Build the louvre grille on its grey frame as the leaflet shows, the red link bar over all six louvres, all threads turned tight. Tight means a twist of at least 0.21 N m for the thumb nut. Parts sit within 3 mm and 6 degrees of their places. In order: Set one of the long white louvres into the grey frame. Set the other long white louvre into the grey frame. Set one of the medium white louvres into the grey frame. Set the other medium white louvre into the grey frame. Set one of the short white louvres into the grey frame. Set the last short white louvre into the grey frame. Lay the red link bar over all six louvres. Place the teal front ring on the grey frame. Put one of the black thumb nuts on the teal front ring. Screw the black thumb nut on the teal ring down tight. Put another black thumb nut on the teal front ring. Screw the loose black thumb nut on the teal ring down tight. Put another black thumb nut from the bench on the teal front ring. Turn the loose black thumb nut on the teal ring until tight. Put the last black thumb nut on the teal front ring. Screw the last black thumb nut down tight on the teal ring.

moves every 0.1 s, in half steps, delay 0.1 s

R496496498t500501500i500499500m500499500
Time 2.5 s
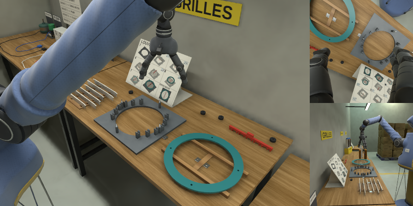C534 R503622481500600500405500532152t500408677i515590678m485590678e495513372

R498496512500496500500t500509500i500491500m500491500
R500498534500488500500t500512500i500488500m500488500
R504498562500480502500t500511499i500489499m500489499
R506498588502472504500t500508499i500490499m500490499
R508498602502466504500t500506500i500489500m500489500
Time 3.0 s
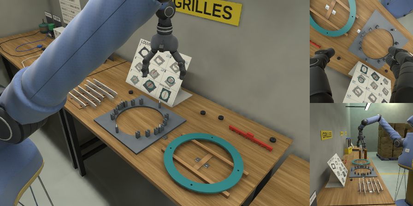C534 R504622491499600500402499521132t500422677i515576678m485576678e494511380

R508496606502464504500t500506500i500488500m500488500
R506496606502464504500t500506500i500488500m500488500e510514606
R506496606502464504500t500507500i500488500m500488500e514526604
R510498604502464502500t500508500i500488500m500488500e514530604
R508496600502466502500t500509500i500488500m500488500e514536600
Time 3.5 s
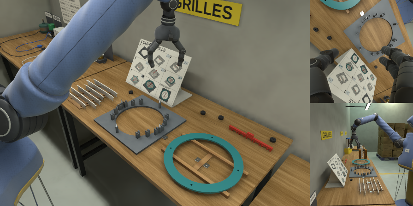C534 R507622519495600498401494488104t500432677i515558678m485558678e493510409

R504496580502474502500t500509500i500488500m500488500e512534582
R502498556502482502500t500509500i500488500m500488500e500520562
R498494530502488500500t500510500i500488500m500488500e496508536
R498496510t500510500i500488500m500488500e500506516
R498496500t500511500i500488500m500488500
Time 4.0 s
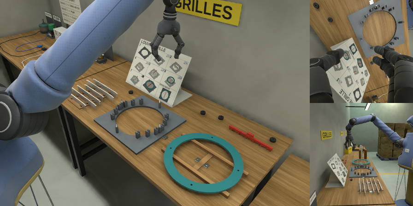C534 R509622536493600497405493470071t500446677i515540678m485540678e493514428

Rt500512500i500488500m500488500
Rt500512500i500488500m500488500
Rt500512500i500488500m500488500
Rt500512500i500494500m500494500
R494494498t500512500i500495500m500495500
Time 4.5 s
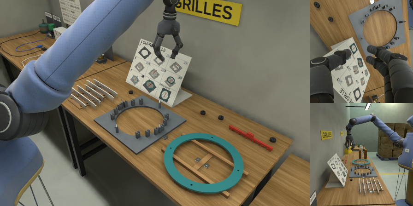C534 R509622536494600498405493470032t500467677i515521678m485521678e493514428

R494492496t500513500i500496500m500496500
Rt500502500i500499500m500499500
Rt500505498i500493498m500493498
Rt500504500i500499500m500499500
Rt500505499i500497499m500497499
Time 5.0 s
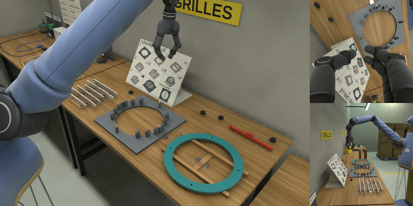C534 R509622535494600498405493470016t500477676i515515677m485516677e493514428

Rt500511496i500493497m500493497
Rt500501500i500501500m500501500 B498500503
Rt500503500i500498500m500498500 B494498511
R496496498t500497502i500505502m500505502 B488496522
B482493534
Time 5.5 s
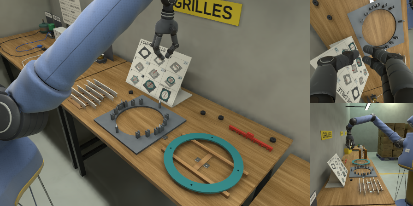C534 R506622538494600498406493468007t500484675i515513677m485513677e493514429

Rt500498501 B476491545
B470489555
B465488563
B462486570
B460484575
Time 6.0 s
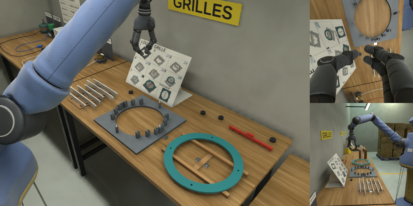C534 R477622552494600496414493450012t500482676i515516678m485516678e486514442

B458483579
B457484580
B458484579
B460484576
B462485571
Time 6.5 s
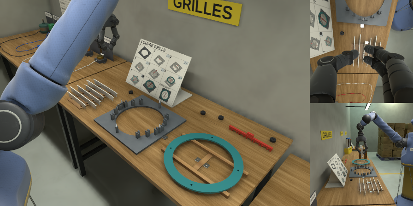C534 R429622564496600495431493428012t500482676i515516678m485516678e469514461

B465487564
B469489556
B474491547
B480493537
B487496525
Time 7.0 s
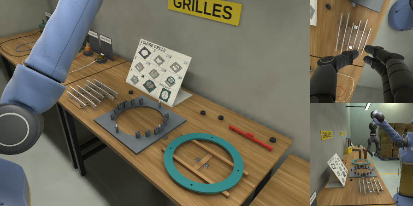C534 R394622563497600494448493415012t500482676i515516678m485516678e453514472

B494498512
hold
hold
hold
hold
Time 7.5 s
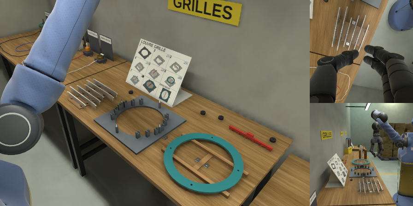C534 R388622563497600494451493413012t500482676i515516678m485516678e450514473

R504514506500504500500
R512538522500508500500
R520566538500512500500
R524582548500514500500
R528590550502516500500
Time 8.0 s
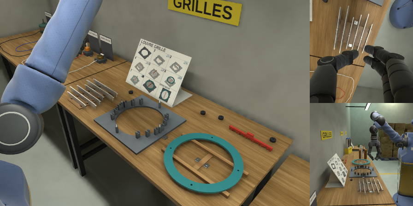C534 R391632569497600494445493417012t500482676i515516678m485517678e450519478

R528590550502516500500
R526588550502516500500
R526590552502516500500
R526592550502516500500
R524594546504514500500e502576546
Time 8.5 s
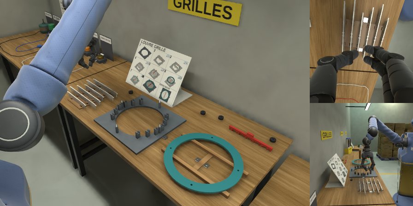C534 R399657583496600494434492426012t500482676i515516678m485517678e448533490

R518592536504512502500
R514590524502510502500
R506570512
R500546502
R498520498504500500500
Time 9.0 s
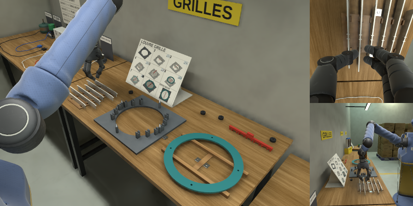C534 R403680591495600494428492431012t500482676i515516678m485517678e448549499

hold
hold
hold
hold
hold
R498514498
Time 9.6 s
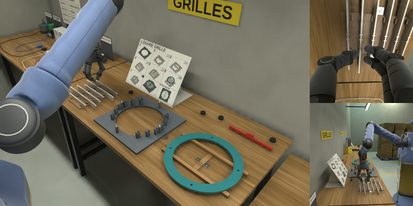C534 R403682591495600495428493431012t500482676i515516678m485517678e449550499

R498530500
R498544500
R496544500
R498538498
R498526498
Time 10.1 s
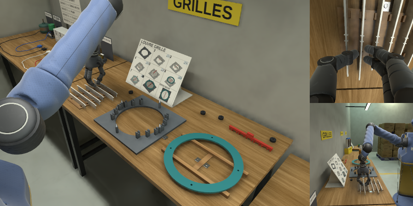C534 R402692592495600495428493431012t500482676i515516678m485517678e448555502

R500512496
hold
hold
R498496498t500503500i500496500m500496500
R498498498t500504500
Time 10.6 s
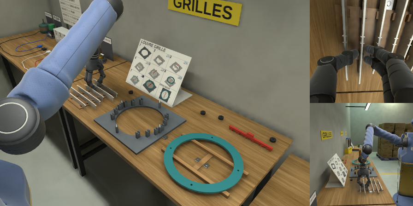C534 R403695592495600495428493431012t500482676i515516678m485516678e448557503

Rt500504500i500495500m500495500
Rt500504500i500495500m500495500
Rt500504500i500495500m500495500
Rt500501500i500499500m500499500
Rt500508496i500495497m500495497
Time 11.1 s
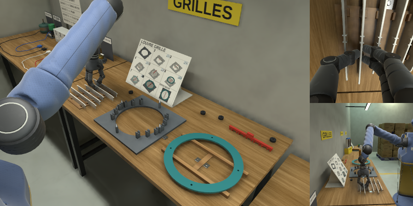C534 R402695592495600495428493431002t500486677i515511679m485511679e448557503

Rt500516492i500488494m500488494
Rt500521489i500484492m500484492
hold
Ri500484493
hold
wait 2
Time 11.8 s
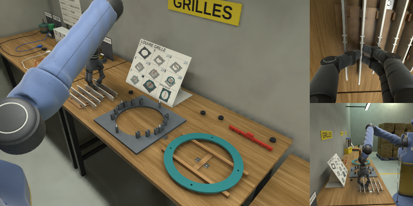C534 R402695592495600495428493431000t500488675i515510677m485510677e448557503

R500476498
R500452496
R504426492
R510416486
R526426470
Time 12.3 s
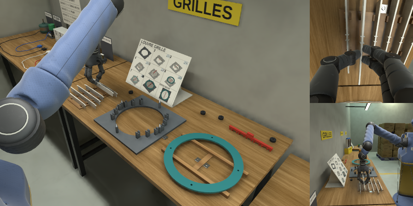C534 R403685591495600496428493431000t500488675i515510677m485510677e449552500

R546450452e548482468
R564474438e570494462
R572488428e578502458
R574494424498500498500e580506454
R574498422e578508450
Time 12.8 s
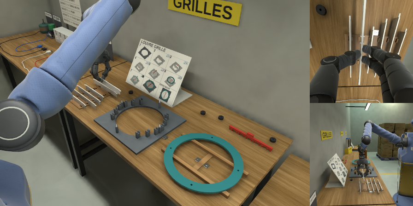C534 R418676577495600496428493431000t500488675i515510677m485510677e466546488

R572496424e578510448
R574496424
R576496424
R574496424
R570496430
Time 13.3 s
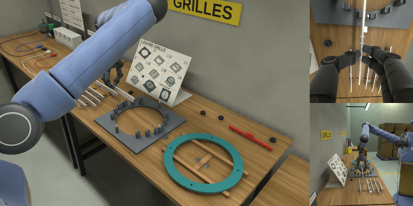C534 R440676555495600496428493431000t500488675i515510677m485510677e494550468

R564496436
R558496442
R550496448e552544456
R546496454e540530460
R544498454e520490462
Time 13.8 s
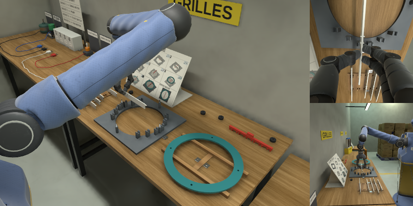C534 R453676541494600496428493431000t500488675i515510677m485510677e508558455

R546494452e506454458
R548494446e498438454
R552496444e496440454
R554502446e506462452
R548512452
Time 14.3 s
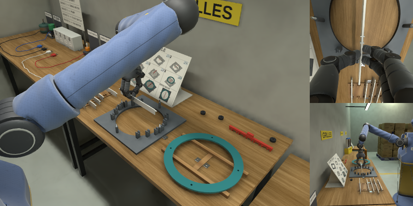C534 R466676528495600495428493431000t500488675i515510677m485510677e511548441

R530522468
R514524484
R502514494
hold
hold
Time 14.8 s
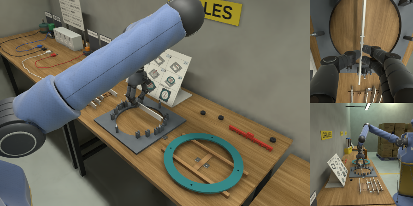C534 R472681523495600495428493431000t500488675i515510677m485510677e513547435

hold
hold
hold
hold
R498496500
hold
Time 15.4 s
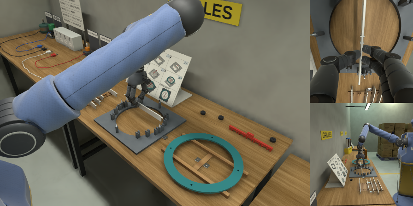C534 R472681523495600495428493431000t500488675i515510677m485510677e513547435

hold
R498510494498500498500
R498522494496500496500
R498526496494500494500
R500520498496500494500
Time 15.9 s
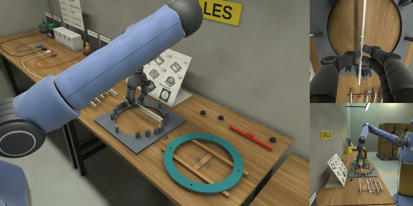C534 R472685523498600492428493431000t500488675i515510677m485510677e513549439

R498514500498500496500
R496508500
R496510500
R498512498502500502500
R500516496504500504500
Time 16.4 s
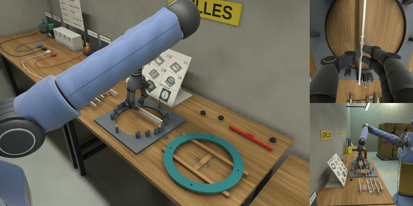C534 R471689523499600491428493431000t500488675i515510677m485510677e512552442

R502514494506500504500
R502510494506500504500
R500506496
hold
hold
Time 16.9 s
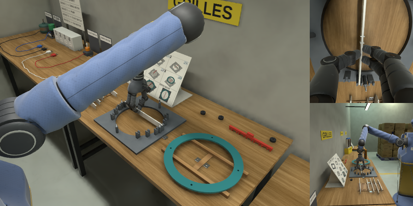C534 R472693523496600494428493431000t500488675i515510677m485510677e515554439

hold
Rt500515493i500488494m500489495
Rt500505498i500496499m500496499
Rt500499500i500501500m500501500
Rt500498500i500502500m500502500
Rt500497500i500503500m500503500
hold
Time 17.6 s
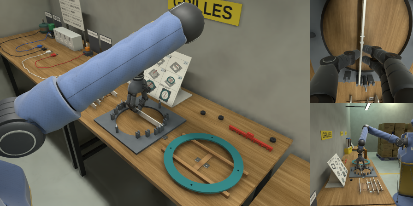C534 R472693523496600494428493431003t500486676i515512678m485512678e515554439

hold
Rt500499500i500503500m500502500
Rt500498500m500503500
hold
hold
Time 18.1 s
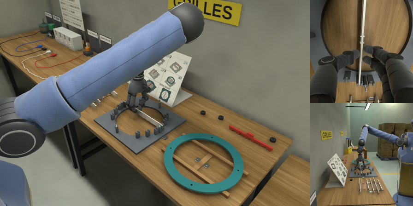C534 R472693523496600494428493431009t500483676i515515678m485515678e515554439

Ri500501500
hold
R500494496
R500474496
R496452500
R482438508
R464442514
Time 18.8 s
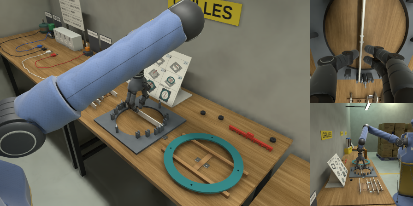C534 R472689523496600494428493431012t500482676i515517678m485516678e514551438

R444464524e490514534
R434486532e492536550
R430496536
R430496534
R430496532
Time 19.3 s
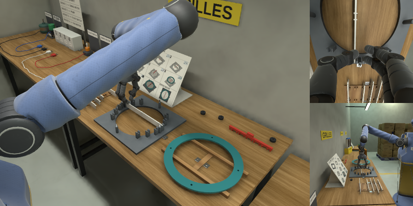C534 R456681531496600494428493431012t500482676i515517678m485516678e509553450

R430496532502500502500
R430494534e464506552
R428494536e460504554
R422498538
R412496542
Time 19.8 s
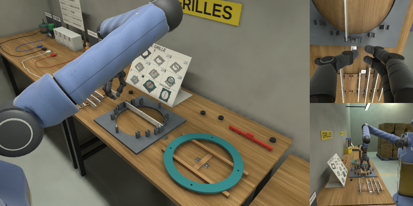C534 R439681540496600494428493431012t500482676i515517678m485516678e500552461

R402496546
R398496548
R398496550
R400496550
R400494550
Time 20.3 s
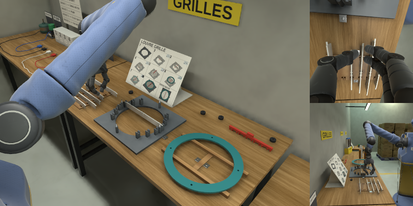C534 R414681553497600494428493431012t500482676i515517678m485516678e477545479

R398494550502500504500
R400496550
R408500546
R424508536
R452520522
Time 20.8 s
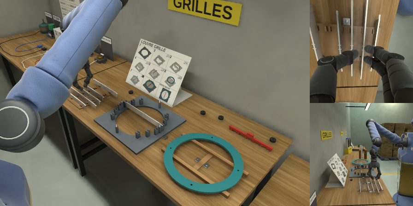C534 R387681567495600494428493431012t500482676i515517678m485516678e453543494

R478520510
R496510502
hold
hold
hold
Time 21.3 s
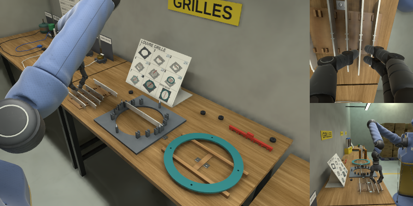C534 R381685571495600495428493431012t500482676i515517678m485517678e447545498

hold
R500510500
R500524500
R500532500e496530516
R498532498e498530516
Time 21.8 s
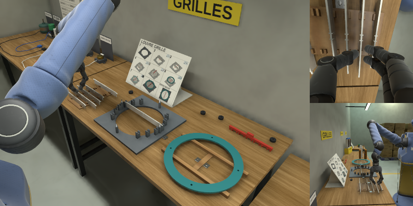C534 R381690571495600495428493431012t500482676i515517678m485517678e446548499

R500528498502500500500e498526514
R500522496
R498510496
hold
hold
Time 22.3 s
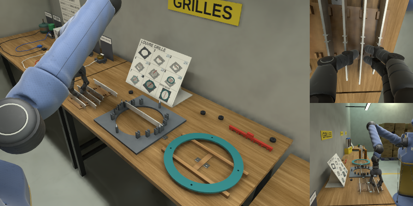C534 R381695571495600495428493431012t500482676i515517678m485517678e447551501

Rt500503500i500496500m500497500
R500496498i500495500m500496500
Rt500504500m500496500
Rt500504500i500495500m500496500
Ri500495500m500496500
Rt500499500i500500499m500495500
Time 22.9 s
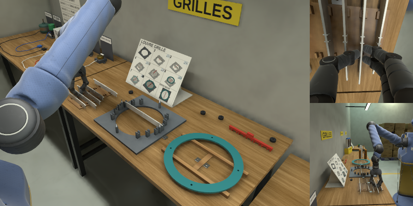C534 R381695571495600496428493431003t500487676i515512678m485512678e447551501

Rt500504499i500497499m500497499
Rt500513494i500491496m500493496
Rt500520490i500485493m500487493
Rt500521490i500484493m500485493
Ri500484493
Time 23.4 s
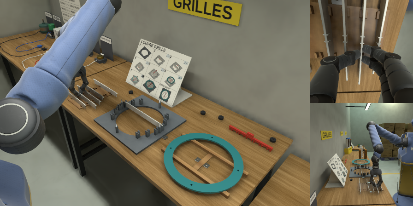C534 R381695571495600496428493431000t500488676i515510678m485510677e447551501

Rt500519490
Rm500485493
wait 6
R500474496
R500450496
R504424492
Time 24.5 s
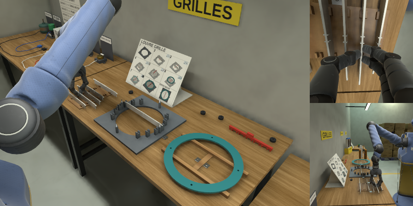C534 R381694571495600495428493431000t500489675i515510678m485510677e447550500

R514414486
R538428474
R560454460
R578478448
R588490442498500498500e582508456
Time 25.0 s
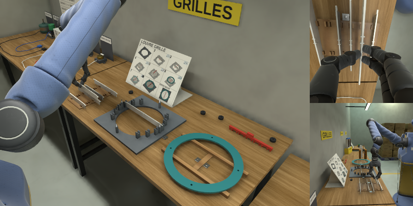C534 R388677566494600496428493431000t500489675i515510678m485510677e457541491

R590496438e586516454
R590498438
R590496438
R592496440
R592496440
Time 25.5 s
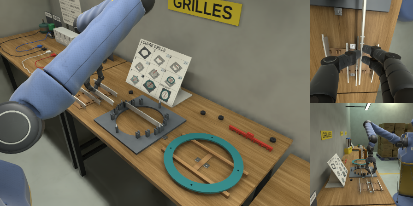C534 R412676550494600496428493431000t500489675i515510678m485510677e481544476

R590498440
R582498446
R574496450
R566496454e558544452
R560496460e554554458
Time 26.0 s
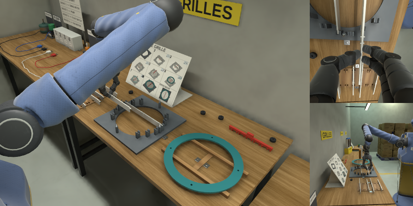C534 R435676536494600496428493431000t500489675i515510678m485510677e503553458

R554498464e540534462
R552498464e520490460
R556496460e504448454
R564494456e494422446
R568496454500500498500e490422446
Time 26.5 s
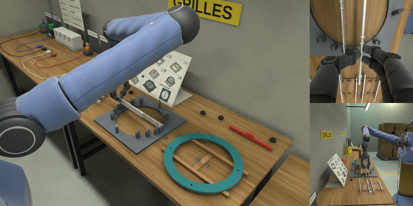C534 R451677525495600495428493431000t500489675i515510678m485510677e512550441

R564506456e500452452
R554516464
R534528478
R514528488
R502516496
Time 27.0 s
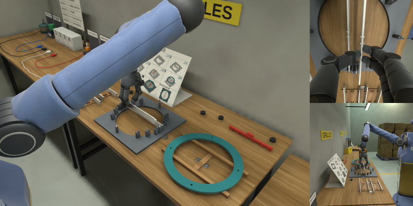C534 R465680516495600495428493431000t500489675i515510678m485510677e513544433

hold
hold
hold
R496502494498500498500
R494510494496500496500
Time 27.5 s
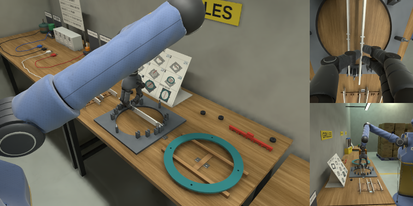C534 R465683516495600495428493431000t500489675i515510678m485510677e514545433

R494516496494500494500
R498518498494500494500
R498514500
R496510502
R496508500
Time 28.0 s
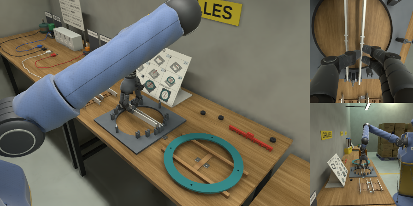C534 R465687516499600491428493431000t500489675i515510678m485510677e512548439

R498512496502500502500
R500516496504500504500
R500516496506500504500
R502510494506500504500
R500506496
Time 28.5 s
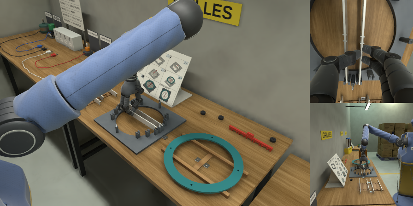C534 R464692516497600493428493431000t500489675i515510678m485510677e514551438

R500500496
hold
hold
Rt500514493i500488495m500488495
Rt500505498i500496498m500496498
Rt500499500i500501500m500501500
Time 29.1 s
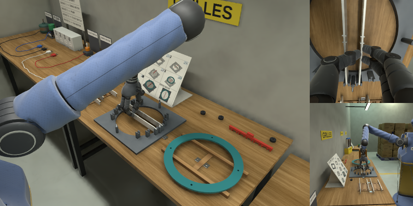C534 R465693516496600495428493431000t500489675i515510678m485510677e515552437

Rt500498500i500502500m500502500
Rt500497500i500503500m500503500
Ri500503500m500503500
hold
Rt500499500i500502500m500502500
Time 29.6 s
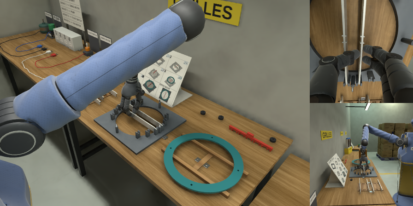C534 R465693515496600495428493431007t500485676i515514678m485514678e515551437

Rt500498500i500502500m500502500
hold
hold
hold
R498476498
R498452500
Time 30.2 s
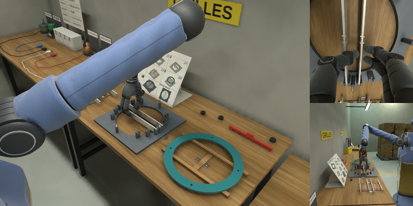C534 R465693515496600495428493431011t500483676i515516678m485516678e515551437

R490438512
R478444528
R468464544e496528534
R464486554
R462496556
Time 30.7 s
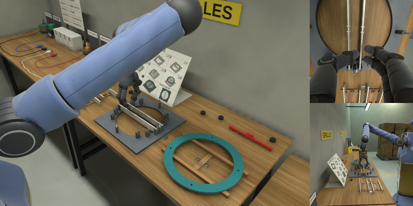C534 R460681521496600495428494431011t500483676i515516678m485516678e513549439

R460496556
R458496554
R460496554
R460496558e468512556
R460496558
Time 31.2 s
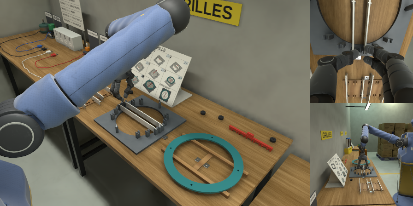C534 R450681537496600494428493431011t500483676i515516678m485516678e505551454

R458498558
R454496566502500502500
R448496572
R444496580
R440496586
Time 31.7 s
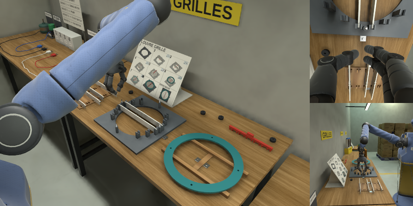C534 R437681557496600494428493431011t500483676i515516678m485516678e485548474

R438496588
R438496590
R438496590
R438496590
R440496586
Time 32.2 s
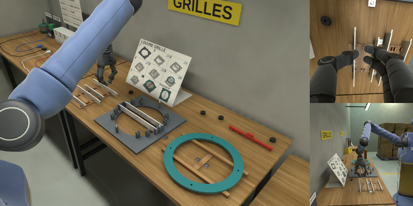C534 R423681579496600494428492431011t500483676i515516678m485516678e464547489

R446500582504502502500
R458510564
R476522536
R490520514
hold
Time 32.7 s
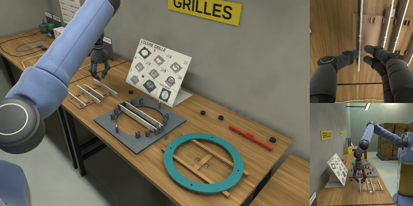C534 R410685598495600494428492431011t500483676i515516678m485516678e445553502

hold
R500494498
hold
R500504498
R500514498
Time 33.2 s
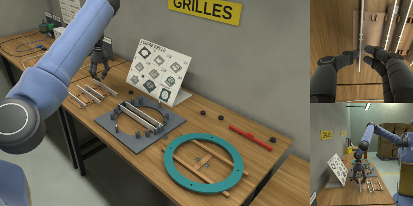C534 R410686598495600495428493431011t500483676i515516678m485516678e445553502

R500524498500498500500
R500530498
R498530498
R498524498
R500514498
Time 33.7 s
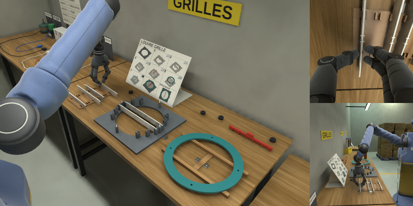C534 R410693599495600495428493431011t500483676i515516678m485516678e444557504

R500504496
hold
hold
Rt500504500i500495500m500496500
hold
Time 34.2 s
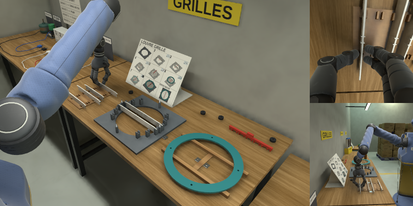C534 R410695599495600495428493431011t500483676i515516678m485516678e444558504

R500498498i500495500m500496500
Rt500504501i500495500m500496500
Rt500501501i500499500m500496501
Rt500498500m500499500
Rt500508496i500493497m500495497
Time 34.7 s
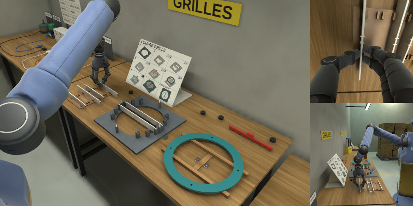C534 R410695599495600495428493431003t500487677i515511679m485511678e444558504

Rt500516492i500487494m500489494
Rt500522489i500483492m500485493
hold
hold
hold
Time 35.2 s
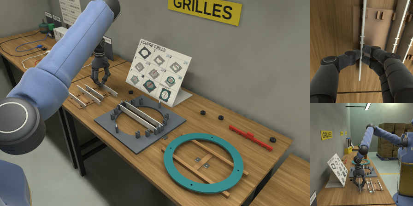C534 R410695599495600495428493431000t500488675i515510678m485510677e444558504

R498474498
R500450496e500490496
R504424492
R512414484
R528428468500500498500
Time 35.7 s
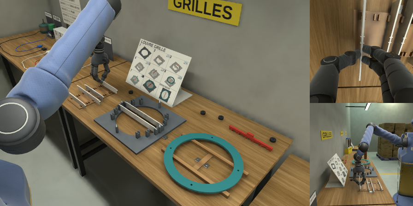C534 R410687598495600495428493431000t500489675i515510678m485510677e446554502

R548454450
R566476434
R574488426
R576496424
R576496424
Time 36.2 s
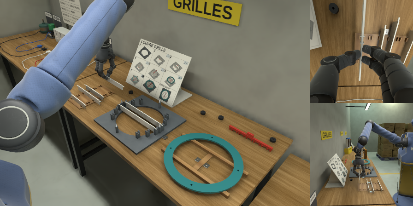C534 R424676585495600496428494431000t500489675i515510678m485510677e463545490

R574496424e580510448
R574494424e580516446
R576496422
R576496422
R572496426
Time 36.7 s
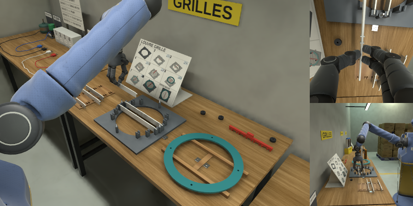C534 R446676563495600496428493431000t500489675i515510678m485510677e491548468

R570494432e566530446
R564494436e562538450
R560496440e548522452
R558498442e522482456
R560496438e500442454
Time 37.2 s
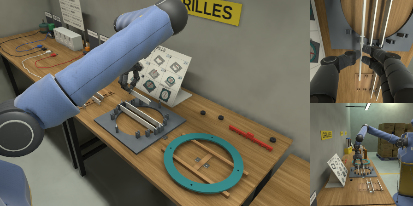C534 R462676547494600496428493431000t500489675i515510678m485510677e506554454

R564496432e488422450
R562502436498500498500e494446458
R554510448e508484468
R534524468e514512486
R516532484
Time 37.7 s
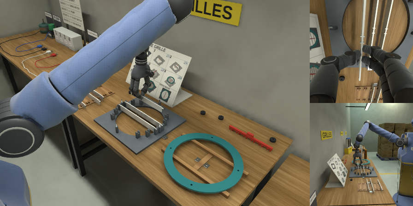C534 R478678531495600495428493431000t500489675i515510678m485510677e507541440

R504522494
R498506496
hold
hold
R498502496498500498500
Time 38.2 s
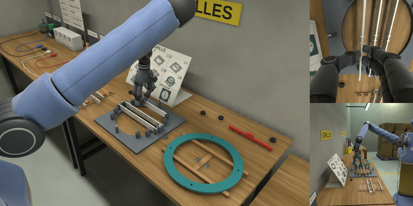C534 R480683530496600494428493431000t500489675i515510678m485510677e508542440

R496508494
R496514494496500496500
R498518496494500494500
R496516500
R494510502
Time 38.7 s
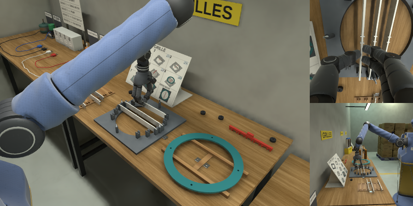C534 R479686529498600491428493431000t500489675i515510678m485510677e506543445

R496508500
R500512498504500502500t500519491m500484493
R502514496506500504500
R502514494506500506500
R500510494506500504500
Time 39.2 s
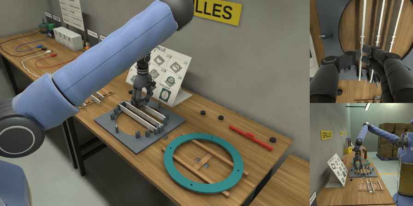C534 R479690530498600492428493431000t500489676i515510678m485510677e508547445

R500506494504500502500
R498500498
hold
hold
R500496496
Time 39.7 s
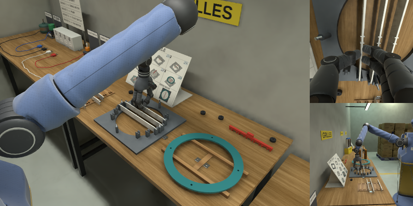C534 R479693530495600495428493431000t500489676i515510678m485510677e510548443

Rt500514493i500488495m500488495
Rt500505498i500496498m500496498
Rt500499500i500501500m500501500
Rt500498500i500502500m500502500
Rt500497500i500503500m500503500
Rm500503500
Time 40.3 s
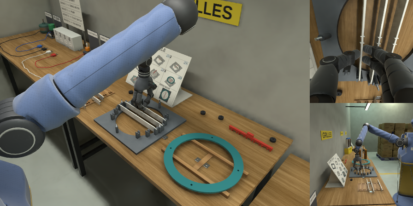C534 R479693530495600495428493431004t500486676i515512678m485512678e510548443

Rt500498500i500502500
Ri500503500m500502500
Rt500498500m500502500
hold
hold
hold
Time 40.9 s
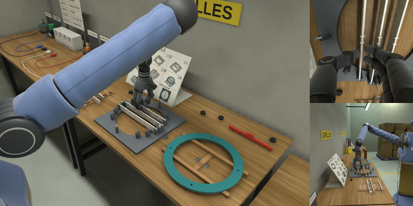C534 R479693530495600495428493431011t500483676i515516678m485516678e510548443

R498474498
R496450500
R482438506
R462444516
R434464532
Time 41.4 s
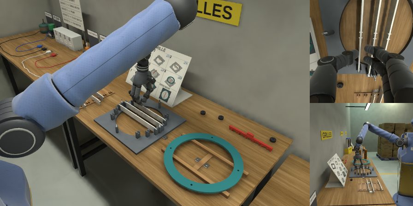C534 R477683531496600496428494431012t500482676i515516678m485516678e509544441

R414486544
R408498546e472528570
R408498544
R410496542
R408494544
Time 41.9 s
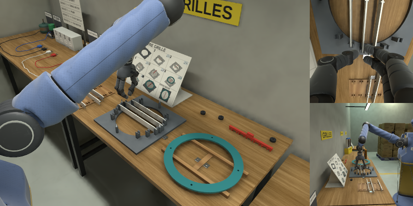C534 R454681543496600495428493431012t500482676i515516678m485516678e501545455

R406494546
R402494548
R400496550
R398496550
R398496550e432510564
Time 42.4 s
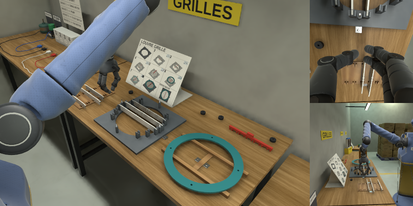C534 R429681556496600495428494431012t500482676i515516678m485516678e483542473

R398494550502502504500e434516560
R400496550e424512558
R400494550e416506556
R402496548e414508554
R408500546e418514550
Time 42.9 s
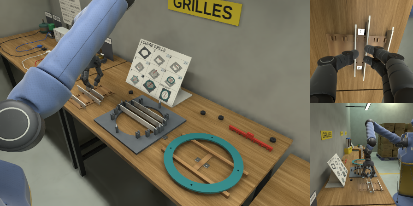C534 R402680571495600495428493431012t500482676i515516678m485516678e461542489

R428510536e436522542
R458520522
R482520508
hold
R498498498
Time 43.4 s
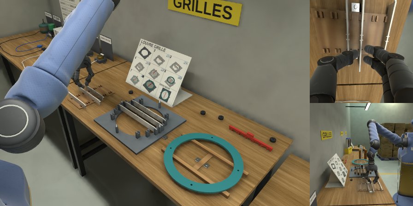C534 R388685578495600495428493431012t500482676i515516678m485516678e447545498

hold
hold
R498510498500498500500
R498524498
R498532496
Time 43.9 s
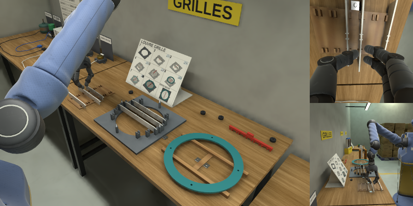C534 R388687578495600495428493431012t500482676i515516678m485516678e447546498

R498532496
R498528496500500500500
R498522498
R498510498
hold
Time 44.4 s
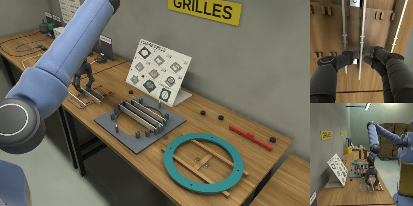C534 R388695578495600495428493431012t500482676i515516678m485516678e445551501

hold
Rt500503500i500496500m500497500
Ri500495500m500496500
R500498498t500504500
Rt500504500i500495500m500496500
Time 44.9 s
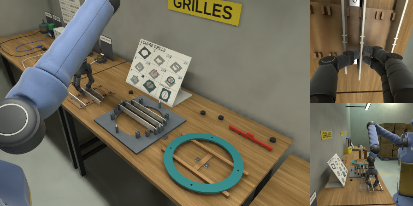C534 R388695578495600495428493431006t500485676i515513678m485514678e445551501

Ri500495500m500496500
Rt500498501i500501500m500496501
Rt500503498i500497498m500498499
Rt500512494i500491495m500493496
Rt500520490i500485493m500487493
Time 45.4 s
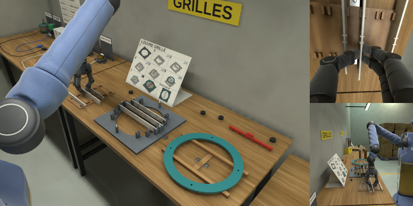C534 R388695578495600495428493431002t500486676i515511678m485510678e445551501

Rt500521490i500484493m500486493
hold
Rt500519491
Rm500485493
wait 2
R500474498
R500450496
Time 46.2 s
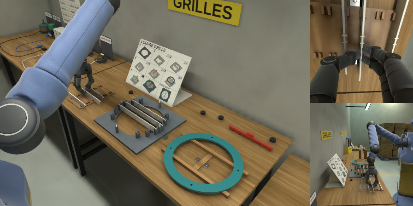C534 R388695578495600495428493431000t500489675i515510677m485510677e445551501

R504424492
R512416484
R528426470
R548452452
R564476436
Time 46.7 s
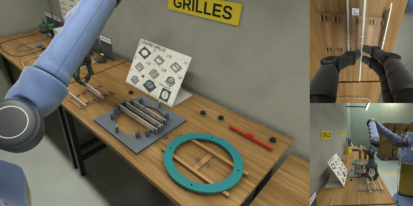C534 R391679575494600495428493431000t500489675i515510677m485510677e451541494

R574490426e582504456
R576496422e586510454
R576496422498500498500e584512450
R574496424
R576496422
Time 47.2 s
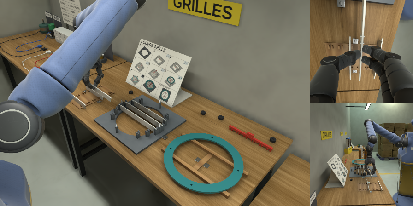C534 R410676556494600496428493431000t500489675i515510677m485510677e474541479

R578496424
R576496424
R570496430
R564496436
R558496442
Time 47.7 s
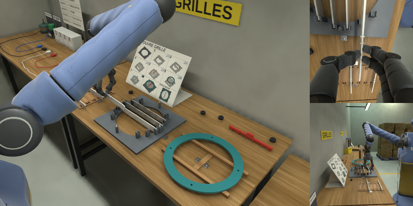C534 R430676537494600495428492431000t500489675i515510677m485510677e497547461

R554496442e534500450
R554498444e512462450
R560496440e494428444
R566494432498498498500e484412436
R566498432e506454434
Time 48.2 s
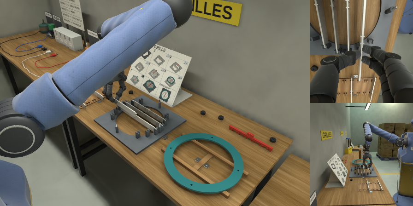C534 R445676522495600495428492431000t500489675i515510677m485510677e506542444

R558508442e526498446
R542522460
R522530480
R504526492
R498510496
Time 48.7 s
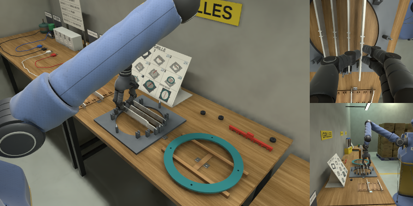C534 R458682509495600494429492430000t500489675i515510677m485510677e509538433

hold
hold
hold
R496506498498502498500
R494514498496504496500
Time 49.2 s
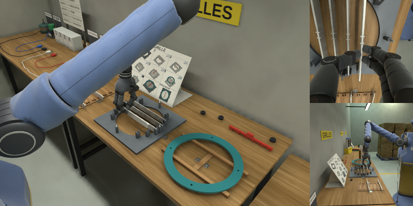C534 R458682509495600494429492430000t500489675i515510677m485510677e509538433

R496520498494502494500
R498518498494500494500
R496514502496500496500
R494508502
R496510500502500500500
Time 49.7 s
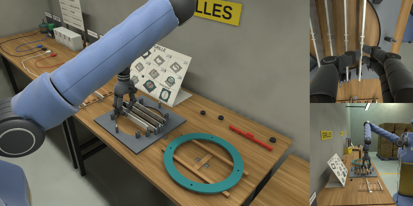C534 R457687509499599489427492432000t500489675i515510677m485510677e508541440

R500512498504500502500
R502516494504500504500
R502516494506500506500
R500512496506500504500
R500504496504500502500
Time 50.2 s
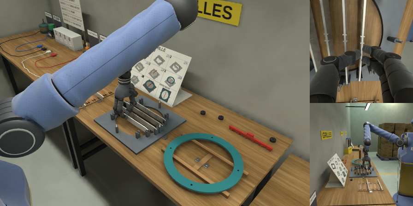C534 R457692509496600493428492431000t500489675i515510677m485510677e511545438

hold
hold
hold
Rt500510496i500492497m500492497
R500498498t500499500i500499500m500499500
Rt500499500i500501500m500501500
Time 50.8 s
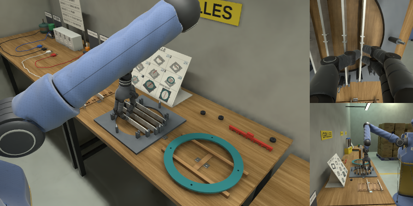C534 R457693509496600494428492431000t500488676i515510678m485510677e511545438

Rt500498500i500503500m500503500
Rt500498499i500503499m500503499
hold
R498496498t500499500i500502500m500502500
Rt500498501i500503501m500502501
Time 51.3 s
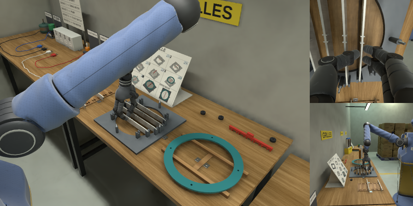C534 R457693509496600494428492431007t500485675i515514677m485514677e511545438

Rm500502501
Rt500498501m500502501
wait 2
R500474498
R498452500
R488438510
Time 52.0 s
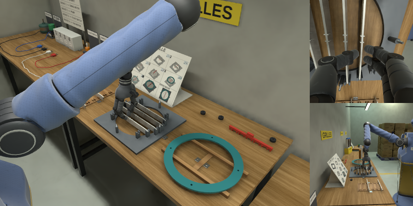C534 R458690509496600494428492431011t500482676i515516678m485516678e511544437

R476444522
R462464542e492514534
R450484558e490536558
R446496564e482534568
R446498564e470518568
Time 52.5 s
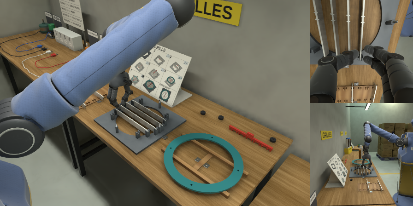C534 R448681520495600494428492431011t500482676i515516678m485516678e507543442

R446496560502500500500e462506564
R444494560e456500562
R444494562e450496562
R444496566502500502500e444494564
R440496572
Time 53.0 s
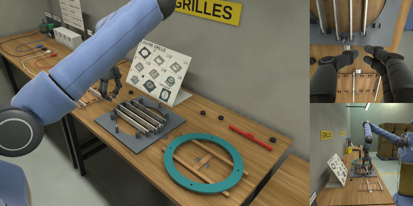C534 R433680539496600494428492431011t500482676i515516678m485516678e492542464

R434496576
R430496580
R430496582
R430496582504500502500e428516564
R430496582e430522562
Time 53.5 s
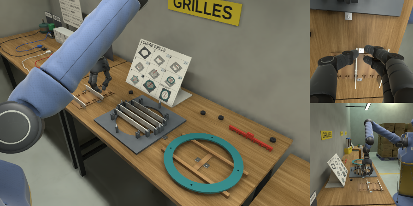C534 R416681559496600493428492431011t500482676i515516678m485516678e474540479

R430496582
R432496582
R436500576
R446506564
R466518540
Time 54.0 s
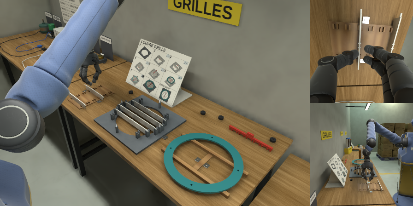C534 R399681581495600494428492431011t500482676i515516678m485516678e451543494

R484522520
R496512504
hold
hold
hold
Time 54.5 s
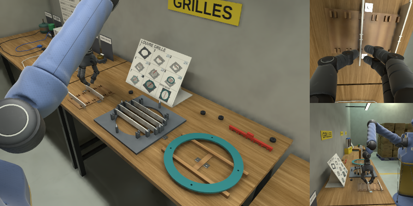C534 R395685585495600495428493431011t500482676i515516678m485516678e445546499

R500510498
R500524498
R500534498
R500534498502500500500
R500528496
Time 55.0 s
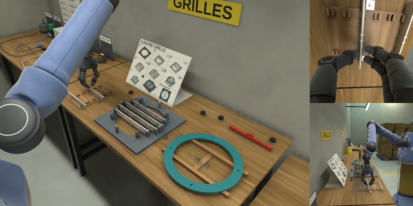C534 R395691585495600495428493431011t500482676i515516678m485516678e445549500

R498518496
R498508496
hold
R500498498
Rt500504500i500496500m500496500
Rt500505500i500495500m500495500
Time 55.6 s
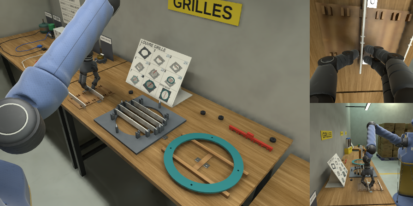C534 R395695585495600496428493431011t500482676i515516678m485516678e445551501

Rt500505500i500495500m500495500
Rt500505500i500495500m500494500
Rt500501500i500499500m500499500
Rt500508496i500494497m500494497
Rt500516492i500488494m500488494
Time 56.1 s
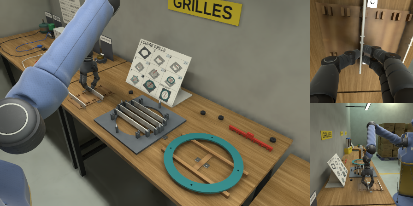C534 R395695585495600496428493431002t500487677i515512679m485512679e445551501

Rt500521489i500484492m500483492
hold
Rt500520490i500484493
hold
hold
R498474498
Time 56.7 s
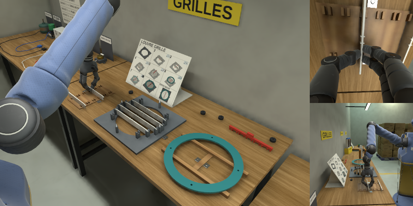C534 R395695585495600496428493431000t500489676i515510677m485510678e445552501

R500448496
R506422492
R518414488
R542430476
R566456464e556486466
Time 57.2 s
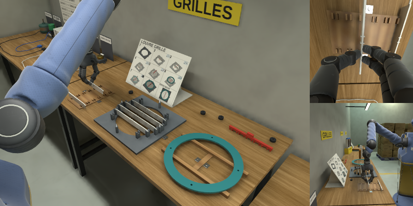C534 R397682584495600496428494431000t500489676i515510677m485510678e448544496

R586480454e572498462
R594492450e576504460
R598496446
R596494446
R596494446
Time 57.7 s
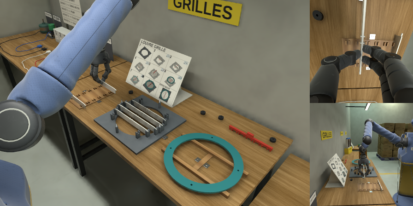C534 R419677572494600496428493431000t500489676i515510677m485510678e468541484

R596496448
R598498448
R600498448
R598496446
R598496446
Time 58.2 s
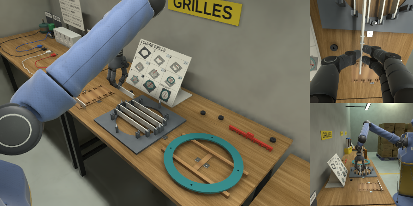C534 R445677559494600496428493431000t500489676i515510677m485510678e489543468

R596496448
R594496450
R594494450
R594496450
R584502454
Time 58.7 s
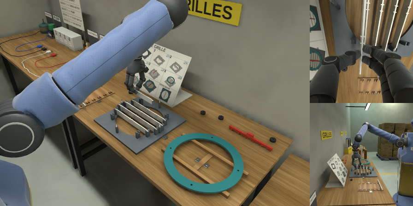C534 R471677545494600496428493431000t500489676i515510677m485510678e505547450

R570510462
R546522476
R522530488
R508522494
R500506496
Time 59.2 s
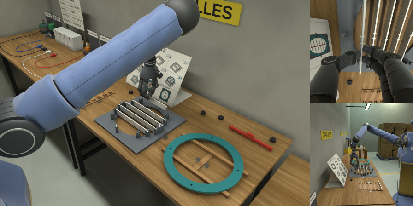C534 R486682537494600496428493431000t500489676i515510677m485510678e511549442

R498496496
hold
hold
R498500496498500496500
R498506496496500494500
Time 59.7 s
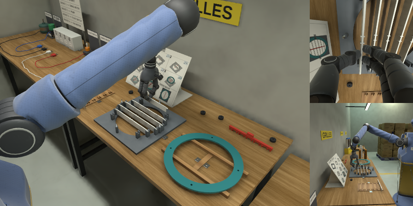C534 R487683537495600495428493431000t500489676i515510677m485510678e511549442

R496512496494500492500
R498516498492500492500
R496514500494500494500
R494512502
R496510498
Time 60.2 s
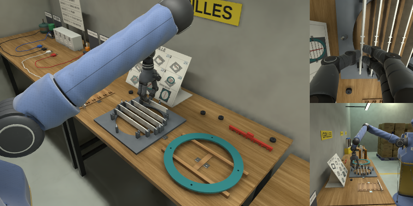C534 R486687537501599490427494432000t500489676i515510677m485510678e508550449

R498512496504500502500
R502514494506500506500
R502514494508500508500
R502510494508500506500
R502506496506500504500
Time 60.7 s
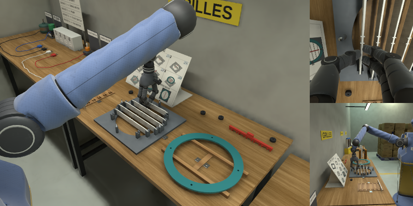C534 R486691537497600493428493431000t500489676i515510677m485510678e511554446

hold
R498498498
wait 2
Rt500517492i500486494m500485493
Rt500507497i500494498m500494498
Rt500499500i500501500m500501500
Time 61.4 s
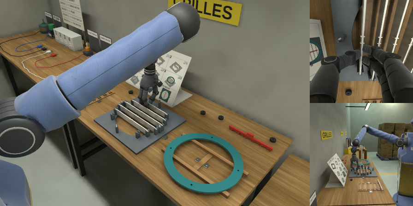C534 R486693537496600496428494431000t500489676i515510677m485510678e513555444

Rt500498500i500502500m500502500
Rt500497500i500503500m500503500
Rt500497500i500503500m500503500
hold
Rt500498500i500502500m500503500
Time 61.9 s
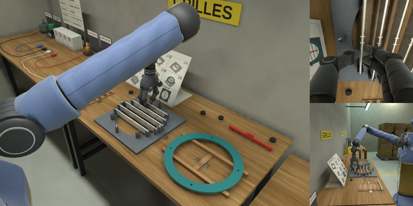C534 R486693537496600496428494431007t500485676i515514678m485514678e513555444

Rt500498500
Ri500501500
Ri500501500
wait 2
R500476496
R498454496
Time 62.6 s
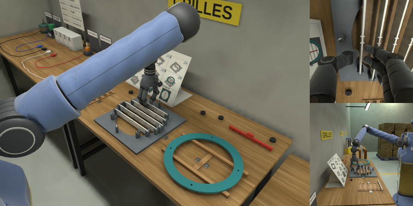C534 R486693537496600496428494431012t500482676i515516678m485517678e513555444

R484440500
R466442506
R438462512
R416484518e476502542
R402494522
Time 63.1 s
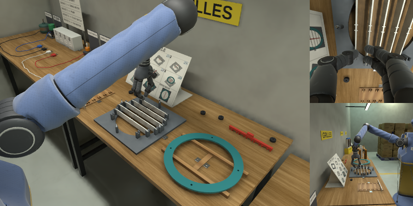C534 R477681539496600496428494431012t500482676i515516678m485517678e510549444

R396496522
R396496520500500502500
R396496520
R396494520
R396496520
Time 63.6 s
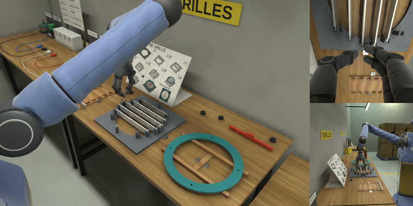C534 R450681545496600495428494431012t500482676i515516678m485517678e500548458

R396496520
R396496522
R398496522500500502500
R398494522
R398494522
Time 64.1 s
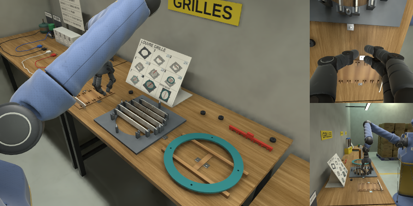C534 R422681552496600495428494431012t500482676i515516678m485517678e483543473

R396496522
R396496522
R396496522
R398496522
R400496520
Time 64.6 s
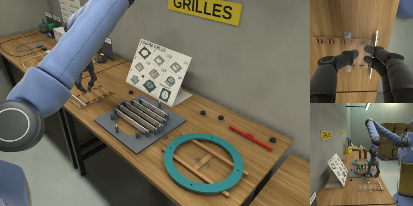C534 R395681559496600495428494431012t500482676i515516678m485517678e463540487

R406500520
R416506518
R444516510
R472522504
R492514500
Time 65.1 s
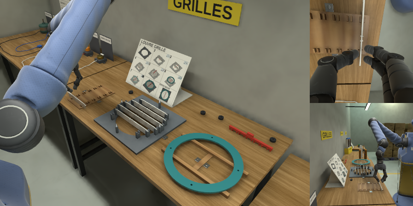C534 R374684564496600495428493431012t500482676i515516678m485517678e444541497

R498504498500500502500
hold
hold
R498508498
R498522498
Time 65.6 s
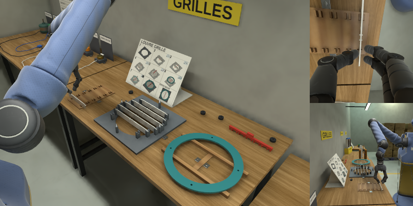C534 R373685564495600495428493431012t500482676i515516678m485517678e444542497

R498532500502498502500
R498534500
R500530496
R498520496
R500508498
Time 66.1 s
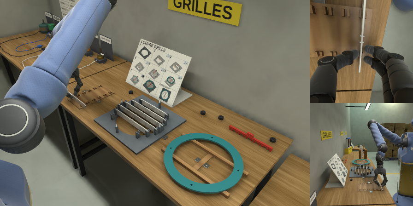C534 R373694564494600495429493430012t500482676i515516678m485517678e443546500

R500500498
hold
Rt500504500i500496500m500495500
Ri500495500
R498498498t500504500i500495500m500495500
Rt500504500i500495500m500494500
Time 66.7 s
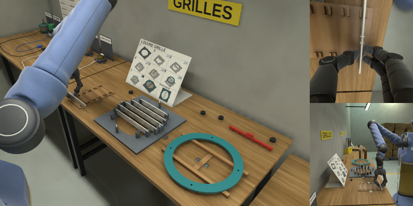C534 R373695564494600495429493430005t500486676i515513678m485513678e443547500

Rt500499500i500495500m500494500
Rt500504498i500497498m500497498
Rt500513494i500492495m500492495
Rt500521490i500487493m500487493
Rt500521489i500485493m500485493
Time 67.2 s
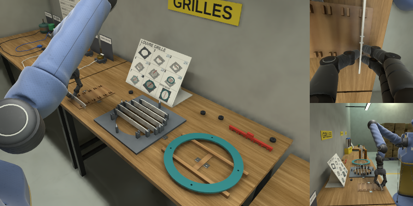C534 R373695564494600495429493430001t500487676i515510677m485510678e443547500

R500496496t500520490
hold
hold
hold
R500476498
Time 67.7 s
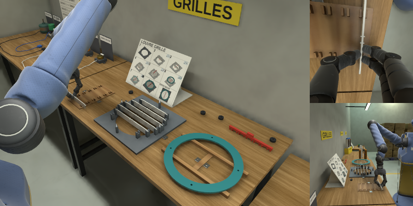C534 R373695564494600495429493430000t500488675i515510677m485510677e443547500

R500452498
R504424494
R512414486
R534428470e542474468
R554454454e560486464
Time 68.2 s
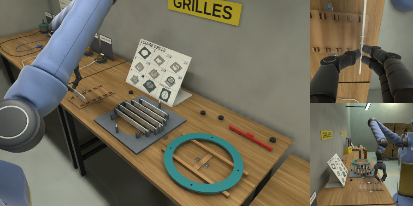C534 R377679561494600496428493431000t500488675i515510677m485510677e450539493

R572478442e574498460
R580490434e582504456
R582496430e586512454
R582498430
R584498430
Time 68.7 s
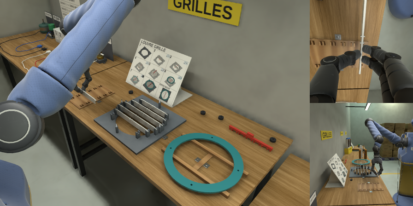C534 R395676546493600496429493430000t500488675i515510677m485510677e468538482

R584498432
R582498432
R580498434
R574496440
R568496444
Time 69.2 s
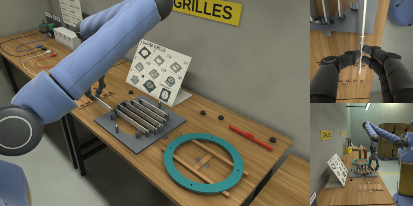C534 R417677529493600496429492430000t500488675i515510677m485510677e493545464

R562498448e562542448
R556498454e556544452
R550498458e534510456
R548498458e512468454
R554496452e498432444
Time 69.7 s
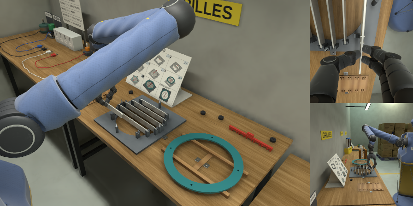C534 R432677517493600496429492430000t500488675i515510677m485510677e509554449

R562496446500498498500e486412434
R566500444e484418436
R562508450e498456446
R548518462
R526528478
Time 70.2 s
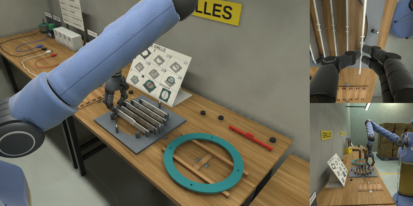C534 R448678503494600496429493430000t500488675i515510677m485510677e508535432

R510526490
R500514496
hold
hold
hold
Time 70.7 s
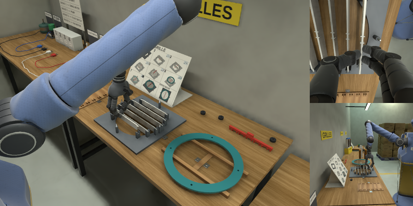C534 R451683502494600495429493430000t500488675i515510677m485510677e510537431

R498500498496502496500
R496506500494504494500
R494514500492502492500
R496518500492500492500
R496516500
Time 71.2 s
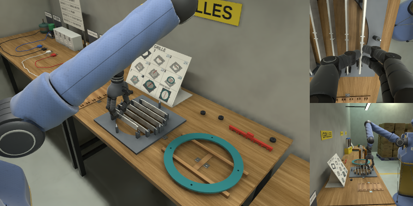C534 R450686502499600491428492431000t500488675i515510677m485510677e508538436

R494512502498500498500
R496510500502500500500
R500512496504500502500
R502512494506500506500
R502512494508500508500
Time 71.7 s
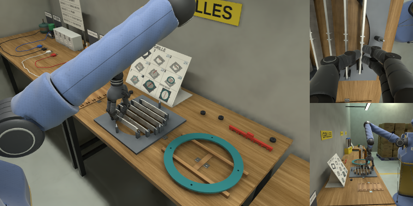C534 R450690502499600491428493431000t500488675i515510677m485510677e508542440

R502512494506500506500
R500508496504500504500
hold
R498498498502500500500
hold
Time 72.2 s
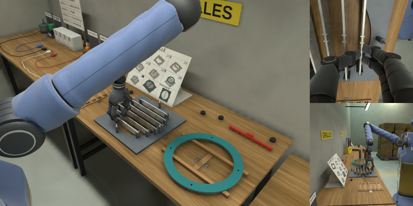C534 R450693502495600494428492431000t500488675i515510677m485510677e511544436

hold
Rt500515493i500489495m500488494
Rt500505498i500496499m500496499
Rt500499500i500501500m500501500
Rt500498500i500502500m500502500
Rt500497500i500503500m500503500
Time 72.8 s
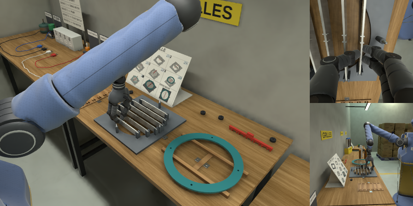C534 R450693502495600495428493431003t500486676i515511678m485511678e511544436

hold
Rm500502500
Rt500499500i500502500m500503500
Rt500498500i500502500
Ri500502500m500502500
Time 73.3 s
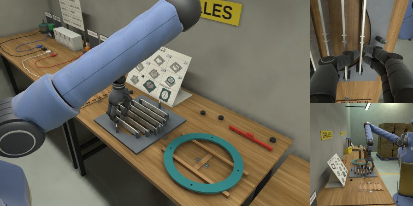C534 R450693502495600495428493431009t500484676i515514678m485515678e511544436

Ri500502500
Rm500501500
hold
R500492498t500495500i500505500m500505500
R500474496t500493500i500507500m500507500
R502454496
R516442494
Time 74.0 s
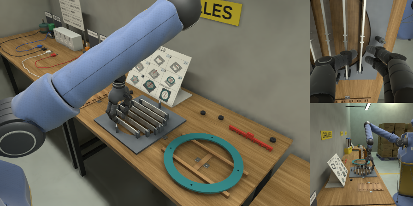C534 R450688502495600495428493431024t500476676i515522678m485522678e511541434

R538444490
R568464486
R594484484
R606496482e502476450
R608498480500502500500e500476456
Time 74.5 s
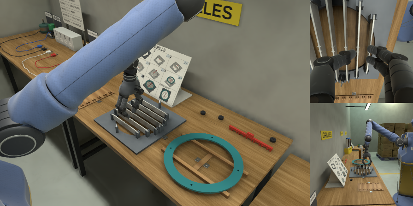C534 R467681499494600495428493431026t500475676i515523678m485523678e510532422

R608496478
R608496478
R610496478
R610498480
R610498480
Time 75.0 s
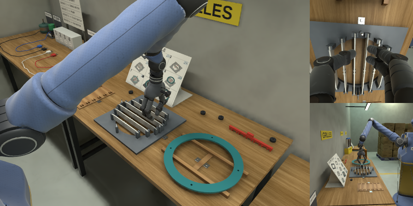C534 R496681494494600495428492431026t500475676i515523678m485523678e510527410

R608498480
R608496480500502498500
R608496480
R608496480
R608496480
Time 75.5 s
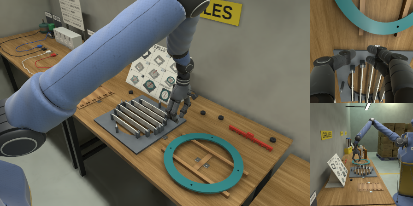C534 R526681489494600495427492432026t500475676i515523678m485523678e510525405

R610498480
R608498480
R608498480500502500500
R608496480
R610498480
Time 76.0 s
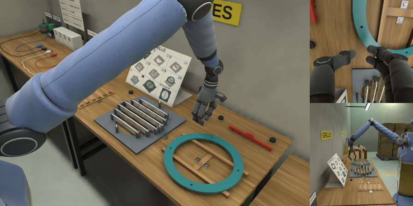C534 R555681483493600495427491432026t500475676i515523678m485523678e512528406

R610498480
R608498480
R608498480
R608498480
R608498480500502498500
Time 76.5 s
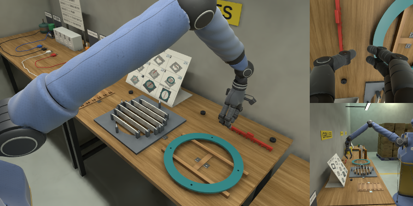C534 R585681478493600495427491432026t500475676i515523678m485523678e515535412

R602502480
R590508482
R560518488
R530524494
R508516498
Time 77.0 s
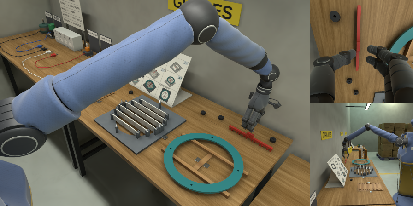C534 R607684474493600495426491433026t500475676i515523678m485523678e520547419

hold
hold
R498498498
hold
R498506500
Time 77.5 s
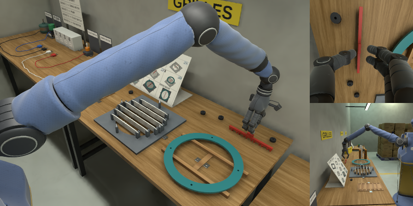C534 R608686474494600495426492433026t500475676i515523678m485523678e521549420

R498520500500500498500
R500532500
R500538500
R500534500
R498530500
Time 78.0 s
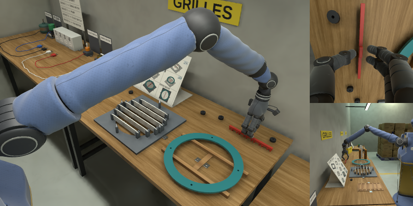C534 R608693474494600494426492433026t500475676i515523678m485523678e522553421

R498518500
hold
R498496498
hold
hold
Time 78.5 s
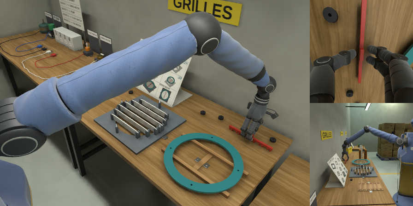C534 R608697475494600495426492433026t500475676i515523678m485523678e523556421

hold
hold
R500498500
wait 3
Rt500504500i500496500m500495500
hold
Ri500496500m500495500
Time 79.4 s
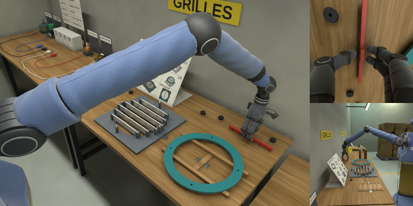C534 R608697475494600495426492433020t500478676i515521678m485520678e523556421

Rt500504500i500496500m500495500
Ri500496500m500495500
Rt500503500i500496500m500495500
Rt500504501i500496500m500495500
Ri500496500m500495500
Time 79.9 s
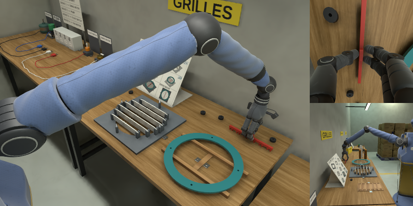C534 R608697475494600495426492433009t500483676i515515678m485514678e523556421

Rt500499500i500496500m500499500
Ri500499500m500500499
R498498500t500510496i500495498m500493497
Rt500519493i500490496m500486495
Rt500524489i500485493m500482492
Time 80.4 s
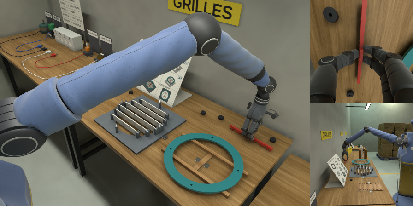C534 R608697475494600494426492433005t500485676i515513678m485512678e523556422

Rt500521490m500482492
R498484498i500484493
R498462498
R496432498
R490406500
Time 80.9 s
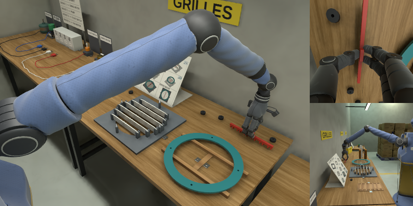C534 R609693475495600495426492433004t500486676i515513678m485512678e522554421

R472404504500506500500
R450424510500516500500
R422456520500526502500
R404480526500532502500
R392494528500536502500
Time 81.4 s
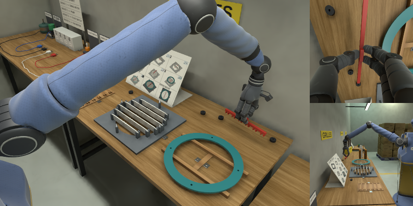C534 R596675478494600496418493444004t500486676i515513678m485512678e516539415

R388496526498536502500
R388494526498536502500
R388496528500536502500e512510470
R390496528500536502500e516518470
R390498528500536502500
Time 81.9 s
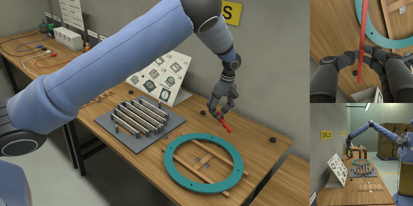C534 R567674486493600498404493474004t500486676i515513678m485512678e516534403

R388498528500536502500
R388498528498536502500
R390496526498536502500
R390498526500536502500
R388496528500536502500
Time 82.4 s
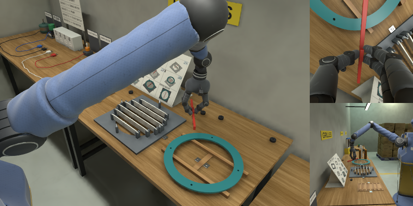C534 R538674494493600500401493508004t500486676i515513678m485512678e519536397

R388496528500536502500
R390496526500536502500
R390498526500536502500
R390498526500536502500
R390498528500536502500
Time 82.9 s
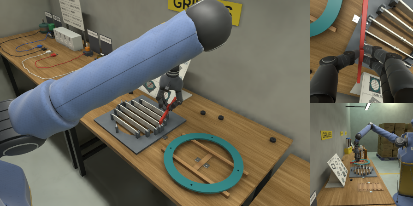C534 R506674503493600503410493543004t500486676i515513678m485512678e523545399

R390498526500536502500
R390498526500536502500
R398498524500532502500
R414504520500528502500
R438514514500520502500
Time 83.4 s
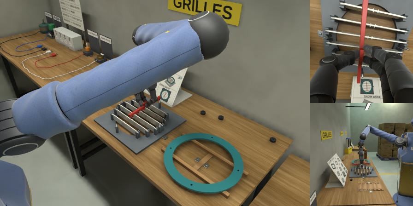C534 R481675510494600505426492567004t500486676i515513678m485512678e525553408

R466526506500510502500
R488524500500504500500
R496512498
hold
hold
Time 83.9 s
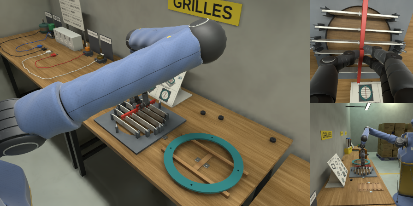C534 R474680512494600505431492572004t500486676i515513678m485512678e526559415

hold
hold
hold
R500496496t500519491i500484492m500481491
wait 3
R498510500500498498500
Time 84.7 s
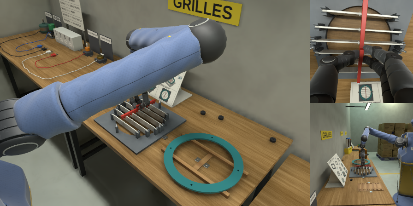C534 R474680511494600505431492572004t500486676i515512677m485512678e526559415

R498522502500496496500
R498526502
R498520500
R498516498
R498514496
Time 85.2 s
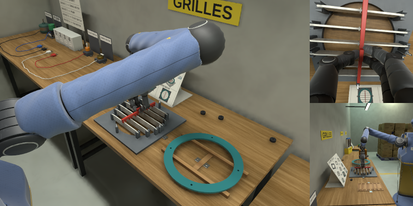C534 R474686512495600505430493571004t500486676i515512677m485512678e526562418

hold
hold
hold
Rt500515494i500488495m500486494
Rt500505498i500496498m500495498
R498498498t500499500i500501500m500501500
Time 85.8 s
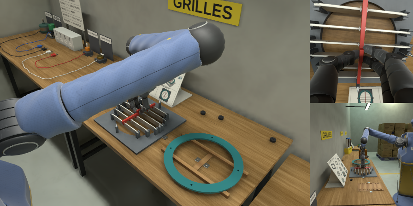C534 R474688512496600505430493571004t500486676i515513677m485512678e526562418

Rt500498500i500502500m500502500
Rt500497500i500503500m500503500
Rt500496500i500504500m500504500
Rt500495500i500505500m500506500
Rt500497500
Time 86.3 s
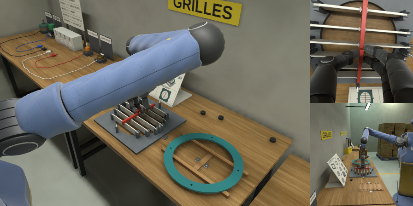C534 R474688512495600505430493571012t500481676i515516678m485516678e526563418

hold
hold
hold
hold
R500476496t500491500i500509500m500508500
R504456494t500487500i500513500m500513500
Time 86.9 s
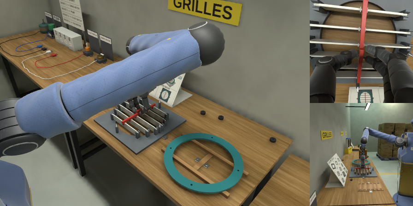C534 R474688512495600505430493571020t500478677i515520678m485521678e526563418

R518450488502508500500
R536460480502516500500t500494500
R560474470500526500500
R580490462500532502500
R588496458502536502500
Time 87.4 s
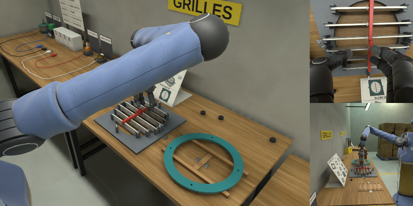C534 R484679507496600506440493580045t500465677i515533678m485533678e526555409

R588496456502536502500
R588496458502536500500
R590496458502536500500
R590496458502536500500
R588496458504536500500
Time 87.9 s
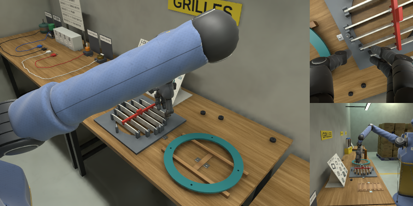C534 R508679496497600509470491595046t500465677i515533678m485533678e525547391

R588496458504536500500
R588496456502536498500
R588498458502536498500
R586498458502538500500
R586496458502538500500
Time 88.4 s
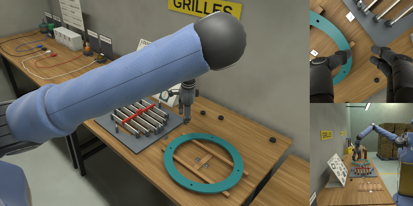C534 R533679485500599512503488599046t500465677i515533678m485533678e525545376

R588496458502536498500e504512470
R588498460502536498500e506516474
R586502460502536498500e506516480
R572518466502530498500e508522492
R554534474500522498500e512528502
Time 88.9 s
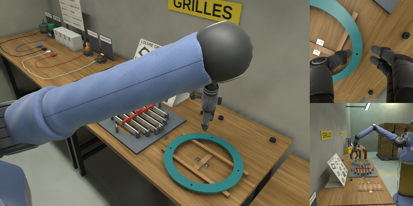C534 R556679474504599513536486592046t500465677i515533678m485533678e525547366

R530540488500514498500
R512534496
R500520498
hold
R496496500
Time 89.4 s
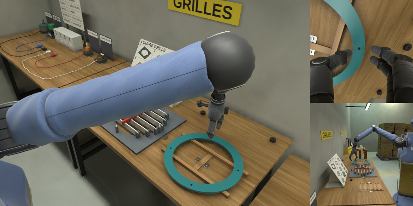C534 R562688471506599513544486589046t500465677i515533678m485533678e527552366

hold
hold
hold
R498498502
R496498504
hold
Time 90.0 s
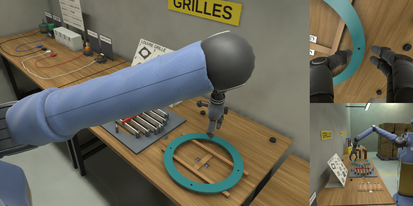C534 R562688472506599513543486589046t500465677i515533678m485533678e527552366

hold
hold
R498512498
R498528498
R500540498500502500500
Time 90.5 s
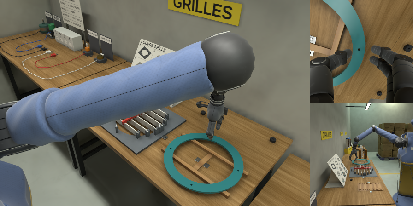C534 R562691472506599513543486589046t500465677i515533678m485533678e527553367

R500540496
R498534498
R496524498
R496512500
hold
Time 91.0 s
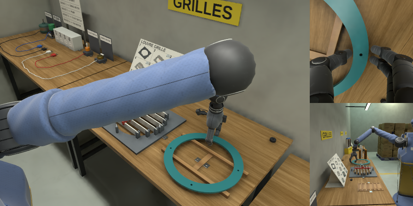C534 R562699471506599513544486589046t500465677i515533678m485533678e529557369

hold
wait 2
Rt500504500i500497500m500495500
Rt500505500i500496500
Rt500505500i500496500m500495500
Rt500505500i500496500m500495500
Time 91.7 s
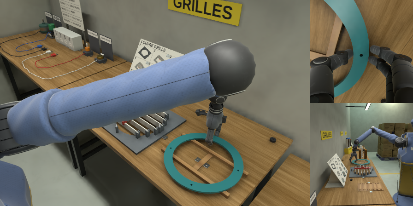C534 R562700471506599513544486589038t500469677i515530678m485529678e529557369

Rt500502500i500496500m500495500
Rt500499500i500496501m500495500
Rt500499500i500496501m500500499
Rt500502499i500500499m500498499
Rt500507499i500499499m500497499
Rt500509498i500497499m500494499
R498496500502500498500t500509498i500495499m500493499
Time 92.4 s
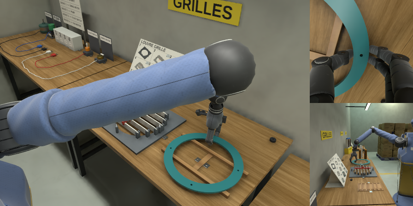C534 R562700471506599513544486589032t500472677i515526678m485526678e529557369

R498492500510500494500i500494498m500492498
R498490498522500490500
R498486498528500488500
R498486496528500486500
R496488498528500486500
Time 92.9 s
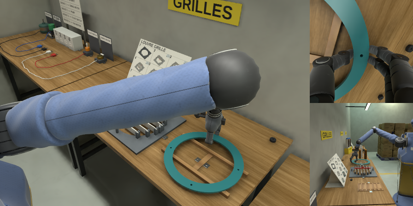C534 R562698472515594529542467585029t500473676i515525677m485524678e528558355

R496490498528500488500
R496492498518500492500
hold
R498496502502500500500
hold
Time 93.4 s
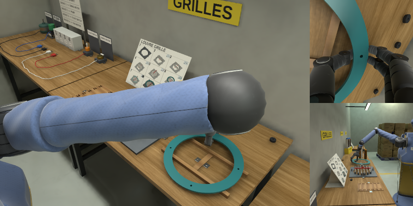C534 R562697471521589541539454580026t500475676i515524677m485523678e526561344

hold
R498496500504500498500t500501500i500499500m500499500
R498494500508500496500t500499500i500501500m500501500
R496490498512500494500t500498500i500502500m500502500
R496488498518500492500t500497500i500503500m500503500
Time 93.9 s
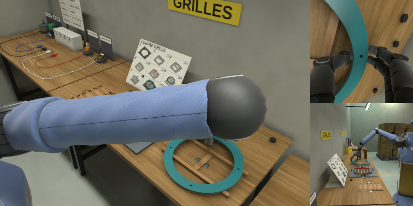C534 R563696471522587545539450578028t500474676i515524677m485524678e526562342

R496488498520500490500
R496490498520500490500i500501500
R496492500514500494500
Rt500501499
R496496502
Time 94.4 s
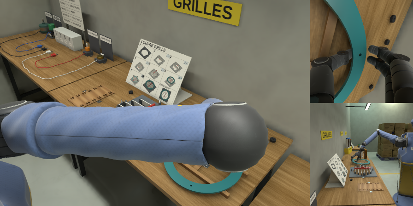C534 R562694471528578556535437569034t500470676i515527677m485526678e524569330

Rt500499500i500498501m500496500
Ri500497501
Ri500496500m500496500
Ri500495500m500496500
Ri500495500m500496500
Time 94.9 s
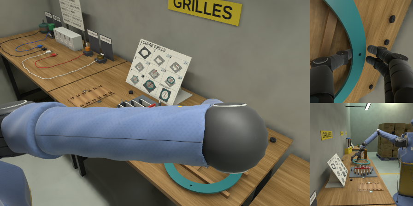C534 R562694471528578557535437569032t500469676i515523678m485522678e524569329

Ri500495500m500496500
Ri500495500m500495500
Ri500495500m500500501
Ri500495500m500501500
Ri500499499m500498499
Rt500506498i500498498m500495498
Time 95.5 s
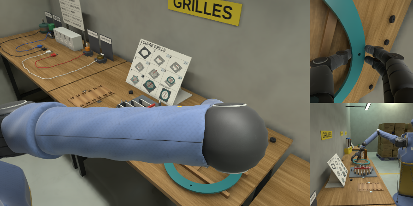C534 R562694471528578557535437569028t500467677i515517678m485518678e524569329

Ri500497498
hold
Rt500505499
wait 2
Rt500510498i500494498m500493498
R498494500498500500500t500516495i500489496m500489496
R498484502494500502500t500519494i500487495m500486495
R498472502490500504500
R498466504488500506500
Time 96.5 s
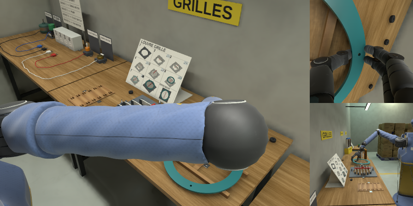C534 R562693471528579555535438570025t500469677i515516677m485517677e523568330

R498468502488500506500
R496478500i500488496
R498488500
R498494500496500502500
hold
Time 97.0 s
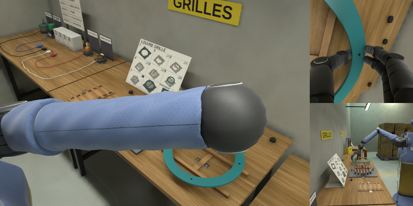C534 R562688471525582551537443574025t500469677i515515677m485516677e523561333

hold
R494476504496498500500
R488454506496496500500
R470436514496490502500
R450434524496482502500
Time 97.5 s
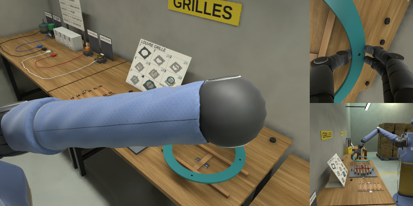C534 R561682472524583551535444575024t500469677i515515677m485516677e522558333

R428450536496474502500
R416472542498468502500
R410488546498466502500
R410496546498466502500
R408498546496466504500
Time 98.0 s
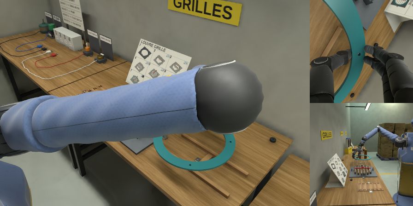C534 R541673483510583555515444582024t500469677i515515677m485516677e520553336

R408498546496466504500
R408496546498466502500
R408496546498466502500
R408498546496466502500
R408498548496464502500e524518564
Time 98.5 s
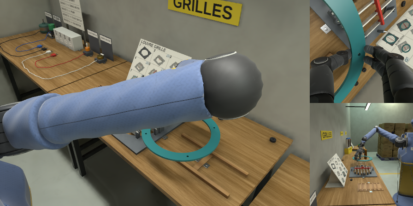C534 R516674495492583555490445583024t500469677i515515677m485516677e524554347

R410498546498466500500e522518566
R410496546498466500500
R410496544496466500500
R408496546496466502500
R410496548496466502500
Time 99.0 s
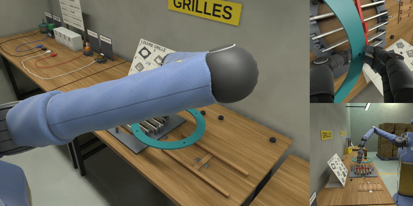C534 R492674508475584549465445576024t500469677i515515677m485516677e529557363

R412498546498466500500
R414498544498468500500
R418496540498470500500t500520493i500489497
R436494532498476498500
R458496520496484498500
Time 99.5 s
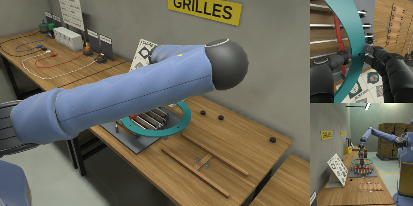C534 R469674520461583539445445563024t500469677i515515678m485516677e532562384

R478494508498492498500
hold
hold
R500496496
hold
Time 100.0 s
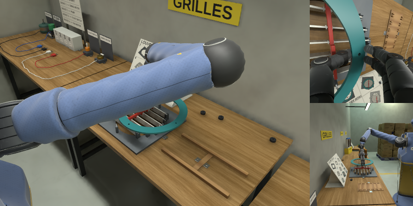C534 R465674522459584536442445560024t500469677i515515678m485516677e532564390

R500496498498500496500
R492496506
R480498518
R464500536
R448500554498500500500e504542570
R444506558e504554576
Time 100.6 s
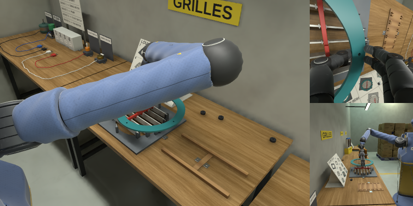C534 R462674526460584536442446560024t500469677i515515678m485516677e532566396

R452512550496500498500e500544572
R462518536e496536564
R472524524496500494500
R482528514
R488528508496500496500
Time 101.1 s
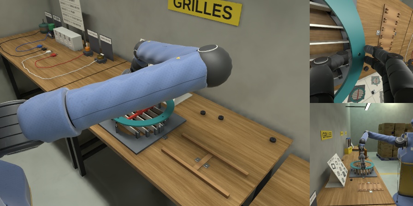C534 R450680538460585535441447561024t500469677i515515678m485516677e532577413

R494518504
R498506500498500496500
hold
hold
hold
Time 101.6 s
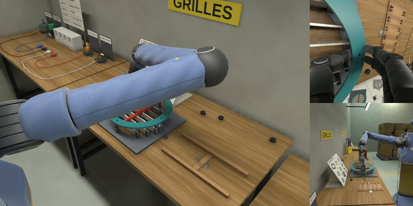C534 R449685540461586534441448562024t500469677i515515678m485516677e531580417

hold
R498496496
R500494494
R500494494
hold
hold
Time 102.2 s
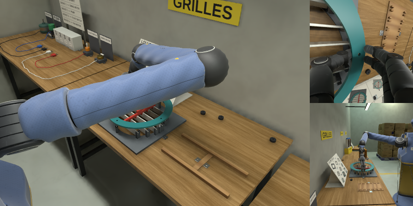C534 R449685540461586534441448562024t500469677i515515678m485516677e531580417

hold
R498498498498498500500
R498500498500498500500
R498502498
R498502498i500489496m500488496
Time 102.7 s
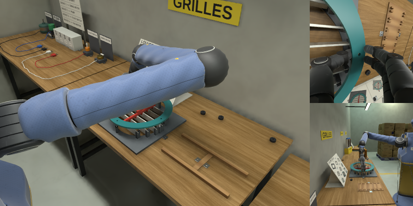C534 R449685540460585534441448561024t500469677i515515678m485516677e531580417

R498504498
R500504496
R502500496500500500500
R502496496502500502500
R500494496502502502500
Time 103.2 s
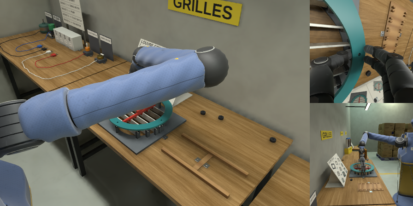C534 R449687540459585534441447561024t500469677i515515678m485516678e532580417

R498494496502502502500
R498496496500502500500
R500496496500504500500
hold
R500494498500504498500
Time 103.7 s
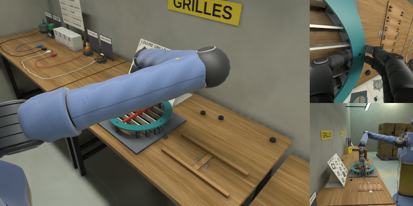C534 R449687540458583537444444560024t500470676i515515678m485517678e532579414

hold
R500494498500504500500
hold
R500496496498502498500
R498496496498500498500
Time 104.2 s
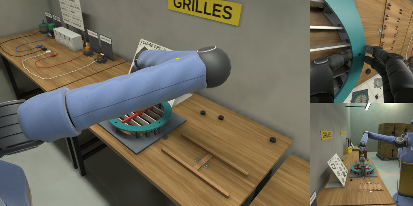C534 R449687540458582539446442561024t500470676i515515678m485517678e532578413

R498496496498498498500
R500496498500496498500
R500498498500496498500
hold
R500498496
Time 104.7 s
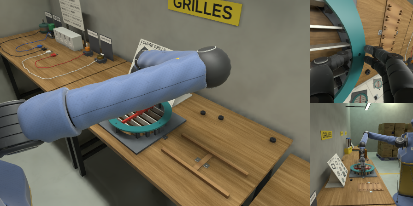C534 R449687540457581539445442560024t500470676i515515678m485517678e532578413

hold
hold
hold
R498496498500502502500t500510497i500494498m500494498
R498496496500502500500t500499500i500499500m500499500
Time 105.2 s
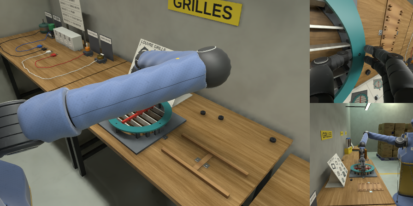C534 R449688540457581539445442560024t500470676i515515678m485517678e532578413

R500498496496500494500t500499500i500502500m500501500
R500500496490500488500t500499500i500503500m500503500
R498504498486500482500t500498499i500504500m500504500
R498504498484500480500t500494499i500513500m500513500
R496504498484500478500t500492499i500516500m500514500
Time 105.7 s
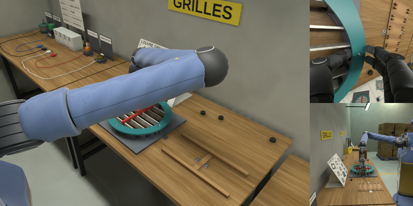C534 R449689539465588533440452564036t500463677i515521678m485523678e531581420

R498504500484500478500i500512500
R498504498482498478500t500500501
R500502498484500480500t500505500
R498500498490500486500t500507500
R498498496
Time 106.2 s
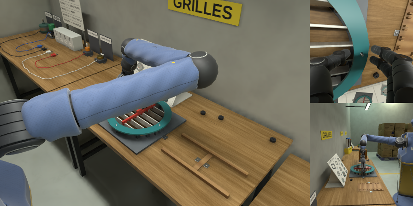C534 R449691539479595521434470569049t500461676i515533678m485533678e528590431

hold
hold
hold
hold
R498476498
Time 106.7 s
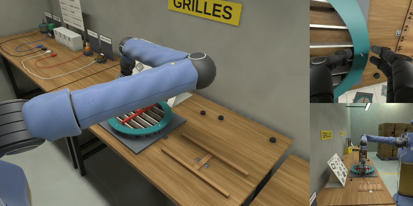C534 R449691539480596520433472569046t500465676i515533678m485533678e528592434

R500460498
R500466498
Re498492502
hold
Re498484500
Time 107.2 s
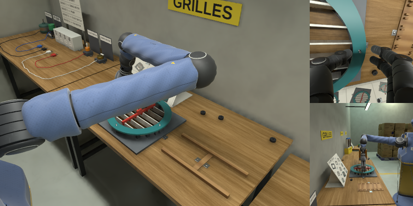C534 R449686539480596520434472569046t500465676i515533678m485533678e528591433

Re496482502
Re496476500
R498494498500500500500e498476498
Re494478504
R498496498e494478504
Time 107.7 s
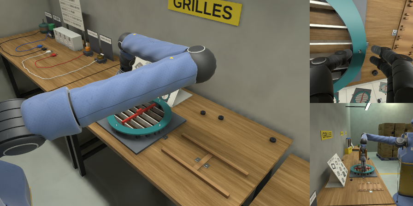C534 R449686539480596520433472569046t500465676i515533678m485533678e527586433

Re496476500
Re496474498
Re494472500
Re492470502
Re492470502
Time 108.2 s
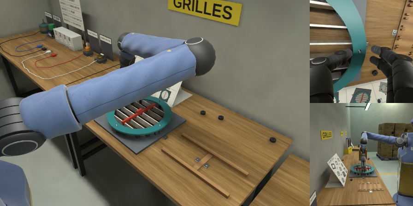C534 R449686539481596520433472569046t500465676i515533678m485533678e525578434

Re492470502
Re490470504
Re490466502
Re488462502
R498496496e486462504
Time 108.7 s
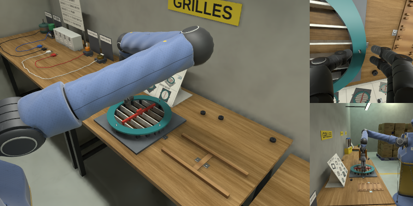C534 R449686539481596520433472569046t500465676i515533678m485533678e523570434

Re486468506
Re486464504
Re484464506
Re482466508
Re482466508
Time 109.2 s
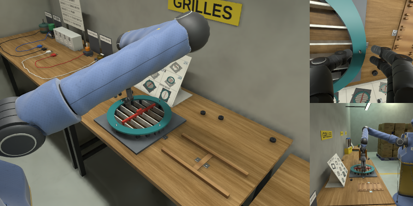C534 R449686539481596520433472569046t500465676i515533678m485533678e518558436

Re480466508
R500496498e480466510
Re478466510
R498496498e478466510
Re476468512
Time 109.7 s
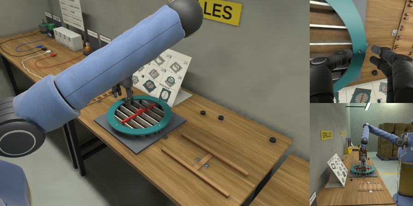C534 R449686539481596520433472569046t500465676i515533678m485533678e513549438

Re476468512
Re476470512
Re474470514
Re474470514
Re474472514
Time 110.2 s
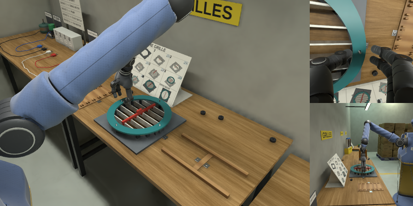C534 R449686539481596520433472569046t500465676i515533678m485533678e504536441

Re472474516
R498498496500500502500e472474516
R498492496t500504500i500495500m500495500e472474514
R500470498498498500500e476472502
R500452504498496498500t500501500i500499500m500499500
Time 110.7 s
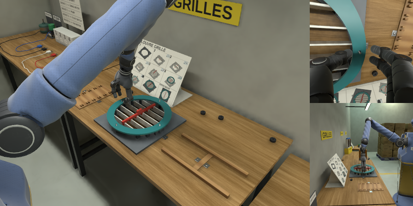C534 R449685539480596520433472569042t500467676i515531678m485531678e498529443

R504458524496492496500t500506499i500496499m500496499
R510474550494488492500t500500501i500499500m500500501e448482554
R516490576492484490500t500504499i500496499m500496499e428490584
R518496592490482490500t500499500i500501500m500500501e446518588
R520498598492482490500e478556582
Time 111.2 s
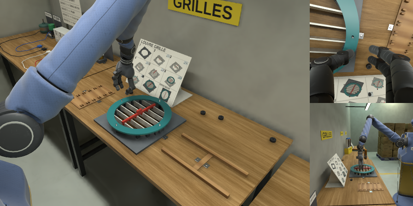C534 R452678551485598512425480563034t500471676i515527678m485527678e486522452

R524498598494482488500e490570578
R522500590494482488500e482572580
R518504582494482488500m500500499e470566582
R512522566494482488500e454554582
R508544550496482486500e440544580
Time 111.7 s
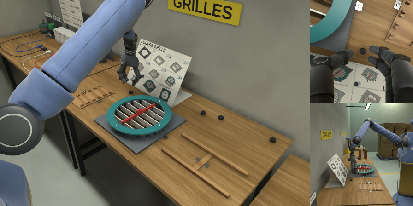C534 R458679576493600503414492550036t500470676i515529678m485528678e479537472

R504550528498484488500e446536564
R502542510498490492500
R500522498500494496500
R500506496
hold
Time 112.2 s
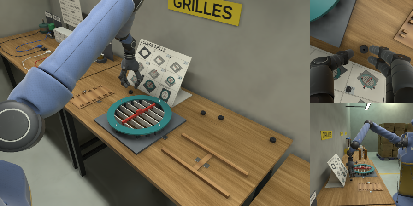C534 R459690581500600499409500541036t500470676i515529678m485528678e468543485

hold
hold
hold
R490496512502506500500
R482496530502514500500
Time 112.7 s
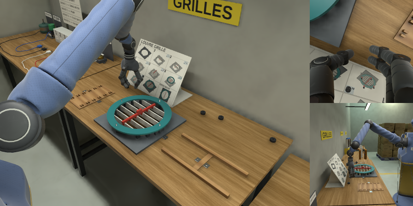C534 R459690582500600499409500542036t500470676i515529678m485528678e468543485

R474498550500522498500
R468498558500524498500
R472498550502520500500
R482496532502514500500
R492494514502508500500
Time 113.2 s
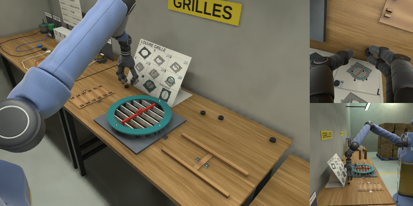C534 R453691595500600500418501557036t500470676i515529678m485528678e461549493

hold
hold
hold
R492510508
R488522516
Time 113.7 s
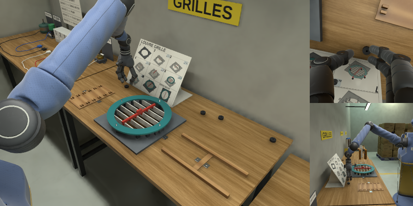C534 R452690596500600500419500559036t500470676i515529678m485528678e459550494

R488530516
R492530510
R496528502
R500524498
R500512496
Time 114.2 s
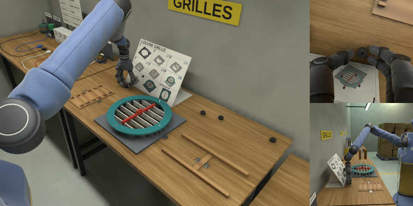C534 R450699600500600500419500559036t500470676i515529678m485528678e456556498

hold
hold
hold
Rt500503500i500497500m500497500
Rt500504500i500496500m500496500
hold
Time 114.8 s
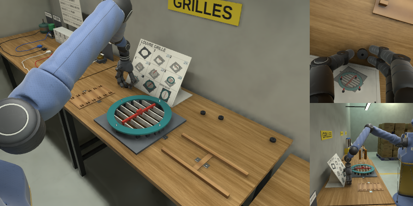C534 R450700600500600500419500559033t500471676i515527678m485527678e456557499

Rt500504500i500496500m500496500
Rt500504501i500496501m500496501
Ri500496501
Rt500504500i500495500m500496500
Rt500506500i500494500m500494500
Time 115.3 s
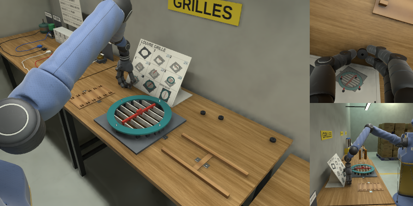C534 R450700600500600500419500559023t500477677i515522678m485522678e456557499

Ri500494500m500494500
Rt500503499i500498499m500498499
Rt500509496i500494497m500494497
Rt500514493i500490495m500490495
R498494498500496500500t500516493i500489495m500488495
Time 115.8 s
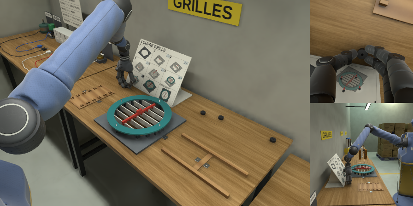C534 R450700600500600500419500559017t500479676i515518678m485519678e456557499

R500482498500478500500i500490496
R500464498502458502500t500514495i500491497
R498448496502434502500m500487496
R498436496500418500500e458454498
R498432498500412498500e448450498
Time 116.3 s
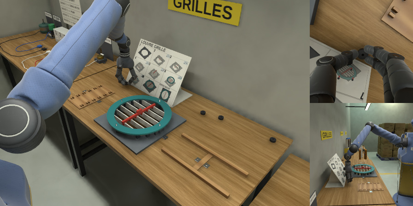C534 R450693600500600501403499525014t500481676i515515677m485520678e454551497

R498434498500412500500e452454496
R500440492500412500500t500512495i500494498m500485494
R502446486500412500500
R500456474500412500500
R498466464500410500500
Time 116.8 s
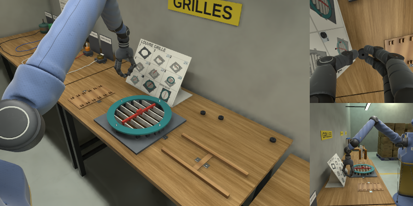C534 R450678598500600501416500446014t500481676i515515677m485520678e443535493

R498480452500410500500
R498490442500412500500
R498494436500412500500e496472480
R498494434500412502500e514478478
R500496434500412502500e520482476
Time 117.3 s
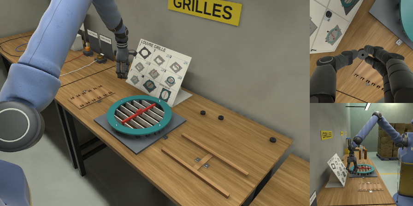C534 R449675584500600501482501402014t500481676i515516677m485520678e436522487

R498496436500410500500e518482478
R496496436500410500500e518484478
R498496436500410500500e518484478
R498496436500412500500e518486478
R496494436500412500500e518486478
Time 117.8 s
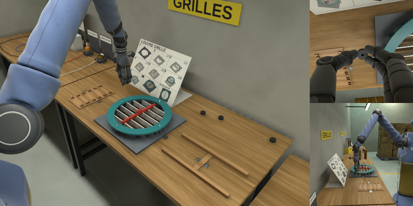C534 R449675568499600501561501420015t500481676i515517677m485519678e441514478

R498496434500410500500e518486478
R498496434500410500500e518488478
R498496436500410500500e518488478
R498496436500412500500e524490476
R498496436500412500500e550498470
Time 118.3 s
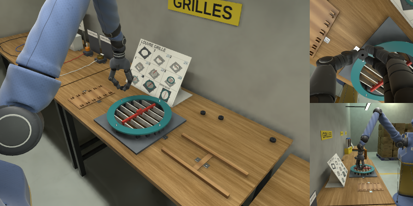C534 R449675551499600501600501491015t500481676i515517677m485519678e445508469

R498496440500416500500e576512466
R498496452498432498500e580520470
R500496466498452498500e566524480
R498498480498474500500e536518494
Re512512504
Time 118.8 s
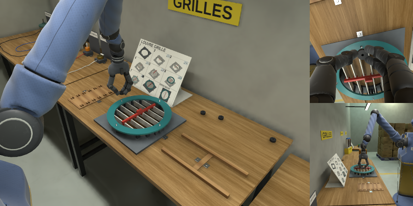C534 R449675539499600501587500549015t500481676i515517677m485519678e462508459

hold
hold
R498508500500490498500e518522514
R496520500500480498500e534538518
R496528500500476500500e540546520
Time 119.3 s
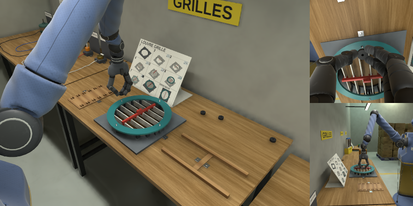C534 R448676539500600500584500555015t500481676i515517677m485519678e464510459

R496528502500476500500e536544520
R496522500502480500500e522534518
R496516498502488500500e508522516
R498510496502492498500e502514514
R500510498500494498500e500514516
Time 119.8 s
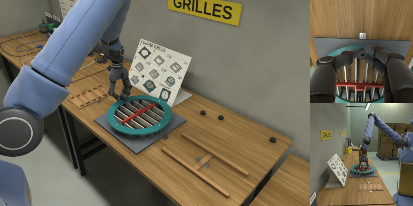C534 R448683539500600500573500568015t500481676i515517677m485519678e471518462

R500506498500496500500e502512512
hold
hold
hold
R498496498500542500500
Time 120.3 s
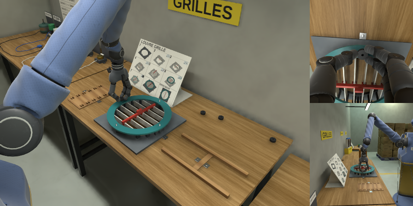C534 R448685539500600500572499570015t500481676i515517677m485519678e471519463

R498496498500584500500
R500498498500602500500
R500498500500602500500
R498496500500602500500
R498496498500602500500
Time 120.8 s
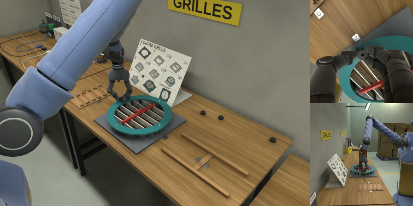C534 R448685540500600500600500500015t500481676i515517677m485519678e480525461

R500496498500602500500
R500498498500604500500
R500498498500604500500
R500498498500602498500
R500496498498602498500
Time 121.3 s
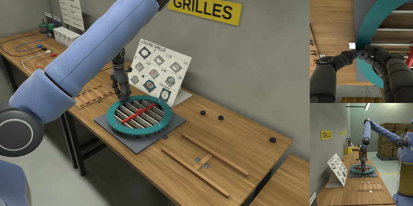C534 R449685540500600500558501418015t500481676i515517677m485519678e491535458

R500496498498602500500
R500496498500602500500
R500496498500602500500
R498496498500604500500
R498498498500604500500
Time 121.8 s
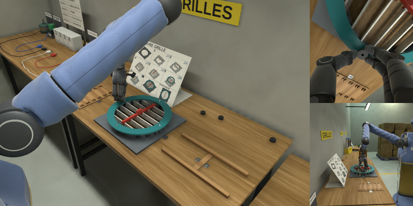C534 R449685540499600500468500405015t500481676i515517677m485519678e499546457

R498496498500602498500
R498496498500600500500
R498496498500600500500
R498496498500600500500
R498496500500598500500
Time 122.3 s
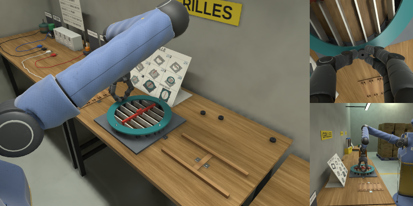C534 R449685539500600500405500470015t500481676i515517677m485519678e506556456

R498496500500598500500
R498496500500598500500
R498496500500598500500
R498496500500598500500
R498496500500598500500
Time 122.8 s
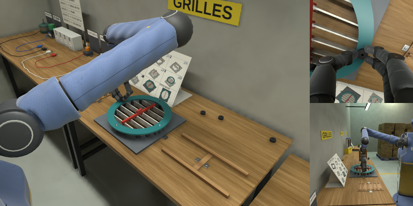C534 R449685539499600499423500564015t500480676i515517677m485519678e510566455

R498496500502598498500
R498496500500598498500
R498496502500598500500t500511496i500494498m500489495
R500496502500598500500t500504499i500498500m500496499
R500496500502598500500t500499500i500501500m500501500
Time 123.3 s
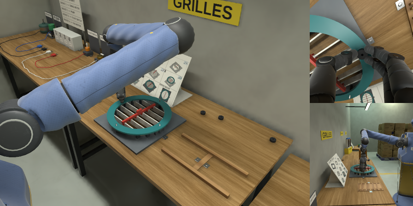C534 R448685539500600499494501600016t500479676i515516677m485518677e511570456

R500498500502550498500t500499499i500503500m500503500e492484504
R502496498500474498500t500498499i500504500m500504500e482452504
R500492498500420500500t500498499i500505500m500505500
R500494498500402502500t500497500i500507500m500505500
R502494498502402500500t500496500
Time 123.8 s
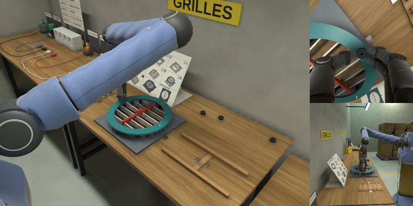C534 R449685539500600499490501599025t500475676i515521677m485523678e510565456

R502494500502402500500t500498501i500504501
R500494498500402500500e484468504
R498494498500402500500
R498496498500402500500
R500496498500402500500
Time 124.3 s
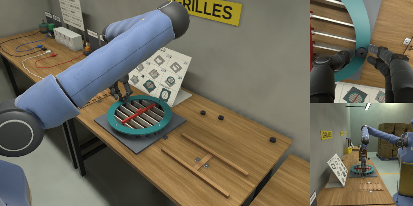C534 R449684539500600500411500545031t500472677i515526678m485526678e505555456

R500496498500408500500
R500496500502412502500e494490500
R500496498502410502500e494494502
R498496498500406500500
R496494500500402500500
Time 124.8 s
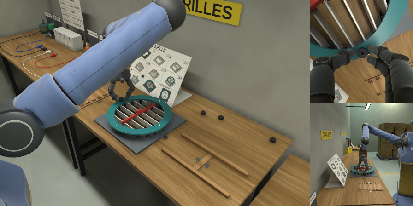C534 R449684540499600500404499471031t500472677i515526678m485526678e503551456

R496496500502398500500
R498496498502398500500
R498496496500398500500
R498496498500398500500
R498496498502398502500
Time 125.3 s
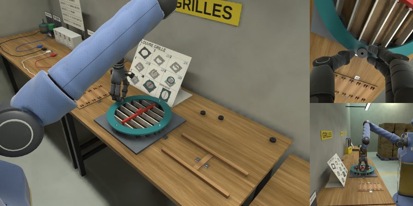C534 R449684540500600499467500406031t500472677i515526678m485526678e496541458

R498496496502398502500
R498496496500398500500
R498496498500398500500e460464514
R496496498500396500500
R498496494502398502500
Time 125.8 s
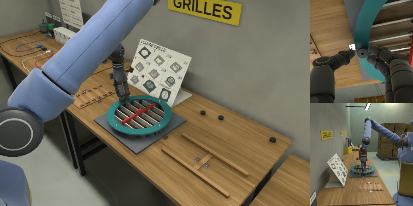C534 R448684540500600499557499418031t500472677i515526678m485526678e487531460

R498496494502398502500
R500496494500398502500
R500498496500398500500
R500498496502398500500e454474516
R498498494502396502500t500505500i500495500m500497501
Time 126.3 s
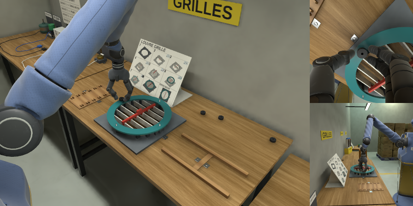C534 R448685540500600500600500508031t500472677i515526678m485526678e474520462

R498496494500398502500m500496501
R502498496500400500500t500505500i500495500m500496500
R502498498500432500500t500505500i500495500m500494500
R500496498500472500500t500505500i500495500m500494500
Rt500500499i500498500m500495500
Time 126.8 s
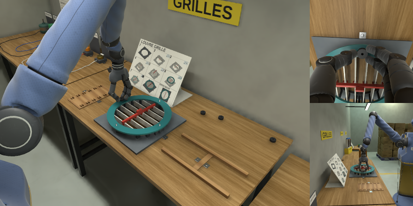C534 R448685539500600500572500570019t500479677i515520679m485520679e464515464

Rt500505498i500496499m500497499
R500498496502504500500t500511496i500493497m500493497
R498498496500534500500t500513495i500492496m500492496
R498496498500574500500t500513496i500492497m500492497
R500496500500598500500t500513495i500490497m500490496
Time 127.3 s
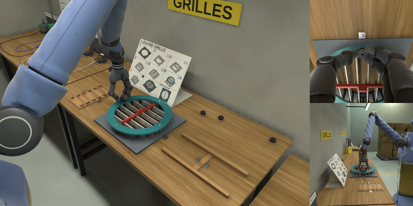C534 R448685539500600500582500557017t500480676i515519678m485519678e466516464

R500496500500602500500t500514495i500489497m500488496
R500496500500602498500t500516494i500489496
R500494498500604498500m500488496
R498496498500604498500e540538498
R500496498500602500500
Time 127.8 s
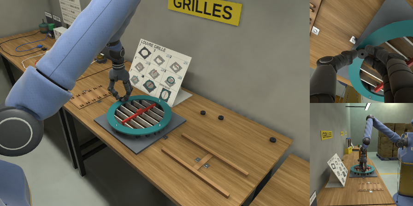C534 R448685540500600500594500466016t500480677i515518678m485519678e479524461

R500494498500602500500
R500496498500602500500
R500496498498602498500
R500494498498604498500
R500494498500604498500e528538502
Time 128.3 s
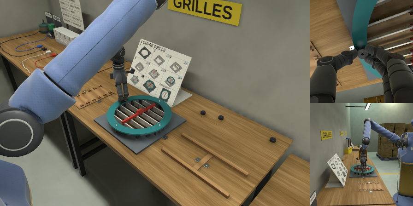C534 R449685540500600500528500404016t500480677i515518678m485519678e490534459

R500494498500602500500
R500494498500602500500
R498494498500602500500
R498494498500602498500
R498494498500602500500
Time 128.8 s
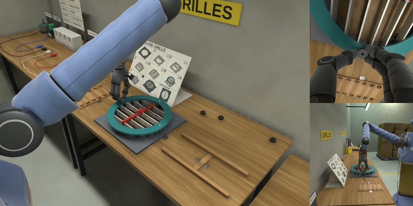C534 R449685540500600500438500422016t500480677i515518678m485519678e499544457

R498494498500604500500
R498494498500604500500
R498494498500600500500
R498494498500598500500
R498494500500598500500
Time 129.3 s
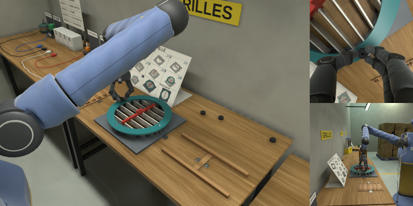C534 R449685539500600500400500504016t500481677i515518678m485519678e505554456

R496494500500598500500
R496494500500598500500
R498494500500598500500
R498494500500598500500
R498494502500598500500
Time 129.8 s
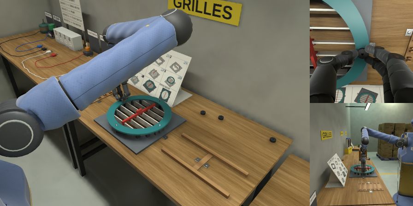C534 R449685539500600500441500581016t500480677i515518678m485519678e509563456

R498494502502600500500t500514495i500491497m500490496
R498494502502600500500t500506498i500496499m500496499
R498494502500598500500t500500499i500501500m500501500
R500494502500554500500t500499500i500502500m500502500
R500494500502478498500t500498500i500504500m500504500
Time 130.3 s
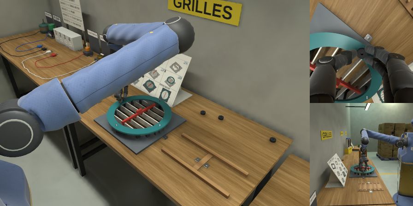C534 R448685539499600499525501597019t500477677i515518678m485519678e511569456

R500492498502422500500t500498500i500505500m500505500
R502492498500402500500t500496499i500506500m500506500
R502494498500400500500t500496499m500504500
R500496498500402500500t500498499
R500496498502402500500
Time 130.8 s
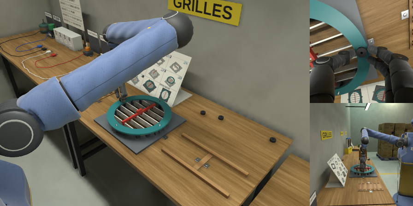C534 R449684539500600500455500589031t500472677i515525678m485526678e510565456

R500496498502402500500
R500496498500402500500e484468504
R498494500500402500500
R498496500500402500500
R500496498500402500500
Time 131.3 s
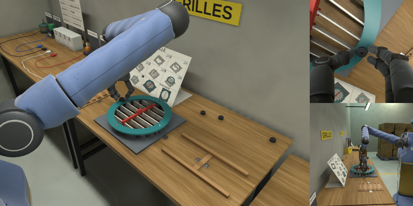C534 R449684540500600500402500520031t500473676i515526678m485526678e506556456

R500496498500402500500
R498496498502402502500
R498498498502400500500
R498496498502398500500
R496496498500398500500e470464510
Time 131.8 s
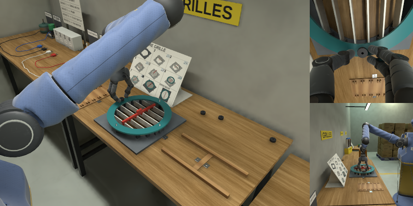C534 R449684540500600500425500434031t500473676i515526678m485526678e501548457

R496496498500398500500
R498496498500398500500
R498496498500398502500
R498496498500398502500
R498496496502398502500
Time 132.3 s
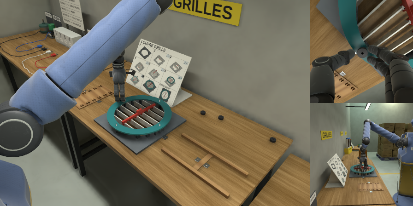C534 R449684540500600499510499400031t500473676i515526678m485526678e493537458

R498496496502398500500e464466510
R498496496502396500500
R496496496500396500500
R498498494500398502500
R500498494500398502500
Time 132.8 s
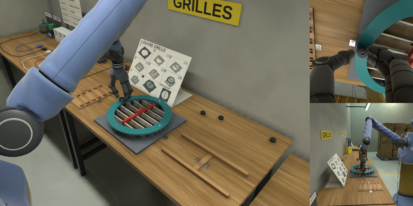C534 R448684540500600500587499450031t500473676i515526678m485526678e483527460

R500498494500398502500
R498498496502398500500e454472516
R498498496502398500500t500504501i500495500m500494500
R500498496500398502500
R502498494500408502500t500505500i500495500m500494500
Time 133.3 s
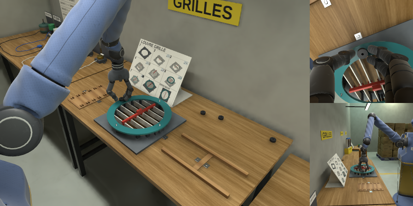C534 R448685539500600500591500541027t500474677i515524678m485523678e471519463

R502496496502444500500t500506500i500495500m500494500
R500496498502480500500t500506500i500495500m500499500
Rt500501499i500498499m500499499
Rt500507497i500494498m500494498
R498496498500510500500t500512494i500490496m500489496
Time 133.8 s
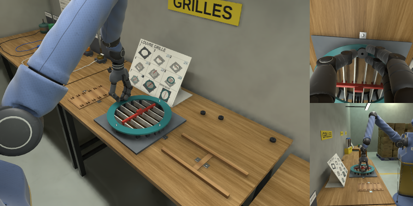C534 R448685539500600500572500570019t500478677i515520679m485520678e466515464

R498496498500546500500t500516493i500488495m500488495
R498496500500584500500t500515494m500488496
R498494500500600500500i500488496
R498494500500602500500
R498496500500604498500i500489496
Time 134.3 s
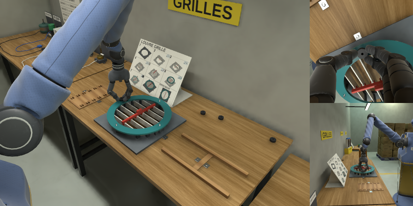C534 R448685539499600500598500517016t500480676i515519678m485518678e473520462

R498494500500604498500
R500494500500602500500
R500496500500602500500
R500494500500604500500e530538502
R500494500500604498500
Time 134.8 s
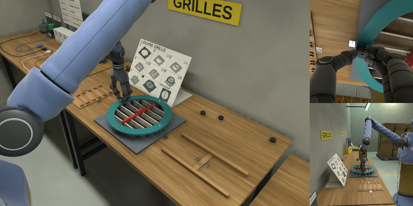C534 R448685540500600500571500430016t500480676i515519678m485518678e485529460

R500494500500602498500
R500494500500602500500
R502494498500602500500
R502494498500602500500
R500494498498604500500
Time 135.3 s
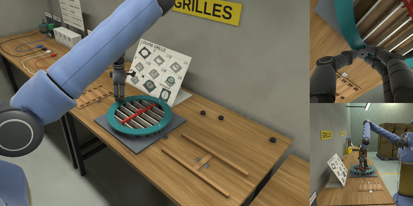C534 R449685540500600500485500401016t500480676i515519678m485518678e494539458

R500494498498604500500
R500494498500602498500
R500494496500600498500
R500494496500600500500
R500494496500600500500
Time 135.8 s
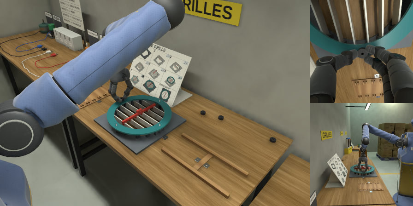C534 R449685540500600500411500455016t500480676i515519678m485518678e502549457

R498494496500598500500
R498494498498598500500
R498494498498598500500
R498494498500598498500
R498494498500598498500
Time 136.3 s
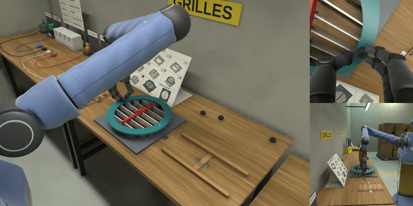C534 R449685539500600500409500542016t500480676i515519678m485518678e507559456

R496494498500598500500
R496494498500598500500
R498494498500598500500
R496492498500598500500t500511496i500492497m500492497
R496494500500600500500t500504499i500497499m500497499
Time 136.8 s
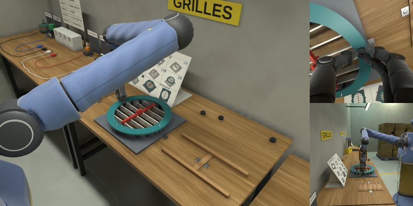C534 R449685539500600499477500597016t500479676i515519678m485517678e510566456

R496494500502596500500t500499500i500501500m500501500
R498494500502542500500t500499500i500503500m500502500e490476502
R498494498500468500500t500498499i500504500m500504500e480448502
R498492498500422500500t500497499i500505500m500505500
R500496496500406500500t500496499i500505500m500507500
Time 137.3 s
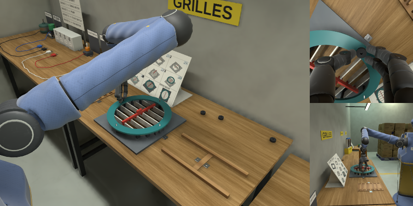C534 R448685539500600500507500600023t500475677i515522678m485520678e509563456

R504496498500402500500t500497500
R502494498500402500500
R500496498500402502500e486472502
R498494498502404502500
R500496498502408500500
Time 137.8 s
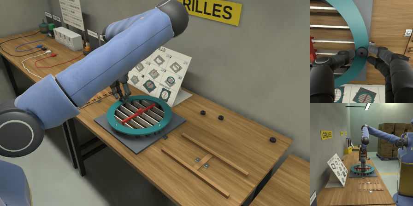C534 R449685540500600500426500568031t500472676i515526678m485526678e505555456

R500496498500412500500e494492504
R500496498500410500500
R498496500500406500500
R498496500502400500500
R498496498502398500500
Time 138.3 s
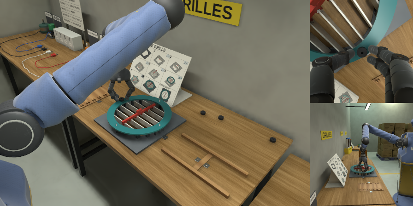C534 R449684540500600500401500489032t500472676i515526678m485526678e502549457

R498498496500398500500
R498496498500398500500
R498496500500398500500e470466510
R498496500502398502500
R498496498500398502500
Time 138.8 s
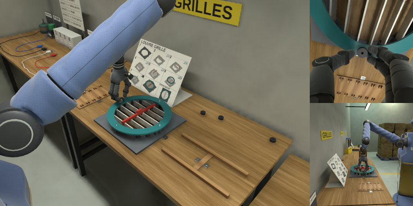C534 R449684540500600500451500413032t500472676i515526678m485526678e495540458

R498496496500398500500
R498496496502398500500e462464512
R496496496502398502500
R498496496502398502500
R498496496500396500500
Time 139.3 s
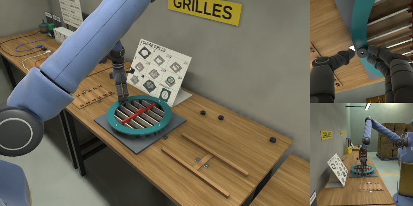C534 R448684540500600500542500409032t500472676i515526678m485526678e485529460

R498496496500396500500
R498496496500398500500
R500498494502398502500e458476512
R498498494502398502500
R500498494500398502500
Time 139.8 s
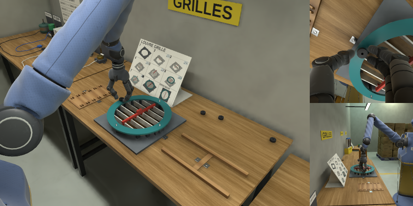C534 R448685540500600500598500482032t500472676i515526678m485526678e474520462

R500498496500398500500t500504500i500495500m500495500
R500498498502398500500
R500498496500402502500t500504500i500495500m500495500
R500498496500436502500t500504500i500495500m500495500
R500496496500474500500t500504500i500495500m500499500
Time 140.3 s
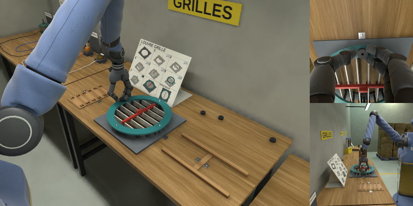C534 R448685539500600499575500566022t500476676i515521678m485521678e461513465

R500496496t500504500i500499500m500501500
Rt500502499i500498499m500497499
R498496498500506500500t500506497i500494497m500492497
R498496498500540500500t500505498m500493498
R498496498500578500500t500507498i500493498m500493498
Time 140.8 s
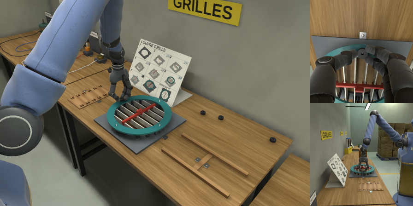C534 R448685539500600499574500567018t500479676i515519678m485520678e460513466

R498496500502598500500t500509497i500492498m500492498e548530496
R498496500500602498500t500510496i500491497m500491497
R498496500500602498500t500512495i500490496m500490496
R498496500500604500500t500513495i500489496m500489496
R500494500500604500500
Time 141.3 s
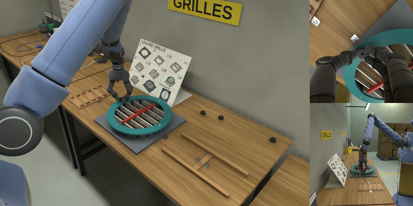C534 R448685540500600500599500483016t500480676i515518678m485519678e471519463

R500496500500602498500
R500496500500602498500t500513495
R500494500500602498500
R500494498500602500500e536538498
R500494498500604500500
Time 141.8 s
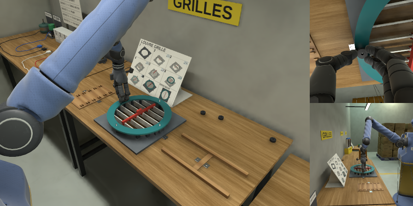C534 R449685540500600500535500406016t500480676i515518678m485518678e486530460

R500494498500604500500
R500494498500602498500
R500494498498602498500
R500494498498602500500
R500494498500602500500
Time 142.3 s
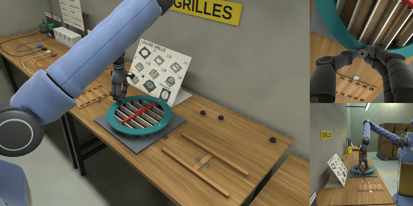C534 R449685540500600500444500417016t500480676i515518678m485518678e496541458

R500494498500602498500
R500494496500604498500
R498494496500604500500e522538500
R498494498500600500500
R498494498500598500500
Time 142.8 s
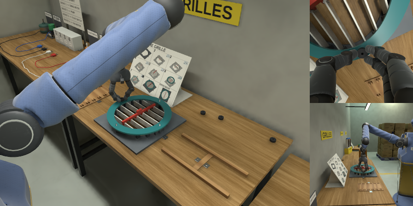C534 R449685540500600500401500488016t500480676i515519678m485518678e502549457

R498494498500598500500
R498494498500598500500
R498494498500598500500
R498494498500598500500
R498494498500598500500
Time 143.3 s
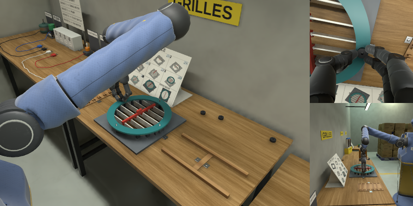C534 R449686539500600500429500570016t500480676i515518678m485517677e507558456

R496494498500598500500
R496494500500600500500t500511496i500491497m500493498
R496494500500598500500t500504499i500497499m500497499
R498494500500598500500t500499500i500501500m500501500
R498494500502548500500t500499500i500503500m500502500
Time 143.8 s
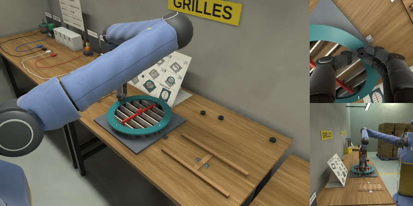C534 R449685539500600499512501599017t500478677i515518678m485518678e510566456

R498494498502470500500t500498499i500504500m500504500
R500494498500418500500t500498499i500505500m500505500
R500494496500402500500t500496499i500505500m500506500
R500496496500400500500t500496500i500504500
R502496498500402500500t500499500m500503500e486470502
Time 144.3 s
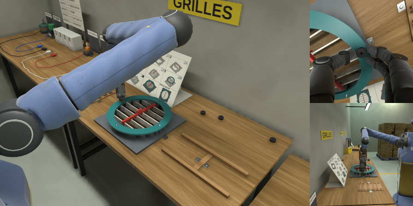C534 R449685539500600500470500595028t500473676i515524678m485524678e509564456

R502496498500402500500t500500501
R500494498500402500500
R498496498502402500500
R500496500502402500500
R500496500500402500500
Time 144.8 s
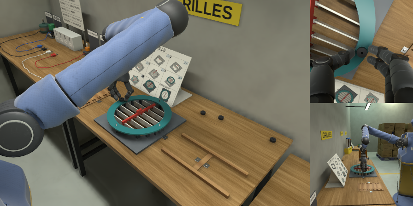C534 R449685539500600500406500535031t500472677i515526678m485526678e505555456

R498496500500402500500
R498498498500400500500e478468506
R498496498500398502500
R498496498500398502500
R498496498502398500500
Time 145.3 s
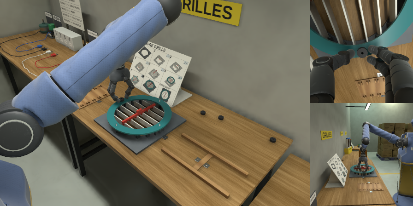C534 R449685540500600499416499446031t500472677i515526678m485526678e499546457

R498496498502398500500e470464510
R496494498500396500500
R498496498500396500500
R498498498500398502500
R500496496502398502500
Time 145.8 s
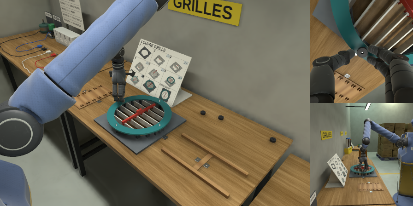C534 R449685540500600499504499400031t500472677i515526678m485526678e489534460

R498496496502398502500e464468508
R496496496502398500500
R496496496500398500500
R498496496500398500500
R500498494500398502500
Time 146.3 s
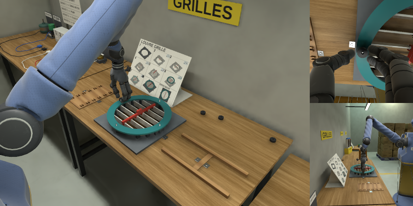C534 R448685540500600500578499438031t500472677i515526678m485526678e480525461

R500498494500398502500
R498496496502398502500
R498498496502398502500e454476516
R500498494500398500500t500505500i500495500m500496500
R500498496500398500500
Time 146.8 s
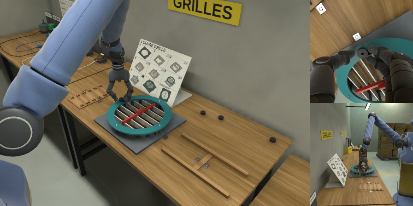C534 R448685539500600500596500527031t500473677i515526678m485526678e469517463

R500498496500414502500t500506500i500495500m500496500
R502498496502452502500t500505500i500495500m500496500
R502496498502484500500t500505500i500495500m500496500
R500496498500498500500t500500499i500501500m500496500
Rt500503499i500498499m500499500
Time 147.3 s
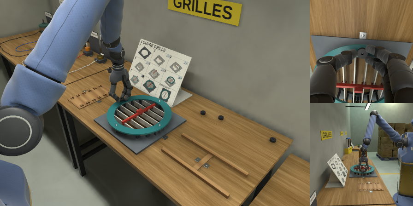C534 R448685539500600500571500570019t500479677i515520679m485520678e461513465

Rt500510496i500493497m500496498
R498496498500516500500t500514495i500490497m500493497
R498496498500554500500
R498496500500588500500t500512496
R500496500500602498500i500491497m500492498
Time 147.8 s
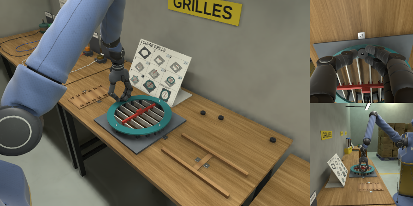C534 R448685539499600500591501541017t500480677i515519678m485519677e466516464

R500496500500604498500t500514494i500489496m500491497
R498496500500602498500t500516494i500488496m500490497
R500496500500602498500
R500496500500602500500e540536498
R500496500500604500500m500490496
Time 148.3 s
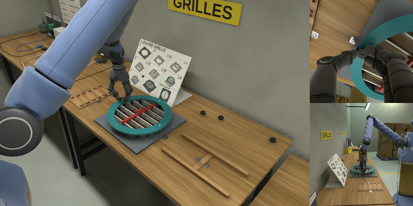C534 R448686540499600500586500449016t500480677i515519678m485518678e479524461

R500494498500604498500
R502496498500602498500
R502496498500602498500
R502494498500602500500
R500494498500602500500
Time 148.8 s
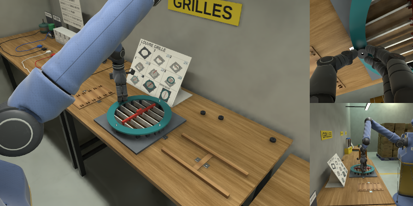C534 R449686540500600500518500402016t500480677i515519678m485518678e487532460

R500494498500602500500
R500494498498602498500
R500494496498604500500
R500494496500604500500e526540500
R500494496500602500500
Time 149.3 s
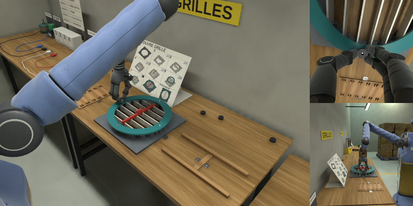C534 R449686540499600500431500428016t500480677i515519678m485518678e497543458

R498494496500602498500
R498494496500602500500
R498494496500600500500
R498494496500598500500
R496494498500598500500
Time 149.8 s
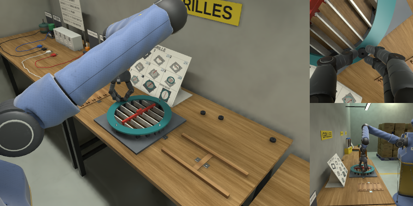C534 R449686539500600500402500522016t500480677i515519678m485518677e505554456

R496494498500598500500
R496494498500598500500
R496494498500598500500
R496494500500574500500
R498494500500534500500
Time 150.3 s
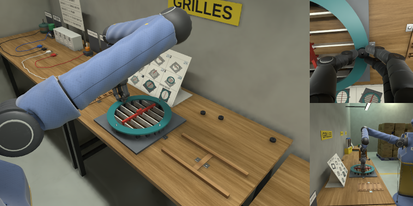C534 R449686539500600500447500585016t500480677i515519678m485518677e508561456

hold
hold
R498494500502540500500
R496494500502578500500
R496494500500594500500
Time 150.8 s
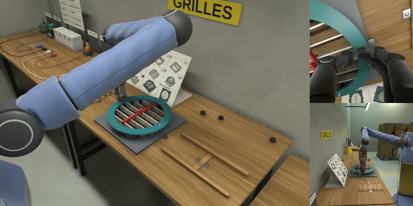C534 R449686539500600500481500598016t500480677i515519678m485518677e510565456

R496494502500596500500
R498494502502580500500
R498492502502542500500
hold
hold
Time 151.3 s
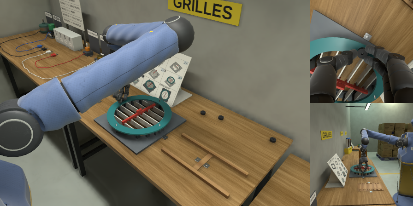C534 R449686539500600499534501594016t500480677i515518678m485518677e511569456

Rt500513495i500491497m500494498
Rt500505498i500496499m500498499
Rt500499500i500501500m500501500
Rt500498500i500502500m500502500
Rt500498500i500504500m500503500
Rt500498499i500505500m500504500
Rt500496499i500506500m500505500
Rt500496499m500505501
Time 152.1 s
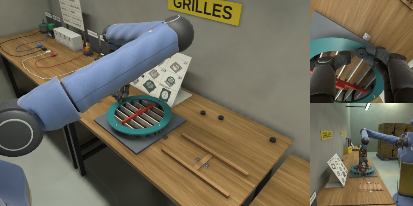C534 R448685539500600500534500594025t500475677i515523678m485522677e511568456

Rt500498500
hold
R500498496500496500500
R500498496500464500500
R500496496500428500500
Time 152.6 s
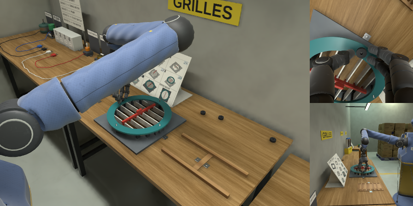C534 R449686539500600500530500595031t500472677i515526678m485525678e511568456

R500494498500408500500
R500496498500402500500
R500498498500402500500t500505500i500494500m500495500
R500496498500404500500
R500496498500410500500t500506500i500494500m500495500e490476500
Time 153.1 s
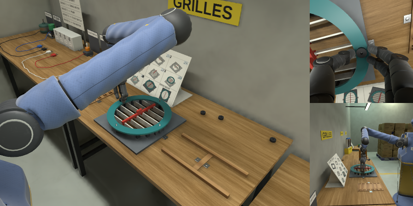C534 R449685539500600500448500585026t500475677i515523678m485523678e508562456

R500496498502442500500t500506500i500494500m500495500
Rt500501500i500494500m500495500
Ri500499500m500495500
R500498498500500500500t500504498i500496498m500498499
Rt500511497i500492497m500495498
Rt500517494i500488495m500491496
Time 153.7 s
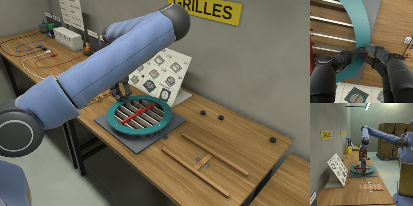C534 R449685539500600500422500563019t500477677i515519679m485517679e507559456

R498496498500508500500t500517494i500486495m500489496
R498496498500540500500
R498496498500576500500
R496498496500594500500
R496496498500598500500
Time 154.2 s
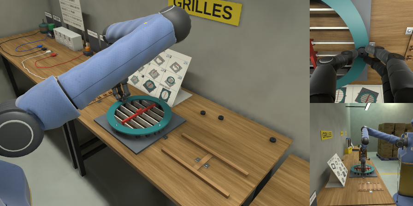C534 R449685539500600500443500582015t500480677i515518678m485516678e508561456

R496496498500598500500
R496496498502598500500
R496496500502588500500
R496496500500554500500
hold
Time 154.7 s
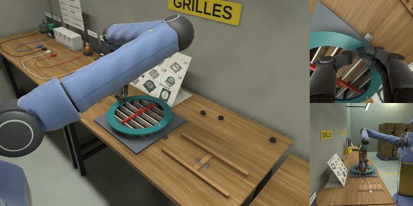C534 R449685539500600500526500597015t500480677i515518678m485515678e511568456

R498496500
hold
Rt500511496i500491497m500494498
Rt500503499i500497499m500498499
Rt500499500i500501500m500501500
Rt500498500i500502500m500502500
Rt500497500i500503500m500503500
Rt500497500i500505500m500506500
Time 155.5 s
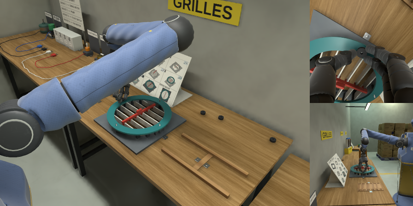C534 R449685539500600499534501594020t500477677i515520679m485517678e511568456

Rt500494499i500506500m500509500
Rt500497499
hold
Rm500501500
R498496498502492500500
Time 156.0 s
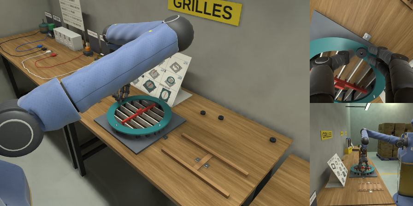C534 R449685539500600500534500594032t500472676i515526679m485526678e511568456

R500496498502456500500
R500496498500422500500
R500494498500406500500
R500494496500402500500
R500494496500402500500
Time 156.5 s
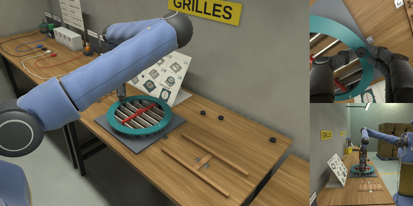C534 R449685539500600500478500597032t500472676i515526679m485526678e510565456

R502496498500402500500e486470504
R500498498500402500500
R500496500500402500500
R500498498500402500500t500502500i500495499m500497500
R500498500500402500500t500504500i500494499m500496500
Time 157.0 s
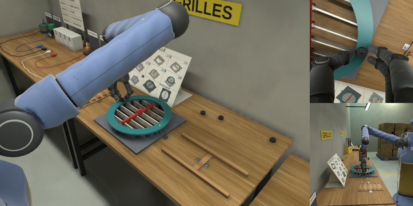C534 R449685540500600500409500542031t500472676i515526679m485526678e506557456

R498500498500402502500m500496500
R498498498502428502500t500504500i500495500m500496500
R500496496502468500500t500504500i500496500m500496500
R500496498t500504500i500501500m500496500
R500496498500500500500t500501500i500501500m500496500
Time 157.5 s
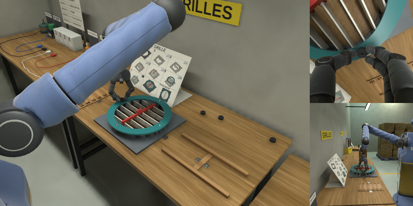C534 R449685540500600500401500484020t500478676i515520678m485520678e503551456

Rt500499500m500499500
R498496498500502500500t500504499i500495499m500498499
R498496498500530500500t500509497i500492498m500494498
R500496496500570500500t500511496i500491497m500492497
R500498496500594500500t500511496i500491497
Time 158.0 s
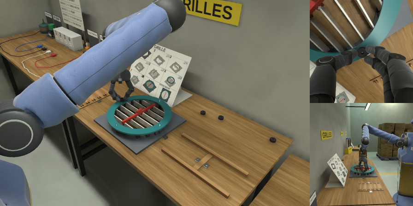C534 R449685540500600500400500508016t500480676i515519678m485517677e504554456

R498498496500600500500t500512495i500490496m500493497e514532502
R498496496500598500500t500513495i500488496m500492497
R496496496500598500500
R496496498500598500500t500514495
R496496498500598500500
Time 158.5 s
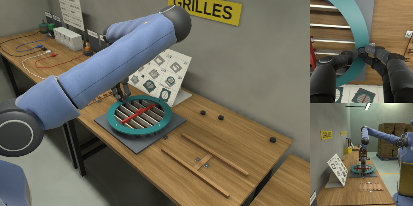C534 R449685539500600500438500578014t500480676i515518678m485516677e508560455

R496496498500598500500
R496498498500598500500
R496498500500598500500
R496496500500582500500
R498498500500546500500
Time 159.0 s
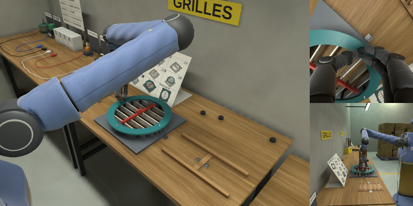C534 R449685539500600500522500598014t500480676i515518678m485515677e511567456

hold
R498496500
hold
Rt500509497i500493498m500496499
Rt500501500i500499500m500499500
Rt500499500i500501500m500501500
Rt500498500i500502500m500502500
Rt500497500i500504500m500504500
Rt500495499i500506499m500507500
Rt500495500i500506500m500509501
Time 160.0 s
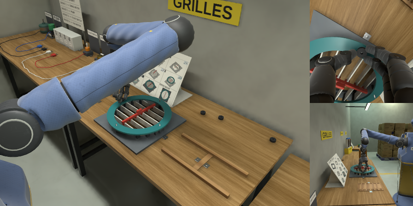C534 R449685539500600500534500594020t500477677i515520678m485517677e511568456

Rt500497500i500504500
Rm500503501
hold
R498496498500486500500
R500496498500448500500
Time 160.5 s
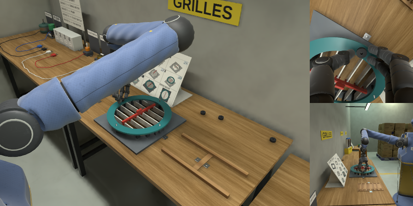C534 R449685539500600500534500594031t500472676i515526678m485526678e511568456

R500496498502416500500
R500494498502404500500
R502494496500402500500
R500494498500402500500
R500496498500402500500
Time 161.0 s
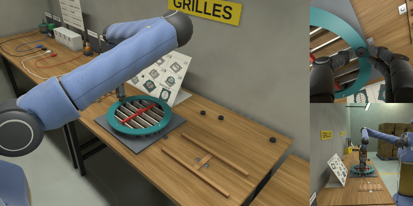C534 R449685539500600500457500590031t500472676i515526678m485526678e509562456

R500496498500402500500
R500496498500402500500
R500496498500402500500
R500496500502402500500
R498496498502402500500
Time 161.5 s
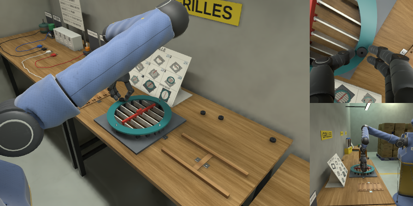C534 R449685540500600500405500530031t500472676i515526678m485526678e505555456

R498496498500400500500e478468506
R498496498500400500500
R498496500500398500500
R498498498500398502500e474468508
R498498498500398502500
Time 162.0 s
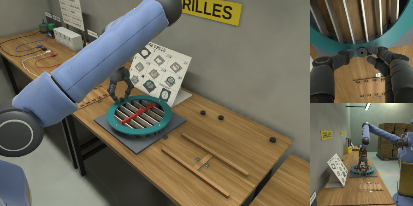C534 R449685540500600500419500442031t500472676i515526678m485526678e499546457

R498498498502398500500
R496498498502398500500t500505500i500496500m500495500
R498498498502398502500
R498498498500404502500t500505500i500496500m500495500
R500498496500440500500t500505500i500495500m500495500
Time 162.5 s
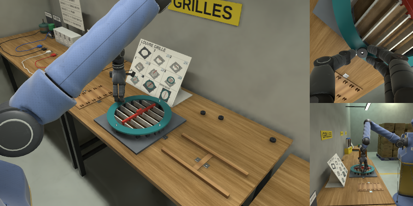C534 R449685540500600500499500400025t500476676i515523678m485522678e491536459

R498496498502478500500t500505500m500495500
Rt500499500i500495500m500501500
R500498498500500500500t500503499i500498499m500497499
R500498498t500509496i500494497m500492497
Rt500512496i500492497m500490497
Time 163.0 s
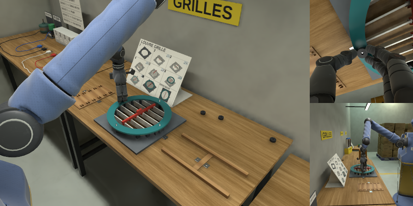C534 R449685540500600500526500404019t500478677i515520678m485520678e489534459

R500496498500508500500m500491497e500504504
R500496498500542500500e514516502
R500496498500580500500
R502496498500600500500
R502496496500602500500
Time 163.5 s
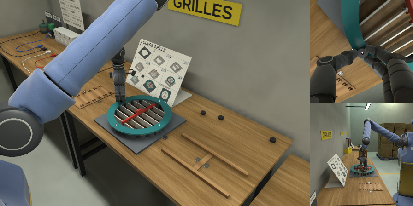C534 R449685540500600500497500400016t500480676i515519678m485518678e492536459

R500496496500602498500t500510496m500491497
R498496498500604498500
R498498498500604500500t500512495i500494498m500487495
R496498498500604500500t500513495i500494498m500485495
R498500498500602500500t500509497i500496499m500491497e516538504
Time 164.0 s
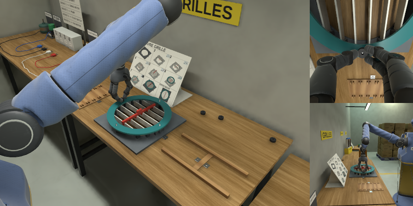C534 R449685540500600500417500444012t500482675i515516677m485517678e501547457

R498502500500600500500t500502500i500500499m500495498
R500504502500600500500t500500501i500499500m500494499
R498504502500600500500t500501500i500498499m500493498
R498504502500600500500
R500506502500600500500t500503499i500497498m500492497
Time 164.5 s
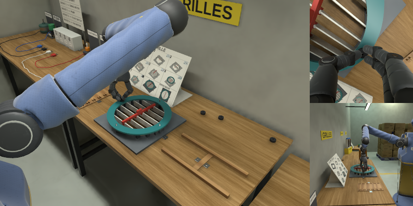C534 R449684539500600500405500532004t500489673i515513677m485517678e505555456

R500506500500600500500t500504499m500494498
R502506502502600500500t500505499m500492498
R502504504502600500500i500497498m500490497
R502506500502600500500t500506498
R502506500500602500500
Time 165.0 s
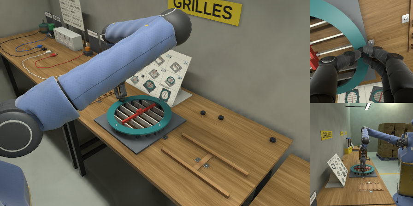C534 R448684539500600500466500594003t500488674i515512676m485515677e509563456

R504506500500600500500t500508497i500497498m500490496
R506506500502572500500
R504506496502532500500
hold
R504506496500502498500
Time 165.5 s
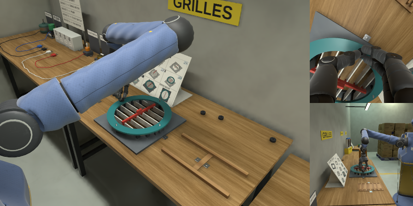C534 R448684539499600500533500594002t500488673i515509675m485516677e511569456

hold
hold
R506506496
Rt500504498i500501500m500493498
Rt500495501i500509502m500501500
Rt500486503i500517503m500509501
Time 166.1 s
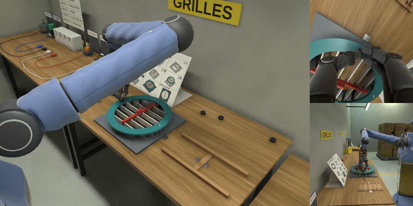C534 R448684539499600500533500594002t500488673i515509675m485516677e511569456

Rt500483503i500518503m500512501
Rt500482504i500513502
Rt500485504i500505501
Rt500496501
Rt500502500
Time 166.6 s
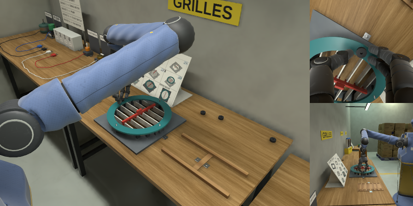C534 R449686539500600500534500594038t500467677i515527678m485528678e511569456

hold
hold
hold
R500478498500492500500i500501500e492472498
R504458496500482500500e484440492
R520452494500472500500e482422480
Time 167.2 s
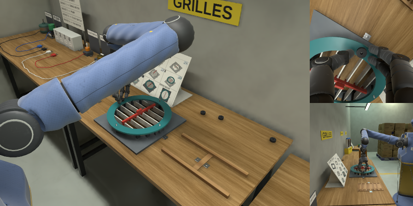C534 R449684539500600500532500595035t500470677i515528678m485528678e510567455

R544464490500468500500e494442470
R574478490500462500500e514474458
R596492488500458500500e526494454
R606498486500456500500e524492454
R604496486500456498500e514482460
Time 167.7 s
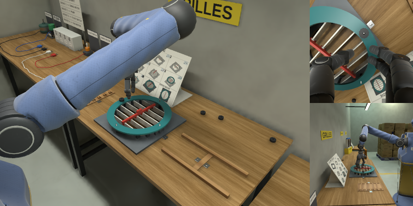C534 R464677537500600500501500600035t500470677i515528678m485528678e511554446

R602496486500456498500e508476464
R604496486500456498500e502474470
R606496486500456498500e508488470
R606496486502454498500e510494472
R604496486502454498500e502486480
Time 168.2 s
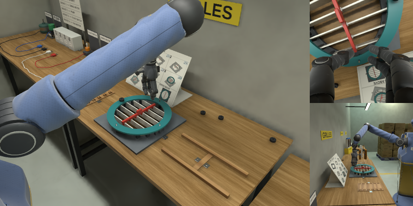C534 R492677534500600500460500592035t500470677i515528678m485528678e514548434

R604496486500456498500
R604498486500456498500
R606496486500456498500
R606496486500456498500t500499500
R604496486502456498500
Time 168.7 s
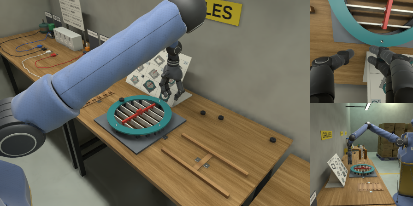C534 R523677530500600500424500565035t500470677i515528678m485528678e513541430

R604498484502456500500e490494514
R604498484500456500500
R602502486500454498500
R596510488502454498500
R574532488502454498500
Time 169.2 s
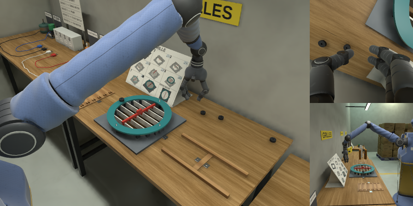C534 R551678527499600499404500528036t500470677i515528678m485528678e510540434

R550550490502456498500
R522552494502466498500
R506540496502478498500
R498520498
hold
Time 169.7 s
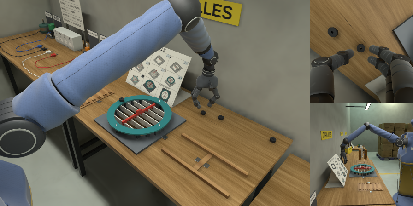C534 R561689526500600500400500497036t500470677i515528678m485528678e511545438

hold
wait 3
R498496498
hold
hold
R500510500
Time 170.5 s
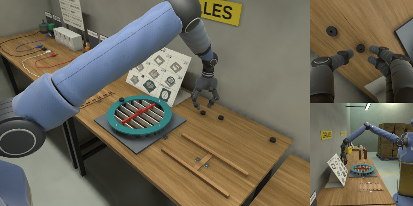C534 R560690526500600500400500498036t500470677i515528678m485528678e511545438

R504526502
R504536500
R504536500
R502530498
R500522496
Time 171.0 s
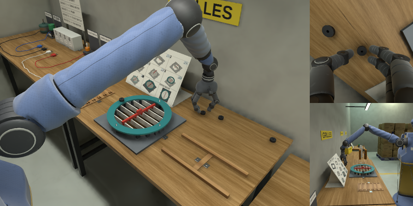C534 R562697527500600500400500498036t500470677i515528678m485528678e513550440

R500508498
R498500498
hold
hold
Rt500505500i500495500m500496501
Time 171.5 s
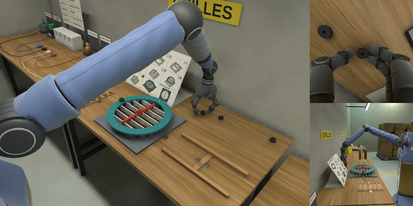C534 R562700527500600500400500498036t500470677i515528678m485528678e514553440

Rt500506500
Rt500506500i500495500m500495500
Rt500506500i500494500m500494500
Rt500506500i500495500m500494500
Rt500506500i500494500m500494500
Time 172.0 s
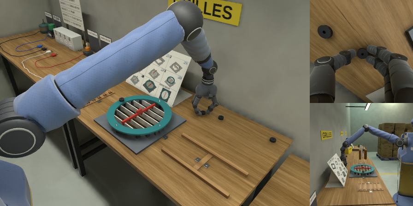C534 R562700527500600500400500498024t500476677i515522678m485523678e514553440

Rt500501500i500494500m500494500
R498498498t500505498i500497499m500496499
Rt500511496i500493497m500493497
Rt500517493i500490495m500489495
R500494498500496500500t500517493i500489495m500489495
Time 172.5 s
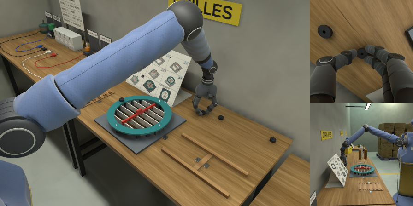C534 R562700527500600500400500498018t500479677i515519679m485518679e514553440

R498474498500478500500t500517493i500488495m500488495
R498450498500458500500t500516494i500487496
R498424496500436500500
R498412494500418500500e450436526
R490412492500410502500
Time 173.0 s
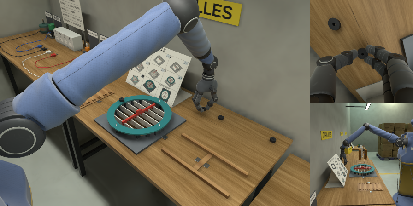C534 R562692527500600500405500469016t500480676i515519678m485518678e509545441

R480424486500410502500
R464444474500410502500
R450462462500410500500
R434480452500412502500
R426490446500412502500
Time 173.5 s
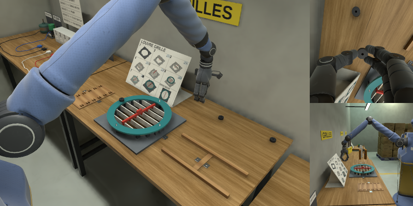C534 R553675521501600500467500406016t500480676i515519678m485518678e490520443

R422496444500410502500
R420496444500410502500e440458516
R420496442500410502500e438462520
R420496444500410502500e438466520
R422496444500410502500e440470522
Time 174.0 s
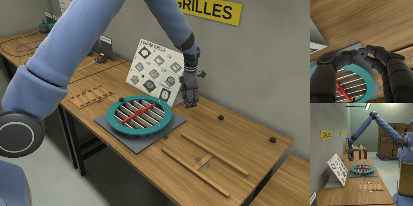C534 R534674509501600499540499408016t500480676i515519678m485518678e475508445

R422496444500412504500e440474524
R424496444500414504500e448476516
R424496446500414502500e486478474
R426496446500414502500e530478432
R428496446500416502500e550484418
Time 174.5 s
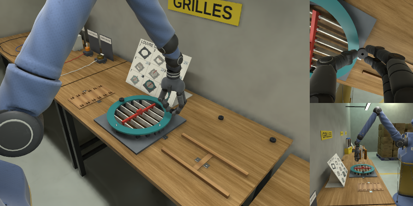C534 R514674495501600500594499466016t500480676i515519678m485518678e459498446

R440496456500432502500e544492436
R456496472498450502500e532500460
R476498486498474500500e520506484
hold
hold
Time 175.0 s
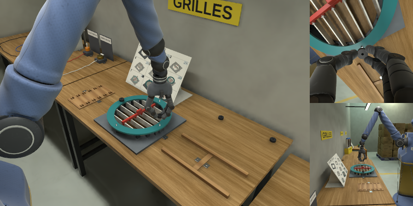C534 R500674485500600500598500520016t500480676i515519678m485518678e467494430

R498496498500500502500
Ri500486494
R500498496500498500500
R500508496500492500500e528518502
R500520496500482500500e552530492
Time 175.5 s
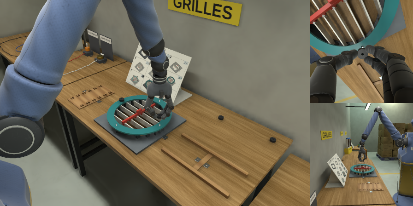C534 R500674485500600500598500521015t500480676i515518678m485518678e467494429

R502530496502476500500e564538488
R502532496502474500500e562540490
R500526498500480498500e544534500
R498516498500488498500e524524510
R498512498500492500500e512516516
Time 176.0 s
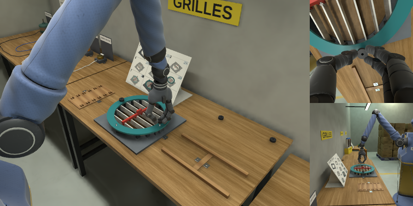C534 R500683485500600500592500539015t500480676i515518678m485518678e480502426

R498512496500494500500
R500508496500496500500
hold
hold
hold
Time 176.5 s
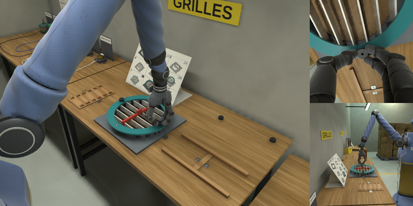C534 R500685485500600500590500543015t500480677i515518678m485517678e481503428

R498494498500540500500
R498494498500580500500
R500496498500598500500
R500494498500600498500
R500494498500600498500m500490497
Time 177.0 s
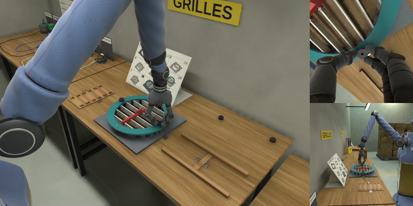C534 R500685485499600500600501498016t500480677i515518678m485517678e485505424

R500496500500598500500
R500494500500598500500
R500494498500598498500e528522486
R500496498500598498500
R502494498500598500500
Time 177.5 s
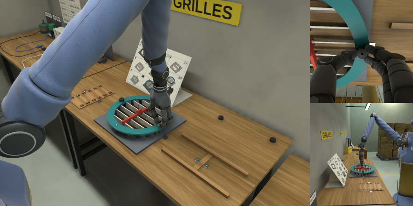C534 R500685486500600500560500420016t500480677i515518678m485517678e493510417

R502494498500598500500
R502494496500598500500
R502494496500598500500
R502494496500598500500
R502494496498598500500e524524492
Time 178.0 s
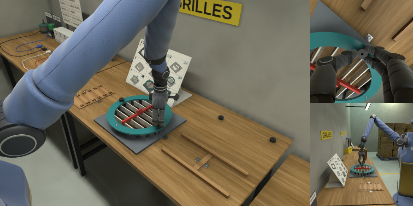C534 R501685486500600501474501403016t500480677i515518678m485517678e501515410

R500494496498600500500
R500494496500600498500
R500494494500598498500
R500494494500598500500
R500494496500598500500i500488496m500489496
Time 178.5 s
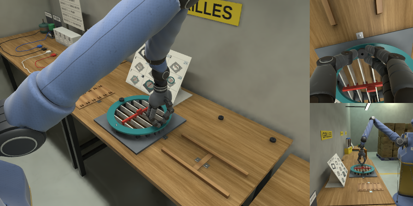C534 R501685486500600501408501462016t500480677i515518678m485517678e507521405

R500494496498598500500
R498494496498598500500
R498494496500598500500
R498494496500598500500
R498494496500598500500
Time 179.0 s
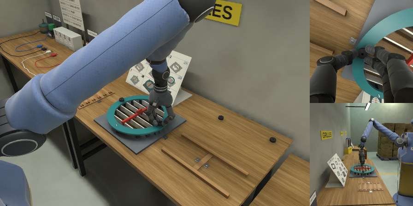C534 R501685485500600500413500549016t500480677i515519678m485518678e513527401

R498494496500598500500e516522492
R498494496500598500500
R496494498500598500500
R498494498500598500500
R498494498500598500500t500511496i500490497m500492497
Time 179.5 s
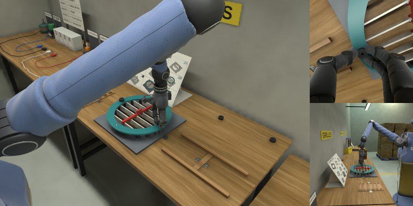C534 R501685485500600500485500599016t500480677i515519678m485518678e517533397

R498494498500598500500t500503499i500497499m500498499
R498494500500594500500t500499500i500501500m500501500
R498494500500534500500t500498500i500503500m500502500
R500494498500456500500t500498500i500504500m500503500
R500494496500412500500t500497499i500505500m500506500
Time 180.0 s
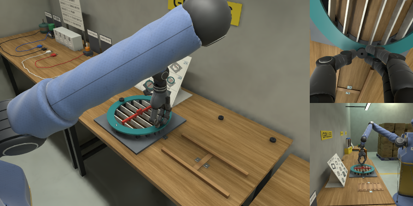C534 R500685485500600501554499584020t500477677i515520678m485519678e520538394

R500494498500402500500t500495499i500505500m500507500
R500496498500402500500t500496500
R500496500500402500500t500498500m500502500
R500496500500402500500
R500494500502402500500e480476520
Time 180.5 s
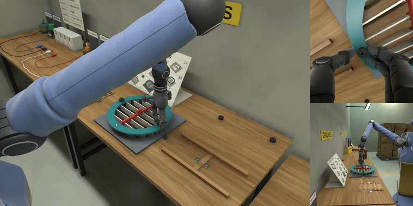C534 R501685485500600500472500596031t500472677i515526678m485526679e517532397

R500496498502402500500
R498496498500402500500
R498496500500402500500
R500496500500402500500
R500496500502402500500
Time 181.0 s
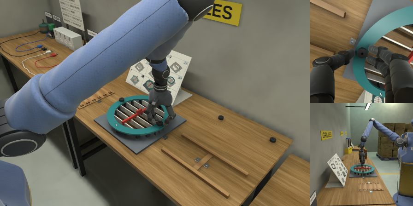C534 R501684485500600500404500528032t500472677i515526678m485526679e510524402

R500498498502402500500
R498496498502402500500
R498496500500402500500
R498496500500402500500e478480528
R496498498502402500500
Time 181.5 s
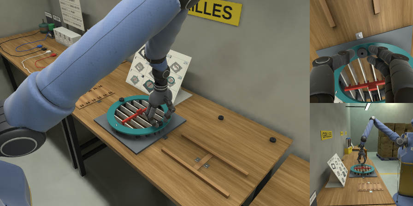C534 R501684486500600500414500449032t500472677i515526678m485526679e506520406

R496496498502402500500
R498496498500402500500
R498496498500402500500
R498496498502402500500
R496496498502402500500e476484526
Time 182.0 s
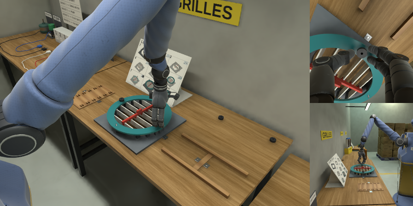C534 R501684486500600500496500400032t500472677i515526678m485526679e498513412

R498496496502402500500
R498496496500402500500
R498498496500402500500
R498498496502402500500e476488530
R498498496502402500500
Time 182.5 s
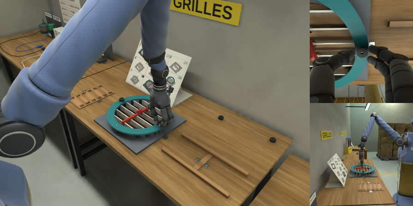C534 R500684486500600500570500429032t500472677i515526678m485526679e492508418

R498496496500402500500
R498498496500402500500t500504500i500496500m500496500
R500498496500402502500t500505500i500494500m500494500
R500498494500402502500t500505500i500494500m500494500e476494532
R500498496502428500500t500505500i500494500m500494500
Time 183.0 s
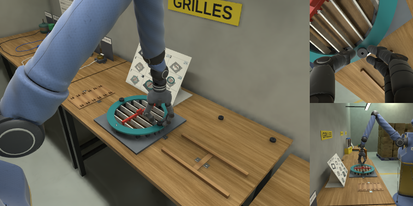C534 R500684485500600500599500512025t500475677i515523678m485523679e484504425

R498498496502466500500t500505500i500498500m500494500
R500496496t500501499i500498499m500499499
Rt500506498i500494498m500495498
Rt500511495i500489496m500490496
Rt500515494i500486495m500488495
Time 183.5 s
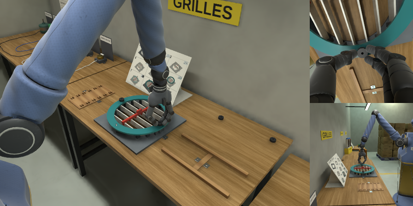C534 R500684485500600501590500544018t500479677i515520679m485519678e481503427

Rt500510496i500491497m500492497
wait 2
R498496498500540500500
R498496498500582500500
R500496498500598500500t500511496i500490496m500492497
R500496498500598500500t500512496i500489496m500491497
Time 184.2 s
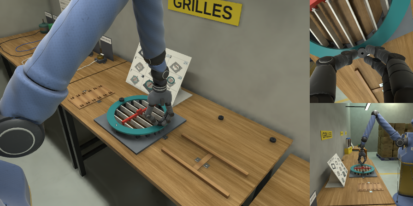C534 R500685485500600500599500516016t500480676i515519678m485517678e484504424

R500496498500598500500t500514494i500488495m500490496
R500496500500598500500e528522486
R500496500498598498500
R500496498498598498500m500491497
R502496498500598500500
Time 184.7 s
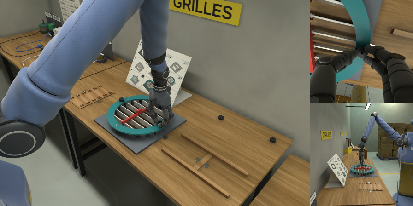C534 R500685486500600500574500432015t500480676i515518678m485516677e491508418

R502496498500600500500
R502496496500600500500
R502496496500598498500
R504494496498598498500
R502496496498598500500
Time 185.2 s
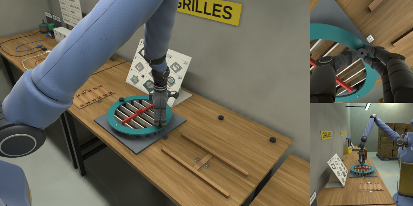C534 R500685486500600501492501400015t500480676i515518678m485516677e499514411

R502496496500598500500
R502496494500598500500
R502496494498598500500
R502496494498598500500e522524492
R502496494498598500500
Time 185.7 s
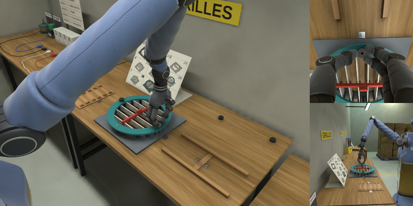C534 R501685486500600501416500445015t500480676i515518677m485516678e506520405

R500496492500600500500
R500496492500598500500
R500496492498598500500
R498496494498598500500
R498496494500598500500
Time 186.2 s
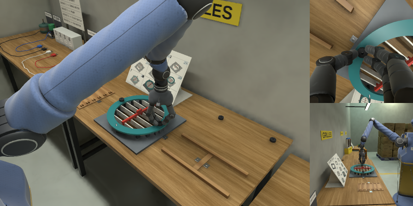C534 R501685485500600501405500532015t500481676i515518677m485517678e512526401

R498496494500598500500
R498496494498598500500
R498496496498598500500
R498496496500598500500
R498496496500598500500
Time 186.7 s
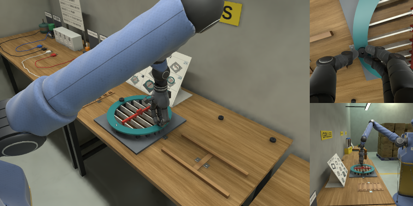C534 R501685485500600500467500594014t500481675i515519678m485517678e517532397

R498496496500598500500t500509497i500492498m500492497
R498496498500598500500t500502499i500497499m500498499
R498496498500594500500t500499500i500501500m500501500
R498496498500534500500t500498500i500502500m500503500e504508504
R500496498500456500500t500497500i500504500m500504500
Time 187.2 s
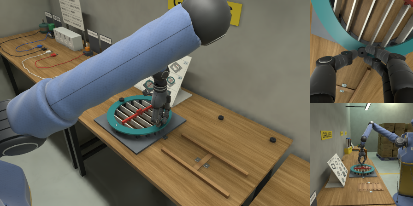C534 R501685485500600500553500585016t500480676i515519678m485517678e521538394

R500496498500412500500t500496500i500505500m500506500
R498496498500402500500t500495500i500505499m500507500
R500496498500402500500t500496501i500503500
R500494498500402500500
R500494500502402500500
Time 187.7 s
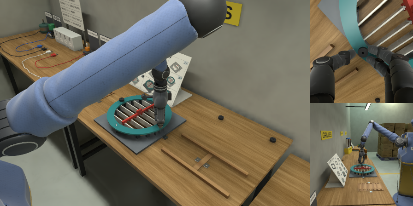C534 R501684484500600500490500599029t500474676i515526678m485525678e517533396

R500496500502402500500e482478518
R500498500500402500500
R498496500500402500500
R500496500502402500500
R500496498502402500500
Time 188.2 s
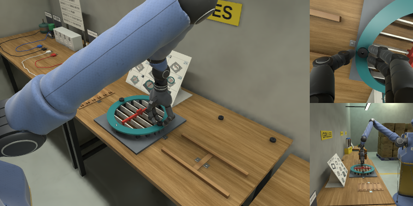C534 R501684485500600500415500553031t500473677i515526678m485526678e512527400

R498498498500402500500
R498498500500402500500
R498498502502402500500
R498496498502402500500e478478526
R498496498502402500500
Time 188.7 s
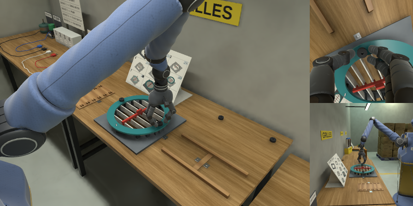C534 R501684486500600500406500466031t500473677i515526678m485526678e507521404

R498496498500402500500
R498498498500402500500
R498496498502402500500
R496496498502402500500
R496496496500402500500
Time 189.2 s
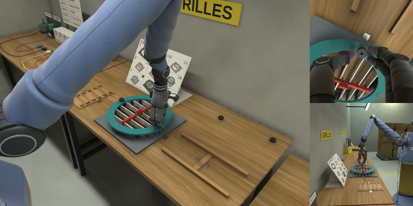C534 R501684486500600500469500405031t500473677i515526678m485526678e501515410

R496498498500402500500e476486530
R498498498502402500500
R498496496502402500500
R498496496502402500500
R500498496500402500500e476488532
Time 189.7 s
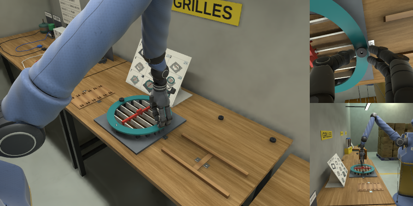C534 R500684486500600500556500417031t500473677i515526678m485526678e493509416

R500498496500402500500
R498498496500402500500
R498500496502402502500t500503500i500497500m500497500
R500498496502402502500t500505500i500495500m500495500e476494532
R500498496500404500500t500505500
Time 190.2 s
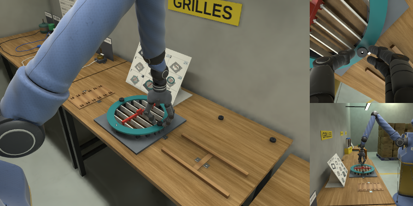C534 R500684485500600500600500494030t500474677i515526678m485526678e486505423

R498498496500428500500t500505500i500495500m500495500
R498498496500466500500t500501500i500495500m500495500
Rt500499500i500500499m500495500
Ri500501500m500495500
Rt500502500i500498500m500499500
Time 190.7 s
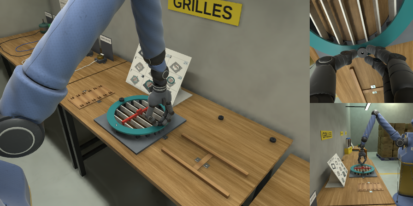C534 R500685485500600500590500543020t500478677i515521678m485518678e481503427

R498496498502526500500t500507498i500494499m500496498
R498496500500564500500t500510496i500492497m500494497
R498498500500590500500t500511496i500491497m500492497
R498498500500598500500t500512495i500490496m500492497
R500496500500598500500t500513495i500489496m500491497
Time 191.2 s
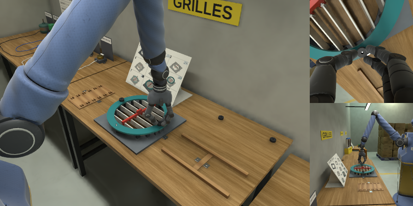C534 R500685485500600500600500505016t500480676i515520678m485516677e485504424

R500496500500598500500t500514495i500488496
R502496500500598498500t500514494
R502496500500598498500
R502496500500598500500e528524486
R504498498500598500500
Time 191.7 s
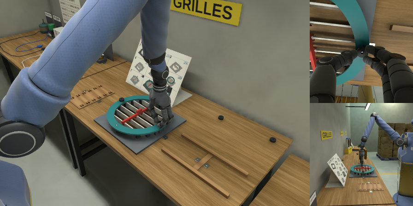C534 R500685486500600500566500425015t500480676i515519678m485515677e493509417

R504498498500598498500
R504496498500600498500
R504496496498600500500
R504498496498598500500
R504498496500598500500
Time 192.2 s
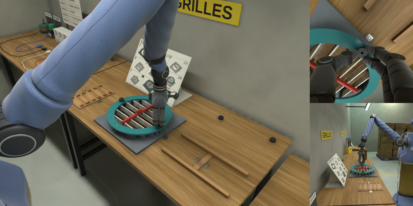C534 R500685486500600501481501402014t500480676i515518678m485515677e500515411

R504496494500598498500
R504496494498598500500
R502498494498598500500
R502498492498598500500t500511496i500491497m500493497e522524490
R502498492500598500500t500509498i500493498m500494498
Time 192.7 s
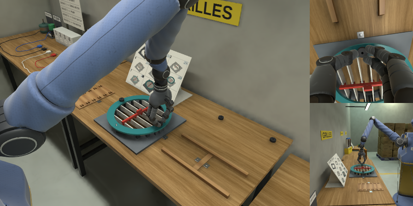C534 R501685486500600501407500463014t500481675i515518678m485515677e508522404

R500498492500598500500
R500498492498598500500t500506498i500494498m500496498
R498498492498598500500
R498498492498598500500
R498498494498598500500
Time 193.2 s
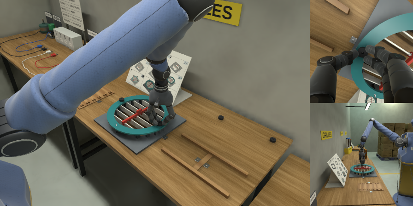C534 R501685485500600501409500542015t500481676i515520678m485517678e512527400

R496498494500598500500t500505498i500494498m500495499
R496498494500598500500
R496498496500598500500
R496498496498598500500
R496498496500600500500t500504498m500496498
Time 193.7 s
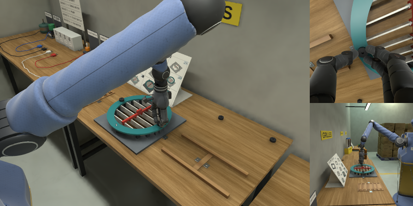C534 R501685485500600501477499597015t500481676i515520678m485517678e517533396

R496498498500598500500t500502499i500497499m500498499
R498498498500598500500t500501500i500501500m500501500
R498498498500562500500t500499500i500502500m500502500
R498496498500486500500t500498500i500503500m500504500
R500496498500426500500t500496500i500504500m500505500e488482516
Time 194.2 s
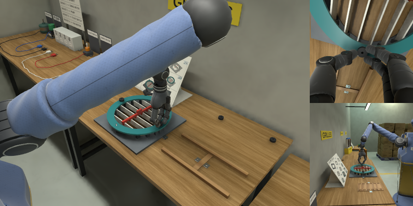C534 R501685485500600500555499583017t500479676i515521678m485517678e521539394

R500496498500404500500t500494500i500506500m500508500
R500494500500402500500i500503500
R500494498500402500500
R500496500500402500500
R500496498500402500500
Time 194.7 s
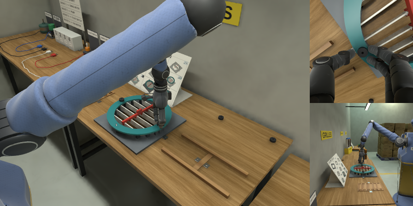C534 R501684485500600500479500598031t500473676i515526678m485526678e517533397

R500496500502402500500
R500496500502402500500
R500498500500402500500
R500498500500402500500e480478524
R498496500500402500500
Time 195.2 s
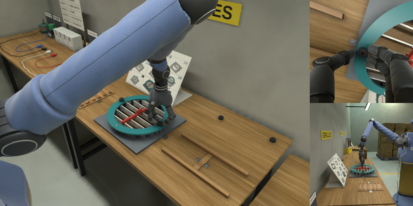C534 R501684485500600500406500535031t500473676i515526678m485526678e511525401

R498496500502402500500
R498496498502402500500
R500498498500402500500
R498496500500402500500
R498498500502402500500
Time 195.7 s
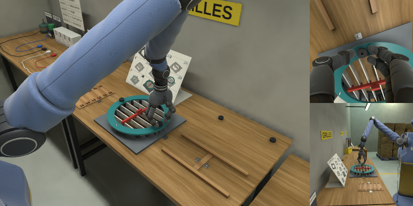C534 R501684485500600500410500456031t500473676i515526678m485526678e506520405

R496498498502402500500e478482524
R496498496500402500500
R496496498500402500500
R498496498502402500500
R498496498502402500500
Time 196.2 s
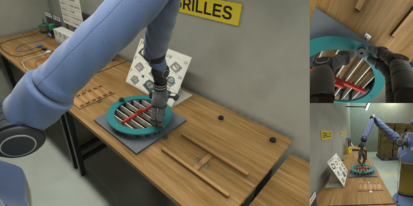C534 R501684486500600500489500401031t500473676i515526678m485526678e499513412

R498496496500402500500
R498496496500402500500e476484530
R498498496502402500500
R498498496502402500500
R498498496500402500500
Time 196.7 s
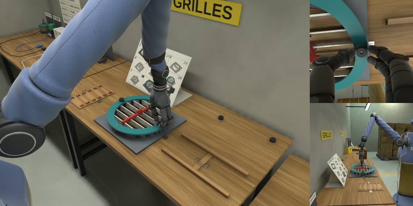C534 R500684485501600500571500430031t500473676i515526678m485526678e491508418

R498498496500402500500e474490534
R498498496500402502500
R500498496500402502500t500504500i500495500m500496500
R500498496502402500500
R500498496502414500500t500504500i500495500m500496500
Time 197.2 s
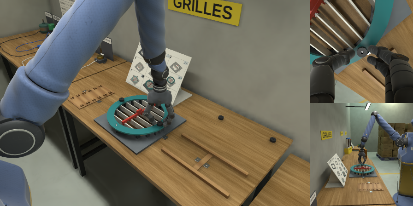C534 R500685485500600500600500504029t500474676i515525678m485526678e485505424

R498498496500450500500t500504500i500495500m500496500
Rt500504500i500499500m500496500
Rt500504500m500496500
Rt500499500m500496500
R500498498500512500500m500495500
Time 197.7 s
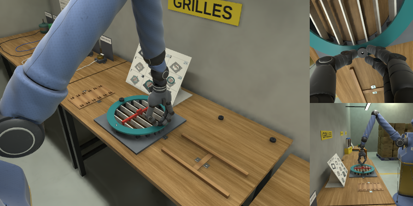C534 R500685485500600500590500543019t500479677i515522679m485520678e482503427

R500498498500548500500t500505498i500495498m500498499e518514496
R498498498500582500500t500512496i500491497m500495497
R498496500500596500500t500517494i500488496m500491496
R500496500500598500500i500488496m500490496
R502496500500598498500
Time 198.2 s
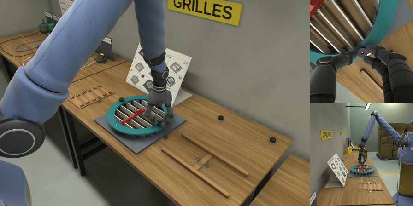C534 R500685485500600500600500494016t500480676i515520678m485517677e486505423

R502498500500598498500i500488496
R502498498500598498500m500492497
R502498498500598500500e530524484
R504498498500600500500
R504498498500600498500
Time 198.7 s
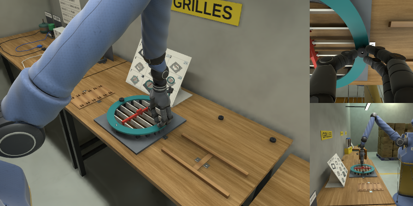C534 R500685486499600501550501413015t500480676i515519678m485516677e495511415

R504498496498598498500
R504498496498598500500
R504498496500598500500
R504498494500598498500
R502498494498598498500
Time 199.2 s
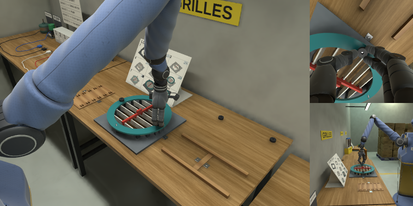C534 R501685486500600501470501404015t500481676i515519678m485516677e502516409

R502498494498598500500
R502498492498598500500e524524490
R502498492498598500500e522524492
R500498492500598500500
R500498492500598500500t500510496i500494498m500496499
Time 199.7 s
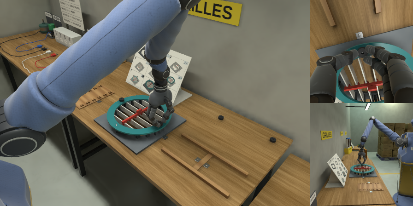C534 R501685486500600501407500464014t500481676i515519678m485516677e507521405

R500498492498600500500
R498498492498600500500t500506498i500496499m500498499
R498498494498598500500t500503499i500497499m500498499
R498498494500598500500i500497499
R498498496500598500500
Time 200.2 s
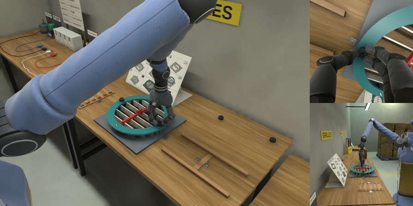C534 R501685485500600500420500560016t500481676i515520678m485519678e514529399

R498498496500598500500
R496498496500598500500
R498498498500598500500
R498498498500598500500
R498498498500598500500t500502499i500498499m500498499
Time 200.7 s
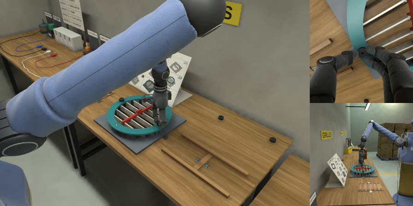C534 R501685485500600501488499599016t500481676i515520678m485519678e518534396

R498498500500598500500t500501500i500499500m500499500
R498498500500586500500t500499500i500501500m500502500
R500498498500518500500t500498500i500503500m500503500
R500496498500444500500t500497499i500505500m500505500
R500496498500408500500t500495500i500506500m500506500e486478516
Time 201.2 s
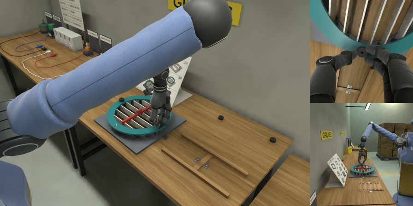C534 R501685485500600501547499588020t500478676i515522678m485520677e520538394

R498496498500402500500t500495500i500504500
R498496498500402500500
R500496498500402500500
R502494498500402500500t500499501
R500494500502402500500
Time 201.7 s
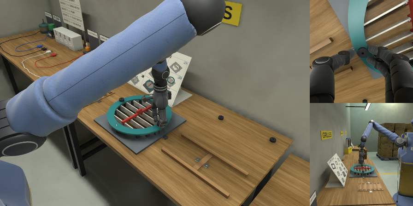C534 R501685484500600500460500592030t500473676i515527678m485525678e516531397

R500496500502402500500
R498498500500402500500
R500498500500402500500e482478526
R498498500500402500500i500499500
R500496500502402500500
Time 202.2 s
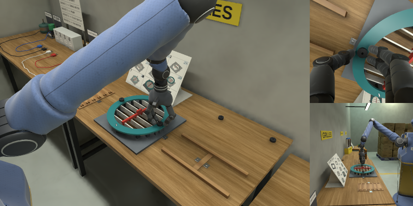C534 R501685485500600500406500533031t500473677i515527678m485526678e512526401

R498496500502402500500
R498496500502402500500
R498498498500402500500
R498498498500402500500
R498496498502402500500
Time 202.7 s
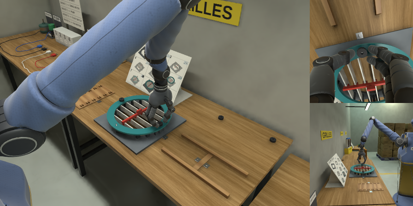C534 R501684486500600500416500446031t500473677i515526678m485526678e506520406

R496496498502402500500e476482526
R496496498500402500500
R498498498500402500500
R498498498502402500500
R498498496502402500500
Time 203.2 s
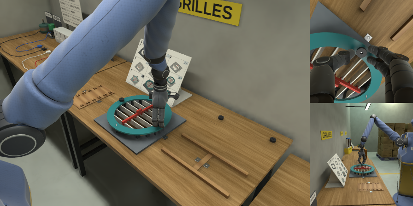C534 R501684486500600500491500400031t500473677i515526678m485526678e499514412

R498496496502402500500
R498496496500402500500e474486530
R498496496500402500500
R498498498502402500500
R498498496502402500500
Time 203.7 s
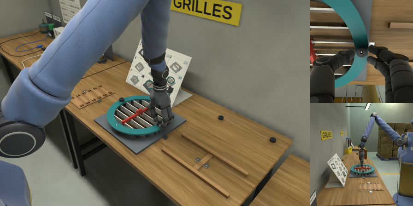C534 R500684485500600500573500432031t500473677i515526678m485526678e492509418

R500498494500402500500e476490532
R498498496500402500500t500506500i500495500m500496501
R498500498500402502500
R500500496500406502500t500506500i500495500m500496500
R500498496502436500500t500506500i500495500m500494500
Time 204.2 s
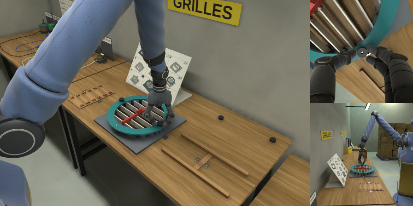C534 R500685485500600500599500515024t500477677i515522678m485523678e485505424

R500496496502472500500t500501500i500495500m500494500
Ri500500499m500495500e500504510
Rt500507497i500496498m500497498
Rt500514495i500492497m500494497
R498498496500504500500t500515495i500489497m500492497
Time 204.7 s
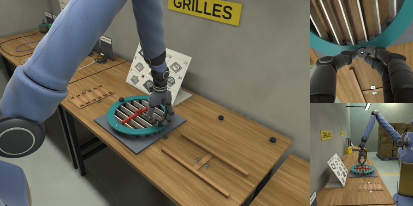C534 R500685485500600501590500544018t500479677i515521678m485518679e482503427

R500496498500534500500t500513495i500490497m500493497
R500496500500570500500i500489497m500492497
R500498500500592500500t500514494i500488496m500492497
R500498500500598500500t500516494i500487496m500491497
R500496500500600498500t500516493
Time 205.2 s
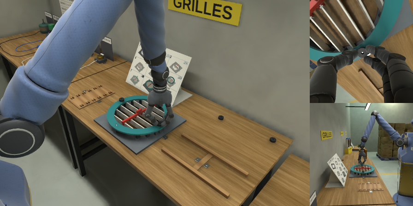C534 R500685485500600500600500502015t500481677i515520678m485517677e486505423

R502496500500600498500
R502498500500600500500i500488495
R502498498500600500500
R504498498498600500500
R504498498498600500500e528524490
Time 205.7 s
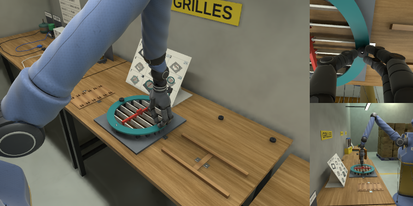C534 R500685486500600501563501422014t500481677i515519678m485516677e494510416

R504496498500602498500
R504496496500602498500
R504496496498602500500
R504498494498600500500
R502498494498600498500
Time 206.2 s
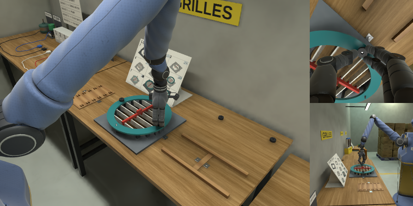C534 R501685486499600501467500406014t500481676i515518678m485516677e503517409

R502498494498600498500
R502498492500598500500t500514495i500490497m500494498
R502498492500598500500t500510497i500493498m500497499
R500498492498600500500t500506499i500496499m500499500
R500498492498600500500t500504499i500496499
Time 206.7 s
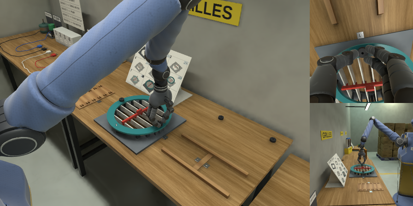C534 R501685486500600501409501459014t500482676i515519678m485517678e508521404

R498498494498600500500
R498500494500600500500
R498500496500600500500i500498499m500494498e520526494
R498500498500600500500m500492497
R498500498500598500500t500503499
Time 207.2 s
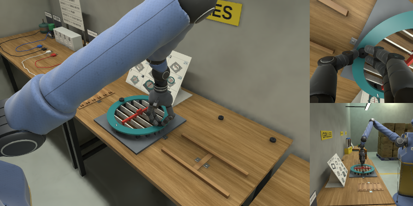C534 R501685485500600501412500547014t500482676i515517677m485521679e513527400

R498500498500598500500
R500500498500600500500
R500502500500586500500
R502502500500548500500i500502501
R504500500500518500500
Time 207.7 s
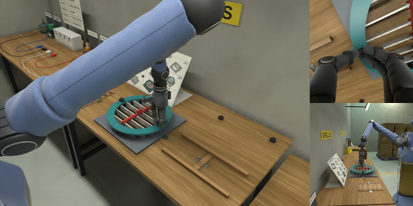C534 R500685484500600500478500597012t500483676i515514676m485520678e517533396

hold
hold
R500502498500540498500m500497499
R500502498500580498500
R500502498500596500500
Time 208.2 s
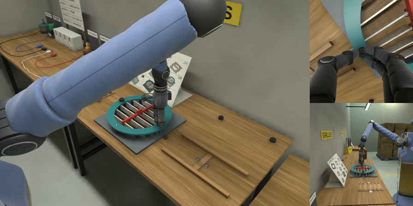C534 R501685485500600500496500600012t500482676i515516677m485517677e518534396

R502502498500598500500
R500502498500580500500
R498502500500542500500
Rt500504499i500499500
hold
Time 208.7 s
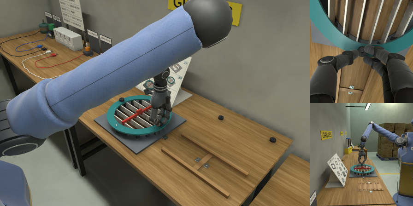C534 R501684485500600501561500579011t500483676i515517677m485515677e521539393

R498502498498502498500
hold
R500502498500500500500
R500502498
hold
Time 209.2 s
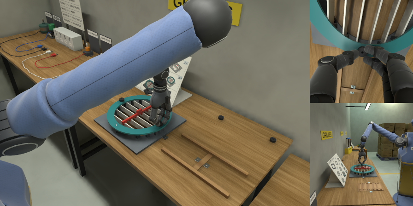C534 R501684485500600500562500578010t500483676i515517677m485515677e521539393

Rt500502499
Rt500501500i500499500
Rt500499500i500501500m500502500
Rt500497500i500503500m500503500
Rt500496500i500505500m500505500
Rt500492500i500509501m500507500
Rt500491501i500510502m500507501
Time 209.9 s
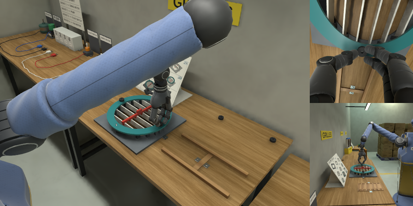C534 R501685485500600500562500578018t500479676i515520677m485519676e521539394

Ri500507501
Rt500498500i500501500m500503501
Ri500499500m500502501
R498498498500482500500
R500498498500444500500
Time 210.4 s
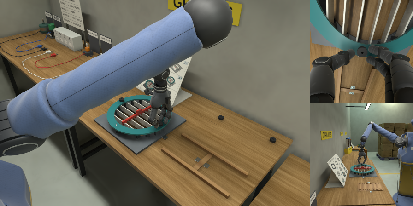C534 R501685485500600500561500579031t500473676i515526678m485525678e521539394

R500498498500416498500
R500496498500404498500
R498498498500402500500t500502500i500498500m500497500
R500498498500404500500t500504500i500496500m500495500
R500498500500404500500i500496500m500495500
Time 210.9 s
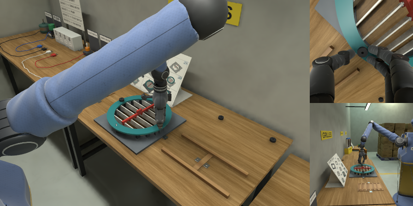C534 R501685485500600500487500599029t500474676i515525678m485524678e518534397

R500496498500424500500t500504500i500496500m500495500
R500496498502462500500t500504500i500496500m500495500e492492508
Rt500504500i500495500m500500499
R500498498500500500500t500504500i500501500m500501499
Rt500499501i500499500m500499500
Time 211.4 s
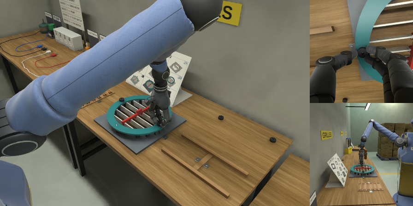C534 R501685485500600501446500584019t500479676i515521678m485520678e515531398

R498498498500522500500t500505498i500494498m500494499
R498498498500560500500t500510496i500489497m500489497
R498498496500588500500t500515494i500487496m500487496
R498498496500596500500i500489496
R498498498500598500500t500510496i500492497m500492497
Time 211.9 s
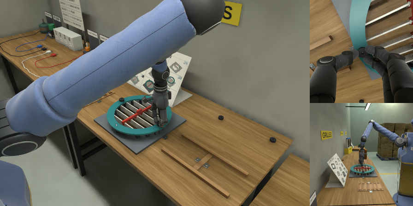C534 R501685485500600500480500598012t500482675i515518678m485517677e517533397

R498502498500598500500t500503499i500496498m500495498
R500502498500598500500i500497499m500494498
R502502496500574500500t500501500
R500504496500536500500i500496498m500494498
Rt500503499
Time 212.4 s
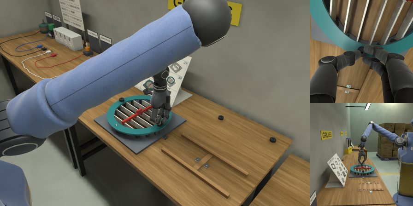C534 R501684485500600500558500581004t500488673i515516677m485513676e521539394

hold
Rt500504499i500493498m500494498
Rt500502499i500495498m500496498
Rt500494502i500501500m500504500
Rt500487503i500508501m500511501
Rt500485504i500510501m500513502
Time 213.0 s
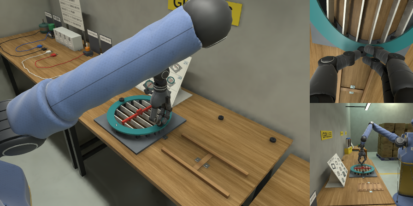C534 R501684485500600500562500578005t500488673i515516677m485514676e521539394

Rt500482505i500510502
Rt500486503i500504501
Rt500496500
Rt500502499
R498496498500476500500
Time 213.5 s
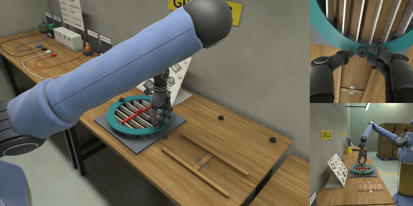C534 R501685485500600500562500579034t500469677i515526678m485526678e521539394

R500496498500436500500
R500496498500410500500t500501500
R500496498500404500500
R500496498500402500500
R502496498500402500500
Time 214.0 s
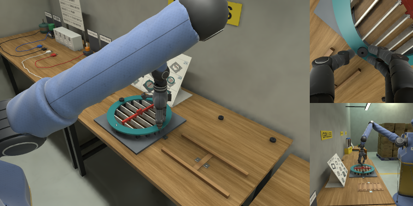C534 R501685485500600500501500600031t500472676i515526678m485526678e519536395

R500496500502402500500
R500498498502402500500
R500498498500402500500e482478522
R500498500500404500500t500504500i500494499m500495500
R498498502500404500500
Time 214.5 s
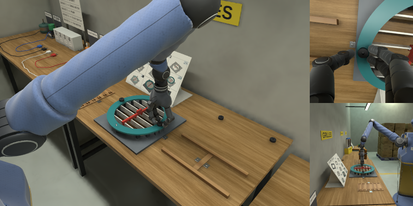C534 R501685485500600500422500562031t500472676i515526678m485526678e514529399

R498498500502412500500t500504500i500495500m500495500
R500498498502446500500t500504500i500496500m500495500
Rt500504500i500496500m500495500
R500498496500498500500t500504500i500495500m500501500
Rt500504500i500501500
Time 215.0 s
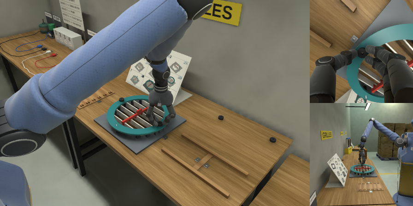C534 R501685485500600501401500516018t500479676i515519678m485519678e511525401

R500498498500510500500t500503499i500497499m500495499
R498498498500544500500t500508497i500492497m500489497
R498498496500578500500t500509496i500490496m500488496
R498498496500596500500t500510496m500488496
R500498496500600500500t500508496i500494498
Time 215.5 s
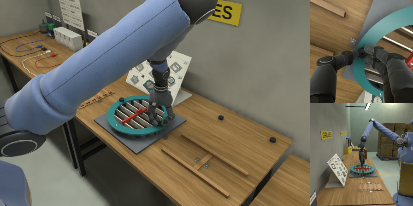C534 R501685485500600501415499552013t500482675i515516677m485519678e513528400

R498500498500600500500t500503499i500498500m500493498
R500502500500598500500t500498501i500502501m500495498
R502502500498600500500i500502501m500497499
R504502500498600498500t500499501i500502501m500495499
R506502500500600498500
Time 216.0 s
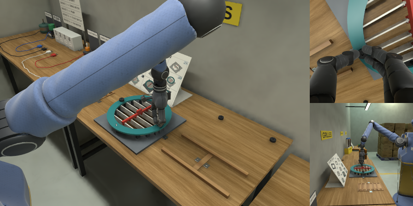C534 R500685485499600500488500599009t500483675i515510675m485520678e518534396

R508500500500600498500
R508500496500602500500
R508500496500576498500
R510500494500538498500
hold
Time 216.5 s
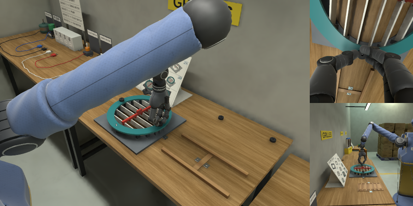C534 R499685486500600501560500580008t500483675i515505674m485522679e521540394

hold
Rt500501500i500507503m500494499
Ri500502501m500498500
Rt500499500i500501500m500501500
Rt500498500i500503500m500502500
Rt500496500i500505500m500503500
Rt500495500i500508501m500504499
Rt500490501i500520504m500506499
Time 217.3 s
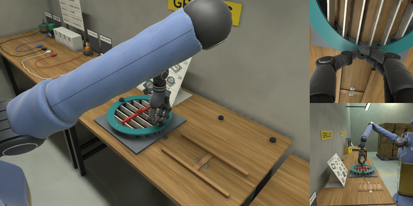C534 R499685486499600501562500579012t500480675i515504673m485524679e522540393

Ri500525506m500503499
Rt500496501i500531507
Ri500533507m500499500
Ri500511502
Ri500496500
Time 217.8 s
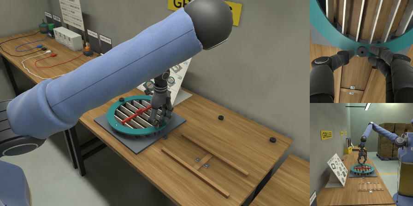C534 R501685484500600501562500578037t500471677i515533678m485528678e522540393

Ri500491499
hold
hold
hold
hold
hold
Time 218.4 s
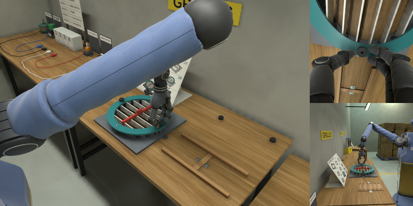C534 R501685485500600501562499578034t500471677i515528678m485528678e521540393

R498498500
hold
hold
R498498498500496500500t500501500m500499500
R498498498500480500500t500502500i500499500m500498500
R498498498500460500500t500505499i500497500m500496499
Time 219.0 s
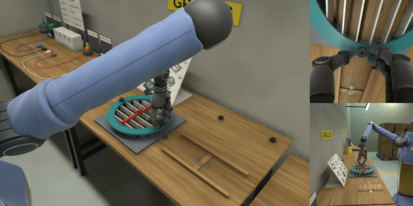C534 R501685485500600501560500580033t500472677i515528678m485527678e521540394

R498498498500440500500t500501500i500499500m500499500
R498498498500424500500t500499500i500499500e488484518
R500498498500416500500
R498498500500416500500
R498500498500418500500
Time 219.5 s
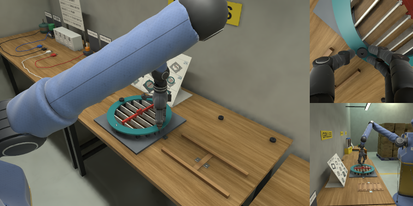C534 R501686485500600500501500600031t500473676i515526678m485525678e519536396

R498500498500422500500
R500498498500438500500
R500498500500456500500t500504500i500496500m500496500
R500498498500476500500m500495500
Rt500505500i500496500m500495500
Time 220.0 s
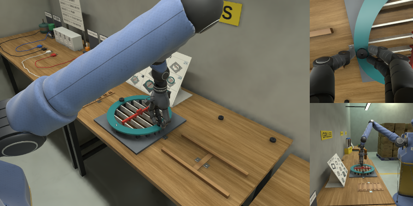C534 R501686485500600499446500584025t500476676i515524678m485523678e516532399

R498496498t500505500i500496500m500495500
Rt500505500i500496500m500495500
Rt500499500i500496500m500499500
Ri500496500m500500499
Ri500495500
Rt500506499i500499500m500495499
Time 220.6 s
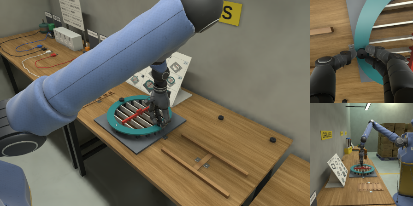C534 R501686485500600500446500584021t500476677i515518678m485520678e516532399

Rt500512497i500495498m500491498
Rt500517494i500491496m500487496
Rt500512496i500493497m500491497
Rm500491497
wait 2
R498496498500540500500
R498496498500580500500
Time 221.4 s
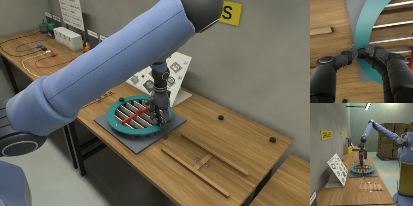C534 R501686485500600500446500584017t500479677i515518678m485519678e516532399

R496496498500596498500
R498496498500596498500t500513495i500494497m500489496
R500498500500580500500t500514494i500494498m500485495
R504496500500544500500t500515494i500496498m500483494
R504496498
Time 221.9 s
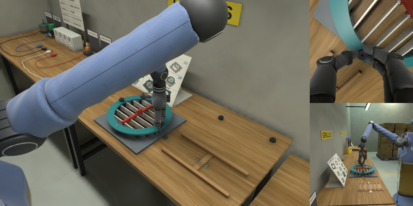C534 R499686485500600500519500598015t500480676i515513676m485521679e520538396

Rm500483494
hold
R504496498500516500500t500519492i500494498m500479492
R504496498500550498500t500520491i500493497m500478491
R504496498500560498500
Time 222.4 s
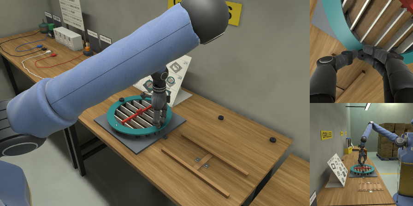C534 R499686485500600500528501596014t500480676i515513676m485521679e520538396

R504496496500536500500m500478491
R504496496500512500500
hold
hold
Rt500512495i500497499m500487495
Rt500501500i500499500m500499500
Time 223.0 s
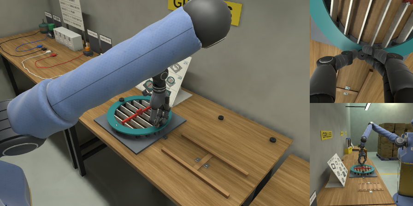C534 R499686485500600500553500585016t500479677i515512676m485522679e521540395

Rt500499500i500501500m500501500
Rt500498500i500503500m500502500
Rt500497500i500505500m500503500
Rt500493500i500511501m500506500
Rt500493500i500515502m500504499
Rt500496500i500516503
Ri500509502
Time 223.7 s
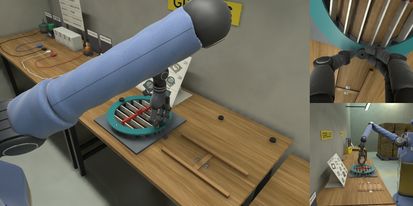C534 R500686485500600500553500585030t500472677i515521676m485527679e521540395

Ri500502501
Ri500498500
hold
hold
R500478498500490500500t500499500i500501500m500501500
R504458500500478500500i500501500
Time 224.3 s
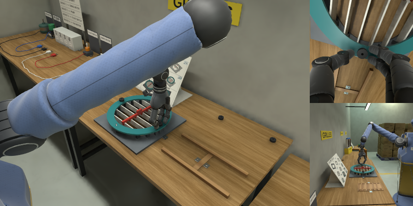C534 R500686485500600500553500585035t500471677i515528678m485528678e521540395

R518452504500468500500
R536462512500460500500
R564478524500452500500
R584492534500448500500e492490528
R596498536500446500500e492494538
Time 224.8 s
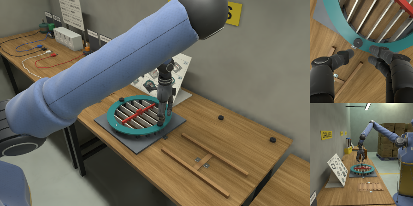C534 R508677488500600500524500597036t500470677i515529678m485529678e518534394

R598498536502444500500e492498540
R596496536502444498500
R596496534502444498500
R598496536502444498500
R598498536502444498500
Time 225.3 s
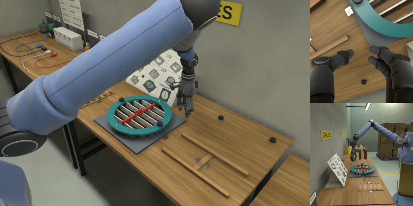C534 R534677498499600499474500596036t500470677i515529678m485529678e515532404

R596498536502444498500
R598496536502444498500
R598496534502446498500e490520576
R596498534502446498500
R594504534502442498500
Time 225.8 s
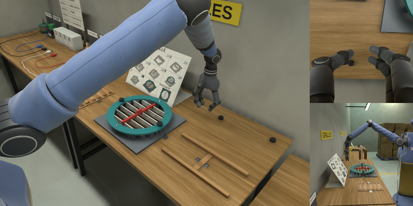C534 R563677508499600500426500567036t500470677i515529678m485529678e512535423

R588514532502442498500
R568534524502442498500
R544550514502446498500
R522550506502458498500
R506540500502474498500
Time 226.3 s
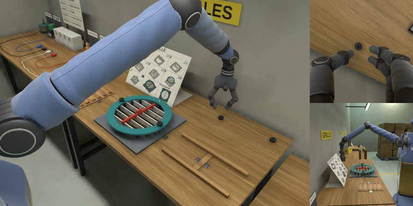C534 R581684515499600499403499526036t500470677i515529678m485529678e511544437

R498520496502488498500
hold
hold
hold
R502512498
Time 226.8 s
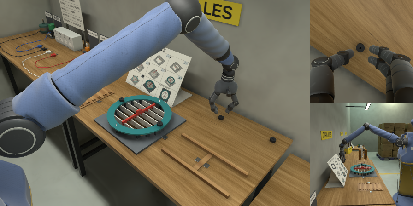C534 R582690515500600500401500513036t500470677i515529678m485529678e511546439

R504526496
R506536496
R506534496
R502530496
R498522496
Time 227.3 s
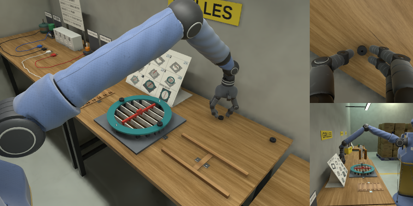C534 R584697515500600500401500514036t500470677i515529678m485529678e513552440

R498510498
hold
hold
Rt500505500i500495500m500495500
hold
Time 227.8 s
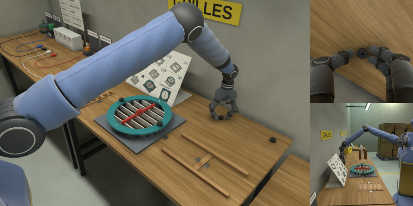C534 R584700515500600500401500514035t500471677i515528678m485528678e514554440

Rt500505500i500495500m500495500
Rt500505500i500495500m500495500
Rt500505500i500495500m500495500
Rt500506500i500495500m500495500
R498498496t500506500i500495500m500495500
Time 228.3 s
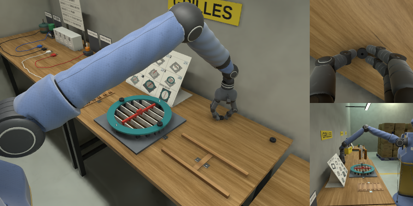C534 R584700515500600500401501514021t500477677i515521678m485520678e514554440

Rt500500499i500499500m500494500
Rt500504498i500496499m500497499
Rt500511496i500492497m500493497
Rt500517494i500488496m500490496
Ri500488495m500489495
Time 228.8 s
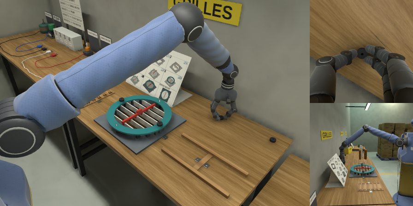C534 R584700515500600500401500514017t500479677i515519678m485518678e514554440

R498486498502490500500t500516494i500487495
R498464498502476500500m500489496
R498432496500456500500
R496404496500438500500
R484398494500424500500e450436522
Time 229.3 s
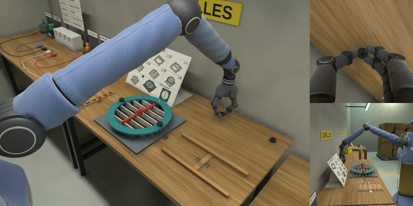C534 R584689515500600500401500484016t500480676i515519678m485517678e509544441

R466410490500418500500e446432520
R440438484500418500500e446436516
R414466478500418502500e446440514
R398488472500420502500e442446516
R392494472502422502500e440450520
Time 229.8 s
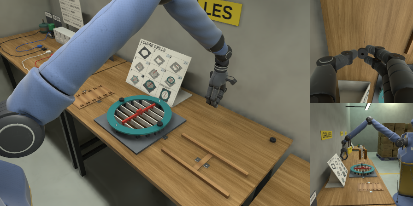C534 R569675512501600500434501425016t500480676i515519678m485517678e495526443

R390496474502424502500e440454522
R390494474500424502500e438458526
R390496472500422502500
R390498472500422502500
R392498472500424502500
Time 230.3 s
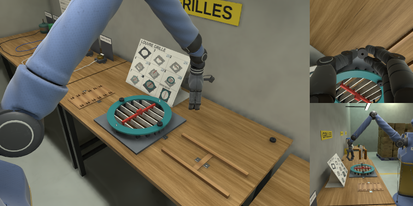C534 R537675505501600501507501400016t500480676i515519678m485517678e471508449

R392496474500424502500e456472504
R390496474500422502500e494472462
R390496472500422502500e526476434
R392496470500422500500e542484426
R392496472500422500500e552494428
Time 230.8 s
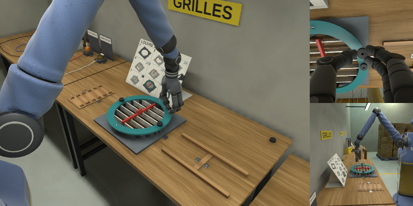C534 R511675499500600501566501425016t500480676i515519678m485517678e466500442

R390496474498422500500e562508430
R390496476498422500500e572520432
R392496474498422500500e582534438
R392498474500424502500e590550446
R390498474500424502500e596568456
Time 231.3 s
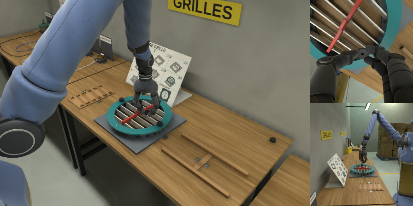C534 R479675492500600501600500494016t500480676i515519678m485517678e486503418

R390498474498422500500e582568478
R394496474498424500500e538540508
R398498476498428500500e522530524
R412498478498440500500e526536522
R436498484500456500500e520530520
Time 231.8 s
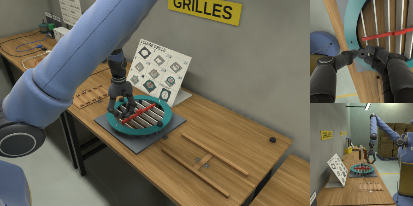C534 R454675487500600501585499553016t500480676i515519678m485517678e496512417

R464498488500474502500
R484498494500488502500
hold
hold
hold
R500518500498492500500
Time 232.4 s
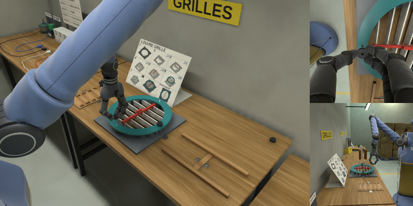C534 R447675485500600501575500567016t500480676i515519678m485517678e498515420

R498536502498484500500
R498540504498484500500
R500530502500488500500
R500522500502492500500
R498516496
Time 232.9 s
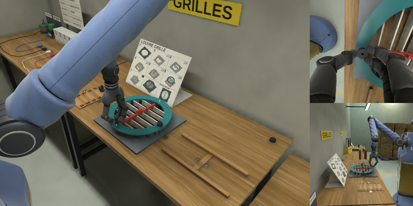C534 R448683486500600499567501574016t500480676i515519678m485517678e500521427

R498508496500498500500
hold
hold
R498498498500540500500
R498498500500580500500e508512502
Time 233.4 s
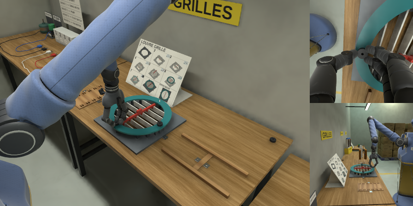C534 R447686486500600499566501575016t500480676i515519678m485517678e501523428

R498500500500598500500
R498500500500598498500
R500500500500598498500
R500500500500598500500e510514500
R500500500502598500500
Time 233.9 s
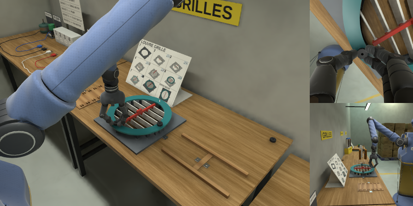C534 R447686487500600500600500494016t500480677i515518678m485517678e503526428

R500500500500598498500
R502500500500600498500
R502500500500600500500e510514500
R502500498500598500500
R502500498500598500500
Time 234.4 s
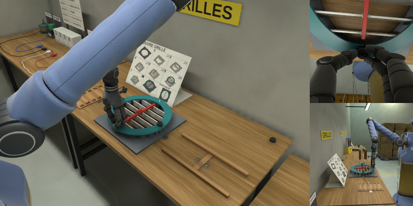C534 R447686487500600500556500417016t500480677i515518678m485517678e505528428

R502500498500598500500
R502500498500598500500e508512500
R502500498500598498500
R502500496500598498500
R502500496500598500500
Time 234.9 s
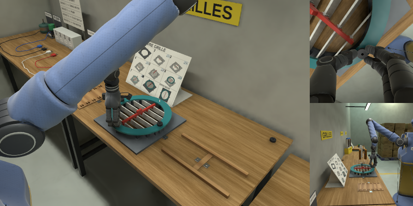C534 R448686488500600500478500402016t500480677i515518678m485517678e507530427

R502500496500598500500
R502500496500598500500e508512498
R500500496500598500500
R500500494500600500500
R500500494500600500500
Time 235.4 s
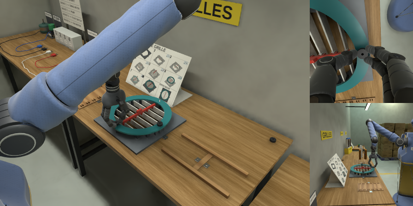C534 R448686487500600500410500457016t500480677i515519678m485517678e509533426

R500500494500598498500
R498500494500598498500e504510504
R498500496500598500500
R498500496500598500500
R498500496500598500500
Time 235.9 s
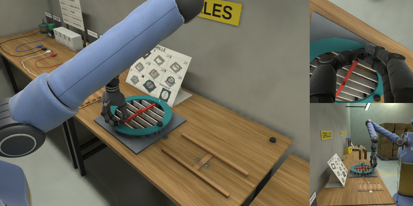C534 R448686487500600500415500553016t500480677i515519678m485517678e511536425

R498500496500598500500
R496500496500598500500e506510500
R496500498500598500500t500511496i500491497m500493497
R496500498500598500500t500503499i500497499m500498499
R496500498500594500500t500499500i500501500m500501500
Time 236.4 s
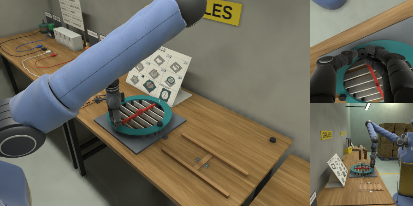C534 R448686486500600500489500599016t500479677i515518678m485517678e513538424

R498500498500534500500t500498500i500502500m500502500
R500498498500456500500t500497500i500504500m500503500e498496502
R500496498500412500500t500496500i500505500m500505500
R500494498502402500500t500496500i500506500m500508500
R500494498502400500500i500503500m500505500
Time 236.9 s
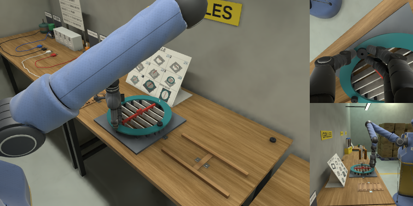C534 R448686486500600500485500599024t500475677i515523678m485521678e513538425

R500494498500400500500e492490502
R500496500500402498500
R500498500500402498500
R500496500500402500500
R500496498500402500500e494492502
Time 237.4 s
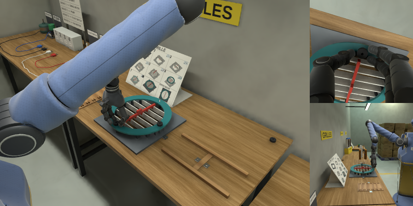C534 R448686487501600500413500549031t500473677i515526678m485526678e511535425

R498496498500402500500
R498496500500402500500
R498498500500402500500e494494504
R498498498500402500500
R496496498500402500500
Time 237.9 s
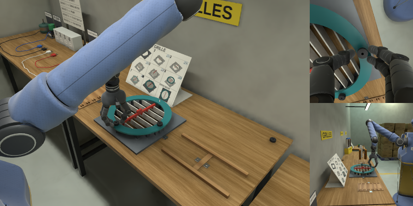C534 R448685487500600500408500461031t500473677i515526678m485526678e509533426

R496496498500402500500e494494504
R498496498500402500500
R498498498500402500500
R498496498500402500500e494494502
R498496498500402500500
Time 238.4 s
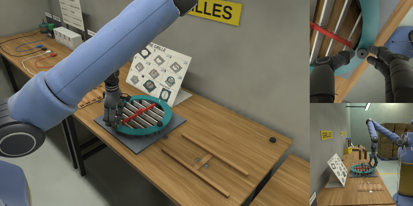C534 R448685487500600500474500403031t500473677i515526678m485526678e507530427

R496496498500402500500
R496498496500402500500e494492504
R498498496500402500500
R498496496500402500500
R496496496500402502500e496494500
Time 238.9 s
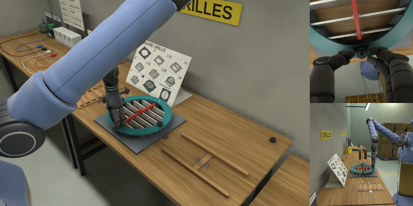C534 R447685487501600500560499420031t500473677i515526678m485526678e504527428

R498496496500402502500
R498498496500402500500
R500498496502402500500
R500498496500402500500e494494502
R500498496500402500500t500504499i500497500m500498500
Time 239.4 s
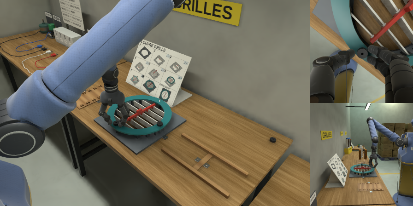C534 R447685487500600500600500498031t500473677i515526678m485526678e503525428

R498498496500402500500t500506499i500495500m500496500
R500498496500402500500t500505500e494494504
R500498496500428500500t500504500i500495500m500496500
R500498498500466500500t500499500i500495500m500496500
Ri500500501m500496500
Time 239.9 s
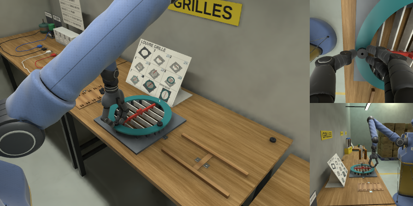C534 R447686486501600500566500575021t500478677i515521678m485521678e500523429

Ri500501500m500496500
Rm500496500
R498498498500526500500t500503499i500496498m500499499
R498498498500564500500t500508498i500492498m500496498
R498496498500590500500m500495498e510512500
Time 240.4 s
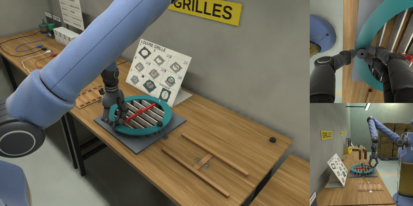C534 R447686486500600500570500571020t500477676i515520678m485518678e501523429

R498496498502598500500t500508497i500493498m500494498
R498496498502598500500t500509496i500492497m500492497
R498496500500598500500t500511496i500491497m500492497e508512500
R498496500500600500500t500513495i500489496m500490496
R498496500500600500500
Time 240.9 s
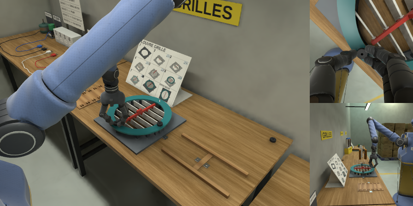C534 R447686487500600500600500492017t500478676i515518678m485518677e503525428

R500496500500598500500t500513495
R500496498500598500500e508510500
R500496498500598500500
R500496498500598500500
R500496498500598500500
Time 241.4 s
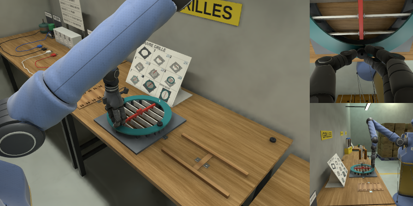C534 R447686487500600500555500416016t500479676i515517678m485517677e505528428

R500496498500598498500
R500496498500598498500e506510502
R500496498500598500500
R502496498502598500500
R502496498502598500500
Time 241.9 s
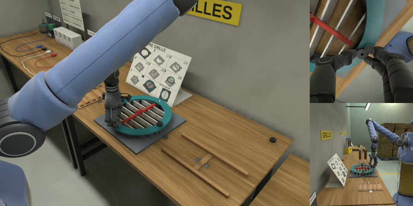C534 R448686487500600500468500405016t500479676i515518678m485517677e507531427

R500496498500598500500e506510500
R500496498500600500500
R500496496500600500500
R500496496500598500500
R500496496500598500500
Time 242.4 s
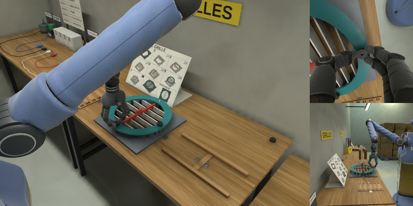C534 R448686487500600500405500468016t500479676i515518678m485517677e509533426

R500496496500598500500e506508498
R500496496500598500500
R500496496500598498500
R500496496500598498500
R498496496500598500500
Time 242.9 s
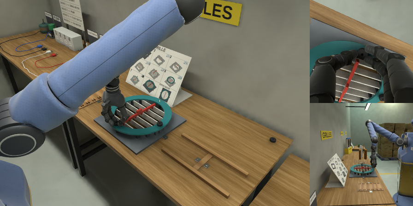C534 R448686487500600500416500554016t500479676i515518678m485518677e511535425

R498496498502598500500e506508496
R498496498502598500500t500512495m500491497
R498496498500598500500t500505498i500495498m500496499
R498496498500598500500t500499500i500501500m500501500
R500496498500562500500t500498500i500502500m500502500
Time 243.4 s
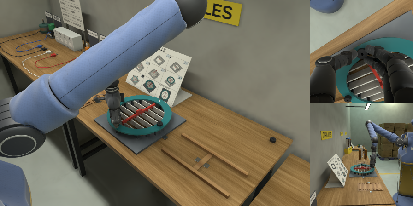C534 R448686486500600500491500600017t500479676i515518678m485518677e513538424

R500494498500486500500t500498500i500503500m500503500
R500494498500426500500t500497500i500504500m500504500e494490502
R500494498500404500500t500497500
R500496498500402500500t500498500i500504500m500504500
R500496498500402500500
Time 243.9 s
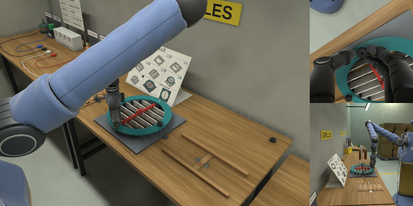C534 R448685486500600500474500597026t500474676i515523678m485522677e512537424

R500496498500402500500m500503500e492492502
R500496498500402500500t500499500
R498496498500402500500i500501500
R498496500500402500500
R498498500500402500500m500500501e494492504
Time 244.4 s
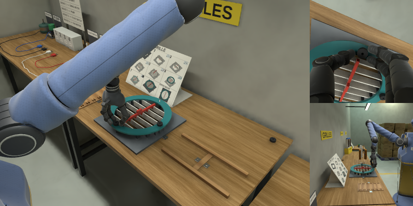C534 R448685487500600500408500539030t500473676i515526678m485526677e511535425

R500498500500402500500
R500496498500402500500
R498496498502402500500
R496498498502402500500e494492504
R496498500500402500500
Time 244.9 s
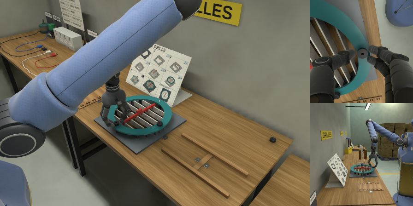C534 R448685487500600500413500452031t500473676i515526678m485526678e509532425

R498496500500402500500
R498498498500402500500
R498496496500402500500e492492504
R496496496500402500500
R496496498500402500500
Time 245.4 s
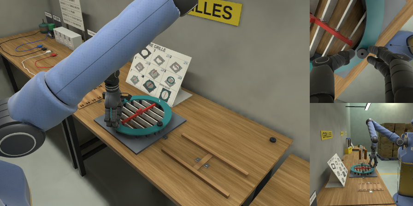C534 R448685487500600500494500400031t500473676i515526678m485526678e506529427

R496498498500402500500
R498498498502402500500e492492502
R498496496502402500500
R498496494500402500500
R498496496500402500500
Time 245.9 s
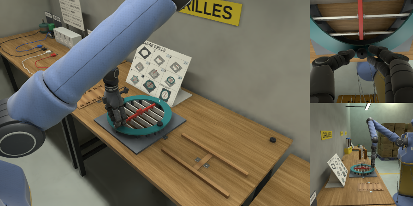C534 R447685487501600500568500427031t500473676i515526678m485526678e504527427

R498498498500402500500e494494504
R498498496500402500500
R500498496500402500500
R500498496500402500500e496496504
R500500496500402500500t500504501i500495500m500494500
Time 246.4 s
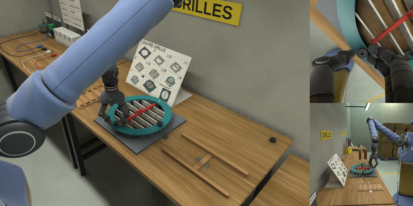C534 R447685487501600500600499509031t500473676i515526678m485526678e502525428

R500500496500402500500
R500500496500414500500t500504500i500495500m500494499e494496502
R500498496500450500500t500506500i500495500m500494500
R498496498t500506500i500495500m500495500
Rt500501500i500499500m500499500
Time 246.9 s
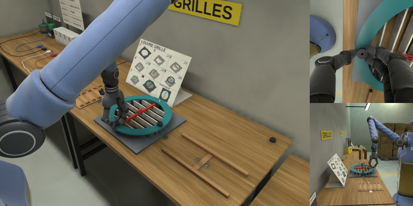C534 R447686486501600500566499575020t500477677i515521678m485519678e500523429

Rt500506497i500494498m500495498
R498498498500512500500t500512494i500490496m500491496
R498496498500548500500t500516493i500488495m500488495
R498496500500582500500
R498496500500596500500t500515494i500488496m500488495
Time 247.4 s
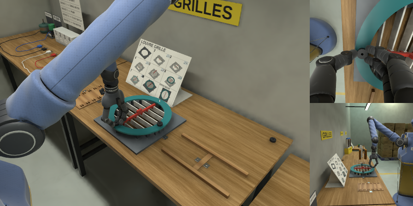C534 R447686486500600500581500558016t500479676i515519678m485518678e501524429

R498496500502598500500i500489496e510510498
R498496500502598500500
R500494500500598500500
R500496500500598500500
R500496500500600500500
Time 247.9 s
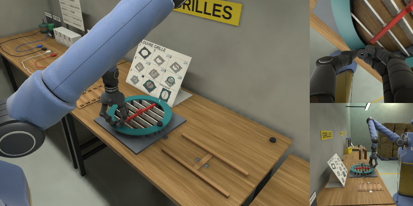C534 R447686487500600500598500481016t500479676i515519678m485517678e503526428

R500494500500600500500e508510498
R500496500500598498500
R500496500500598498500
R502494498502598500500
R502494498502598500500e510510494
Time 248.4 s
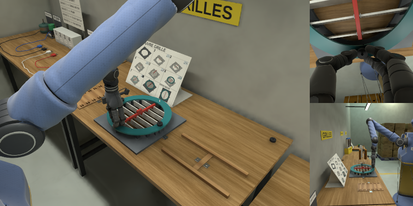C534 R447686487500600500545500411016t500480676i515519678m485518678e505529428

R502496498500598500500
R502496498500598500500
R502494498500598500500
R502494496500598500500e506510496
R502496496500598498500
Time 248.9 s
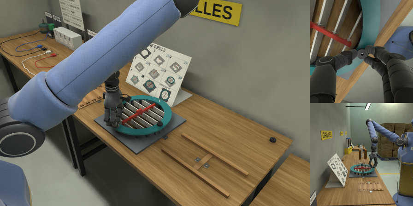C534 R448686487500600500458500409016t500480676i515519678m485518678e508532427

R500496496500598498500
R500496496500598500500
R500494496500598500500e506506496
R500494496500598500500
R500496496500598500500
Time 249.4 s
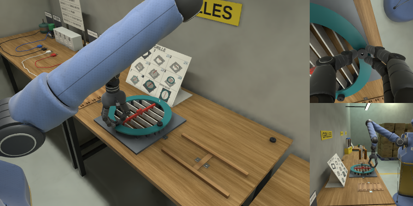C534 R448686487500600500403500477016t500480676i515519678m485518678e510534426

R500494496500598500500
R500494496500598500500
R498496496500598500500e506508500
R498494496500600498500
R498494496500600498500
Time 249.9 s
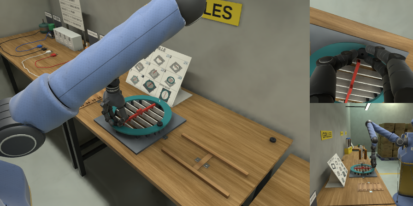C534 R448686487500600500428500570016t500480676i515519678m485518678e512536425

R498496496502598500500
R498494498502598500500t500509497i500493498m500493498
R498494498500598500500t500502500i500499500m500499500e504508498
R498496498500584500500t500499500i500501500m500501500
R498496498500518500500t500498500i500502500m500502500
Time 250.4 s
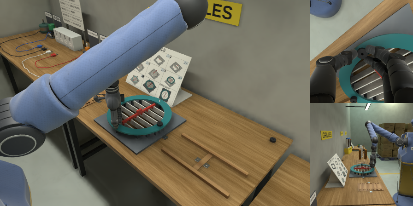C534 R448686486500600500502500600018t500479677i515519678m485518678e513538425

R500494498500446500500t500497499i500504499m500503499
R500494498500408500500t500496499i500505499m500506499e494490500
R500494498500400500500t500496500i500504500m500506500
R500496498500402500500
R500496498500402500500
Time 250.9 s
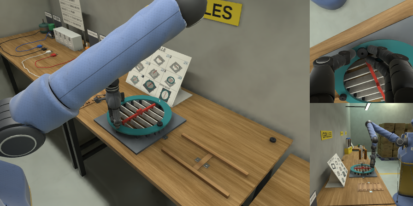C534 R448686486500600500464500593028t500474676i515525677m485524677e512537425

R500496498500402500500e494492502
R500496500500402500500
R498496500500402500500
R498498500500402500500e494494504
R498498498500402500500
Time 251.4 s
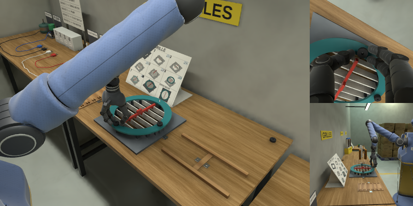C534 R448685487500600500404500529031t500473677i515525678m485526678e511535425

R498496498500402500500
R498496498500402500500
R498496500500402500500e494492504
R498498500500402500500
R498498498500402500500
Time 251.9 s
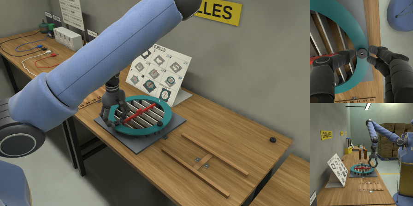C534 R448685487500600500418500442031t500473677i515525678m485526678e509532426

R498498498502402500500e494494504
R498496498502402500500
R496496496500402500500
R496496498500402500500
R498496498500402500500e492492504
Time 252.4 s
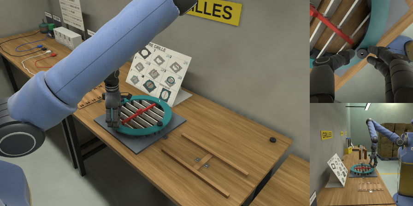C534 R448685487500600500495500400031t500473677i515525678m485526678e507530427

R498498498500402500500
R496498496500402500500
R496498496500402500500e496492500
R498496496500402500500
R498496496500402500500
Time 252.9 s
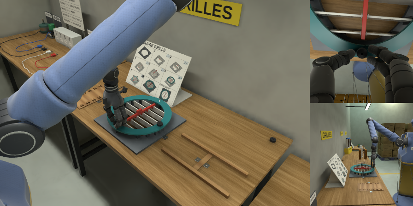C534 R447686487501600500576500435031t500473677i515525678m485526678e504527428

R498498496500402500500
R500498496500402500500e494494502
R500498496500402500500
R500498496500402500500t500505500i500495500m500496500
R500500496500402500500e496496504
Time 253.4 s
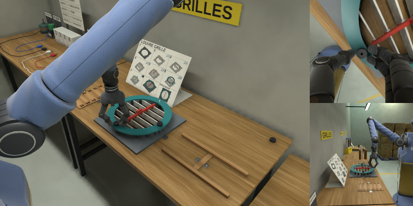C534 R447686487501600500598499520031t500473677i515525678m485526678e502525428

R500500496500404500500t500505500i500495500m500496500
R500498496500434500500t500505500i500495500m500496500
R500498498500472500500t500499500i500495500m500496500
Rt500499500i500501500m500496500
Ri500501499m500496500
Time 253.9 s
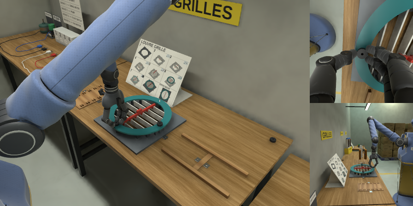C534 R447686486501600500565499576020t500478677i515520679m485520678e501523429

Rt500504499i500497499m500499500
Rt500510497i500492498m500496498
R498496496t500511496i500491498m500494498
R498496496m500493497
Rt500510496i500491497
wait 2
R498496498500540500500e504504500
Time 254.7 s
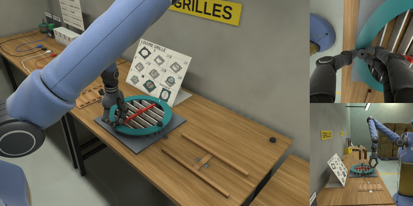C534 R447686486501600500565499576017t500479676i515519678m485518677e501523429

R498496498500582500500
R498496498500598500500t500511496i500490496m500492497
R498496498500598500500t500513495i500488496m500491497
R498496498500598500500t500515494i500487495m500490496e510510498
R498496500502598500500
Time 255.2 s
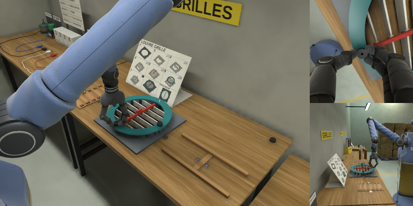C534 R447686487500600500599500512016t500479676i515518678m485517677e503526429

R500496500502598500500m500491497
R500496500500598500500
R500496498500598500500e508510500
R500496498500598500500
R500496498500600500500
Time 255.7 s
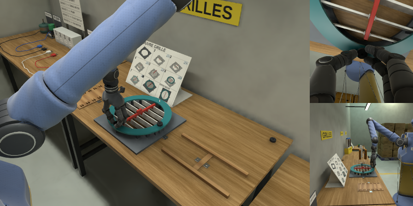C534 R447686487500600500577500436016t500479676i515518678m485517677e505528428

R502496498500600500500
R502496498500598500500e508510498
R502496498500598498500
R502496496500598498500
R502496496500598500500
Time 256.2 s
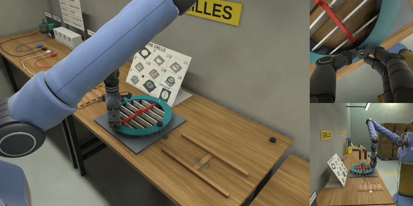C534 R447686487500600500496500400016t500479676i515518678m485517677e507530427

R502496496500598500500
R502496496500598500500e506508498
R502496494500598498500
R502496494500598498500
R500496494500598500500
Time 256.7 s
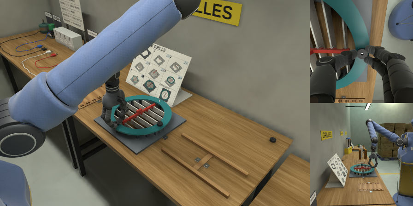C534 R448686487500600500419500441016t500479676i515518678m485517677e509532426

R500496494500598500500
R500496494500598500500e506508498
R500496494500598498500
R498496494500598498500
R498496494500598500500
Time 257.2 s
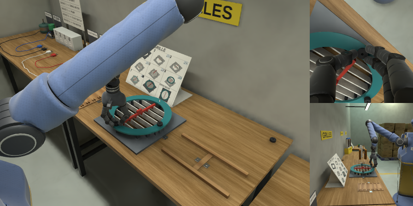C534 R448686487500600500404500528016t500480676i515518678m485517677e511535426

R498496494500598500500
R498496494500598500500e506508498
R496496496500598500500
R496494496500598500500t500509497i500491497m500493498
R496496496500598500500t500503499i500497499m500498499
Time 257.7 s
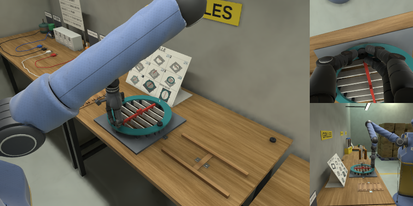C534 R448686486500600500471500596016t500480676i515519678m485517677e513538425

R496496496500594500500t500499500i500501500m500501500
R498494496500534500500t500498500i500502500m500502500e500500500
R500494498500456500500t500497500i500503500m500503500
R500494498500412500500t500496500i500504500m500505500
R500496498500402500500t500496500i500504500m500506500
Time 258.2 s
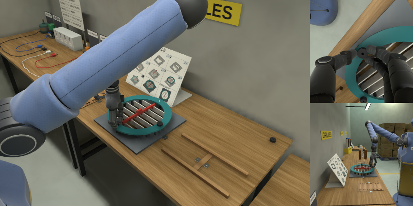C534 R448686486500600500503500600022t500477676i515522678m485520678e513538425

R500496498500402500500t500497500m500504500e494490500
R500496500500402500500
R500496500500402500500
R500496500500402500500
R500496498500402500500e494492502
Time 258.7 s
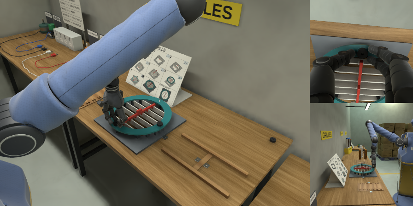C534 R448686486500600500423500564030t500473677i515526678m485526678e511536425

R498496498502402500500
R498496500502402500500
R498498500500402500500e494494504
R500498500500402500500
R498498498500400500500
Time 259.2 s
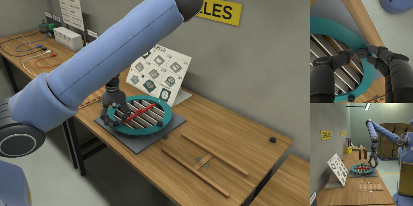C534 R448686487500600500402500479031t500473677i515526678m485526678e510533425

R496496498500402500500
R496496498500402500500e492492508
R498496498500402500500
R498498498500402500500
R498498498500402500500
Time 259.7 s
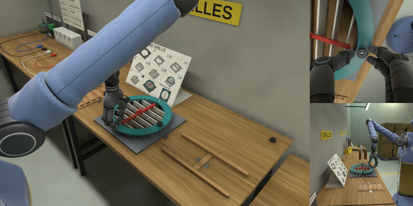C534 R448686487500600500465500406031t500473677i515526678m485526678e507530427

R498496498502402500500e492492502
R496496498502402500500
R496496496500402500500
R498498496500402500500
R498498496500402500500e494492502
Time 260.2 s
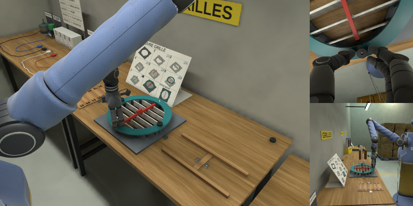C534 R447686487500600500545500411031t500473677i515526678m485526678e505528428

R498498496500402500500
R498496496500402500500
R498496496500402500500e494494502
R498498496500402500500
R500500496500402500500
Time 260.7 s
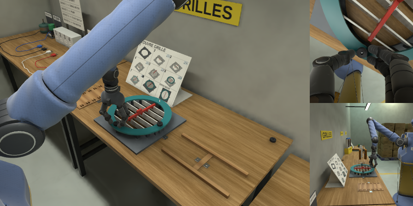C534 R447686487501600500598499480031t500473677i515526678m485526678e503526428

R500500496500402500500t500503500i500496500m500497500e496496502
R500498496500402500500t500505500i500494500m500496500
R500498496500402500500m500496500
R500498496500428500500t500505500i500494500m500496500e498496502
R500498498500466500500t500505500i500499499m500496500
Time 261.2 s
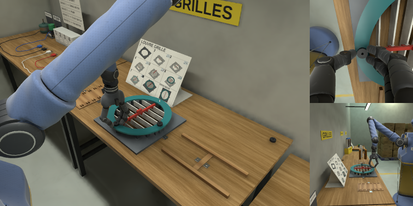C534 R447686486501600500576499565023t500477677i515522678m485522678e501524429

Rt500501500m500496500
Rt500499499m500496500
Rt500505498i500495499m500498499
R498498498500526500500t500512496i500491498m500495498
R498496498500566500500t500513496i500491498m500494498
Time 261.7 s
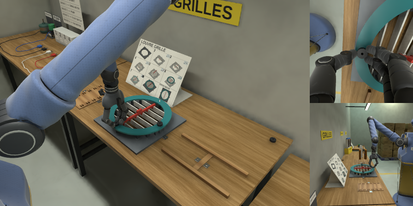C534 R447686486501600500570500571017t500480676i515520678m485518678e501523429

R498496500502590500500i500491497m500493497
R498498500502598500500t500513495i500490497m500492497e510512498
R498496500500598500500t500515494i500489496m500491497
R500496500500598500500t500516494i500488496
R500498500500598500500
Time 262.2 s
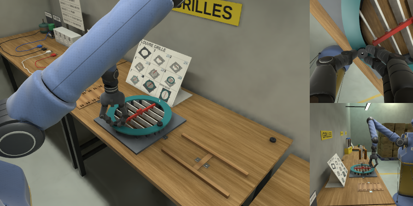C534 R447686487500600500600500501016t500480676i515519678m485517677e502525429

R502496500500600500500
R502496500500600500500e508510500
R502496498500598498500
R502496498500598498500
R502498498502598500500
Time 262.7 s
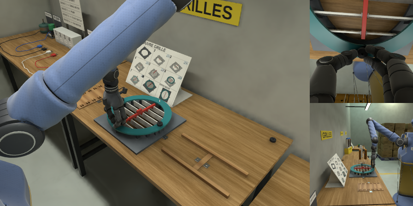C534 R447686487500600500555500416016t500480676i515519678m485517677e505529428

R504496498502598500500
R504496496500598500500e506510498
R502496496498598498500
R502496496500598498500
R502496494500598500500
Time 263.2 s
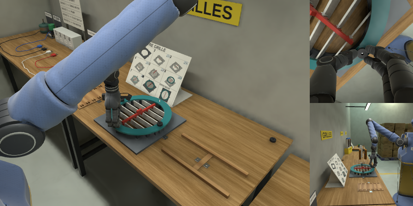C534 R448686488501600500468500405016t500480676i515519678m485517677e507531427

R502496494500598500500e510508494
R502496494500598500500
R502496492500598500500
R500496492500598500500
R500496492500598500500
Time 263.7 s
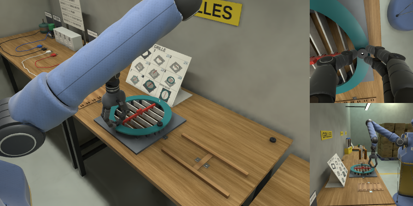C534 R448686487500600501406500467016t500480676i515519678m485517678e510534426

R500496492500598500500e504510500
R498496492500598500500e504508500
R498496496500600500500i500491497m500488496e506512500
R498496498500600500500t500510496i500495498m500490496
R498496498500600500500t500512496i500495498m500489496
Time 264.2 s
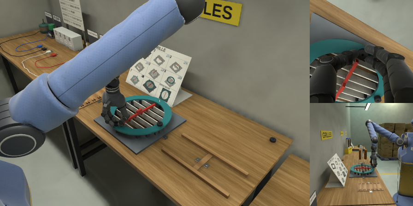C534 R448686486500600500416500554016t500481676i515517678m485521678e511536425

R498498500500592500500t500513495i500494498m500486495
R500498500500560500500t500515494i500493497m500484494
hold
hold
hold
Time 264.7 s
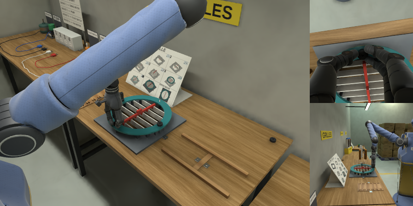C534 R448686486500600500446500584015t500481676i515516677m485521678e513538425

R502496502500540500500t500519491i500491496m500481492e500500500
R500496500500572500500t500520490i500490496m500480492
R502496500502556498500t500521491
R504496502502524498500m500478492
R506496502500506500500i500494498m500477491
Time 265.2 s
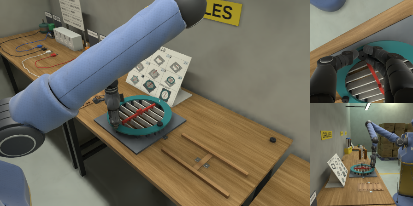C534 R447687486500600500478500597014t500482676i515513676m485522678e513538425

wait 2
Rt500516494i500496499m500482494
Rt500505498i500499499m500494498
Rt500499500i500501500m500501500
Rt500498500i500502500m500502500
Rt500497500i500504500m500503500
Rt500496500i500505500m500504500
Rt500492500i500514501m500507500
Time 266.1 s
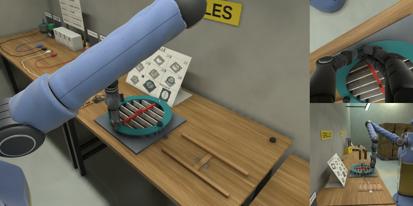C534 R447686486500600500479500598018t500479676i515513676m485525678e513538425

Rt500491500i500517501m500508500
Rt500493500i500517501
Rt500499500i500506501m500499500
Ri500499501m500496500
hold
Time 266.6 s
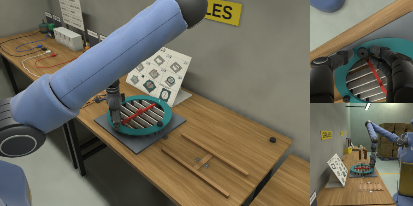C534 R448686486500600500479500598040t500469676i515531678m485532678e513538425

Rt500501500i500497500m500497500
hold
hold
hold
R500476498500498500500t500499500i500501500m500501500
R504454498500496500500
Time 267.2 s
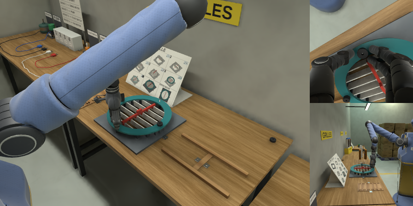C534 R448685486500600500479500598035t500471676i515528678m485527678e512537424

R520450494500492500500
R542460494500490500500
R572476492500490500500
R596490490500490500500e498472438
R608498490500488500500i500499500
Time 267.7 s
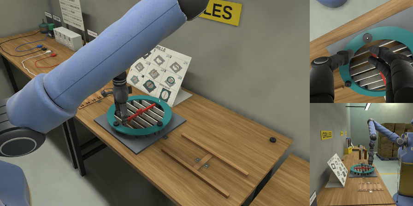C534 R460677485500600500471500596036t500470676i515529678m485528678e511529412

R610498490500488498500
R608496490500488498500
R610496490500488498500
R610496490502488500500
R610496488500490498500
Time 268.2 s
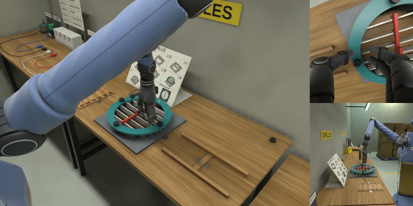C534 R492677482499600500459500591036t500470676i515528678m485528678e511523396

R610496490500490498500e494492486
R608498490500488498500
R608496492502488498500
R610494490502488498500
R608496490500488498500
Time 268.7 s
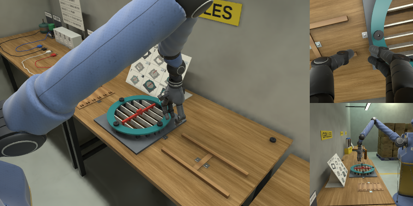C534 R519677480500600500451499587036t500470676i515528678m485528678e509522392

R610498490500488498500
R608498492500488498500
R608498490500488498500
R608496490500490498500e508514528
R610496490502490498500
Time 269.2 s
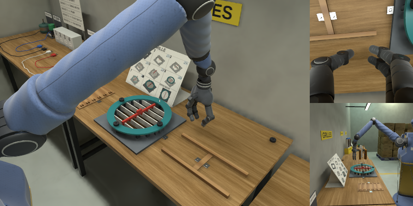C534 R549677477499600500441500581036t500470676i515528678m485528678e510523393

R610496490500488498500
R608498490500488498500
R608498492500488498500
R610498490502488498500
R610498490502488498500
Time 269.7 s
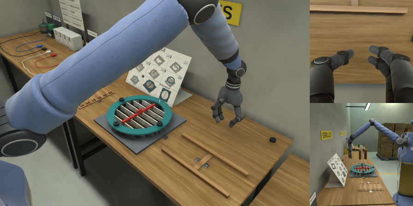C534 R578677475499600500433499574036t500470676i515528678m485528678e513528400

R608496490500488498500
R608498490500488498500
R608498490500488496500
R610498490500490496500
R608498490500490498500
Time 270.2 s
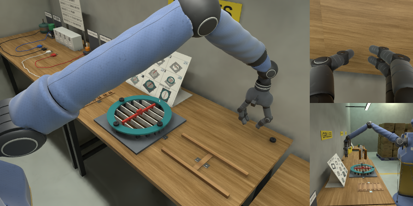C534 R611677472499600500424500565036t500470676i515528678m485528678e519542413

R608502490502488498500
R602510490502488498500
R580532492500488496500
R552552496500488496500
R526554498500490498500
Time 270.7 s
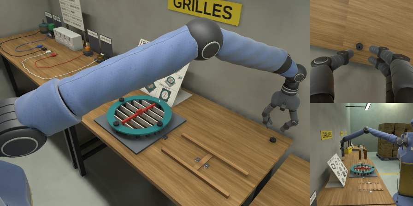C534 R634682470499600500418499557036t500470676i515528678m485528678e524560422

R508542498
R498522498502498496500
hold
R496496498500500498500
hold
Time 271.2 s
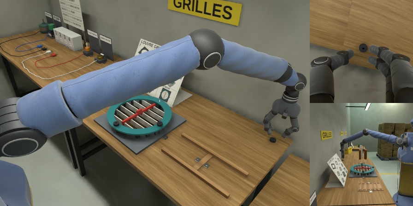C534 R636689470500600500416500554036t500470676i515528678m485528678e527568423

hold
hold
hold
hold
R496494500
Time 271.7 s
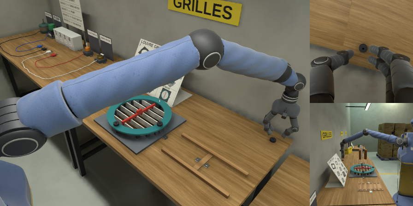C534 R636689470500600500416500554036t500470676i515528678m485528678e527568423

hold
hold
hold
R498512498
R496528500
R496538500
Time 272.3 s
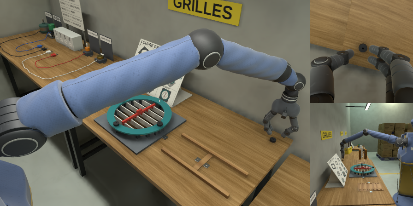C534 R636690470500600500416500554036t500470676i515528678m485528678e527569423

R498538500500500500500
R496532498
R496522498
R496510498
hold
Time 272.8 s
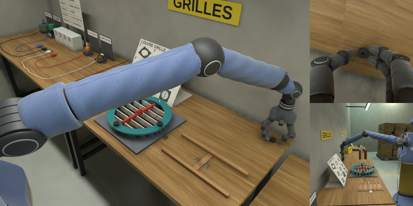C534 R636700471500600500416500554036t500470676i515528678m485528678e528575424

hold
Ri500501500
Rt500504500i500496500m500496500
Ri500495500m500495500
Rt500504500i500495500
Rt500504500i500495500m500495500
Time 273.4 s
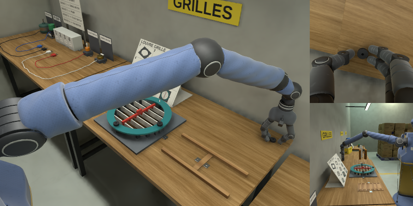C534 R636700471500600500416500554031t500473676i515526678m485525678e528575424

Rt500504500i500495500m500495500
Rt500504500i500495500m500495500
Rt500504500i500495500m500495500
Rt500499500i500495500m500495500
Rt500501500i500499500m500499500
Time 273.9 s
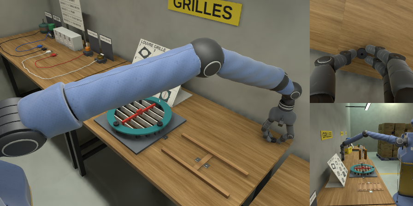C534 R636700471500600500416500554020t500477677i515519678m485519678e528575424

Rt500507498i500496498m500496498
Rt500514495i500492496m500493496
Rt500517494i500489496m500489496
R498494498i500489496
R498474498t500514495i500488496
R498450498
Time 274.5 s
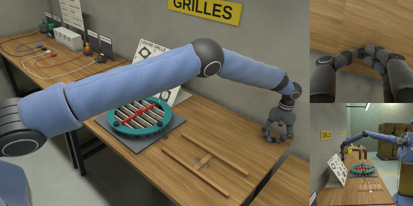C534 R636700471500600500416500554015t500480676i515518678m485516677e528574424

R496416498i500487495
R494396498500498502500
R480400506500484502500
R460422518500468502500
R434450530500448500500
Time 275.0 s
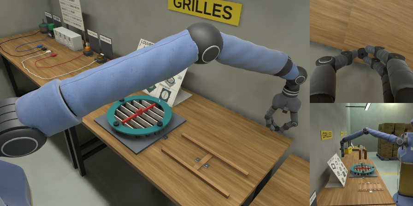C534 R634680471500600500413500550014t500480676i515518678m485514677e524561423

R412474540502432500500m500494498
R400490546502422500500e458440534
R398494548500418502500e456450546
R396496548500418502500e456458548
R398496548502418502500e456464546
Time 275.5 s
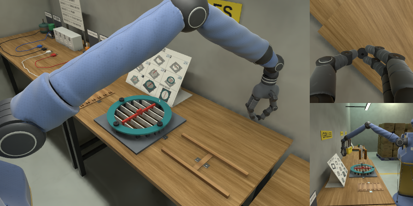C534 R612674482501600500400501490014t500480676i515518678m485515677e512539429

R398498546502418502500e454468550
R400496546502418502500e452472554
R398496548502420502500
R398496548502420502500
R400494546502418502500
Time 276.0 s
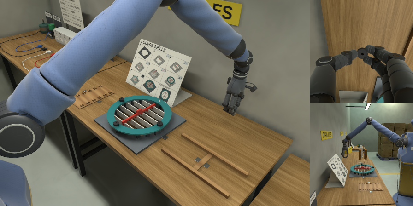C534 R586674496501600500434500425015t500480676i515518678m485516678e496526442

R400494544502418502500
R400496546502420502500m500491496
R400496546500420502500
R400496546500420502500e430500568
R400496546502418502500
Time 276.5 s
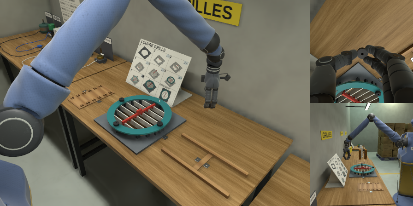C534 R556674510500600500511500401015t500480676i515518678m485516677e471518461

R400496546502418502500
R402494546502420502500
R400494546502420502500
R400496544500420502500e434506544
R400496546500418502500e458494518
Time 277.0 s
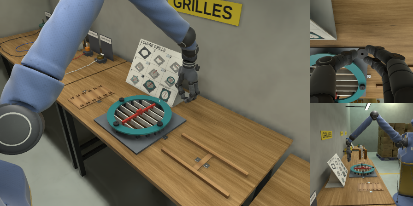C534 R532674522500600500571500430015t500480676i515518678m485516677e453516473

R402496546502418502500e498480482
R406494544502422502500e522476466
R412494538502430500500e524486472
R430494532500444500500e516496486
R452496522500462500500e512504498
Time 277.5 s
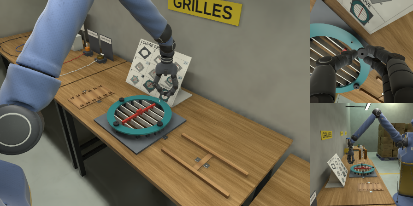C534 R507673535500600501600500494015t500480676i515518678m485516677e448509470

R476498510500480502500e510510504
Re510510506
R498496498
hold
R498498496
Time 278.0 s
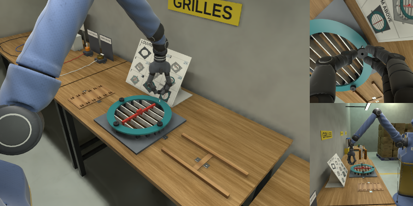C534 R501673538499600500599501513015t500480676i515518678m485516677e448509468

R500510496500490498500e522518504
R502524496500480498500e536524504
R502532496500476500500e542528506
R500530496502476500500e538528508
R498524498502482498500e532526506
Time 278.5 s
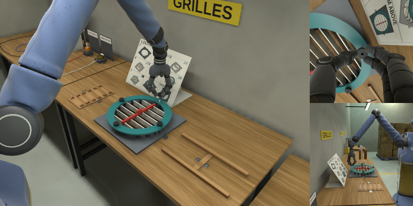C534 R501679538499600500597501526015t500480676i515518678m485516677e455512468

R500516498500488498500e528524506
R498512496500492500500e528522506
R498510496500494500500e526520504
R500506496e518518506
R500502498500498500500e510516508
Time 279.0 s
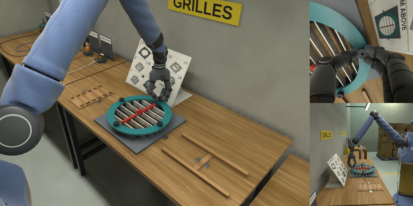C534 R501684538500600500594500535015t500480676i515518678m485516677e459514467

Re506512508
hold
R498494498500508500500i500486495m500492498
R498494498500546500500
R498494500500588498500
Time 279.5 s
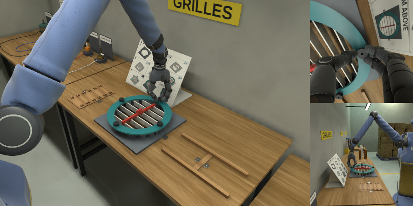C534 R501685538500600500594500534016t500479676i515518678m485516677e460515467

R500496500502610498500
R500496500502612500500
R500496500500612500500
R500496502500614500500
R500496502500614500500
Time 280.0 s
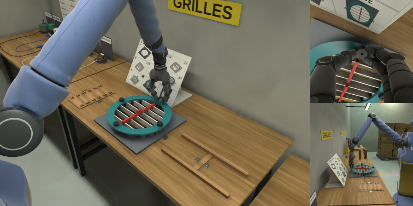C534 R501685538500600500583500445016t500479676i515517678m485516678e476518458

R502496502500612500500
R502496500500610498500
R502496500500608498500e550542484
R502496500500608498500
R502496500500608500500
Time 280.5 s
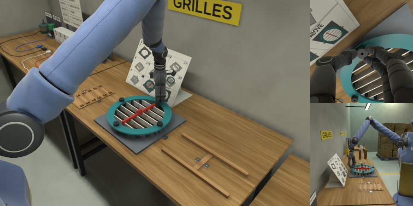C534 R501685539500600500496500400016t500479676i515518678m485516678e491527450

R502496498500608500500
R502496498500608500500e544548486
R502496498500606498500
R502494498500606498500
R502494498500606498500
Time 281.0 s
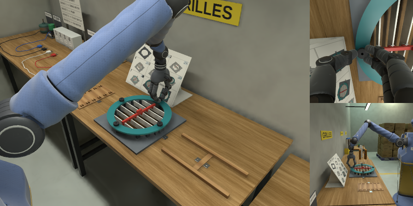C534 R502685539500600500409500458016t500479676i515518678m485516678e506540442

R502494496500606500500
R500494498500604500500
R500494498500602498500e526548496
R500494498500602498500
R498494498500602500500
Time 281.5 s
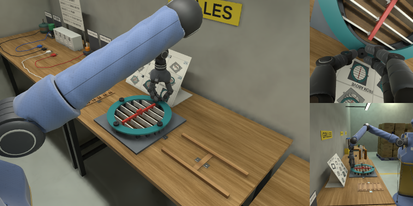C534 R502685538500600500414500550016t500479676i515518678m485516678e515552438

R500494498500602500500
R498494498500604500500e518542500
R498494498500604500500
R498494498500602498500
R498494500500598500500
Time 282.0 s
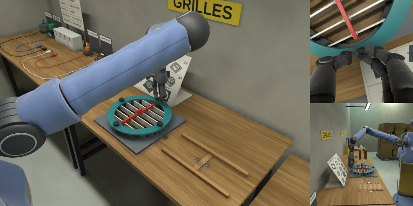C534 R502686538500600500482500598016t500479676i515518678m485516678e519560436

R498494500500598500500t500507497i500493497m500496498
R498494500502598500500t500501500i500501500m500501500
R498494500502574500500t500499500i500502500m500502500
R500492500500502500500t500498500i500503500m500503500
R500494500500436498500t500497499i500504500m500504500e490484512
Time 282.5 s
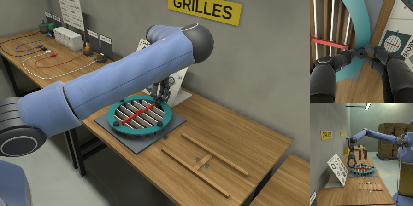C534 R501685538500600501562500579020t500476677i515519678m485517678e523569435

R500494498500406498500t500495499i500507500m500509500
R500494496500400500500
R502494496500400500500t500499500m500505500
R502494498500398500500t500501500e482468512
R502494498500398500500
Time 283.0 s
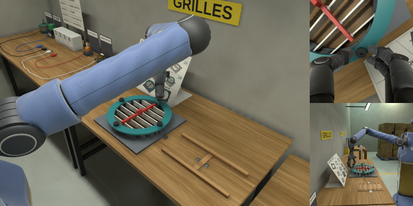C534 R502685538501600500490500599033t500471676i515526678m485526678e520561436

R500494498500398500500
R500496498500398500500
R498496498500398500500e476466518
R500496498500398500500
R498496498500398500500
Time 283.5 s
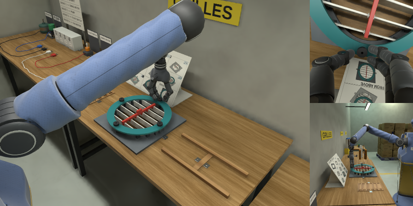C534 R502685538501600500413501550032t500472676i515526678m485526678e514551438

R498496500500396500500e470464518
R498496500502396502500
R500494498500394502500
R500496498500392500500e460462526
R498496498502392500500
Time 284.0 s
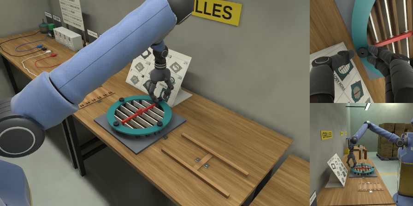C534 R502684539500600500410500457032t500472676i515526678m485526678e505539443

R496496498502394500500
R498494498502394500500
R498496498500392500500e452468534
R496496496500392500500
R496496496500392502500
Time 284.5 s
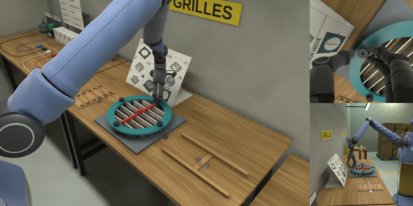C534 R502684539501600500487500401032t500472676i515526678m485526678e492528449

R498496494500390502500
R498496496502388502500e446478536
R498496496502388500500
R498496496502388500500
R498498494500388500500
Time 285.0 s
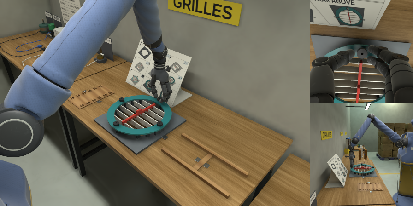C534 R501684539501600500578500437032t500472676i515526678m485526678e477519457

R500498494500388502500t500504500i500495500m500495500
R500498494500388502500
R500498496502408500500t500504500i500495500m500495500
R498496496502452500500t500504500i500495500m500495500
R500496496t500504500i500495500m500495500
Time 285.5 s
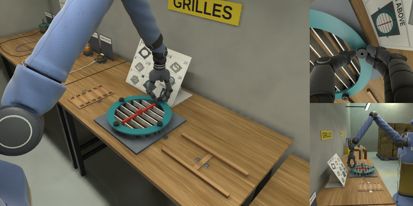C534 R501685538501600500595499530023t500476676i515522678m485522678e462515466

Rt500504500i500499500m500495500
R500496498500500500500t500501499i500498499m500499499
Rt500507497i500493497m500495498
Rt500511496i500490497m500492497
R498496498i500491497
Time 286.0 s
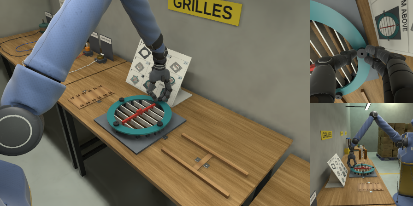C534 R501685538501600500593499536019t500478676i515519678m485518678e461515466

hold
hold
R500496496
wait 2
R500496498500546500500t500511496
R498496498500594500500t500510496
R500496498500612500500t500512496i500491497m500492497e564524474
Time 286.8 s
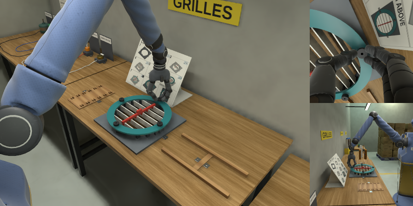C534 R501685538500600500599500514017t500479676i515518678m485517678e463515465

R500496500500612500500t500513495i500490496m500491496
R500496500500614498500t500515494i500489496m500490496
R500494500500614498500
R500494500500612500500
R502494500500612500500
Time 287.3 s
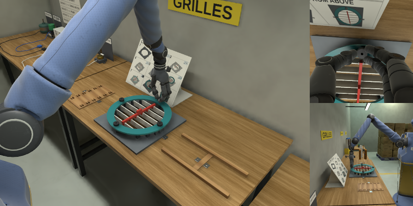C534 R501685539500600500554500416016t500479676i515518678m485517677e484522454

R502494498500610498500
R502494498500608498500e548542484
R502494498500608500500
R502494498500608500500
R502494498500608500500
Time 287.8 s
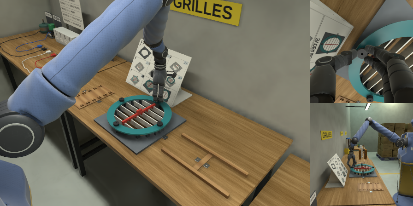C534 R502685539500600501466501406016t500479676i515518678m485518678e495529447

R502494498500608500500e540548490
R500494498498608500500
R500492496498606500500
R500494496500606500500
R500494496500604500500
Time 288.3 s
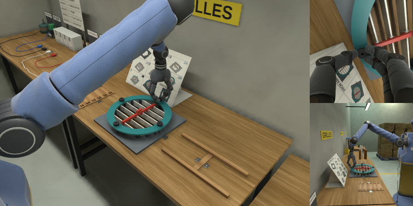C534 R502685538500600500403500477016t500480676i515518678m485518678e507541441

R500492498500604500500
R500492498500604500500e526546498
R498492498500602500500
R498492498500602500500
R498494498500602500500
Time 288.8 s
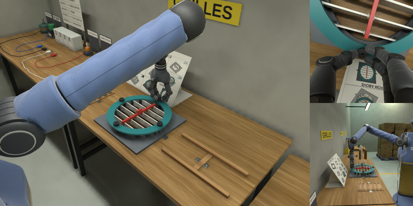C534 R502685538500600501425500566016t500480676i515519678m485518678e515552437

R498492498500602500500
R498492500500602500500
R498494500500602500500e514542502
R500492500500600500500
R500492500500598500500t500507498i500494498m500494498
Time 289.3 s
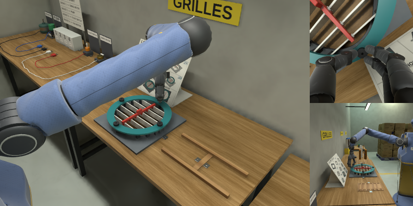C534 R502685537500600500509500600016t500480676i515518678m485517678e520563435

R500492500502598500500t500501500i500501500m500501500
R500492500502574498500t500499500i500502500m500502500
R500494500500502498500t500499499i500503500m500504500
R500496498500436500500t500498499i500504500m500504500e490484510
R500496498500406500500t500496499i500506500m500506500
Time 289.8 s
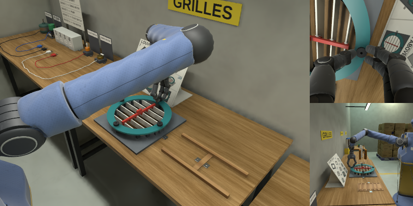C534 R501685538500600500551500586022t500476676i515521678m485520678e523569434

R500494496500400500500t500495500m500505500
R500494496500400500500t500498501
R502494496500400500500
R502496498500398500500e482466512
R500496500500396500500
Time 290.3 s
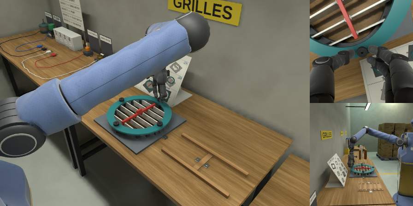C534 R502684538500600500463500593031t500472677i515526678m485525678e519560436

R500496498500396500500
R498496498502398500500
R500496498502398500500e474466518
R500496498500398500500
R498496498500398500500
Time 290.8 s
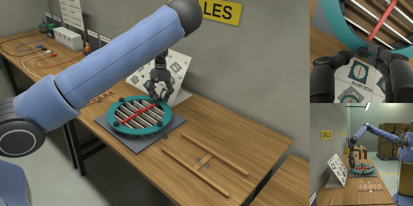C534 R502684538501600500403501523031t500473677i515526678m485526678e513549438

R498496500500396500500
R498496500500394500500e464462524
R498496498502392500500
R498496498502392502500
R498494498500392500500
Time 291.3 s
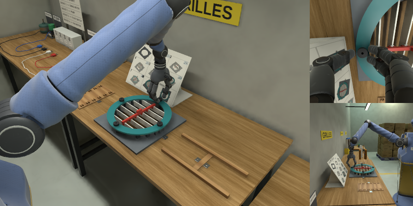C534 R502684539501600500426501432031t500473677i515526678m485526678e503537443

R498496498500394500500e454466532
R496496498500394500500
R496496496500392502500
R498496496502392502500
R498496496502390502500e450474532
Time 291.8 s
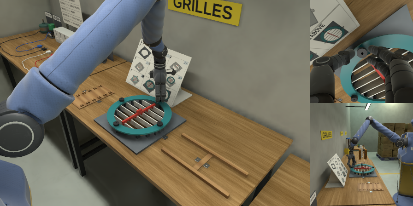C534 R502684539501600500517499401031t500473677i515526678m485526678e490526450

R498498494502388500500
R498496496502388500500
R498498496500388500500
R500498494500388500500
R498500494500388502500t500505500i500495500m500496500
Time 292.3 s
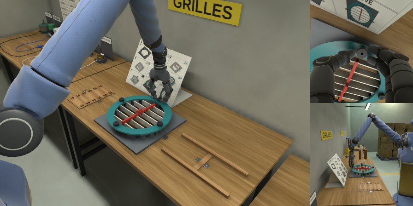C534 R501685539501600500597499474031t500473677i515526678m485526678e472517460

R500498494500388502500
R500498496502408500500t500505500i500494500m500496500
R500496496502452500500t500505500i500494500m500496500
R500496496500486500500t500500499i500494500m500496501
Ri500499499m500496500
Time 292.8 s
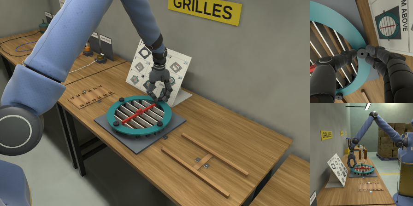C534 R501685538501600500593499536020t500478677i515520679m485520678e463515466

Ri500500499m500495500
R498496498500522500500m500494500e514512502
R498496498500564500500t500503499i500496499m500498499
R498496498502598500500t500508497i500491497m500494497
R498496500502612500500t500514495i500488496m500490495
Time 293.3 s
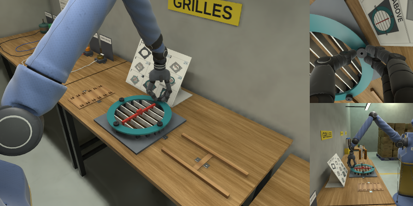C534 R501685538501600500600499507018t500477676i515519678m485517678e465515464

R498496500500614500500t500515495i500488496m500490496
R498496502500614500500
R500496502500614500500e558536480
R502496500500612500500t500513495
R502496500500612498500
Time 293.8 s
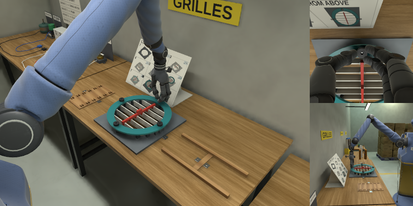C534 R501685538500600501555501417015t500479676i515518678m485516677e482521454

R502494500500610498500
R504494500500608500500
R504494500500608500500
R504494498498608500500
R504496498498608500500
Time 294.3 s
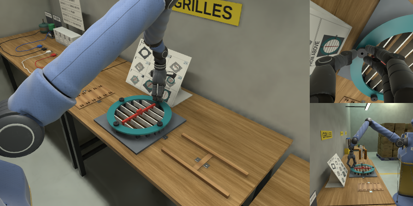C534 R502685539500600501459501409015t500479676i515518678m485516678e497531446

R504494498500608498500e538548490
R502494496500606498500
R502494496500606498500
R502494496500606500500
R502494496500604500500i500487495m500490496
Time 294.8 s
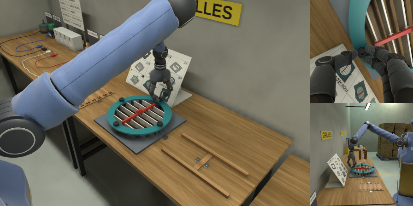C534 R502685538500600501401501484015t500480675i515519678m485516678e508543441

R502494496500602500500e526548496
R500494496500602500500
R500494496500604500500
R500494496500604500500
R498494496500602500500
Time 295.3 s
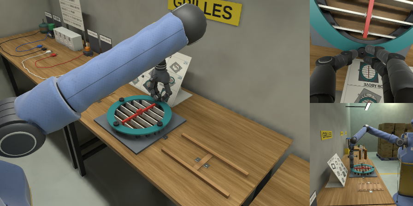C534 R502685538500600501430500572015t500480675i515519678m485516678e516554437

R498494498500602500500e516542502
R498494498500602500500
R498494498500600500500
R498494498500600500500t500510496i500489496m500493497
R498494500500598500500t500504499i500496499m500497499
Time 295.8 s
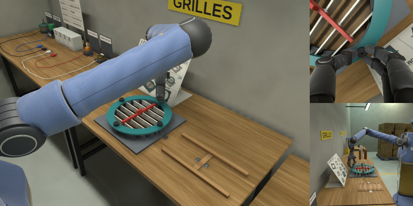C534 R502685538500600500516500599015t500479676i515518678m485515677e521564435

R498494500500598500500t500499500i500501500m500501500
R498494498502548500500t500499500i500503500m500503500
R500494498502470500500t500498499i500504500m500504500
R500492498500418500500t500498499i500505500m500505500e490478508
R500494498500402500500t500495500i500506500m500508500e486472512
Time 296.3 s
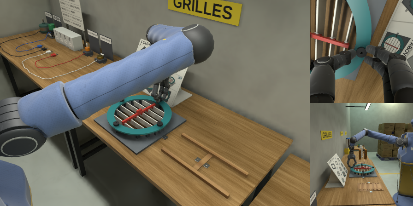C534 R502685538500600501545499589022t500476676i515521678m485518677e523569434

R500496496500400498500t500497501
R500496496500400500500t500499501
R500494498500398500500m500502501
R502494498500398500500
R500496498500398500500e480466514
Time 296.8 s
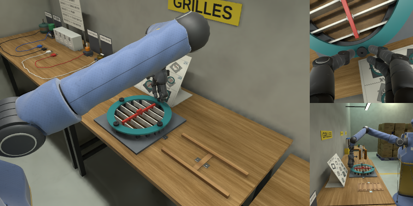C534 R502684538501600500455500589031t500473677i515526678m485526678e519560436

R500498498500398500500
R500496498500396500500
R498496498500398500500
R498496500502398500500e472464518
R498496498502396500500
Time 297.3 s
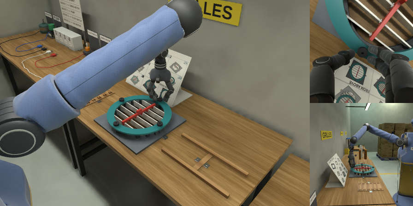C534 R502685538501600500401501516031t500473677i515526678m485526678e513549439

R500496498500394500500
R498496498500394500500
R498496500500394500500e462464526
R498496498500394502500
R498496498502392500500
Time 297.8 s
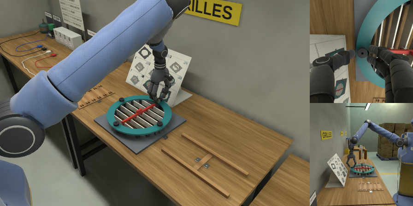C534 R502684539501600500432500427031t500473677i515526678m485526678e503537444

R498496498502392500500e456466528
R496496496500394500500
R496496496500394502500
R498496496500390502500
R500496496502388500500
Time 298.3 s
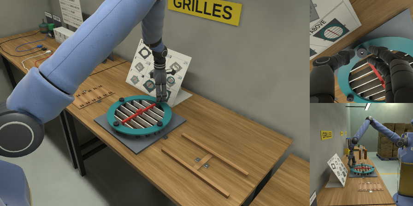C534 R502685539500600500524500403031t500473677i515526678m485526678e490526450

R498496496502388500500e446478536
R498496496500388502500
R498498496500388502500
R498500494502388500500t500502500i500497500m500497500
R498498494502388500500t500505500i500495500m500494500
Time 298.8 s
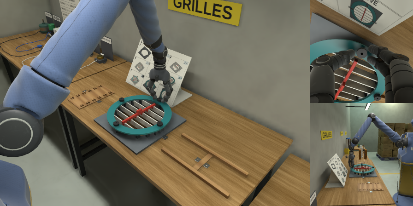C534 R501685539501600500598499482030t500473677i515526678m485525678e472517460

R500498494500390500500t500505500i500495500
R500498496500424502500t500505500i500495500m500494500
R500498496500468502500t500501500i500495500m500494500
Rt500499500i500495500m500498500
Rt500503499i500498499m500498499
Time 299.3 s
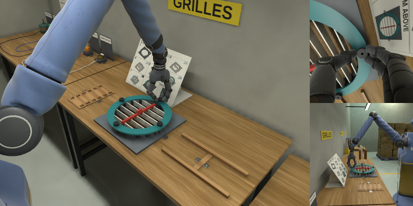C534 R501685538500600500593500537020t500477677i515520679m485519679e464515465

R498496498500504500500t500510497i500496498m500495498
R498496498500538500500t500514495i500493497m500492497e520514500
R498496498500582500500t500512496i500492497
R500496500500608498500t500512496i500491497m500491497
R500496500500614498500t500513495i500490497m500491497
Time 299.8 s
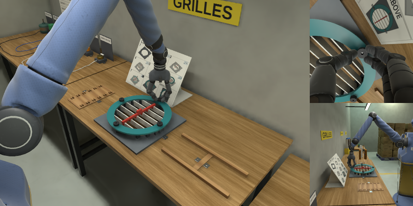C534 R501685538500600500600500498016t500479676i515519678m485517678e468516463

R500494500500614498500t500515494i500489496m500490496
R500494500502612500500t500516494i500489496m500490496
R502494500500612500500
R502494500500614500500
R502494500500612498500
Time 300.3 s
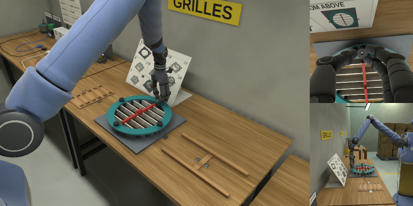C534 R501685539500600500548501413016t500479676i515518678m485516678e485523453

R502494500500608498500
R502494498500608498500e544544488
R504494498500608500500
R504494498500608500500
R504494496498608500500
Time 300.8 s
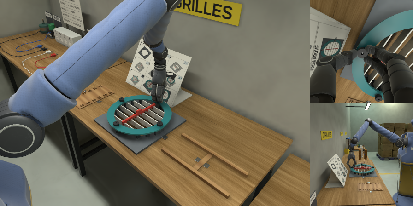C534 R502685539500600501452501412016t500480676i515519678m485517678e499533446

R502494496498608500500
R500494496500606500500e536550492
R500492496500606498500
R500492496500604498500
R500494496500604500500
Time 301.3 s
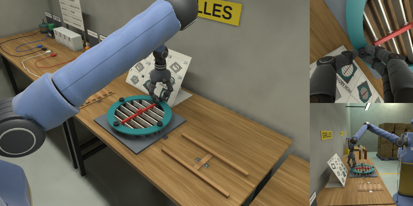C534 R502686538501600501400501502016t500480676i515519678m485517678e511547439

R500492496500602500500
R498492496500602500500
R498494496500602500500i500487495m500489496e520544498
R498492498500604500500
R498492498500604500500
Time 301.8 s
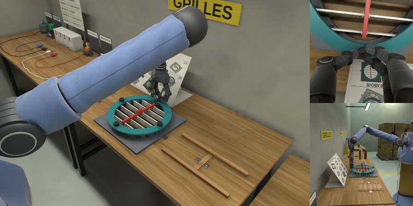C534 R502686538501600500443500582016t500480676i515519678m485517678e518558436

R498492498500602500500
R498492498502600500500
R498492500502600500500
R498492500502600500500t500509497i500492498m500494498
R498492502500598500500t500502500i500499500m500499500e508532506
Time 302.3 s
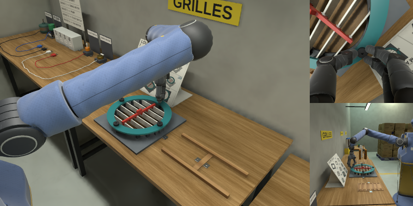C534 R502686537500600500523500597016t500480677i515519678m485517678e522566434

R498492502500584500500t500499500i500502500m500501500
R500494500500518500500t500499499i500503500m500503500
R500494498502446500500t500498499i500505500m500504500
R500494498500408500500t500496499i500506500m500508500
R500494498500400500500t500496499
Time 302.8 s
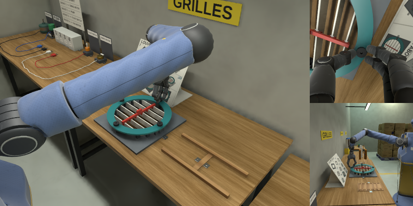C534 R502685538500600500539499592024t500475677i515523678m485520678e522568434

R500496498500400500500
R502494496500400500500t500499500e484468510
R502494496500398500500m500501500
R500496498500398500500
R500496500500398500500
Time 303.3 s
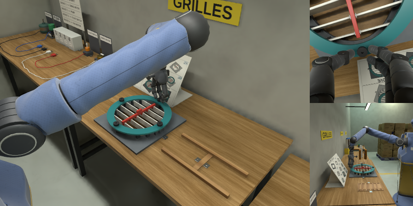C534 R502685538500600500449500586032t500472676i515526678m485526678e519559436

R500496500502398500500e478466514
R500496498502396500500
R498496496500396500500
R498496498500398500500
R498496500500398500500e470464522
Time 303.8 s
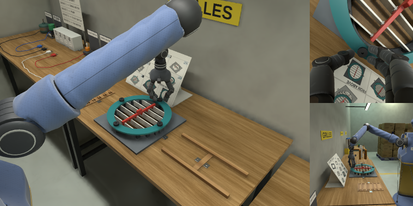C534 R502685538501600500400501508032t500472676i515526678m485526678e512549439

R498496498500394500500
R498496498500392500500
R498496498502394502500e464466524
R498496498502394502500
R498496498502392500500
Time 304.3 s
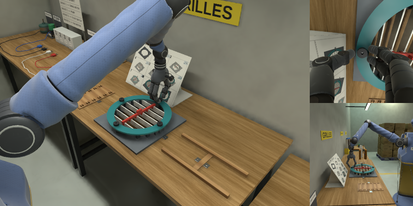C534 R502685539500600500438500422032t500472676i515526678m485526678e503537444

R496496498500392500500
R496496498500392500500
R498496496500392500500
R498496496502390500500e450472532
R498496496502388502500
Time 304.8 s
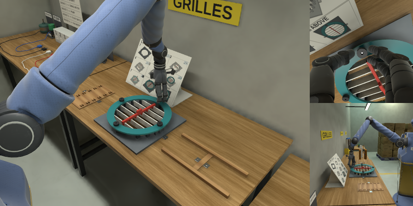C534 R502685539501600500532499405032t500472676i515526678m485526678e490526450

R498496494500388502500
R498498494500388500500
R498498496502388500500
R500498494500388502500t500505500i500494500m500495500e444490542
R500498494500388502500
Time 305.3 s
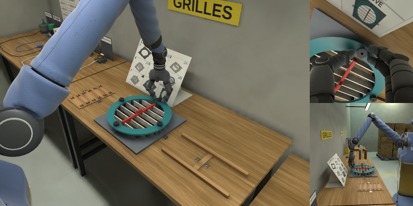C534 R501685538501600500598499480031t500472676i515526678m485526678e475518459

R500498496500402500500t500505500i500494500m500495500
R500498496502442500500t500505500i500494500m500495500
Rt500499500i500494500m500495500
Rt500499500i500499500m500495500
Rt500503499i500497498m500499499
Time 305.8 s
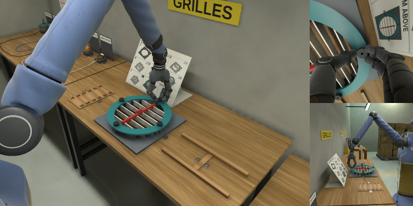C534 R501685538501600501593499536020t500476677i515519679m485518678e464515465

R498498498500514500500t500510497i500493497m500496498
R498496498500556500500t500516495i500489496m500492497
R498496500500594500500t500517493i500487495m500490496
R500496500500610500500t500516494
R500494500500612500500m500490496
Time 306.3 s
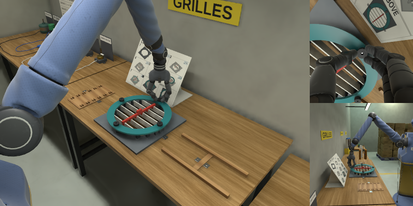C534 R501685538500600500598500479016t500479676i515518678m485517677e474518459

R500494500500614500500
R500494500500614498500
R502494500500612498500
R502494500500612500500e552542482
R502494500500610500500
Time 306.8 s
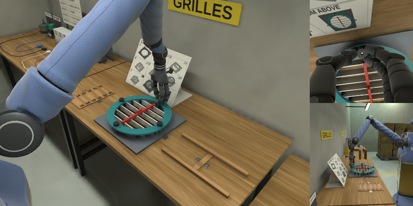C534 R501686539500600501541500409016t500479676i515518678m485517677e487524452

R502494498500608498500
R502494498500608498500
R502494498500608500500
R502494498500608500500
R502494496500608500500
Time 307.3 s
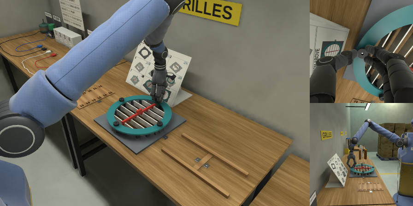C534 R502686539500600501445501417016t500480676i515518678m485518678e501534445

R502494496500606500500
R502492496498606500500e532548496
R500492496498606500500e528546498
R500494498500604500500e528550496
R500492496500602500500
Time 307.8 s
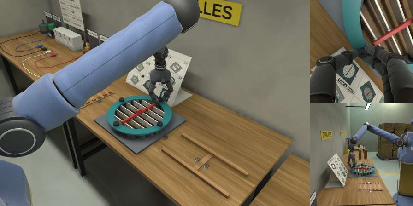C534 R502686538500600500400500500016t500480676i515519678m485518678e511546440

R500492496500602500500
R498494498500604500500
R498492498500604500500
R498492498500602500500e518542500
R500494500500604500500m500487495e516540500
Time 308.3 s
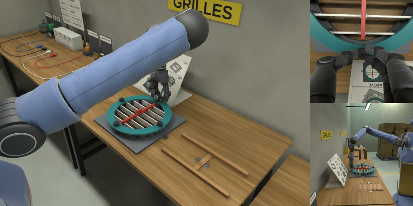C534 R502685537500600500441500581015t500481676i515517678m485519678e518558436

R500496500500598500500
R500502498500562500500t500508497i500493498m500496499
hold
Rt500503499i500494498m500494498
R504504498
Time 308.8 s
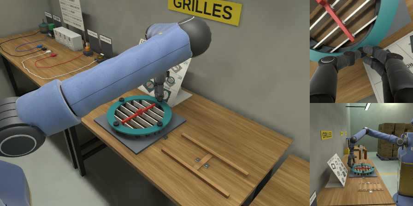C534 R501684538500600500492500600004t500488673i515513677m485515677e521564435

R504504498500508498500t500505498i500493497m500493497
R502504498500542498500t500506498i500493497
R502504498502580500500t500507497i500492496m500492497
R502504498502598500500m500491497
R504504496500602500500t500508497i500491496
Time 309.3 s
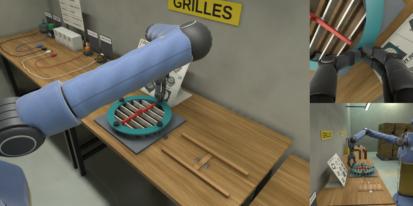C534 R501684538500600500530500595004t500488673i515512677m485515677e522567435

R502504498500578498500
R500504496500538498500t500510496i500490496m500491496
hold
Rt500512495i500490495m500489495
Rm500488495
Rt500509496i500492496m500491496
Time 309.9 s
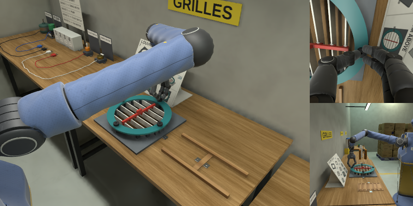C534 R501684538500600500568500573003t500487673i515511676m485514677e523572434

Rt500499500i500502499m500500499
Rt500488503i500512501m500509501
Rt500485504i500514502m500512502
Rt500483504i500513502m500511502
R498504496t500486503i500506501m500505501
Rt500495501
Rt500501500
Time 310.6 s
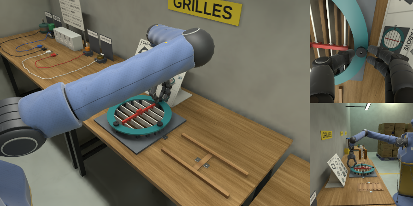C534 R502685538500600500568500573033t500470677i515526678m485526678e523572434

R498496498502474500500t500503500
R500496498500436500500e492484508
R500496496500410500500t500502500
R500496496500402500500
R502496496500398500500
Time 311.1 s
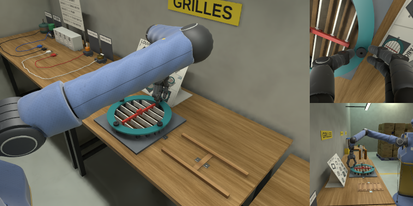C534 R502685538500600500535500594032t500472677i515526678m485526678e522568435

R502496498500398500500
R502496498500398500500t500504500i500497500m500496500
R500498498500398500500t500506500i500495500m500495500e484470510
R500496498500400500500t500506500i500495500m500495500
R500494498500428500500t500506500i500495500m500495500
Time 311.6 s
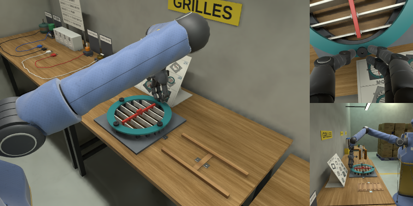C534 R502685538501600500437501578023t500477677i515523678m485522678e517557437

R500496498502468500500t500503500i500495500m500495500
Rt500500499i500499500m500495500
Rt500506498i500496499m500497499
Rt500512496i500492497m500494497
Rt500516494i500488496m500491496
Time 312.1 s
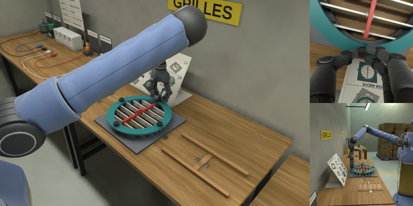C534 R502685538500600501421500561017t500480677i515521679m485518678e517556437

R498496498500512500500t500518493i500486495m500489496
R498496498500550500500t500521490i500482493m500486494
R496498496500586500500t500522490i500482493
R496498498500600500500t500519491m500490496e518544498
R498504498500602500500t500511495i500488495
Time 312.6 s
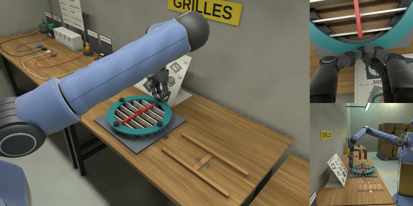C534 R502684538501600500453500588003t500489673i515516677m485514676e519559436

R498504498500604500500t500512495m500489496
R498506498502606500500
R498506498502604500500t500514494i500487495m500489496
R496506500502602502500
R496506500500586502500
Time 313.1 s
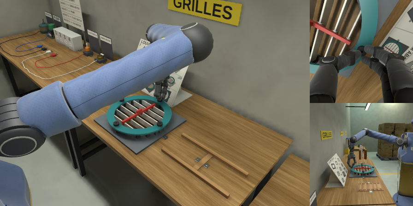C534 R502684537501600500543499590003t500488674i515516677m485511676e522568434

R496506502500550500500
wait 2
Rt500515493i500487495m500492496
Rt500510495i500491496m500496497
Rt500497500i500501499m500506501
Rt500487502i500509501m500515502
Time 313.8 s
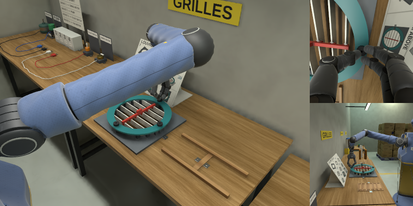C534 R502684537500600499568500574002t500488674i515516677m485509675e523572435

Rt500484503i500511502m500517503
Rt500482504m500511502
Rt500483505m500505501
Rt500493502i500501500
R498494496502498500500t500501500
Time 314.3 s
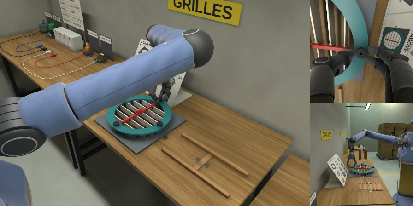C534 R501686538500600500568500573033t500470677i515526678m485525678e523572435

R498494496502468500500t500504499e496490504
R500494498500430500500t500504499
R500494498500408500500
R500496498500402500500
R502496496500400500500
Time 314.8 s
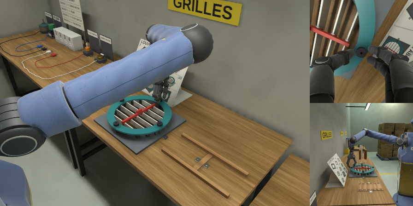C534 R502685538500600500532500595032t500472677i515526678m485526678e522568435

R502496496500400500500e486470508
R500496498500400500500
R500496498500398500500
R500496498500398500500
R500496498502398500500e480466512
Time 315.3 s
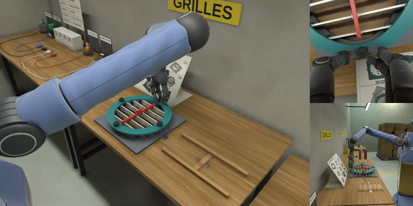C534 R502685538501600500443501582032t500472677i515526678m485526678e518559436

R500498500502398500500t500501500i500499500m500499500
R500498498500398500500t500505500i500495500m500495500
R500498498500398500500t500505500
R498498498500416500500t500505500i500495500m500495500
R498496498500456500500t500505500i500495500m500495500
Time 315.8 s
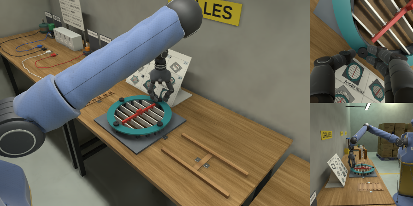C534 R502685538501600500400501502024t500476677i515523678m485522678e512549439

Rt500505500i500494500m500495500
Rt500501500i500499500m500499500
Rt500505498i500495498m500496499
R500498496502520500500t500512494i500489495m500491496
R500496496502558500500t500519491i500484493m500485494e516530498
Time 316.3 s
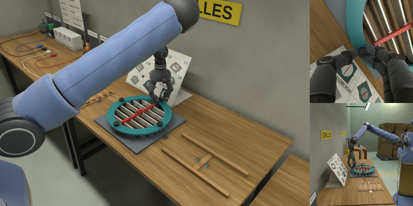C534 R502685538501600500401501484017t500480677i515520679m485519678e511547439

R500496496500590500500t500520491i500483493m500484493
R498496498500602500500m500484494
R498498500500604500500t500516493i500487495m500483493
R502504498500604500500t500510496m500488496
R502504498500604500500t500511495i500488495m500488495e520546498
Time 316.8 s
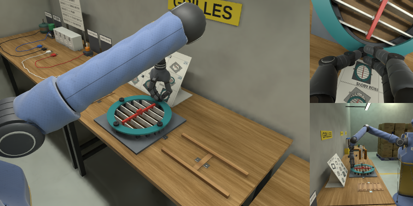C534 R502684538500600500416500554004t500489673i515515676m485515677e516555437

R504504500500604500500
R504504502502606500500
R506504504502606500500
R508504504500604500500
R508504502500602500500
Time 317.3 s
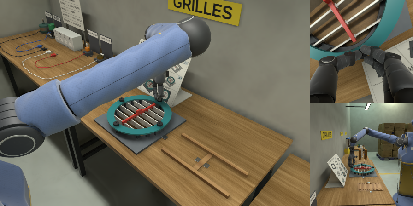C534 R500684537500600500502500600000t500489673i515505674m485518677e522567435

R508504500500600498500
R506504500502594500500
R502504500502560500500t500512494m500487495
Rt500512495
R498504502500504498500
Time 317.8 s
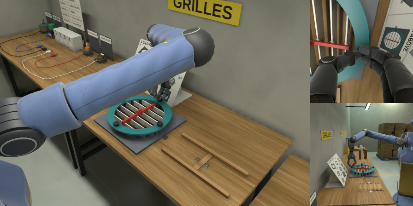C534 R502684537500600500567500574000t500489673i515503672m485511675e524572434

Rm500492497
hold
Ri500500501
Rt500505497i500505502m500497498
Rt500492502i500516505m500508502
Rt500483504i500518505m500515503
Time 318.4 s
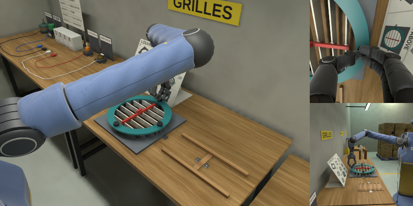C534 R502684537500600499568500573000t500489672i515505672m485511675e524572435

Rt500481505i500521506m500516503
Rt500482504i500524506
Rt500494501i500527507
Rt500500499i500529507
Rt500502499i500522505
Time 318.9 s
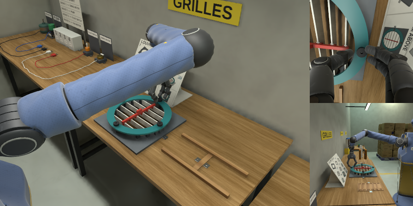C534 R501685538500600500568500573038t500469677i515532679m485528678e524573435

Rt500502500i500499500
Ri500491499
Ri500490499
hold
hold
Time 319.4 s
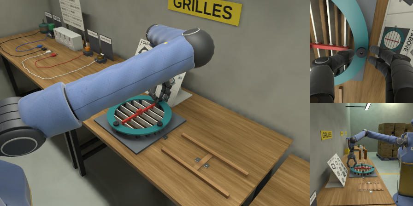C534 R501685538501600500568500573035t500471677i515529679m485528678e524572434

hold
R500498498
hold
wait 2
R500498496502480500500m500499500e488468506
R500498496502458500500e480452512
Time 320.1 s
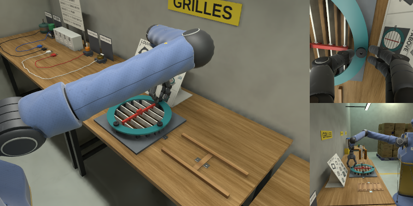C534 R502686538501600500568500573034t500471677i515528678m485528678e524572434

R498494496500436500500
R498496498500422500500
R500498498500416500500
R500500496500414502500e488478508
R500498496500414502500
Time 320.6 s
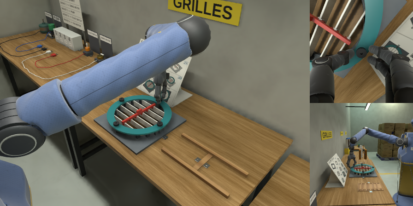C534 R502686538501600500516500599034t500471677i515528678m485527678e520562436

R500496496502416500500
R498496496502418500500e484472510
R500496496500422500500
R498498498500436500500
R500498498500454500500
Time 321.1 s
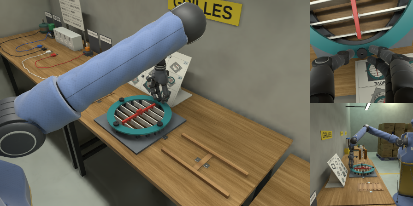C534 R502686538500600500443500582034t500471677i515528678m485527678e515553438

R500496498502476500500
hold
hold
hold
hold
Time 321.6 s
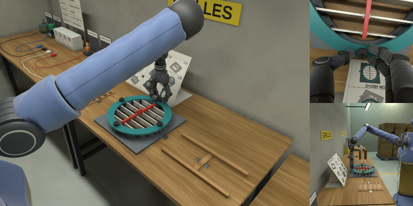C534 R502686538500600501427500568034t500471677i515528678m485527678e514551438

Rt500505500i500495500m500496500
Ri500494500m500495500
Rt500506500i500494500m500495500
Rt500505500i500494500m500495500
Rt500505500i500494500m500495500
Rt500500499i500494500m500495500
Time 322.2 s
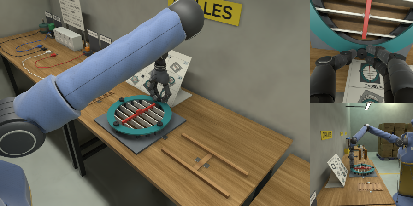C534 R502686538500600501427500568020t500478677i515520679m485520678e514551438

Rt500502499i500498499m500499499
Rt500508497i500495497m500496498
Rt500515495i500491496m500492497
Rt500518493i500488495m500489496
R498496496500506500500t500516494m500489496
R498496496500540500500i500487496
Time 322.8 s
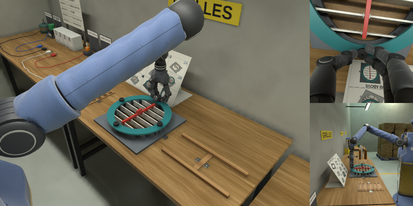C534 R502686538500600501427500569016t500480676i515518678m485519678e514551438

R496494496500578500500i500488496
R496494496500598500500m500489496e520544498
R496494498500602500500
R500494500500578500500i500493497m500486495
R504494500500538500500
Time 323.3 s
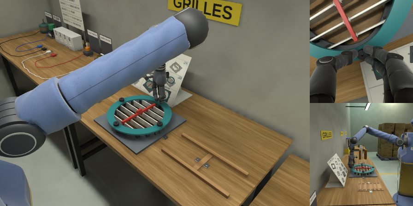C534 R501686537500600501483499598015t500480676i515513677m485521678e518558436

R506494500500512498500i500498499m500483494
hold
R506494498
R506494498500526500500t500520491i500495497m500479492
R506494498500564500500t500521490i500494497
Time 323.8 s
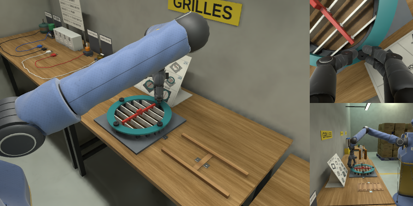C534 R500686537500600500499500600014t500480676i515511676m485521678e519560436

R506494498500564500500t500522490m500477491
R506494498500536498500t500521491
hold
hold
Rt500520491i500496498
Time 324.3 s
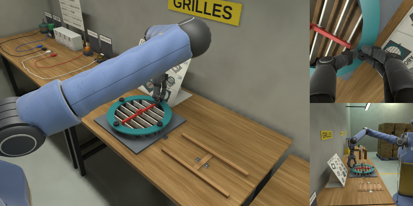C534 R500686538500600500533500594012t500481676i515510676m485522678e521564435

Rt500510496i500498499m500489496
Rt500499500i500501500m500500501
R508494496t500498500i500502500m500501500
Rt500498500i500503500m500502500
Rt500497499i500505500m500504499
Rt500493499i500514501m500507499
Rt500493500i500518502m500504500
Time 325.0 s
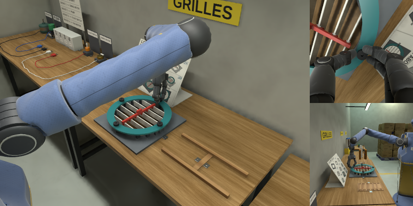C534 R500686538500600500534500594020t500476676i515513675m485525678e521564435

Rt500496501i500518503m500501500
Ri500509502
Ri500501501
Ri500497500
hold
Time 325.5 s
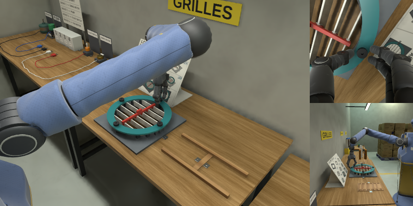C534 R501686537501600500534500594036t500471677i515530678m485528678e521564435

hold
R498476498500486500500
R496456498500472500500e488470502
R480450498500460500500e486468504
R460458498500452500500e488478508
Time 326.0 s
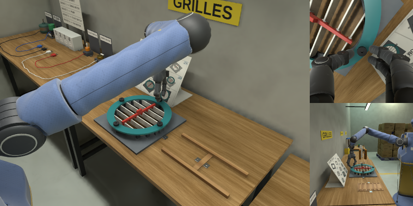C534 R501681538501600500521500598035t500471677i515528678m485528678e520560435

R432478498500444502500e486490520
R408490500500436502500
R392498498500432500500
R390496498500432500500
R390496498500430502500
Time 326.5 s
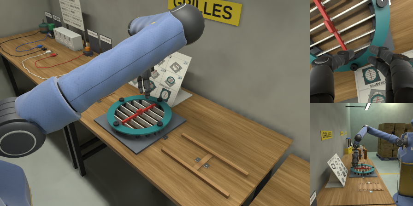C534 R479677538501600500466500594035t500471677i515528678m485528678e515555440

R392496498500430502500e466484548
R396496498500434502500e460476548
R406496500500442502500
R434504498500454502500
R460510498500466502500
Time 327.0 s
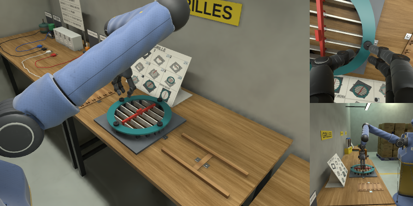C534 R452677539501600500419501559035t500471677i515528678m485528678e505549451

R484506498500482502500
R496500498
R500496498500500502500
hold
R498498498
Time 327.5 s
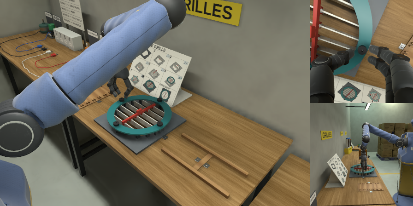C534 R449679539500600499413500549035t500471677i515528678m485528678e503548454

R498510498
R498522498
R500530498
R500528498502500502500
R498514498
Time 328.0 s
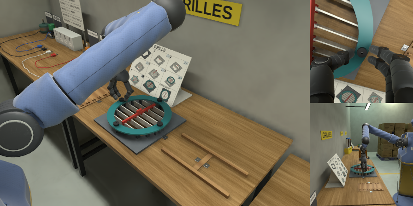C534 R449685539500600499413500549035t500471677i515528678m485528678e503550456

hold
hold
hold
R500498498t500504500i500496500m500496500
Rt500505500i500495500m500495500
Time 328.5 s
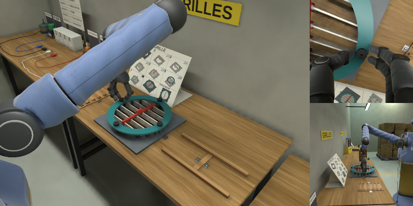C534 R449686539499600500413499549034t500471677i515528678m485528678e504552456

Rt500505500i500495500m500495500
Rt500505500i500495500m500495500
Rt500505500i500495500m500495500
Rt500505500i500495500m500495500
Rt500499500i500495500m500495500
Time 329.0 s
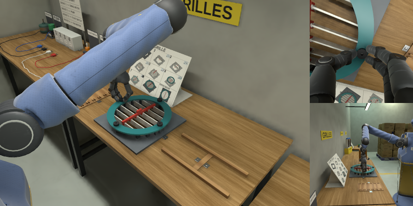C534 R449686539499600500413499549020t500478677i515520678m485520678e504552456

Rt500502499i500499499m500499499
Rt500508497i500496498m500495498
Rt500514495i500492497m500491497
R498496498500506500500t500517493i500489496m500488495
R498496498500542500500
R498496496500580500500t500516494
R498494496500598500500m500488496
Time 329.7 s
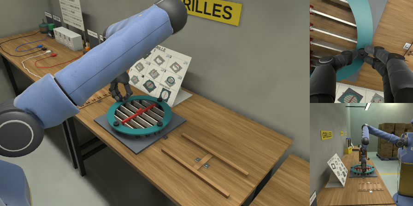C534 R449686539499600500419499559016t500480676i515517677m485519678e505554456

R496494496500600498500
R498494500500576498500i500493497m500486495
R502496500500538500500
Ri500497499m500482494
hold
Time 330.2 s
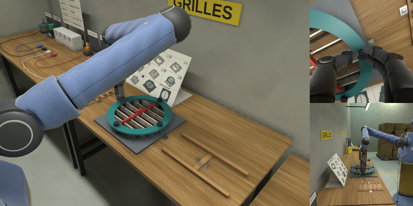C534 R448686538499600500475500597014t500481676i515512676m485522679e508561455

R504496500502502498500
R504496500502526498500t500519492i500494498m500478492
R504496500500562498500t500520491m500477491
R504496500500564500500t500521491i500494498m500475490
R506498500500536500500
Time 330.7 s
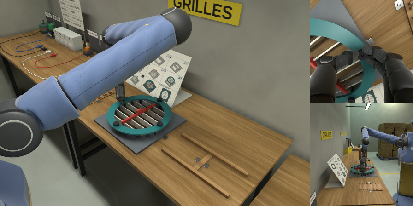C534 R448686538500600501496499600012t500482676i515510676m485522679e509562455

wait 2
Rt500514494i500498499m500482493
Rt500504499i500499500m500494499
Rt500499500i500501500m500501500
Rt500498500i500503500m500502500
Rt500498499i500504500m500503499
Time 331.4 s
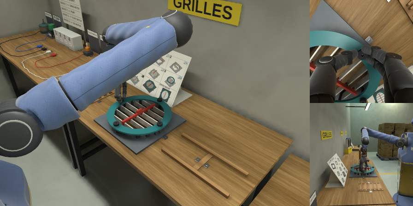C534 R447686539499600500511500599014t500479676i515509675m485523679e510564455

Rt500497500i500507501m500504500
Rt500492500i500517502m500505499
Rt500491500i500521503m500503499
Rt500496501i500521504
Ri500509502
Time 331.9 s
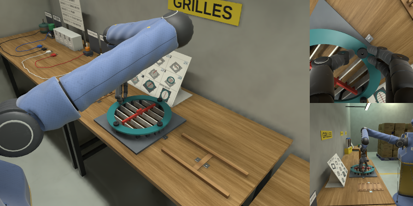C534 R449686539499600500511500599035t500470676i515527677m485528678e510564455

Ri500499500m500499500
Ri500495500
hold
hold
hold
R498474498
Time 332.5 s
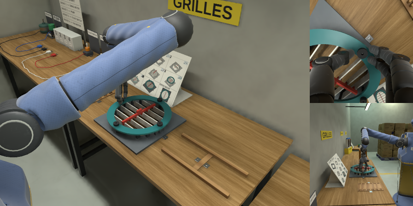C534 R449686539500600500511500599034t500471677i515528678m485527678e510564455

R496446496e494468490
R488418488e478424482
R478404476e476416476
R464406462e482432474
R456424452e476428474
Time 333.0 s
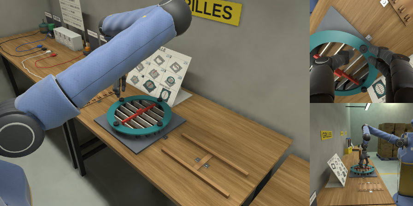C534 R446671537500600501511499599034t500471677i515528678m485527678e506551451

R460448458e474438482
R470464470e486468490
R484482484e498496498
Re502504502
R500498498500500500500
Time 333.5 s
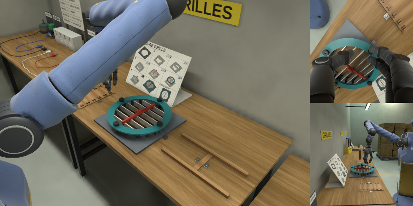C534 R438658528500600501511499599034t500471677i515528678m485527678e502538446

hold
hold
hold
hold
hold
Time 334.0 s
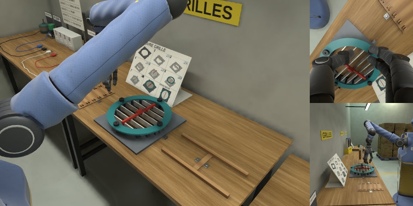C534 R438659528500600501511499599034t500471677i515528678m485527678e502538446

hold
hold
hold
hold
hold
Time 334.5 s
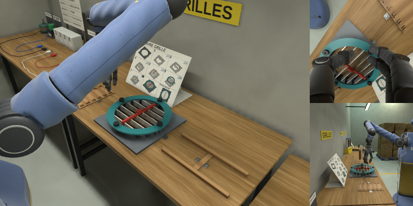C534 R438659528500600501511499599034t500471677i515528678m485527678e502538446

done
